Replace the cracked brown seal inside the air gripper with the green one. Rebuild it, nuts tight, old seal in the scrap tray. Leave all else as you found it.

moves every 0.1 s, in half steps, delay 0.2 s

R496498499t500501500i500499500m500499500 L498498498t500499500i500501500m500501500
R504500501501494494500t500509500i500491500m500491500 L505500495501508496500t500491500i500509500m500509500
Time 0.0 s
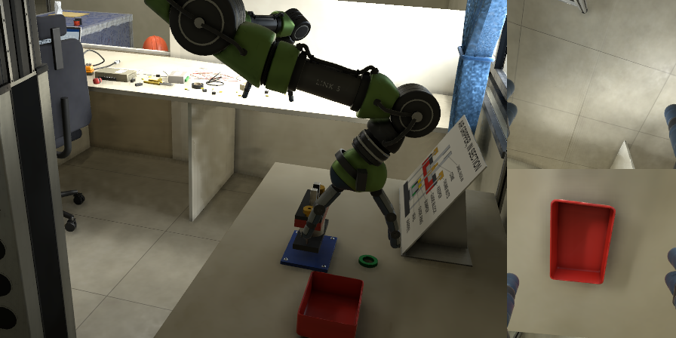C523 R547618449500600500600500492126t500425646i512574647m488574647e484532461 L519618669500600500400500508126t500575645i512426647m488426647e468546617

R520504506501484484500t500512500i500488500m500488500 L516506489502522487500t500488500i500512500m500512500
R532506518503464473500t500511499i500489499m500489499 L519510462497540484500t500489500i500511500m500511500
R539504531504442467500t500510499i500490499m500490499 L517510428491558485500t500489500i500511500m500511500
R528498541506426468500t500511500i500489500m500489500 L508502393486572490500t500489500i500511500m500511500
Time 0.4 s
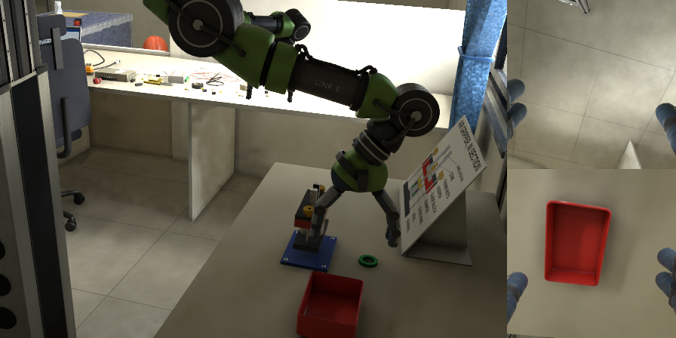C523 R549618450504600500600496497111t500435646i512563647m488563647e484532461 L521618669503600500401503514112t500565646i512436647m488436647e467547617

R511488549503416475500t500512500i500488500m500488500 L500492372485580495500t500489500i500511500m500511500
R492476552501412482500t500512500i500488500m500488500 L494480363485582499500t500489500i500511500m500511500
R476468554498410488500t500512500i500488500m500488500 L491470359488584502500t500489500i500511500m500511500
R465460551497410493500t500512500i500488500m500488500 L490462361491584504500t500489500i500511500m500511500
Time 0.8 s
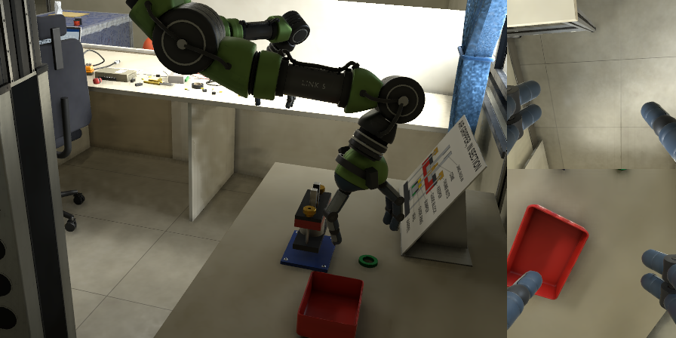C523 R554618456518598508592480534084t500449645i512550647m488550647e477540466 L523619653507599491413510549086t500552646i512449647m488449647e460554607

R454454549493410495500t500512500i500488500m500488500 L490454363493586503500t500489500i500511500m500511500
R446448547491412498500t500512500i500488500m500488500 L489448368494586501500t500489500i500512500m500512500
R437442545490412500500i500493500m500493500 L489442370496588501500t500488500i500512500m500512500
R433436541488414502500t500513497i500490498m500490498 L488438372498588498500t500494499i500505499m500505499
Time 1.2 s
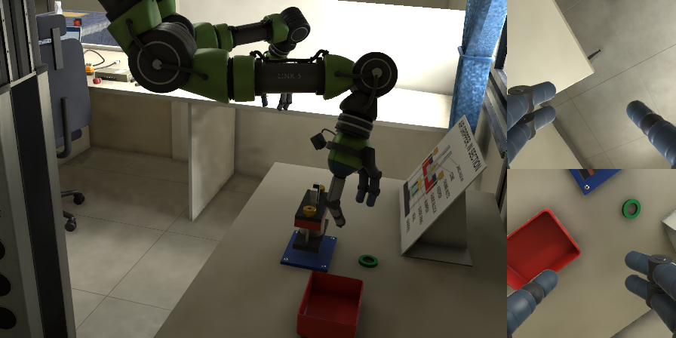C523 R549612465517597515564477574055t500463646i512536647m488536647e466549471 L522613631500599485444512582059t500538646i512462647m488462647e452560595

R430432538488414502500t500503500i500496500m500496500 L486434374500588498500t500478493i500517496m500517496
R427430536488414502500t500511497i500491498m500491498 L485430377499590496500t500494498i500505499m500505499
R425428535488414502500t500524491i500480495m500480495 L481426379501590496500t500482494i500515496m500515496
R422426531488414502500t500506499i500495499m500495499 L478424382501590496500t500508503i500496502m500496502
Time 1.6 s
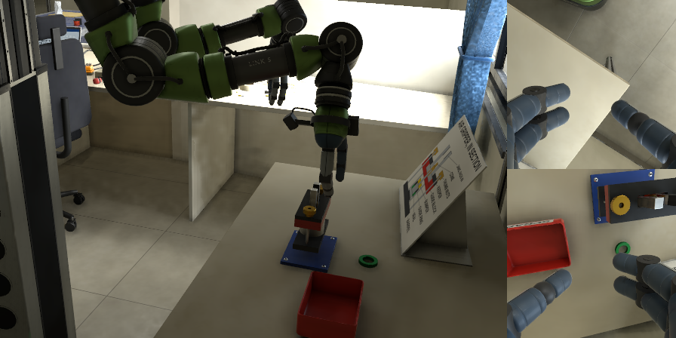C523 R539602471510598515523483596036t500474644i512527646m488527646e453556475 L520603611493599486488513598027t500521643i512477645m488477645e443563588

R418424530488414502500t500490503i500506502m500506502 L476424382501588496500
R416424528488412502500t500484506 L472422383501588494500t500511504
R414424529488412502500i500507502m500507502 L468422386501590494500
R412424529488412502500 L465420389500590492500
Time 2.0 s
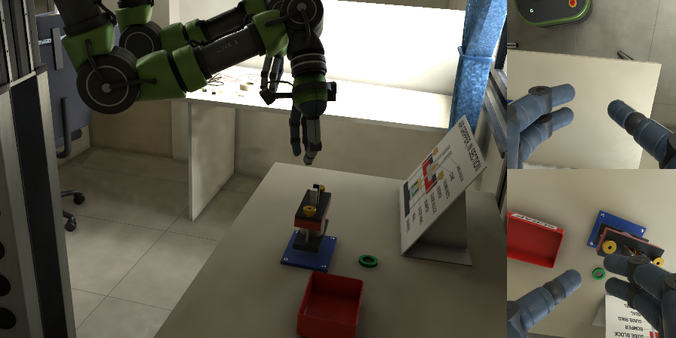C523 R527590476503599512477489597025t500479644i512521645m488521645e442561476 L517592592489599492536511593032t500525645i512476646m488476646e436564583

R412424529490412500500 L461420389500590490500
R414426529492410500500 L459420392500590488500
R416428528491408498500 L457422392499592486500
R424436527493416495500 L459430404500582488500
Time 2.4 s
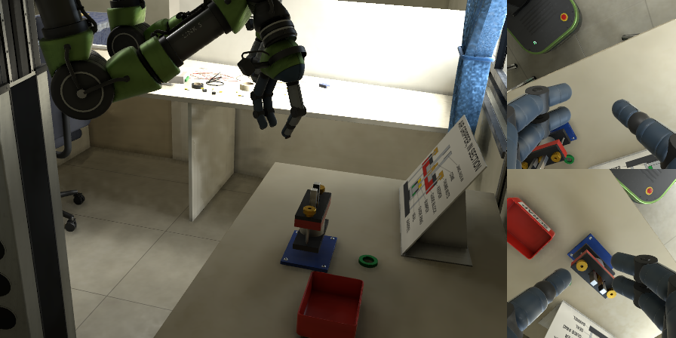C523 R513579481498600505435495576035t500473646i512525646m488525646e431564476 L512579575492600498576508565036t500527646i512474647m488474647e431565581

R437446522493430495500 L463442422498570488500
R456462516497450496500 L473460446499548492500
R475478509498472498500 L484478470
hold
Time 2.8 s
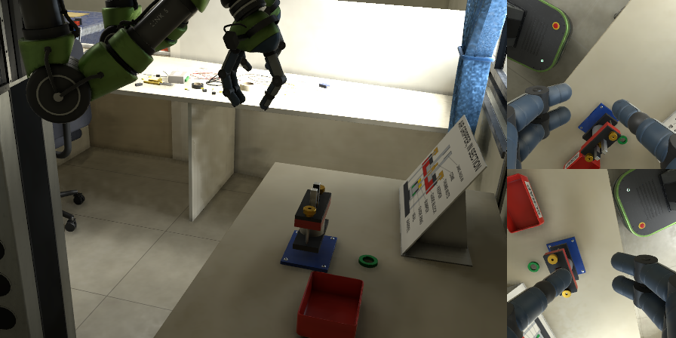C523 R502569485499600500409499541035t500473646i512525646m488525646e421565475 L507569560498600501596501526036t500527646i512474647m488474647e427565581

hold
L498498500
L496498501498500500500
hold
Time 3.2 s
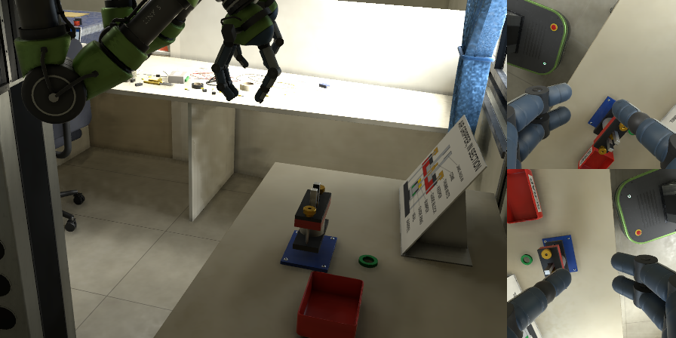C523 R500567485500600500406500533035t500473646i512525646m488525646e419565475 L506567558500600501598500519036t500527646i512474647m488474647e427565581

hold
hold
R498500500
hold
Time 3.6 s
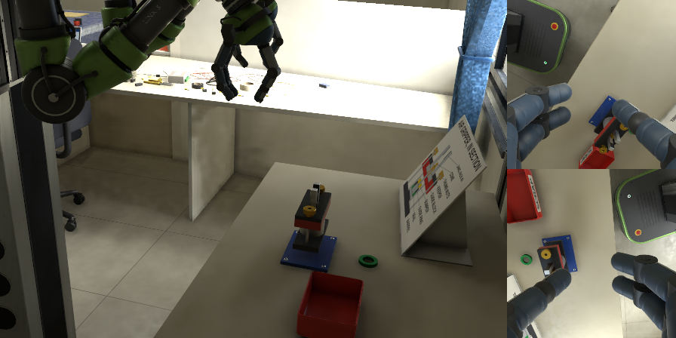C523 R500567485499600500406500533035t500473646i512525646m488525646e419565475 L505567558499600500598501519036t500527646i512474647m488474647e427565581

R496500501
hold
hold
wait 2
B501500499
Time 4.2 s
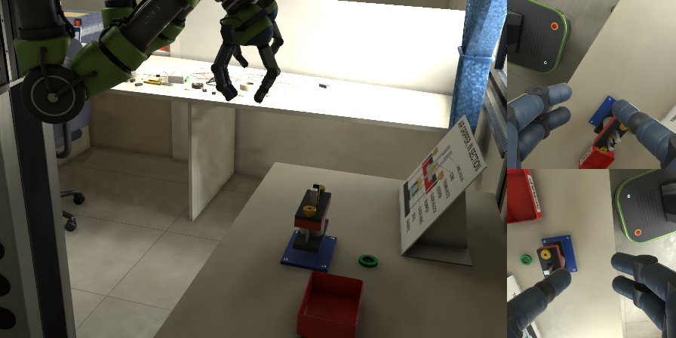C523 R500567485499600500406500533035t500473646i512525646m488525646e419565474 L505567558499600500598501519036t500527646i512474647m488474647e427565581

B508503492
B521508481
B534513468
B544516459
B549518455
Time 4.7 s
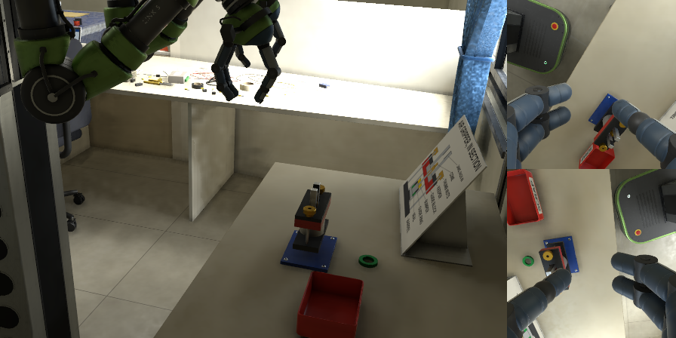C523 R501567484500600500407500536035t500473646i512525646m488525646e421565475 L508566556500600500599500516036t500527646i512474647m488474647e432565581

B550518455
B544516459
B534513467
B521508480
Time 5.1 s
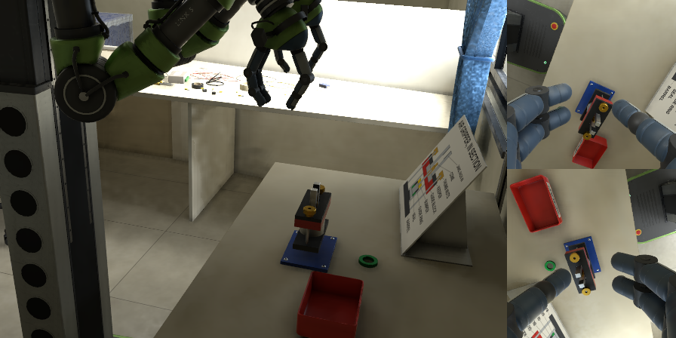C523 R517567477499600500412499547035t500473646i512525646m488525646e434565478 L533567548499600500600501504036t500527646i512474647m488474647e457565582

hold
hold
hold
hold
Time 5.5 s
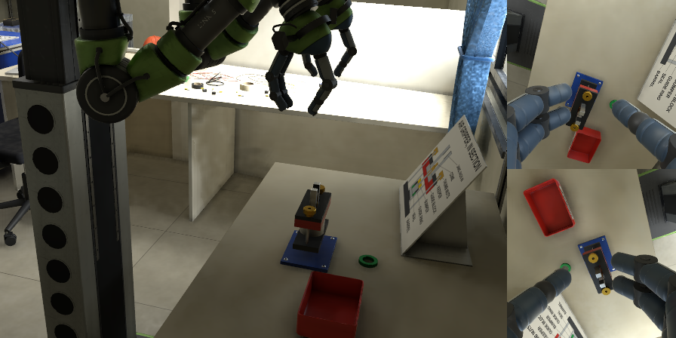C523 R523567472499600500415499552035t500473646i512525646m488525646e440565478 L544567542499600500600501498036t500527646i512474647m488474647e470565581

hold
hold
hold
hold
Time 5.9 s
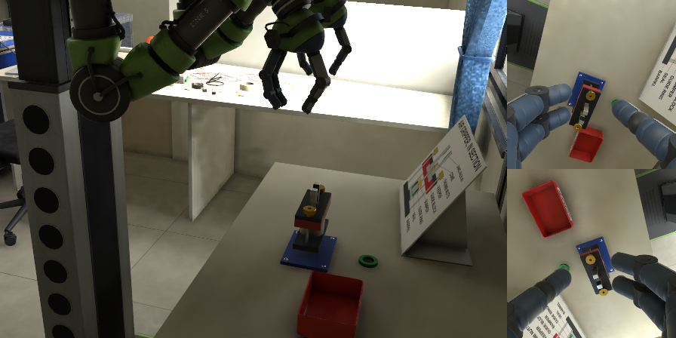C523 R521567472500600500415500552035t500473646i512525646m488525646e440565478 L542567542500600500600500498036t500527646i512474647m488474647e470565580

hold
hold
hold
hold
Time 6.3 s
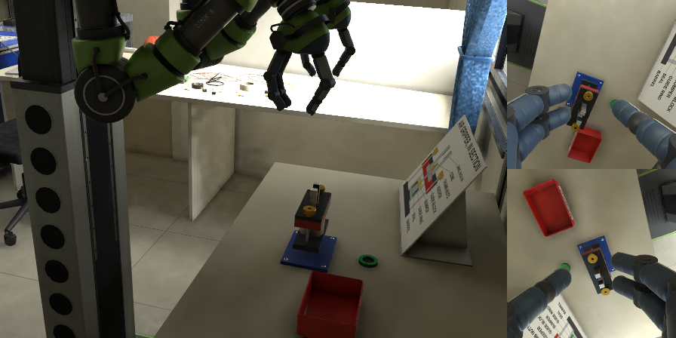C523 R522567472499600500415499552035t500473646i512525646m488525646e440565478 L543567542499600500600501498036t500527646i512474647m488474647e470565581

hold
R500502500 L500502500
R496508502e500510500 L496508502e500510500
R494520502e500524500 L494520502e500524500
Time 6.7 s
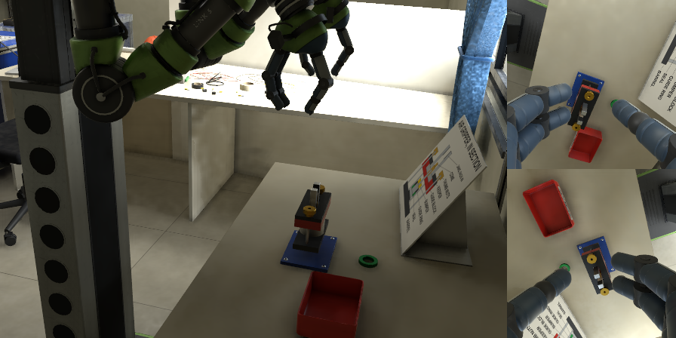C523 R522567472499600500415500552035t500473646i512525646m488525646e440565478 L543567542499600500600501498036t500527646i512474647m488474647e470565581

R494538502e502540499 L494538502e502540499
R498554501e500552500 L498554501e500552500
R500568500e494558500 L500568500e495558504
R500570500e493558499 L500570500e495558504
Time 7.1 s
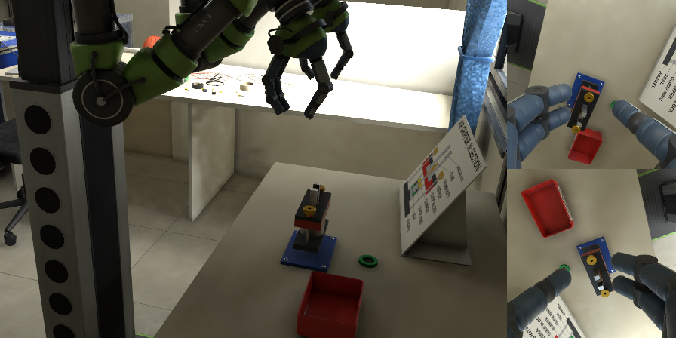C523 R522570472499600500415500552035t500473646i512525646m488525646e440568478 L542570542499600500600501498036t500527646i512474647m488474647e470568581

R498564501e494558500 L498564501e495558504
R496558502e497558499 L496558502e498558501
R496556502e500558500 L496556502e500558500
R498556501e502558499 L496556502e500558500
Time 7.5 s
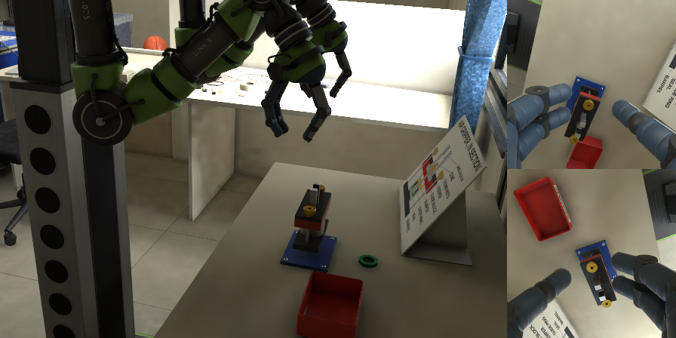C523 R522581472499600500415499552035t500473646i512525646m488525646e439577478 L543580542499600500600501498036t500527646i512474647m488474647e469577581

R498556501e502558499 L498556501e502558499
R498554501e503558501 L498554501e502558499
R497556499e502558499 L498556501e502558499
R497556499e500558500 L497556499e502558499
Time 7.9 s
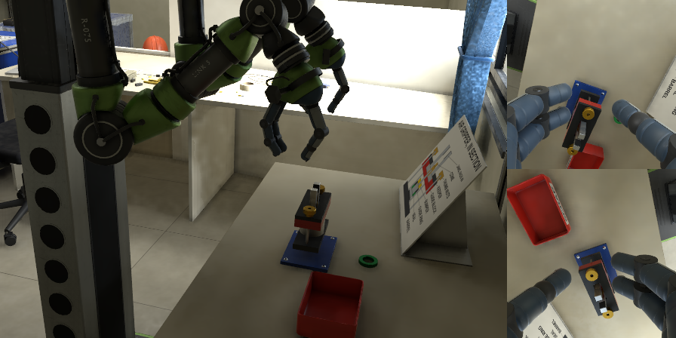C523 R522590472499600500415500552035t500473646i512525646m488525646e439586478 L542589542499600500600501498036t500527646i512474647m488474647e469586581

R498556501e502558499 L497556499e502558499
R498554501e503558501 L497554499e504558498
R498546501e509558501 L498548501e507558495
R498534501e511548500 L498536501e508548494
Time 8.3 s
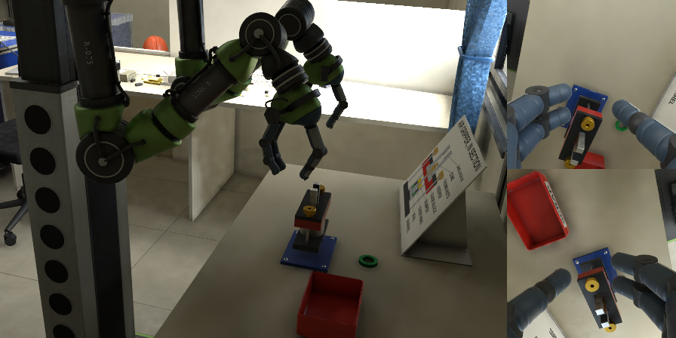C523 R522599472499600500415500552035t500473646i512525646m488525646e439595478 L542598542499600500600501498036t500527646i512474647m488474647e469595581

R498520501
hold
hold
hold
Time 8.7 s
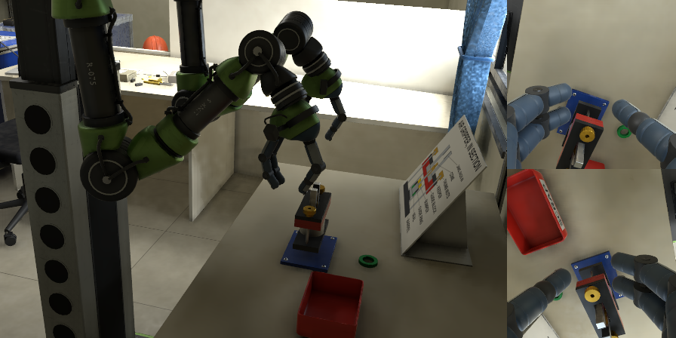C523 R522605472499600500415500552035t500473646i512525646m488525646e440603478 L542605542499600500600501498036t500527646i512474647m488474647e470603581

R521516530502486499500 L498516460500512500500
R544534558502474499500 L498530418498524501500
R562548580504462498500 L498542382497536499500
R563556584503460497500 L499548373497538499500
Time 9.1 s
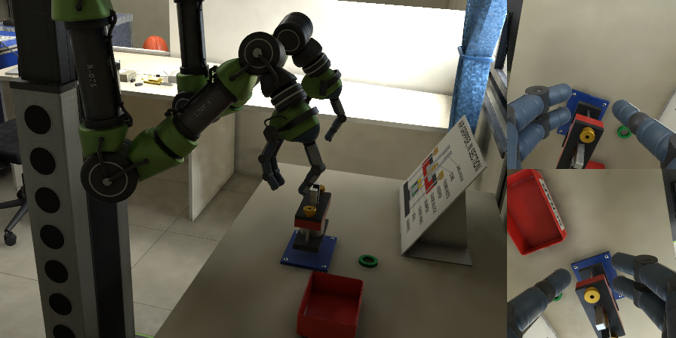C523 R522606473499600500414500551035t500473646i512525646m488525646e440603478 L542605541499600500600501497036t500527646i512474647m488474647e470603581

R552560572503468497500 L497556389497534499500
R537562552503478497500 L496562413496526500500
R519560531 L495564446
R509556516 L497560471
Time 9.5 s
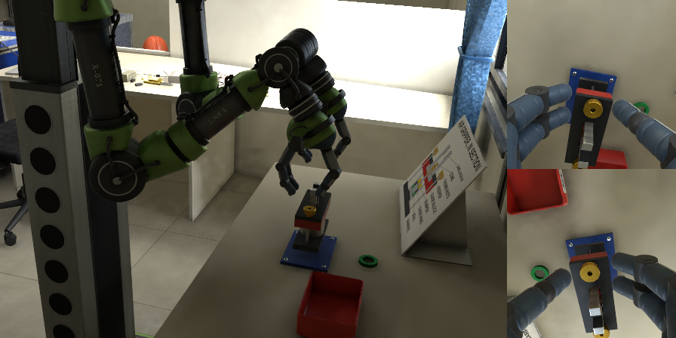C523 R532614485500600501406499533035t500473646i512525646m488525646e443603479 L543613522499600500598501478036t500527646i512474647m488474647e473603577

R503546507 L497552488
R500538504 L497544497
R499526503 L498528501
hold
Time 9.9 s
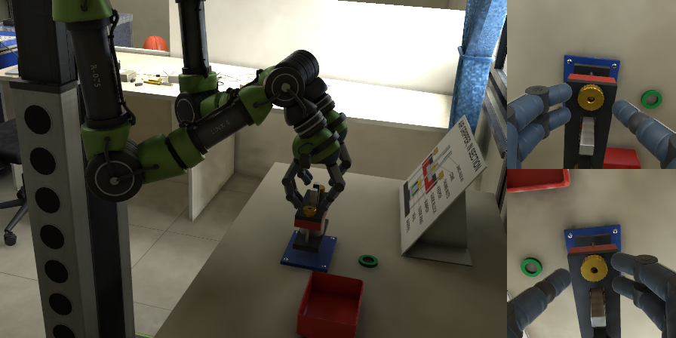C523 R535623489500600502404500529035t500473646i512525646m488525646e441603479 L542622515499600498596500472036t500527646i512474647m488474647e472603577

R498504501
hold
hold
Ri500501500
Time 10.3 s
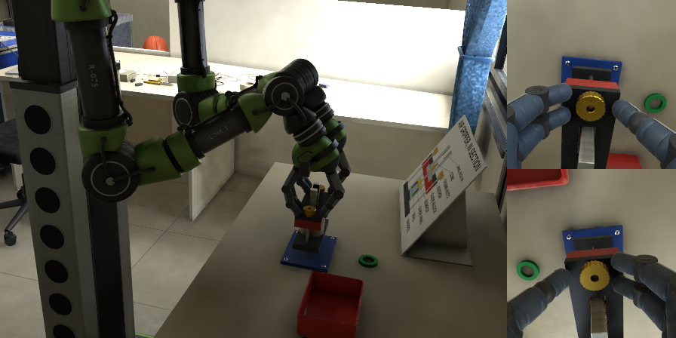C523 R535626489501600502404500529035t500473646i512525646m488525646e439603479 L542626515499600498596500472036t500527646i512474647m488474647e471603579

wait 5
L496498500
hold
hold
Ri500501501 L498498501
hold
hold
R489498505 L492500501
R480498510 L485500506502502499500
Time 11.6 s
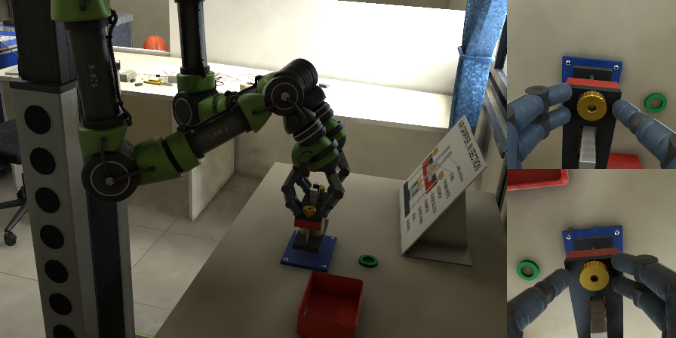C523 R535626489501600502404500529035t500473646i512526647m488525646e439603479 L542626515499600498596500472036t500527646i512474647m488474647e470603579

R476498525i500501500 L479500522
R475498539 L477498538
R468498542 L468498542
R456498536i500499499 L456500536
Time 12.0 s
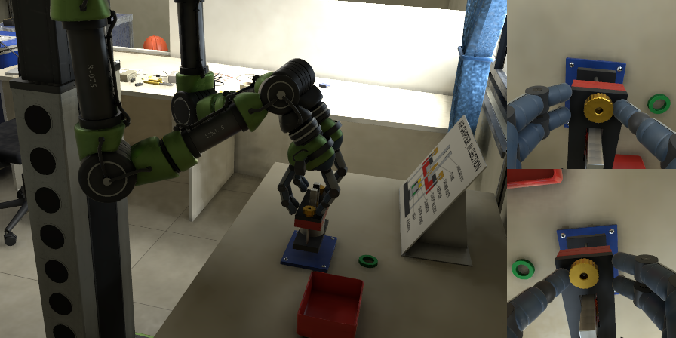C523 R533626491501600502404500529037t500472646i512527647m488525646e438604479 L540626517500600499596500471037t500528646i512474647m488474647e469603580

R444498511t500504499 L444500512t500495499
R441498484t500505499 L439500484t500492499
R458500457t500506498 L457498455t500491498
R485500439 L483498433498502501500t500492498
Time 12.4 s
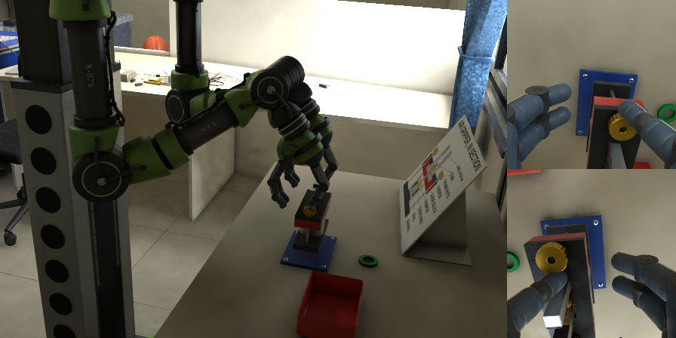C523 R527626496501600502404500528038t500470646i512526646m488525646e434604478 L535626522500600499596500472040t500532646i512474647m488474647e464604585

R519502442 L520500440
R545502462t500499501 L545502462t500501500
R556500494498500501500t500497501 L552500495t500503501
R553498523t500494502 L549498523t500504501
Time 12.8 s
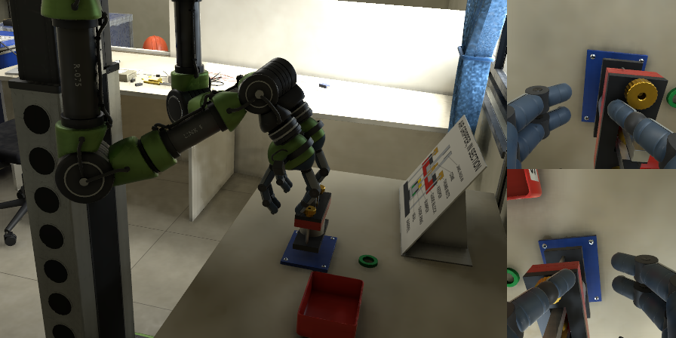C523 R524626488501600502404500529031t500478644i512525646m488525646e429603477 L532626514500600499596500471031t500523644i512474647m488474647e466604583

R532498545t500493502 L529498544t500505502
R509498562t500496501 L509498557
R478498557 L478498555
R456498540 L456498540
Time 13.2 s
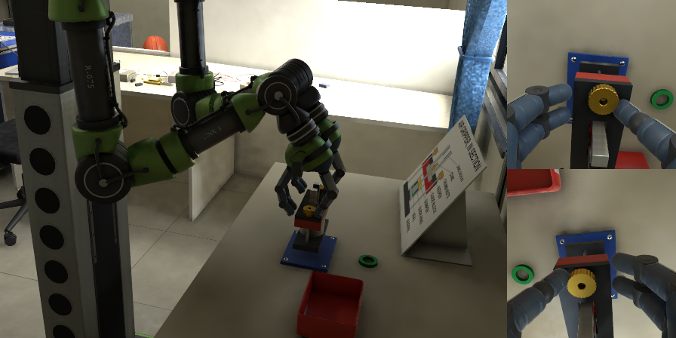C523 R532626489500600502404500529038t500471646i512525646m488525646e436604478 L540626515499600498596500471037t500529646i512474647m488474647e469603580

R444498511 L442498511t500497499
R445498482t500503500 L440500482t500495499
R464498455t500503500 L459498454t500493498
R489500437 L483498433t500493498
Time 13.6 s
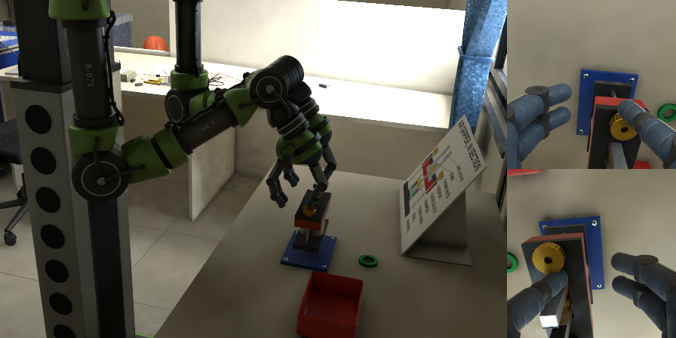C523 R526626496501600501404500528038t500470646i512525646m488525646e434604478 L535626522500600498596500472040t500531647i512474647m488474647e464604586

R519500442t500501499 L518500438t500498499
R544502460t500497500 L543502458
R555502492t500495501 L553502493t500503501
R554500521t500492502 L552500521t500504501
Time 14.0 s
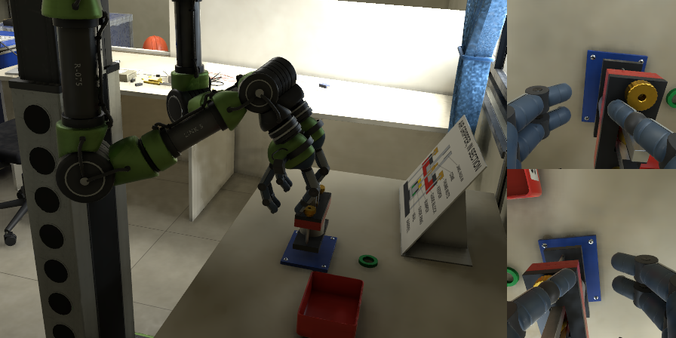C523 R524625488501600502404500528030t500478644i512525646m488525646e429603477 L532625514500600498596500472032t500523644i512474647m488474647e466604583

R534498544t500492502 L532498545t500504501
R512496560t500495501 L507498558t500503501
R480496556 L478498555
R458498539t500501500 L454498539
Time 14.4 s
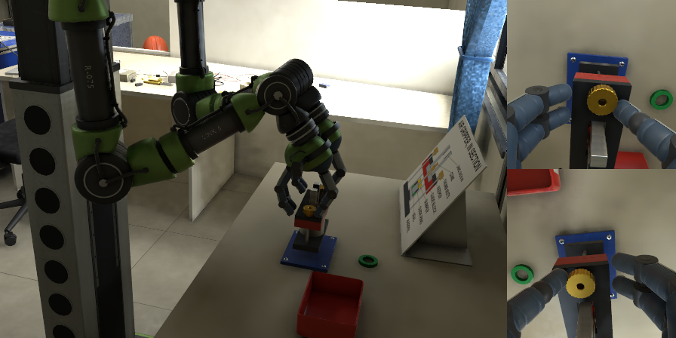C523 R532626490500600502404500529039t500470646i512525646m488525646e436604478 L540626516499600498596500471037t500528645i512474647m488474647e469603580

R445498508t500502499 L443498509t500497500
R444498480t500503499 L442498481t500495499
R464500455t500504499 L461498453t500494499
R489500437t500504499 L483498433t500494499
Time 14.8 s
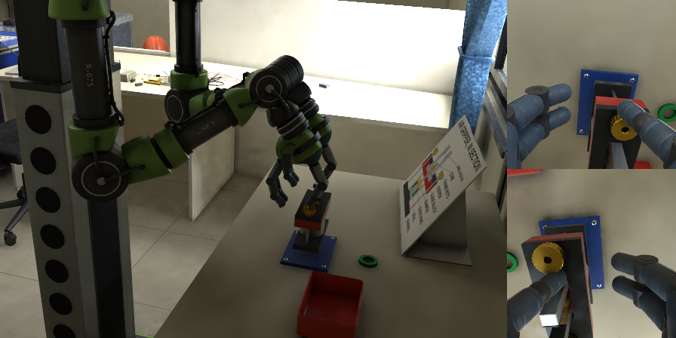C523 R527625496501600501404500528040t500469646i512525646m488525646e434604478 L535625522500600498596500472039t500531646i512474647m488474647e464604586

R521500441t500501500 L517498437
R543502458t500497501 L543500458
R557502491t500495502 L553502493t500504501
R554502521t500493502 L551500522t500504501
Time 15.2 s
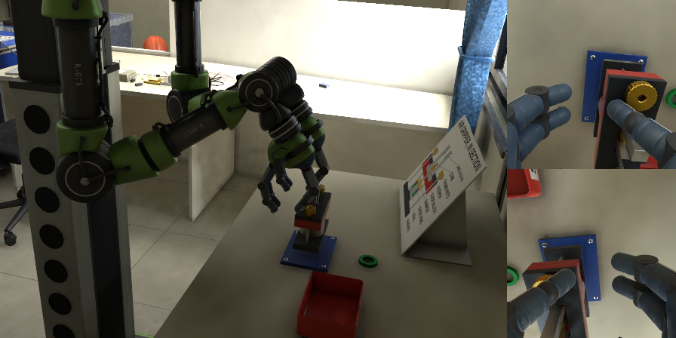C523 R524625488501600502404500528030t500478644i512525646m488525646e429603477 L532625514500600498596500472031t500523645i512474647m488474647e466604583

R537500545t500492502 L531500543t500504501
R512498560t500495501 L508498555t500503500
R479496554 L477498553
R457496538t500501500 L455496538
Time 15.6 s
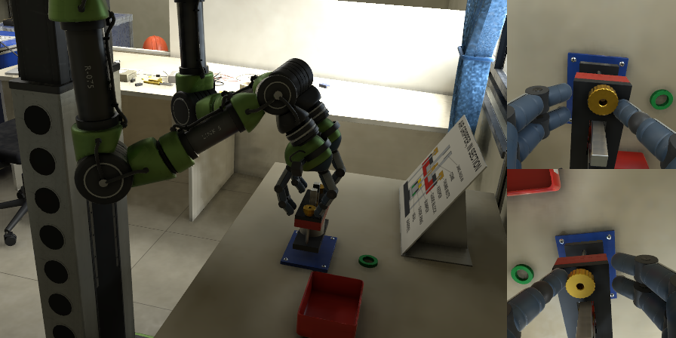C523 R532626490500600502404500529039t500470646i512525646m488525646e436604478 L540626516499600498596500471037t500529646i512474647m488474647e469603580

R445498508t500502500 L443498509t500497499
R447498481t500503499 L442498481t500495499
R464500456t500504499 L461498453t500493499
R489500437t500504499 L483498433t500493499
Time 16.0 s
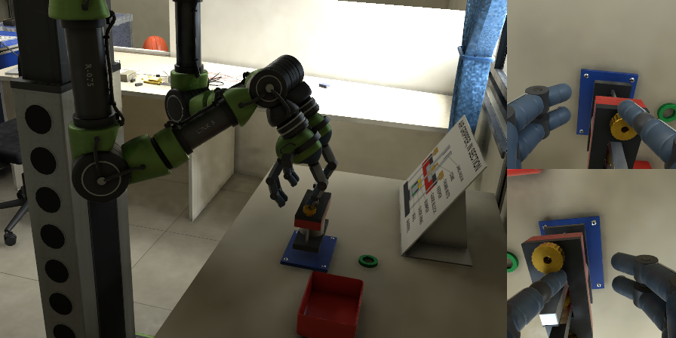C523 R526625496501600501404500528039t500470646i512525646m488525646e434604478 L535625522500600498596500472040t500531646i512474647m488474647e464604585

R518500440 L517498437
R543502458 L541500457
R557502491t500495501 L553502491t500504501
R556500520t500493502 L552502519t500504501
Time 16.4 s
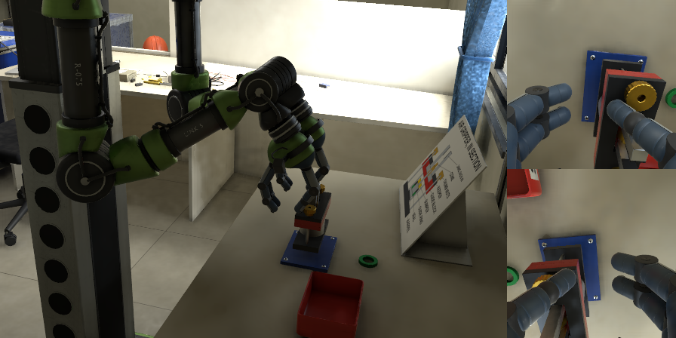C523 R524625488501600502404500528031t500478644i512525646m488525646e429603477 L532625514500600498596500472031t500522644i512474647m488474647e466604583

R537500545t500492502 L532500545t500504501
R512498560t500495501 L509498557t500503501
R480496556 L478498555
R457496538t500501500 L455496538
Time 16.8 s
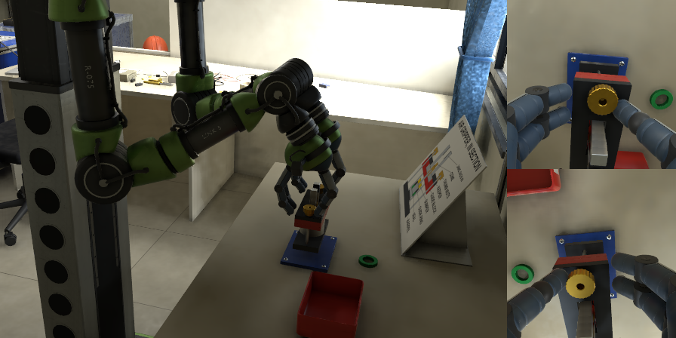C523 R532626490500600502404500529039t500470646i512525646m488525646e436604478 L540625516499600498596500471037t500529646i512474647m488474647e469603580

R445498508t500502500 L443498509t500497499
R446498479t500503499 L441498479t500495499
R464500456t500503499 L461498453t500494499
R490500439t500503499 L483498433t500494499
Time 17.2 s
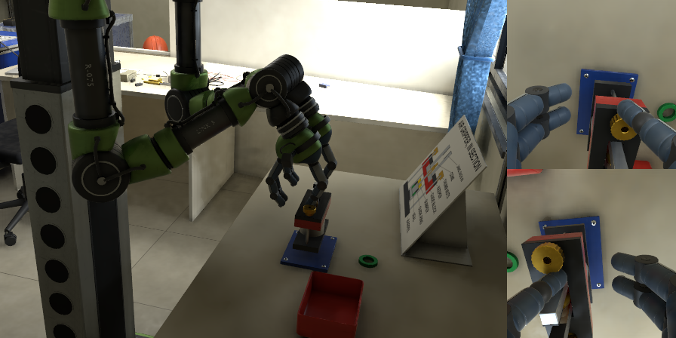C523 R526625496501600501404500528039t500469646i512525646m488525646e434604478 L535625522500600498596500472039t500531646i512474647m488474647e464604585

R521500441 L518500438
R545502457t500497501 L543502458
R556502489 L554502490t500504501
R557502517t500492502 L553500517
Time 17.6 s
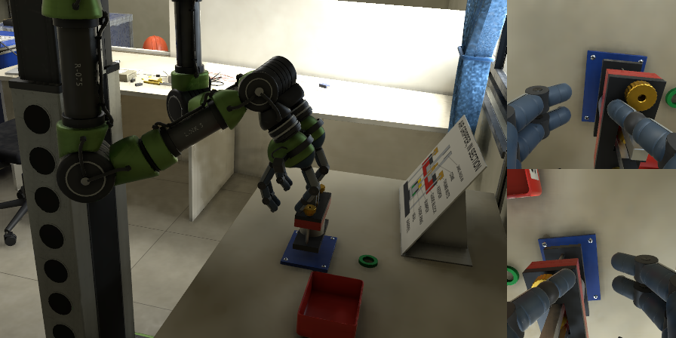C523 R524625488501600502404500528030t500478644i512525646m488525646e429603477 L532625514500600498596500472031t500522645i512474647m488474647e466604583

R549500525t500492502 L544498523t500504501
R539496520t500494501 L534496518t500503500
R523494508 L520496507
Rt500501500
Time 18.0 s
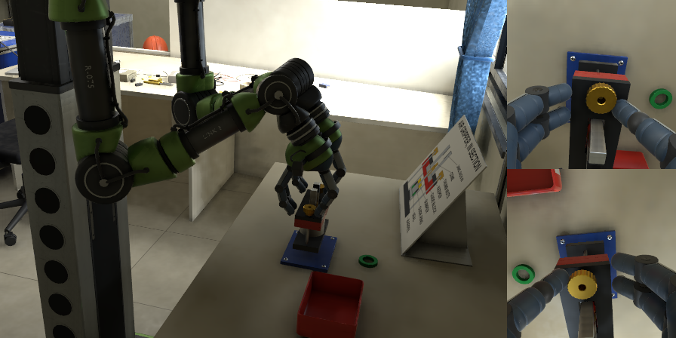C523 R533625489500600502404500529037t500471646i512525646m488525646e437604478 L541625514499600498596500471036t500527646i512474647m488474647e470603579

Rt500503499 Lt500499500
Lt500499500
Rt500502500
hold
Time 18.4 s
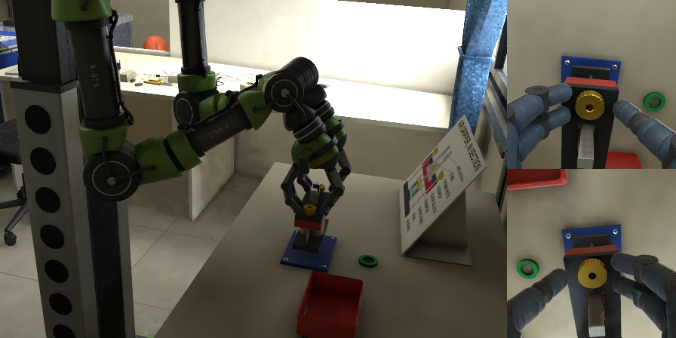C523 R535625489500600501404500529037t500472645i512525646m488525646e440603479 L543625515499600498596500471036t500528645i512474647m488474647e471603578

hold
hold
hold
hold
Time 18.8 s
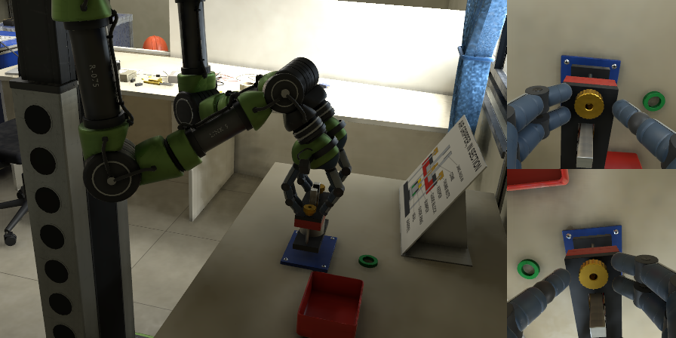C523 R535625489500600501404500529036t500473646i512525646m488525646e440603479 L543625515500600498596500471036t500527645i512474647m488474647e471603578

R489500505 L489500505
R482500510 L480502510
R478500525 L476502525
R477500538 L475500539
R468500542 L470500541
R454500535 L456500534
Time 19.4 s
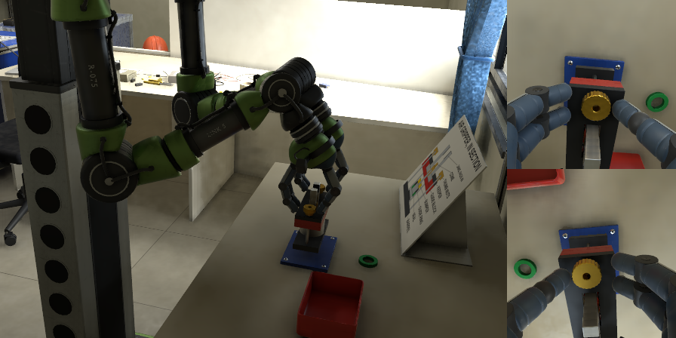C523 R533625490501600501404500529036t500473646i512525646m488525646e438604479 L541625516500600498596500471036t500527645i512474647m488474647e469603580

R444500511t500503499 L446500510t500494499
R441498484 L442500485t500492499
R460500456t500505499 L458498457t500490499
R485500437 L482498436t500491499
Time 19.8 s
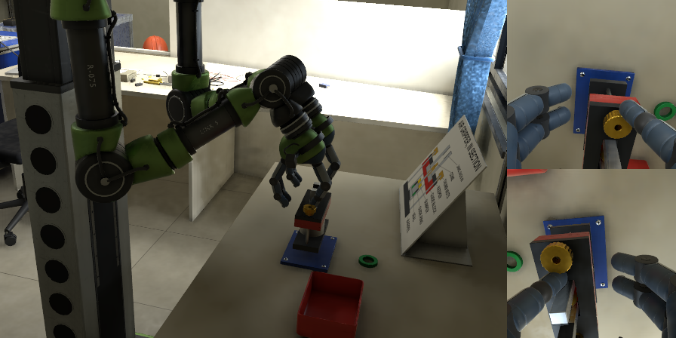C523 R528625496501600501404500528039t500470646i512525646m488525646e434604478 L536625522500600498596500472042t500534646i512474647m488474647e464604585

R518502440 L517498437t500496499
R543504458 L541502459
R555502492t500496500 L552502494t500503501
R553500523500500500500t500493501 L548500521t500505501
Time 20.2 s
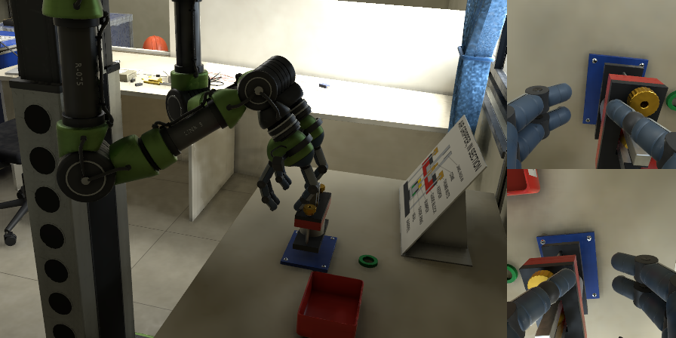C523 R523625489501600502404500528031t500477644i512525646m488525646e429603477 L532625515500600498596499472030t500522645i512474647m488474647e466604583

R535498546t500493501 L529498544t500505501
R510498561t500494501 L508498555t500505501
R479498559t500499501 L479498554t500501500
R454498545t500501501 L458498539
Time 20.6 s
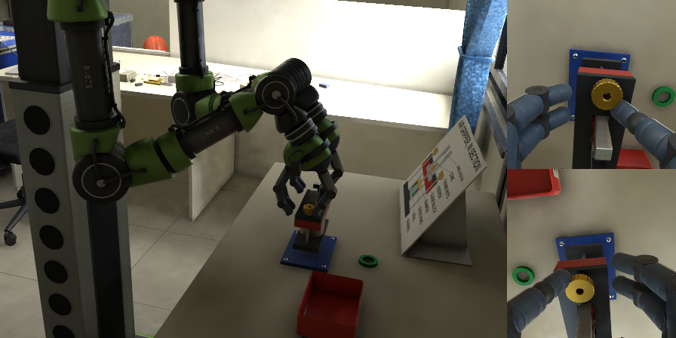C523 R532625488500600502404500529037t500471645i512525646m488525646e437604478 L539625514499600498596500471036t500527646i512474647m488474647e469603580

R436498514 L444498511t500496499
R434498482t500502500 L443500483t500494499
R454500448t500502499 L460500456t500492499
R487500427t500502499 L484500435t500492499
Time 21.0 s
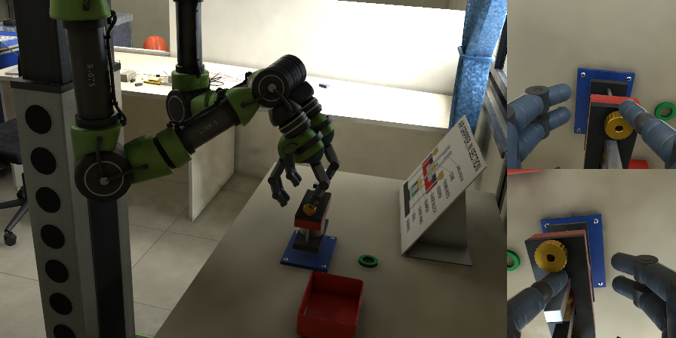C523 R527625497501600501404500528038t500470646i512525646m488525646e434604478 L536625522500600498596500472042t500533646i512474647m488474647e465604585

R525500431 L513498434t500495499
R557500450 L539500458t500502500
R572500491 L551502492t500505501
R568500523 L548502521t500506502
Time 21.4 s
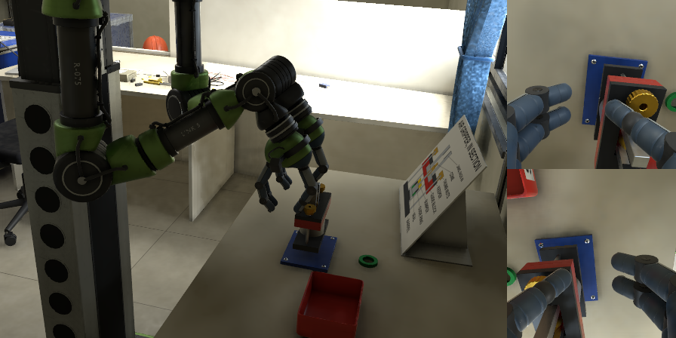C523 R522625488501600502404500528035t500473645i512525646m488525646e428603477 L532625515500600498596499472029t500520644i512474647m488474647e466604583

R549496534 L531500543t500508502
R526494526 L507500558t500506501
L479498552
L457498538
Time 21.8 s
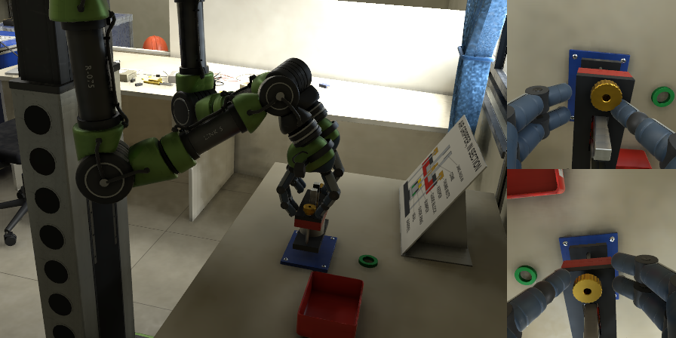C523 R533625487500600502404500529035t500473645i512525646m488525646e438604478 L540625514499600498596500471036t500528646i512474647m488474647e469603580

L445498508t500496500
L445500482t500493499
L462500455t500491499
L486500441t500494499
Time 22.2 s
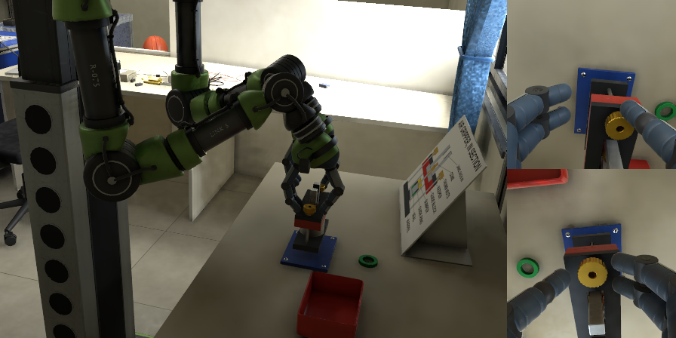C523 R535625490500600502404500528035t500473645i512525646m488525646e440603479 L536625522500600498596500472043t500534646i512474647m488474647e465604585

L517500447
L537500463
L536500478t500503501
L525498487t500503501
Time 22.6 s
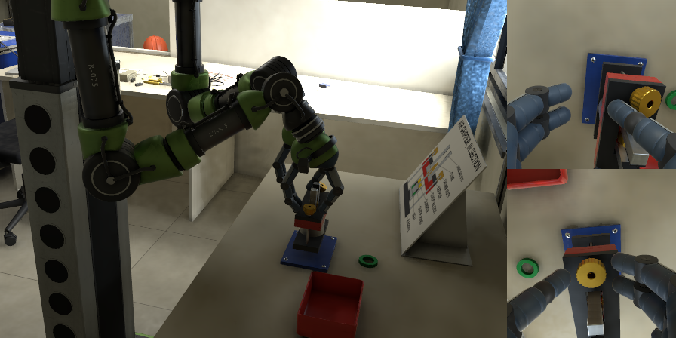C523 R534625489501600502404500529035t500473645i512525646m488525646e440603479 L532625515500600498596500472032t500523645i512474647m488474647e466604583

L518498497
R496498502 L520498507
L528498514t500501500
L530496520
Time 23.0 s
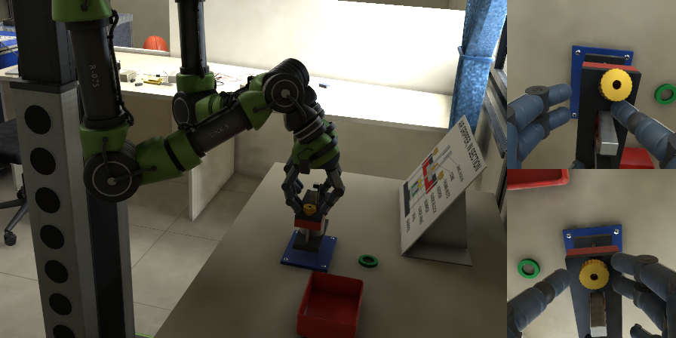C523 R535625489500600502404500529035t500473645i512525646m488525646e440603479 L538625512499600498596500471035t500526646i512474647m488474647e470603579

L523496519
hold
hold
hold
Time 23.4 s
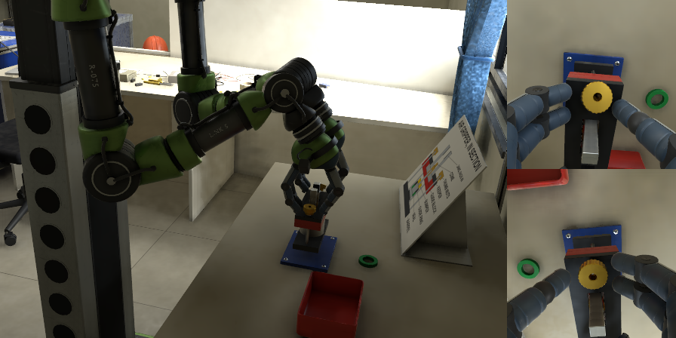C523 R535625489501600502404500528035t500473645i512525646m488525646e440603479 L542625514499600498596500471035t500527646i512474647m488474647e471603578

L498498501
hold
hold
R498498501500530500500t500501500m500499500 L501498502492496506500
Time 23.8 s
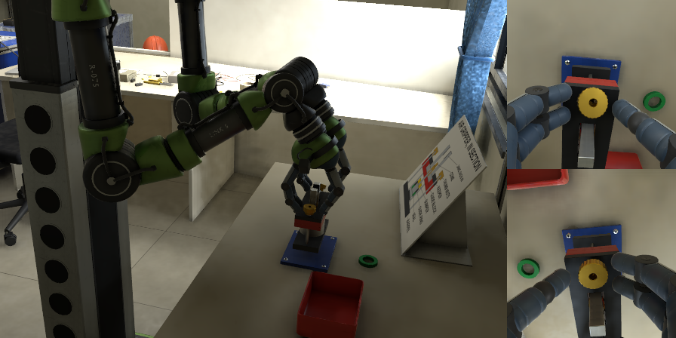C523 R535625489501600502404500528035t500473645i512525646m488525646e440603479 L543625515500600498596500471036t500527646i512474647m488474647e471603578

R497496499501562502500t500506499i500496500m500495499 L502498504483492511500
R497496499501588502500t500501500i500499500m500499500 L503498507475488517500
R500498500501594502500t500506499i500495499m500495499 L503498507471488519500
R500500500500572500500t500502501i500498501m500498501 L504498509471488519500
Rt500509501i500490501m500491501 L503498507471488519500
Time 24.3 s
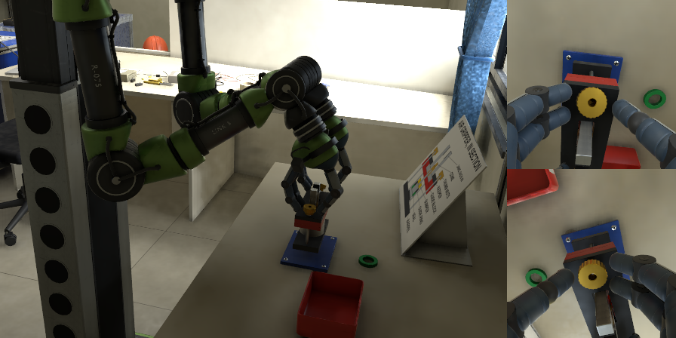C523 R535624489500600502414499551030t500476645i512524646m488523646e442603480 L543625515495600491597503474036t500527646i512474647m488474647e471603579

Rt500503500i500497500m500497500 L501500508472488521500
Rt500502500i500498500m500497500 L501500508472488521500
Rt500503499i500497499m500497499 L501500508472486521500
R498500501498492501500t500510497i500492498m500493498 L503498507473488518500
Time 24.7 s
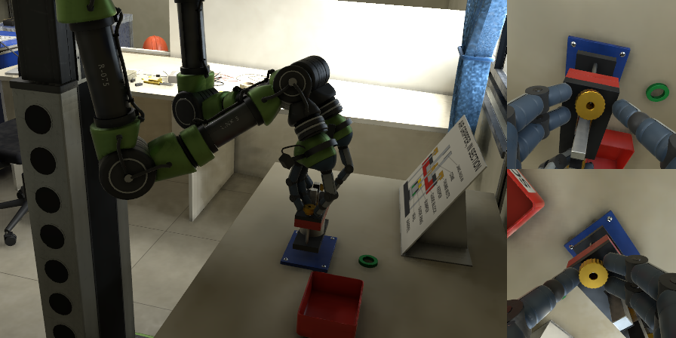C523 R535625489501600502433499575020t500481646i512519647m488517647e446603481 L543624516486596475597509480036t500527646i512474647m488474647e470603581

R498500501498456501500t500513496i500489497m500491497 L502498506479490513500
R496500502500414500500 Lt500495500i500504500m500504500
R496498502499380498500t500511496 Lt500488500i500512500m500512500
R496498502500370496500t500512495i500489496m500491497 Lt500495499i500504499m500504499
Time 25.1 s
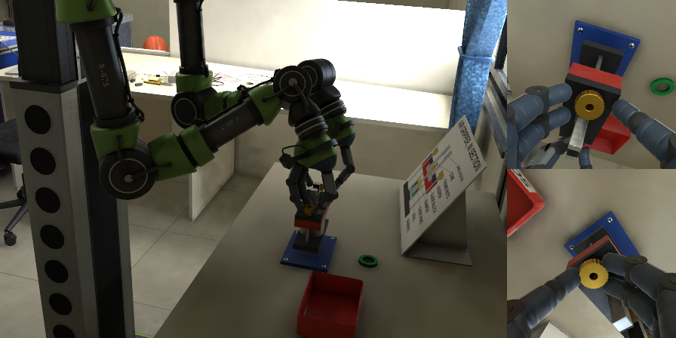C523 R535625489500600502430499571017t500483645i512518647m488515646e445603481 L544624517479589460597516484036t500527646i512474647m488474647e469604582

R498496501500400496500t500514494i500488496m500490497 Lt500497500i500503500m500503500
Rt500516493i500487495m500489496 Lt500498500i500501500m500501500
R500494500 Lt500492498i500507499m500507499
R498492501t500515494 Lt500486495i500511497m500511497
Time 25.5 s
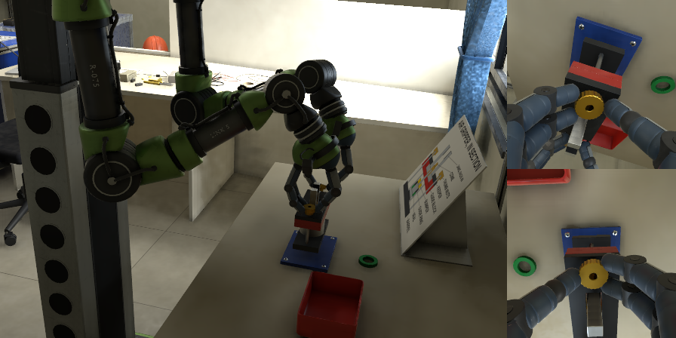C523 R535625489499600502401499517016t500483645i512517647m488515646e440603479 L544624517478588458597517485022t500520645i512481646m488481646e469604582

Rt500510497i500491497m500493498 Lt500484493i500513495m500513495
Ri500490497
Rm500493497 Li500513495m500513495
hold
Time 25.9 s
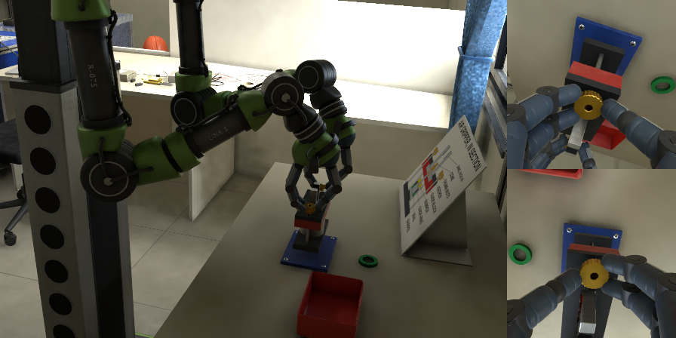C523 R535624489500600502400500506016t500484645i512517647m488515646e439604479 L544624517478588458597517485016t500516645i512483647m488483646e469604582

hold
hold
hold
hold
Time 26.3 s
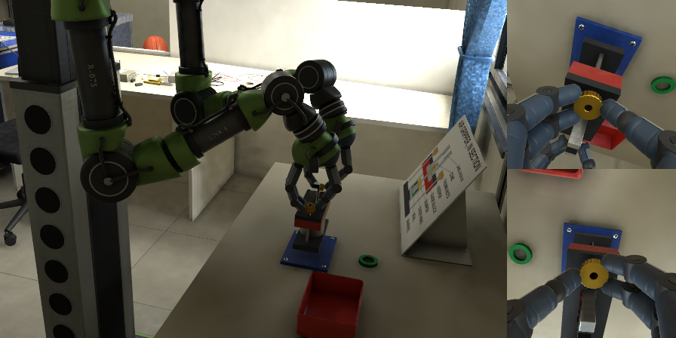C523 R535624489500600502400500506016t500483645i512518647m488515646e439604479 L544624517478588458597517485016t500516644i512483647m488483646e469604582

R497498499
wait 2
R498492501 L497494499
R498486501 L497486499
R498478501 L498478501
R493472499 L495472504502500499500
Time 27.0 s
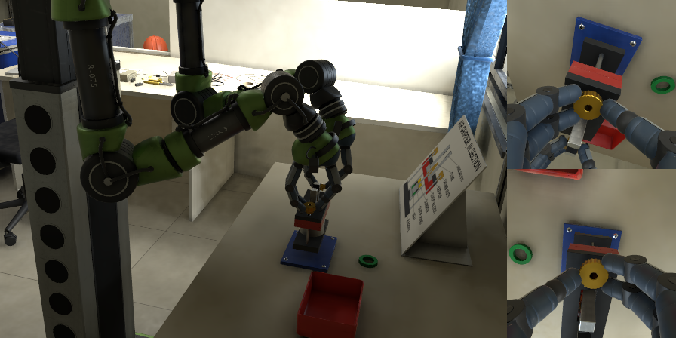C523 R535623489500600502400500506016t500483645i512517647m488515646e439604479 L544624517478588458597517485016t500516644i512483647m488483646e469604582

R471472493500508500500 L478472520509498496500
R439476484500518500500 L455474543517498493500
R403484476500526500500 L428482567523496488500
R378492469498528501500 L412492585525496487500
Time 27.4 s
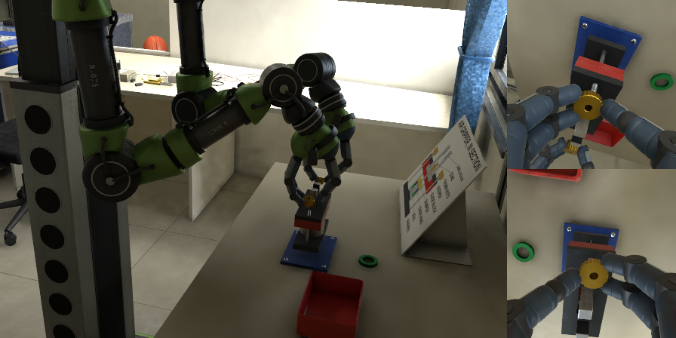C523 R533620489500600502400500508016t500483645i512517647m488515646e440603479 L543620518479589460598517486016t500516644i512483647m488483646e470604582

R372506469498530501500 L407506589527494487500
R381524470498530501500t500511495 L414522584527494487500
R406552477498530501500t500513495i500488496m500491497 L430548566529496486500
R431578481498530501500t500511496i500489496m500492498 L449574550530496488500
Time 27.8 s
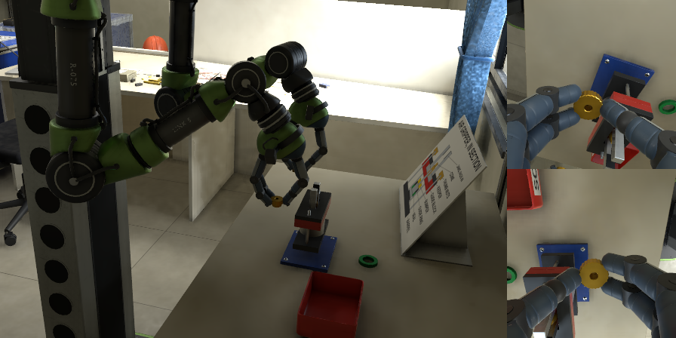C523 R515619484501600502403500523016t500483645i512517647m488515646e425603477 L530620531486595472599511490016t500516644i512483647m488483646e458603589

R459604489499530503500t500510496i500490496 L469602528530496488500
R478624494499530503500m500492497 L482622514528494488500
R490636498500530500500 L491632504525496487500
R496634500500526500500t500511496i500488496m500491497 L496628502523496488500
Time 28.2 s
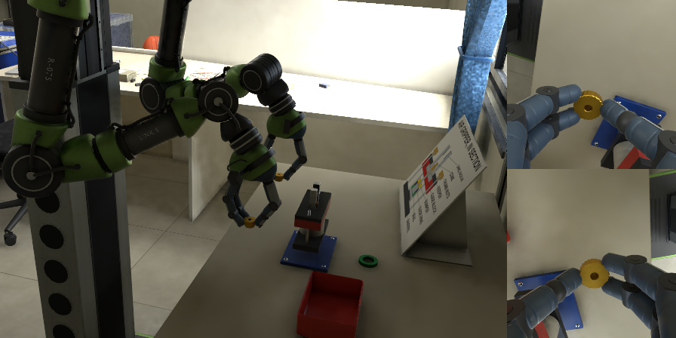C523 R505631481500600501408500539016t500484645i512518647m488515647e408600473 L522631539494599487600506495016t500516644i512483647m488483646e446600600

R497604499500518500500t500513495i500487495m500490496 L498598501518498490500t500487495i500514495
R498568501t500515494i500486495m500489496 L498566501
R498540501 L498538501
R498526501499502498500t500512496i500488496m500491497 L498526501
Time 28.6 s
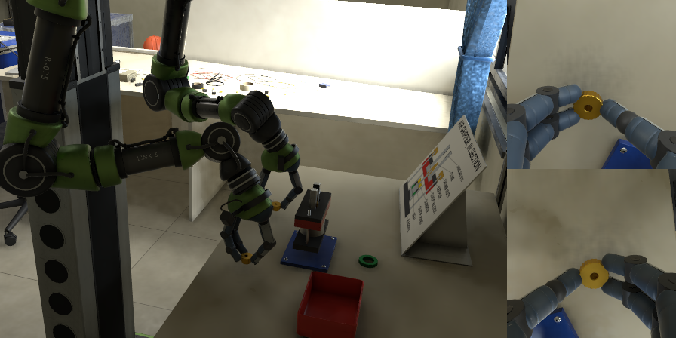C523 R504651481500600501414499551016t500484645i512517647m488515646e405599472 L522650539499600499600501497016t500516644i512483647m488483646e447599604

R498516501t500510497i500490497m500493498 L498516501
hold
Rm500493497
hold
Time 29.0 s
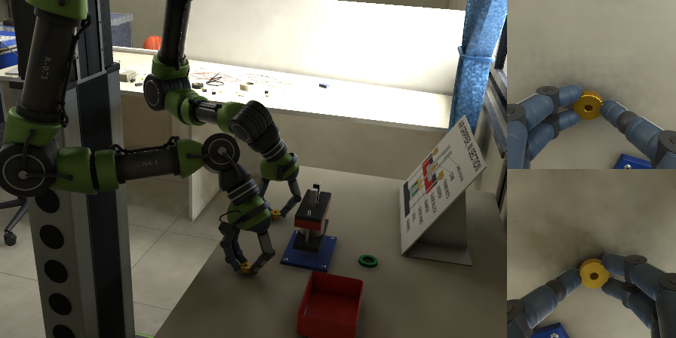C523 R504655481500600501415500552016t500483645i512518647m488515646e405598472 L522655539500600500600500497016t500516644i512483647m488483646e448599605

hold
Rt500505498i500495498m500496499 Lt500493498i500507498m500507498
Rt500501500i500500501m500500501 Lt500499500i500501500m500501500
Rt500499500i500502500m500502500 Lt500501500i500498500m500498500
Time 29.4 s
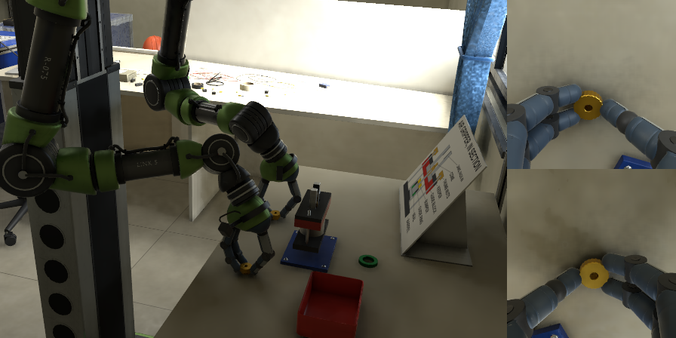C523 R504655481500600501415500552016t500483645i512518647m488515646e404598471 L522655539500600500600500497016t500516645i512483647m488483646e448599605

Rt500497500i500503500m500503500 Lt500502500i500497500m500497500
Rt500496500i500504500m500504500 L500498500t500503499i500496499m500496499
R500494500t500501500i500499500m500499500 L500492500t500499500i500501500m500501500
R500470500500498500500t500493500i500507500m500508500 L500466500500504500500t500508500i500493500m500493500
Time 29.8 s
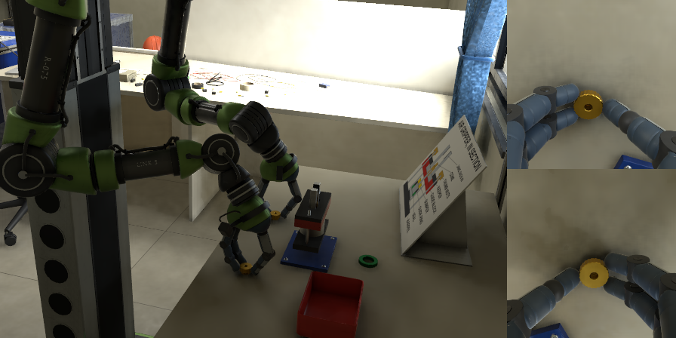C523 R504655481500600501415500552022t500481645i512520647m488518647e404598471 L522655539500600500600500497021t500519645i512480647m488481647e448599605

R504444498500496500500t500485500i500515499m500516500 L503436497500508500500t500517500i500485500m500485500
R512424493500494500500t500479500i500519499m500521500 L518412486500512500500t500524501i500477500m500477500
R523420484498492501500 L539400473500514500500t500519500
R537422474498492501500 L562398457500516500500
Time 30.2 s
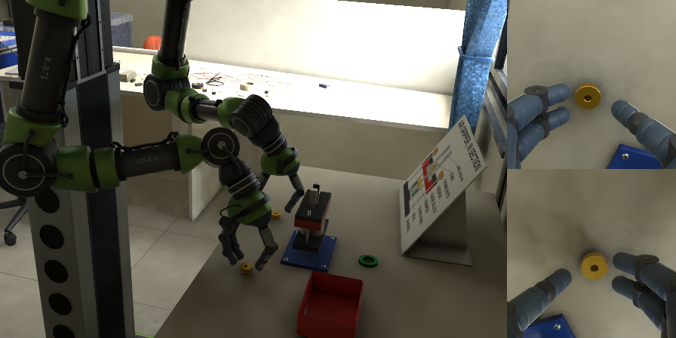C523 R504650481501600501414500551042t500470646i512530647m488529647e405598472 L522649539500600500600500495043t500530645i512470647m488471647e448600605

R547426467498492501500i500503500 L577400446500516500500t500504500
R554430464500492500500m500502500 L587402438500516500500i500499500
R556430463500492500500t500499500 L582408431500514500500
R556430463500494500500 L566426420500514500500
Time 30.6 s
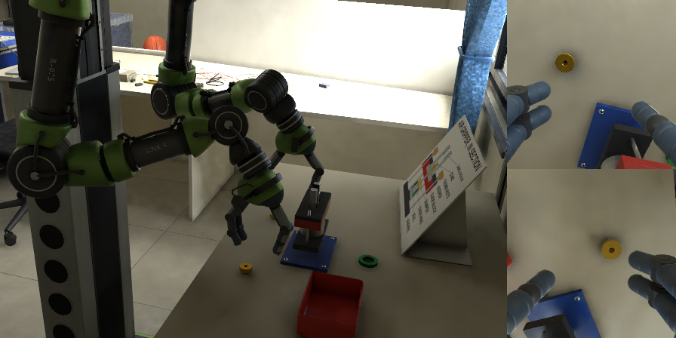C523 R510638477500600500412500547065t500459646i512540646m488540647e410600475 L531634532500600500599500486071t500545645i512456647m488457647e454602596

R555428462498494501500 L542446409500516500500
R554428462498494501500 L512476393500516500500
R551432466498492501500 L488502384499516498500
R537450474 L476530395499512498500
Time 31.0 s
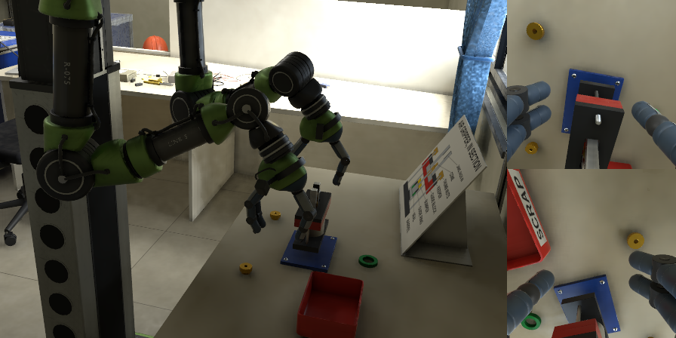C523 R519627471500600500410500544066t500458646i512541646m488541647e421603478 L542622520500600500598500478071t500545646i512456647m488457647e469604581

L474548418
L483554449498504501500
L489548474
L494532492498502501500
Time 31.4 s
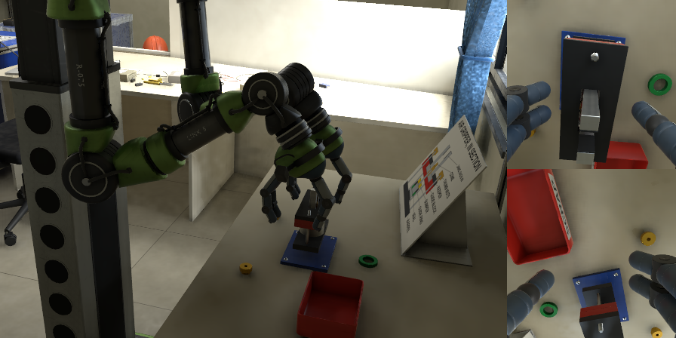C523 R525620467500600500409500541066t500458646i512541646m488541647e432604478 L539627504500600501596500472071t500545646i512456647m488457647e474603573

hold
hold
L499502503
hold
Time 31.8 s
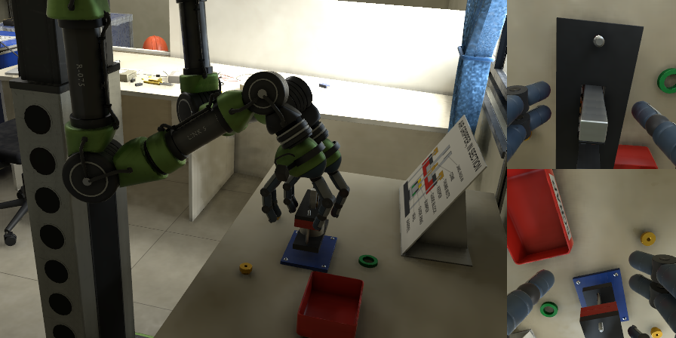C523 R525620467500600500409500541066t500458646i512541646m488541647e433604478 L538632502500600500596500472071t500545646i512456647m488457647e473603573

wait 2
Lt500496500i500504500m500504500
Lt500488500i500512500m500512500
Lt500488500i500512500m500512500
Lt500499500i500501500m500501500
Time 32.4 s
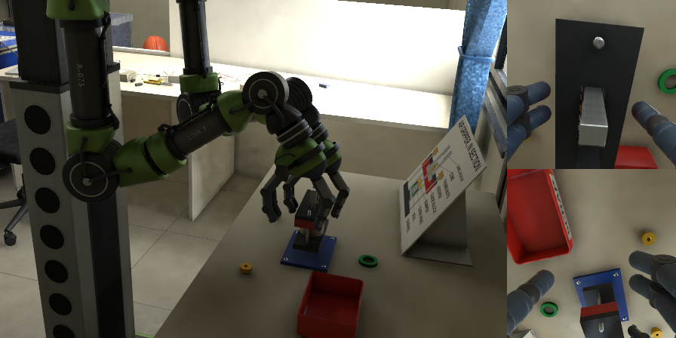C523 R525620467500600500409500541066t500458646i512541646m488541647e433604478 L539632502500600500596500472070t500544646i512457647m488457647e473603574

Lt500491498i500507499m500507499
Lt500477493i500518496m500518496
Lt500464486i500529492m500529492
Lt500465486i500529491m500530491
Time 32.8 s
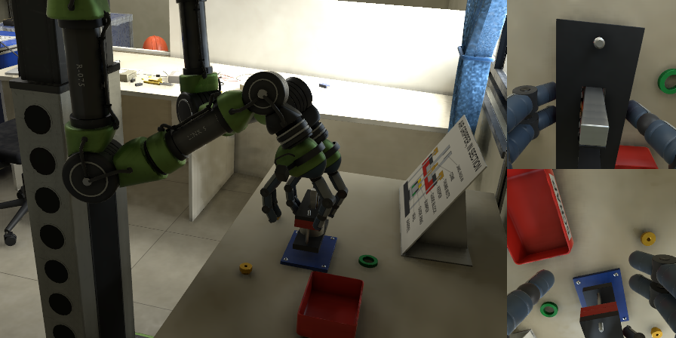C523 R525620467500600500409500541066t500458646i512541646m488541647e433604478 L538632502500600500596500471053t500535645i512465647m488465647e473603574

L498496501t500465486i500531491m500531491
L498490501t500466487i500530491
L498482501t500467487m500530491
L498470501i500529491m500529491
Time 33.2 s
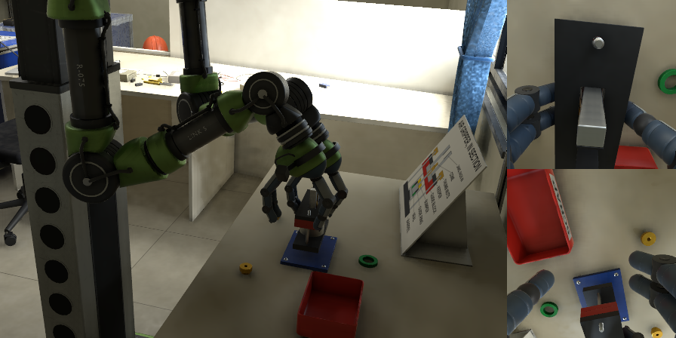C523 R525620467500600500409500541066t500458646i512541646m488541647e433604478 L539632502500600500596500472047t500531644i512467646m488467646e473603574

L498462501t500468488i500528492
L498456501m500528492
L498446501
L498440501t500469489
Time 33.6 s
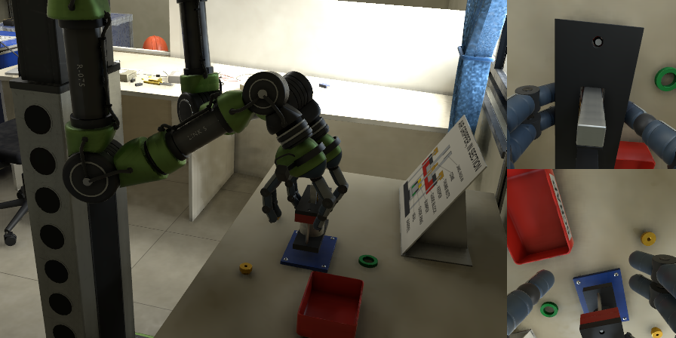C523 R525620467500600500409500541066t500458646i512541646m488541647e433604478 L539629502500600500596500472047t500531644i512467647m488467646e474603573

L500436504
L504442520500496500500
R501498508 L509450542500494500500
R517500541500496500500 L517466571500490500500
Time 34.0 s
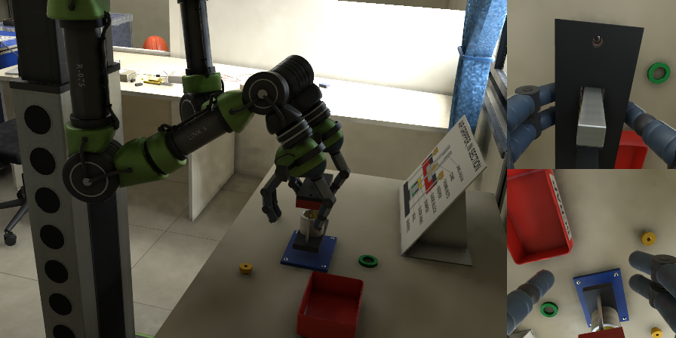C523 R525620467500600500409500541066t500458646i512541646m488541647e433604478 L539620502500600500596500472047t500531644i512467647m488467646e475602570

R535500579500490500500 L524480594500490500500
R546504611500486500500 L529490611500490500500
R550508624500486500500 L532496617500490500500
R547516628502486499500 L530496618502488499500
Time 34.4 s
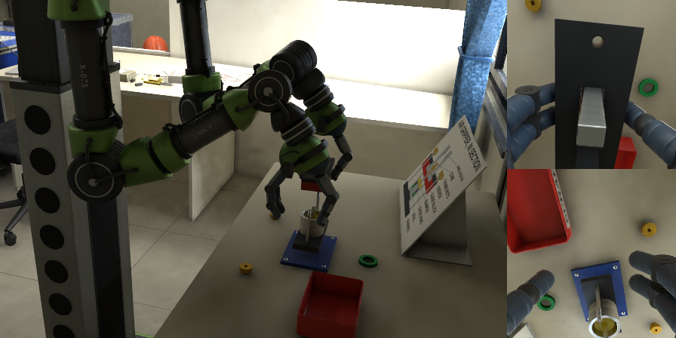C523 R528620473500600500408500539066t500458646i512541646m488541647e435604478 L541615513500600499597500476047t500531644i512467647m488467646e475602572

R541522624502486499500 L528500614502488499500
R532534606502488499500 L524508605502488499500
R523548586502490499500 L521522591500490500500
R514562555 L518540573502490499500
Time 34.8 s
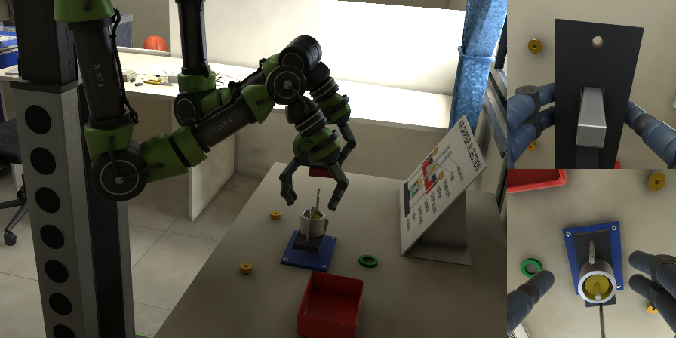C523 R536623493499600499405500532066t500458646i512541646m488541647e442603480 L547615531500600499598500482047t500531644i512467647m488467646e471603579

R507568532 L512558556502490499500
R502562514 L508578536501488497500
R498550505 L502596521499488498500
R498532501 L499608509499490498500
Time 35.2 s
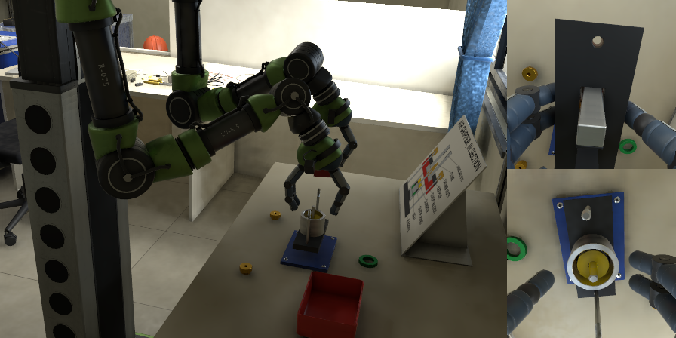C523 R539632502499600500404499529066t500458646i512541646m488541647e444603481 L550622542500600500599500487047t500531644i512467647m488467646e466604584

R497516499 L497612503500490500500
L496612502500490500500
L498606501500490500500
L498582501
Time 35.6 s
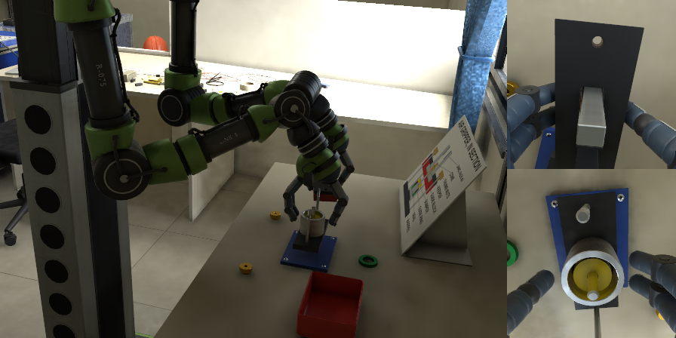C523 R539637502499600500404499528066t500458646i512541646m488541647e443603481 L550640544500600500600500493047t500531644i512467647m488467646e460603587

L497556499
L496532500
L496522500
hold
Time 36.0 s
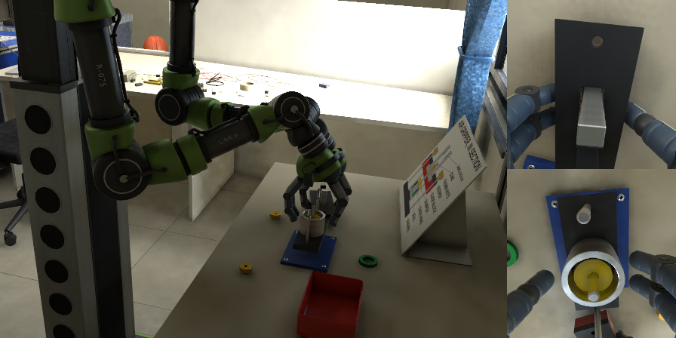C523 R539638502500600500404500528066t500458646i512541646m488541647e443603481 L550653544500600500600500497047t500531644i512467647m488467646e458603588

hold
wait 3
Rt500508500i500492500m500492500 L500500500t500484496i500514497m500514497
Rt500512500i500488500m500488500 Lt500501500i500501500m500501500
Rt500512500i500488500m500488500 Lt500501500i500499500m500499500
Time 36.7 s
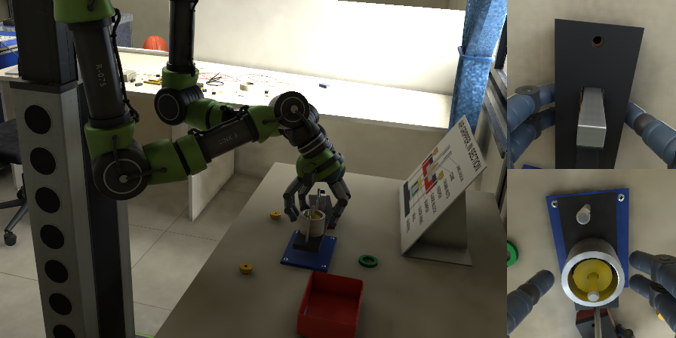C523 R539638502500600500404500528066t500458646i512541646m488541647e443603481 L550655544500600500600500497047t500531644i512467647m488467646e458603589

Rt500505499i500496499m500496499 Lt500502500i500497500m500497500
Rt500512497i500491498m500492498 Lt500503500i500497500m500497500
Rt500520494i500485496m500486496 Lt500508500i500492500m500492500
Rt500521493i500483496m500484496 Lt500508501i500494500m500494500
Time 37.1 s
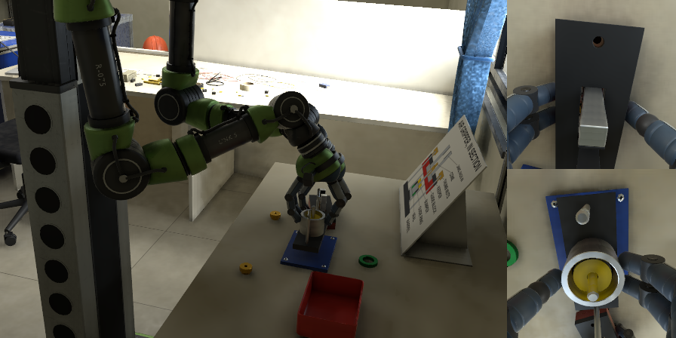C523 R539638502500600500404500528046t500468646i512531647m488531647e443603481 L550655544500600499600500497052t500534644i512465647m488465646e458603588

Rt500521494i500481496m500482496 Li500495500
hold
Li500499500
R498494501
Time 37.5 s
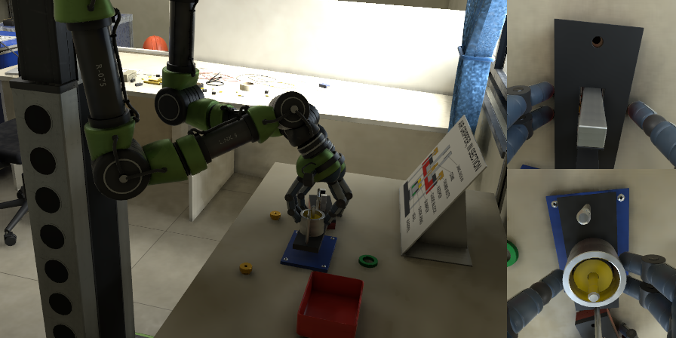C523 R539638502500600500404500529043t500471644i512531646m488530646e443603481 L550656544500600500600500497067t500542645i512458647m488458646e458603588

R498484501
R498472501
R498460501
R497448499 L497482499500502500500t500502500i500498500m500498500
R497438499 L497450499502506499500i500497500
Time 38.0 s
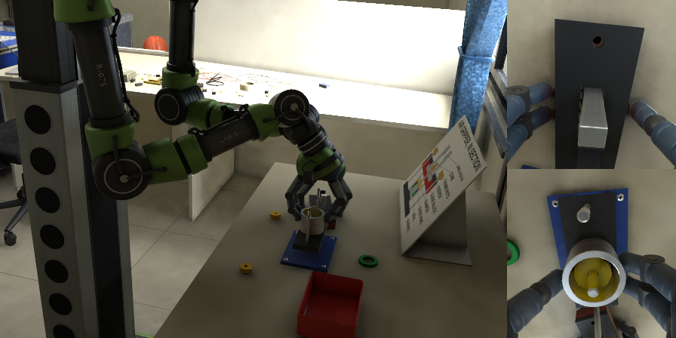C523 R539636502500600500404500529043t500470645i512531647m488530646e443603481 L550656544500600500600500497067t500543645i512458647m488458646e458603588

R497424499 L497420499501510497500t500502500i500498500
R498412501 L497402499499514498500
R492408492 L495398487500514500500t500491500i500509500m500509500
R482412477500504500500 L491400467500516500500t500497500i500502500m500502500
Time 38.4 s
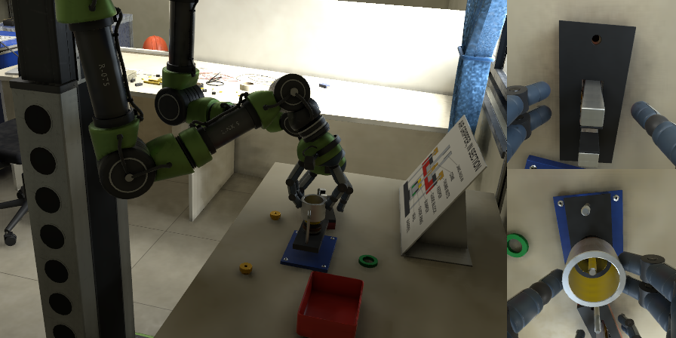C523 R539627502500600500404500529043t500470645i512531647m488530646e445603482 L550650544500600500600500495071t500544645i512456647m488457646e458603588

R464430450500506500500 L483406438500516500500t500490499i500508500m500508500
R444456419500510500500 L475416409500516500500t500495500
R428478396498510501500 L470428387500514500500t500495500
R418490383498510501500 L464442374501514502500m500502500
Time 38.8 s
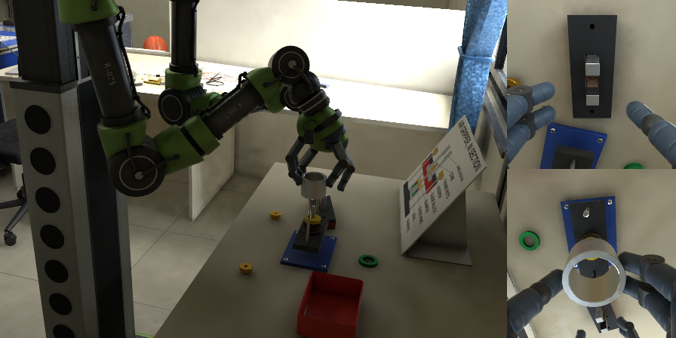C523 R537614500500600500405500530043t500470645i512531647m488530646e449602483 L549635540501600500599499487061t500539645i512461647m488461647e461603587

R414496378498510501500 L462460368501514502500t500489498i500508499m500508499
R413498376500510500500 L459480367501514502500t500499500i500503500m500502500
R419508384500510500500 L461504377500514500500i500501500
R426522397498510501500 L466528399500512500500
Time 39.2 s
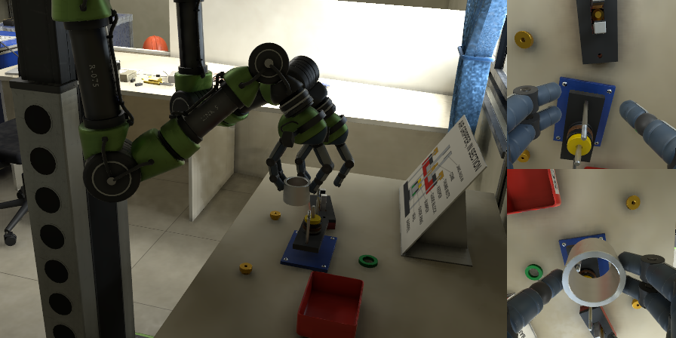C523 R525611482500600500406500535043t500470645i512531647m488530646e438604478 L545625522501600500598499479048t500532645i512467646m488467646e470603580

R439546417498510501500 L477552429
R453572440498510501500 L485568459498504501500
R469600461498510501500 L492572482
R483622481498510501500 L496564495
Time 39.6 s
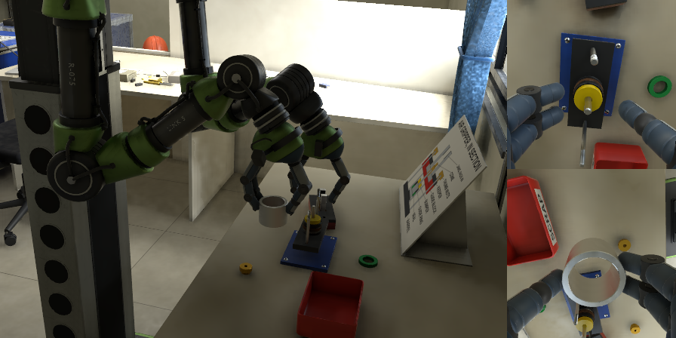C523 R514614465500600501408500540043t500470645i512531647m488530646e425603479 L540627504501600501596500472048t500533645i512468646m488468646e474603573

R492636492498510501500 L498546501
R496642500499508498500
R496624502499506498500 L498512501
R496588502499504498500
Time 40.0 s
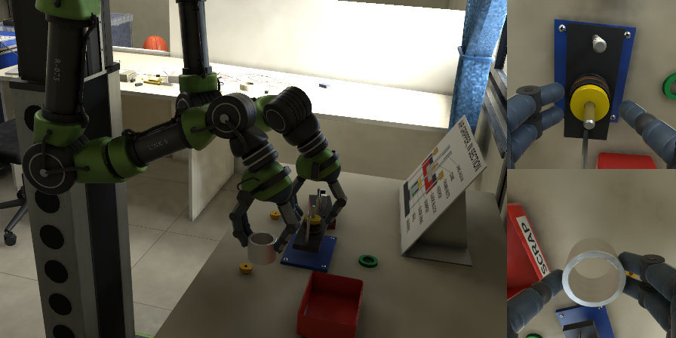C523 R511631460499600500411499545043t500470645i512531647m488530646e414601481 L539638502500600500596500472048t500533645i512468646m488468646e472603574

R496554502 L498500501
R498534501
R499522503
hold
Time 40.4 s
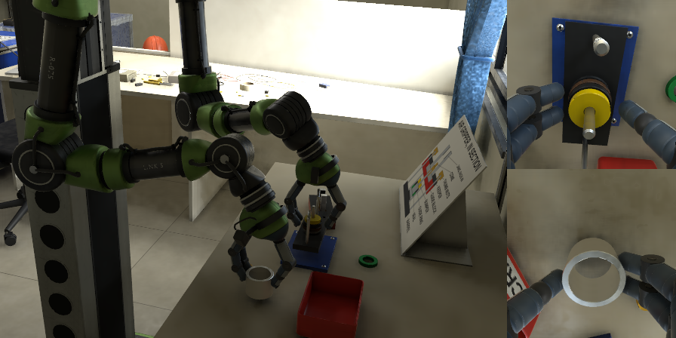C523 R510648460500600500412500547043t500470645i512531647m488530646e410600482 L539639502500600500596500472048t500533645i512468646m488468646e472603575

hold
R498500501
hold
hold
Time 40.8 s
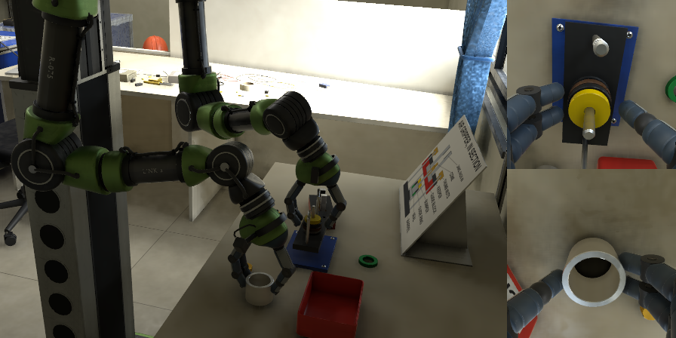C523 R510651460500600500412500547043t500470645i512531647m488530646e410600482 L539639502500600500596500472048t500533645i512468646m488468646e472603575

Rt500510498i500490498m500491498 Lt500492500i500508500m500508500
Rt500499500i500499500m500499500 Lt500488500i500512500m500512500
Rt500499500i500502500m500502500 Lt500499500i500501500m500501500
Rt500498500i500503500m500503500 Lt500495499i500504499m500504499
Rt500498500i500504500m500504500 Lt500492497i500506498m500506498
Rt500493500i500507500m500508500 Lt500488497i500510498m500510498
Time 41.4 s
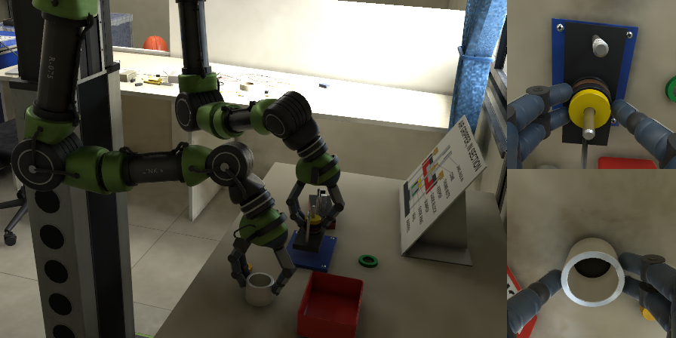C523 R510651460500600500412500548047t500468645i512532647m488531646e410600482 L539639502500600500596500472034t500526646i512475647m488475647e472603575

Rt500493500
Lt500493499i500507499m500506499
Rm500502500 Lt500495499i500506499m500504499
hold
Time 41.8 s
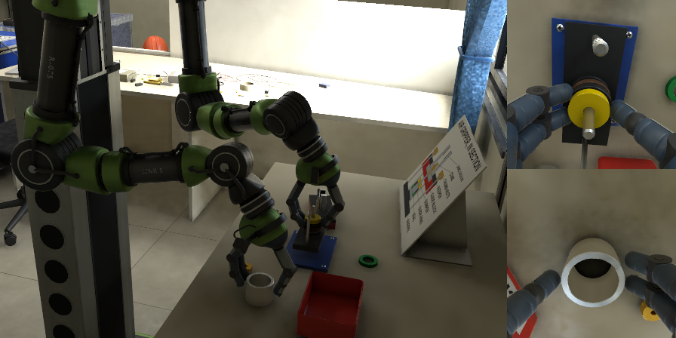C523 R510651460500600500412500548059t500462645i512538647m488538647e410600482 L539639502500600500596500472030t500523645i512476646m488477646e472603575

L498494501
L498488501
L498476501
L498468501
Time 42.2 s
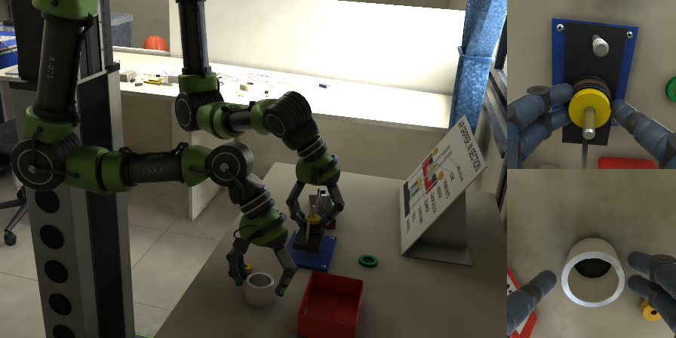C523 R510651460500600500412500547062t500460645i512539647m488539646e410600482 L539639502500600500596500472031t500524645i512476647m488477646e472603575

L501460502
L499452503
R499482503500498500500t500498500i500502500m500502500 L499442503
R499452503500494500500 L498434501
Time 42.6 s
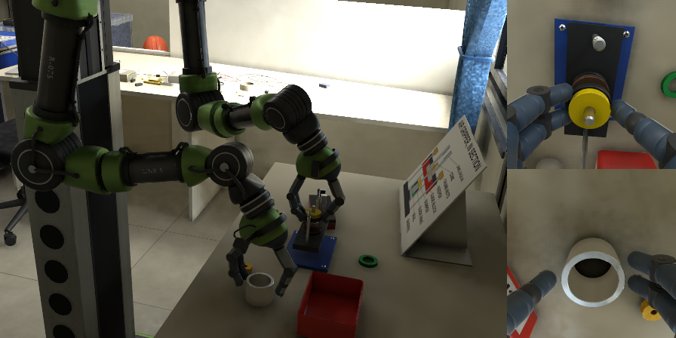C523 R510651460500600500412500547062t500460645i512539647m488539646e410600482 L539635502500600500596500472031t500524645i512476647m488477646e473603574

R512424512500492500500t500505500i500495500m500495500 L499430507500498500500
R529410527500490500500t500505500i500495500m500495500 L501430519500494500500
R551410550500488500500t500505500i500495500m500495500 L505444543500490500500
R571416570500488500500t500501500i500499500m500499500 L512460569500488500500
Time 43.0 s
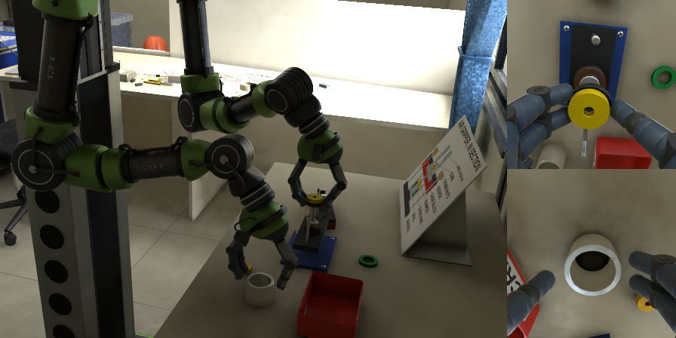C523 R510645460500600500411500546063t500460645i512540647m488540647e410600482 L539626502500600500596500472031t500524645i512476647m488477646e475602572

R583422584500486500500t500505500i500496500m500496500 L515478593500488500500
R587426594500488500500t500502500i500498500m500498500 L516490610500488500500
R585438603500488500500t500506499i500495499m500495499 L517496619500488500500
R576452613502488499500t500499500i500499500m500499500 L518498620502488499500
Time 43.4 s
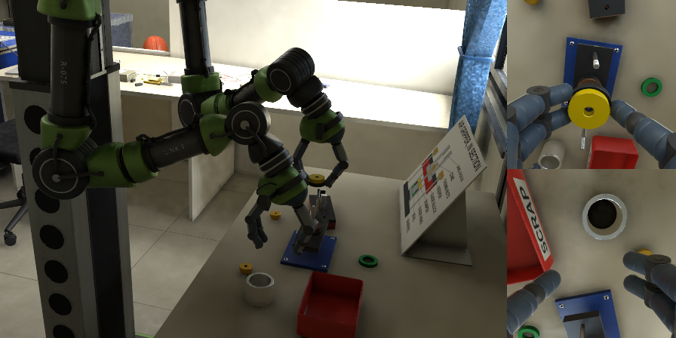C523 R520632469500600500408500540054t500465645i512535647m488535647e422603478 L540618510500600500597500477031t500524645i512476647m488477646e474603574

R566474620502488499500 L518498620502488499500
R554494623502488499500 L518498620502486499500
R539518609502490499500i500501500 L514498600
R527542586502492499500 L508498566
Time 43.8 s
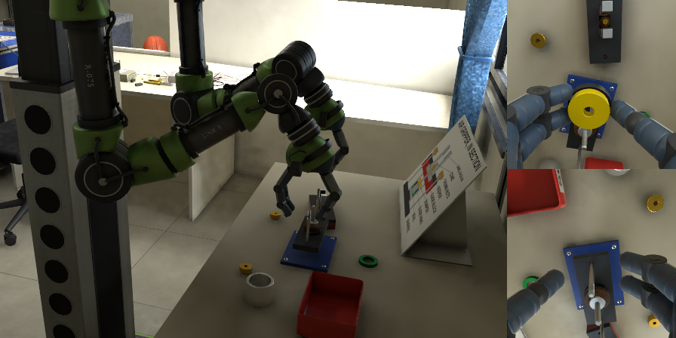C523 R533624486500600500406500534049t500467645i512533646m488533646e438604479 L543618529500600500599500484031t500524645i512476647m488477646e468604582

R515562557
R506578530
R501578513
R499568503
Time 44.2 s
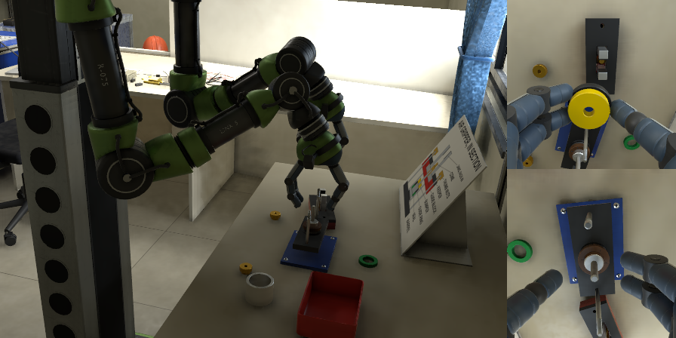C523 R538629501500600500404500529051t500466645i512533647m488533647e444603481 L545618542500600500599500488031t500524645i512476647m488477646e464604585

R497548499 L497500499500498500500
hold
L498500501
R498502501
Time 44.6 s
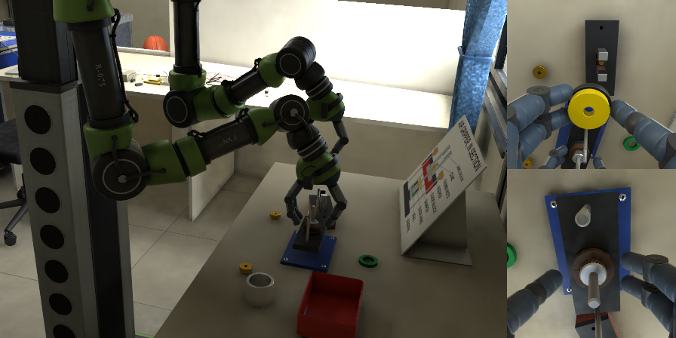C523 R539640502500600500404500529051t500466645i512533647m488533647e442603480 L545618542500600500599500488031t500524645i512476647m488477646e464604585

hold
R498500501
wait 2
Rt500508500i500492500m500492500
Rt500511500i500488500m500488500
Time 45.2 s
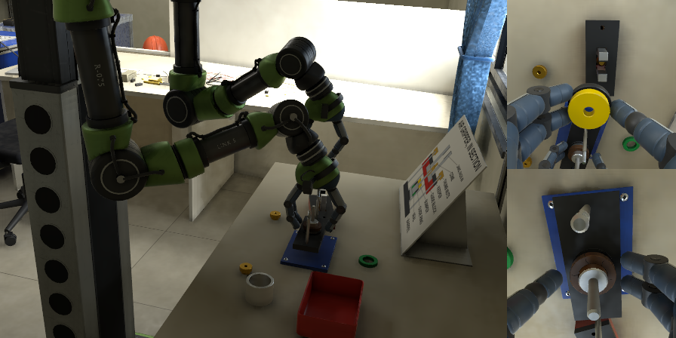C523 R539642502500600500404500529051t500466645i512533647m488533647e441603480 L545618542500600500599500489031t500524645i512476647m488477646e464604585

Rt500508500i500492500m500493500
Ri500497499
Rt500506498i500495498m500495498
Rt500510497i500492498m500492498
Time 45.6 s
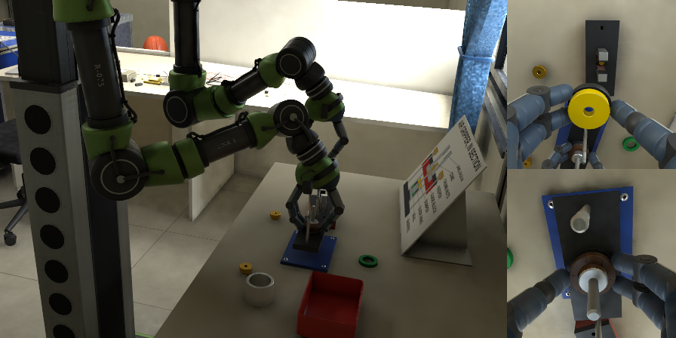C523 R539642502500600500404500529035t500473645i512525647m488525647e441603480 L545618542500600500599500489031t500524645i512476647m488477646e464604585

R497496499
R497488499t500510497i500492498m500492498
R497480499
R498470501
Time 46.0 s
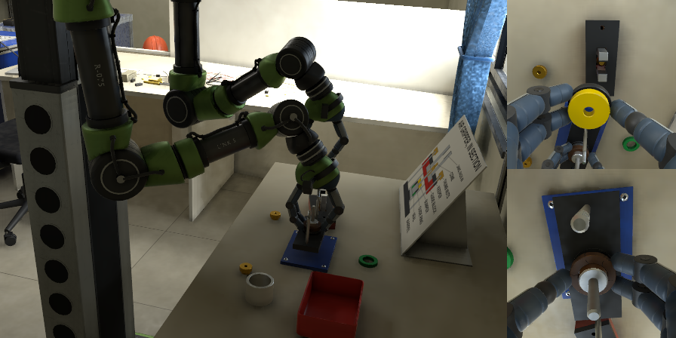C523 R539641502500600500404500529032t500475645i512525646m488524646e441603480 L545618542500600500599500489031t500524645i512476647m488477646e464604585

R500460500t500509498
R500448500
R498432501
R498416501
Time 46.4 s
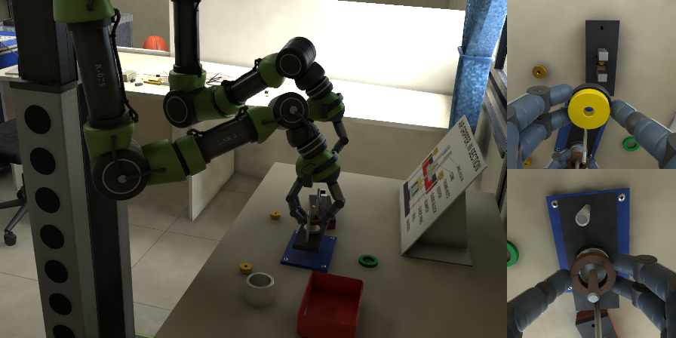C523 R539637502500600500404500529032t500475644i512525646m488524646e442603481 L545618542500600500599500489031t500524645i512476647m488477646e464604585

R499412492498510501500
R501416476498528501500
R501436445498546501500
R502462408500558500500
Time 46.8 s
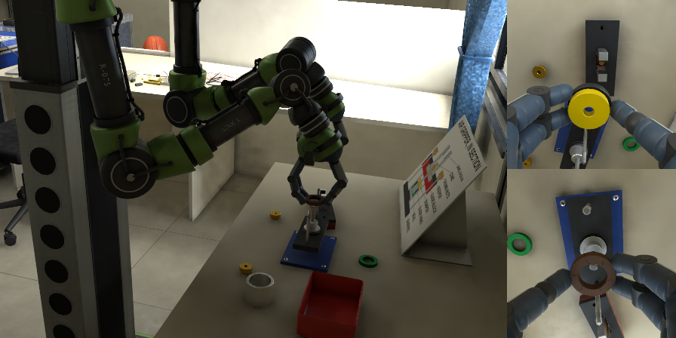C523 R539625502500600500405500531032t500475645i512525646m488524646e446603482 L545618542500600500599500489031t500524645i512476647m488477646e464604585

R505486377500562500500
R505500357500564500500
R506508350498564501500
R506510348498564501500
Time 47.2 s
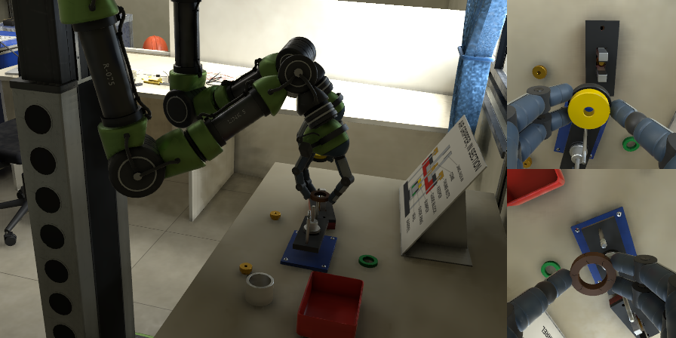C523 R540619488500600500418500557032t500475645i512525646m488524646e450602482 L545618542500600500599500489031t500524645i512476647m488477646e464604585

R505514352498564501500
R505520361498564501500
R505530378498564501500
R503544399498564501500
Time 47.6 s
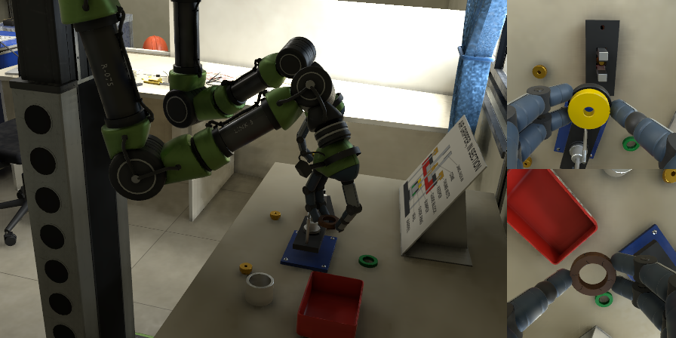C523 R541620464500600501443499582032t500475645i512525646m488524646e453602479 L545618542500600500599500489031t500524645i512476647m488477646e464604585

R502560423498564501500
R500576448497564499500
R500572470497554499500
hold
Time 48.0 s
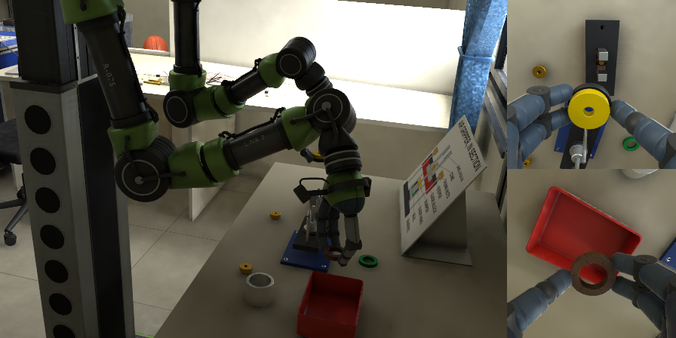C523 R542628449499600501474499597032t500475645i512525646m488524646e457601475 L545618542500600500599500489031t500524645i512476647m488477646e464604585

R498524494
hold
hold
hold
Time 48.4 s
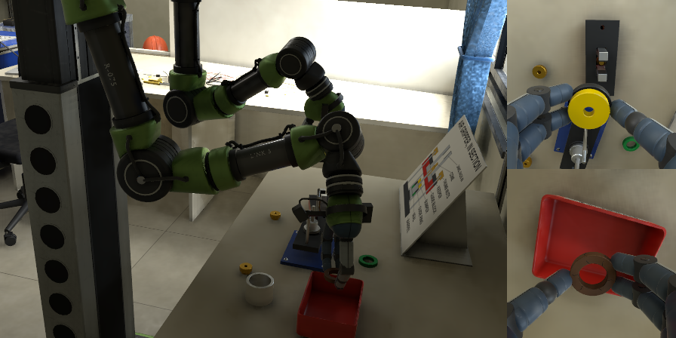C523 R542636446500600500493500600032t500475645i512525646m488524646e458601475 L545618542500600500599500489031t500524645i512476647m488477646e464604585

R498498501
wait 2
R496522502
R494546502
R493564503
R494566502
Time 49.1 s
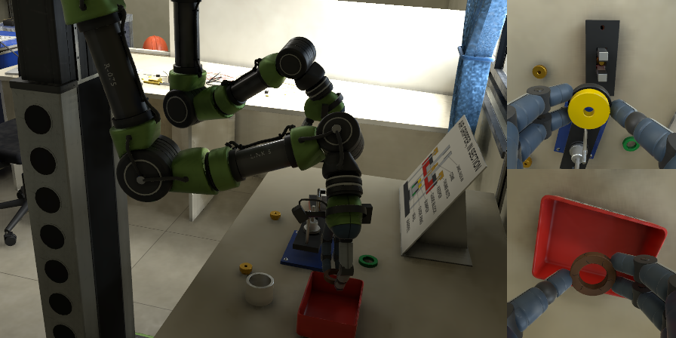C523 R542636446500600500493500600032t500475645i512525646m488524646e458601475 L545618542500600500599500489031t500524645i512476647m488477646e464604585

R496560502
R498556501
R498548501
R498540501
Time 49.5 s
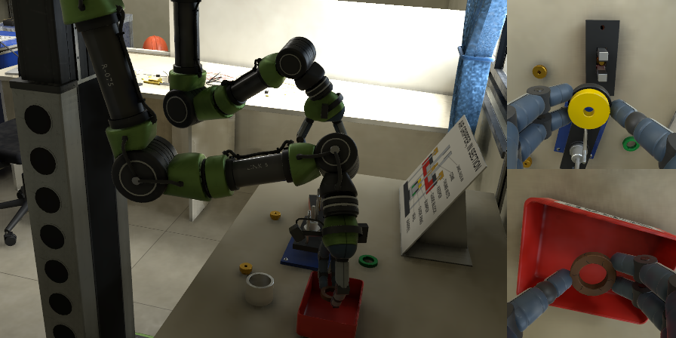C523 R542646446500600500493500600032t500475645i512525646m488524646e456601475 L545618542500600500599500489031t500524645i512476647m488477646e464604585

R498526501
hold
hold
hold
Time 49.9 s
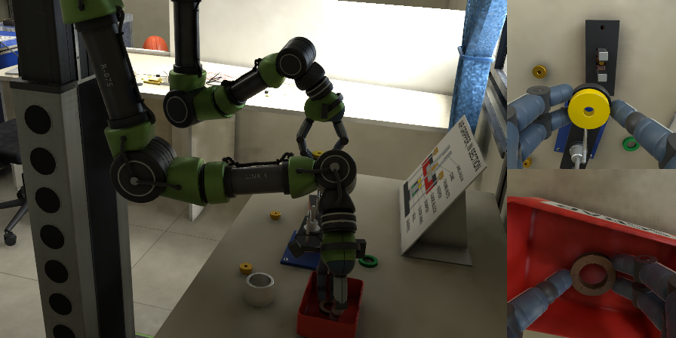C523 R542653446499600500493500600032t500475645i512525646m488524646e455601475 L545618542500600500599500489031t500524645i512476647m488477646e464604585

Li500507498
hold
Rt500507499i500494499m500494499
Rt500502500i500498500m500498500
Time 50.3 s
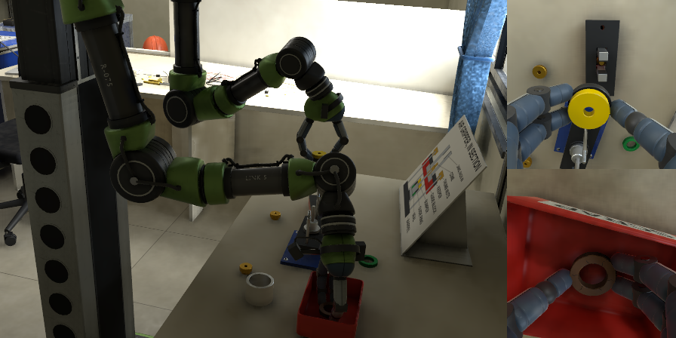C523 R542654446500600500493500600032t500475645i512525646m488524646e455601475 L545618542500600500599500489031t500524645i512476646m488477646e464604585

R498496501t500499500i500501500m500501500
Rt500498500i500502500m500502500
Ri500502500m500502500
hold
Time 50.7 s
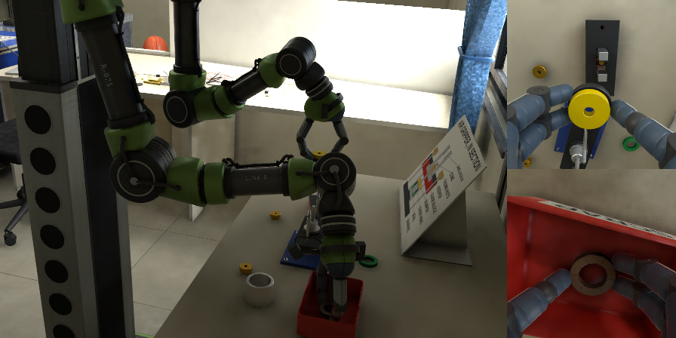C523 R542654446500600500493500600035t500473645i512526647m488525647e455601475 L545618542500600500599500489031t500524645i512476646m488477646e464604585

R498496501
R498484501t500499500i500501500m500502500
R498468501
R498446501t500498500
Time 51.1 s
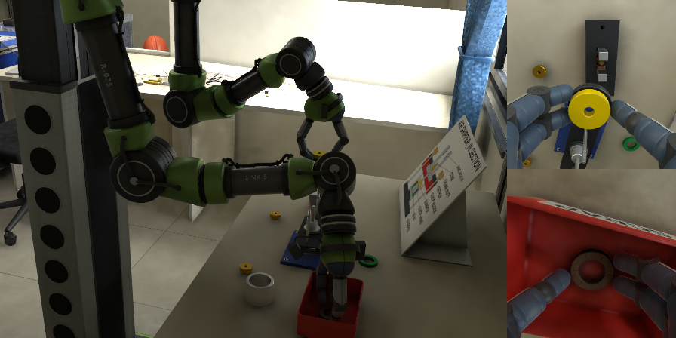C523 R542653446500600500493500600037t500473645i512527647m488526647e455601475 L545618542500600500599500489031t500524645i512476646m488477646e464604585

R498426501
R498410501
R498406501
R498428501
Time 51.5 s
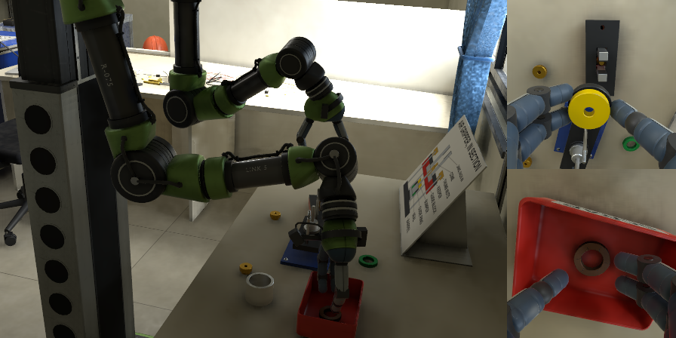C523 R542645446500600500493500600040t500471645i512528647m488528647e455601475 L545618542500600500599500489031t500524645i512476646m488477646e464604585

hold
R498482501
hold
hold
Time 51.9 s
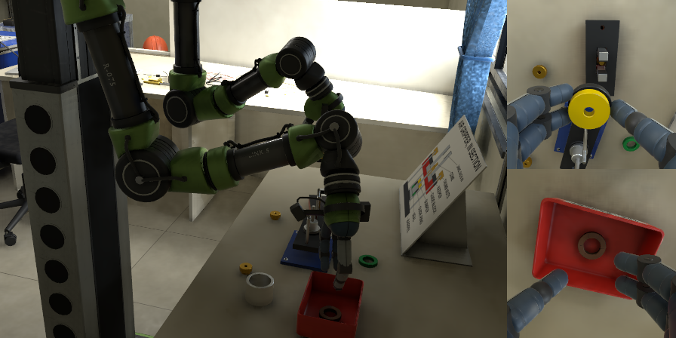C523 R542635446500600500493500600041t500470645i512528647m488528647e457601475 L545618542500600500599500489031t500524645i512476646m488477646e464604585

hold
Ri500501500m500501500
Rt500493502i500507502m500507502
Rt500479505i500522504m500521504
Rt500468503i500534502m500531502
Rt500465498i500534498m500534498
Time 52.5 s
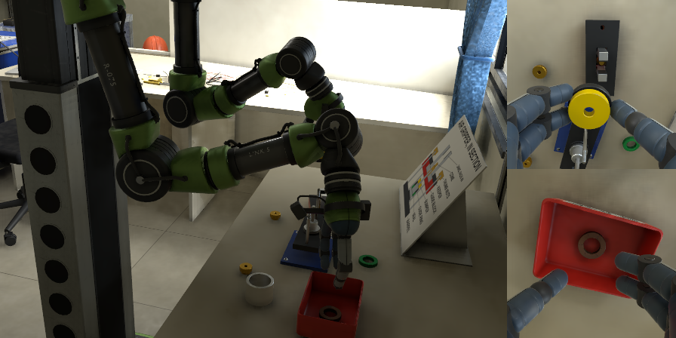C523 R542634446500600500493500600044t500469646i512530647m488530647e458601475 L545618542500600500599500489031t500524645i512476646m488477646e464604585

Rt500474496i500526496m500527496
Ri500514497
Rt500494498
hold
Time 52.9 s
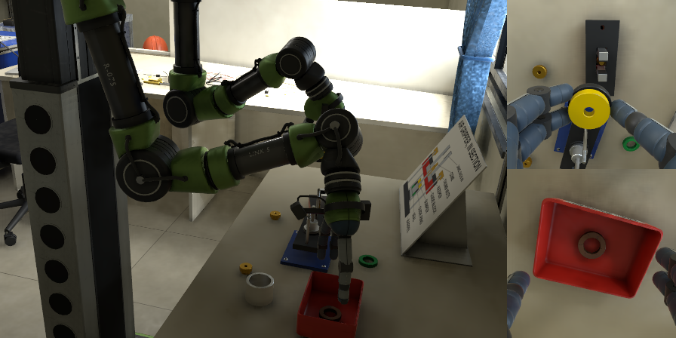C523 R542634446500600500493500600120t500431647i512568648m488567648e458601475 L545618542500600500599500489031t500524645i512476646m488477646e464604585

R501492502500498500500t500504500i500496500m500496500
R510460518500476500500t500512500i500488500m500488500
R521426539500452500500t500512500
R534410561500432500500t500510499i500490499m500490499
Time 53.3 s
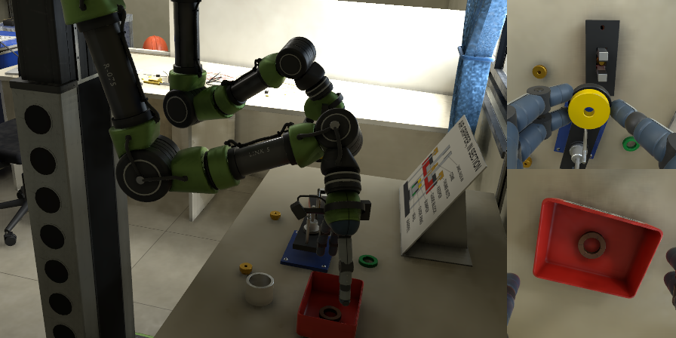C523 R542634446500600500493500600126t500428646i512571647m488571647e458601475 L545618542500600500599500489031t500524645i512476646m488477646e464604585

R543418577500424500500t500511499i500490499m500490499
R553442595500422500500t500511500i500489500m500489500
R563466608502420499500t500512500i500488500m500488500
R567484619502420499500t500512496i500488497m500488497
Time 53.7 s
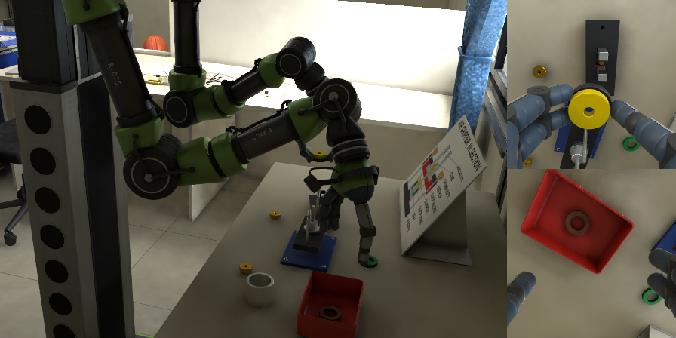C523 R547622455500600499460500591095t500443645i512556647m488556646e460600476 L545618542500600500599500489031t500524645i512476646m488477646e464604585

R572494624502420499500t500512492i500489493m500488493
R570500625502420499500t500514485i500487486m500487486
R567506619502422499500t500507495i500497498m500497498
R559520603502430499500t500505499i500497499m500497499
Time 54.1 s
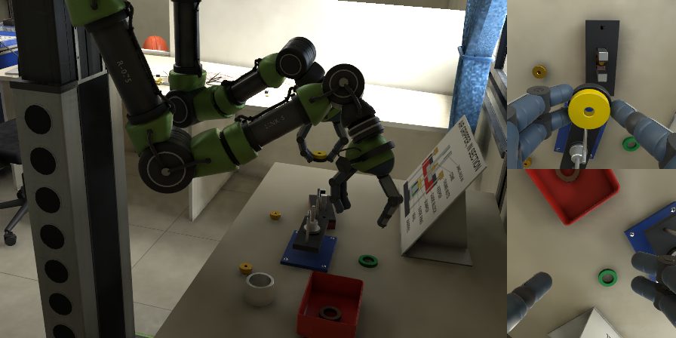C523 R558619474499600499425500566064t500459640i512540642m488540642e465598480 L545618542500600500599500489031t500524645i512476646m488477646e464604585

R548536584501442497500t500503496i500496494m500496494
R531560559501462497500t500502498i500497498m500497498
R519578535t500504498i500497499m500497499
R507594517t500499500i500502500m500502500
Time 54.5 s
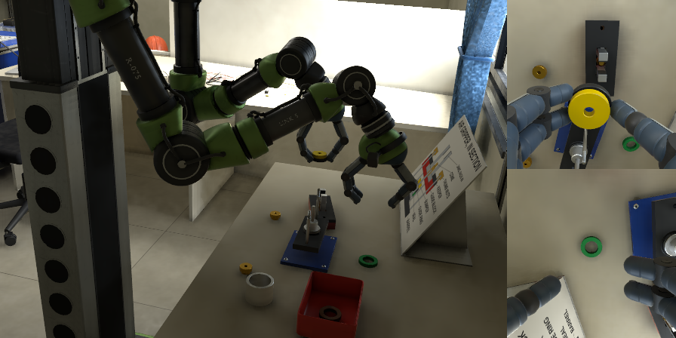C523 R567622490499600499406499534049t500467633i512533635m488533635e471596483 L545618542500600500599500489031t500524645i512476646m488477646e464604585

R500604506t500501499i500499498m500499498
R498608501t500504498i500497498m500497498
R496606500t500498500i500501500m500501500
R498590501t500500499i500499500m500499500
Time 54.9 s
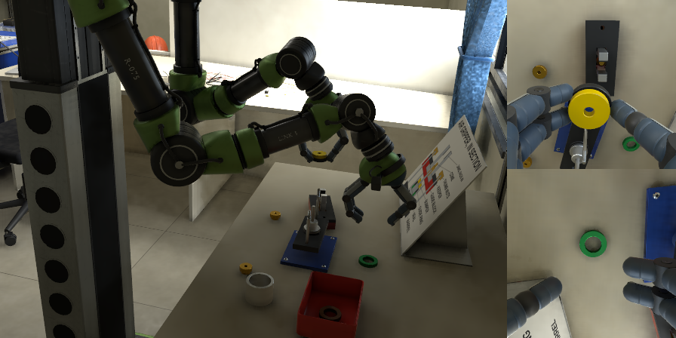C523 R569637493500600499404500529048t500468632i512533634m488533634e469597484 L545618542500600500599500489031t500524645i512476646m488477646e464604585

R498568501t500498498i500500497m500500497
R498542501t500500499i500500499m500500499
Rt500503498i500498499m500498499
Rt500500499i500501500m500501500
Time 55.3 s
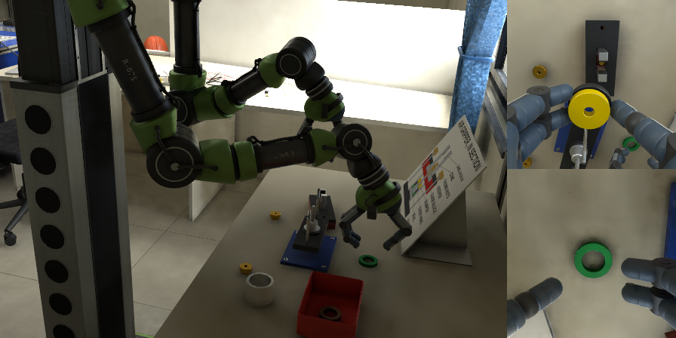C523 R569651493500600500404500529046t500468630i512531633m488531632e467598484 L545618542500600500599500489031t500524645i512476646m488477646e464604585

R497500499t500503498i500497497m500497497
Rt500498500i500500498m500501498
Rm500501499
hold
Ri500501500
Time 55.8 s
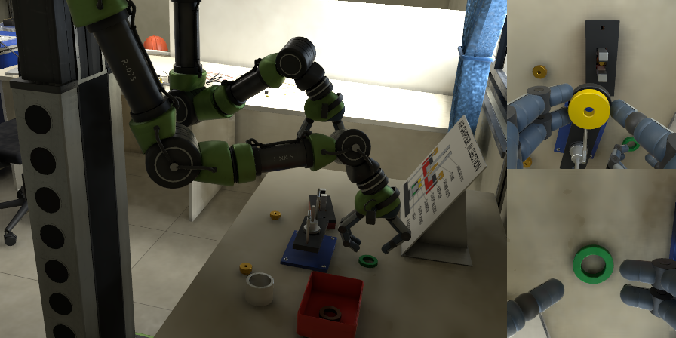C523 R569652493500600500404500529044t500469629i512530631m488530630e467598484 L545618542500600500599500489031t500524645i512476646m488477646e464604585

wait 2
R496512500501500497500
R494526500500500496500
R492534501
R494532500498500496500
R496522500
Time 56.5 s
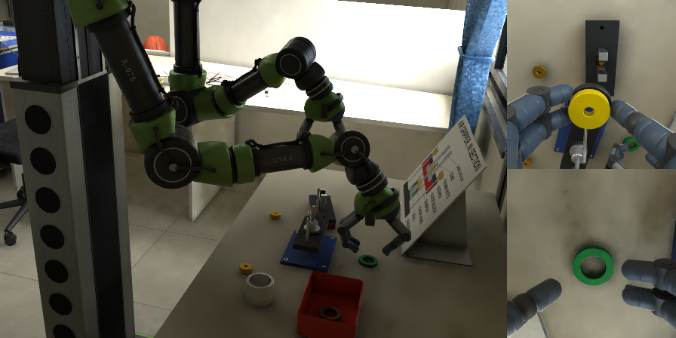C523 R569654493501600500404501529046t500468629i512531631m488531631e466598483 L545618542500600500599500489031t500524645i512476646m488477646e464604585

hold
hold
Rt500504500i500496500m500496500
Rt500512500i500488500m500488500
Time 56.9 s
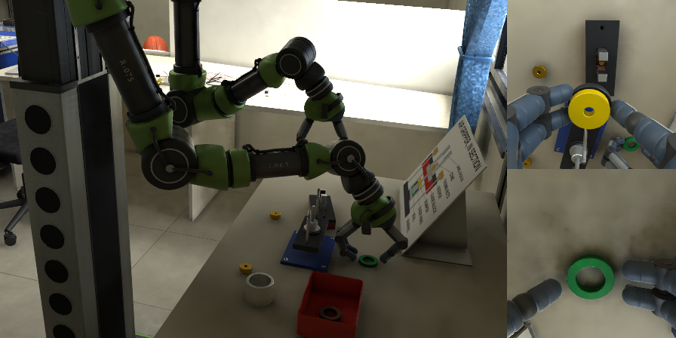C523 R568658493502600499404502529046t500468629i512531631m488531631e465598483 L545618542500600500599500489031t500524645i512476646m488477646e464604585

Rt500512500i500488500m500488500
Rt500503500i500498500m500498500
Rt500502499i500498499m500498499
Rt500505498i500496498m500496498
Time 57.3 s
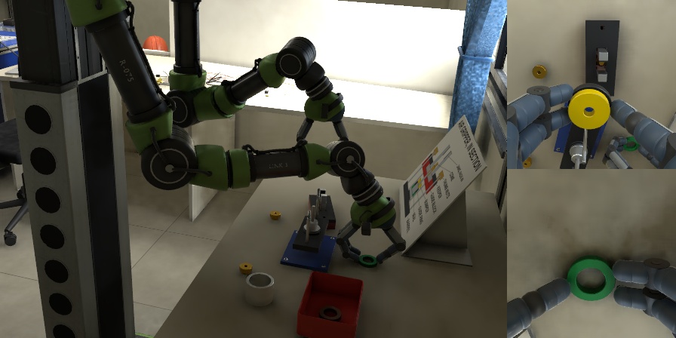C523 R568658493502600499404503529029t500477630i512523631m488523631e465598483 L545618542500600500599500489031t500524645i512476646m488477646e464604585

hold
Rt500506498i500495499m500495499
Ri500494498
Rt500506497m500494498
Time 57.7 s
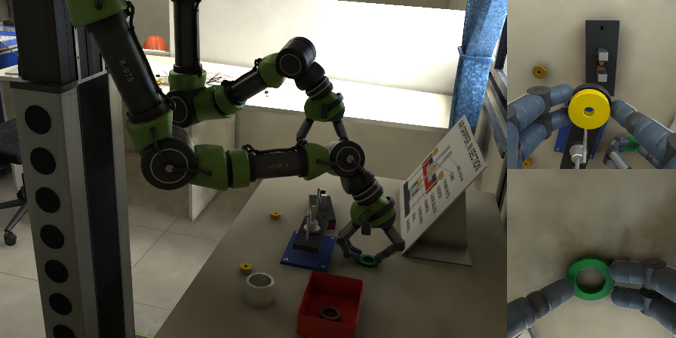C523 R568658493503600499404503529027t500478629i512522631m488522630e465598483 L545618542500600500599500489031t500524645i512476646m488477646e464604585

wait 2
R500490500
R500476500
R500438500
R498400501
R498372501
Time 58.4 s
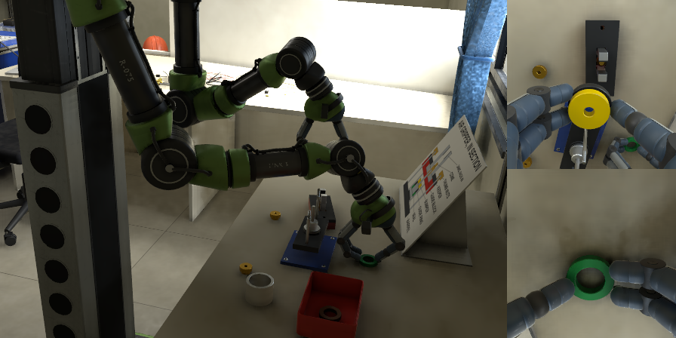C523 R568657493502600499404502529027t500478629i512522631m488522631e465598483 L545618542500600500599500489031t500524645i512476646m488477646e464604585

R494362502499500498500
R484370504
R469384509
R446410516
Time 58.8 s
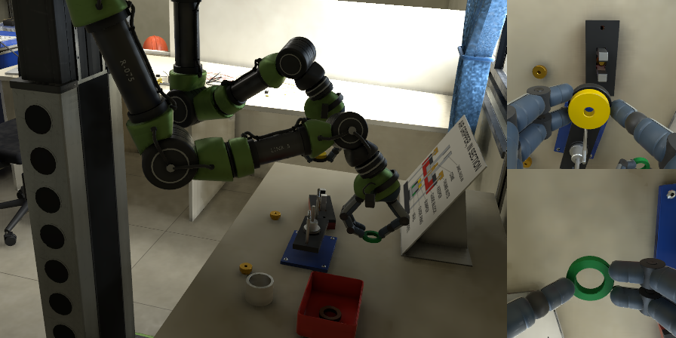C523 R568641493503600499404503529027t500478629i512522631m488522631e465598484 L545618542500600500599500489031t500524645i512476646m488477646e464604585

R425432523500500500500
R400458531
R383478536
R377496539500500500500
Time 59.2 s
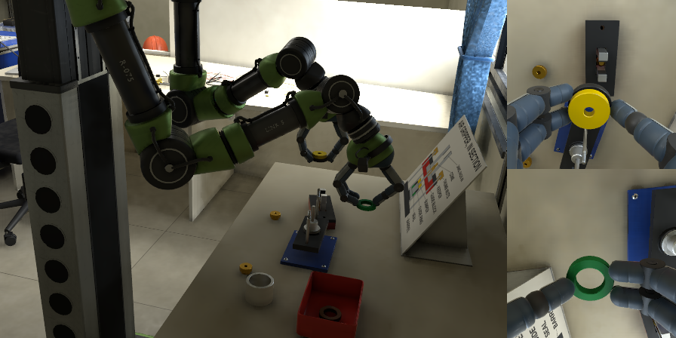C523 R562625495504600499404504529027t500478629i512522631m488522631e463599484 L545618542500600500599500489031t500524645i512476646m488477646e464604585

R385510537
R416532527500500500500
R450552515
R478566505
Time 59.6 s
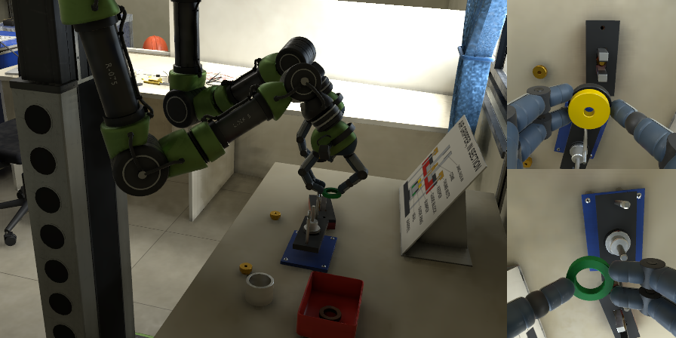C523 R544622501505600499404505529027t500478629i512522631m488522631e449602483 L545618542500600500599500489031t500524645i512476646m488477646e464604585

R492572501
R498560501
R498546501
R498526501
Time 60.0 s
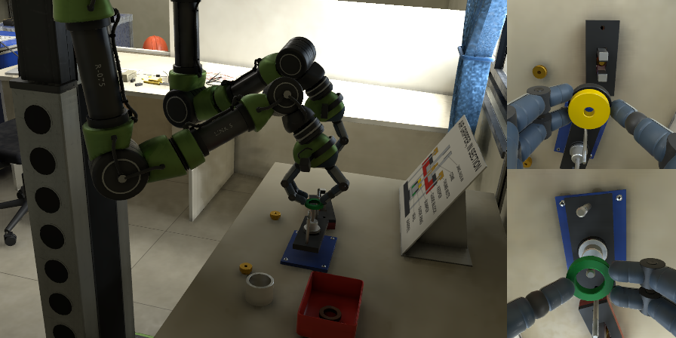C523 R538631502504600499404505529027t500478629i512522631m488522631e441603480 L545618542500600500599500489031t500524645i512476646m488477646e464604585

hold
hold
hold
hold
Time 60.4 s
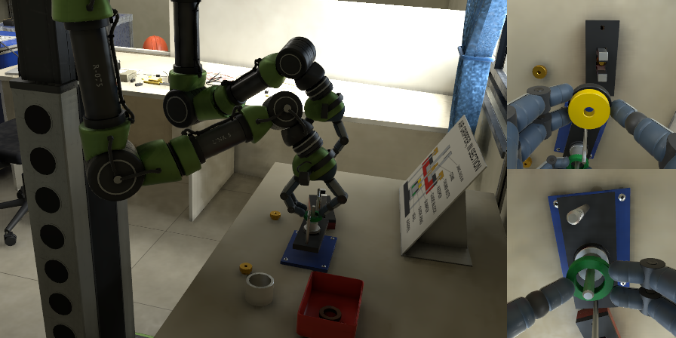C523 R538637502504600499404505529027t500478629i512522631m488522631e440603480 L545618542500600500599500489031t500524645i512476646m488477646e464604585

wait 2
R497500499
R497500497
R497502497
R497506497
R497510499
R497514499
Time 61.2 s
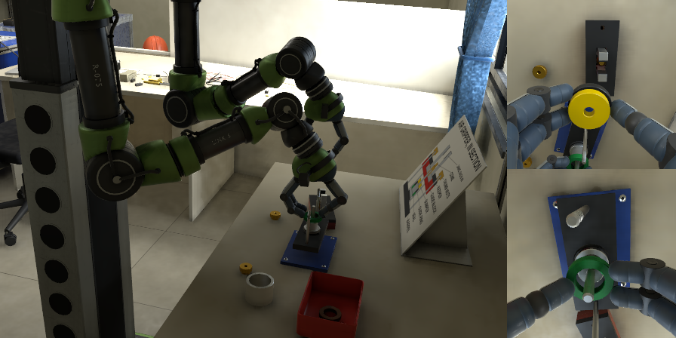C523 R538638502504600499404505529027t500478629i512522631m488522631e440603480 L545618542500600500599500489031t500524645i512476646m488477646e464604585

R498514501
R498514501
R497514499
R497514499
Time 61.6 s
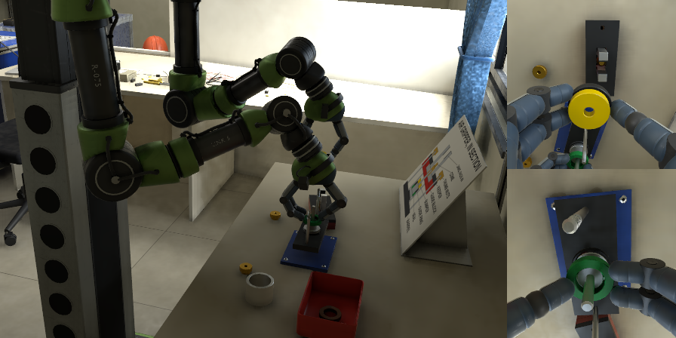C523 R538640502504600499404505529027t500478629i512522631m488522631e439603480 L545618542500600500599500489031t500524645i512476646m488477646e464604585

R497514499
hold
R497506499
hold
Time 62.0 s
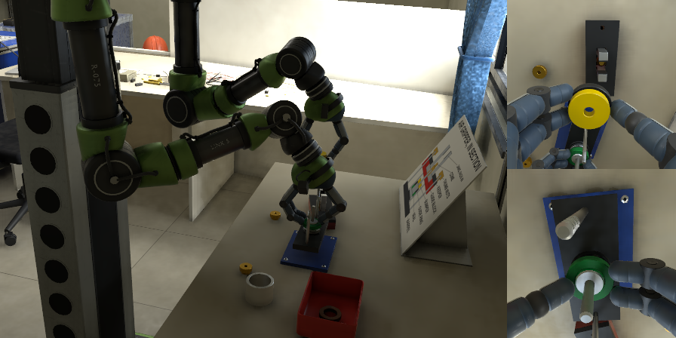C523 R538642502505600499404505529027t500478629i512522631m488522631e439604479 L545618542500600500599500489031t500524645i512476646m488477646e464604585

hold
hold
Rt500503499i500498499m500498499
R497498499t500499500i500501500m500501500
Rt500498500i500502500m500502500
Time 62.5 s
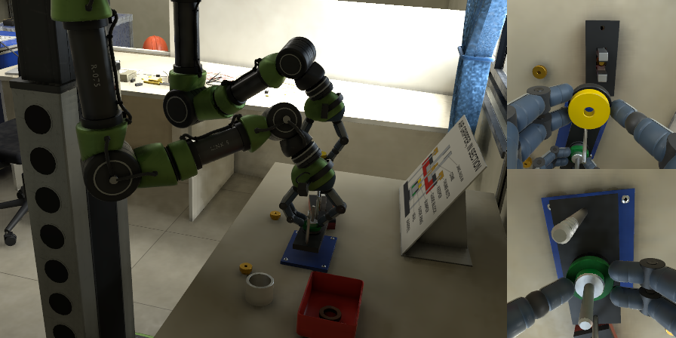C523 R538643502505600499404505529027t500478629i512522631m488522631e438604479 L545618542500600500599500489031t500524645i512476646m488477646e464604585

Rt500497500i500504500m500503500
Rt500493500i500507500m500506500
R498496501t500491500i500508500m500508500
R498488501
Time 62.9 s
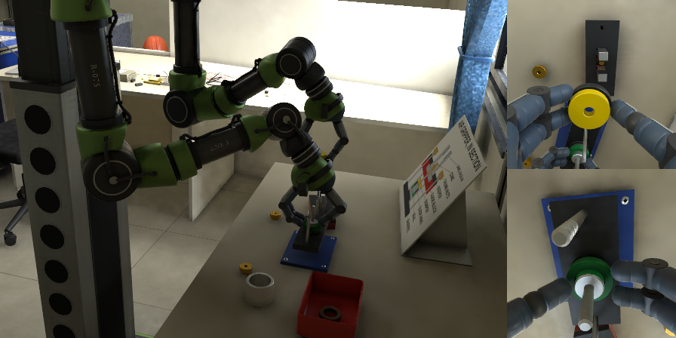C523 R538643502504600499404505529031t500476629i512524631m488524631e438604479 L545618542500600500599500489031t500524645i512476646m488477646e464604585

R498474501
R498454501
R498434501
R498410501
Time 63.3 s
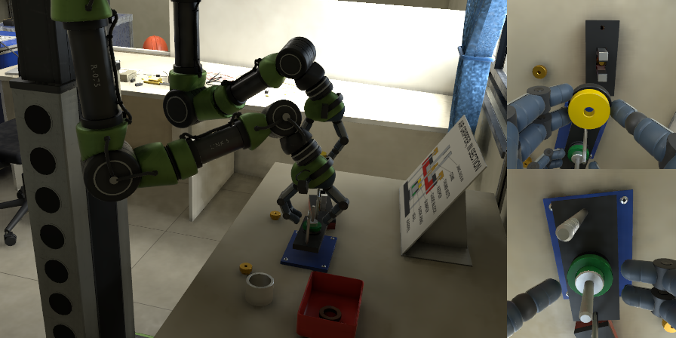C523 R538641502505600499404505529046t500468629i512531631m488531631e438604479 L545618542500600500599500489031t500524645i512476646m488477646e464604585

R497396497 L495498493500502500500
R484400478499504503500 L491500458500506500500
R468420455500508504500 L483502418502510499500
R447452425502512504500 L479504383503514501500
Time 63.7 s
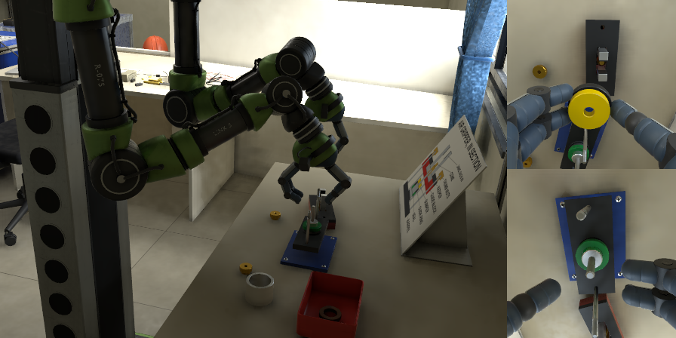C523 R538627502505600499404505529047t500467629i512531631m488531631e441603480 L545618541500600500599500488031t500524645i512476646m488477646e464604585

R430480399502514504500 L475506367503516501500
R419498384502516504500 L473506364501518502500
R415506380500516504500 L471506365501518502500
R414508378500516504500 L476512376500516500500t500493499i500508498m500505499
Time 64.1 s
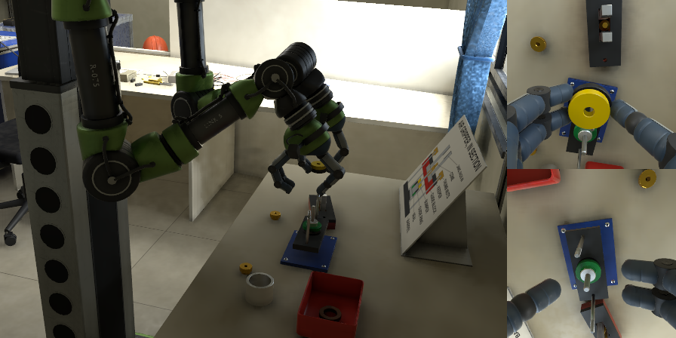C523 R530620490503600499406503535047t500467629i512531631m488531631e439604479 L543619525500600502598500481031t500524645i512476646m488477646e469603581

R415510380499516503500 L478520392500514500500t500492498i500509497m500506499
R415510380499516503500 L484538426500510500500
R420510386499514503500 L489550459t500490497i500510497m500507498
R439506417499510503500 L496550484
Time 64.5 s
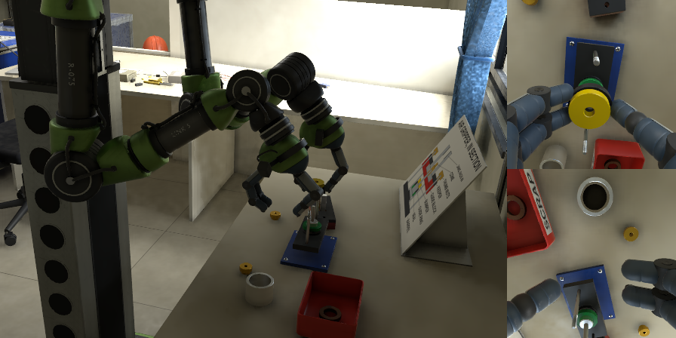C523 R517621471501600500410501543047t500467629i512531631m488531631e425603478 L539621505500600503596501473030t500524645i512476646m488477646e475602572

L499540498t500494499i500507498m500504499
L499524503
hold
L499504503t500493498
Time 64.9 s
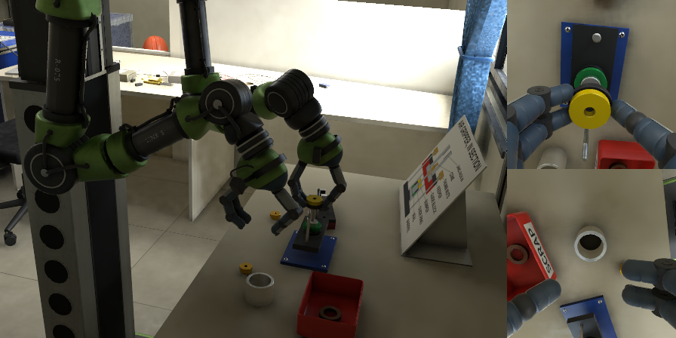C523 R508622458500600500412500547047t500467629i512531631m488531631e416602482 L539629502500600503596501471030t500525645i512477646m488478646e475602571

R498500501
hold
hold
hold
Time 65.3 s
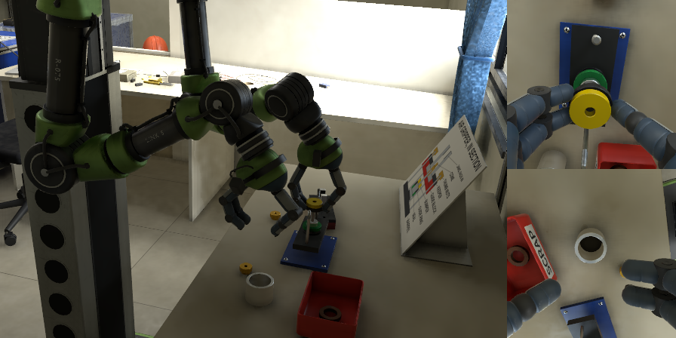C523 R508622458500600500412500547047t500467629i512531631m488531631e416602482 L539630502500600502596501471030t500525646i512477646m488477646e474602572

L499500503496500500500
L497500503488500498500
L497500503487500499500
hold
hold
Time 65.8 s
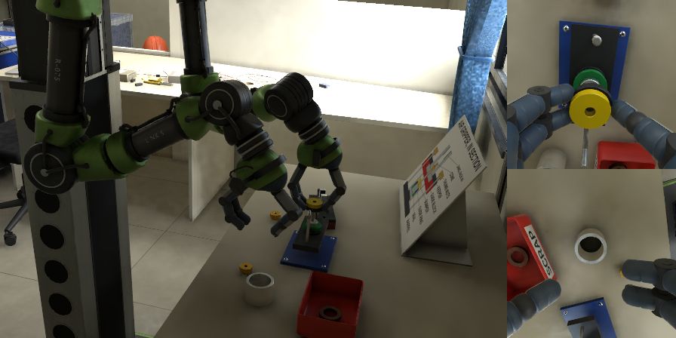C523 R508622457500600500412500547047t500467629i512531631m488531631e415602482 L539630502500600500596500471030t500525645i512477646m488477646e474603573

R498498501
L498502501
L498506501
L499510503
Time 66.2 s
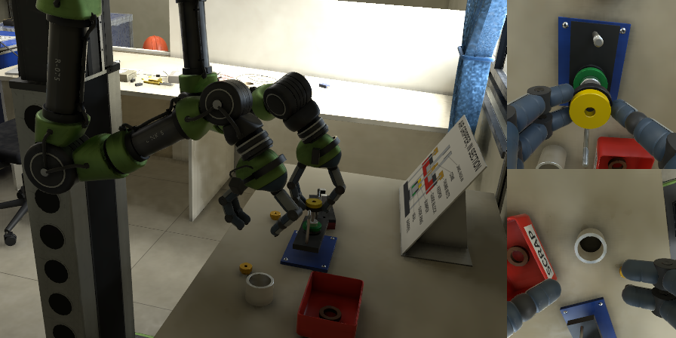C523 R508622458500600500412500547047t500467629i512531631m488531631e415602482 L538630502500600496596499471030t500525645i512477646m488477646e473603574

L499512503
L499514503
L498514501
L498514501
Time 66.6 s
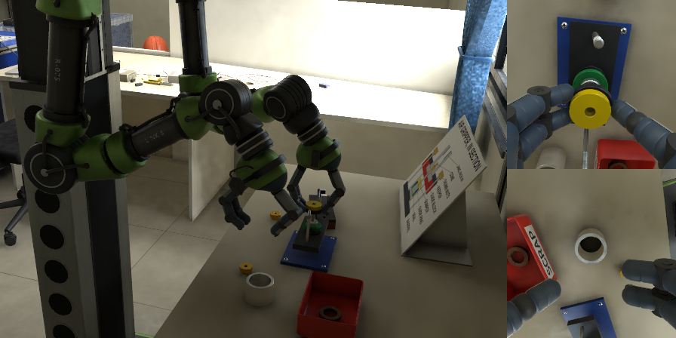C523 R508622457500600500412500547047t500467629i512531631m488531631e416602482 L539632502500600496596499471030t500525645i512477646m488477646e472603575

L498514501
L498516501
L498516501
L498516501
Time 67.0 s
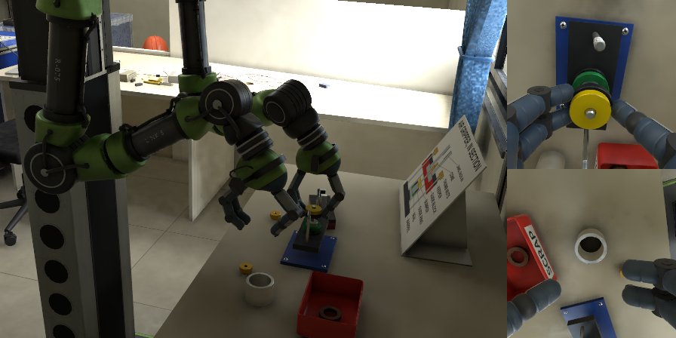C523 R508622457500600500412500547047t500467629i512531631m488531631e416602482 L539634502500600496596499471030t500525645i512477646m488477646e472603575

L499514503
L499514503
L497514503
L496516502
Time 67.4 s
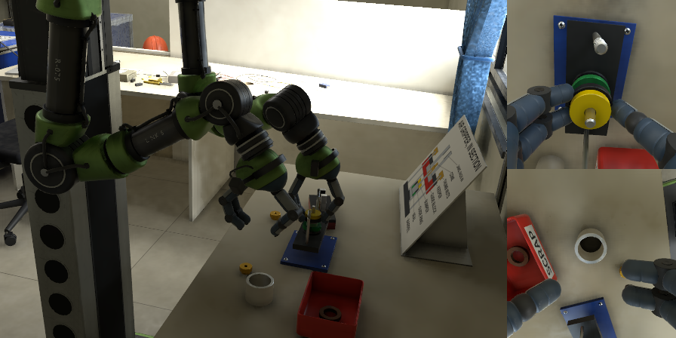C523 R508622457500600500412500547047t500467629i512531631m488531631e416602482 L539637502500600496596499471030t500525645i512477646m488477646e472603576

L498512501
L498508501
hold
hold
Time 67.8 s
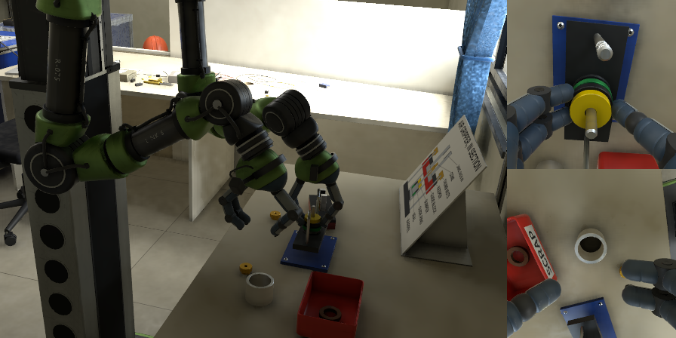C523 R508622457500600500412500547047t500467629i512531631m488531631e416602482 L538639502500600496596499471030t500525645i512477646m488477646e471603576

hold
Rt500500501
Rt500494506i500505505m500505505
Rt500481514i500518513m500518513
Rt500467515i500533515m500533515
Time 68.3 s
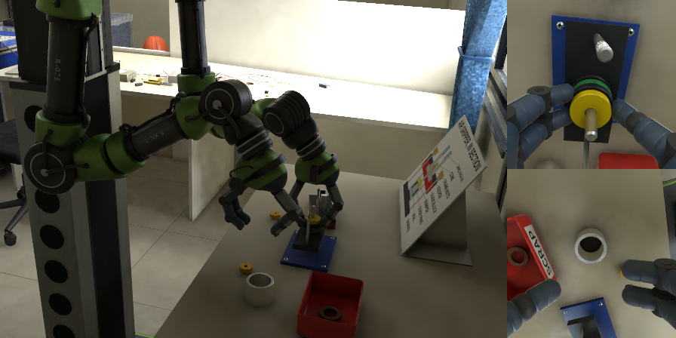C523 R508622457500600500412500547047t500467629i512531631m488531631e416602482 L538639502500600496596499471030t500525645i512477646m488477646e471603577

Rt500468510i500535510m500535510
Rt500481503
Rt500489500i500510500m500510500
Rt500495499
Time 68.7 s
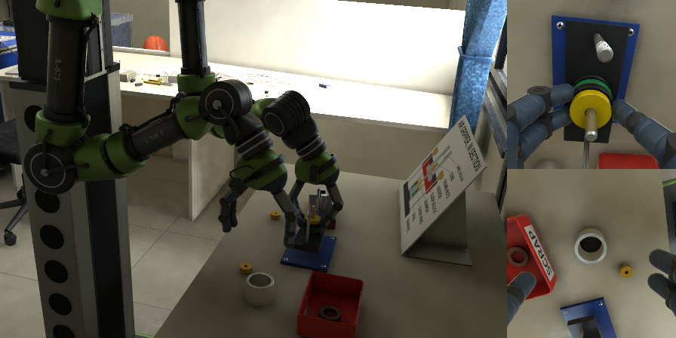C523 R508622457500600500412500547111t500436646i512564647m488564647e416602482 L538639502500600496596499471030t500525645i512477646m488477646e471603577

hold
Lt500494498i500505499m500503499
Lt500498500i500502500m500501500
L498496501t500501500i500499500m500499500
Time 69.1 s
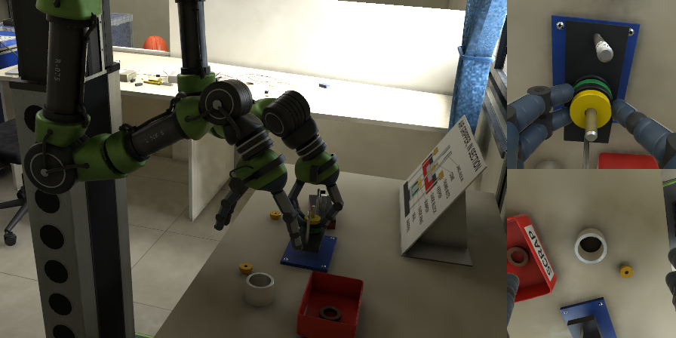C523 R508622457500600500412500547126t500425645i512574647m488574647e416602482 L538639502500600496596499471030t500525645i512477646m488477646e471603577

Lt500502500i500498500m500498500
Lt500503500i500497500m500497500
Lt500504500i500496500m500496500
R498500501t500505500i500496500m500496500 L499496503t500507500i500494500m500493500
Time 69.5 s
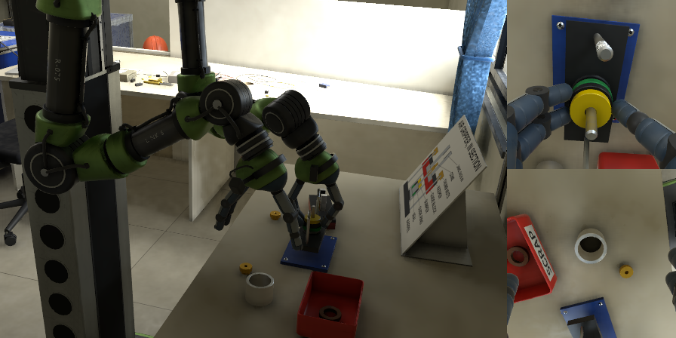C523 R508622457500600500412500547126t500425645i512574647m488574647e416602482 L538639502500600496596499471034t500527646i512475646m488476646e471603576

R499512503t500512500i500488500m500488500 L499488503m500494500
R502524504t500512500 L499476503
R502534506t500511500i500490499m500490499 L498460501t500501500i500498500m500498500
R504536505t500511500i500490500m500490500 L498444501
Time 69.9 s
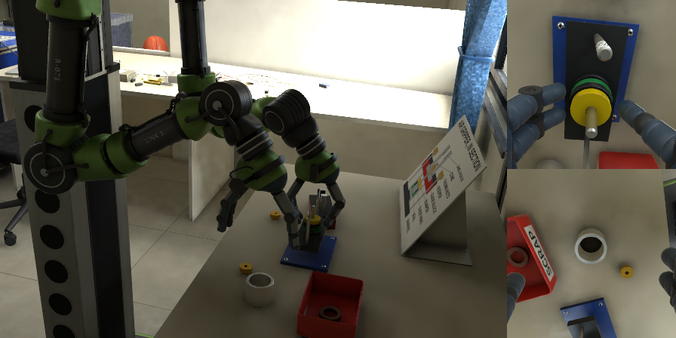C523 R508623457500600500412500547115t500433646i512565647m488566647e415602482 L538638502500600496596499471047t500533646i512469646m488469647e471603576

R504538505t500511500i500489500m500489500 L498432501
R504538505t500511500i500489500m500489500 L499426503t500504500i500496500m500495500
R504538505t500511500i500489500m500489500 L504430514500496500500t500512500i500488500m500488500
R502538504t500501500i500501500m500501500 L507442532502490499500t500511500
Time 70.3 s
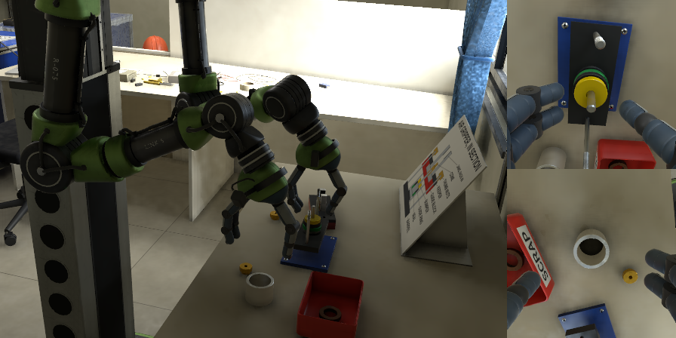C523 R509629458499600500412500547089t500447646i512553647m488553647e414601482 L538630502500600496596499471049t500534646i512468646m488468647e472603575

R503538503t500504500i500497500m500497500 L514462555503486501500
R502538506i500497500m500497500 L518478573503484501500
R502538506t500504500 L521492587503484501500
R502538506t500503500i500496500m500496500 L522498593503484501500
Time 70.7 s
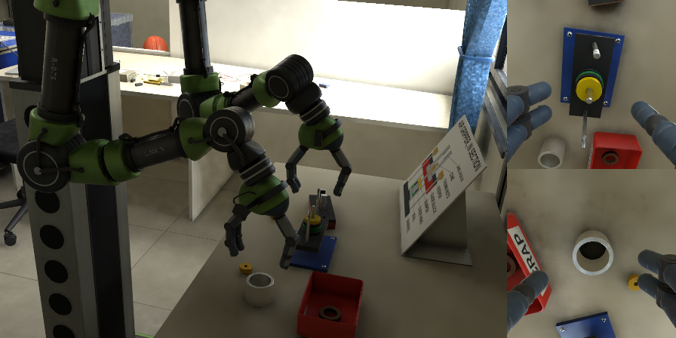C523 R510635458500600500412500547077t500454646i512547647m488548647e412601482 L540621507500600497597499476071t500545646i512457646m488457647e474603574

R500536504t500501500i500499500m500499500 L524500594502484499500
R499534503t500505500i500496500m500496500 L524500594504484498500
R498524501t500501500i500497500m500497500 L523500592504484498500
Rt500503500 L522500595504484500500
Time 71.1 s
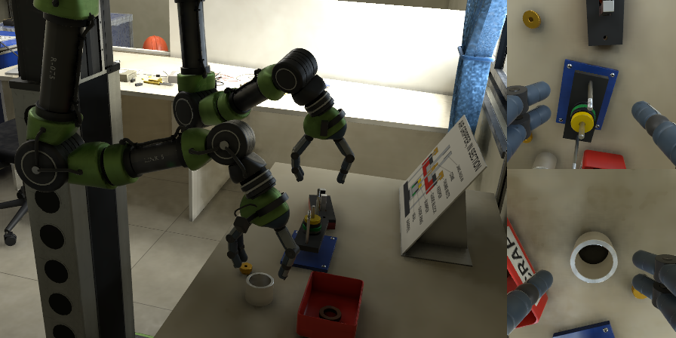C523 R510641459499600500412500547070t500457646i512544647m488544647e411601482 L544621521500600497599499484071t500545646i512456646m488457647e471603579

Rt500499500 L522500595503484501500
L523500590503484501500
L516498565502488499500
hold
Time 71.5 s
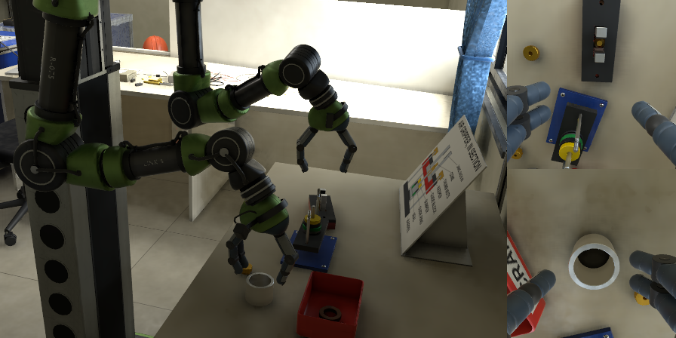C523 R510644459500600500412500547065t500459646i512541647m488541647e411600482 L547621536500600499600500493071t500545646i512456646m488457647e468604582

L502498514
hold
hold
hold
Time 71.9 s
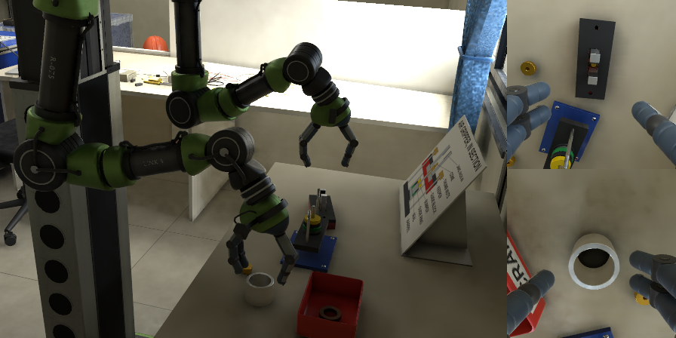C523 R510644459500600500412500547066t500458646i512541647m488541647e411600482 L549621542500600500600500497071t500545646i512456646m488457647e466604584

R499516503
R498532505502500499500
R498540505
R497536503
R496524502
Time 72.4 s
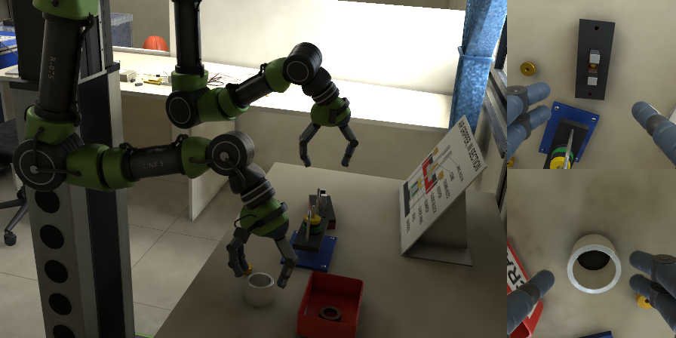C523 R510646459500600500412500547066t500458646i512541647m488541647e411600482 L549621542500600500600500497071t500545646i512456646m488457647e466604584

hold
R498504501
R498500501t500504500i500496500m500496500
Rt500512500i500488500m500488500
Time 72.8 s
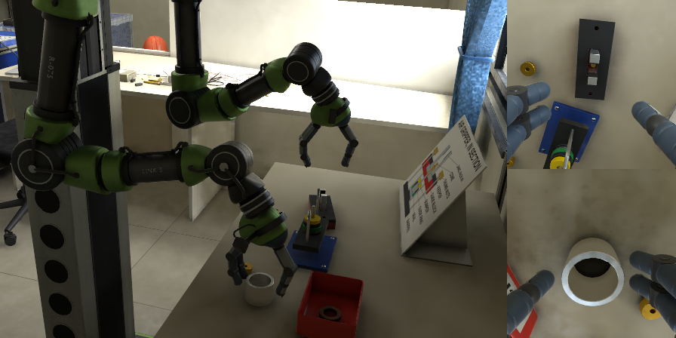C523 R510650460500600500412500547066t500458646i512541647m488541647e410600482 L549621542500600500600500497071t500545646i512456646m488457647e466604584

Ri500488500m500488500
Rt500503499i500498499m500498499
Rt500509497i500493498m500493498
Rt500517495i500487497m500487497
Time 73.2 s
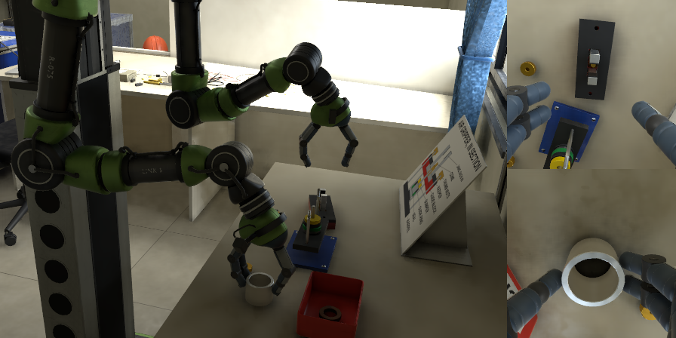C523 R510650460500600500412500547047t500468646i512532647m488532647e410600482 L549621542500600500600500497071t500545646i512456646m488457647e466604584

Rt500522493i500482496m500483496
Rt500520494
Rt500520494i500482496m500483496
hold
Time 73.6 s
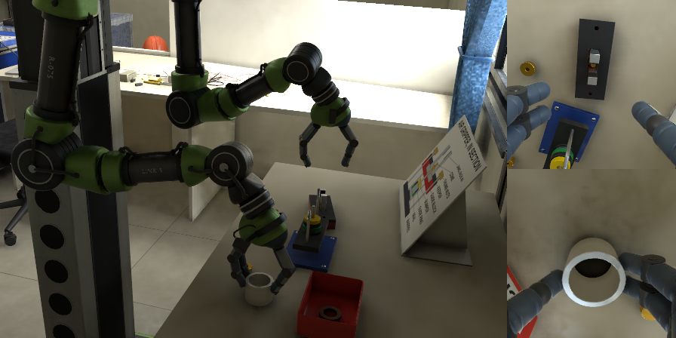C523 R510650460500600500412500547043t500470644i512531646m488530646e410600482 L549621542500600500600500497071t500545646i512456646m488457647e466604584

hold
R498488501
R498472501
R498434501500498500500
R500396500500494500500
R501368502500492500500
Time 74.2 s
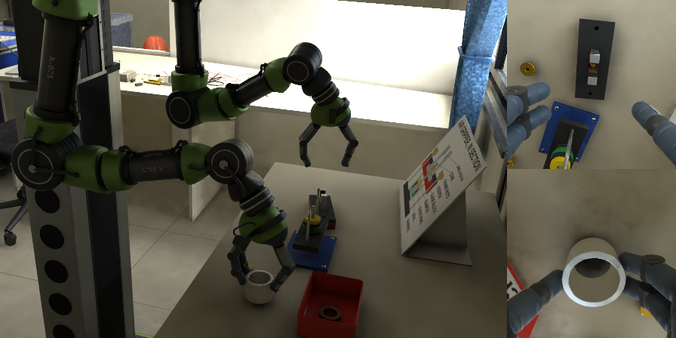C523 R510648460500600500412500547043t500470644i512531646m488530646e410600482 L549621542500600500600500497071t500545646i512456646m488457647e466604584

R502358506500490500500 L496502502
R507368517501490502500 L497514503
R518384532501490502500 L498530505
R533412553501490502500 L501542508
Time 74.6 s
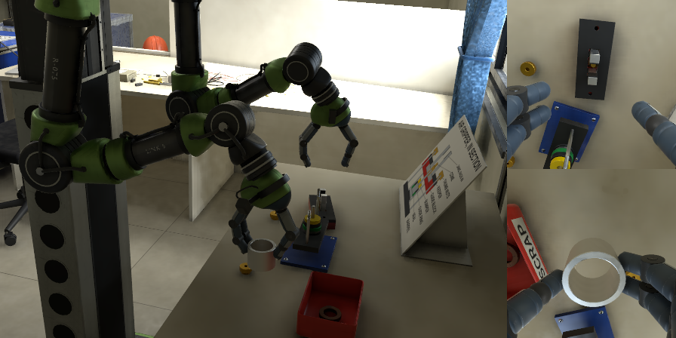C523 R511629460500600500410500544043t500470644i512531646m488530646e413601482 L549621542500600500600500497071t500545646i512456646m488457647e466604584

R549436575501490502500 L501548508
R562462596501488502500 L499550509
R572480611501488502500 L499550509
R579492621503488501500 L499550509
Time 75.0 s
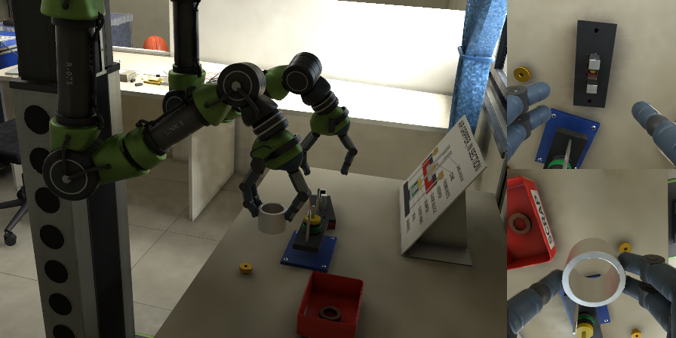C523 R516615468499600500408499539043t500470644i512531646m488530646e424603479 L549627543500600500600500497071t500545646i512456646m488456647e464604585

R581496625503490501500 L499548509
R583498626503490501500 L499536507
R579502621502490499500
R562518596502492499500
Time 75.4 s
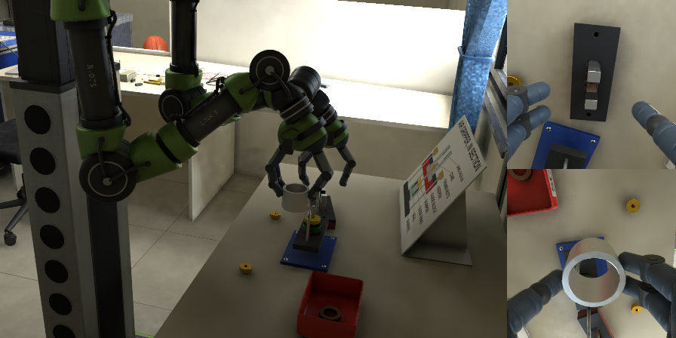C523 R528614486498600501406498533043t500470644i512531646m488530646e439604479 L550635544500600500600500497071t500545646i512456646m488456647e461603587

R540538565
R521560535
R508570514
R500564504
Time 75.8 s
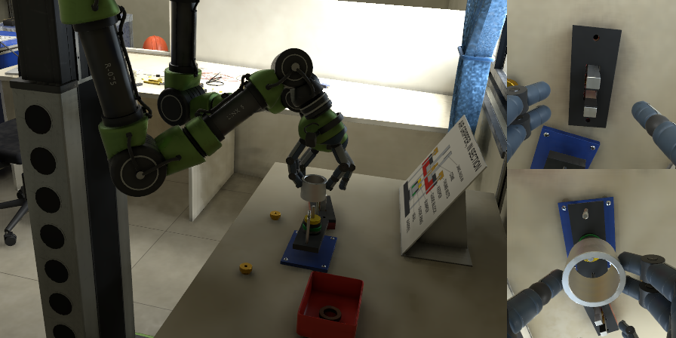C523 R538618501498600501404498529043t500470644i512531646m488530646e450602483 L550637545500600500600500497071t500545646i512456646m488456647e460603587

R497548499
R497528499
hold
hold
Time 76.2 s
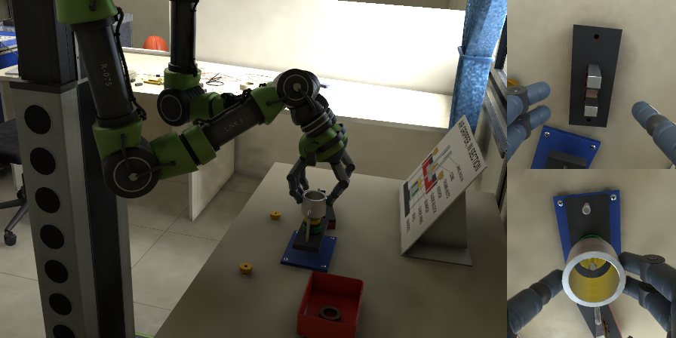C523 R539627502498600501404498529043t500470644i512531646m488530646e447603482 L549637544500600500600500497071t500545646i512456646m488456647e460603587

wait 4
R498498501
hold
R498502501498500501500
R498506501
R498510501
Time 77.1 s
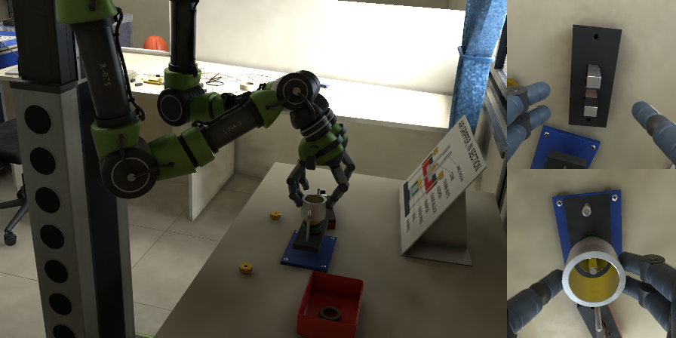C523 R539628502498600501404498529043t500470644i512531646m488530646e446603482 L550637544500600500600500497071t500545646i512456646m488456647e460603587

R498512501
R497514499
R497516499
R497516499
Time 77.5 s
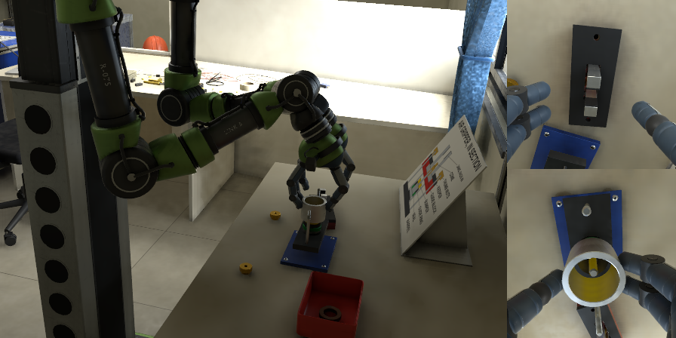C523 R539630502498600501404498529043t500470644i512531646m488530646e446603482 L550637544500600500600500497071t500545646i512456646m488456647e460603587

R498514501
R498514501
R498514501
R498514501
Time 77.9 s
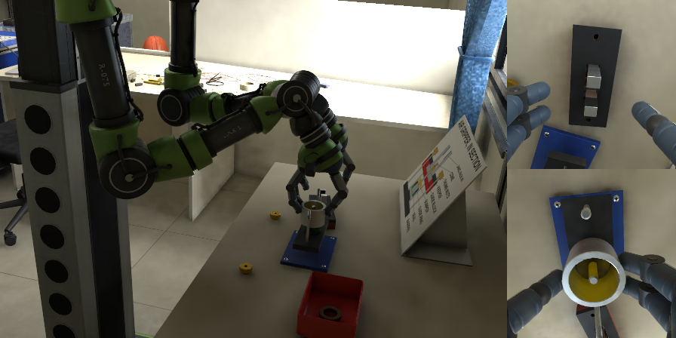C523 R539632502498600501404498529043t500470644i512531646m488530646e445603481 L550637544500600500600500497071t500545646i512456646m488456647e460603587

R498514501
R498514501
R497514499
R497514499
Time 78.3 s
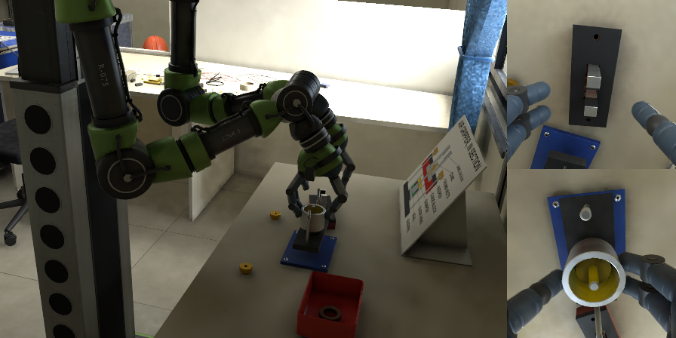C523 R539635502498600501404498529043t500470644i512531646m488530646e444603481 L550637544500600500600500497071t500545646i512456646m488456647e460603587

R497510499
hold
R498502501t500519495i500482495
hold
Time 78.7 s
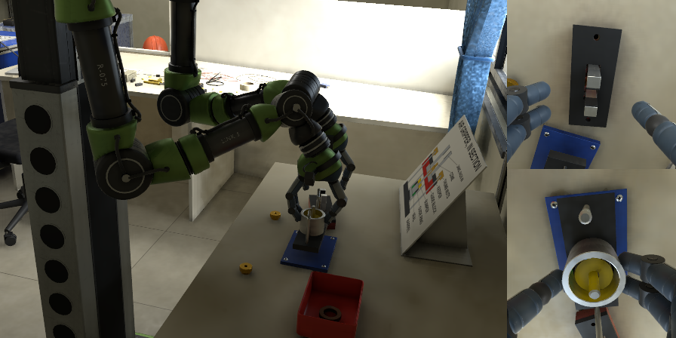C523 R539637502498600501404498529043t500470644i512531646m488530646e444603481 L550637544500600500600500497071t500545646i512456646m488456647e460603587

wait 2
Rt500513497i500488497m500489497
Rt500503500i500497500m500497500
Rt500499500i500501500m500501500
R497498499t500498500i500502500m500502500
Rt500497500i500503500m500503500
R498496501t500495500i500505500m500505500 L498502501
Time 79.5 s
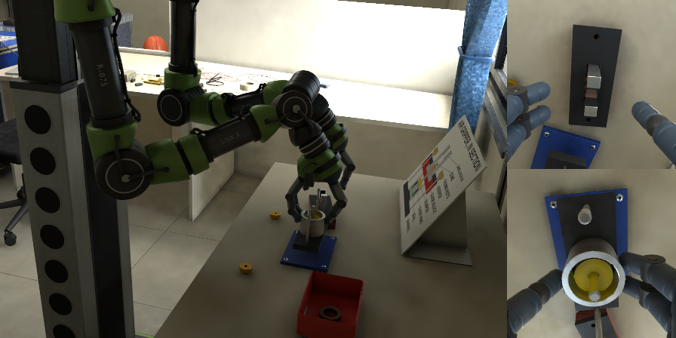C523 R539638502498600501404498529047t500468645i512532647m488531646e444603481 L550637544500600500600500497071t500545646i512456646m488456647e460603587

R498486501t500491500i500508500m500508500 L500522500
R498472501m500507500 L500544500
R498450501t500495501 L499560498
R499434498 L497566499
R496424491500502500500 L497564499
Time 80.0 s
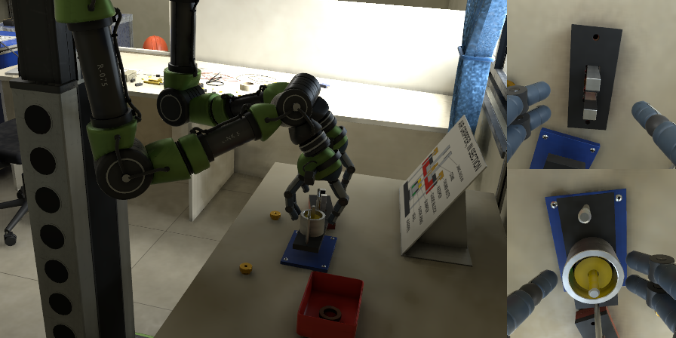C523 R539636502498600501404498529062t500460645i512539647m488539646e444603481 L550640544500600500600500497071t500545646i512456646m488456647e459603588

R491422480500506500500t500505500i500496500m500496500 L498560501
R480430457500510500500t500512500i500488500m500488500 L498550501500500500500
R470440433499512498500t500512500i500488500m500488500 L498538501
R459452409499514498500t500504500i500497500m500497500 L497524499
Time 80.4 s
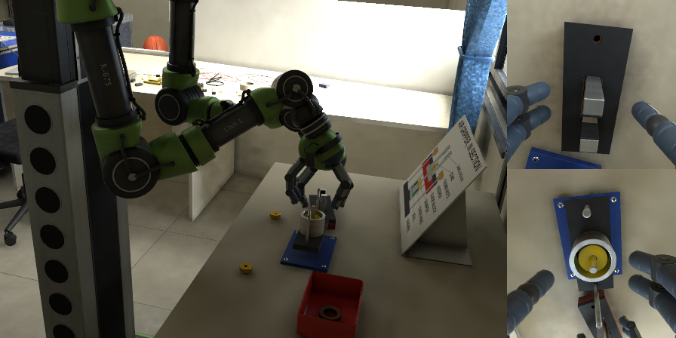C523 R538625501498600501405498530064t500459646i512540646m488540646e447603482 L550650544500600500600500497071t500545646i512456646m488456647e458603588

R451460393497512499500t500507498i500495499m500495499
R449466383497512499500t500504500i500497500m500497500
R445468380497512499500t500505499i500496500m500496500
R446470377499514498500t500512497i500490498m500490498
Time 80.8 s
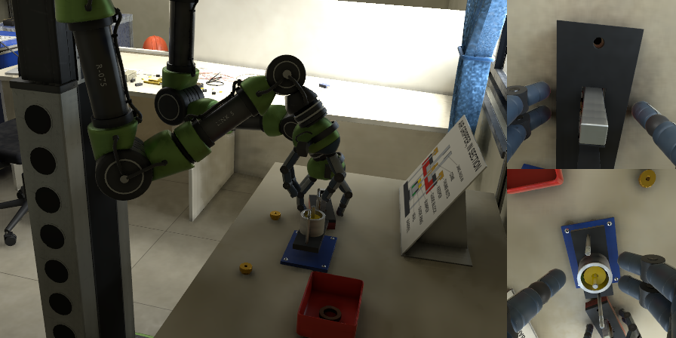C523 R534617489499600501407499536044t500469645i512531646m488530646e444603480 L550655544500600500600500497071t500545646i512456646m488456647e458603589

R449472385499512498500t500502500i500498500m500498500
R463478416t500508498i500493499m500493499
R478488453498504501500t500494502i500503501m500503501
R490494482498502501500m500503501
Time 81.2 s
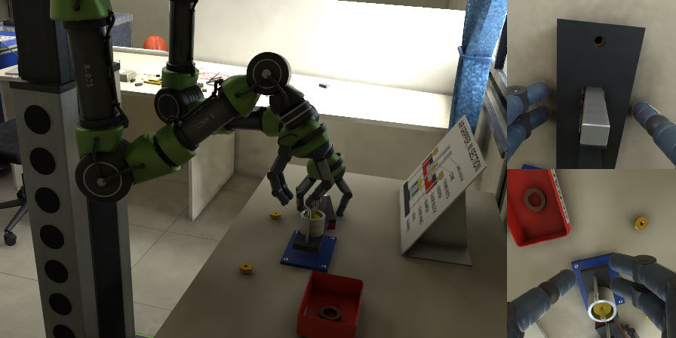C523 R526612470500600501410500543027t500479643i512523645m488523645e437604478 L550655544500600500600500497071t500545646i512456646m488456647e458603589

hold
hold
hold
L498498501t500496500i500504500m500504500
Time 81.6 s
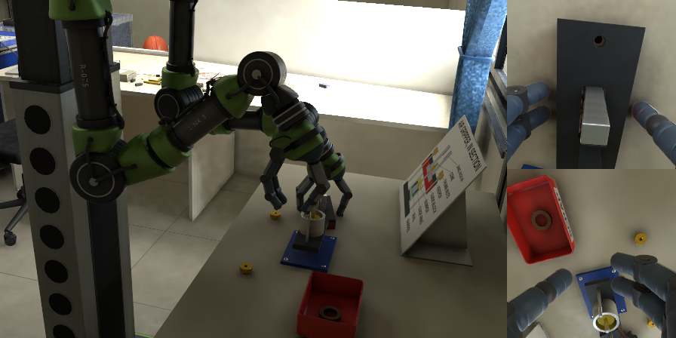C523 R523611464500600500410500544034t500474645i512525646m488525646e436604478 L550655544500600500600500497071t500545646i512456646m488456647e458603589

Lt500488500i500512500m500512500
Lt500488500i500512500m500512500
Lt500499500i500501500m500501500
Lt500490498i500508499m500508499
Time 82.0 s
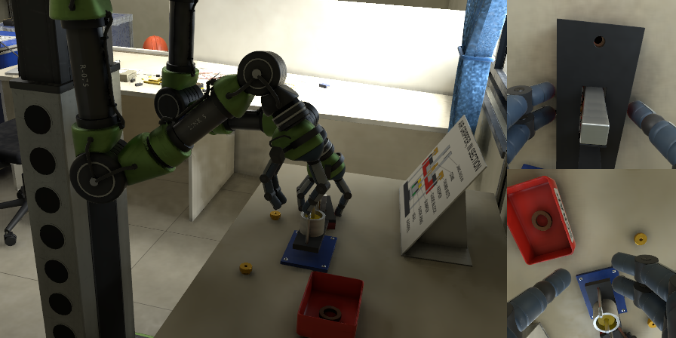C523 R523611464500600500410500544035t500473645i512526646m488525646e436604478 L550655544500600500600500497058t500538646i512463646m488463647e458603589

Lt500476493i500518496m500518496
Lt500464486i500529492m500529492
Lt500465485i500529491m500529491
L498496501t500465486i500530491m500530491
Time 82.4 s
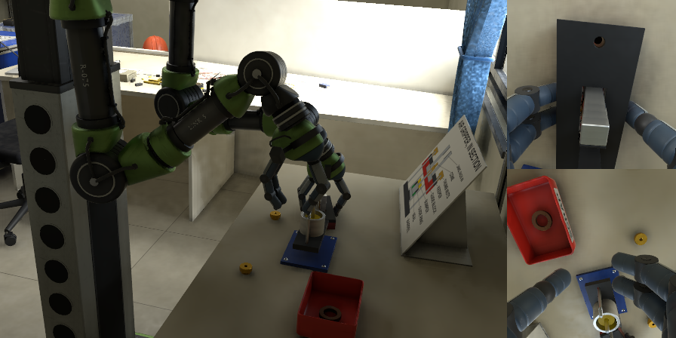C523 R523611464500600500410500544035t500473645i512526646m488525646e436604478 L550655544500600500600500497048t500533645i512467646m488467646e458603589

L498488501
L498474501t500467487i500529491
L498440501500504500500m500529491
L500408500500508500500
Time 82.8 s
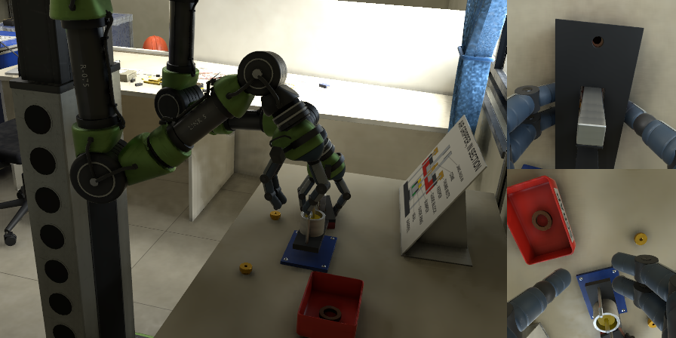C523 R523611464500600500410500544035t500473645i512526646m488525646e436604478 L550655544500600500600500497047t500531644i512467646m488467646e458603589

L499380498500510500500t500468488i500528492
L497372499500512500500
L496374495500512500500
L494380492500512500500
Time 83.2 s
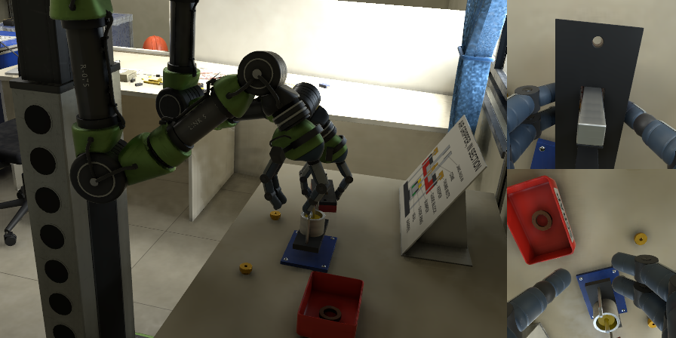C523 R523611464500600500410500544035t500473645i512526646m488525646e436604478 L550642544500600500600500494047t500532644i512467646m488467646e459603588

L491398473500512500500
L485418454500512500500m500528492
L479444429500512500500
L472466408500512500500
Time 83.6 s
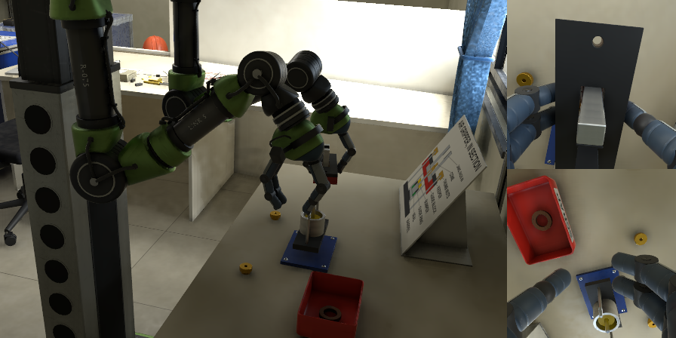C523 R523611464500600500410500544035t500473645i512526646m488525646e436604478 L549624542500600500599500487047t500531644i512467646m488467646e463604585

L468482392500512500500
L465490385500512500500
L463494381500512500500
L465496380500512500500
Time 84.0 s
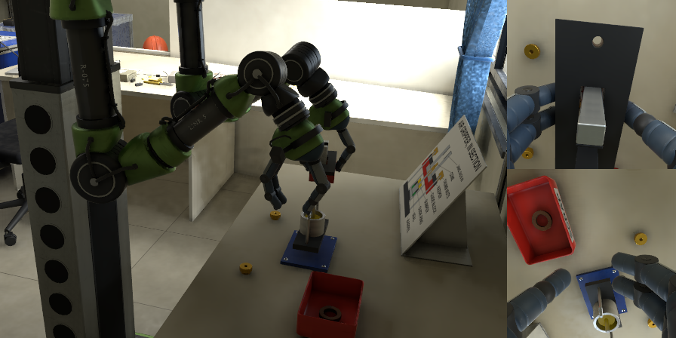C523 R523611464500600500410500544035t500473645i512526646m488525646e436604478 L546619528500600500598500481047t500531644i512467646m488467646e469604581

L465500385500512500500
L467504395498512501500
L475512426498508501500
L486518461
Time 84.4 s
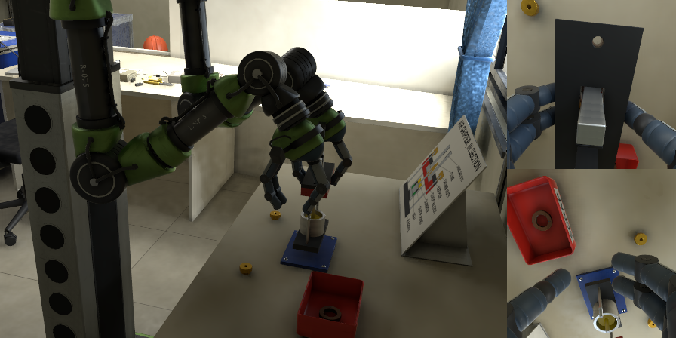C523 R523611464500600500410500544035t500473645i512526646m488525646e436604478 L541619509500600501597500474047t500531644i512467646m488467646e474603574

L495516487
hold
hold
hold
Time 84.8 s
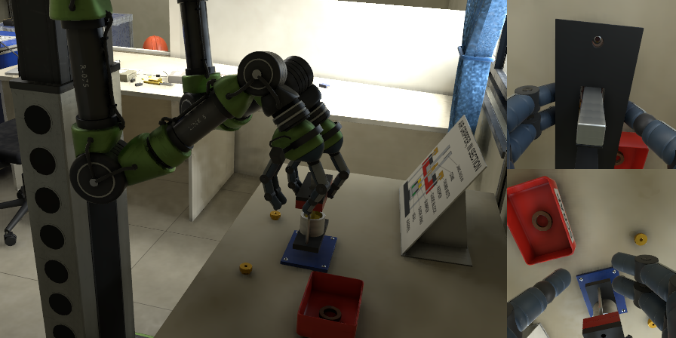C523 R523611464500600500410500544035t500473645i512526646m488525646e436604478 L538622502500600500596500472047t500531644i512467646m488467646e475602570

Lt500469489
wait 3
L498496501501500502500
L497500499502500504500
L497504499
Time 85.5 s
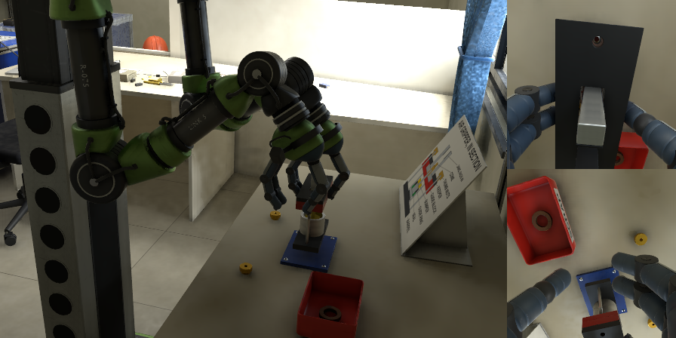C523 R523611464500600500410500544035t500473645i512526646m488525646e436604478 L539622502500600500596500472047t500532644i512467646m488467646e475602571

L498508501
L498510501
L498510501
L498512501
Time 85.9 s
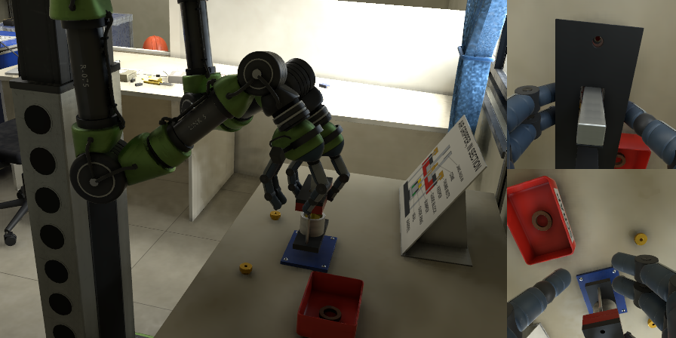C523 R523611464500600500410500544035t500473645i512526646m488525646e436604478 L538623502498600501596502472047t500532644i512467646m488467646e476602570

L498512501
L498512501
L498512501
L498512501
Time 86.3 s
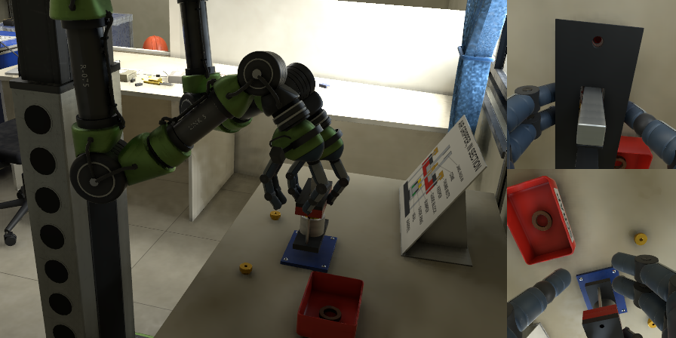C523 R523611464500600500410500544035t500473645i512526646m488525646e436604478 L538626502498600501596502472047t500532644i512467646m488467646e475602571

L496512502
L496512502
L496514502
L498518501
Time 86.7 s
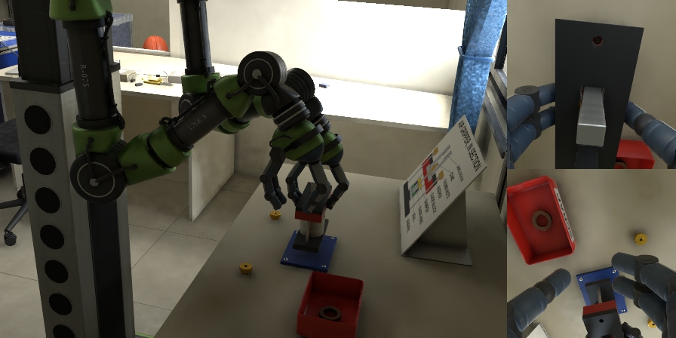C523 R523611464500600500410500544035t500473645i512526646m488525646e436604478 L539628502498600501596502472047t500531644i512467646m488467646e475602572

L498496501500500500500
hold
hold
hold
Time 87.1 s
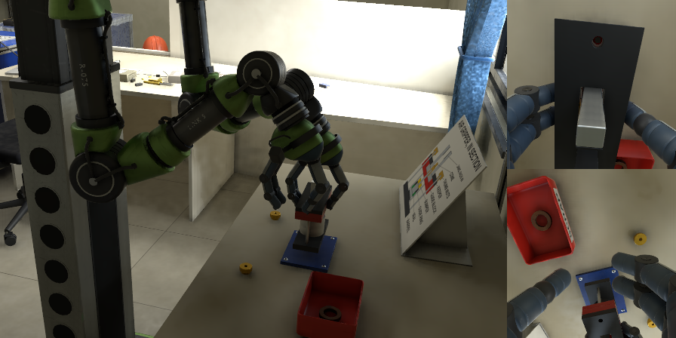C523 R523611464500600500410500544035t500473645i512526646m488525646e436604478 L539628502499600500596501472047t500531644i512467646m488467646e475602572

hold
hold
hold
L498498501
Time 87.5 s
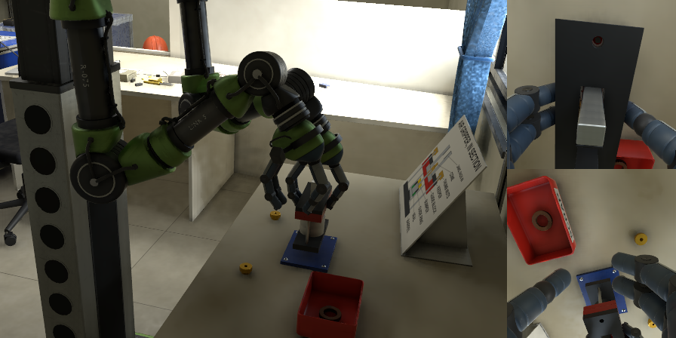C523 R523611464500600500410500544035t500473645i512526646m488525646e436604478 L539628502499600500596501472047t500531644i512467646m488467646e475602572

hold
L499500503
hold
L497500503
L494500502
hold
L496500500
L497502499
L499502498
hold
L500502500
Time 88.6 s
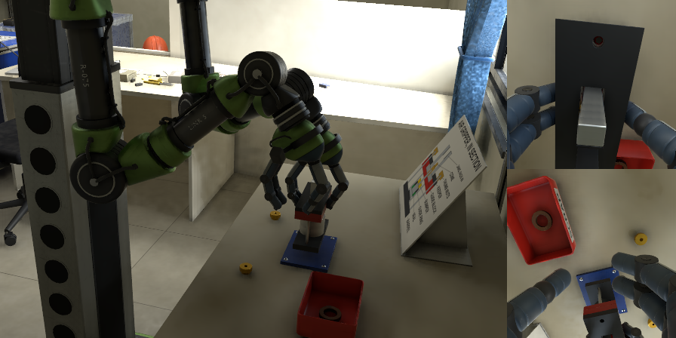C523 R523611464500600500410500544035t500473645i512526646m488525646e436604478 L538628502499600500596501472047t500532644i512467646m488467646e474602572

hold
L498504501
L498508501
L498512501
L498518501
L498522501
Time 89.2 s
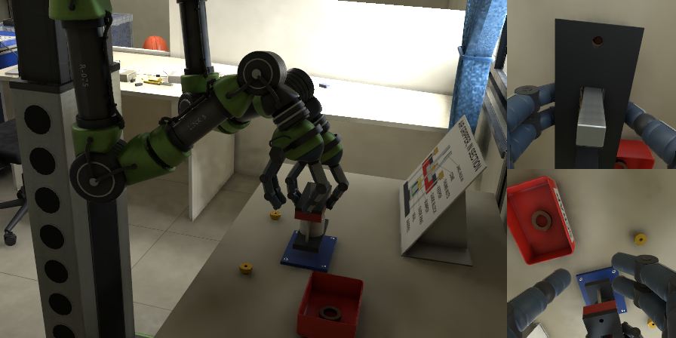C523 R523611464500600500410500544035t500473645i512526646m488525646e436604478 L538628502499600500596501472047t500531644i512467646m488467646e474602572

L498496501
hold
Lt500468488i500527492m500527492
hold
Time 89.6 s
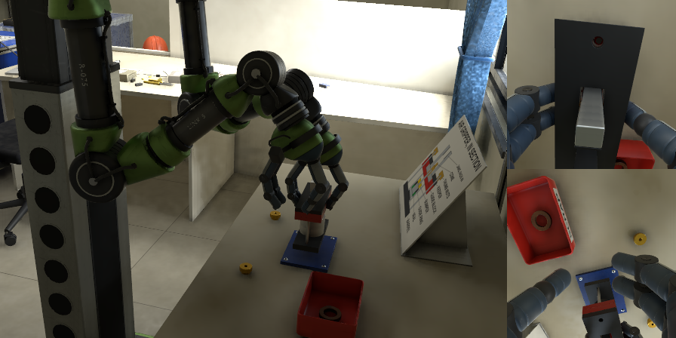C523 R523611464500600500410500544035t500473645i512526646m488525646e436604478 L538628502499600500596501472047t500532644i512467646m488467646e474602572

hold
hold
L498494501500500500500
L500496500
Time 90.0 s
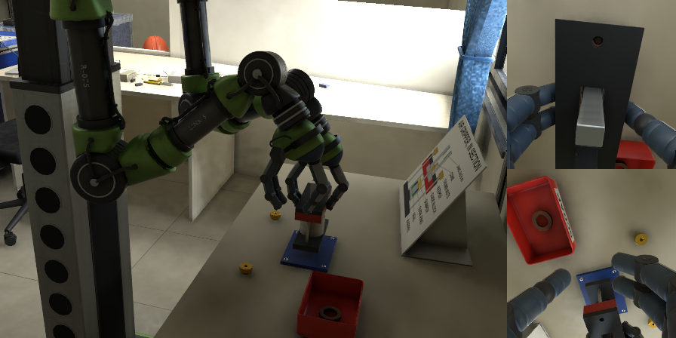C523 R523611464500600500410500544035t500473645i512526646m488525646e436604478 L538628502499600501596501472047t500532644i512467646m488467646e474603572

L501498502499500503500
L499498503
L495498504
hold
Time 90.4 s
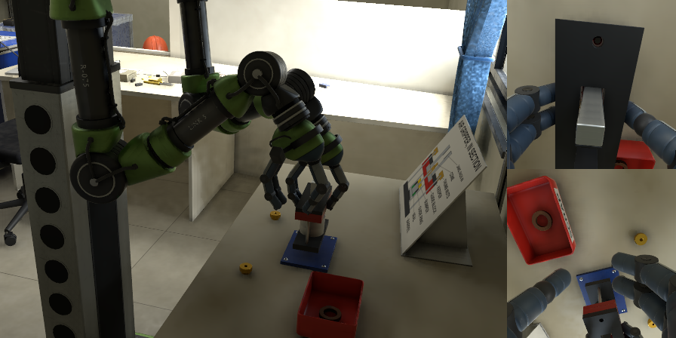C523 R523611464500600500410500544035t500473645i512526646m488525646e436604478 L539628502498600500596502472047t500532644i512467646m488467646e475602572

L492498501
L493498499
L495498498
L497498497
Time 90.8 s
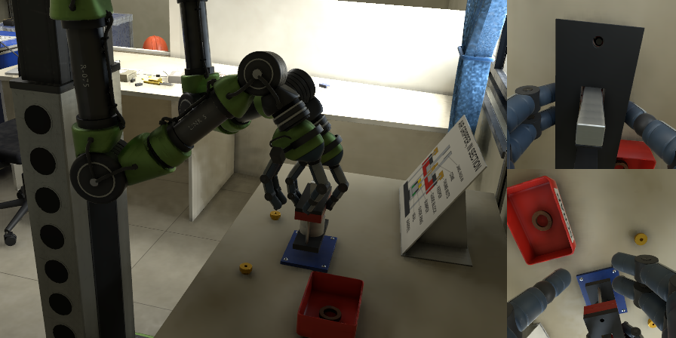C523 R523611464500600500410500544035t500473645i512526646m488525646e436604478 L538628502498600500596502472047t500532644i512467646m488467646e474602572

L498496496
L500496500
hold
L498498501
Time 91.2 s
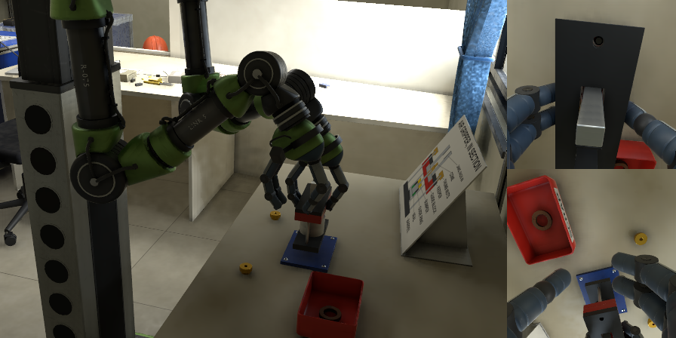C523 R523611464500600500410500544035t500473645i512526646m488525646e436604478 L538629502498600500596502472047t500532644i512467646m488467646e474602572

L496500502
L496504502
L496508502
L496512502
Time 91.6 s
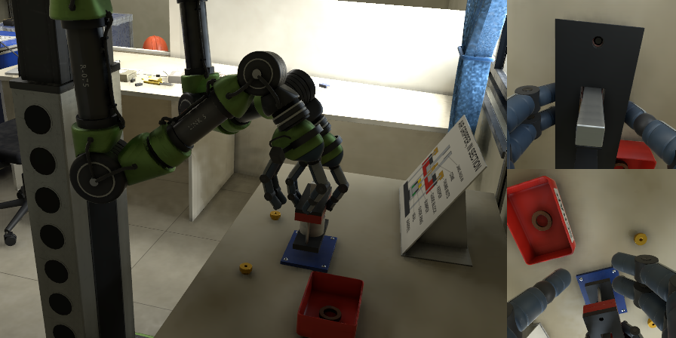C523 R523611464500600500410500544035t500473645i512526646m488525646e436604478 L538629502498600500596502472047t500532644i512467646m488467646e475602572

L496512502
L496512502
hold
hold
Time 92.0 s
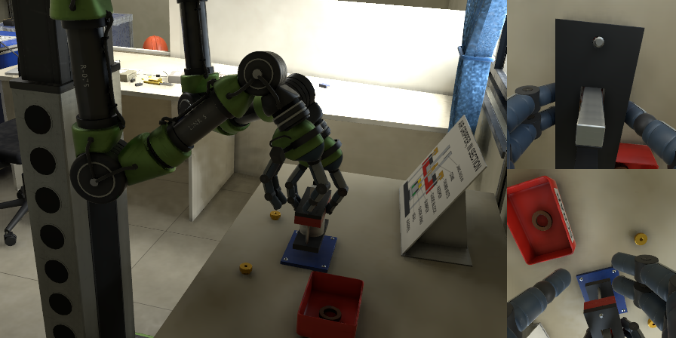C523 R523611464500600500410500544035t500473645i512526646m488525646e436604478 L538631502498600500596502472047t500532644i512467646m488467646e474603573

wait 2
Lt500480494i500516496m500517496
Lt500496500i500503500m500503500
Lt500501500i500499500m500499500
Lt500502500i500497500m500497500
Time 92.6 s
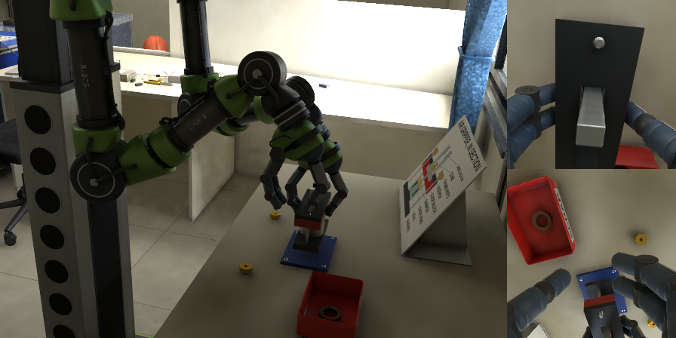C523 R523611464500600500410500544035t500473645i512526646m488525646e436604478 L538632502497600500596502472048t500532644i512467646m488467646e474603573

Lt500502500i500496500m500496500
R495504504 L498494501t500505500i500494500m500494500
R480526519500502500500 L498474501500496500500t500508500i500494500m500494500
R459554537500506500500 L499450503500492500500t500497501i500505500m500505500
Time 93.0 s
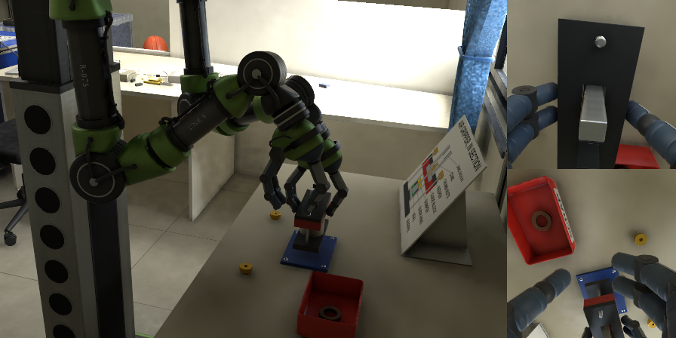C523 R523611464500600500410500544035t500473645i512526646m488525646e436604478 L538632502498600500596502472055t500536645i512464646m488464647e474603573

R441576551500508500500 L503434512501490497500t500488501i500512500m500512500
R433586557500508500500 L505436528501488497500t500488500i500512500m500512500
R431588557500508500500 L515454561501488497500t500496499i500504499m500504499
R434590556500508500500 L525476591500488500500t500484495i500513497m500513497
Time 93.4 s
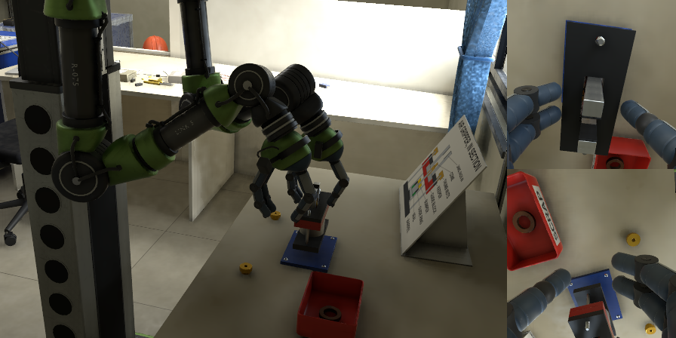C523 R517619469500600500412500547035t500473645i512526646m488526646e428603478 L539625503498600500597502475047t500532646i512468647m488468647e475602571

R443588550500508500500 L523498612500488500500t500495499i500504499m500504499
R453586544499508498500 L514512616500486500500t500485496i500511498m500512498
R466580532 L492524605501486497500t500506503i500497502m500497502
R474574522 L470534589501486497500
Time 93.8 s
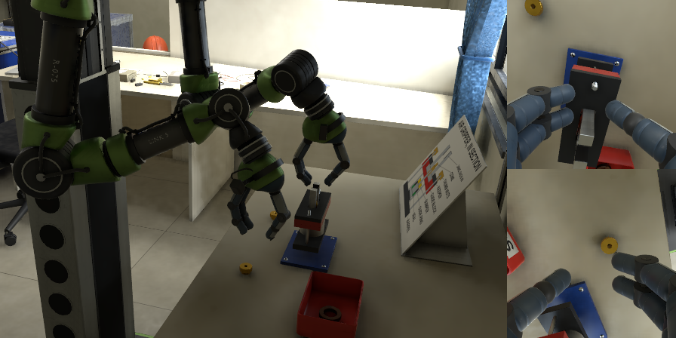C523 R508633477500600500414500551035t500473645i512526646m488526646e412601475 L542621516498600500598502482027t500521643i512477645m488477645e474603575

R483566511 L446544573501488497500t500509503
R490558506 L430552560502488499500m500497500
R495540504 L422556552502488499500
L422560546500488500500
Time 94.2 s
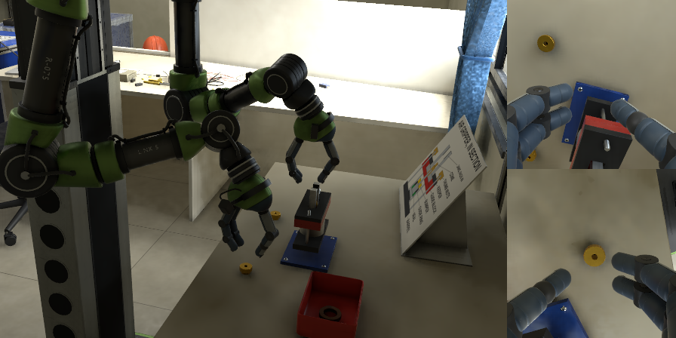C523 R504645480500600500415500553035t500473645i512526646m488526646e405599471 L537626530499600500599500489034t500526646i512475647m488475647e464604585

L432562539499490498500
L446564531499492498500
L461562521500494500500
L473560513
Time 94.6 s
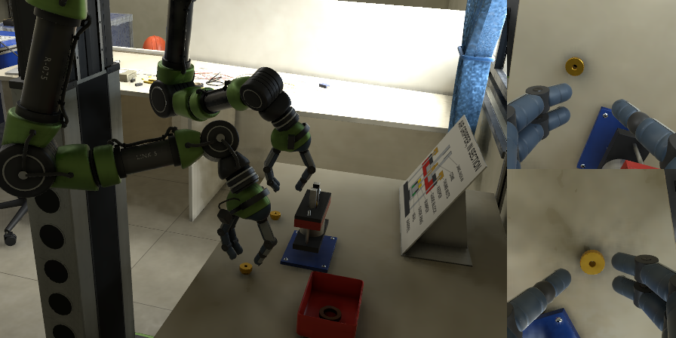C523 R504649481500600500415501552035t500473645i512526646m488526646e405598471 L526636536500600500600500495035t500527646i512475647m488474647e453602598

L483556507
L492550506
L497534503
L498520501
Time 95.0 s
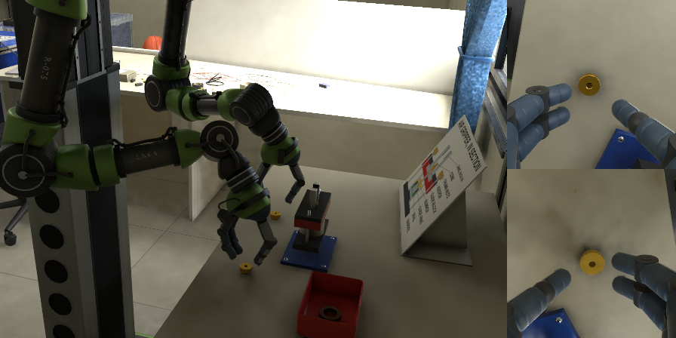C523 R504649481500600500415501552035t500473645i512526646m488526646e404598471 L522645539500600500600500497035t500527646i512475647m488474647e448600604

hold
hold
hold
hold
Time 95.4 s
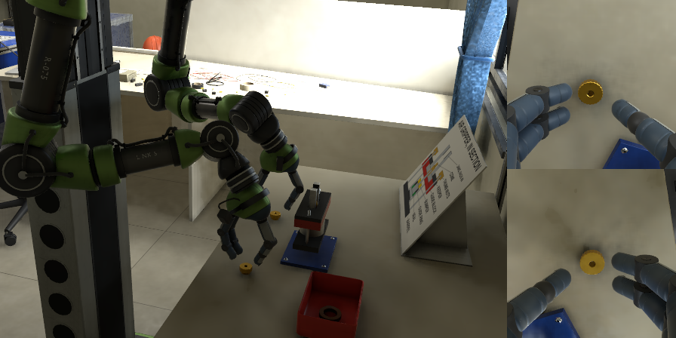C523 R504649481500600500415501552035t500473645i512526646m488526646e404598471 L521649539500600500600500497035t500527646i512475647m488474647e448600605

hold
R500514500501500502500 L499514503
R500528500 L499526503
R500536500 L500536504
R500532500 L499532503
R500522500 L499522503
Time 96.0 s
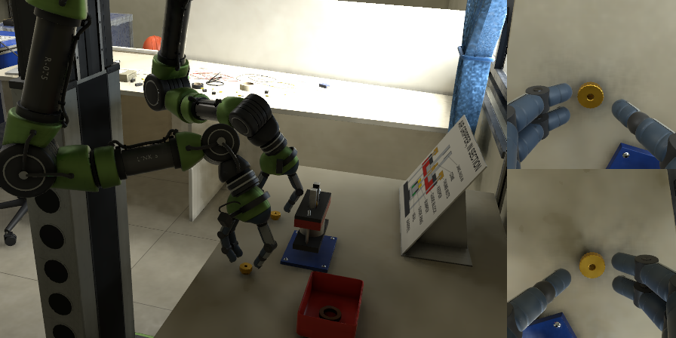C523 R504651481500600500415500553035t500473645i512526646m488526646e405599471 L521651539500600500600500497035t500527646i512475647m488474647e448599605

hold
L498504501
Rt500504500i500496500m500496500 Lt500495500i500505500m500504500
Rt500512500i500489500m500488500 Lt500488500i500512500m500512500
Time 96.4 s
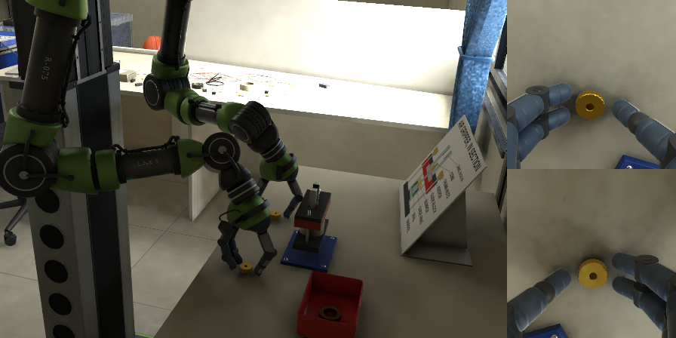C523 R504655481499600500415500552035t500473645i512526646m488526646e405599471 L521655539500600500600500497035t500527646i512475647m488474647e447599605

Ri500489500 Lm500512500
Rt500502500i500498500m500498500 Lt500496499i500503499m500503499
Rt500506497i500496498m500496498 Lt500493496i500506497m500504498
Rt500512494i500491496m500491496 Lt500487494i500510496m500508497
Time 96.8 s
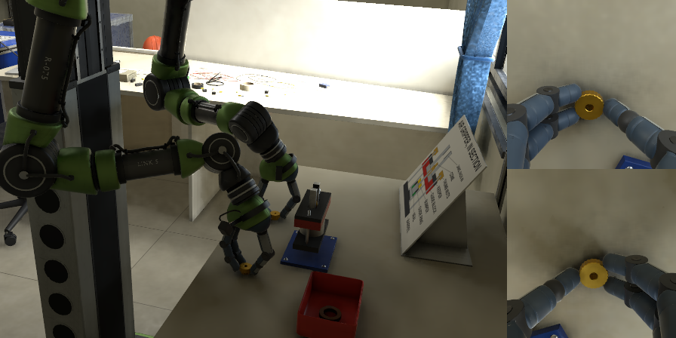C523 R504655481500600500415500552019t500482646i512518647m488517647e405599471 L521655539500600500600500497018t500518646i512483647m488483647e447599605

Rt500515494i500489496m500489496 Lt500490496i500509497m500507498
Rt500513495 Li500509497
Ri500488496m500489496
hold
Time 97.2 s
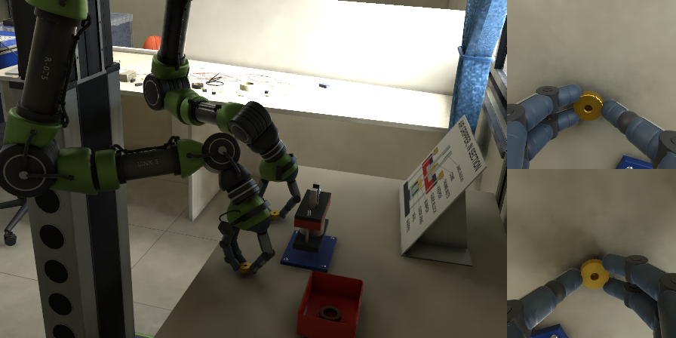C523 R504655481500600500415500552016t500484644i512518646m488517646e405599471 L521655539500600500600500497017t500516644i512483646m488483646e447599605

hold
R500488500 L500490500
R500474500500498500500 L500474500
R500438500500490500500 L500438500500496500500
R500402500503482501500 L500402500500490500500
R500374500503476501500 L500374500499486503500
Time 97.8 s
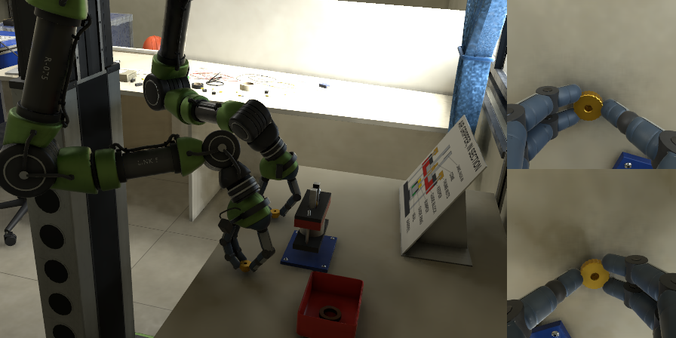C523 R504653481500600500415500552016t500484644i512518646m488516646e405599471 L521653539500600500600500497017t500516644i512483646m488483646e447599605

R503366501503472501500 L501366497499484503500t500491497i500510497m500508497
R512374504501470502500 L509372490500484504500t500489496i500511496m500509497
R527388508501470502500 L517388480500484504500t500488495i500512495m500510496
R551410513502470504500 L534410462500484504500t500487495i500513495m500511496
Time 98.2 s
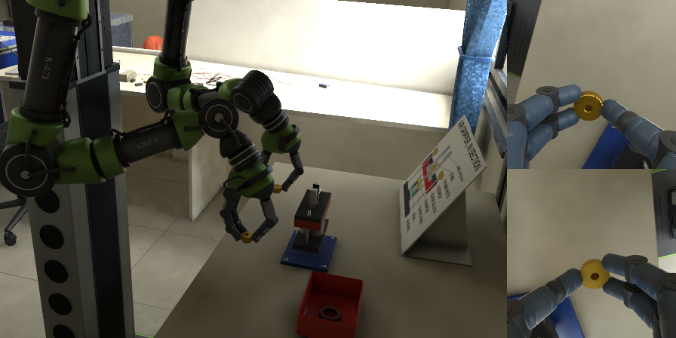C523 R504634481499600501409499541016t500484644i512518646m488516646e406599473 L522635539499600499600501504016t500516644i512483646m488483646e449600603

R572432517502470504500 L550432444500484504500
R599458524503470503500 L567456426500484504500t500492497i500509497m500506498
R616478529503472503500 L580476412500484504500
R624492532503472501500 L584490406499484503500
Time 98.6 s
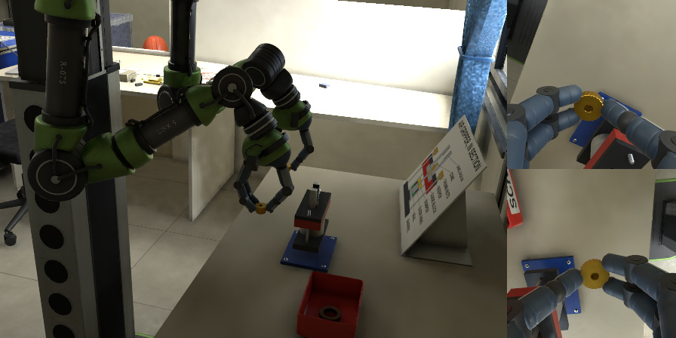C523 R512620483498600501403497526016t500484644i512518646m488516646e418602476 L527621533497600498599503513016t500516644i512483646m488483646e459603592

R619500530503474501500 L581500409499484503500
R585510523 L559510434t500490497i500510497m500508498
R547516515502490499500 L532518463t500488496i500511496m500510497
R516516506 L509516485t500486495i500511496m500511496
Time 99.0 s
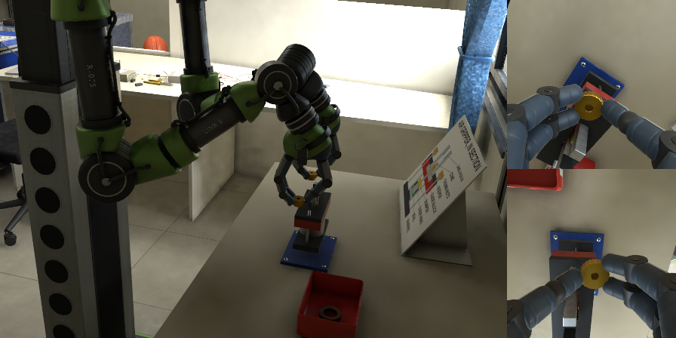C523 R531619488496600502401495511016t500484644i512518646m488516646e438604478 L540619519495600498598505521016t500517644i512484646m488483646e473603575

R502508504499498498500 Lt500489496i500509497m500509497
Lt500492497i500508497m500507497
hold
hold
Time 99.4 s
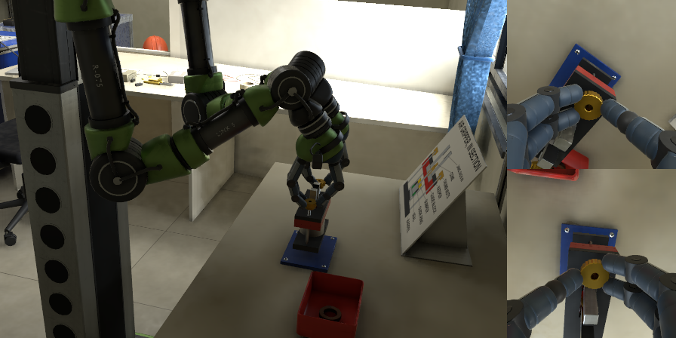C523 R535622489496600503400495508016t500484644i512518646m488516646e443603479 L543622516495600498597505523016t500517645i512484646m488483646e477602571

Lt500491497
hold
hold
hold
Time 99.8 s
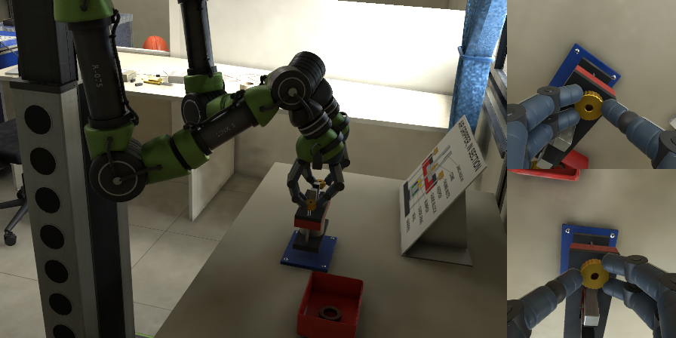C523 R535622489496600502400496508016t500484644i512518646m488516646e443603479 L543622516495600498597505523016t500517645i512484646m488483646e477602571

hold
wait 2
R499502503t500511496m500489496 L498500501
R497506503 L498504501
R497510503 L498508501
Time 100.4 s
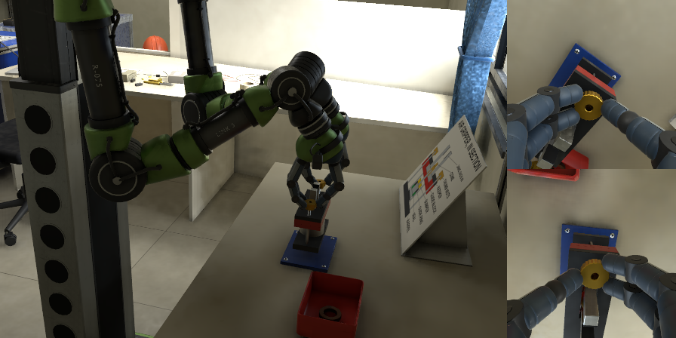C523 R535622489496600502400496508016t500484644i512518646m488516646e443603479 L543622516495600498597505523016t500517645i512484646m488483646e477602571

R496514502 L496512502
R498514501 L496512502498500501500
hold
hold
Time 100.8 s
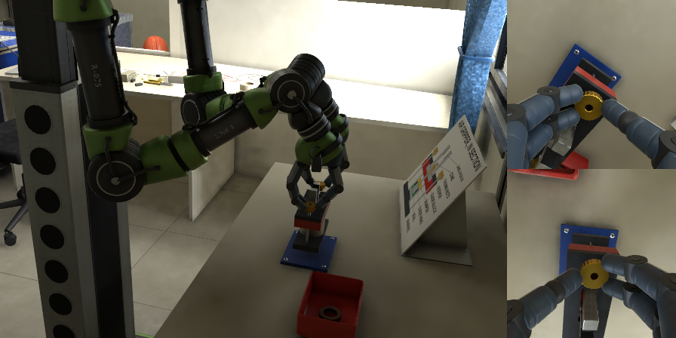C523 R535624489496600502400496508016t500484644i512517646m488516646e442603479 L543623516495600497597505523016t500517645i512484646m488483646e476602572

hold
Lt500490497m500508498
L498498501t500491497m500507498
hold
R497498499500504500500 L498498501500504500500
R497498499500528500500 L498498501500528500500
R497498499500556500500 L500498500499556498500
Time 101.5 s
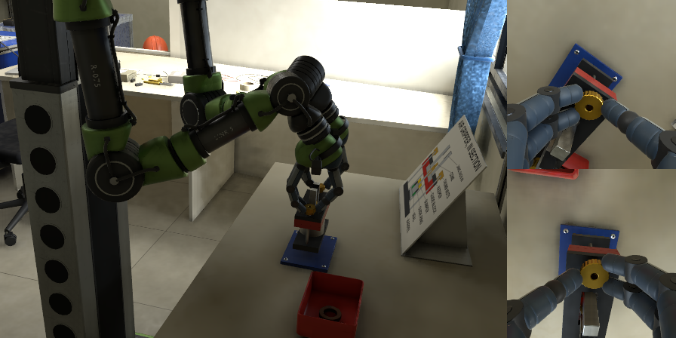C523 R535625489496600502400496508016t500484644i512517646m488516646e442603479 L543624516495600497597506523017t500517645i512484646m488483646e476602572

R497500499501580502500 L500498500499578498500
R497500499501590502500 L500498500499590498500t500489496i500509497m500509497
R497500499501594502500 L500498500499594498500t500488495i500510496m500510496
R497498499498590501500 L500498500498590496500t500487495i500511496m500511496
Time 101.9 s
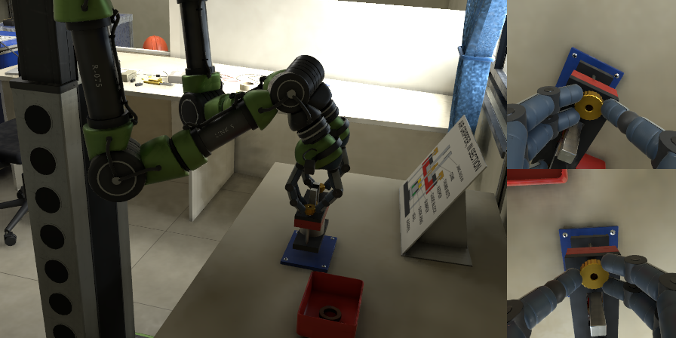C523 R535625489496600504405495530016t500483644i512517646m488516646e443603479 L543624516494600498600506501017t500517645i512484646m488483646e475603574

R497498499498566501500 L500498500498566496500
Rt500509497i500491497m500492497 Lt500490497i500509497m500508497
Rt500503499i500497499m500497499 Lt500497499i500503499m500503499
Rt500499500i500501500m500501500 L499496503t500501500i500499500m500499500
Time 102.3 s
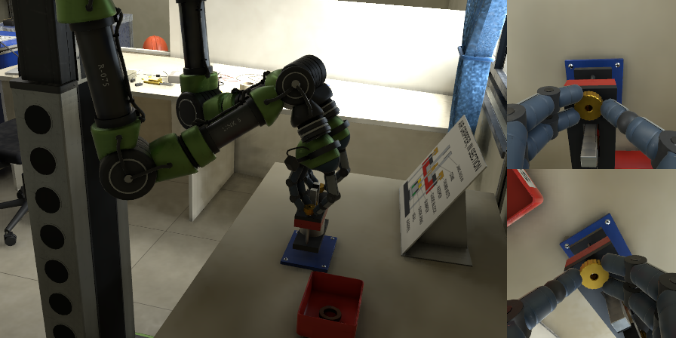C523 R535625489497600505429494570016t500483644i512517646m488516646e447603481 L543624515495600501589505455016t500517644i512484646m488483646e473603577

R498498501t500498500i500502500m500502500 L499496503500502500500t500502500i500498500m500498500
R498498501500496500500t500497500i500503500m500503500 L499498503500498500500t500503500i500497500m500497500
R496498502499470498500t500496500i500504500m500504500 L498500501499488498500t500504500i500496500m500496500
R497500503498440494500t500493500i500507500m500507500 L497502499498474496500t500507500i500493500m500493500
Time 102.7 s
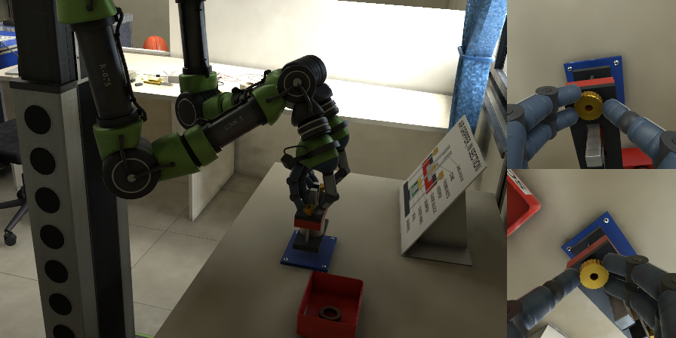C523 R535625489498600505434495575020t500481645i512519646m488518646e448603481 L543624516496600501586504449020t500518645i512482646m488481646e472603577

R497500503496414491500i500505500 L495504498498462494500m500495500
R497500503496408491500t500496501 L495504498497458493500
R499498503496430491500 L497502497498468494500t500502500
R498498501498458494500 Li500499500
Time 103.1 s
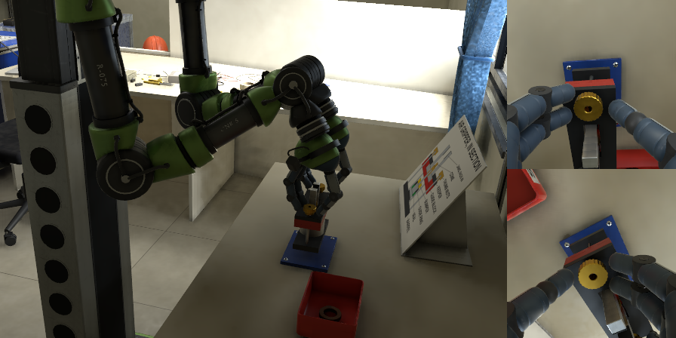C523 R535625489498600504418496557032t500475645i512524646m488524646e444603480 L543624516497600500591503458032t500525645i512476646m488475646e472603578

hold
hold
Ri500501501
hold
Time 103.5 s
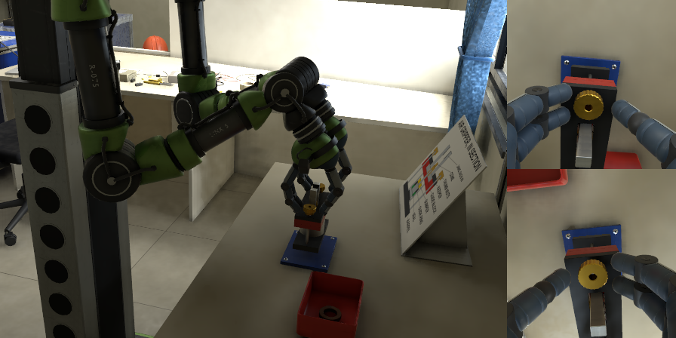C523 R535625489500600502404500529035t500473646i512525646m488526646e440603479 L543625515499600498596500471035t500527645i512475646m488474646e471603578

hold
R491500504 L486500504
R482500503500502500500 L476502504
R469500493 L465502495
R460500482 L458500483
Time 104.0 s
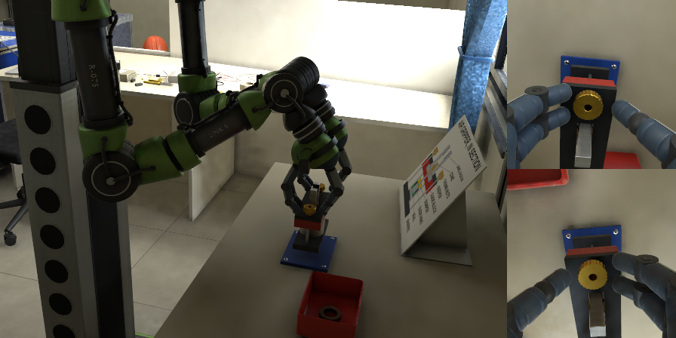C523 R535625489501600502404500528036t500473646i512526647m488526646e439603479 L543625515499600498596500471035t500527645i512474646m488474646e471603578

R449500482 L453500485
R442500496 L445500497t500498500
R447500522 L448500522t500496500
R459500548t500506499 L460498545t500495500
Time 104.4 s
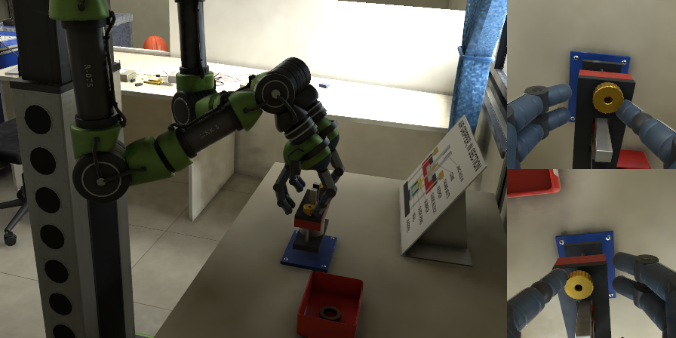C523 R530625487501600502404500529040t500469646i512526647m488526646e434604478 L538625513500600498596500471039t500530646i512474646m488474646e469603580

R491498560t500507498 L490500558t500494499
R523498564t500506498 L522500558t500495499
R549500540 L549500538t500498500
R560502507t500499501 L558502508t500502501
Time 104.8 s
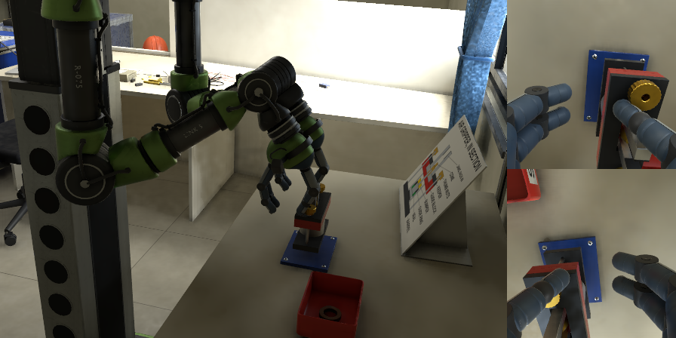C523 R523625490501600502405500530035t500474645i512526647m488526646e429603476 L531625516500600499596500471035t500526645i512474646m488474646e465604585

R547502474t500497501 L548502475t500504501
R530500453 L530500453t500507501
R501498445t500495501 L503500445t500508502
R474498448 L476498443t500506501
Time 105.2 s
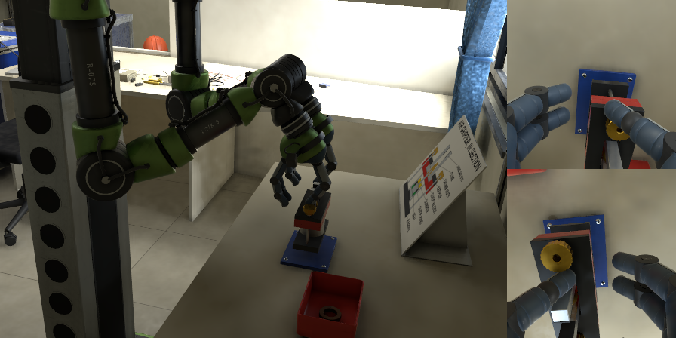C523 R531625495500600501404500529032t500477644i512526647m488526646e437604479 L538625522499600498596500472029t500520644i512474646m488474646e466604583

R451498466t500499501 L453498465
R440498492 L444498491
R447498524 L449498524t500498500
R464500548t500504499 L466498547t500497500
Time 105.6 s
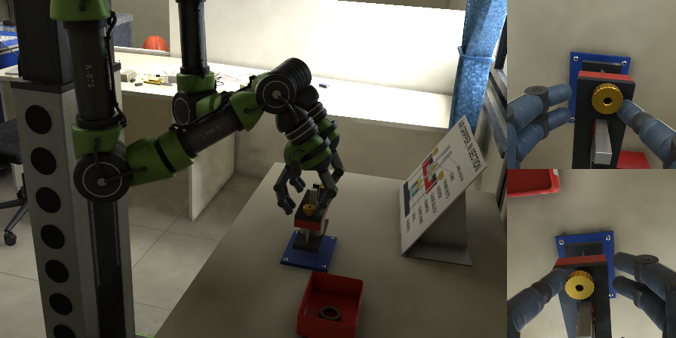C523 R530625487500600502404500529039t500470646i512526647m488526646e434604478 L538625513499600499596500472039t500531646i512474646m488474646e469603580

R495500561t500505499 L495500556t500496499
R526500561 L526500556t500496499
R549500538 L548502536
R560500509 L558504508
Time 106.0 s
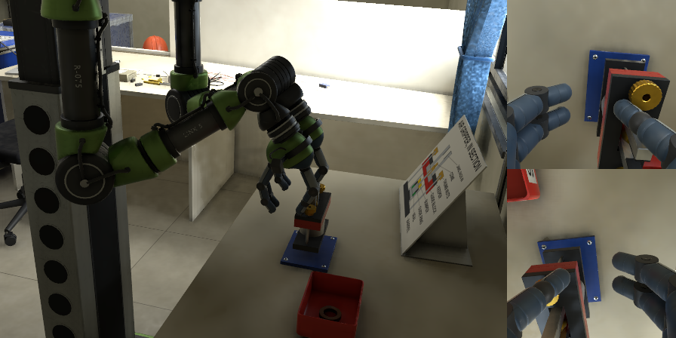C523 R523625490501600502405500530034t500474645i512526647m488526646e429603476 L530625516500600498596500470035t500527645i512474646m488474646e465604585

R551502476t500495501 L551504476t500505501
R535502455t500493501 L535502455t500509502
R505502444t500493501 L507500443t500510503
R478500446t500495501 L478498442t500509502
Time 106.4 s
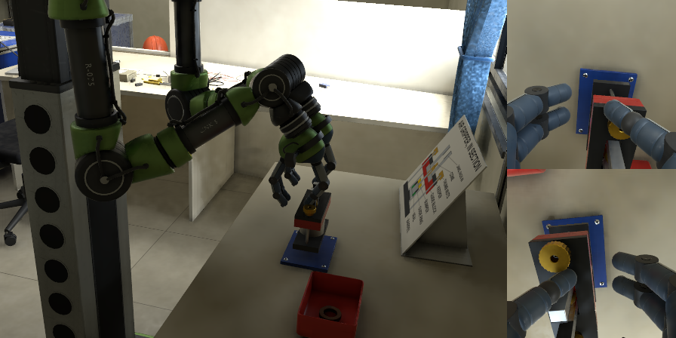C523 R530625496500600501404500529031t500478645i512526647m488526646e437604479 L538625522499600498596500472029t500520644i512474646m488474646e466604584

R453498465 L452498464
R443496494t500501500 L444496491
R447498524 L451498523t500497499
R464500548t500503499 L467500546
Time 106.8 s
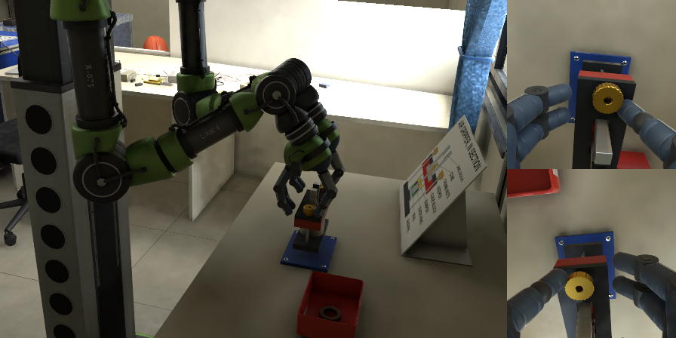C523 R530625487500600502404500529040t500469646i512526647m488526646e434604478 L537625513499600499596500471040t500532646i512474646m488474646e469603580

R496500558t500505499 L497502555t500495499
R527500560 L526502556t500496500
R551500539 L548502536
R561502511 L558502510
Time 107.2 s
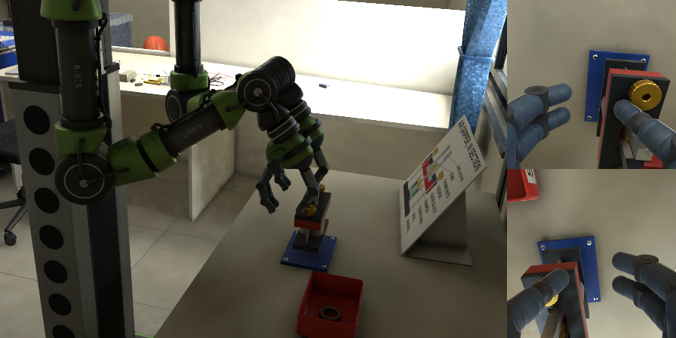C523 R522625490501600502405500530035t500474645i512526647m488526646e429603476 L530625516500600498596500470035t500527645i512474646m488474646e465604585

R552502478t500495501 L550502479t500506501
R535502453t500494502 L535502455t500509502
R507502443t500494502 L507500443t500511502
R477500445t500495501 L480498441t500509502
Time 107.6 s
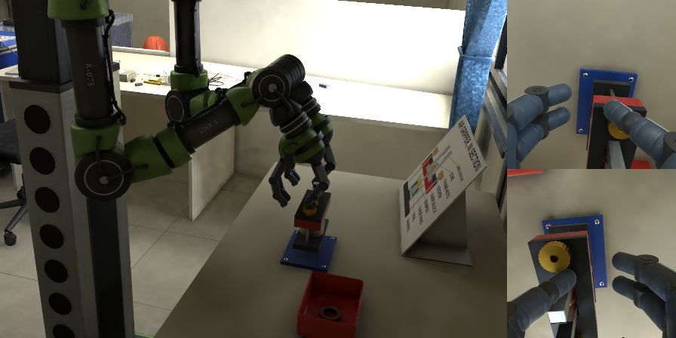C523 R530625496500600501404500529032t500477644i512526647m488526646e437604479 L537625522499600498596500472028t500520644i512474646m488474646e466604584

R453500465 L454498463
R442496492t500501499 L444498491
R450498525 L449498524t500497499
R466498549t500504499 L467500546
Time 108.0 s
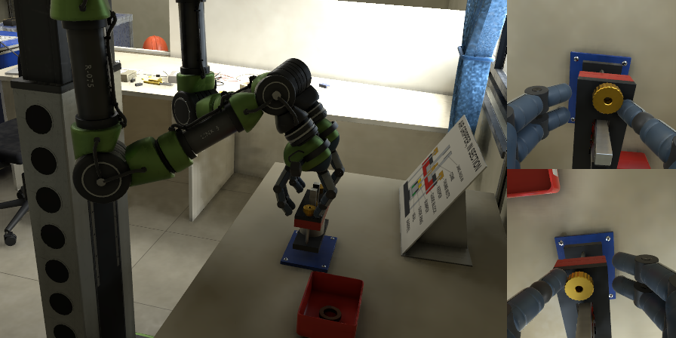C523 R530625487500600502404500529040t500469646i512526647m488526646e434604478 L537625513499600499596500471040t500532646i512474646m488474646e469603580

R497500560 L497500555t500496499
R528500560t500504500 L526502556t500496499
R550500537 L548500536t500499500
R560502507t500497501 L558502508t500503501
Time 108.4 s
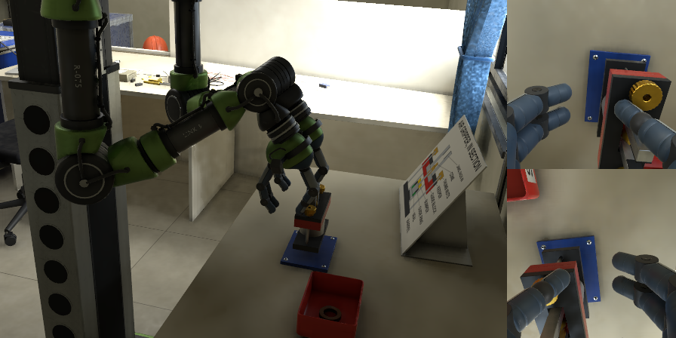C523 R522625490501600502405500530035t500474645i512526647m488526646e429603476 L530625516500600498596500470036t500527645i512474646m488474646e465604585

R551502476t500495501 L551502476t500505502
R535502453t500493501 L535502453t500508502
R507500443 L507500443t500510503
R479500444t500495501 L478500442t500508502
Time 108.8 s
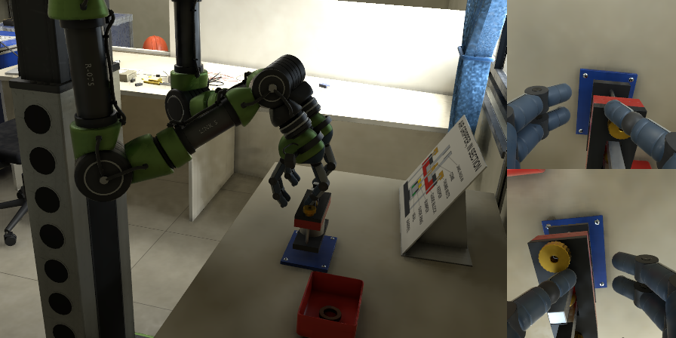C523 R530625495500600501404500529032t500477645i512526647m488526646e436604479 L537625522499600498596500472029t500520644i512474646m488474646e466604584

R454500463 L454498463
R442498492t500501500 L444498491t500499500
R448498526 L451498523
R466498549t500503500 L467498546t500497499
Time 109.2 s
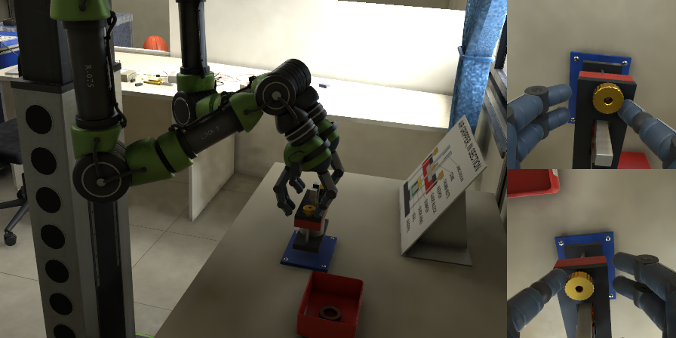C523 R530626487500600502404500529040t500469646i512526647m488526646e434604478 L537626513499600499596500471040t500532647i512474646m488474646e469603580

R499498559 L497500555t500497499
R524500562t500503500 L522500558t500496499
R531500548t500499500 L530500550
R527502532 L526502535
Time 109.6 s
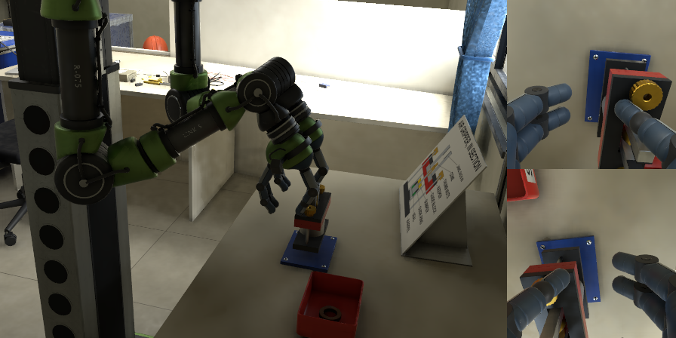C523 R522625490501600502405500530035t500474646i512526647m488526646e429603476 L530625516499600498596500470036t500527646i512474646m488474646e465604585

R528502510t500497500 L529502516
R533500495 L534500499
R536498483 L538498482
R534498473 L537498469
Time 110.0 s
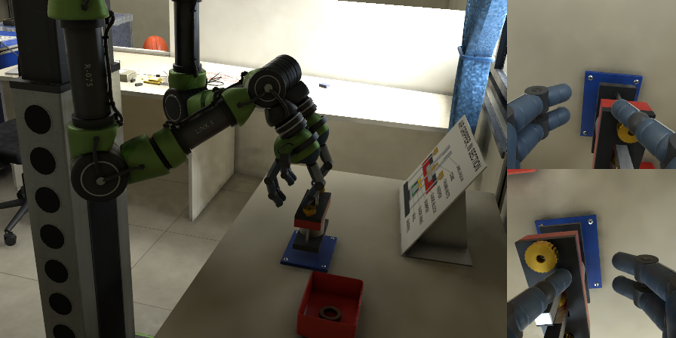C523 R527626497500600501404500529036t500473645i512526647m488526646e434604478 L535626524499600498596500471035t500527646i512474646m488474646e463604587

R530498463 L531498459
R523498458 L522498454
R514498466 L511498463
R506496478
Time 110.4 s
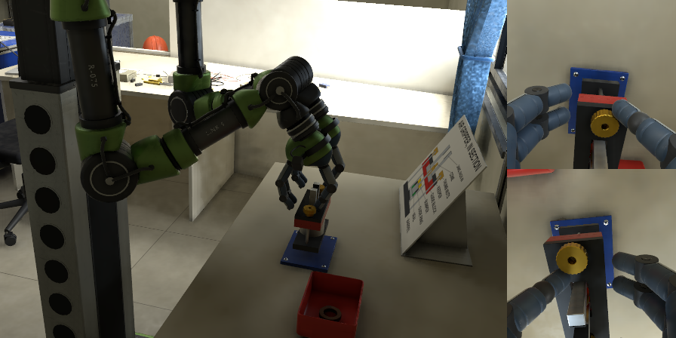C523 R533625493500600502404500529036t500473645i512526647m488526646e439604479 L541625520499600499596500471036t500527646i512474646m488474646e468604581

hold
L497498499
hold
hold
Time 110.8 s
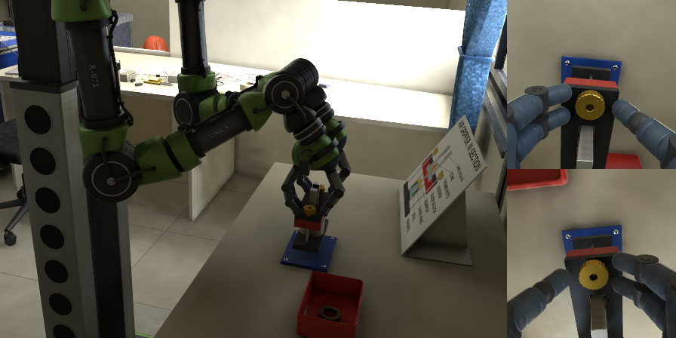C523 R535625489500600502404500529036t500473645i512526647m488526646e440603479 L543625515499600499596500471036t500527646i512474646m488474646e471603578

hold
R491500504 L491500504
R480500504 L480500504
R467500494 L469500493497500499500
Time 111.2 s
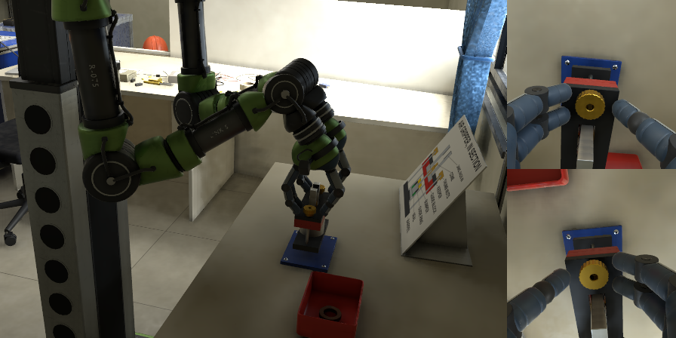C523 R535625489500600502404500529036t500473645i512526647m488526646e440603479 L543625515499600498596500471036t500527646i512474646m488474646e471603578

R458500483 L460500482
R450500484 L453500485
R445500497t500502500 L445500497500500500500
R447500522500498500500t500505500 L449500524t500497499
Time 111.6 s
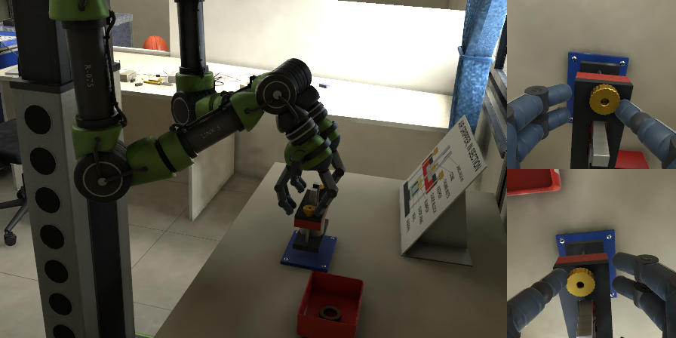C523 R531625488501600502404500529039t500470646i512526647m488526646e436604478 L539626514500600497596499471038t500530646i512474646m488474646e469603580

R458500546t500507499 L460500545t500495499
R489498561t500509499 L492500558t500494498
R523498564 L522500558t500496499
R550500542t500503499 L549500538t500499500
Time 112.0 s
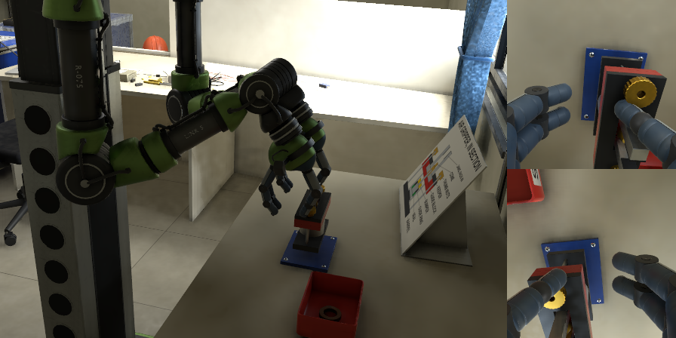C523 R523625488501600501405501530038t500471646i512526647m488526646e429603477 L531626515500600497596499471037t500528646i512474646m488474646e465604584

R560502509t500499500 L558502508
R547502474t500497500 L548502475t500505501
R530502453t500496501 L535500455t500508502
R501500445t500496501 L526498454t500509502
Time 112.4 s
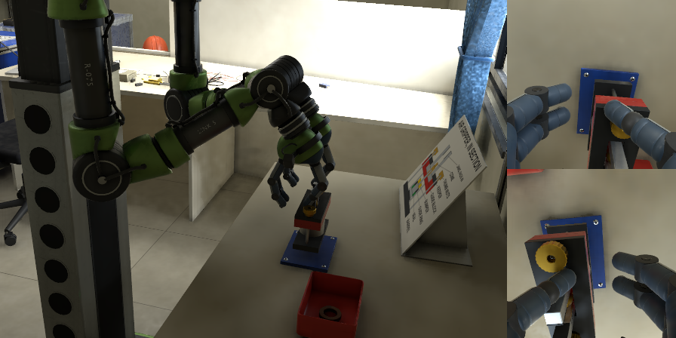C523 R530625496501600501404500528032t500477645i512526647m488526646e435604478 L537626522500600497596500472028t500520644i512474646m488474646e464604585

R474500448t500497501 L519496462t500507502
R451498466t500499500 L513496479
R441498494 Lt500499500
R447498524t500502499
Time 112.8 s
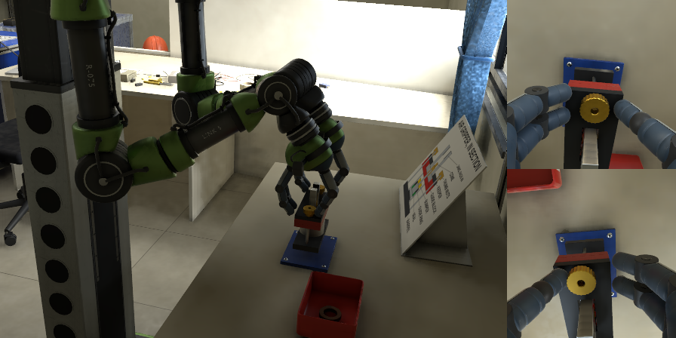C523 R531626488501600502404500528039t500470646i512526647m488526646e436604478 L542626515500600498596500472038t500529646i512474646m488474646e470603580

R462500549t500504499
R493500560t500506499
R525500563t500506499
R550500542t500501500 Lt500499500
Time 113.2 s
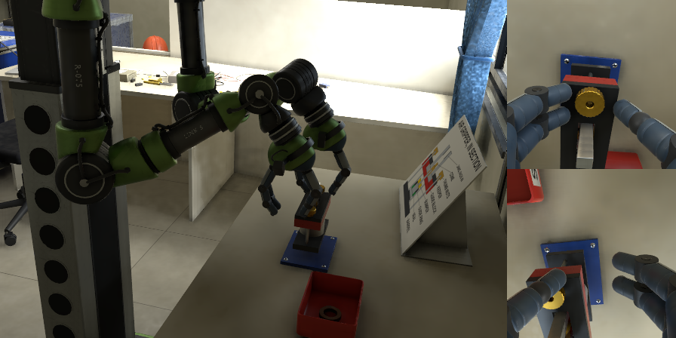C523 R523626488501600501405500530038t500471646i512526647m488526646e428603477 L542625514500600498596500471037t500528646i512474646m488474646e471603578

R558500510
R549500477t500494502
R531500455t500492502
R504500446t500491502
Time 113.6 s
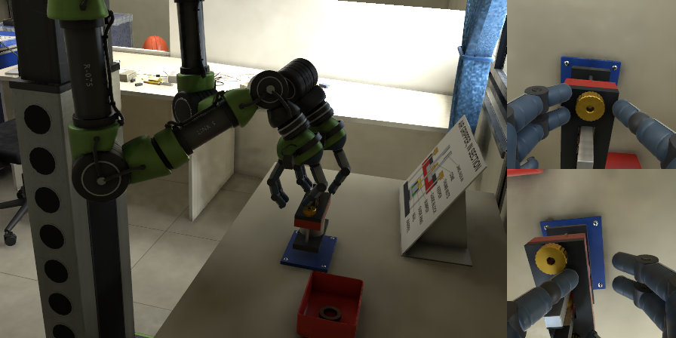C523 R529625496501600502404500528029t500480644i512526647m488526646e434604478 L543625516500600497596499472036t500527646i512474646m488474646e471603579

R475500445t500493501
R454500467
R442498492t500501500
R449500524
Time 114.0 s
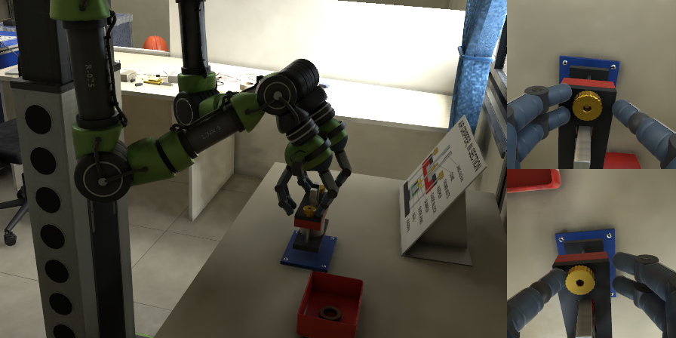C523 R531626488501600502404500528040t500469646i512526647m488526646e436604478 L543626515500600498596500471036t500527646i512474646m488474646e471603579

R460500545t500505500
R472500547t500507499
R482500545t500510499
R500500552t500515498
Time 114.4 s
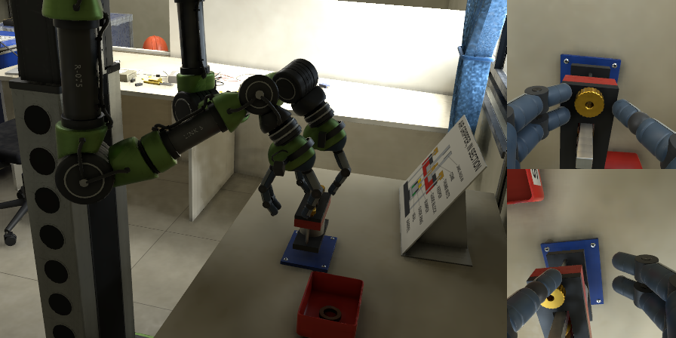C523 R523626488501600501405501530047t500462647i512526647m488526646e428603477 L543625514500600498596500471036t500527646i512474646m488474646e471603579

R521498561t500519497
R543498560t500522496
R558498556t500523496
R500498511498500501500t500517496i500504499m500505500 B500500500
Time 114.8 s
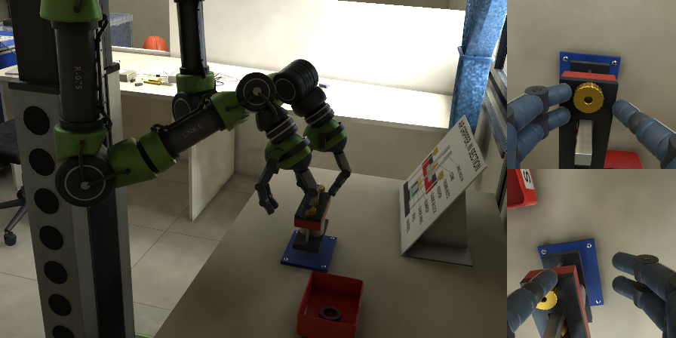C523 R522626489501600499406501535047t500462647i512526647m488526646e428603476 L542625513500600498596500471036t500527646i512474646m488474646e471603579

hold
Ri500504500
Rt500505498
Rt500498500
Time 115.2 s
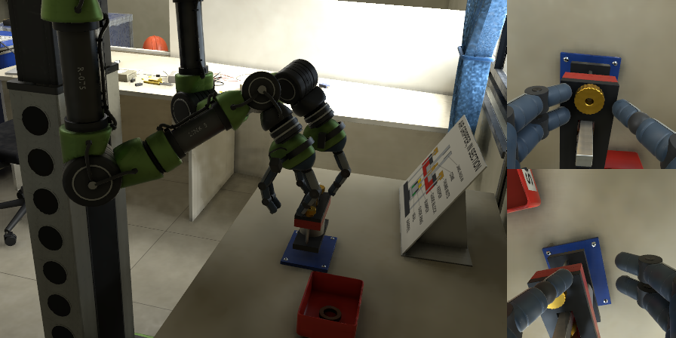C523 R524626490500600498408501539034t500478643i512529646m488529646e432604477 L543626515500600498596500471036t500527646i512474646m488474646e470603579

Rt500491502
R497500493t500490503
R497498499t500496502i500495500m500496500
R495498504t500501501i500497500m500498500 L505498502
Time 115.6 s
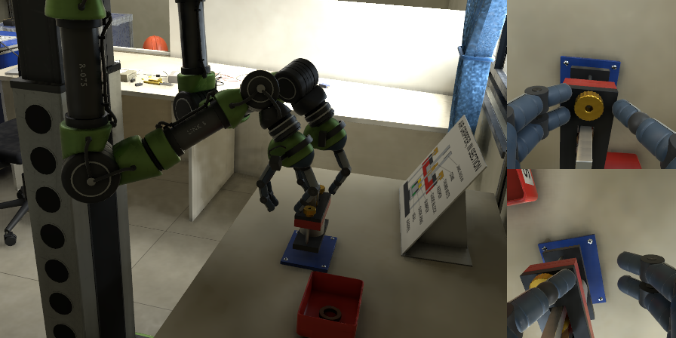C523 R523626490500600498407501536037t500476644i512531647m488530646e430604477 L543625515500600498596500471036t500527646i512474646m488474646e471603579

R492494508t500507498i500494498m500494499 L510494504
R492486506t500513496i500490497m500490498 L510484502
R492476501t500496501i500499500m500498500 L504476500
R494470500m500502501 L499470498
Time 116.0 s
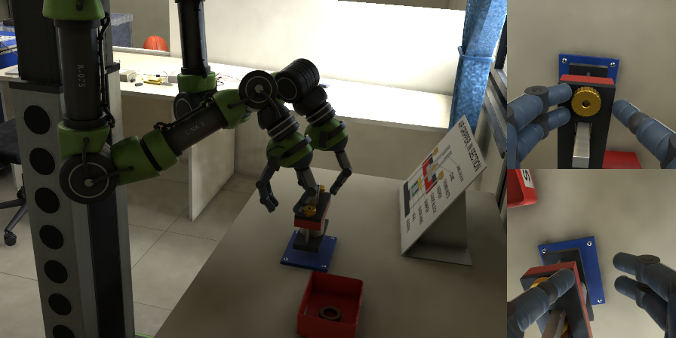C523 R522625490500600498407501536031t500478644i512526646m488526646e429603476 L544625514500600498596500471036t500527646i512474646m488474646e471603578

R496470500 L497470499
R498478501 L498478501
Rt500499500
hold
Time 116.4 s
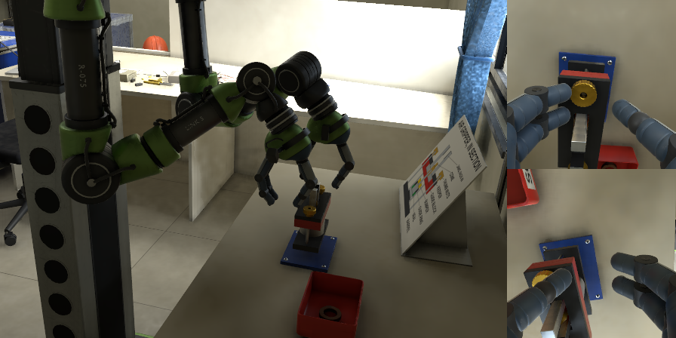C523 R522621490500600498407501536035t500473645i512525646m488526646e430604476 L544621514500600498596499471036t500527646i512474646m488474646e473603576

hold
hold
R523500497502496499500 L496500502
R548502495506490499500 L494502502
R569504493506488499500 L493506505
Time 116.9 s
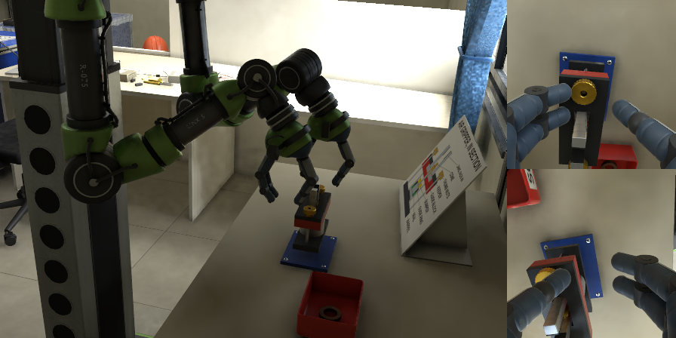C523 R522620490500600498407501536036t500473645i512526646m488526646e431604477 L544620514500600498596500471036t500527646i512474646m488474646e473603576

R571506494508486499500 L493510505
R554512494 L493514505
R532516497 L493518503
R513522499 L493522503
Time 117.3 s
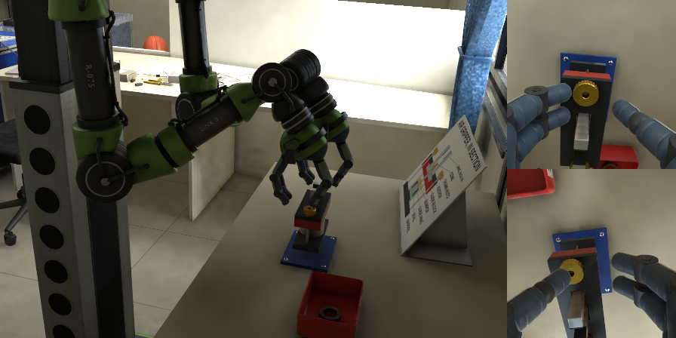C523 R530621490500600501405500531036t500473645i512526646m488526646e438604478 L544621515500600498596499471036t500527646i512474646m488474646e473603577

R502524499 L494524502
L496518502
R498510501 L498510501
hold
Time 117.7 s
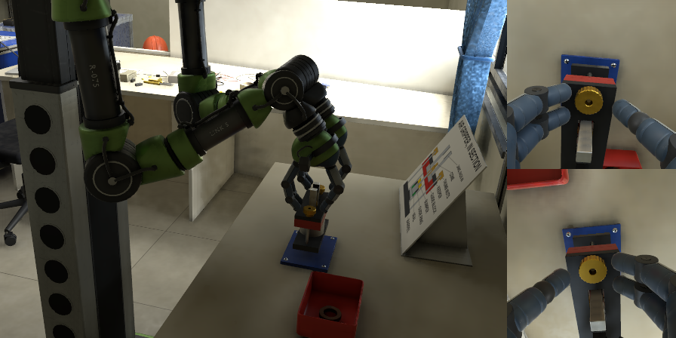C523 R535624489501600502404500529036t500473645i512526646m488526646e440603479 L543624515500600498596500471036t500527646i512474646m488474646e471603578

hold
hold
hold
hold
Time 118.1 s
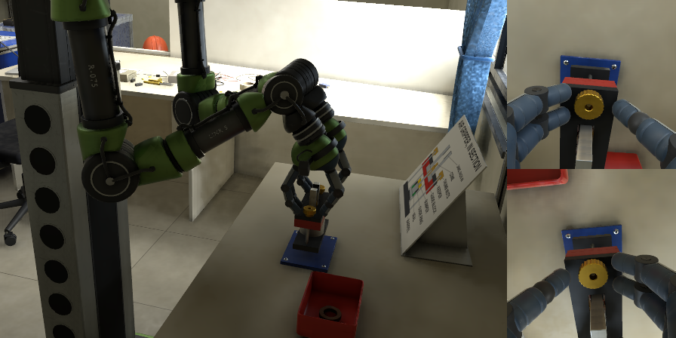C523 R535625489501600502404500529036t500473645i512526646m488526646e439603479 L543626515500600498596500471036t500527646i512474646m488474646e471603579

R500498500500488500500t500503500i500499500m500498500 L498498501501470502500t500497499i500501500m500501500
R500498500497474499500t500512496i500491498m500491498 L498498501503438501500t500487496i500509498m500509498
R500498500497464499500t500503500i500498500m500498500 L498498501503412501500t500496499i500502500m500502500
R498498501499462498500t500511497i500491498m500491498 L500498500503408501500t500489497i500509498m500509498
R498498501500472500500t500499502i500500501m500499501 L500498500500430500500t500483493i500514496m500514496
R498500501t500502501i500498501m500497501 L498500501500460500500t500474487i500521492m500521492
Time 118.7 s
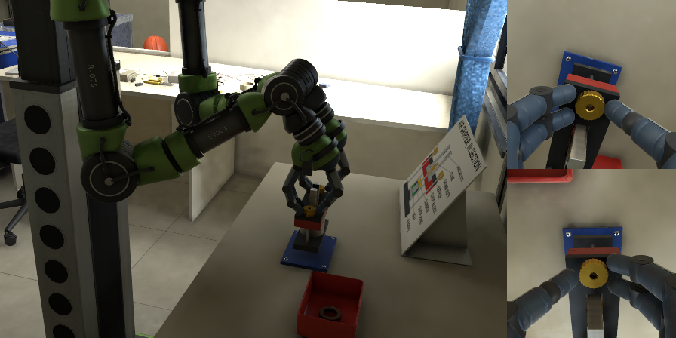C523 R535625489501600501402500519024t500480644i512521645m488521645e439604478 L543626515499600498600501495024t500520644i512479645m488479645e472603576

R498500501500492500500t500501500i500499500
R496500502500504500500t500514494i500489496m500490496 L496498502500502500500t500476488i500521492m500516494
R496500502500542500500t500523488i500481492m500481492 L496498500500542500500
R496500500501586502500t500525486i500479491m500479490 L496498500500586500500
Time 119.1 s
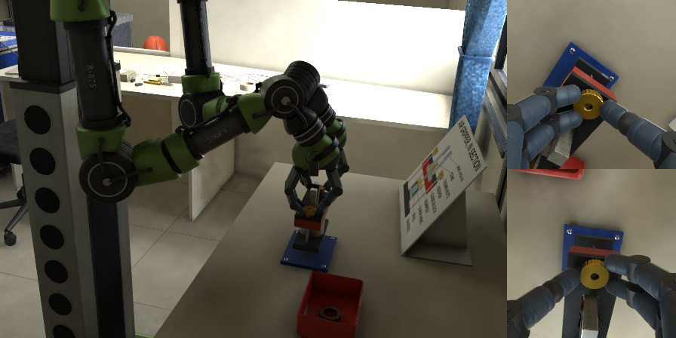C523 R535625489500600502400500507021t500482645i512520646m488519647e438604478 L543626515500600498597501525015t500516642i512482645m488485644e475603573

R496498500501620502500t500526487i500479492m500480492 L496498500501622497500
R496496502501632502500t500520491i500485494m500485494 L496498502498632496500t500482492i500516494m500511496
R497496503500602500500t500507498i500496499m500494499 L496496502498602494500t500494498i500506499m500504499
R500494504497562499500t500499500i500503501m500500499 Lt500501500i500499500m500499500
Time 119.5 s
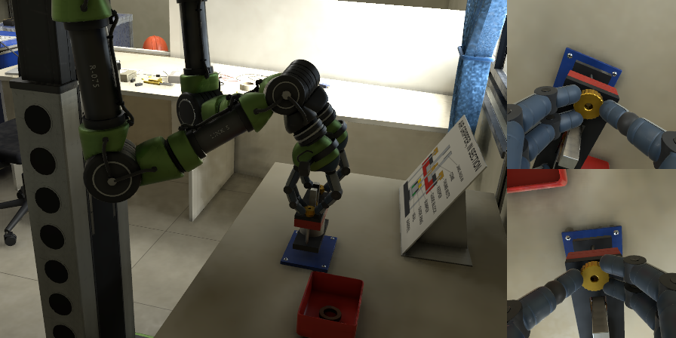C523 R535626489500600502408499538014t500484643i512515644m488516645e441603479 L543626515498600499600502492014t500516642i512483645m488486644e473603576

R499496503497528499500t500498499i500504500m500501499 Lt500501500i500499500m500499500
R499496503498504501500t500499499 L499498503499504498500
R498498501500460500500m500501500 L499498503500462500500
R499498503500414500500t500501500 L499498503501416502500
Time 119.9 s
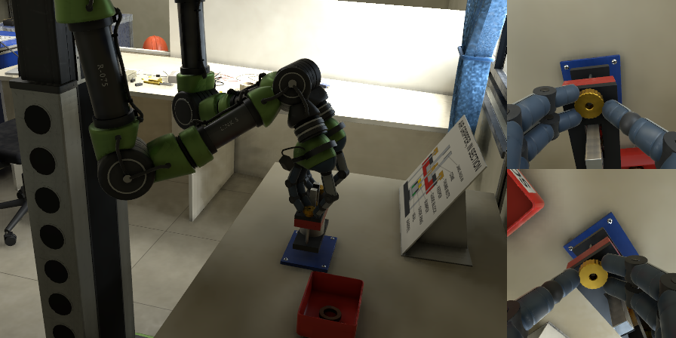C523 R535625489501600502432499574020t500481644i512518645m488518645e445603481 L543625515499600499587500451019t500518643i512481645m488484645e470603579

R498500501499380498500t500502500 L499498503501380502500t500498499
R499498503500370496500t500495502i500500502m500499502 L498498501501370502500t500505502i500501501m500496502
R498498501499402494500i500499502 L500498500500400500500i500502501
R500500500i500498501m500497501 L500500500
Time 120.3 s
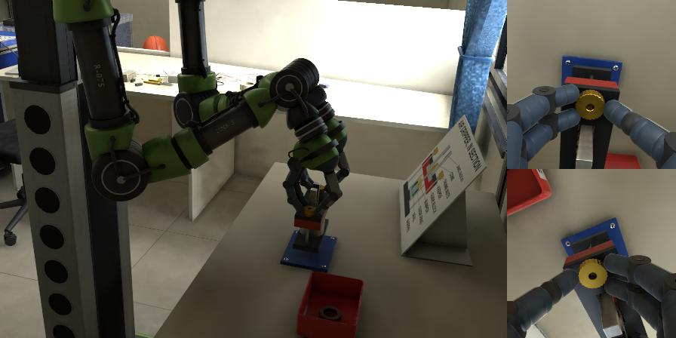C523 R535625489499600502412498548021t500480643i512519645m488518645e442603479 L543625515498600499598501482020t500519643i512481645m488483645e472603577

R500500500501476497500i500496500m500495500 Li500504501
R500500500502500499500i500495500m500499500 L498500501502500499500t500496499i500503499m500504499
R498500501501542502500i500499500m500499499 L500500500502542499500t500484494i500512495m500513495
R498500501501586502500t500508498i500495498m500493498 L499500498499586498500t500474488i500520491m500521492
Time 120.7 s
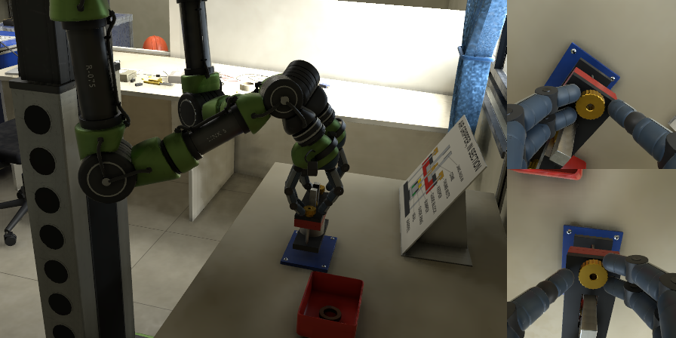C523 R535625489501600501400501507025t500476645i512518646m488517647e438604478 L543626515499600498597501525025t500523645i512482647m488480647e475603573

R498500501501620502500t500519493i500487494m500485494 L499500498499620498500t500476489i500520491m500518493
R500498500500630500500t500522491i500484493m500482493 L498498501497630497500t500485494i500514495m500510496
R503496501497602499500t500514494i500491496m500489495 L498496501498600494500t500496499i500505499m500502499
R503494503t500503500i500502500m500499499 L500494500t500502500i500499500m500498500
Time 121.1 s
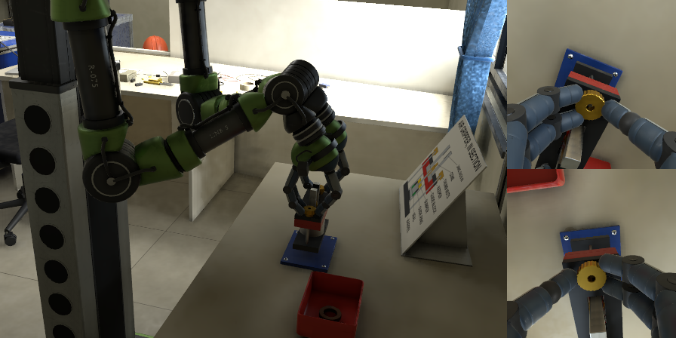C523 R534626489499600502408499539017t500481644i512514645m488515646e440603479 L543626515498600499600502491015t500517643i512484646m488487644e472603576

Rt500496502i500509502m500506500 Lt500503500i500498500m500497500
R501494502500502500500t500495502i500508501m500507500 L501496502498500501500t500502500
R498496501500460500500t500495501i500507501m500507500 L499498503499458503500
R498498501500416500500m500503501 L499500503499414503500t500499500
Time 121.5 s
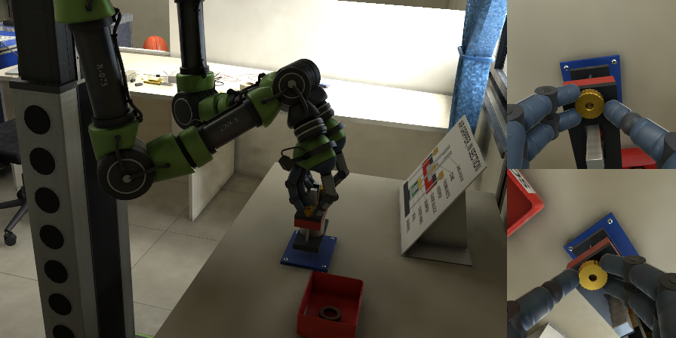C523 R535626489501600501433499574020t500480644i512517646m488517646e445603481 L543625515500600499587500450020t500519643i512481647m488484645e470603579

R498500501499380498500t500499500i500501500m500501500 L498500501501380502500
R498498501500370496500t500504500i500496500m500496500 L498498501503370501500t500501502i500503500m500497501
R500500500500402496500t500510500i500490500m500495500 L499498498502400499500t500505502i500504500
R500500500500442496500t500505500i500495500m500495500 Lm500497502
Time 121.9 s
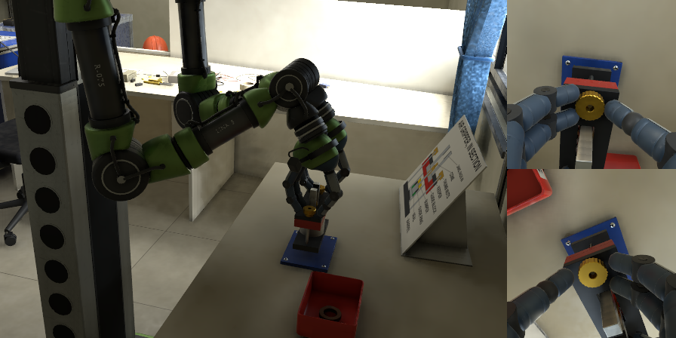C523 R535625489499600502412498548031t500476645i512523646m488523647e442603479 L543626515498600498598501482021t500520643i512481646m488482645e472603577

Rt500505500i500495500m500495500 L500500500t500496499i500503499m500502500
R498500501501500497500t500499500i500500499m500495500 L500500500500500500500t500483494i500512495m500512496
R498500501500542500500t500506498i500495498m500496499 L500500500500542500500t500473488i500520491m500521492
R498500501501586502500t500518492i500486495m500488495 L499500498499586498500t500476488i500521490
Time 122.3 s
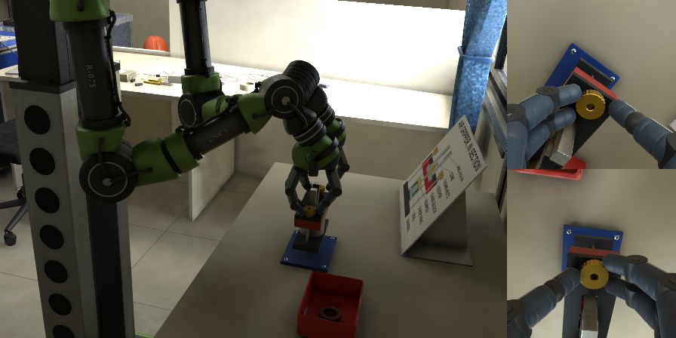C523 R535625489500600501400500507019t500482646i512518647m488518647e439604478 L543625515499600498597501525025t500523645i512483647m488480646e475603573

R498498501501620502500t500523489i500482493m500484493 L497498499499622498500i500522490
R497498499501630502500t500517493i500488496m500488496 L498498501498630496500t500485493i500516494m500509496
R496496502500602500500t500505498i500497499m500497499 L498496501498600496500t500495498i500506498m500503499
R500494504t500498501i500504501m500501501 Lt500501500i500499500m500499500
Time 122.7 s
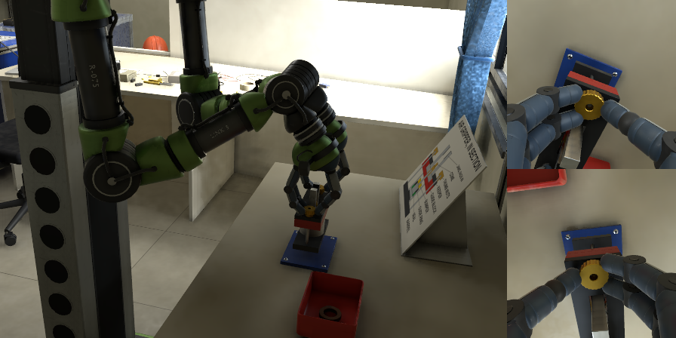C523 R535626489500600502408499539016t500483645i512516646m488516646e441603479 L543626515498600499600502491014t500516643i512484646m488486644e472603576

Rt500497501i500505501m500501500 L501496502497524497500t500502500i500499500m500497500
R502496504498502501500t500497500i500506500m500503500 L501496502497500499500t500502500
R499498503498460501500t500496500i500505500m500504500 L499498503498460501500
R498500501499414498500m500503500 L499498503501414502500i500501499
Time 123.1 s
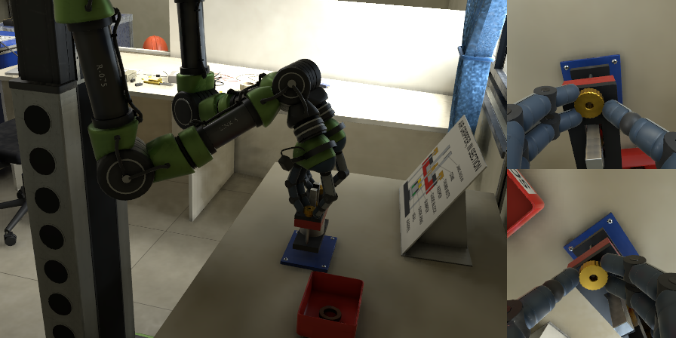C523 R535625489501600502433499574021t500481646i512517646m488519647e445603481 L543626515499600499587500450019t500519643i512481646m488484645e470603579

R498500501499380498500t500498500i500501500m500502500 L498498501501380502500t500499500
R498498501500370496500t500505500i500496500m500494499 L498498501503370501500t500501503i500503501m500496502
R500498500500402496500 L499498498502400499500t500505503i500503501
R500500500500442496500t500505500 L500500500t500505502i500504501
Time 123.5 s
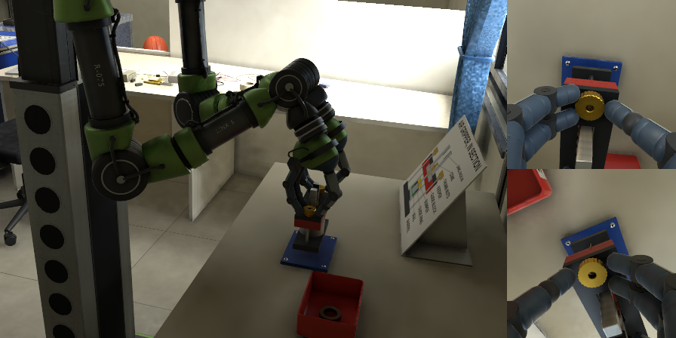C523 R535625489499600502412499548028t500477646i512522646m488522647e442603479 L543625515498600498598501481021t500520643i512482646m488482645e472603577

Rt500500499i500496500m500495500 Lt500496498i500504498m500503499
Rt500499500i500496500m500500501 L498500501500492500500t500482493i500513495m500513496
Rt500512495i500493497m500492497 Lt500472487i500521491m500521492
R500500500500508500500t500524490i500484494m500484493 L499500498500506500500t500475488i500521490m500518492
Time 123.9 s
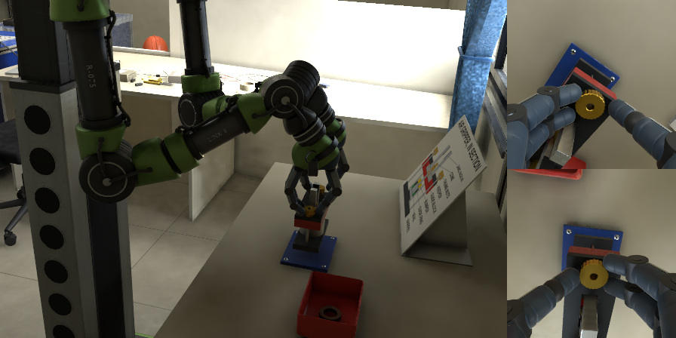C523 R535625489500600502400500507020t500481646i512518646m488517647e438604478 L543625515499600499597501524025t500523645i512483647m488479646e475603573

R500500500500544500500t500524489i500482493m500482492 L499498498500544500500t500481492i500518492m500512495
R497498499501586502500t500520491i500484493m500484493 L497498499499586498500t500480491i500520491m500513495
R496498500501620502500 L497498499498622496500t500477489i500522490m500515494
R497498499501630502500t500523489i500482492m500483493 L498498501498630496500t500480491i500520491m500513495
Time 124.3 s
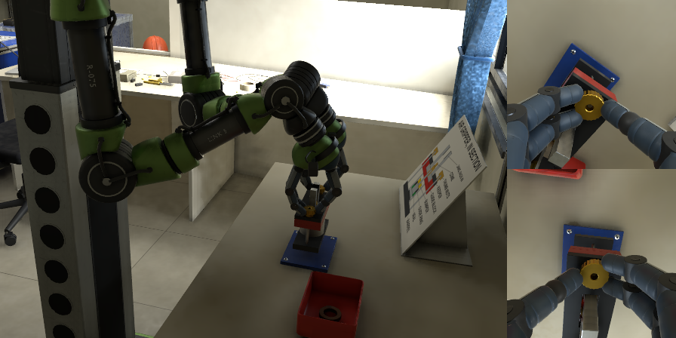C523 R535626489500600502401500511015t500484644i512517646m488516646e439604478 L543626515499600499598501521015t500517643i512484646m488485645e474603573

R497498499500602500500t500526487i500480492m500481492 L498498501498600494500t500477489i500523490m500515494
R499496503499562498500t500529485i500480492m500477490 L500498500497560497500t500475487i500525488m500517493
Ri500482492m500475488
Ri500484493m500474488 L500498500
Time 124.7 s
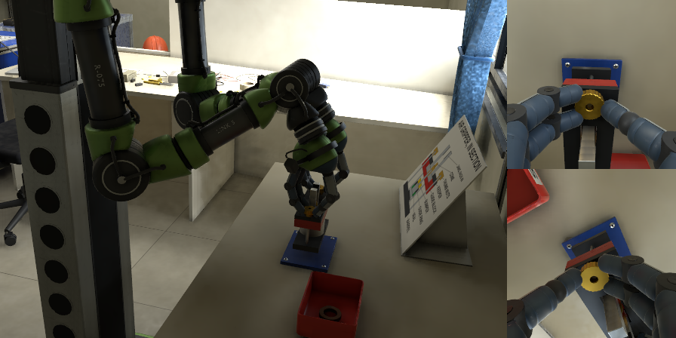C523 R534626488500600502425498566014t500484644i512514645m488517646e444603480 L543626515499600500591501459015t500517643i512484646m488486644e471603579

Ri500486494 Li500526488
hold
Rt500522489i500490495m500479491 Lt500481491i500520491m500512495
Rt500508497i500496498m500493498 Lt500493498i500507498m500504499
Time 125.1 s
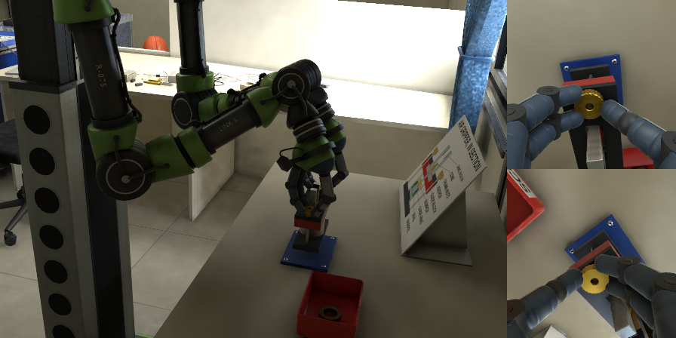C523 R534626488501600502434499575013t500484644i512511645m488518647e445603480 L543626515499600499586500449014t500516643i512484646m488486644e470603579

R503496507500500500500t500499500i500501500m500501500 L501496502t500501500i500499500m500499500
Rt500498500i500502500m500502500 Lt500502500i500498500m500498500
R503496507500492500500t500497500i500502500m500503500 L499496503500492500500t500502500m500498500
R502498506500456500500t500497500i500502500m500504500 L499498503500456500500
R500498504499414498500i500501499m500502500 L499498503501414502500t500501500
R498498501499380498500m500501500 L499500503501380502500m500501499
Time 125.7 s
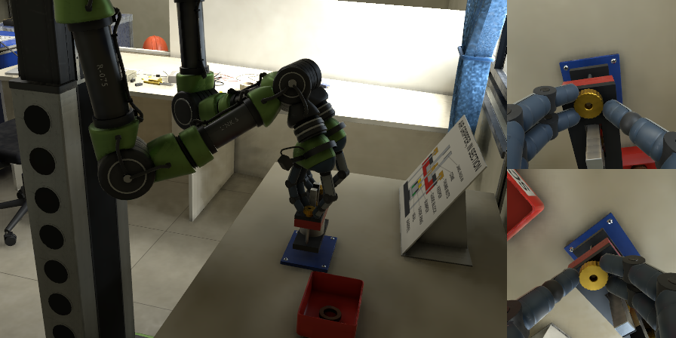C523 R534625489500600502433499575021t500480645i512516646m488520647e446603481 L543625515499600498587500450020t500519643i512480647m488483645e470603579

R498498501500370496500t500503501i500502501m500495500 L498498501503370501500t500504502i500504500m500498501
R500498500500402496500i500503502 L499498498502400499500t500504502i500505500
R502500499500442496500t500504500i500502501m500494500 L500500500m500497501
Rt500499500i500501500m500494500 L500500500t500496499i500504499m500503500
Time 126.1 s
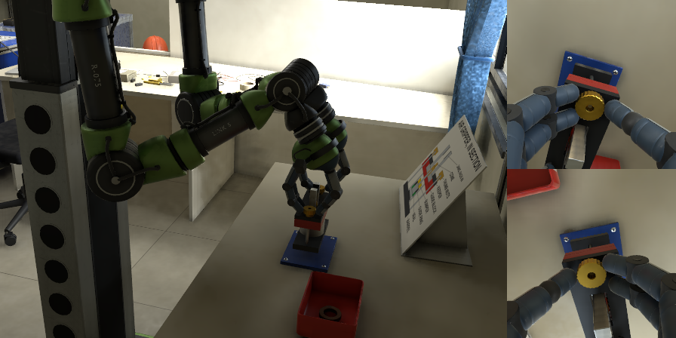C523 R535625489499600501405499531024t500479645i512518645m488522647e440603479 L543626515498600498600502500022t500520644i512481646m488482645e473603576

Rt500511495i500491497m500492497 Lt500483494i500513495m500513496
Rt500520491i500484495m500485494 L500500500500498500500t500473487i500521490m500521491
R498500501502508499500t500515494i500489496m500490495 L499500498500508500500t500474487i500523489m500520491
R497498499500544500500t500516494i500488496m500488495 L499498498500544500500t500474487i500524489m500521491
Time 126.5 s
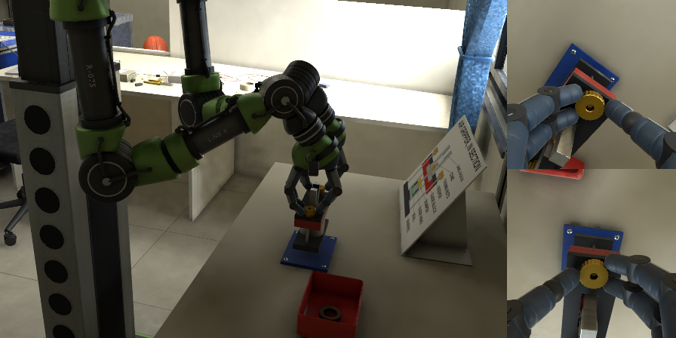C523 R535625489500600501400500506019t500482645i512519646m488517647e438604478 L543626516499600498597501525018t500519644i512484646m488483646e475603573

R496498500501586502500t500518492i500486495m500485494 L498498496499588498500t500475488
R496498500501620502500t500520491i500485494m500484493 L497498497499622498500
R498498501501630502500t500523489i500485494m500482492 L497498499498630496500t500480491i500521491m500514494
R497498499498602501500t500526487i500482493m500481492 L498498501496600495500i500521491m500512495
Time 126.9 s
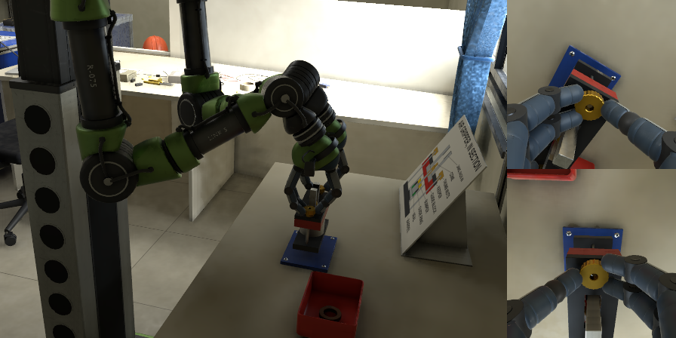C523 R535626489500600502403500523016t500483644i512516646m488516646e439603479 L543626515498600499600502508014t500517643i512484646m488486645e474603574

Rt500528485i500482493m500477490 L500496500496560495500t500478490i500523490m500514494
Ri500484493m500475489 Lt500475488i500526488m500516493
Ri500486494m500474488 L501498502
Ri500487494 L501498502
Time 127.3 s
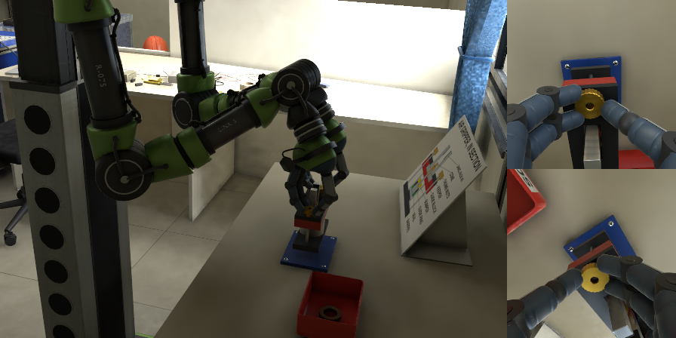C523 R534626488500600502430499572014t500484644i512512645m488518646e445603480 L542626515499600499588500453014t500517643i512483646m488487645e470603579

R503498507 Li500527487
Rt500521490i500490496m500479492 Lt500481491i500521491m500512495
R503496507t500507497i500497499m500493498 Lt500493498i500507498m500504499
Rt500499500i500501500m500501500 L501496502t500501500i500499500m500499500
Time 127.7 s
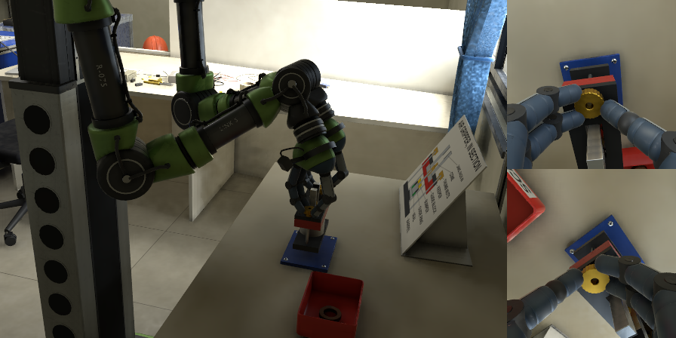C523 R534626488500600501433499575013t500484644i512512644m488518646e445603481 L542626515499600499586500450014t500516643i512483646m488487645e470603579

R503496507t500498500i500502500m500502500 Lt500502500i500498500m500498500
R503496507500494500500t500498500i500502500m500503500 L500498504500494500500t500503500i500498500m500498500
R502498506500458500500t500498500i500501499m500503500 L500498504501458502500
R500498504499414498500 L500500504501414502500t500501500m500500499
R499500503501380497500 L499500503501380502500t500498500m500501499
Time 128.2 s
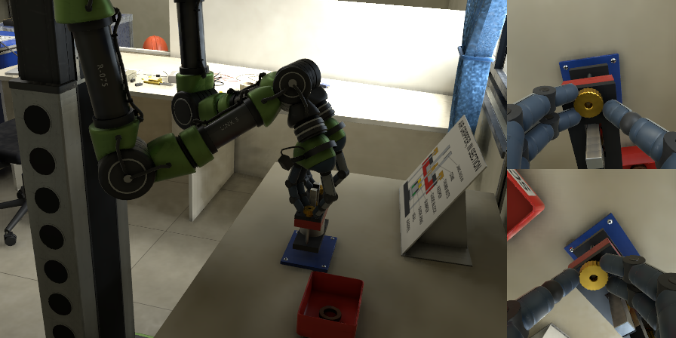C523 R534625489500600501433499574021t500481644i512516646m488520647e446603481 L543625515500600498587499450020t500519643i512480647m488483646e470603579

R498498501500370496500t500502501i500503501m500495500 L498498501501370502500t500500502i500505500m500498501
R500498500500402496500t500498501 L499498498502400499500t500504502i500506500
R500500500500442496500m500495500 L499498498502440499500i500506500m500498501
R500500500m500494500 L500500500t500495499i500504498m500504499
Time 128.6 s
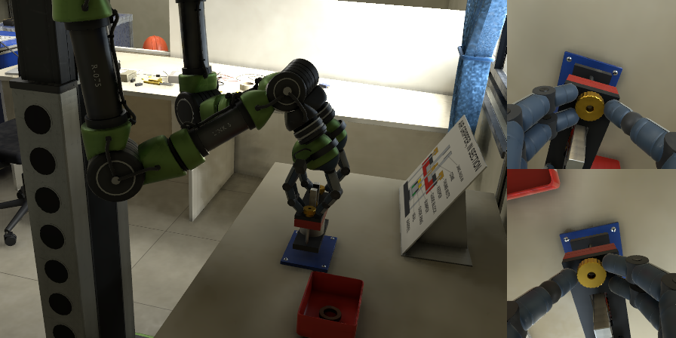C523 R535625489499600501405499531023t500479645i512518645m488522647e441603479 L543626515499600498600501499021t500520644i512480647m488482646e473603576

Rt500512496i500493498m500492497 Lt500482493i500513494m500513495
Rt500524490i500484494m500484493 Lt500472487i500521490m500521492
R500498500500508500500t500530485i500478491m500478489 L499498498500508500500i500521490m500519492
R497498499500544500500t500522490i500483494m500482492 L499498498500544500500t500482492i500516493m500514495
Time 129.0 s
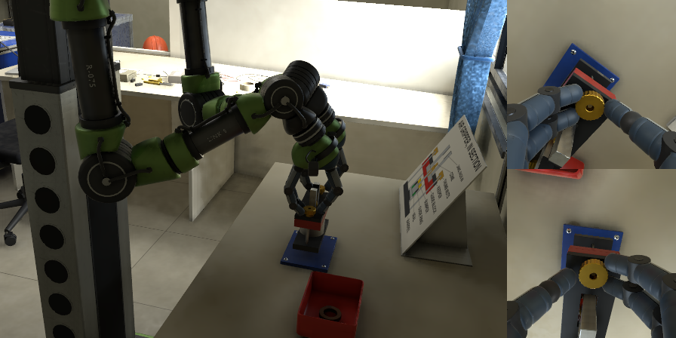C523 R535625489500600501400500506020t500480645i512519646m488516647e438604478 L543626516499600499597501526017t500518644i512484646m488483646e475603573

R497498499501586502500t500518492i500485495m500484493 L497498497499588498500t500481491i500519492m500515494
R497498499501620502500t500517492i500486495 L497498497499622498500t500478489i500521491m500517493
R497498499500630500500t500520490i500486494m500482492 L497498499498630496500t500481491i500520491m500514494
R497498499498602501500t500523488i500483493m500481491 L498498501496600495500t500478489i500522490m500515494
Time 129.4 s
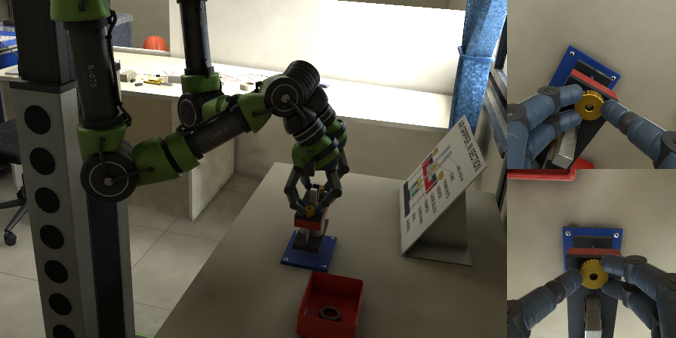C523 R535626489500600502403500523015t500483644i512516645m488515646e439603479 L543626515498600499600502508015t500517643i512484646m488486645e474603574

Rt500526487i500483493m500477490 L498496501496560495500t500475487i500525488m500517492
Rm500475489
R502496506499510498500i500486494m500474488 L502498504t500476488i500527488m500514494
Rt500525487 Li500528487m500512495
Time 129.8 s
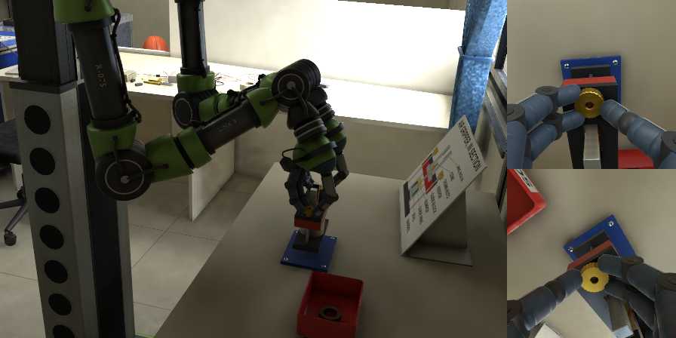C523 R534626488500600502431499572014t500484643i512513644m488517646e445603480 L542626514499600499588500453014t500516643i512482646m488488644e470603579

hold
R503498507500500500500
Rt500519491i500491496m500479491 Lt500482492i500522491m500509496
R503496507t500507498i500497499m500493498 L502496506t500494498i500508498m500503499
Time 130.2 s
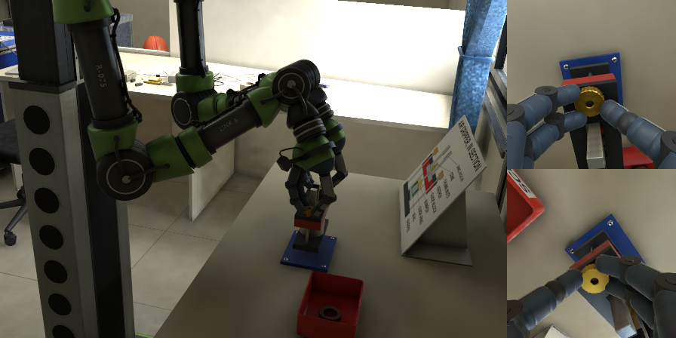C523 R534626488501600502434499575014t500484643i512512644m488518646e445603481 L542626514500600499586500450013t500516643i512482646m488489644e470603579

Rt500499500i500501500m500501500 Lt500501500i500499500m500499500
Rt500498500i500502500m500502500 Lt500502500i500498500m500498500
R503496507500492500500t500498500i500502500m500503500 L502498506500494500500t500503500i500498500m500498500
R502498506500456500500i500500499m500502500 L501498506501456502500m500500499
R500498504499414498500 L500498504501414502500m500501499
R498498501499380498500t500500499 L500498504501378502500t500499500
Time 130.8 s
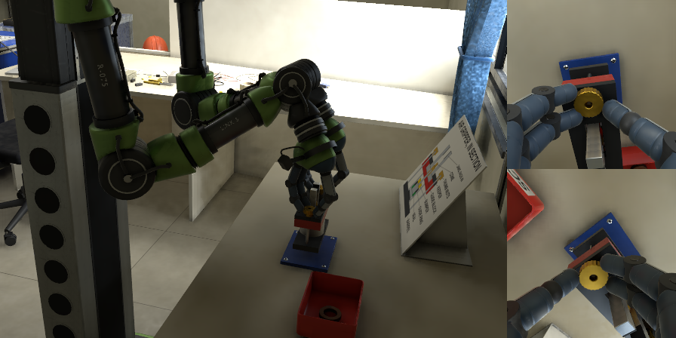C523 R535625489500600502434499575021t500481644i512516645m488520647e446603481 L543625515500600498587499450020t500519643i512479647m488485645e470603579

R498498501500370496500t500497501i500503501m500495500 L499498503501370502500t500500502i500505499m500497501
R500498500500400496500i500503502 L500498500502400499500t500504502i500506499
R500500500t500497502m500495500 L500500500
Rt500499501m500499500 L500500500502476499500i500505500
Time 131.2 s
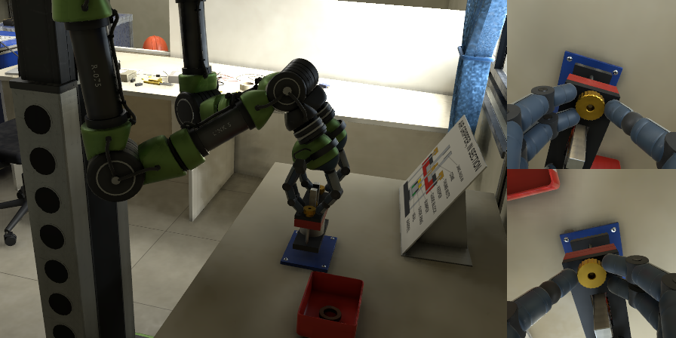C523 R535625489499600501405499531023t500479644i512518645m488520647e441603479 L543625515499600498600501500022t500520644i512479647m488483645e473603576

Rt500512496i500491497m500491496 Lt500489496i500508497m500507498
Rt500524490i500482493m500482492 Lt500477490i500516493m500516494
R500500500500506500500t500528485i500477490m500477489 L500500500500506500500t500470485i500523489m500522490
R500498500500542500500t500520491i500484494m500482493 L499498498499544498500t500476489i500520491m500518493
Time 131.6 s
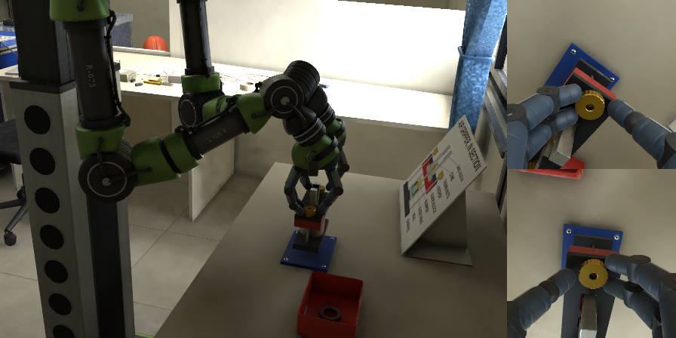C523 R535625489500600502400500506021t500479645i512519646m488516646e438604478 L543626515499600499597501525021t500521645i512483647m488482646e475603573

R498498501501586502500t500518492m500483493 L497498499499586498500t500482493i500517493m500514495
R497498499501620502500t500516494i500485495m500483494 L497498499499622498500t500480491i500520492m500517494
R497498499500632500500t500519492i500484494m500481492 L497498499498630496500t500476488i500522490m500518492
R497498499497600499500t500523489i500482492m500481491 L498498501498600494500t500475487i500524489
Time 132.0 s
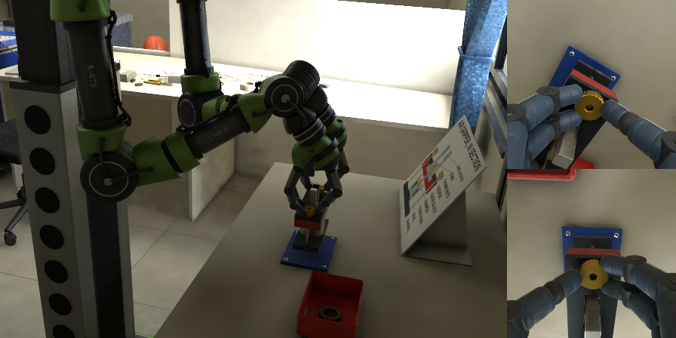C523 R535626489500600502403499523015t500483643i512516645m488515646e439603479 L543626515499600499600501508015t500517643i512484646m488485645e473603575

R501498502497560499500t500526487i500482492m500477489 L499498503496560495500m500514493
Rt500525487i500484493m500475488 Li500526488m500513494
Rm500474488 Lt500476488i500528487m500510495
R502498504500504500500
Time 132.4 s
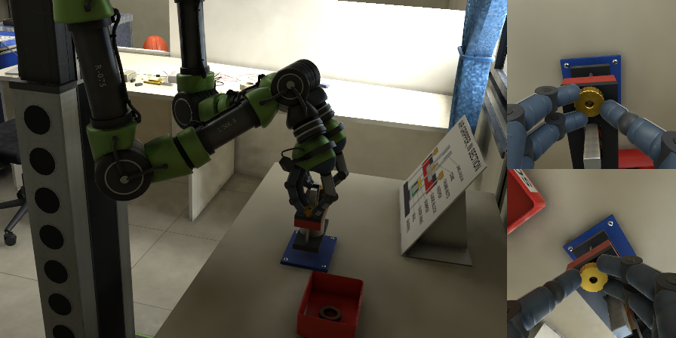C523 R534626488501600502431499572015t500483643i512513645m488516646e445603480 L542626514499600499588500453012t500516643i512482646m488491643e470603579

hold
hold
R502496506t500519491i500489495m500479491 L503496507t500482492i500522491m500506497
Rt500507498i500497499m500492498 Lt500494498i500508498m500502499
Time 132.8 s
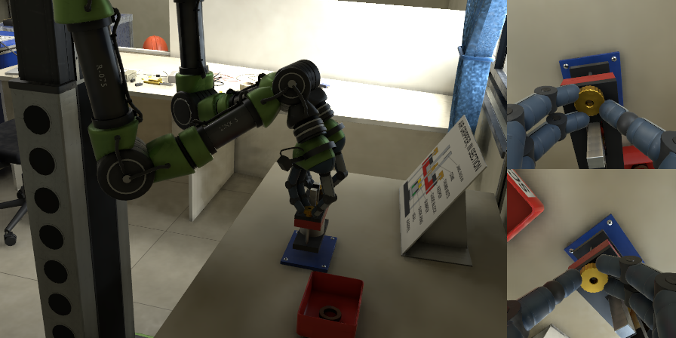C523 R534626488500600502434499575014t500483643i512512644m488517646e445603481 L542626514499600498586499449012t500515643i512482646m488491643e470603579

Rt500499500i500501500m500501500 Lt500501500i500499500m500499500
Rt500498500i500502500m500502500 Lt500502500i500498500m500499500
Rt500497500i500502500m500503500 Lt500503500i500498500m500498500
R502496504500498500500t500501499i500499499m500499499 L501496508502498499500t500500499i500501499m500501499
R502484504500492500500t500496500i500505500m500506500 L501484506502488499500t500505501i500496500m500494500
R499468503500486500500t500485501i500518500m500514500 L501468508502478499500t500515502i500488500m500479501
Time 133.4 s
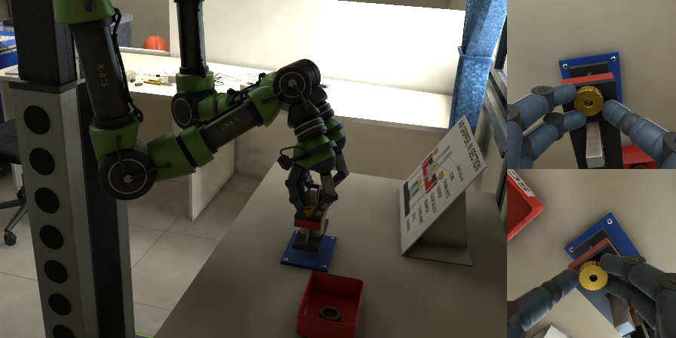C523 R534625489501600502434499575021t500480644i512516645m488519647e446603481 L542625514500600498586499449018t500518643i512478647m488488644e470603580

R496444500498480501500t500476502i500530500m500522500 L498444512503468501500t500524502i500479500m500465501
R485428491498478501500t500482502i500523501m500518500 L494428518503464501500m500472501
R463424470497478499500t500490501i500511501 L486424543503462501500t500512501m500486501
R437432449498478501500t500496500m500505500 L477430573502464499500m500498501
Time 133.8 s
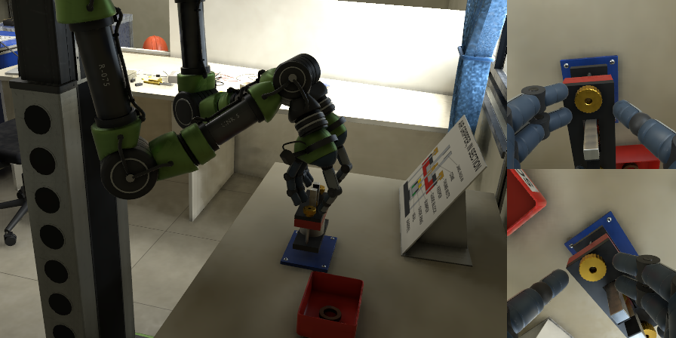C523 R535622489500600502430499571048t500467645i512532646m488532647e447603481 L543622515500600499590499457046t500532645i512468647m488470646e471603578

R414444430498478501500 L466442605502464499500
R398450419498478501500 L461450623502464499500
R394454414498478501500 L459456633503462501500m500501500
R399458417498480501500 L460460630503464501500
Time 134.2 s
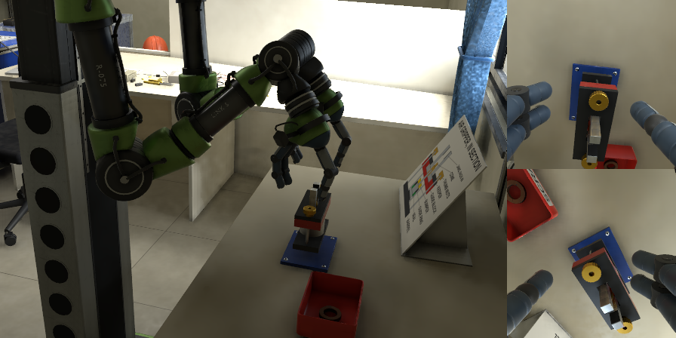C523 R528611482500600501422500562069t500456646i512543647m488542647e443603480 L540611524500600499597500476070t500544646i512458646m488456647e471603578

R426470438498486501500 L472472597503474501500
L482484555
L492494523503494501500
hold
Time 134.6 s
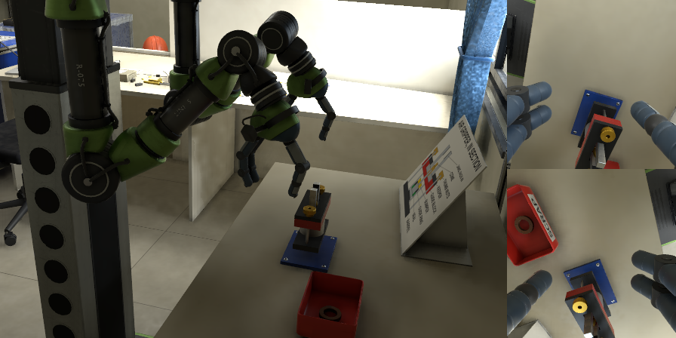C523 R512604470500600500416500554070t500456645i512543647m488543647e431604478 L534604544500600499600500495070t500544646i512457646m488457647e464604585

hold
hold
hold
hold
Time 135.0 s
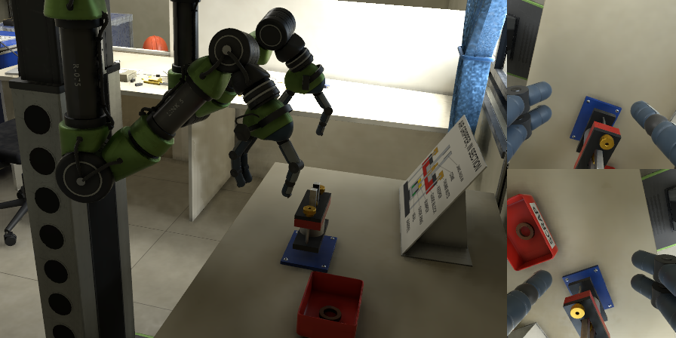C523 R510603468500600500415500552070t500456645i512543647m488543647e430604478 L534604546500600500600500497070t500544646i512457646m488457647e463604586

hold
hold
hold
hold
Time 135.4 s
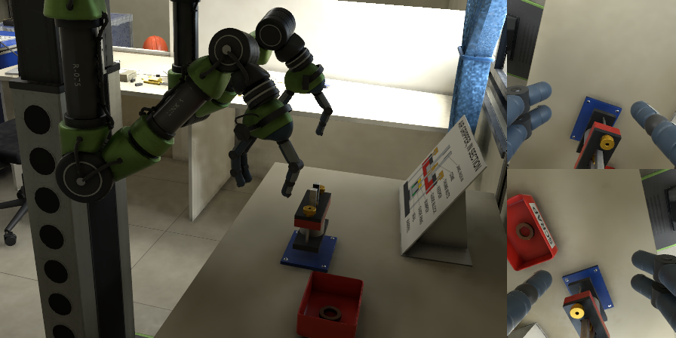C523 R510603468500600500415500553070t500456645i512543647m488543647e430604478 L533604546500600500600500497070t500544646i512457646m488457647e463604586

hold
hold
hold
hold
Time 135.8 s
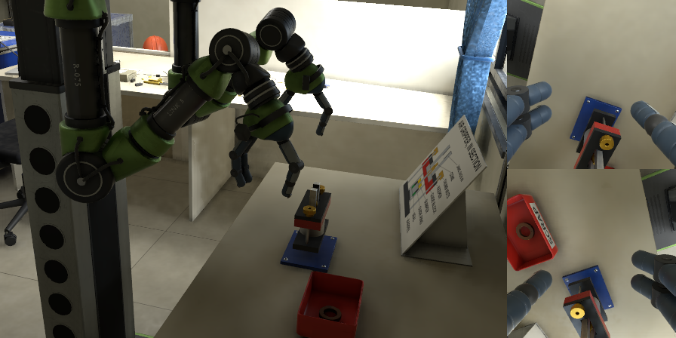C523 R510603468500600500415500553070t500456645i512543647m488543647e430604478 L533604546500600500600500497070t500544646i512457646m488457647e463604586

hold
hold
hold
hold
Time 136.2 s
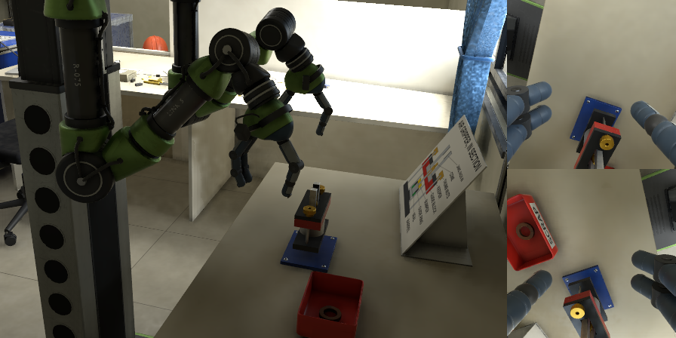C523 R510603468500600500415500553070t500456645i512543647m488543647e430604478 L533604546500600500600500497070t500544646i512457646m488457647e463604586

done
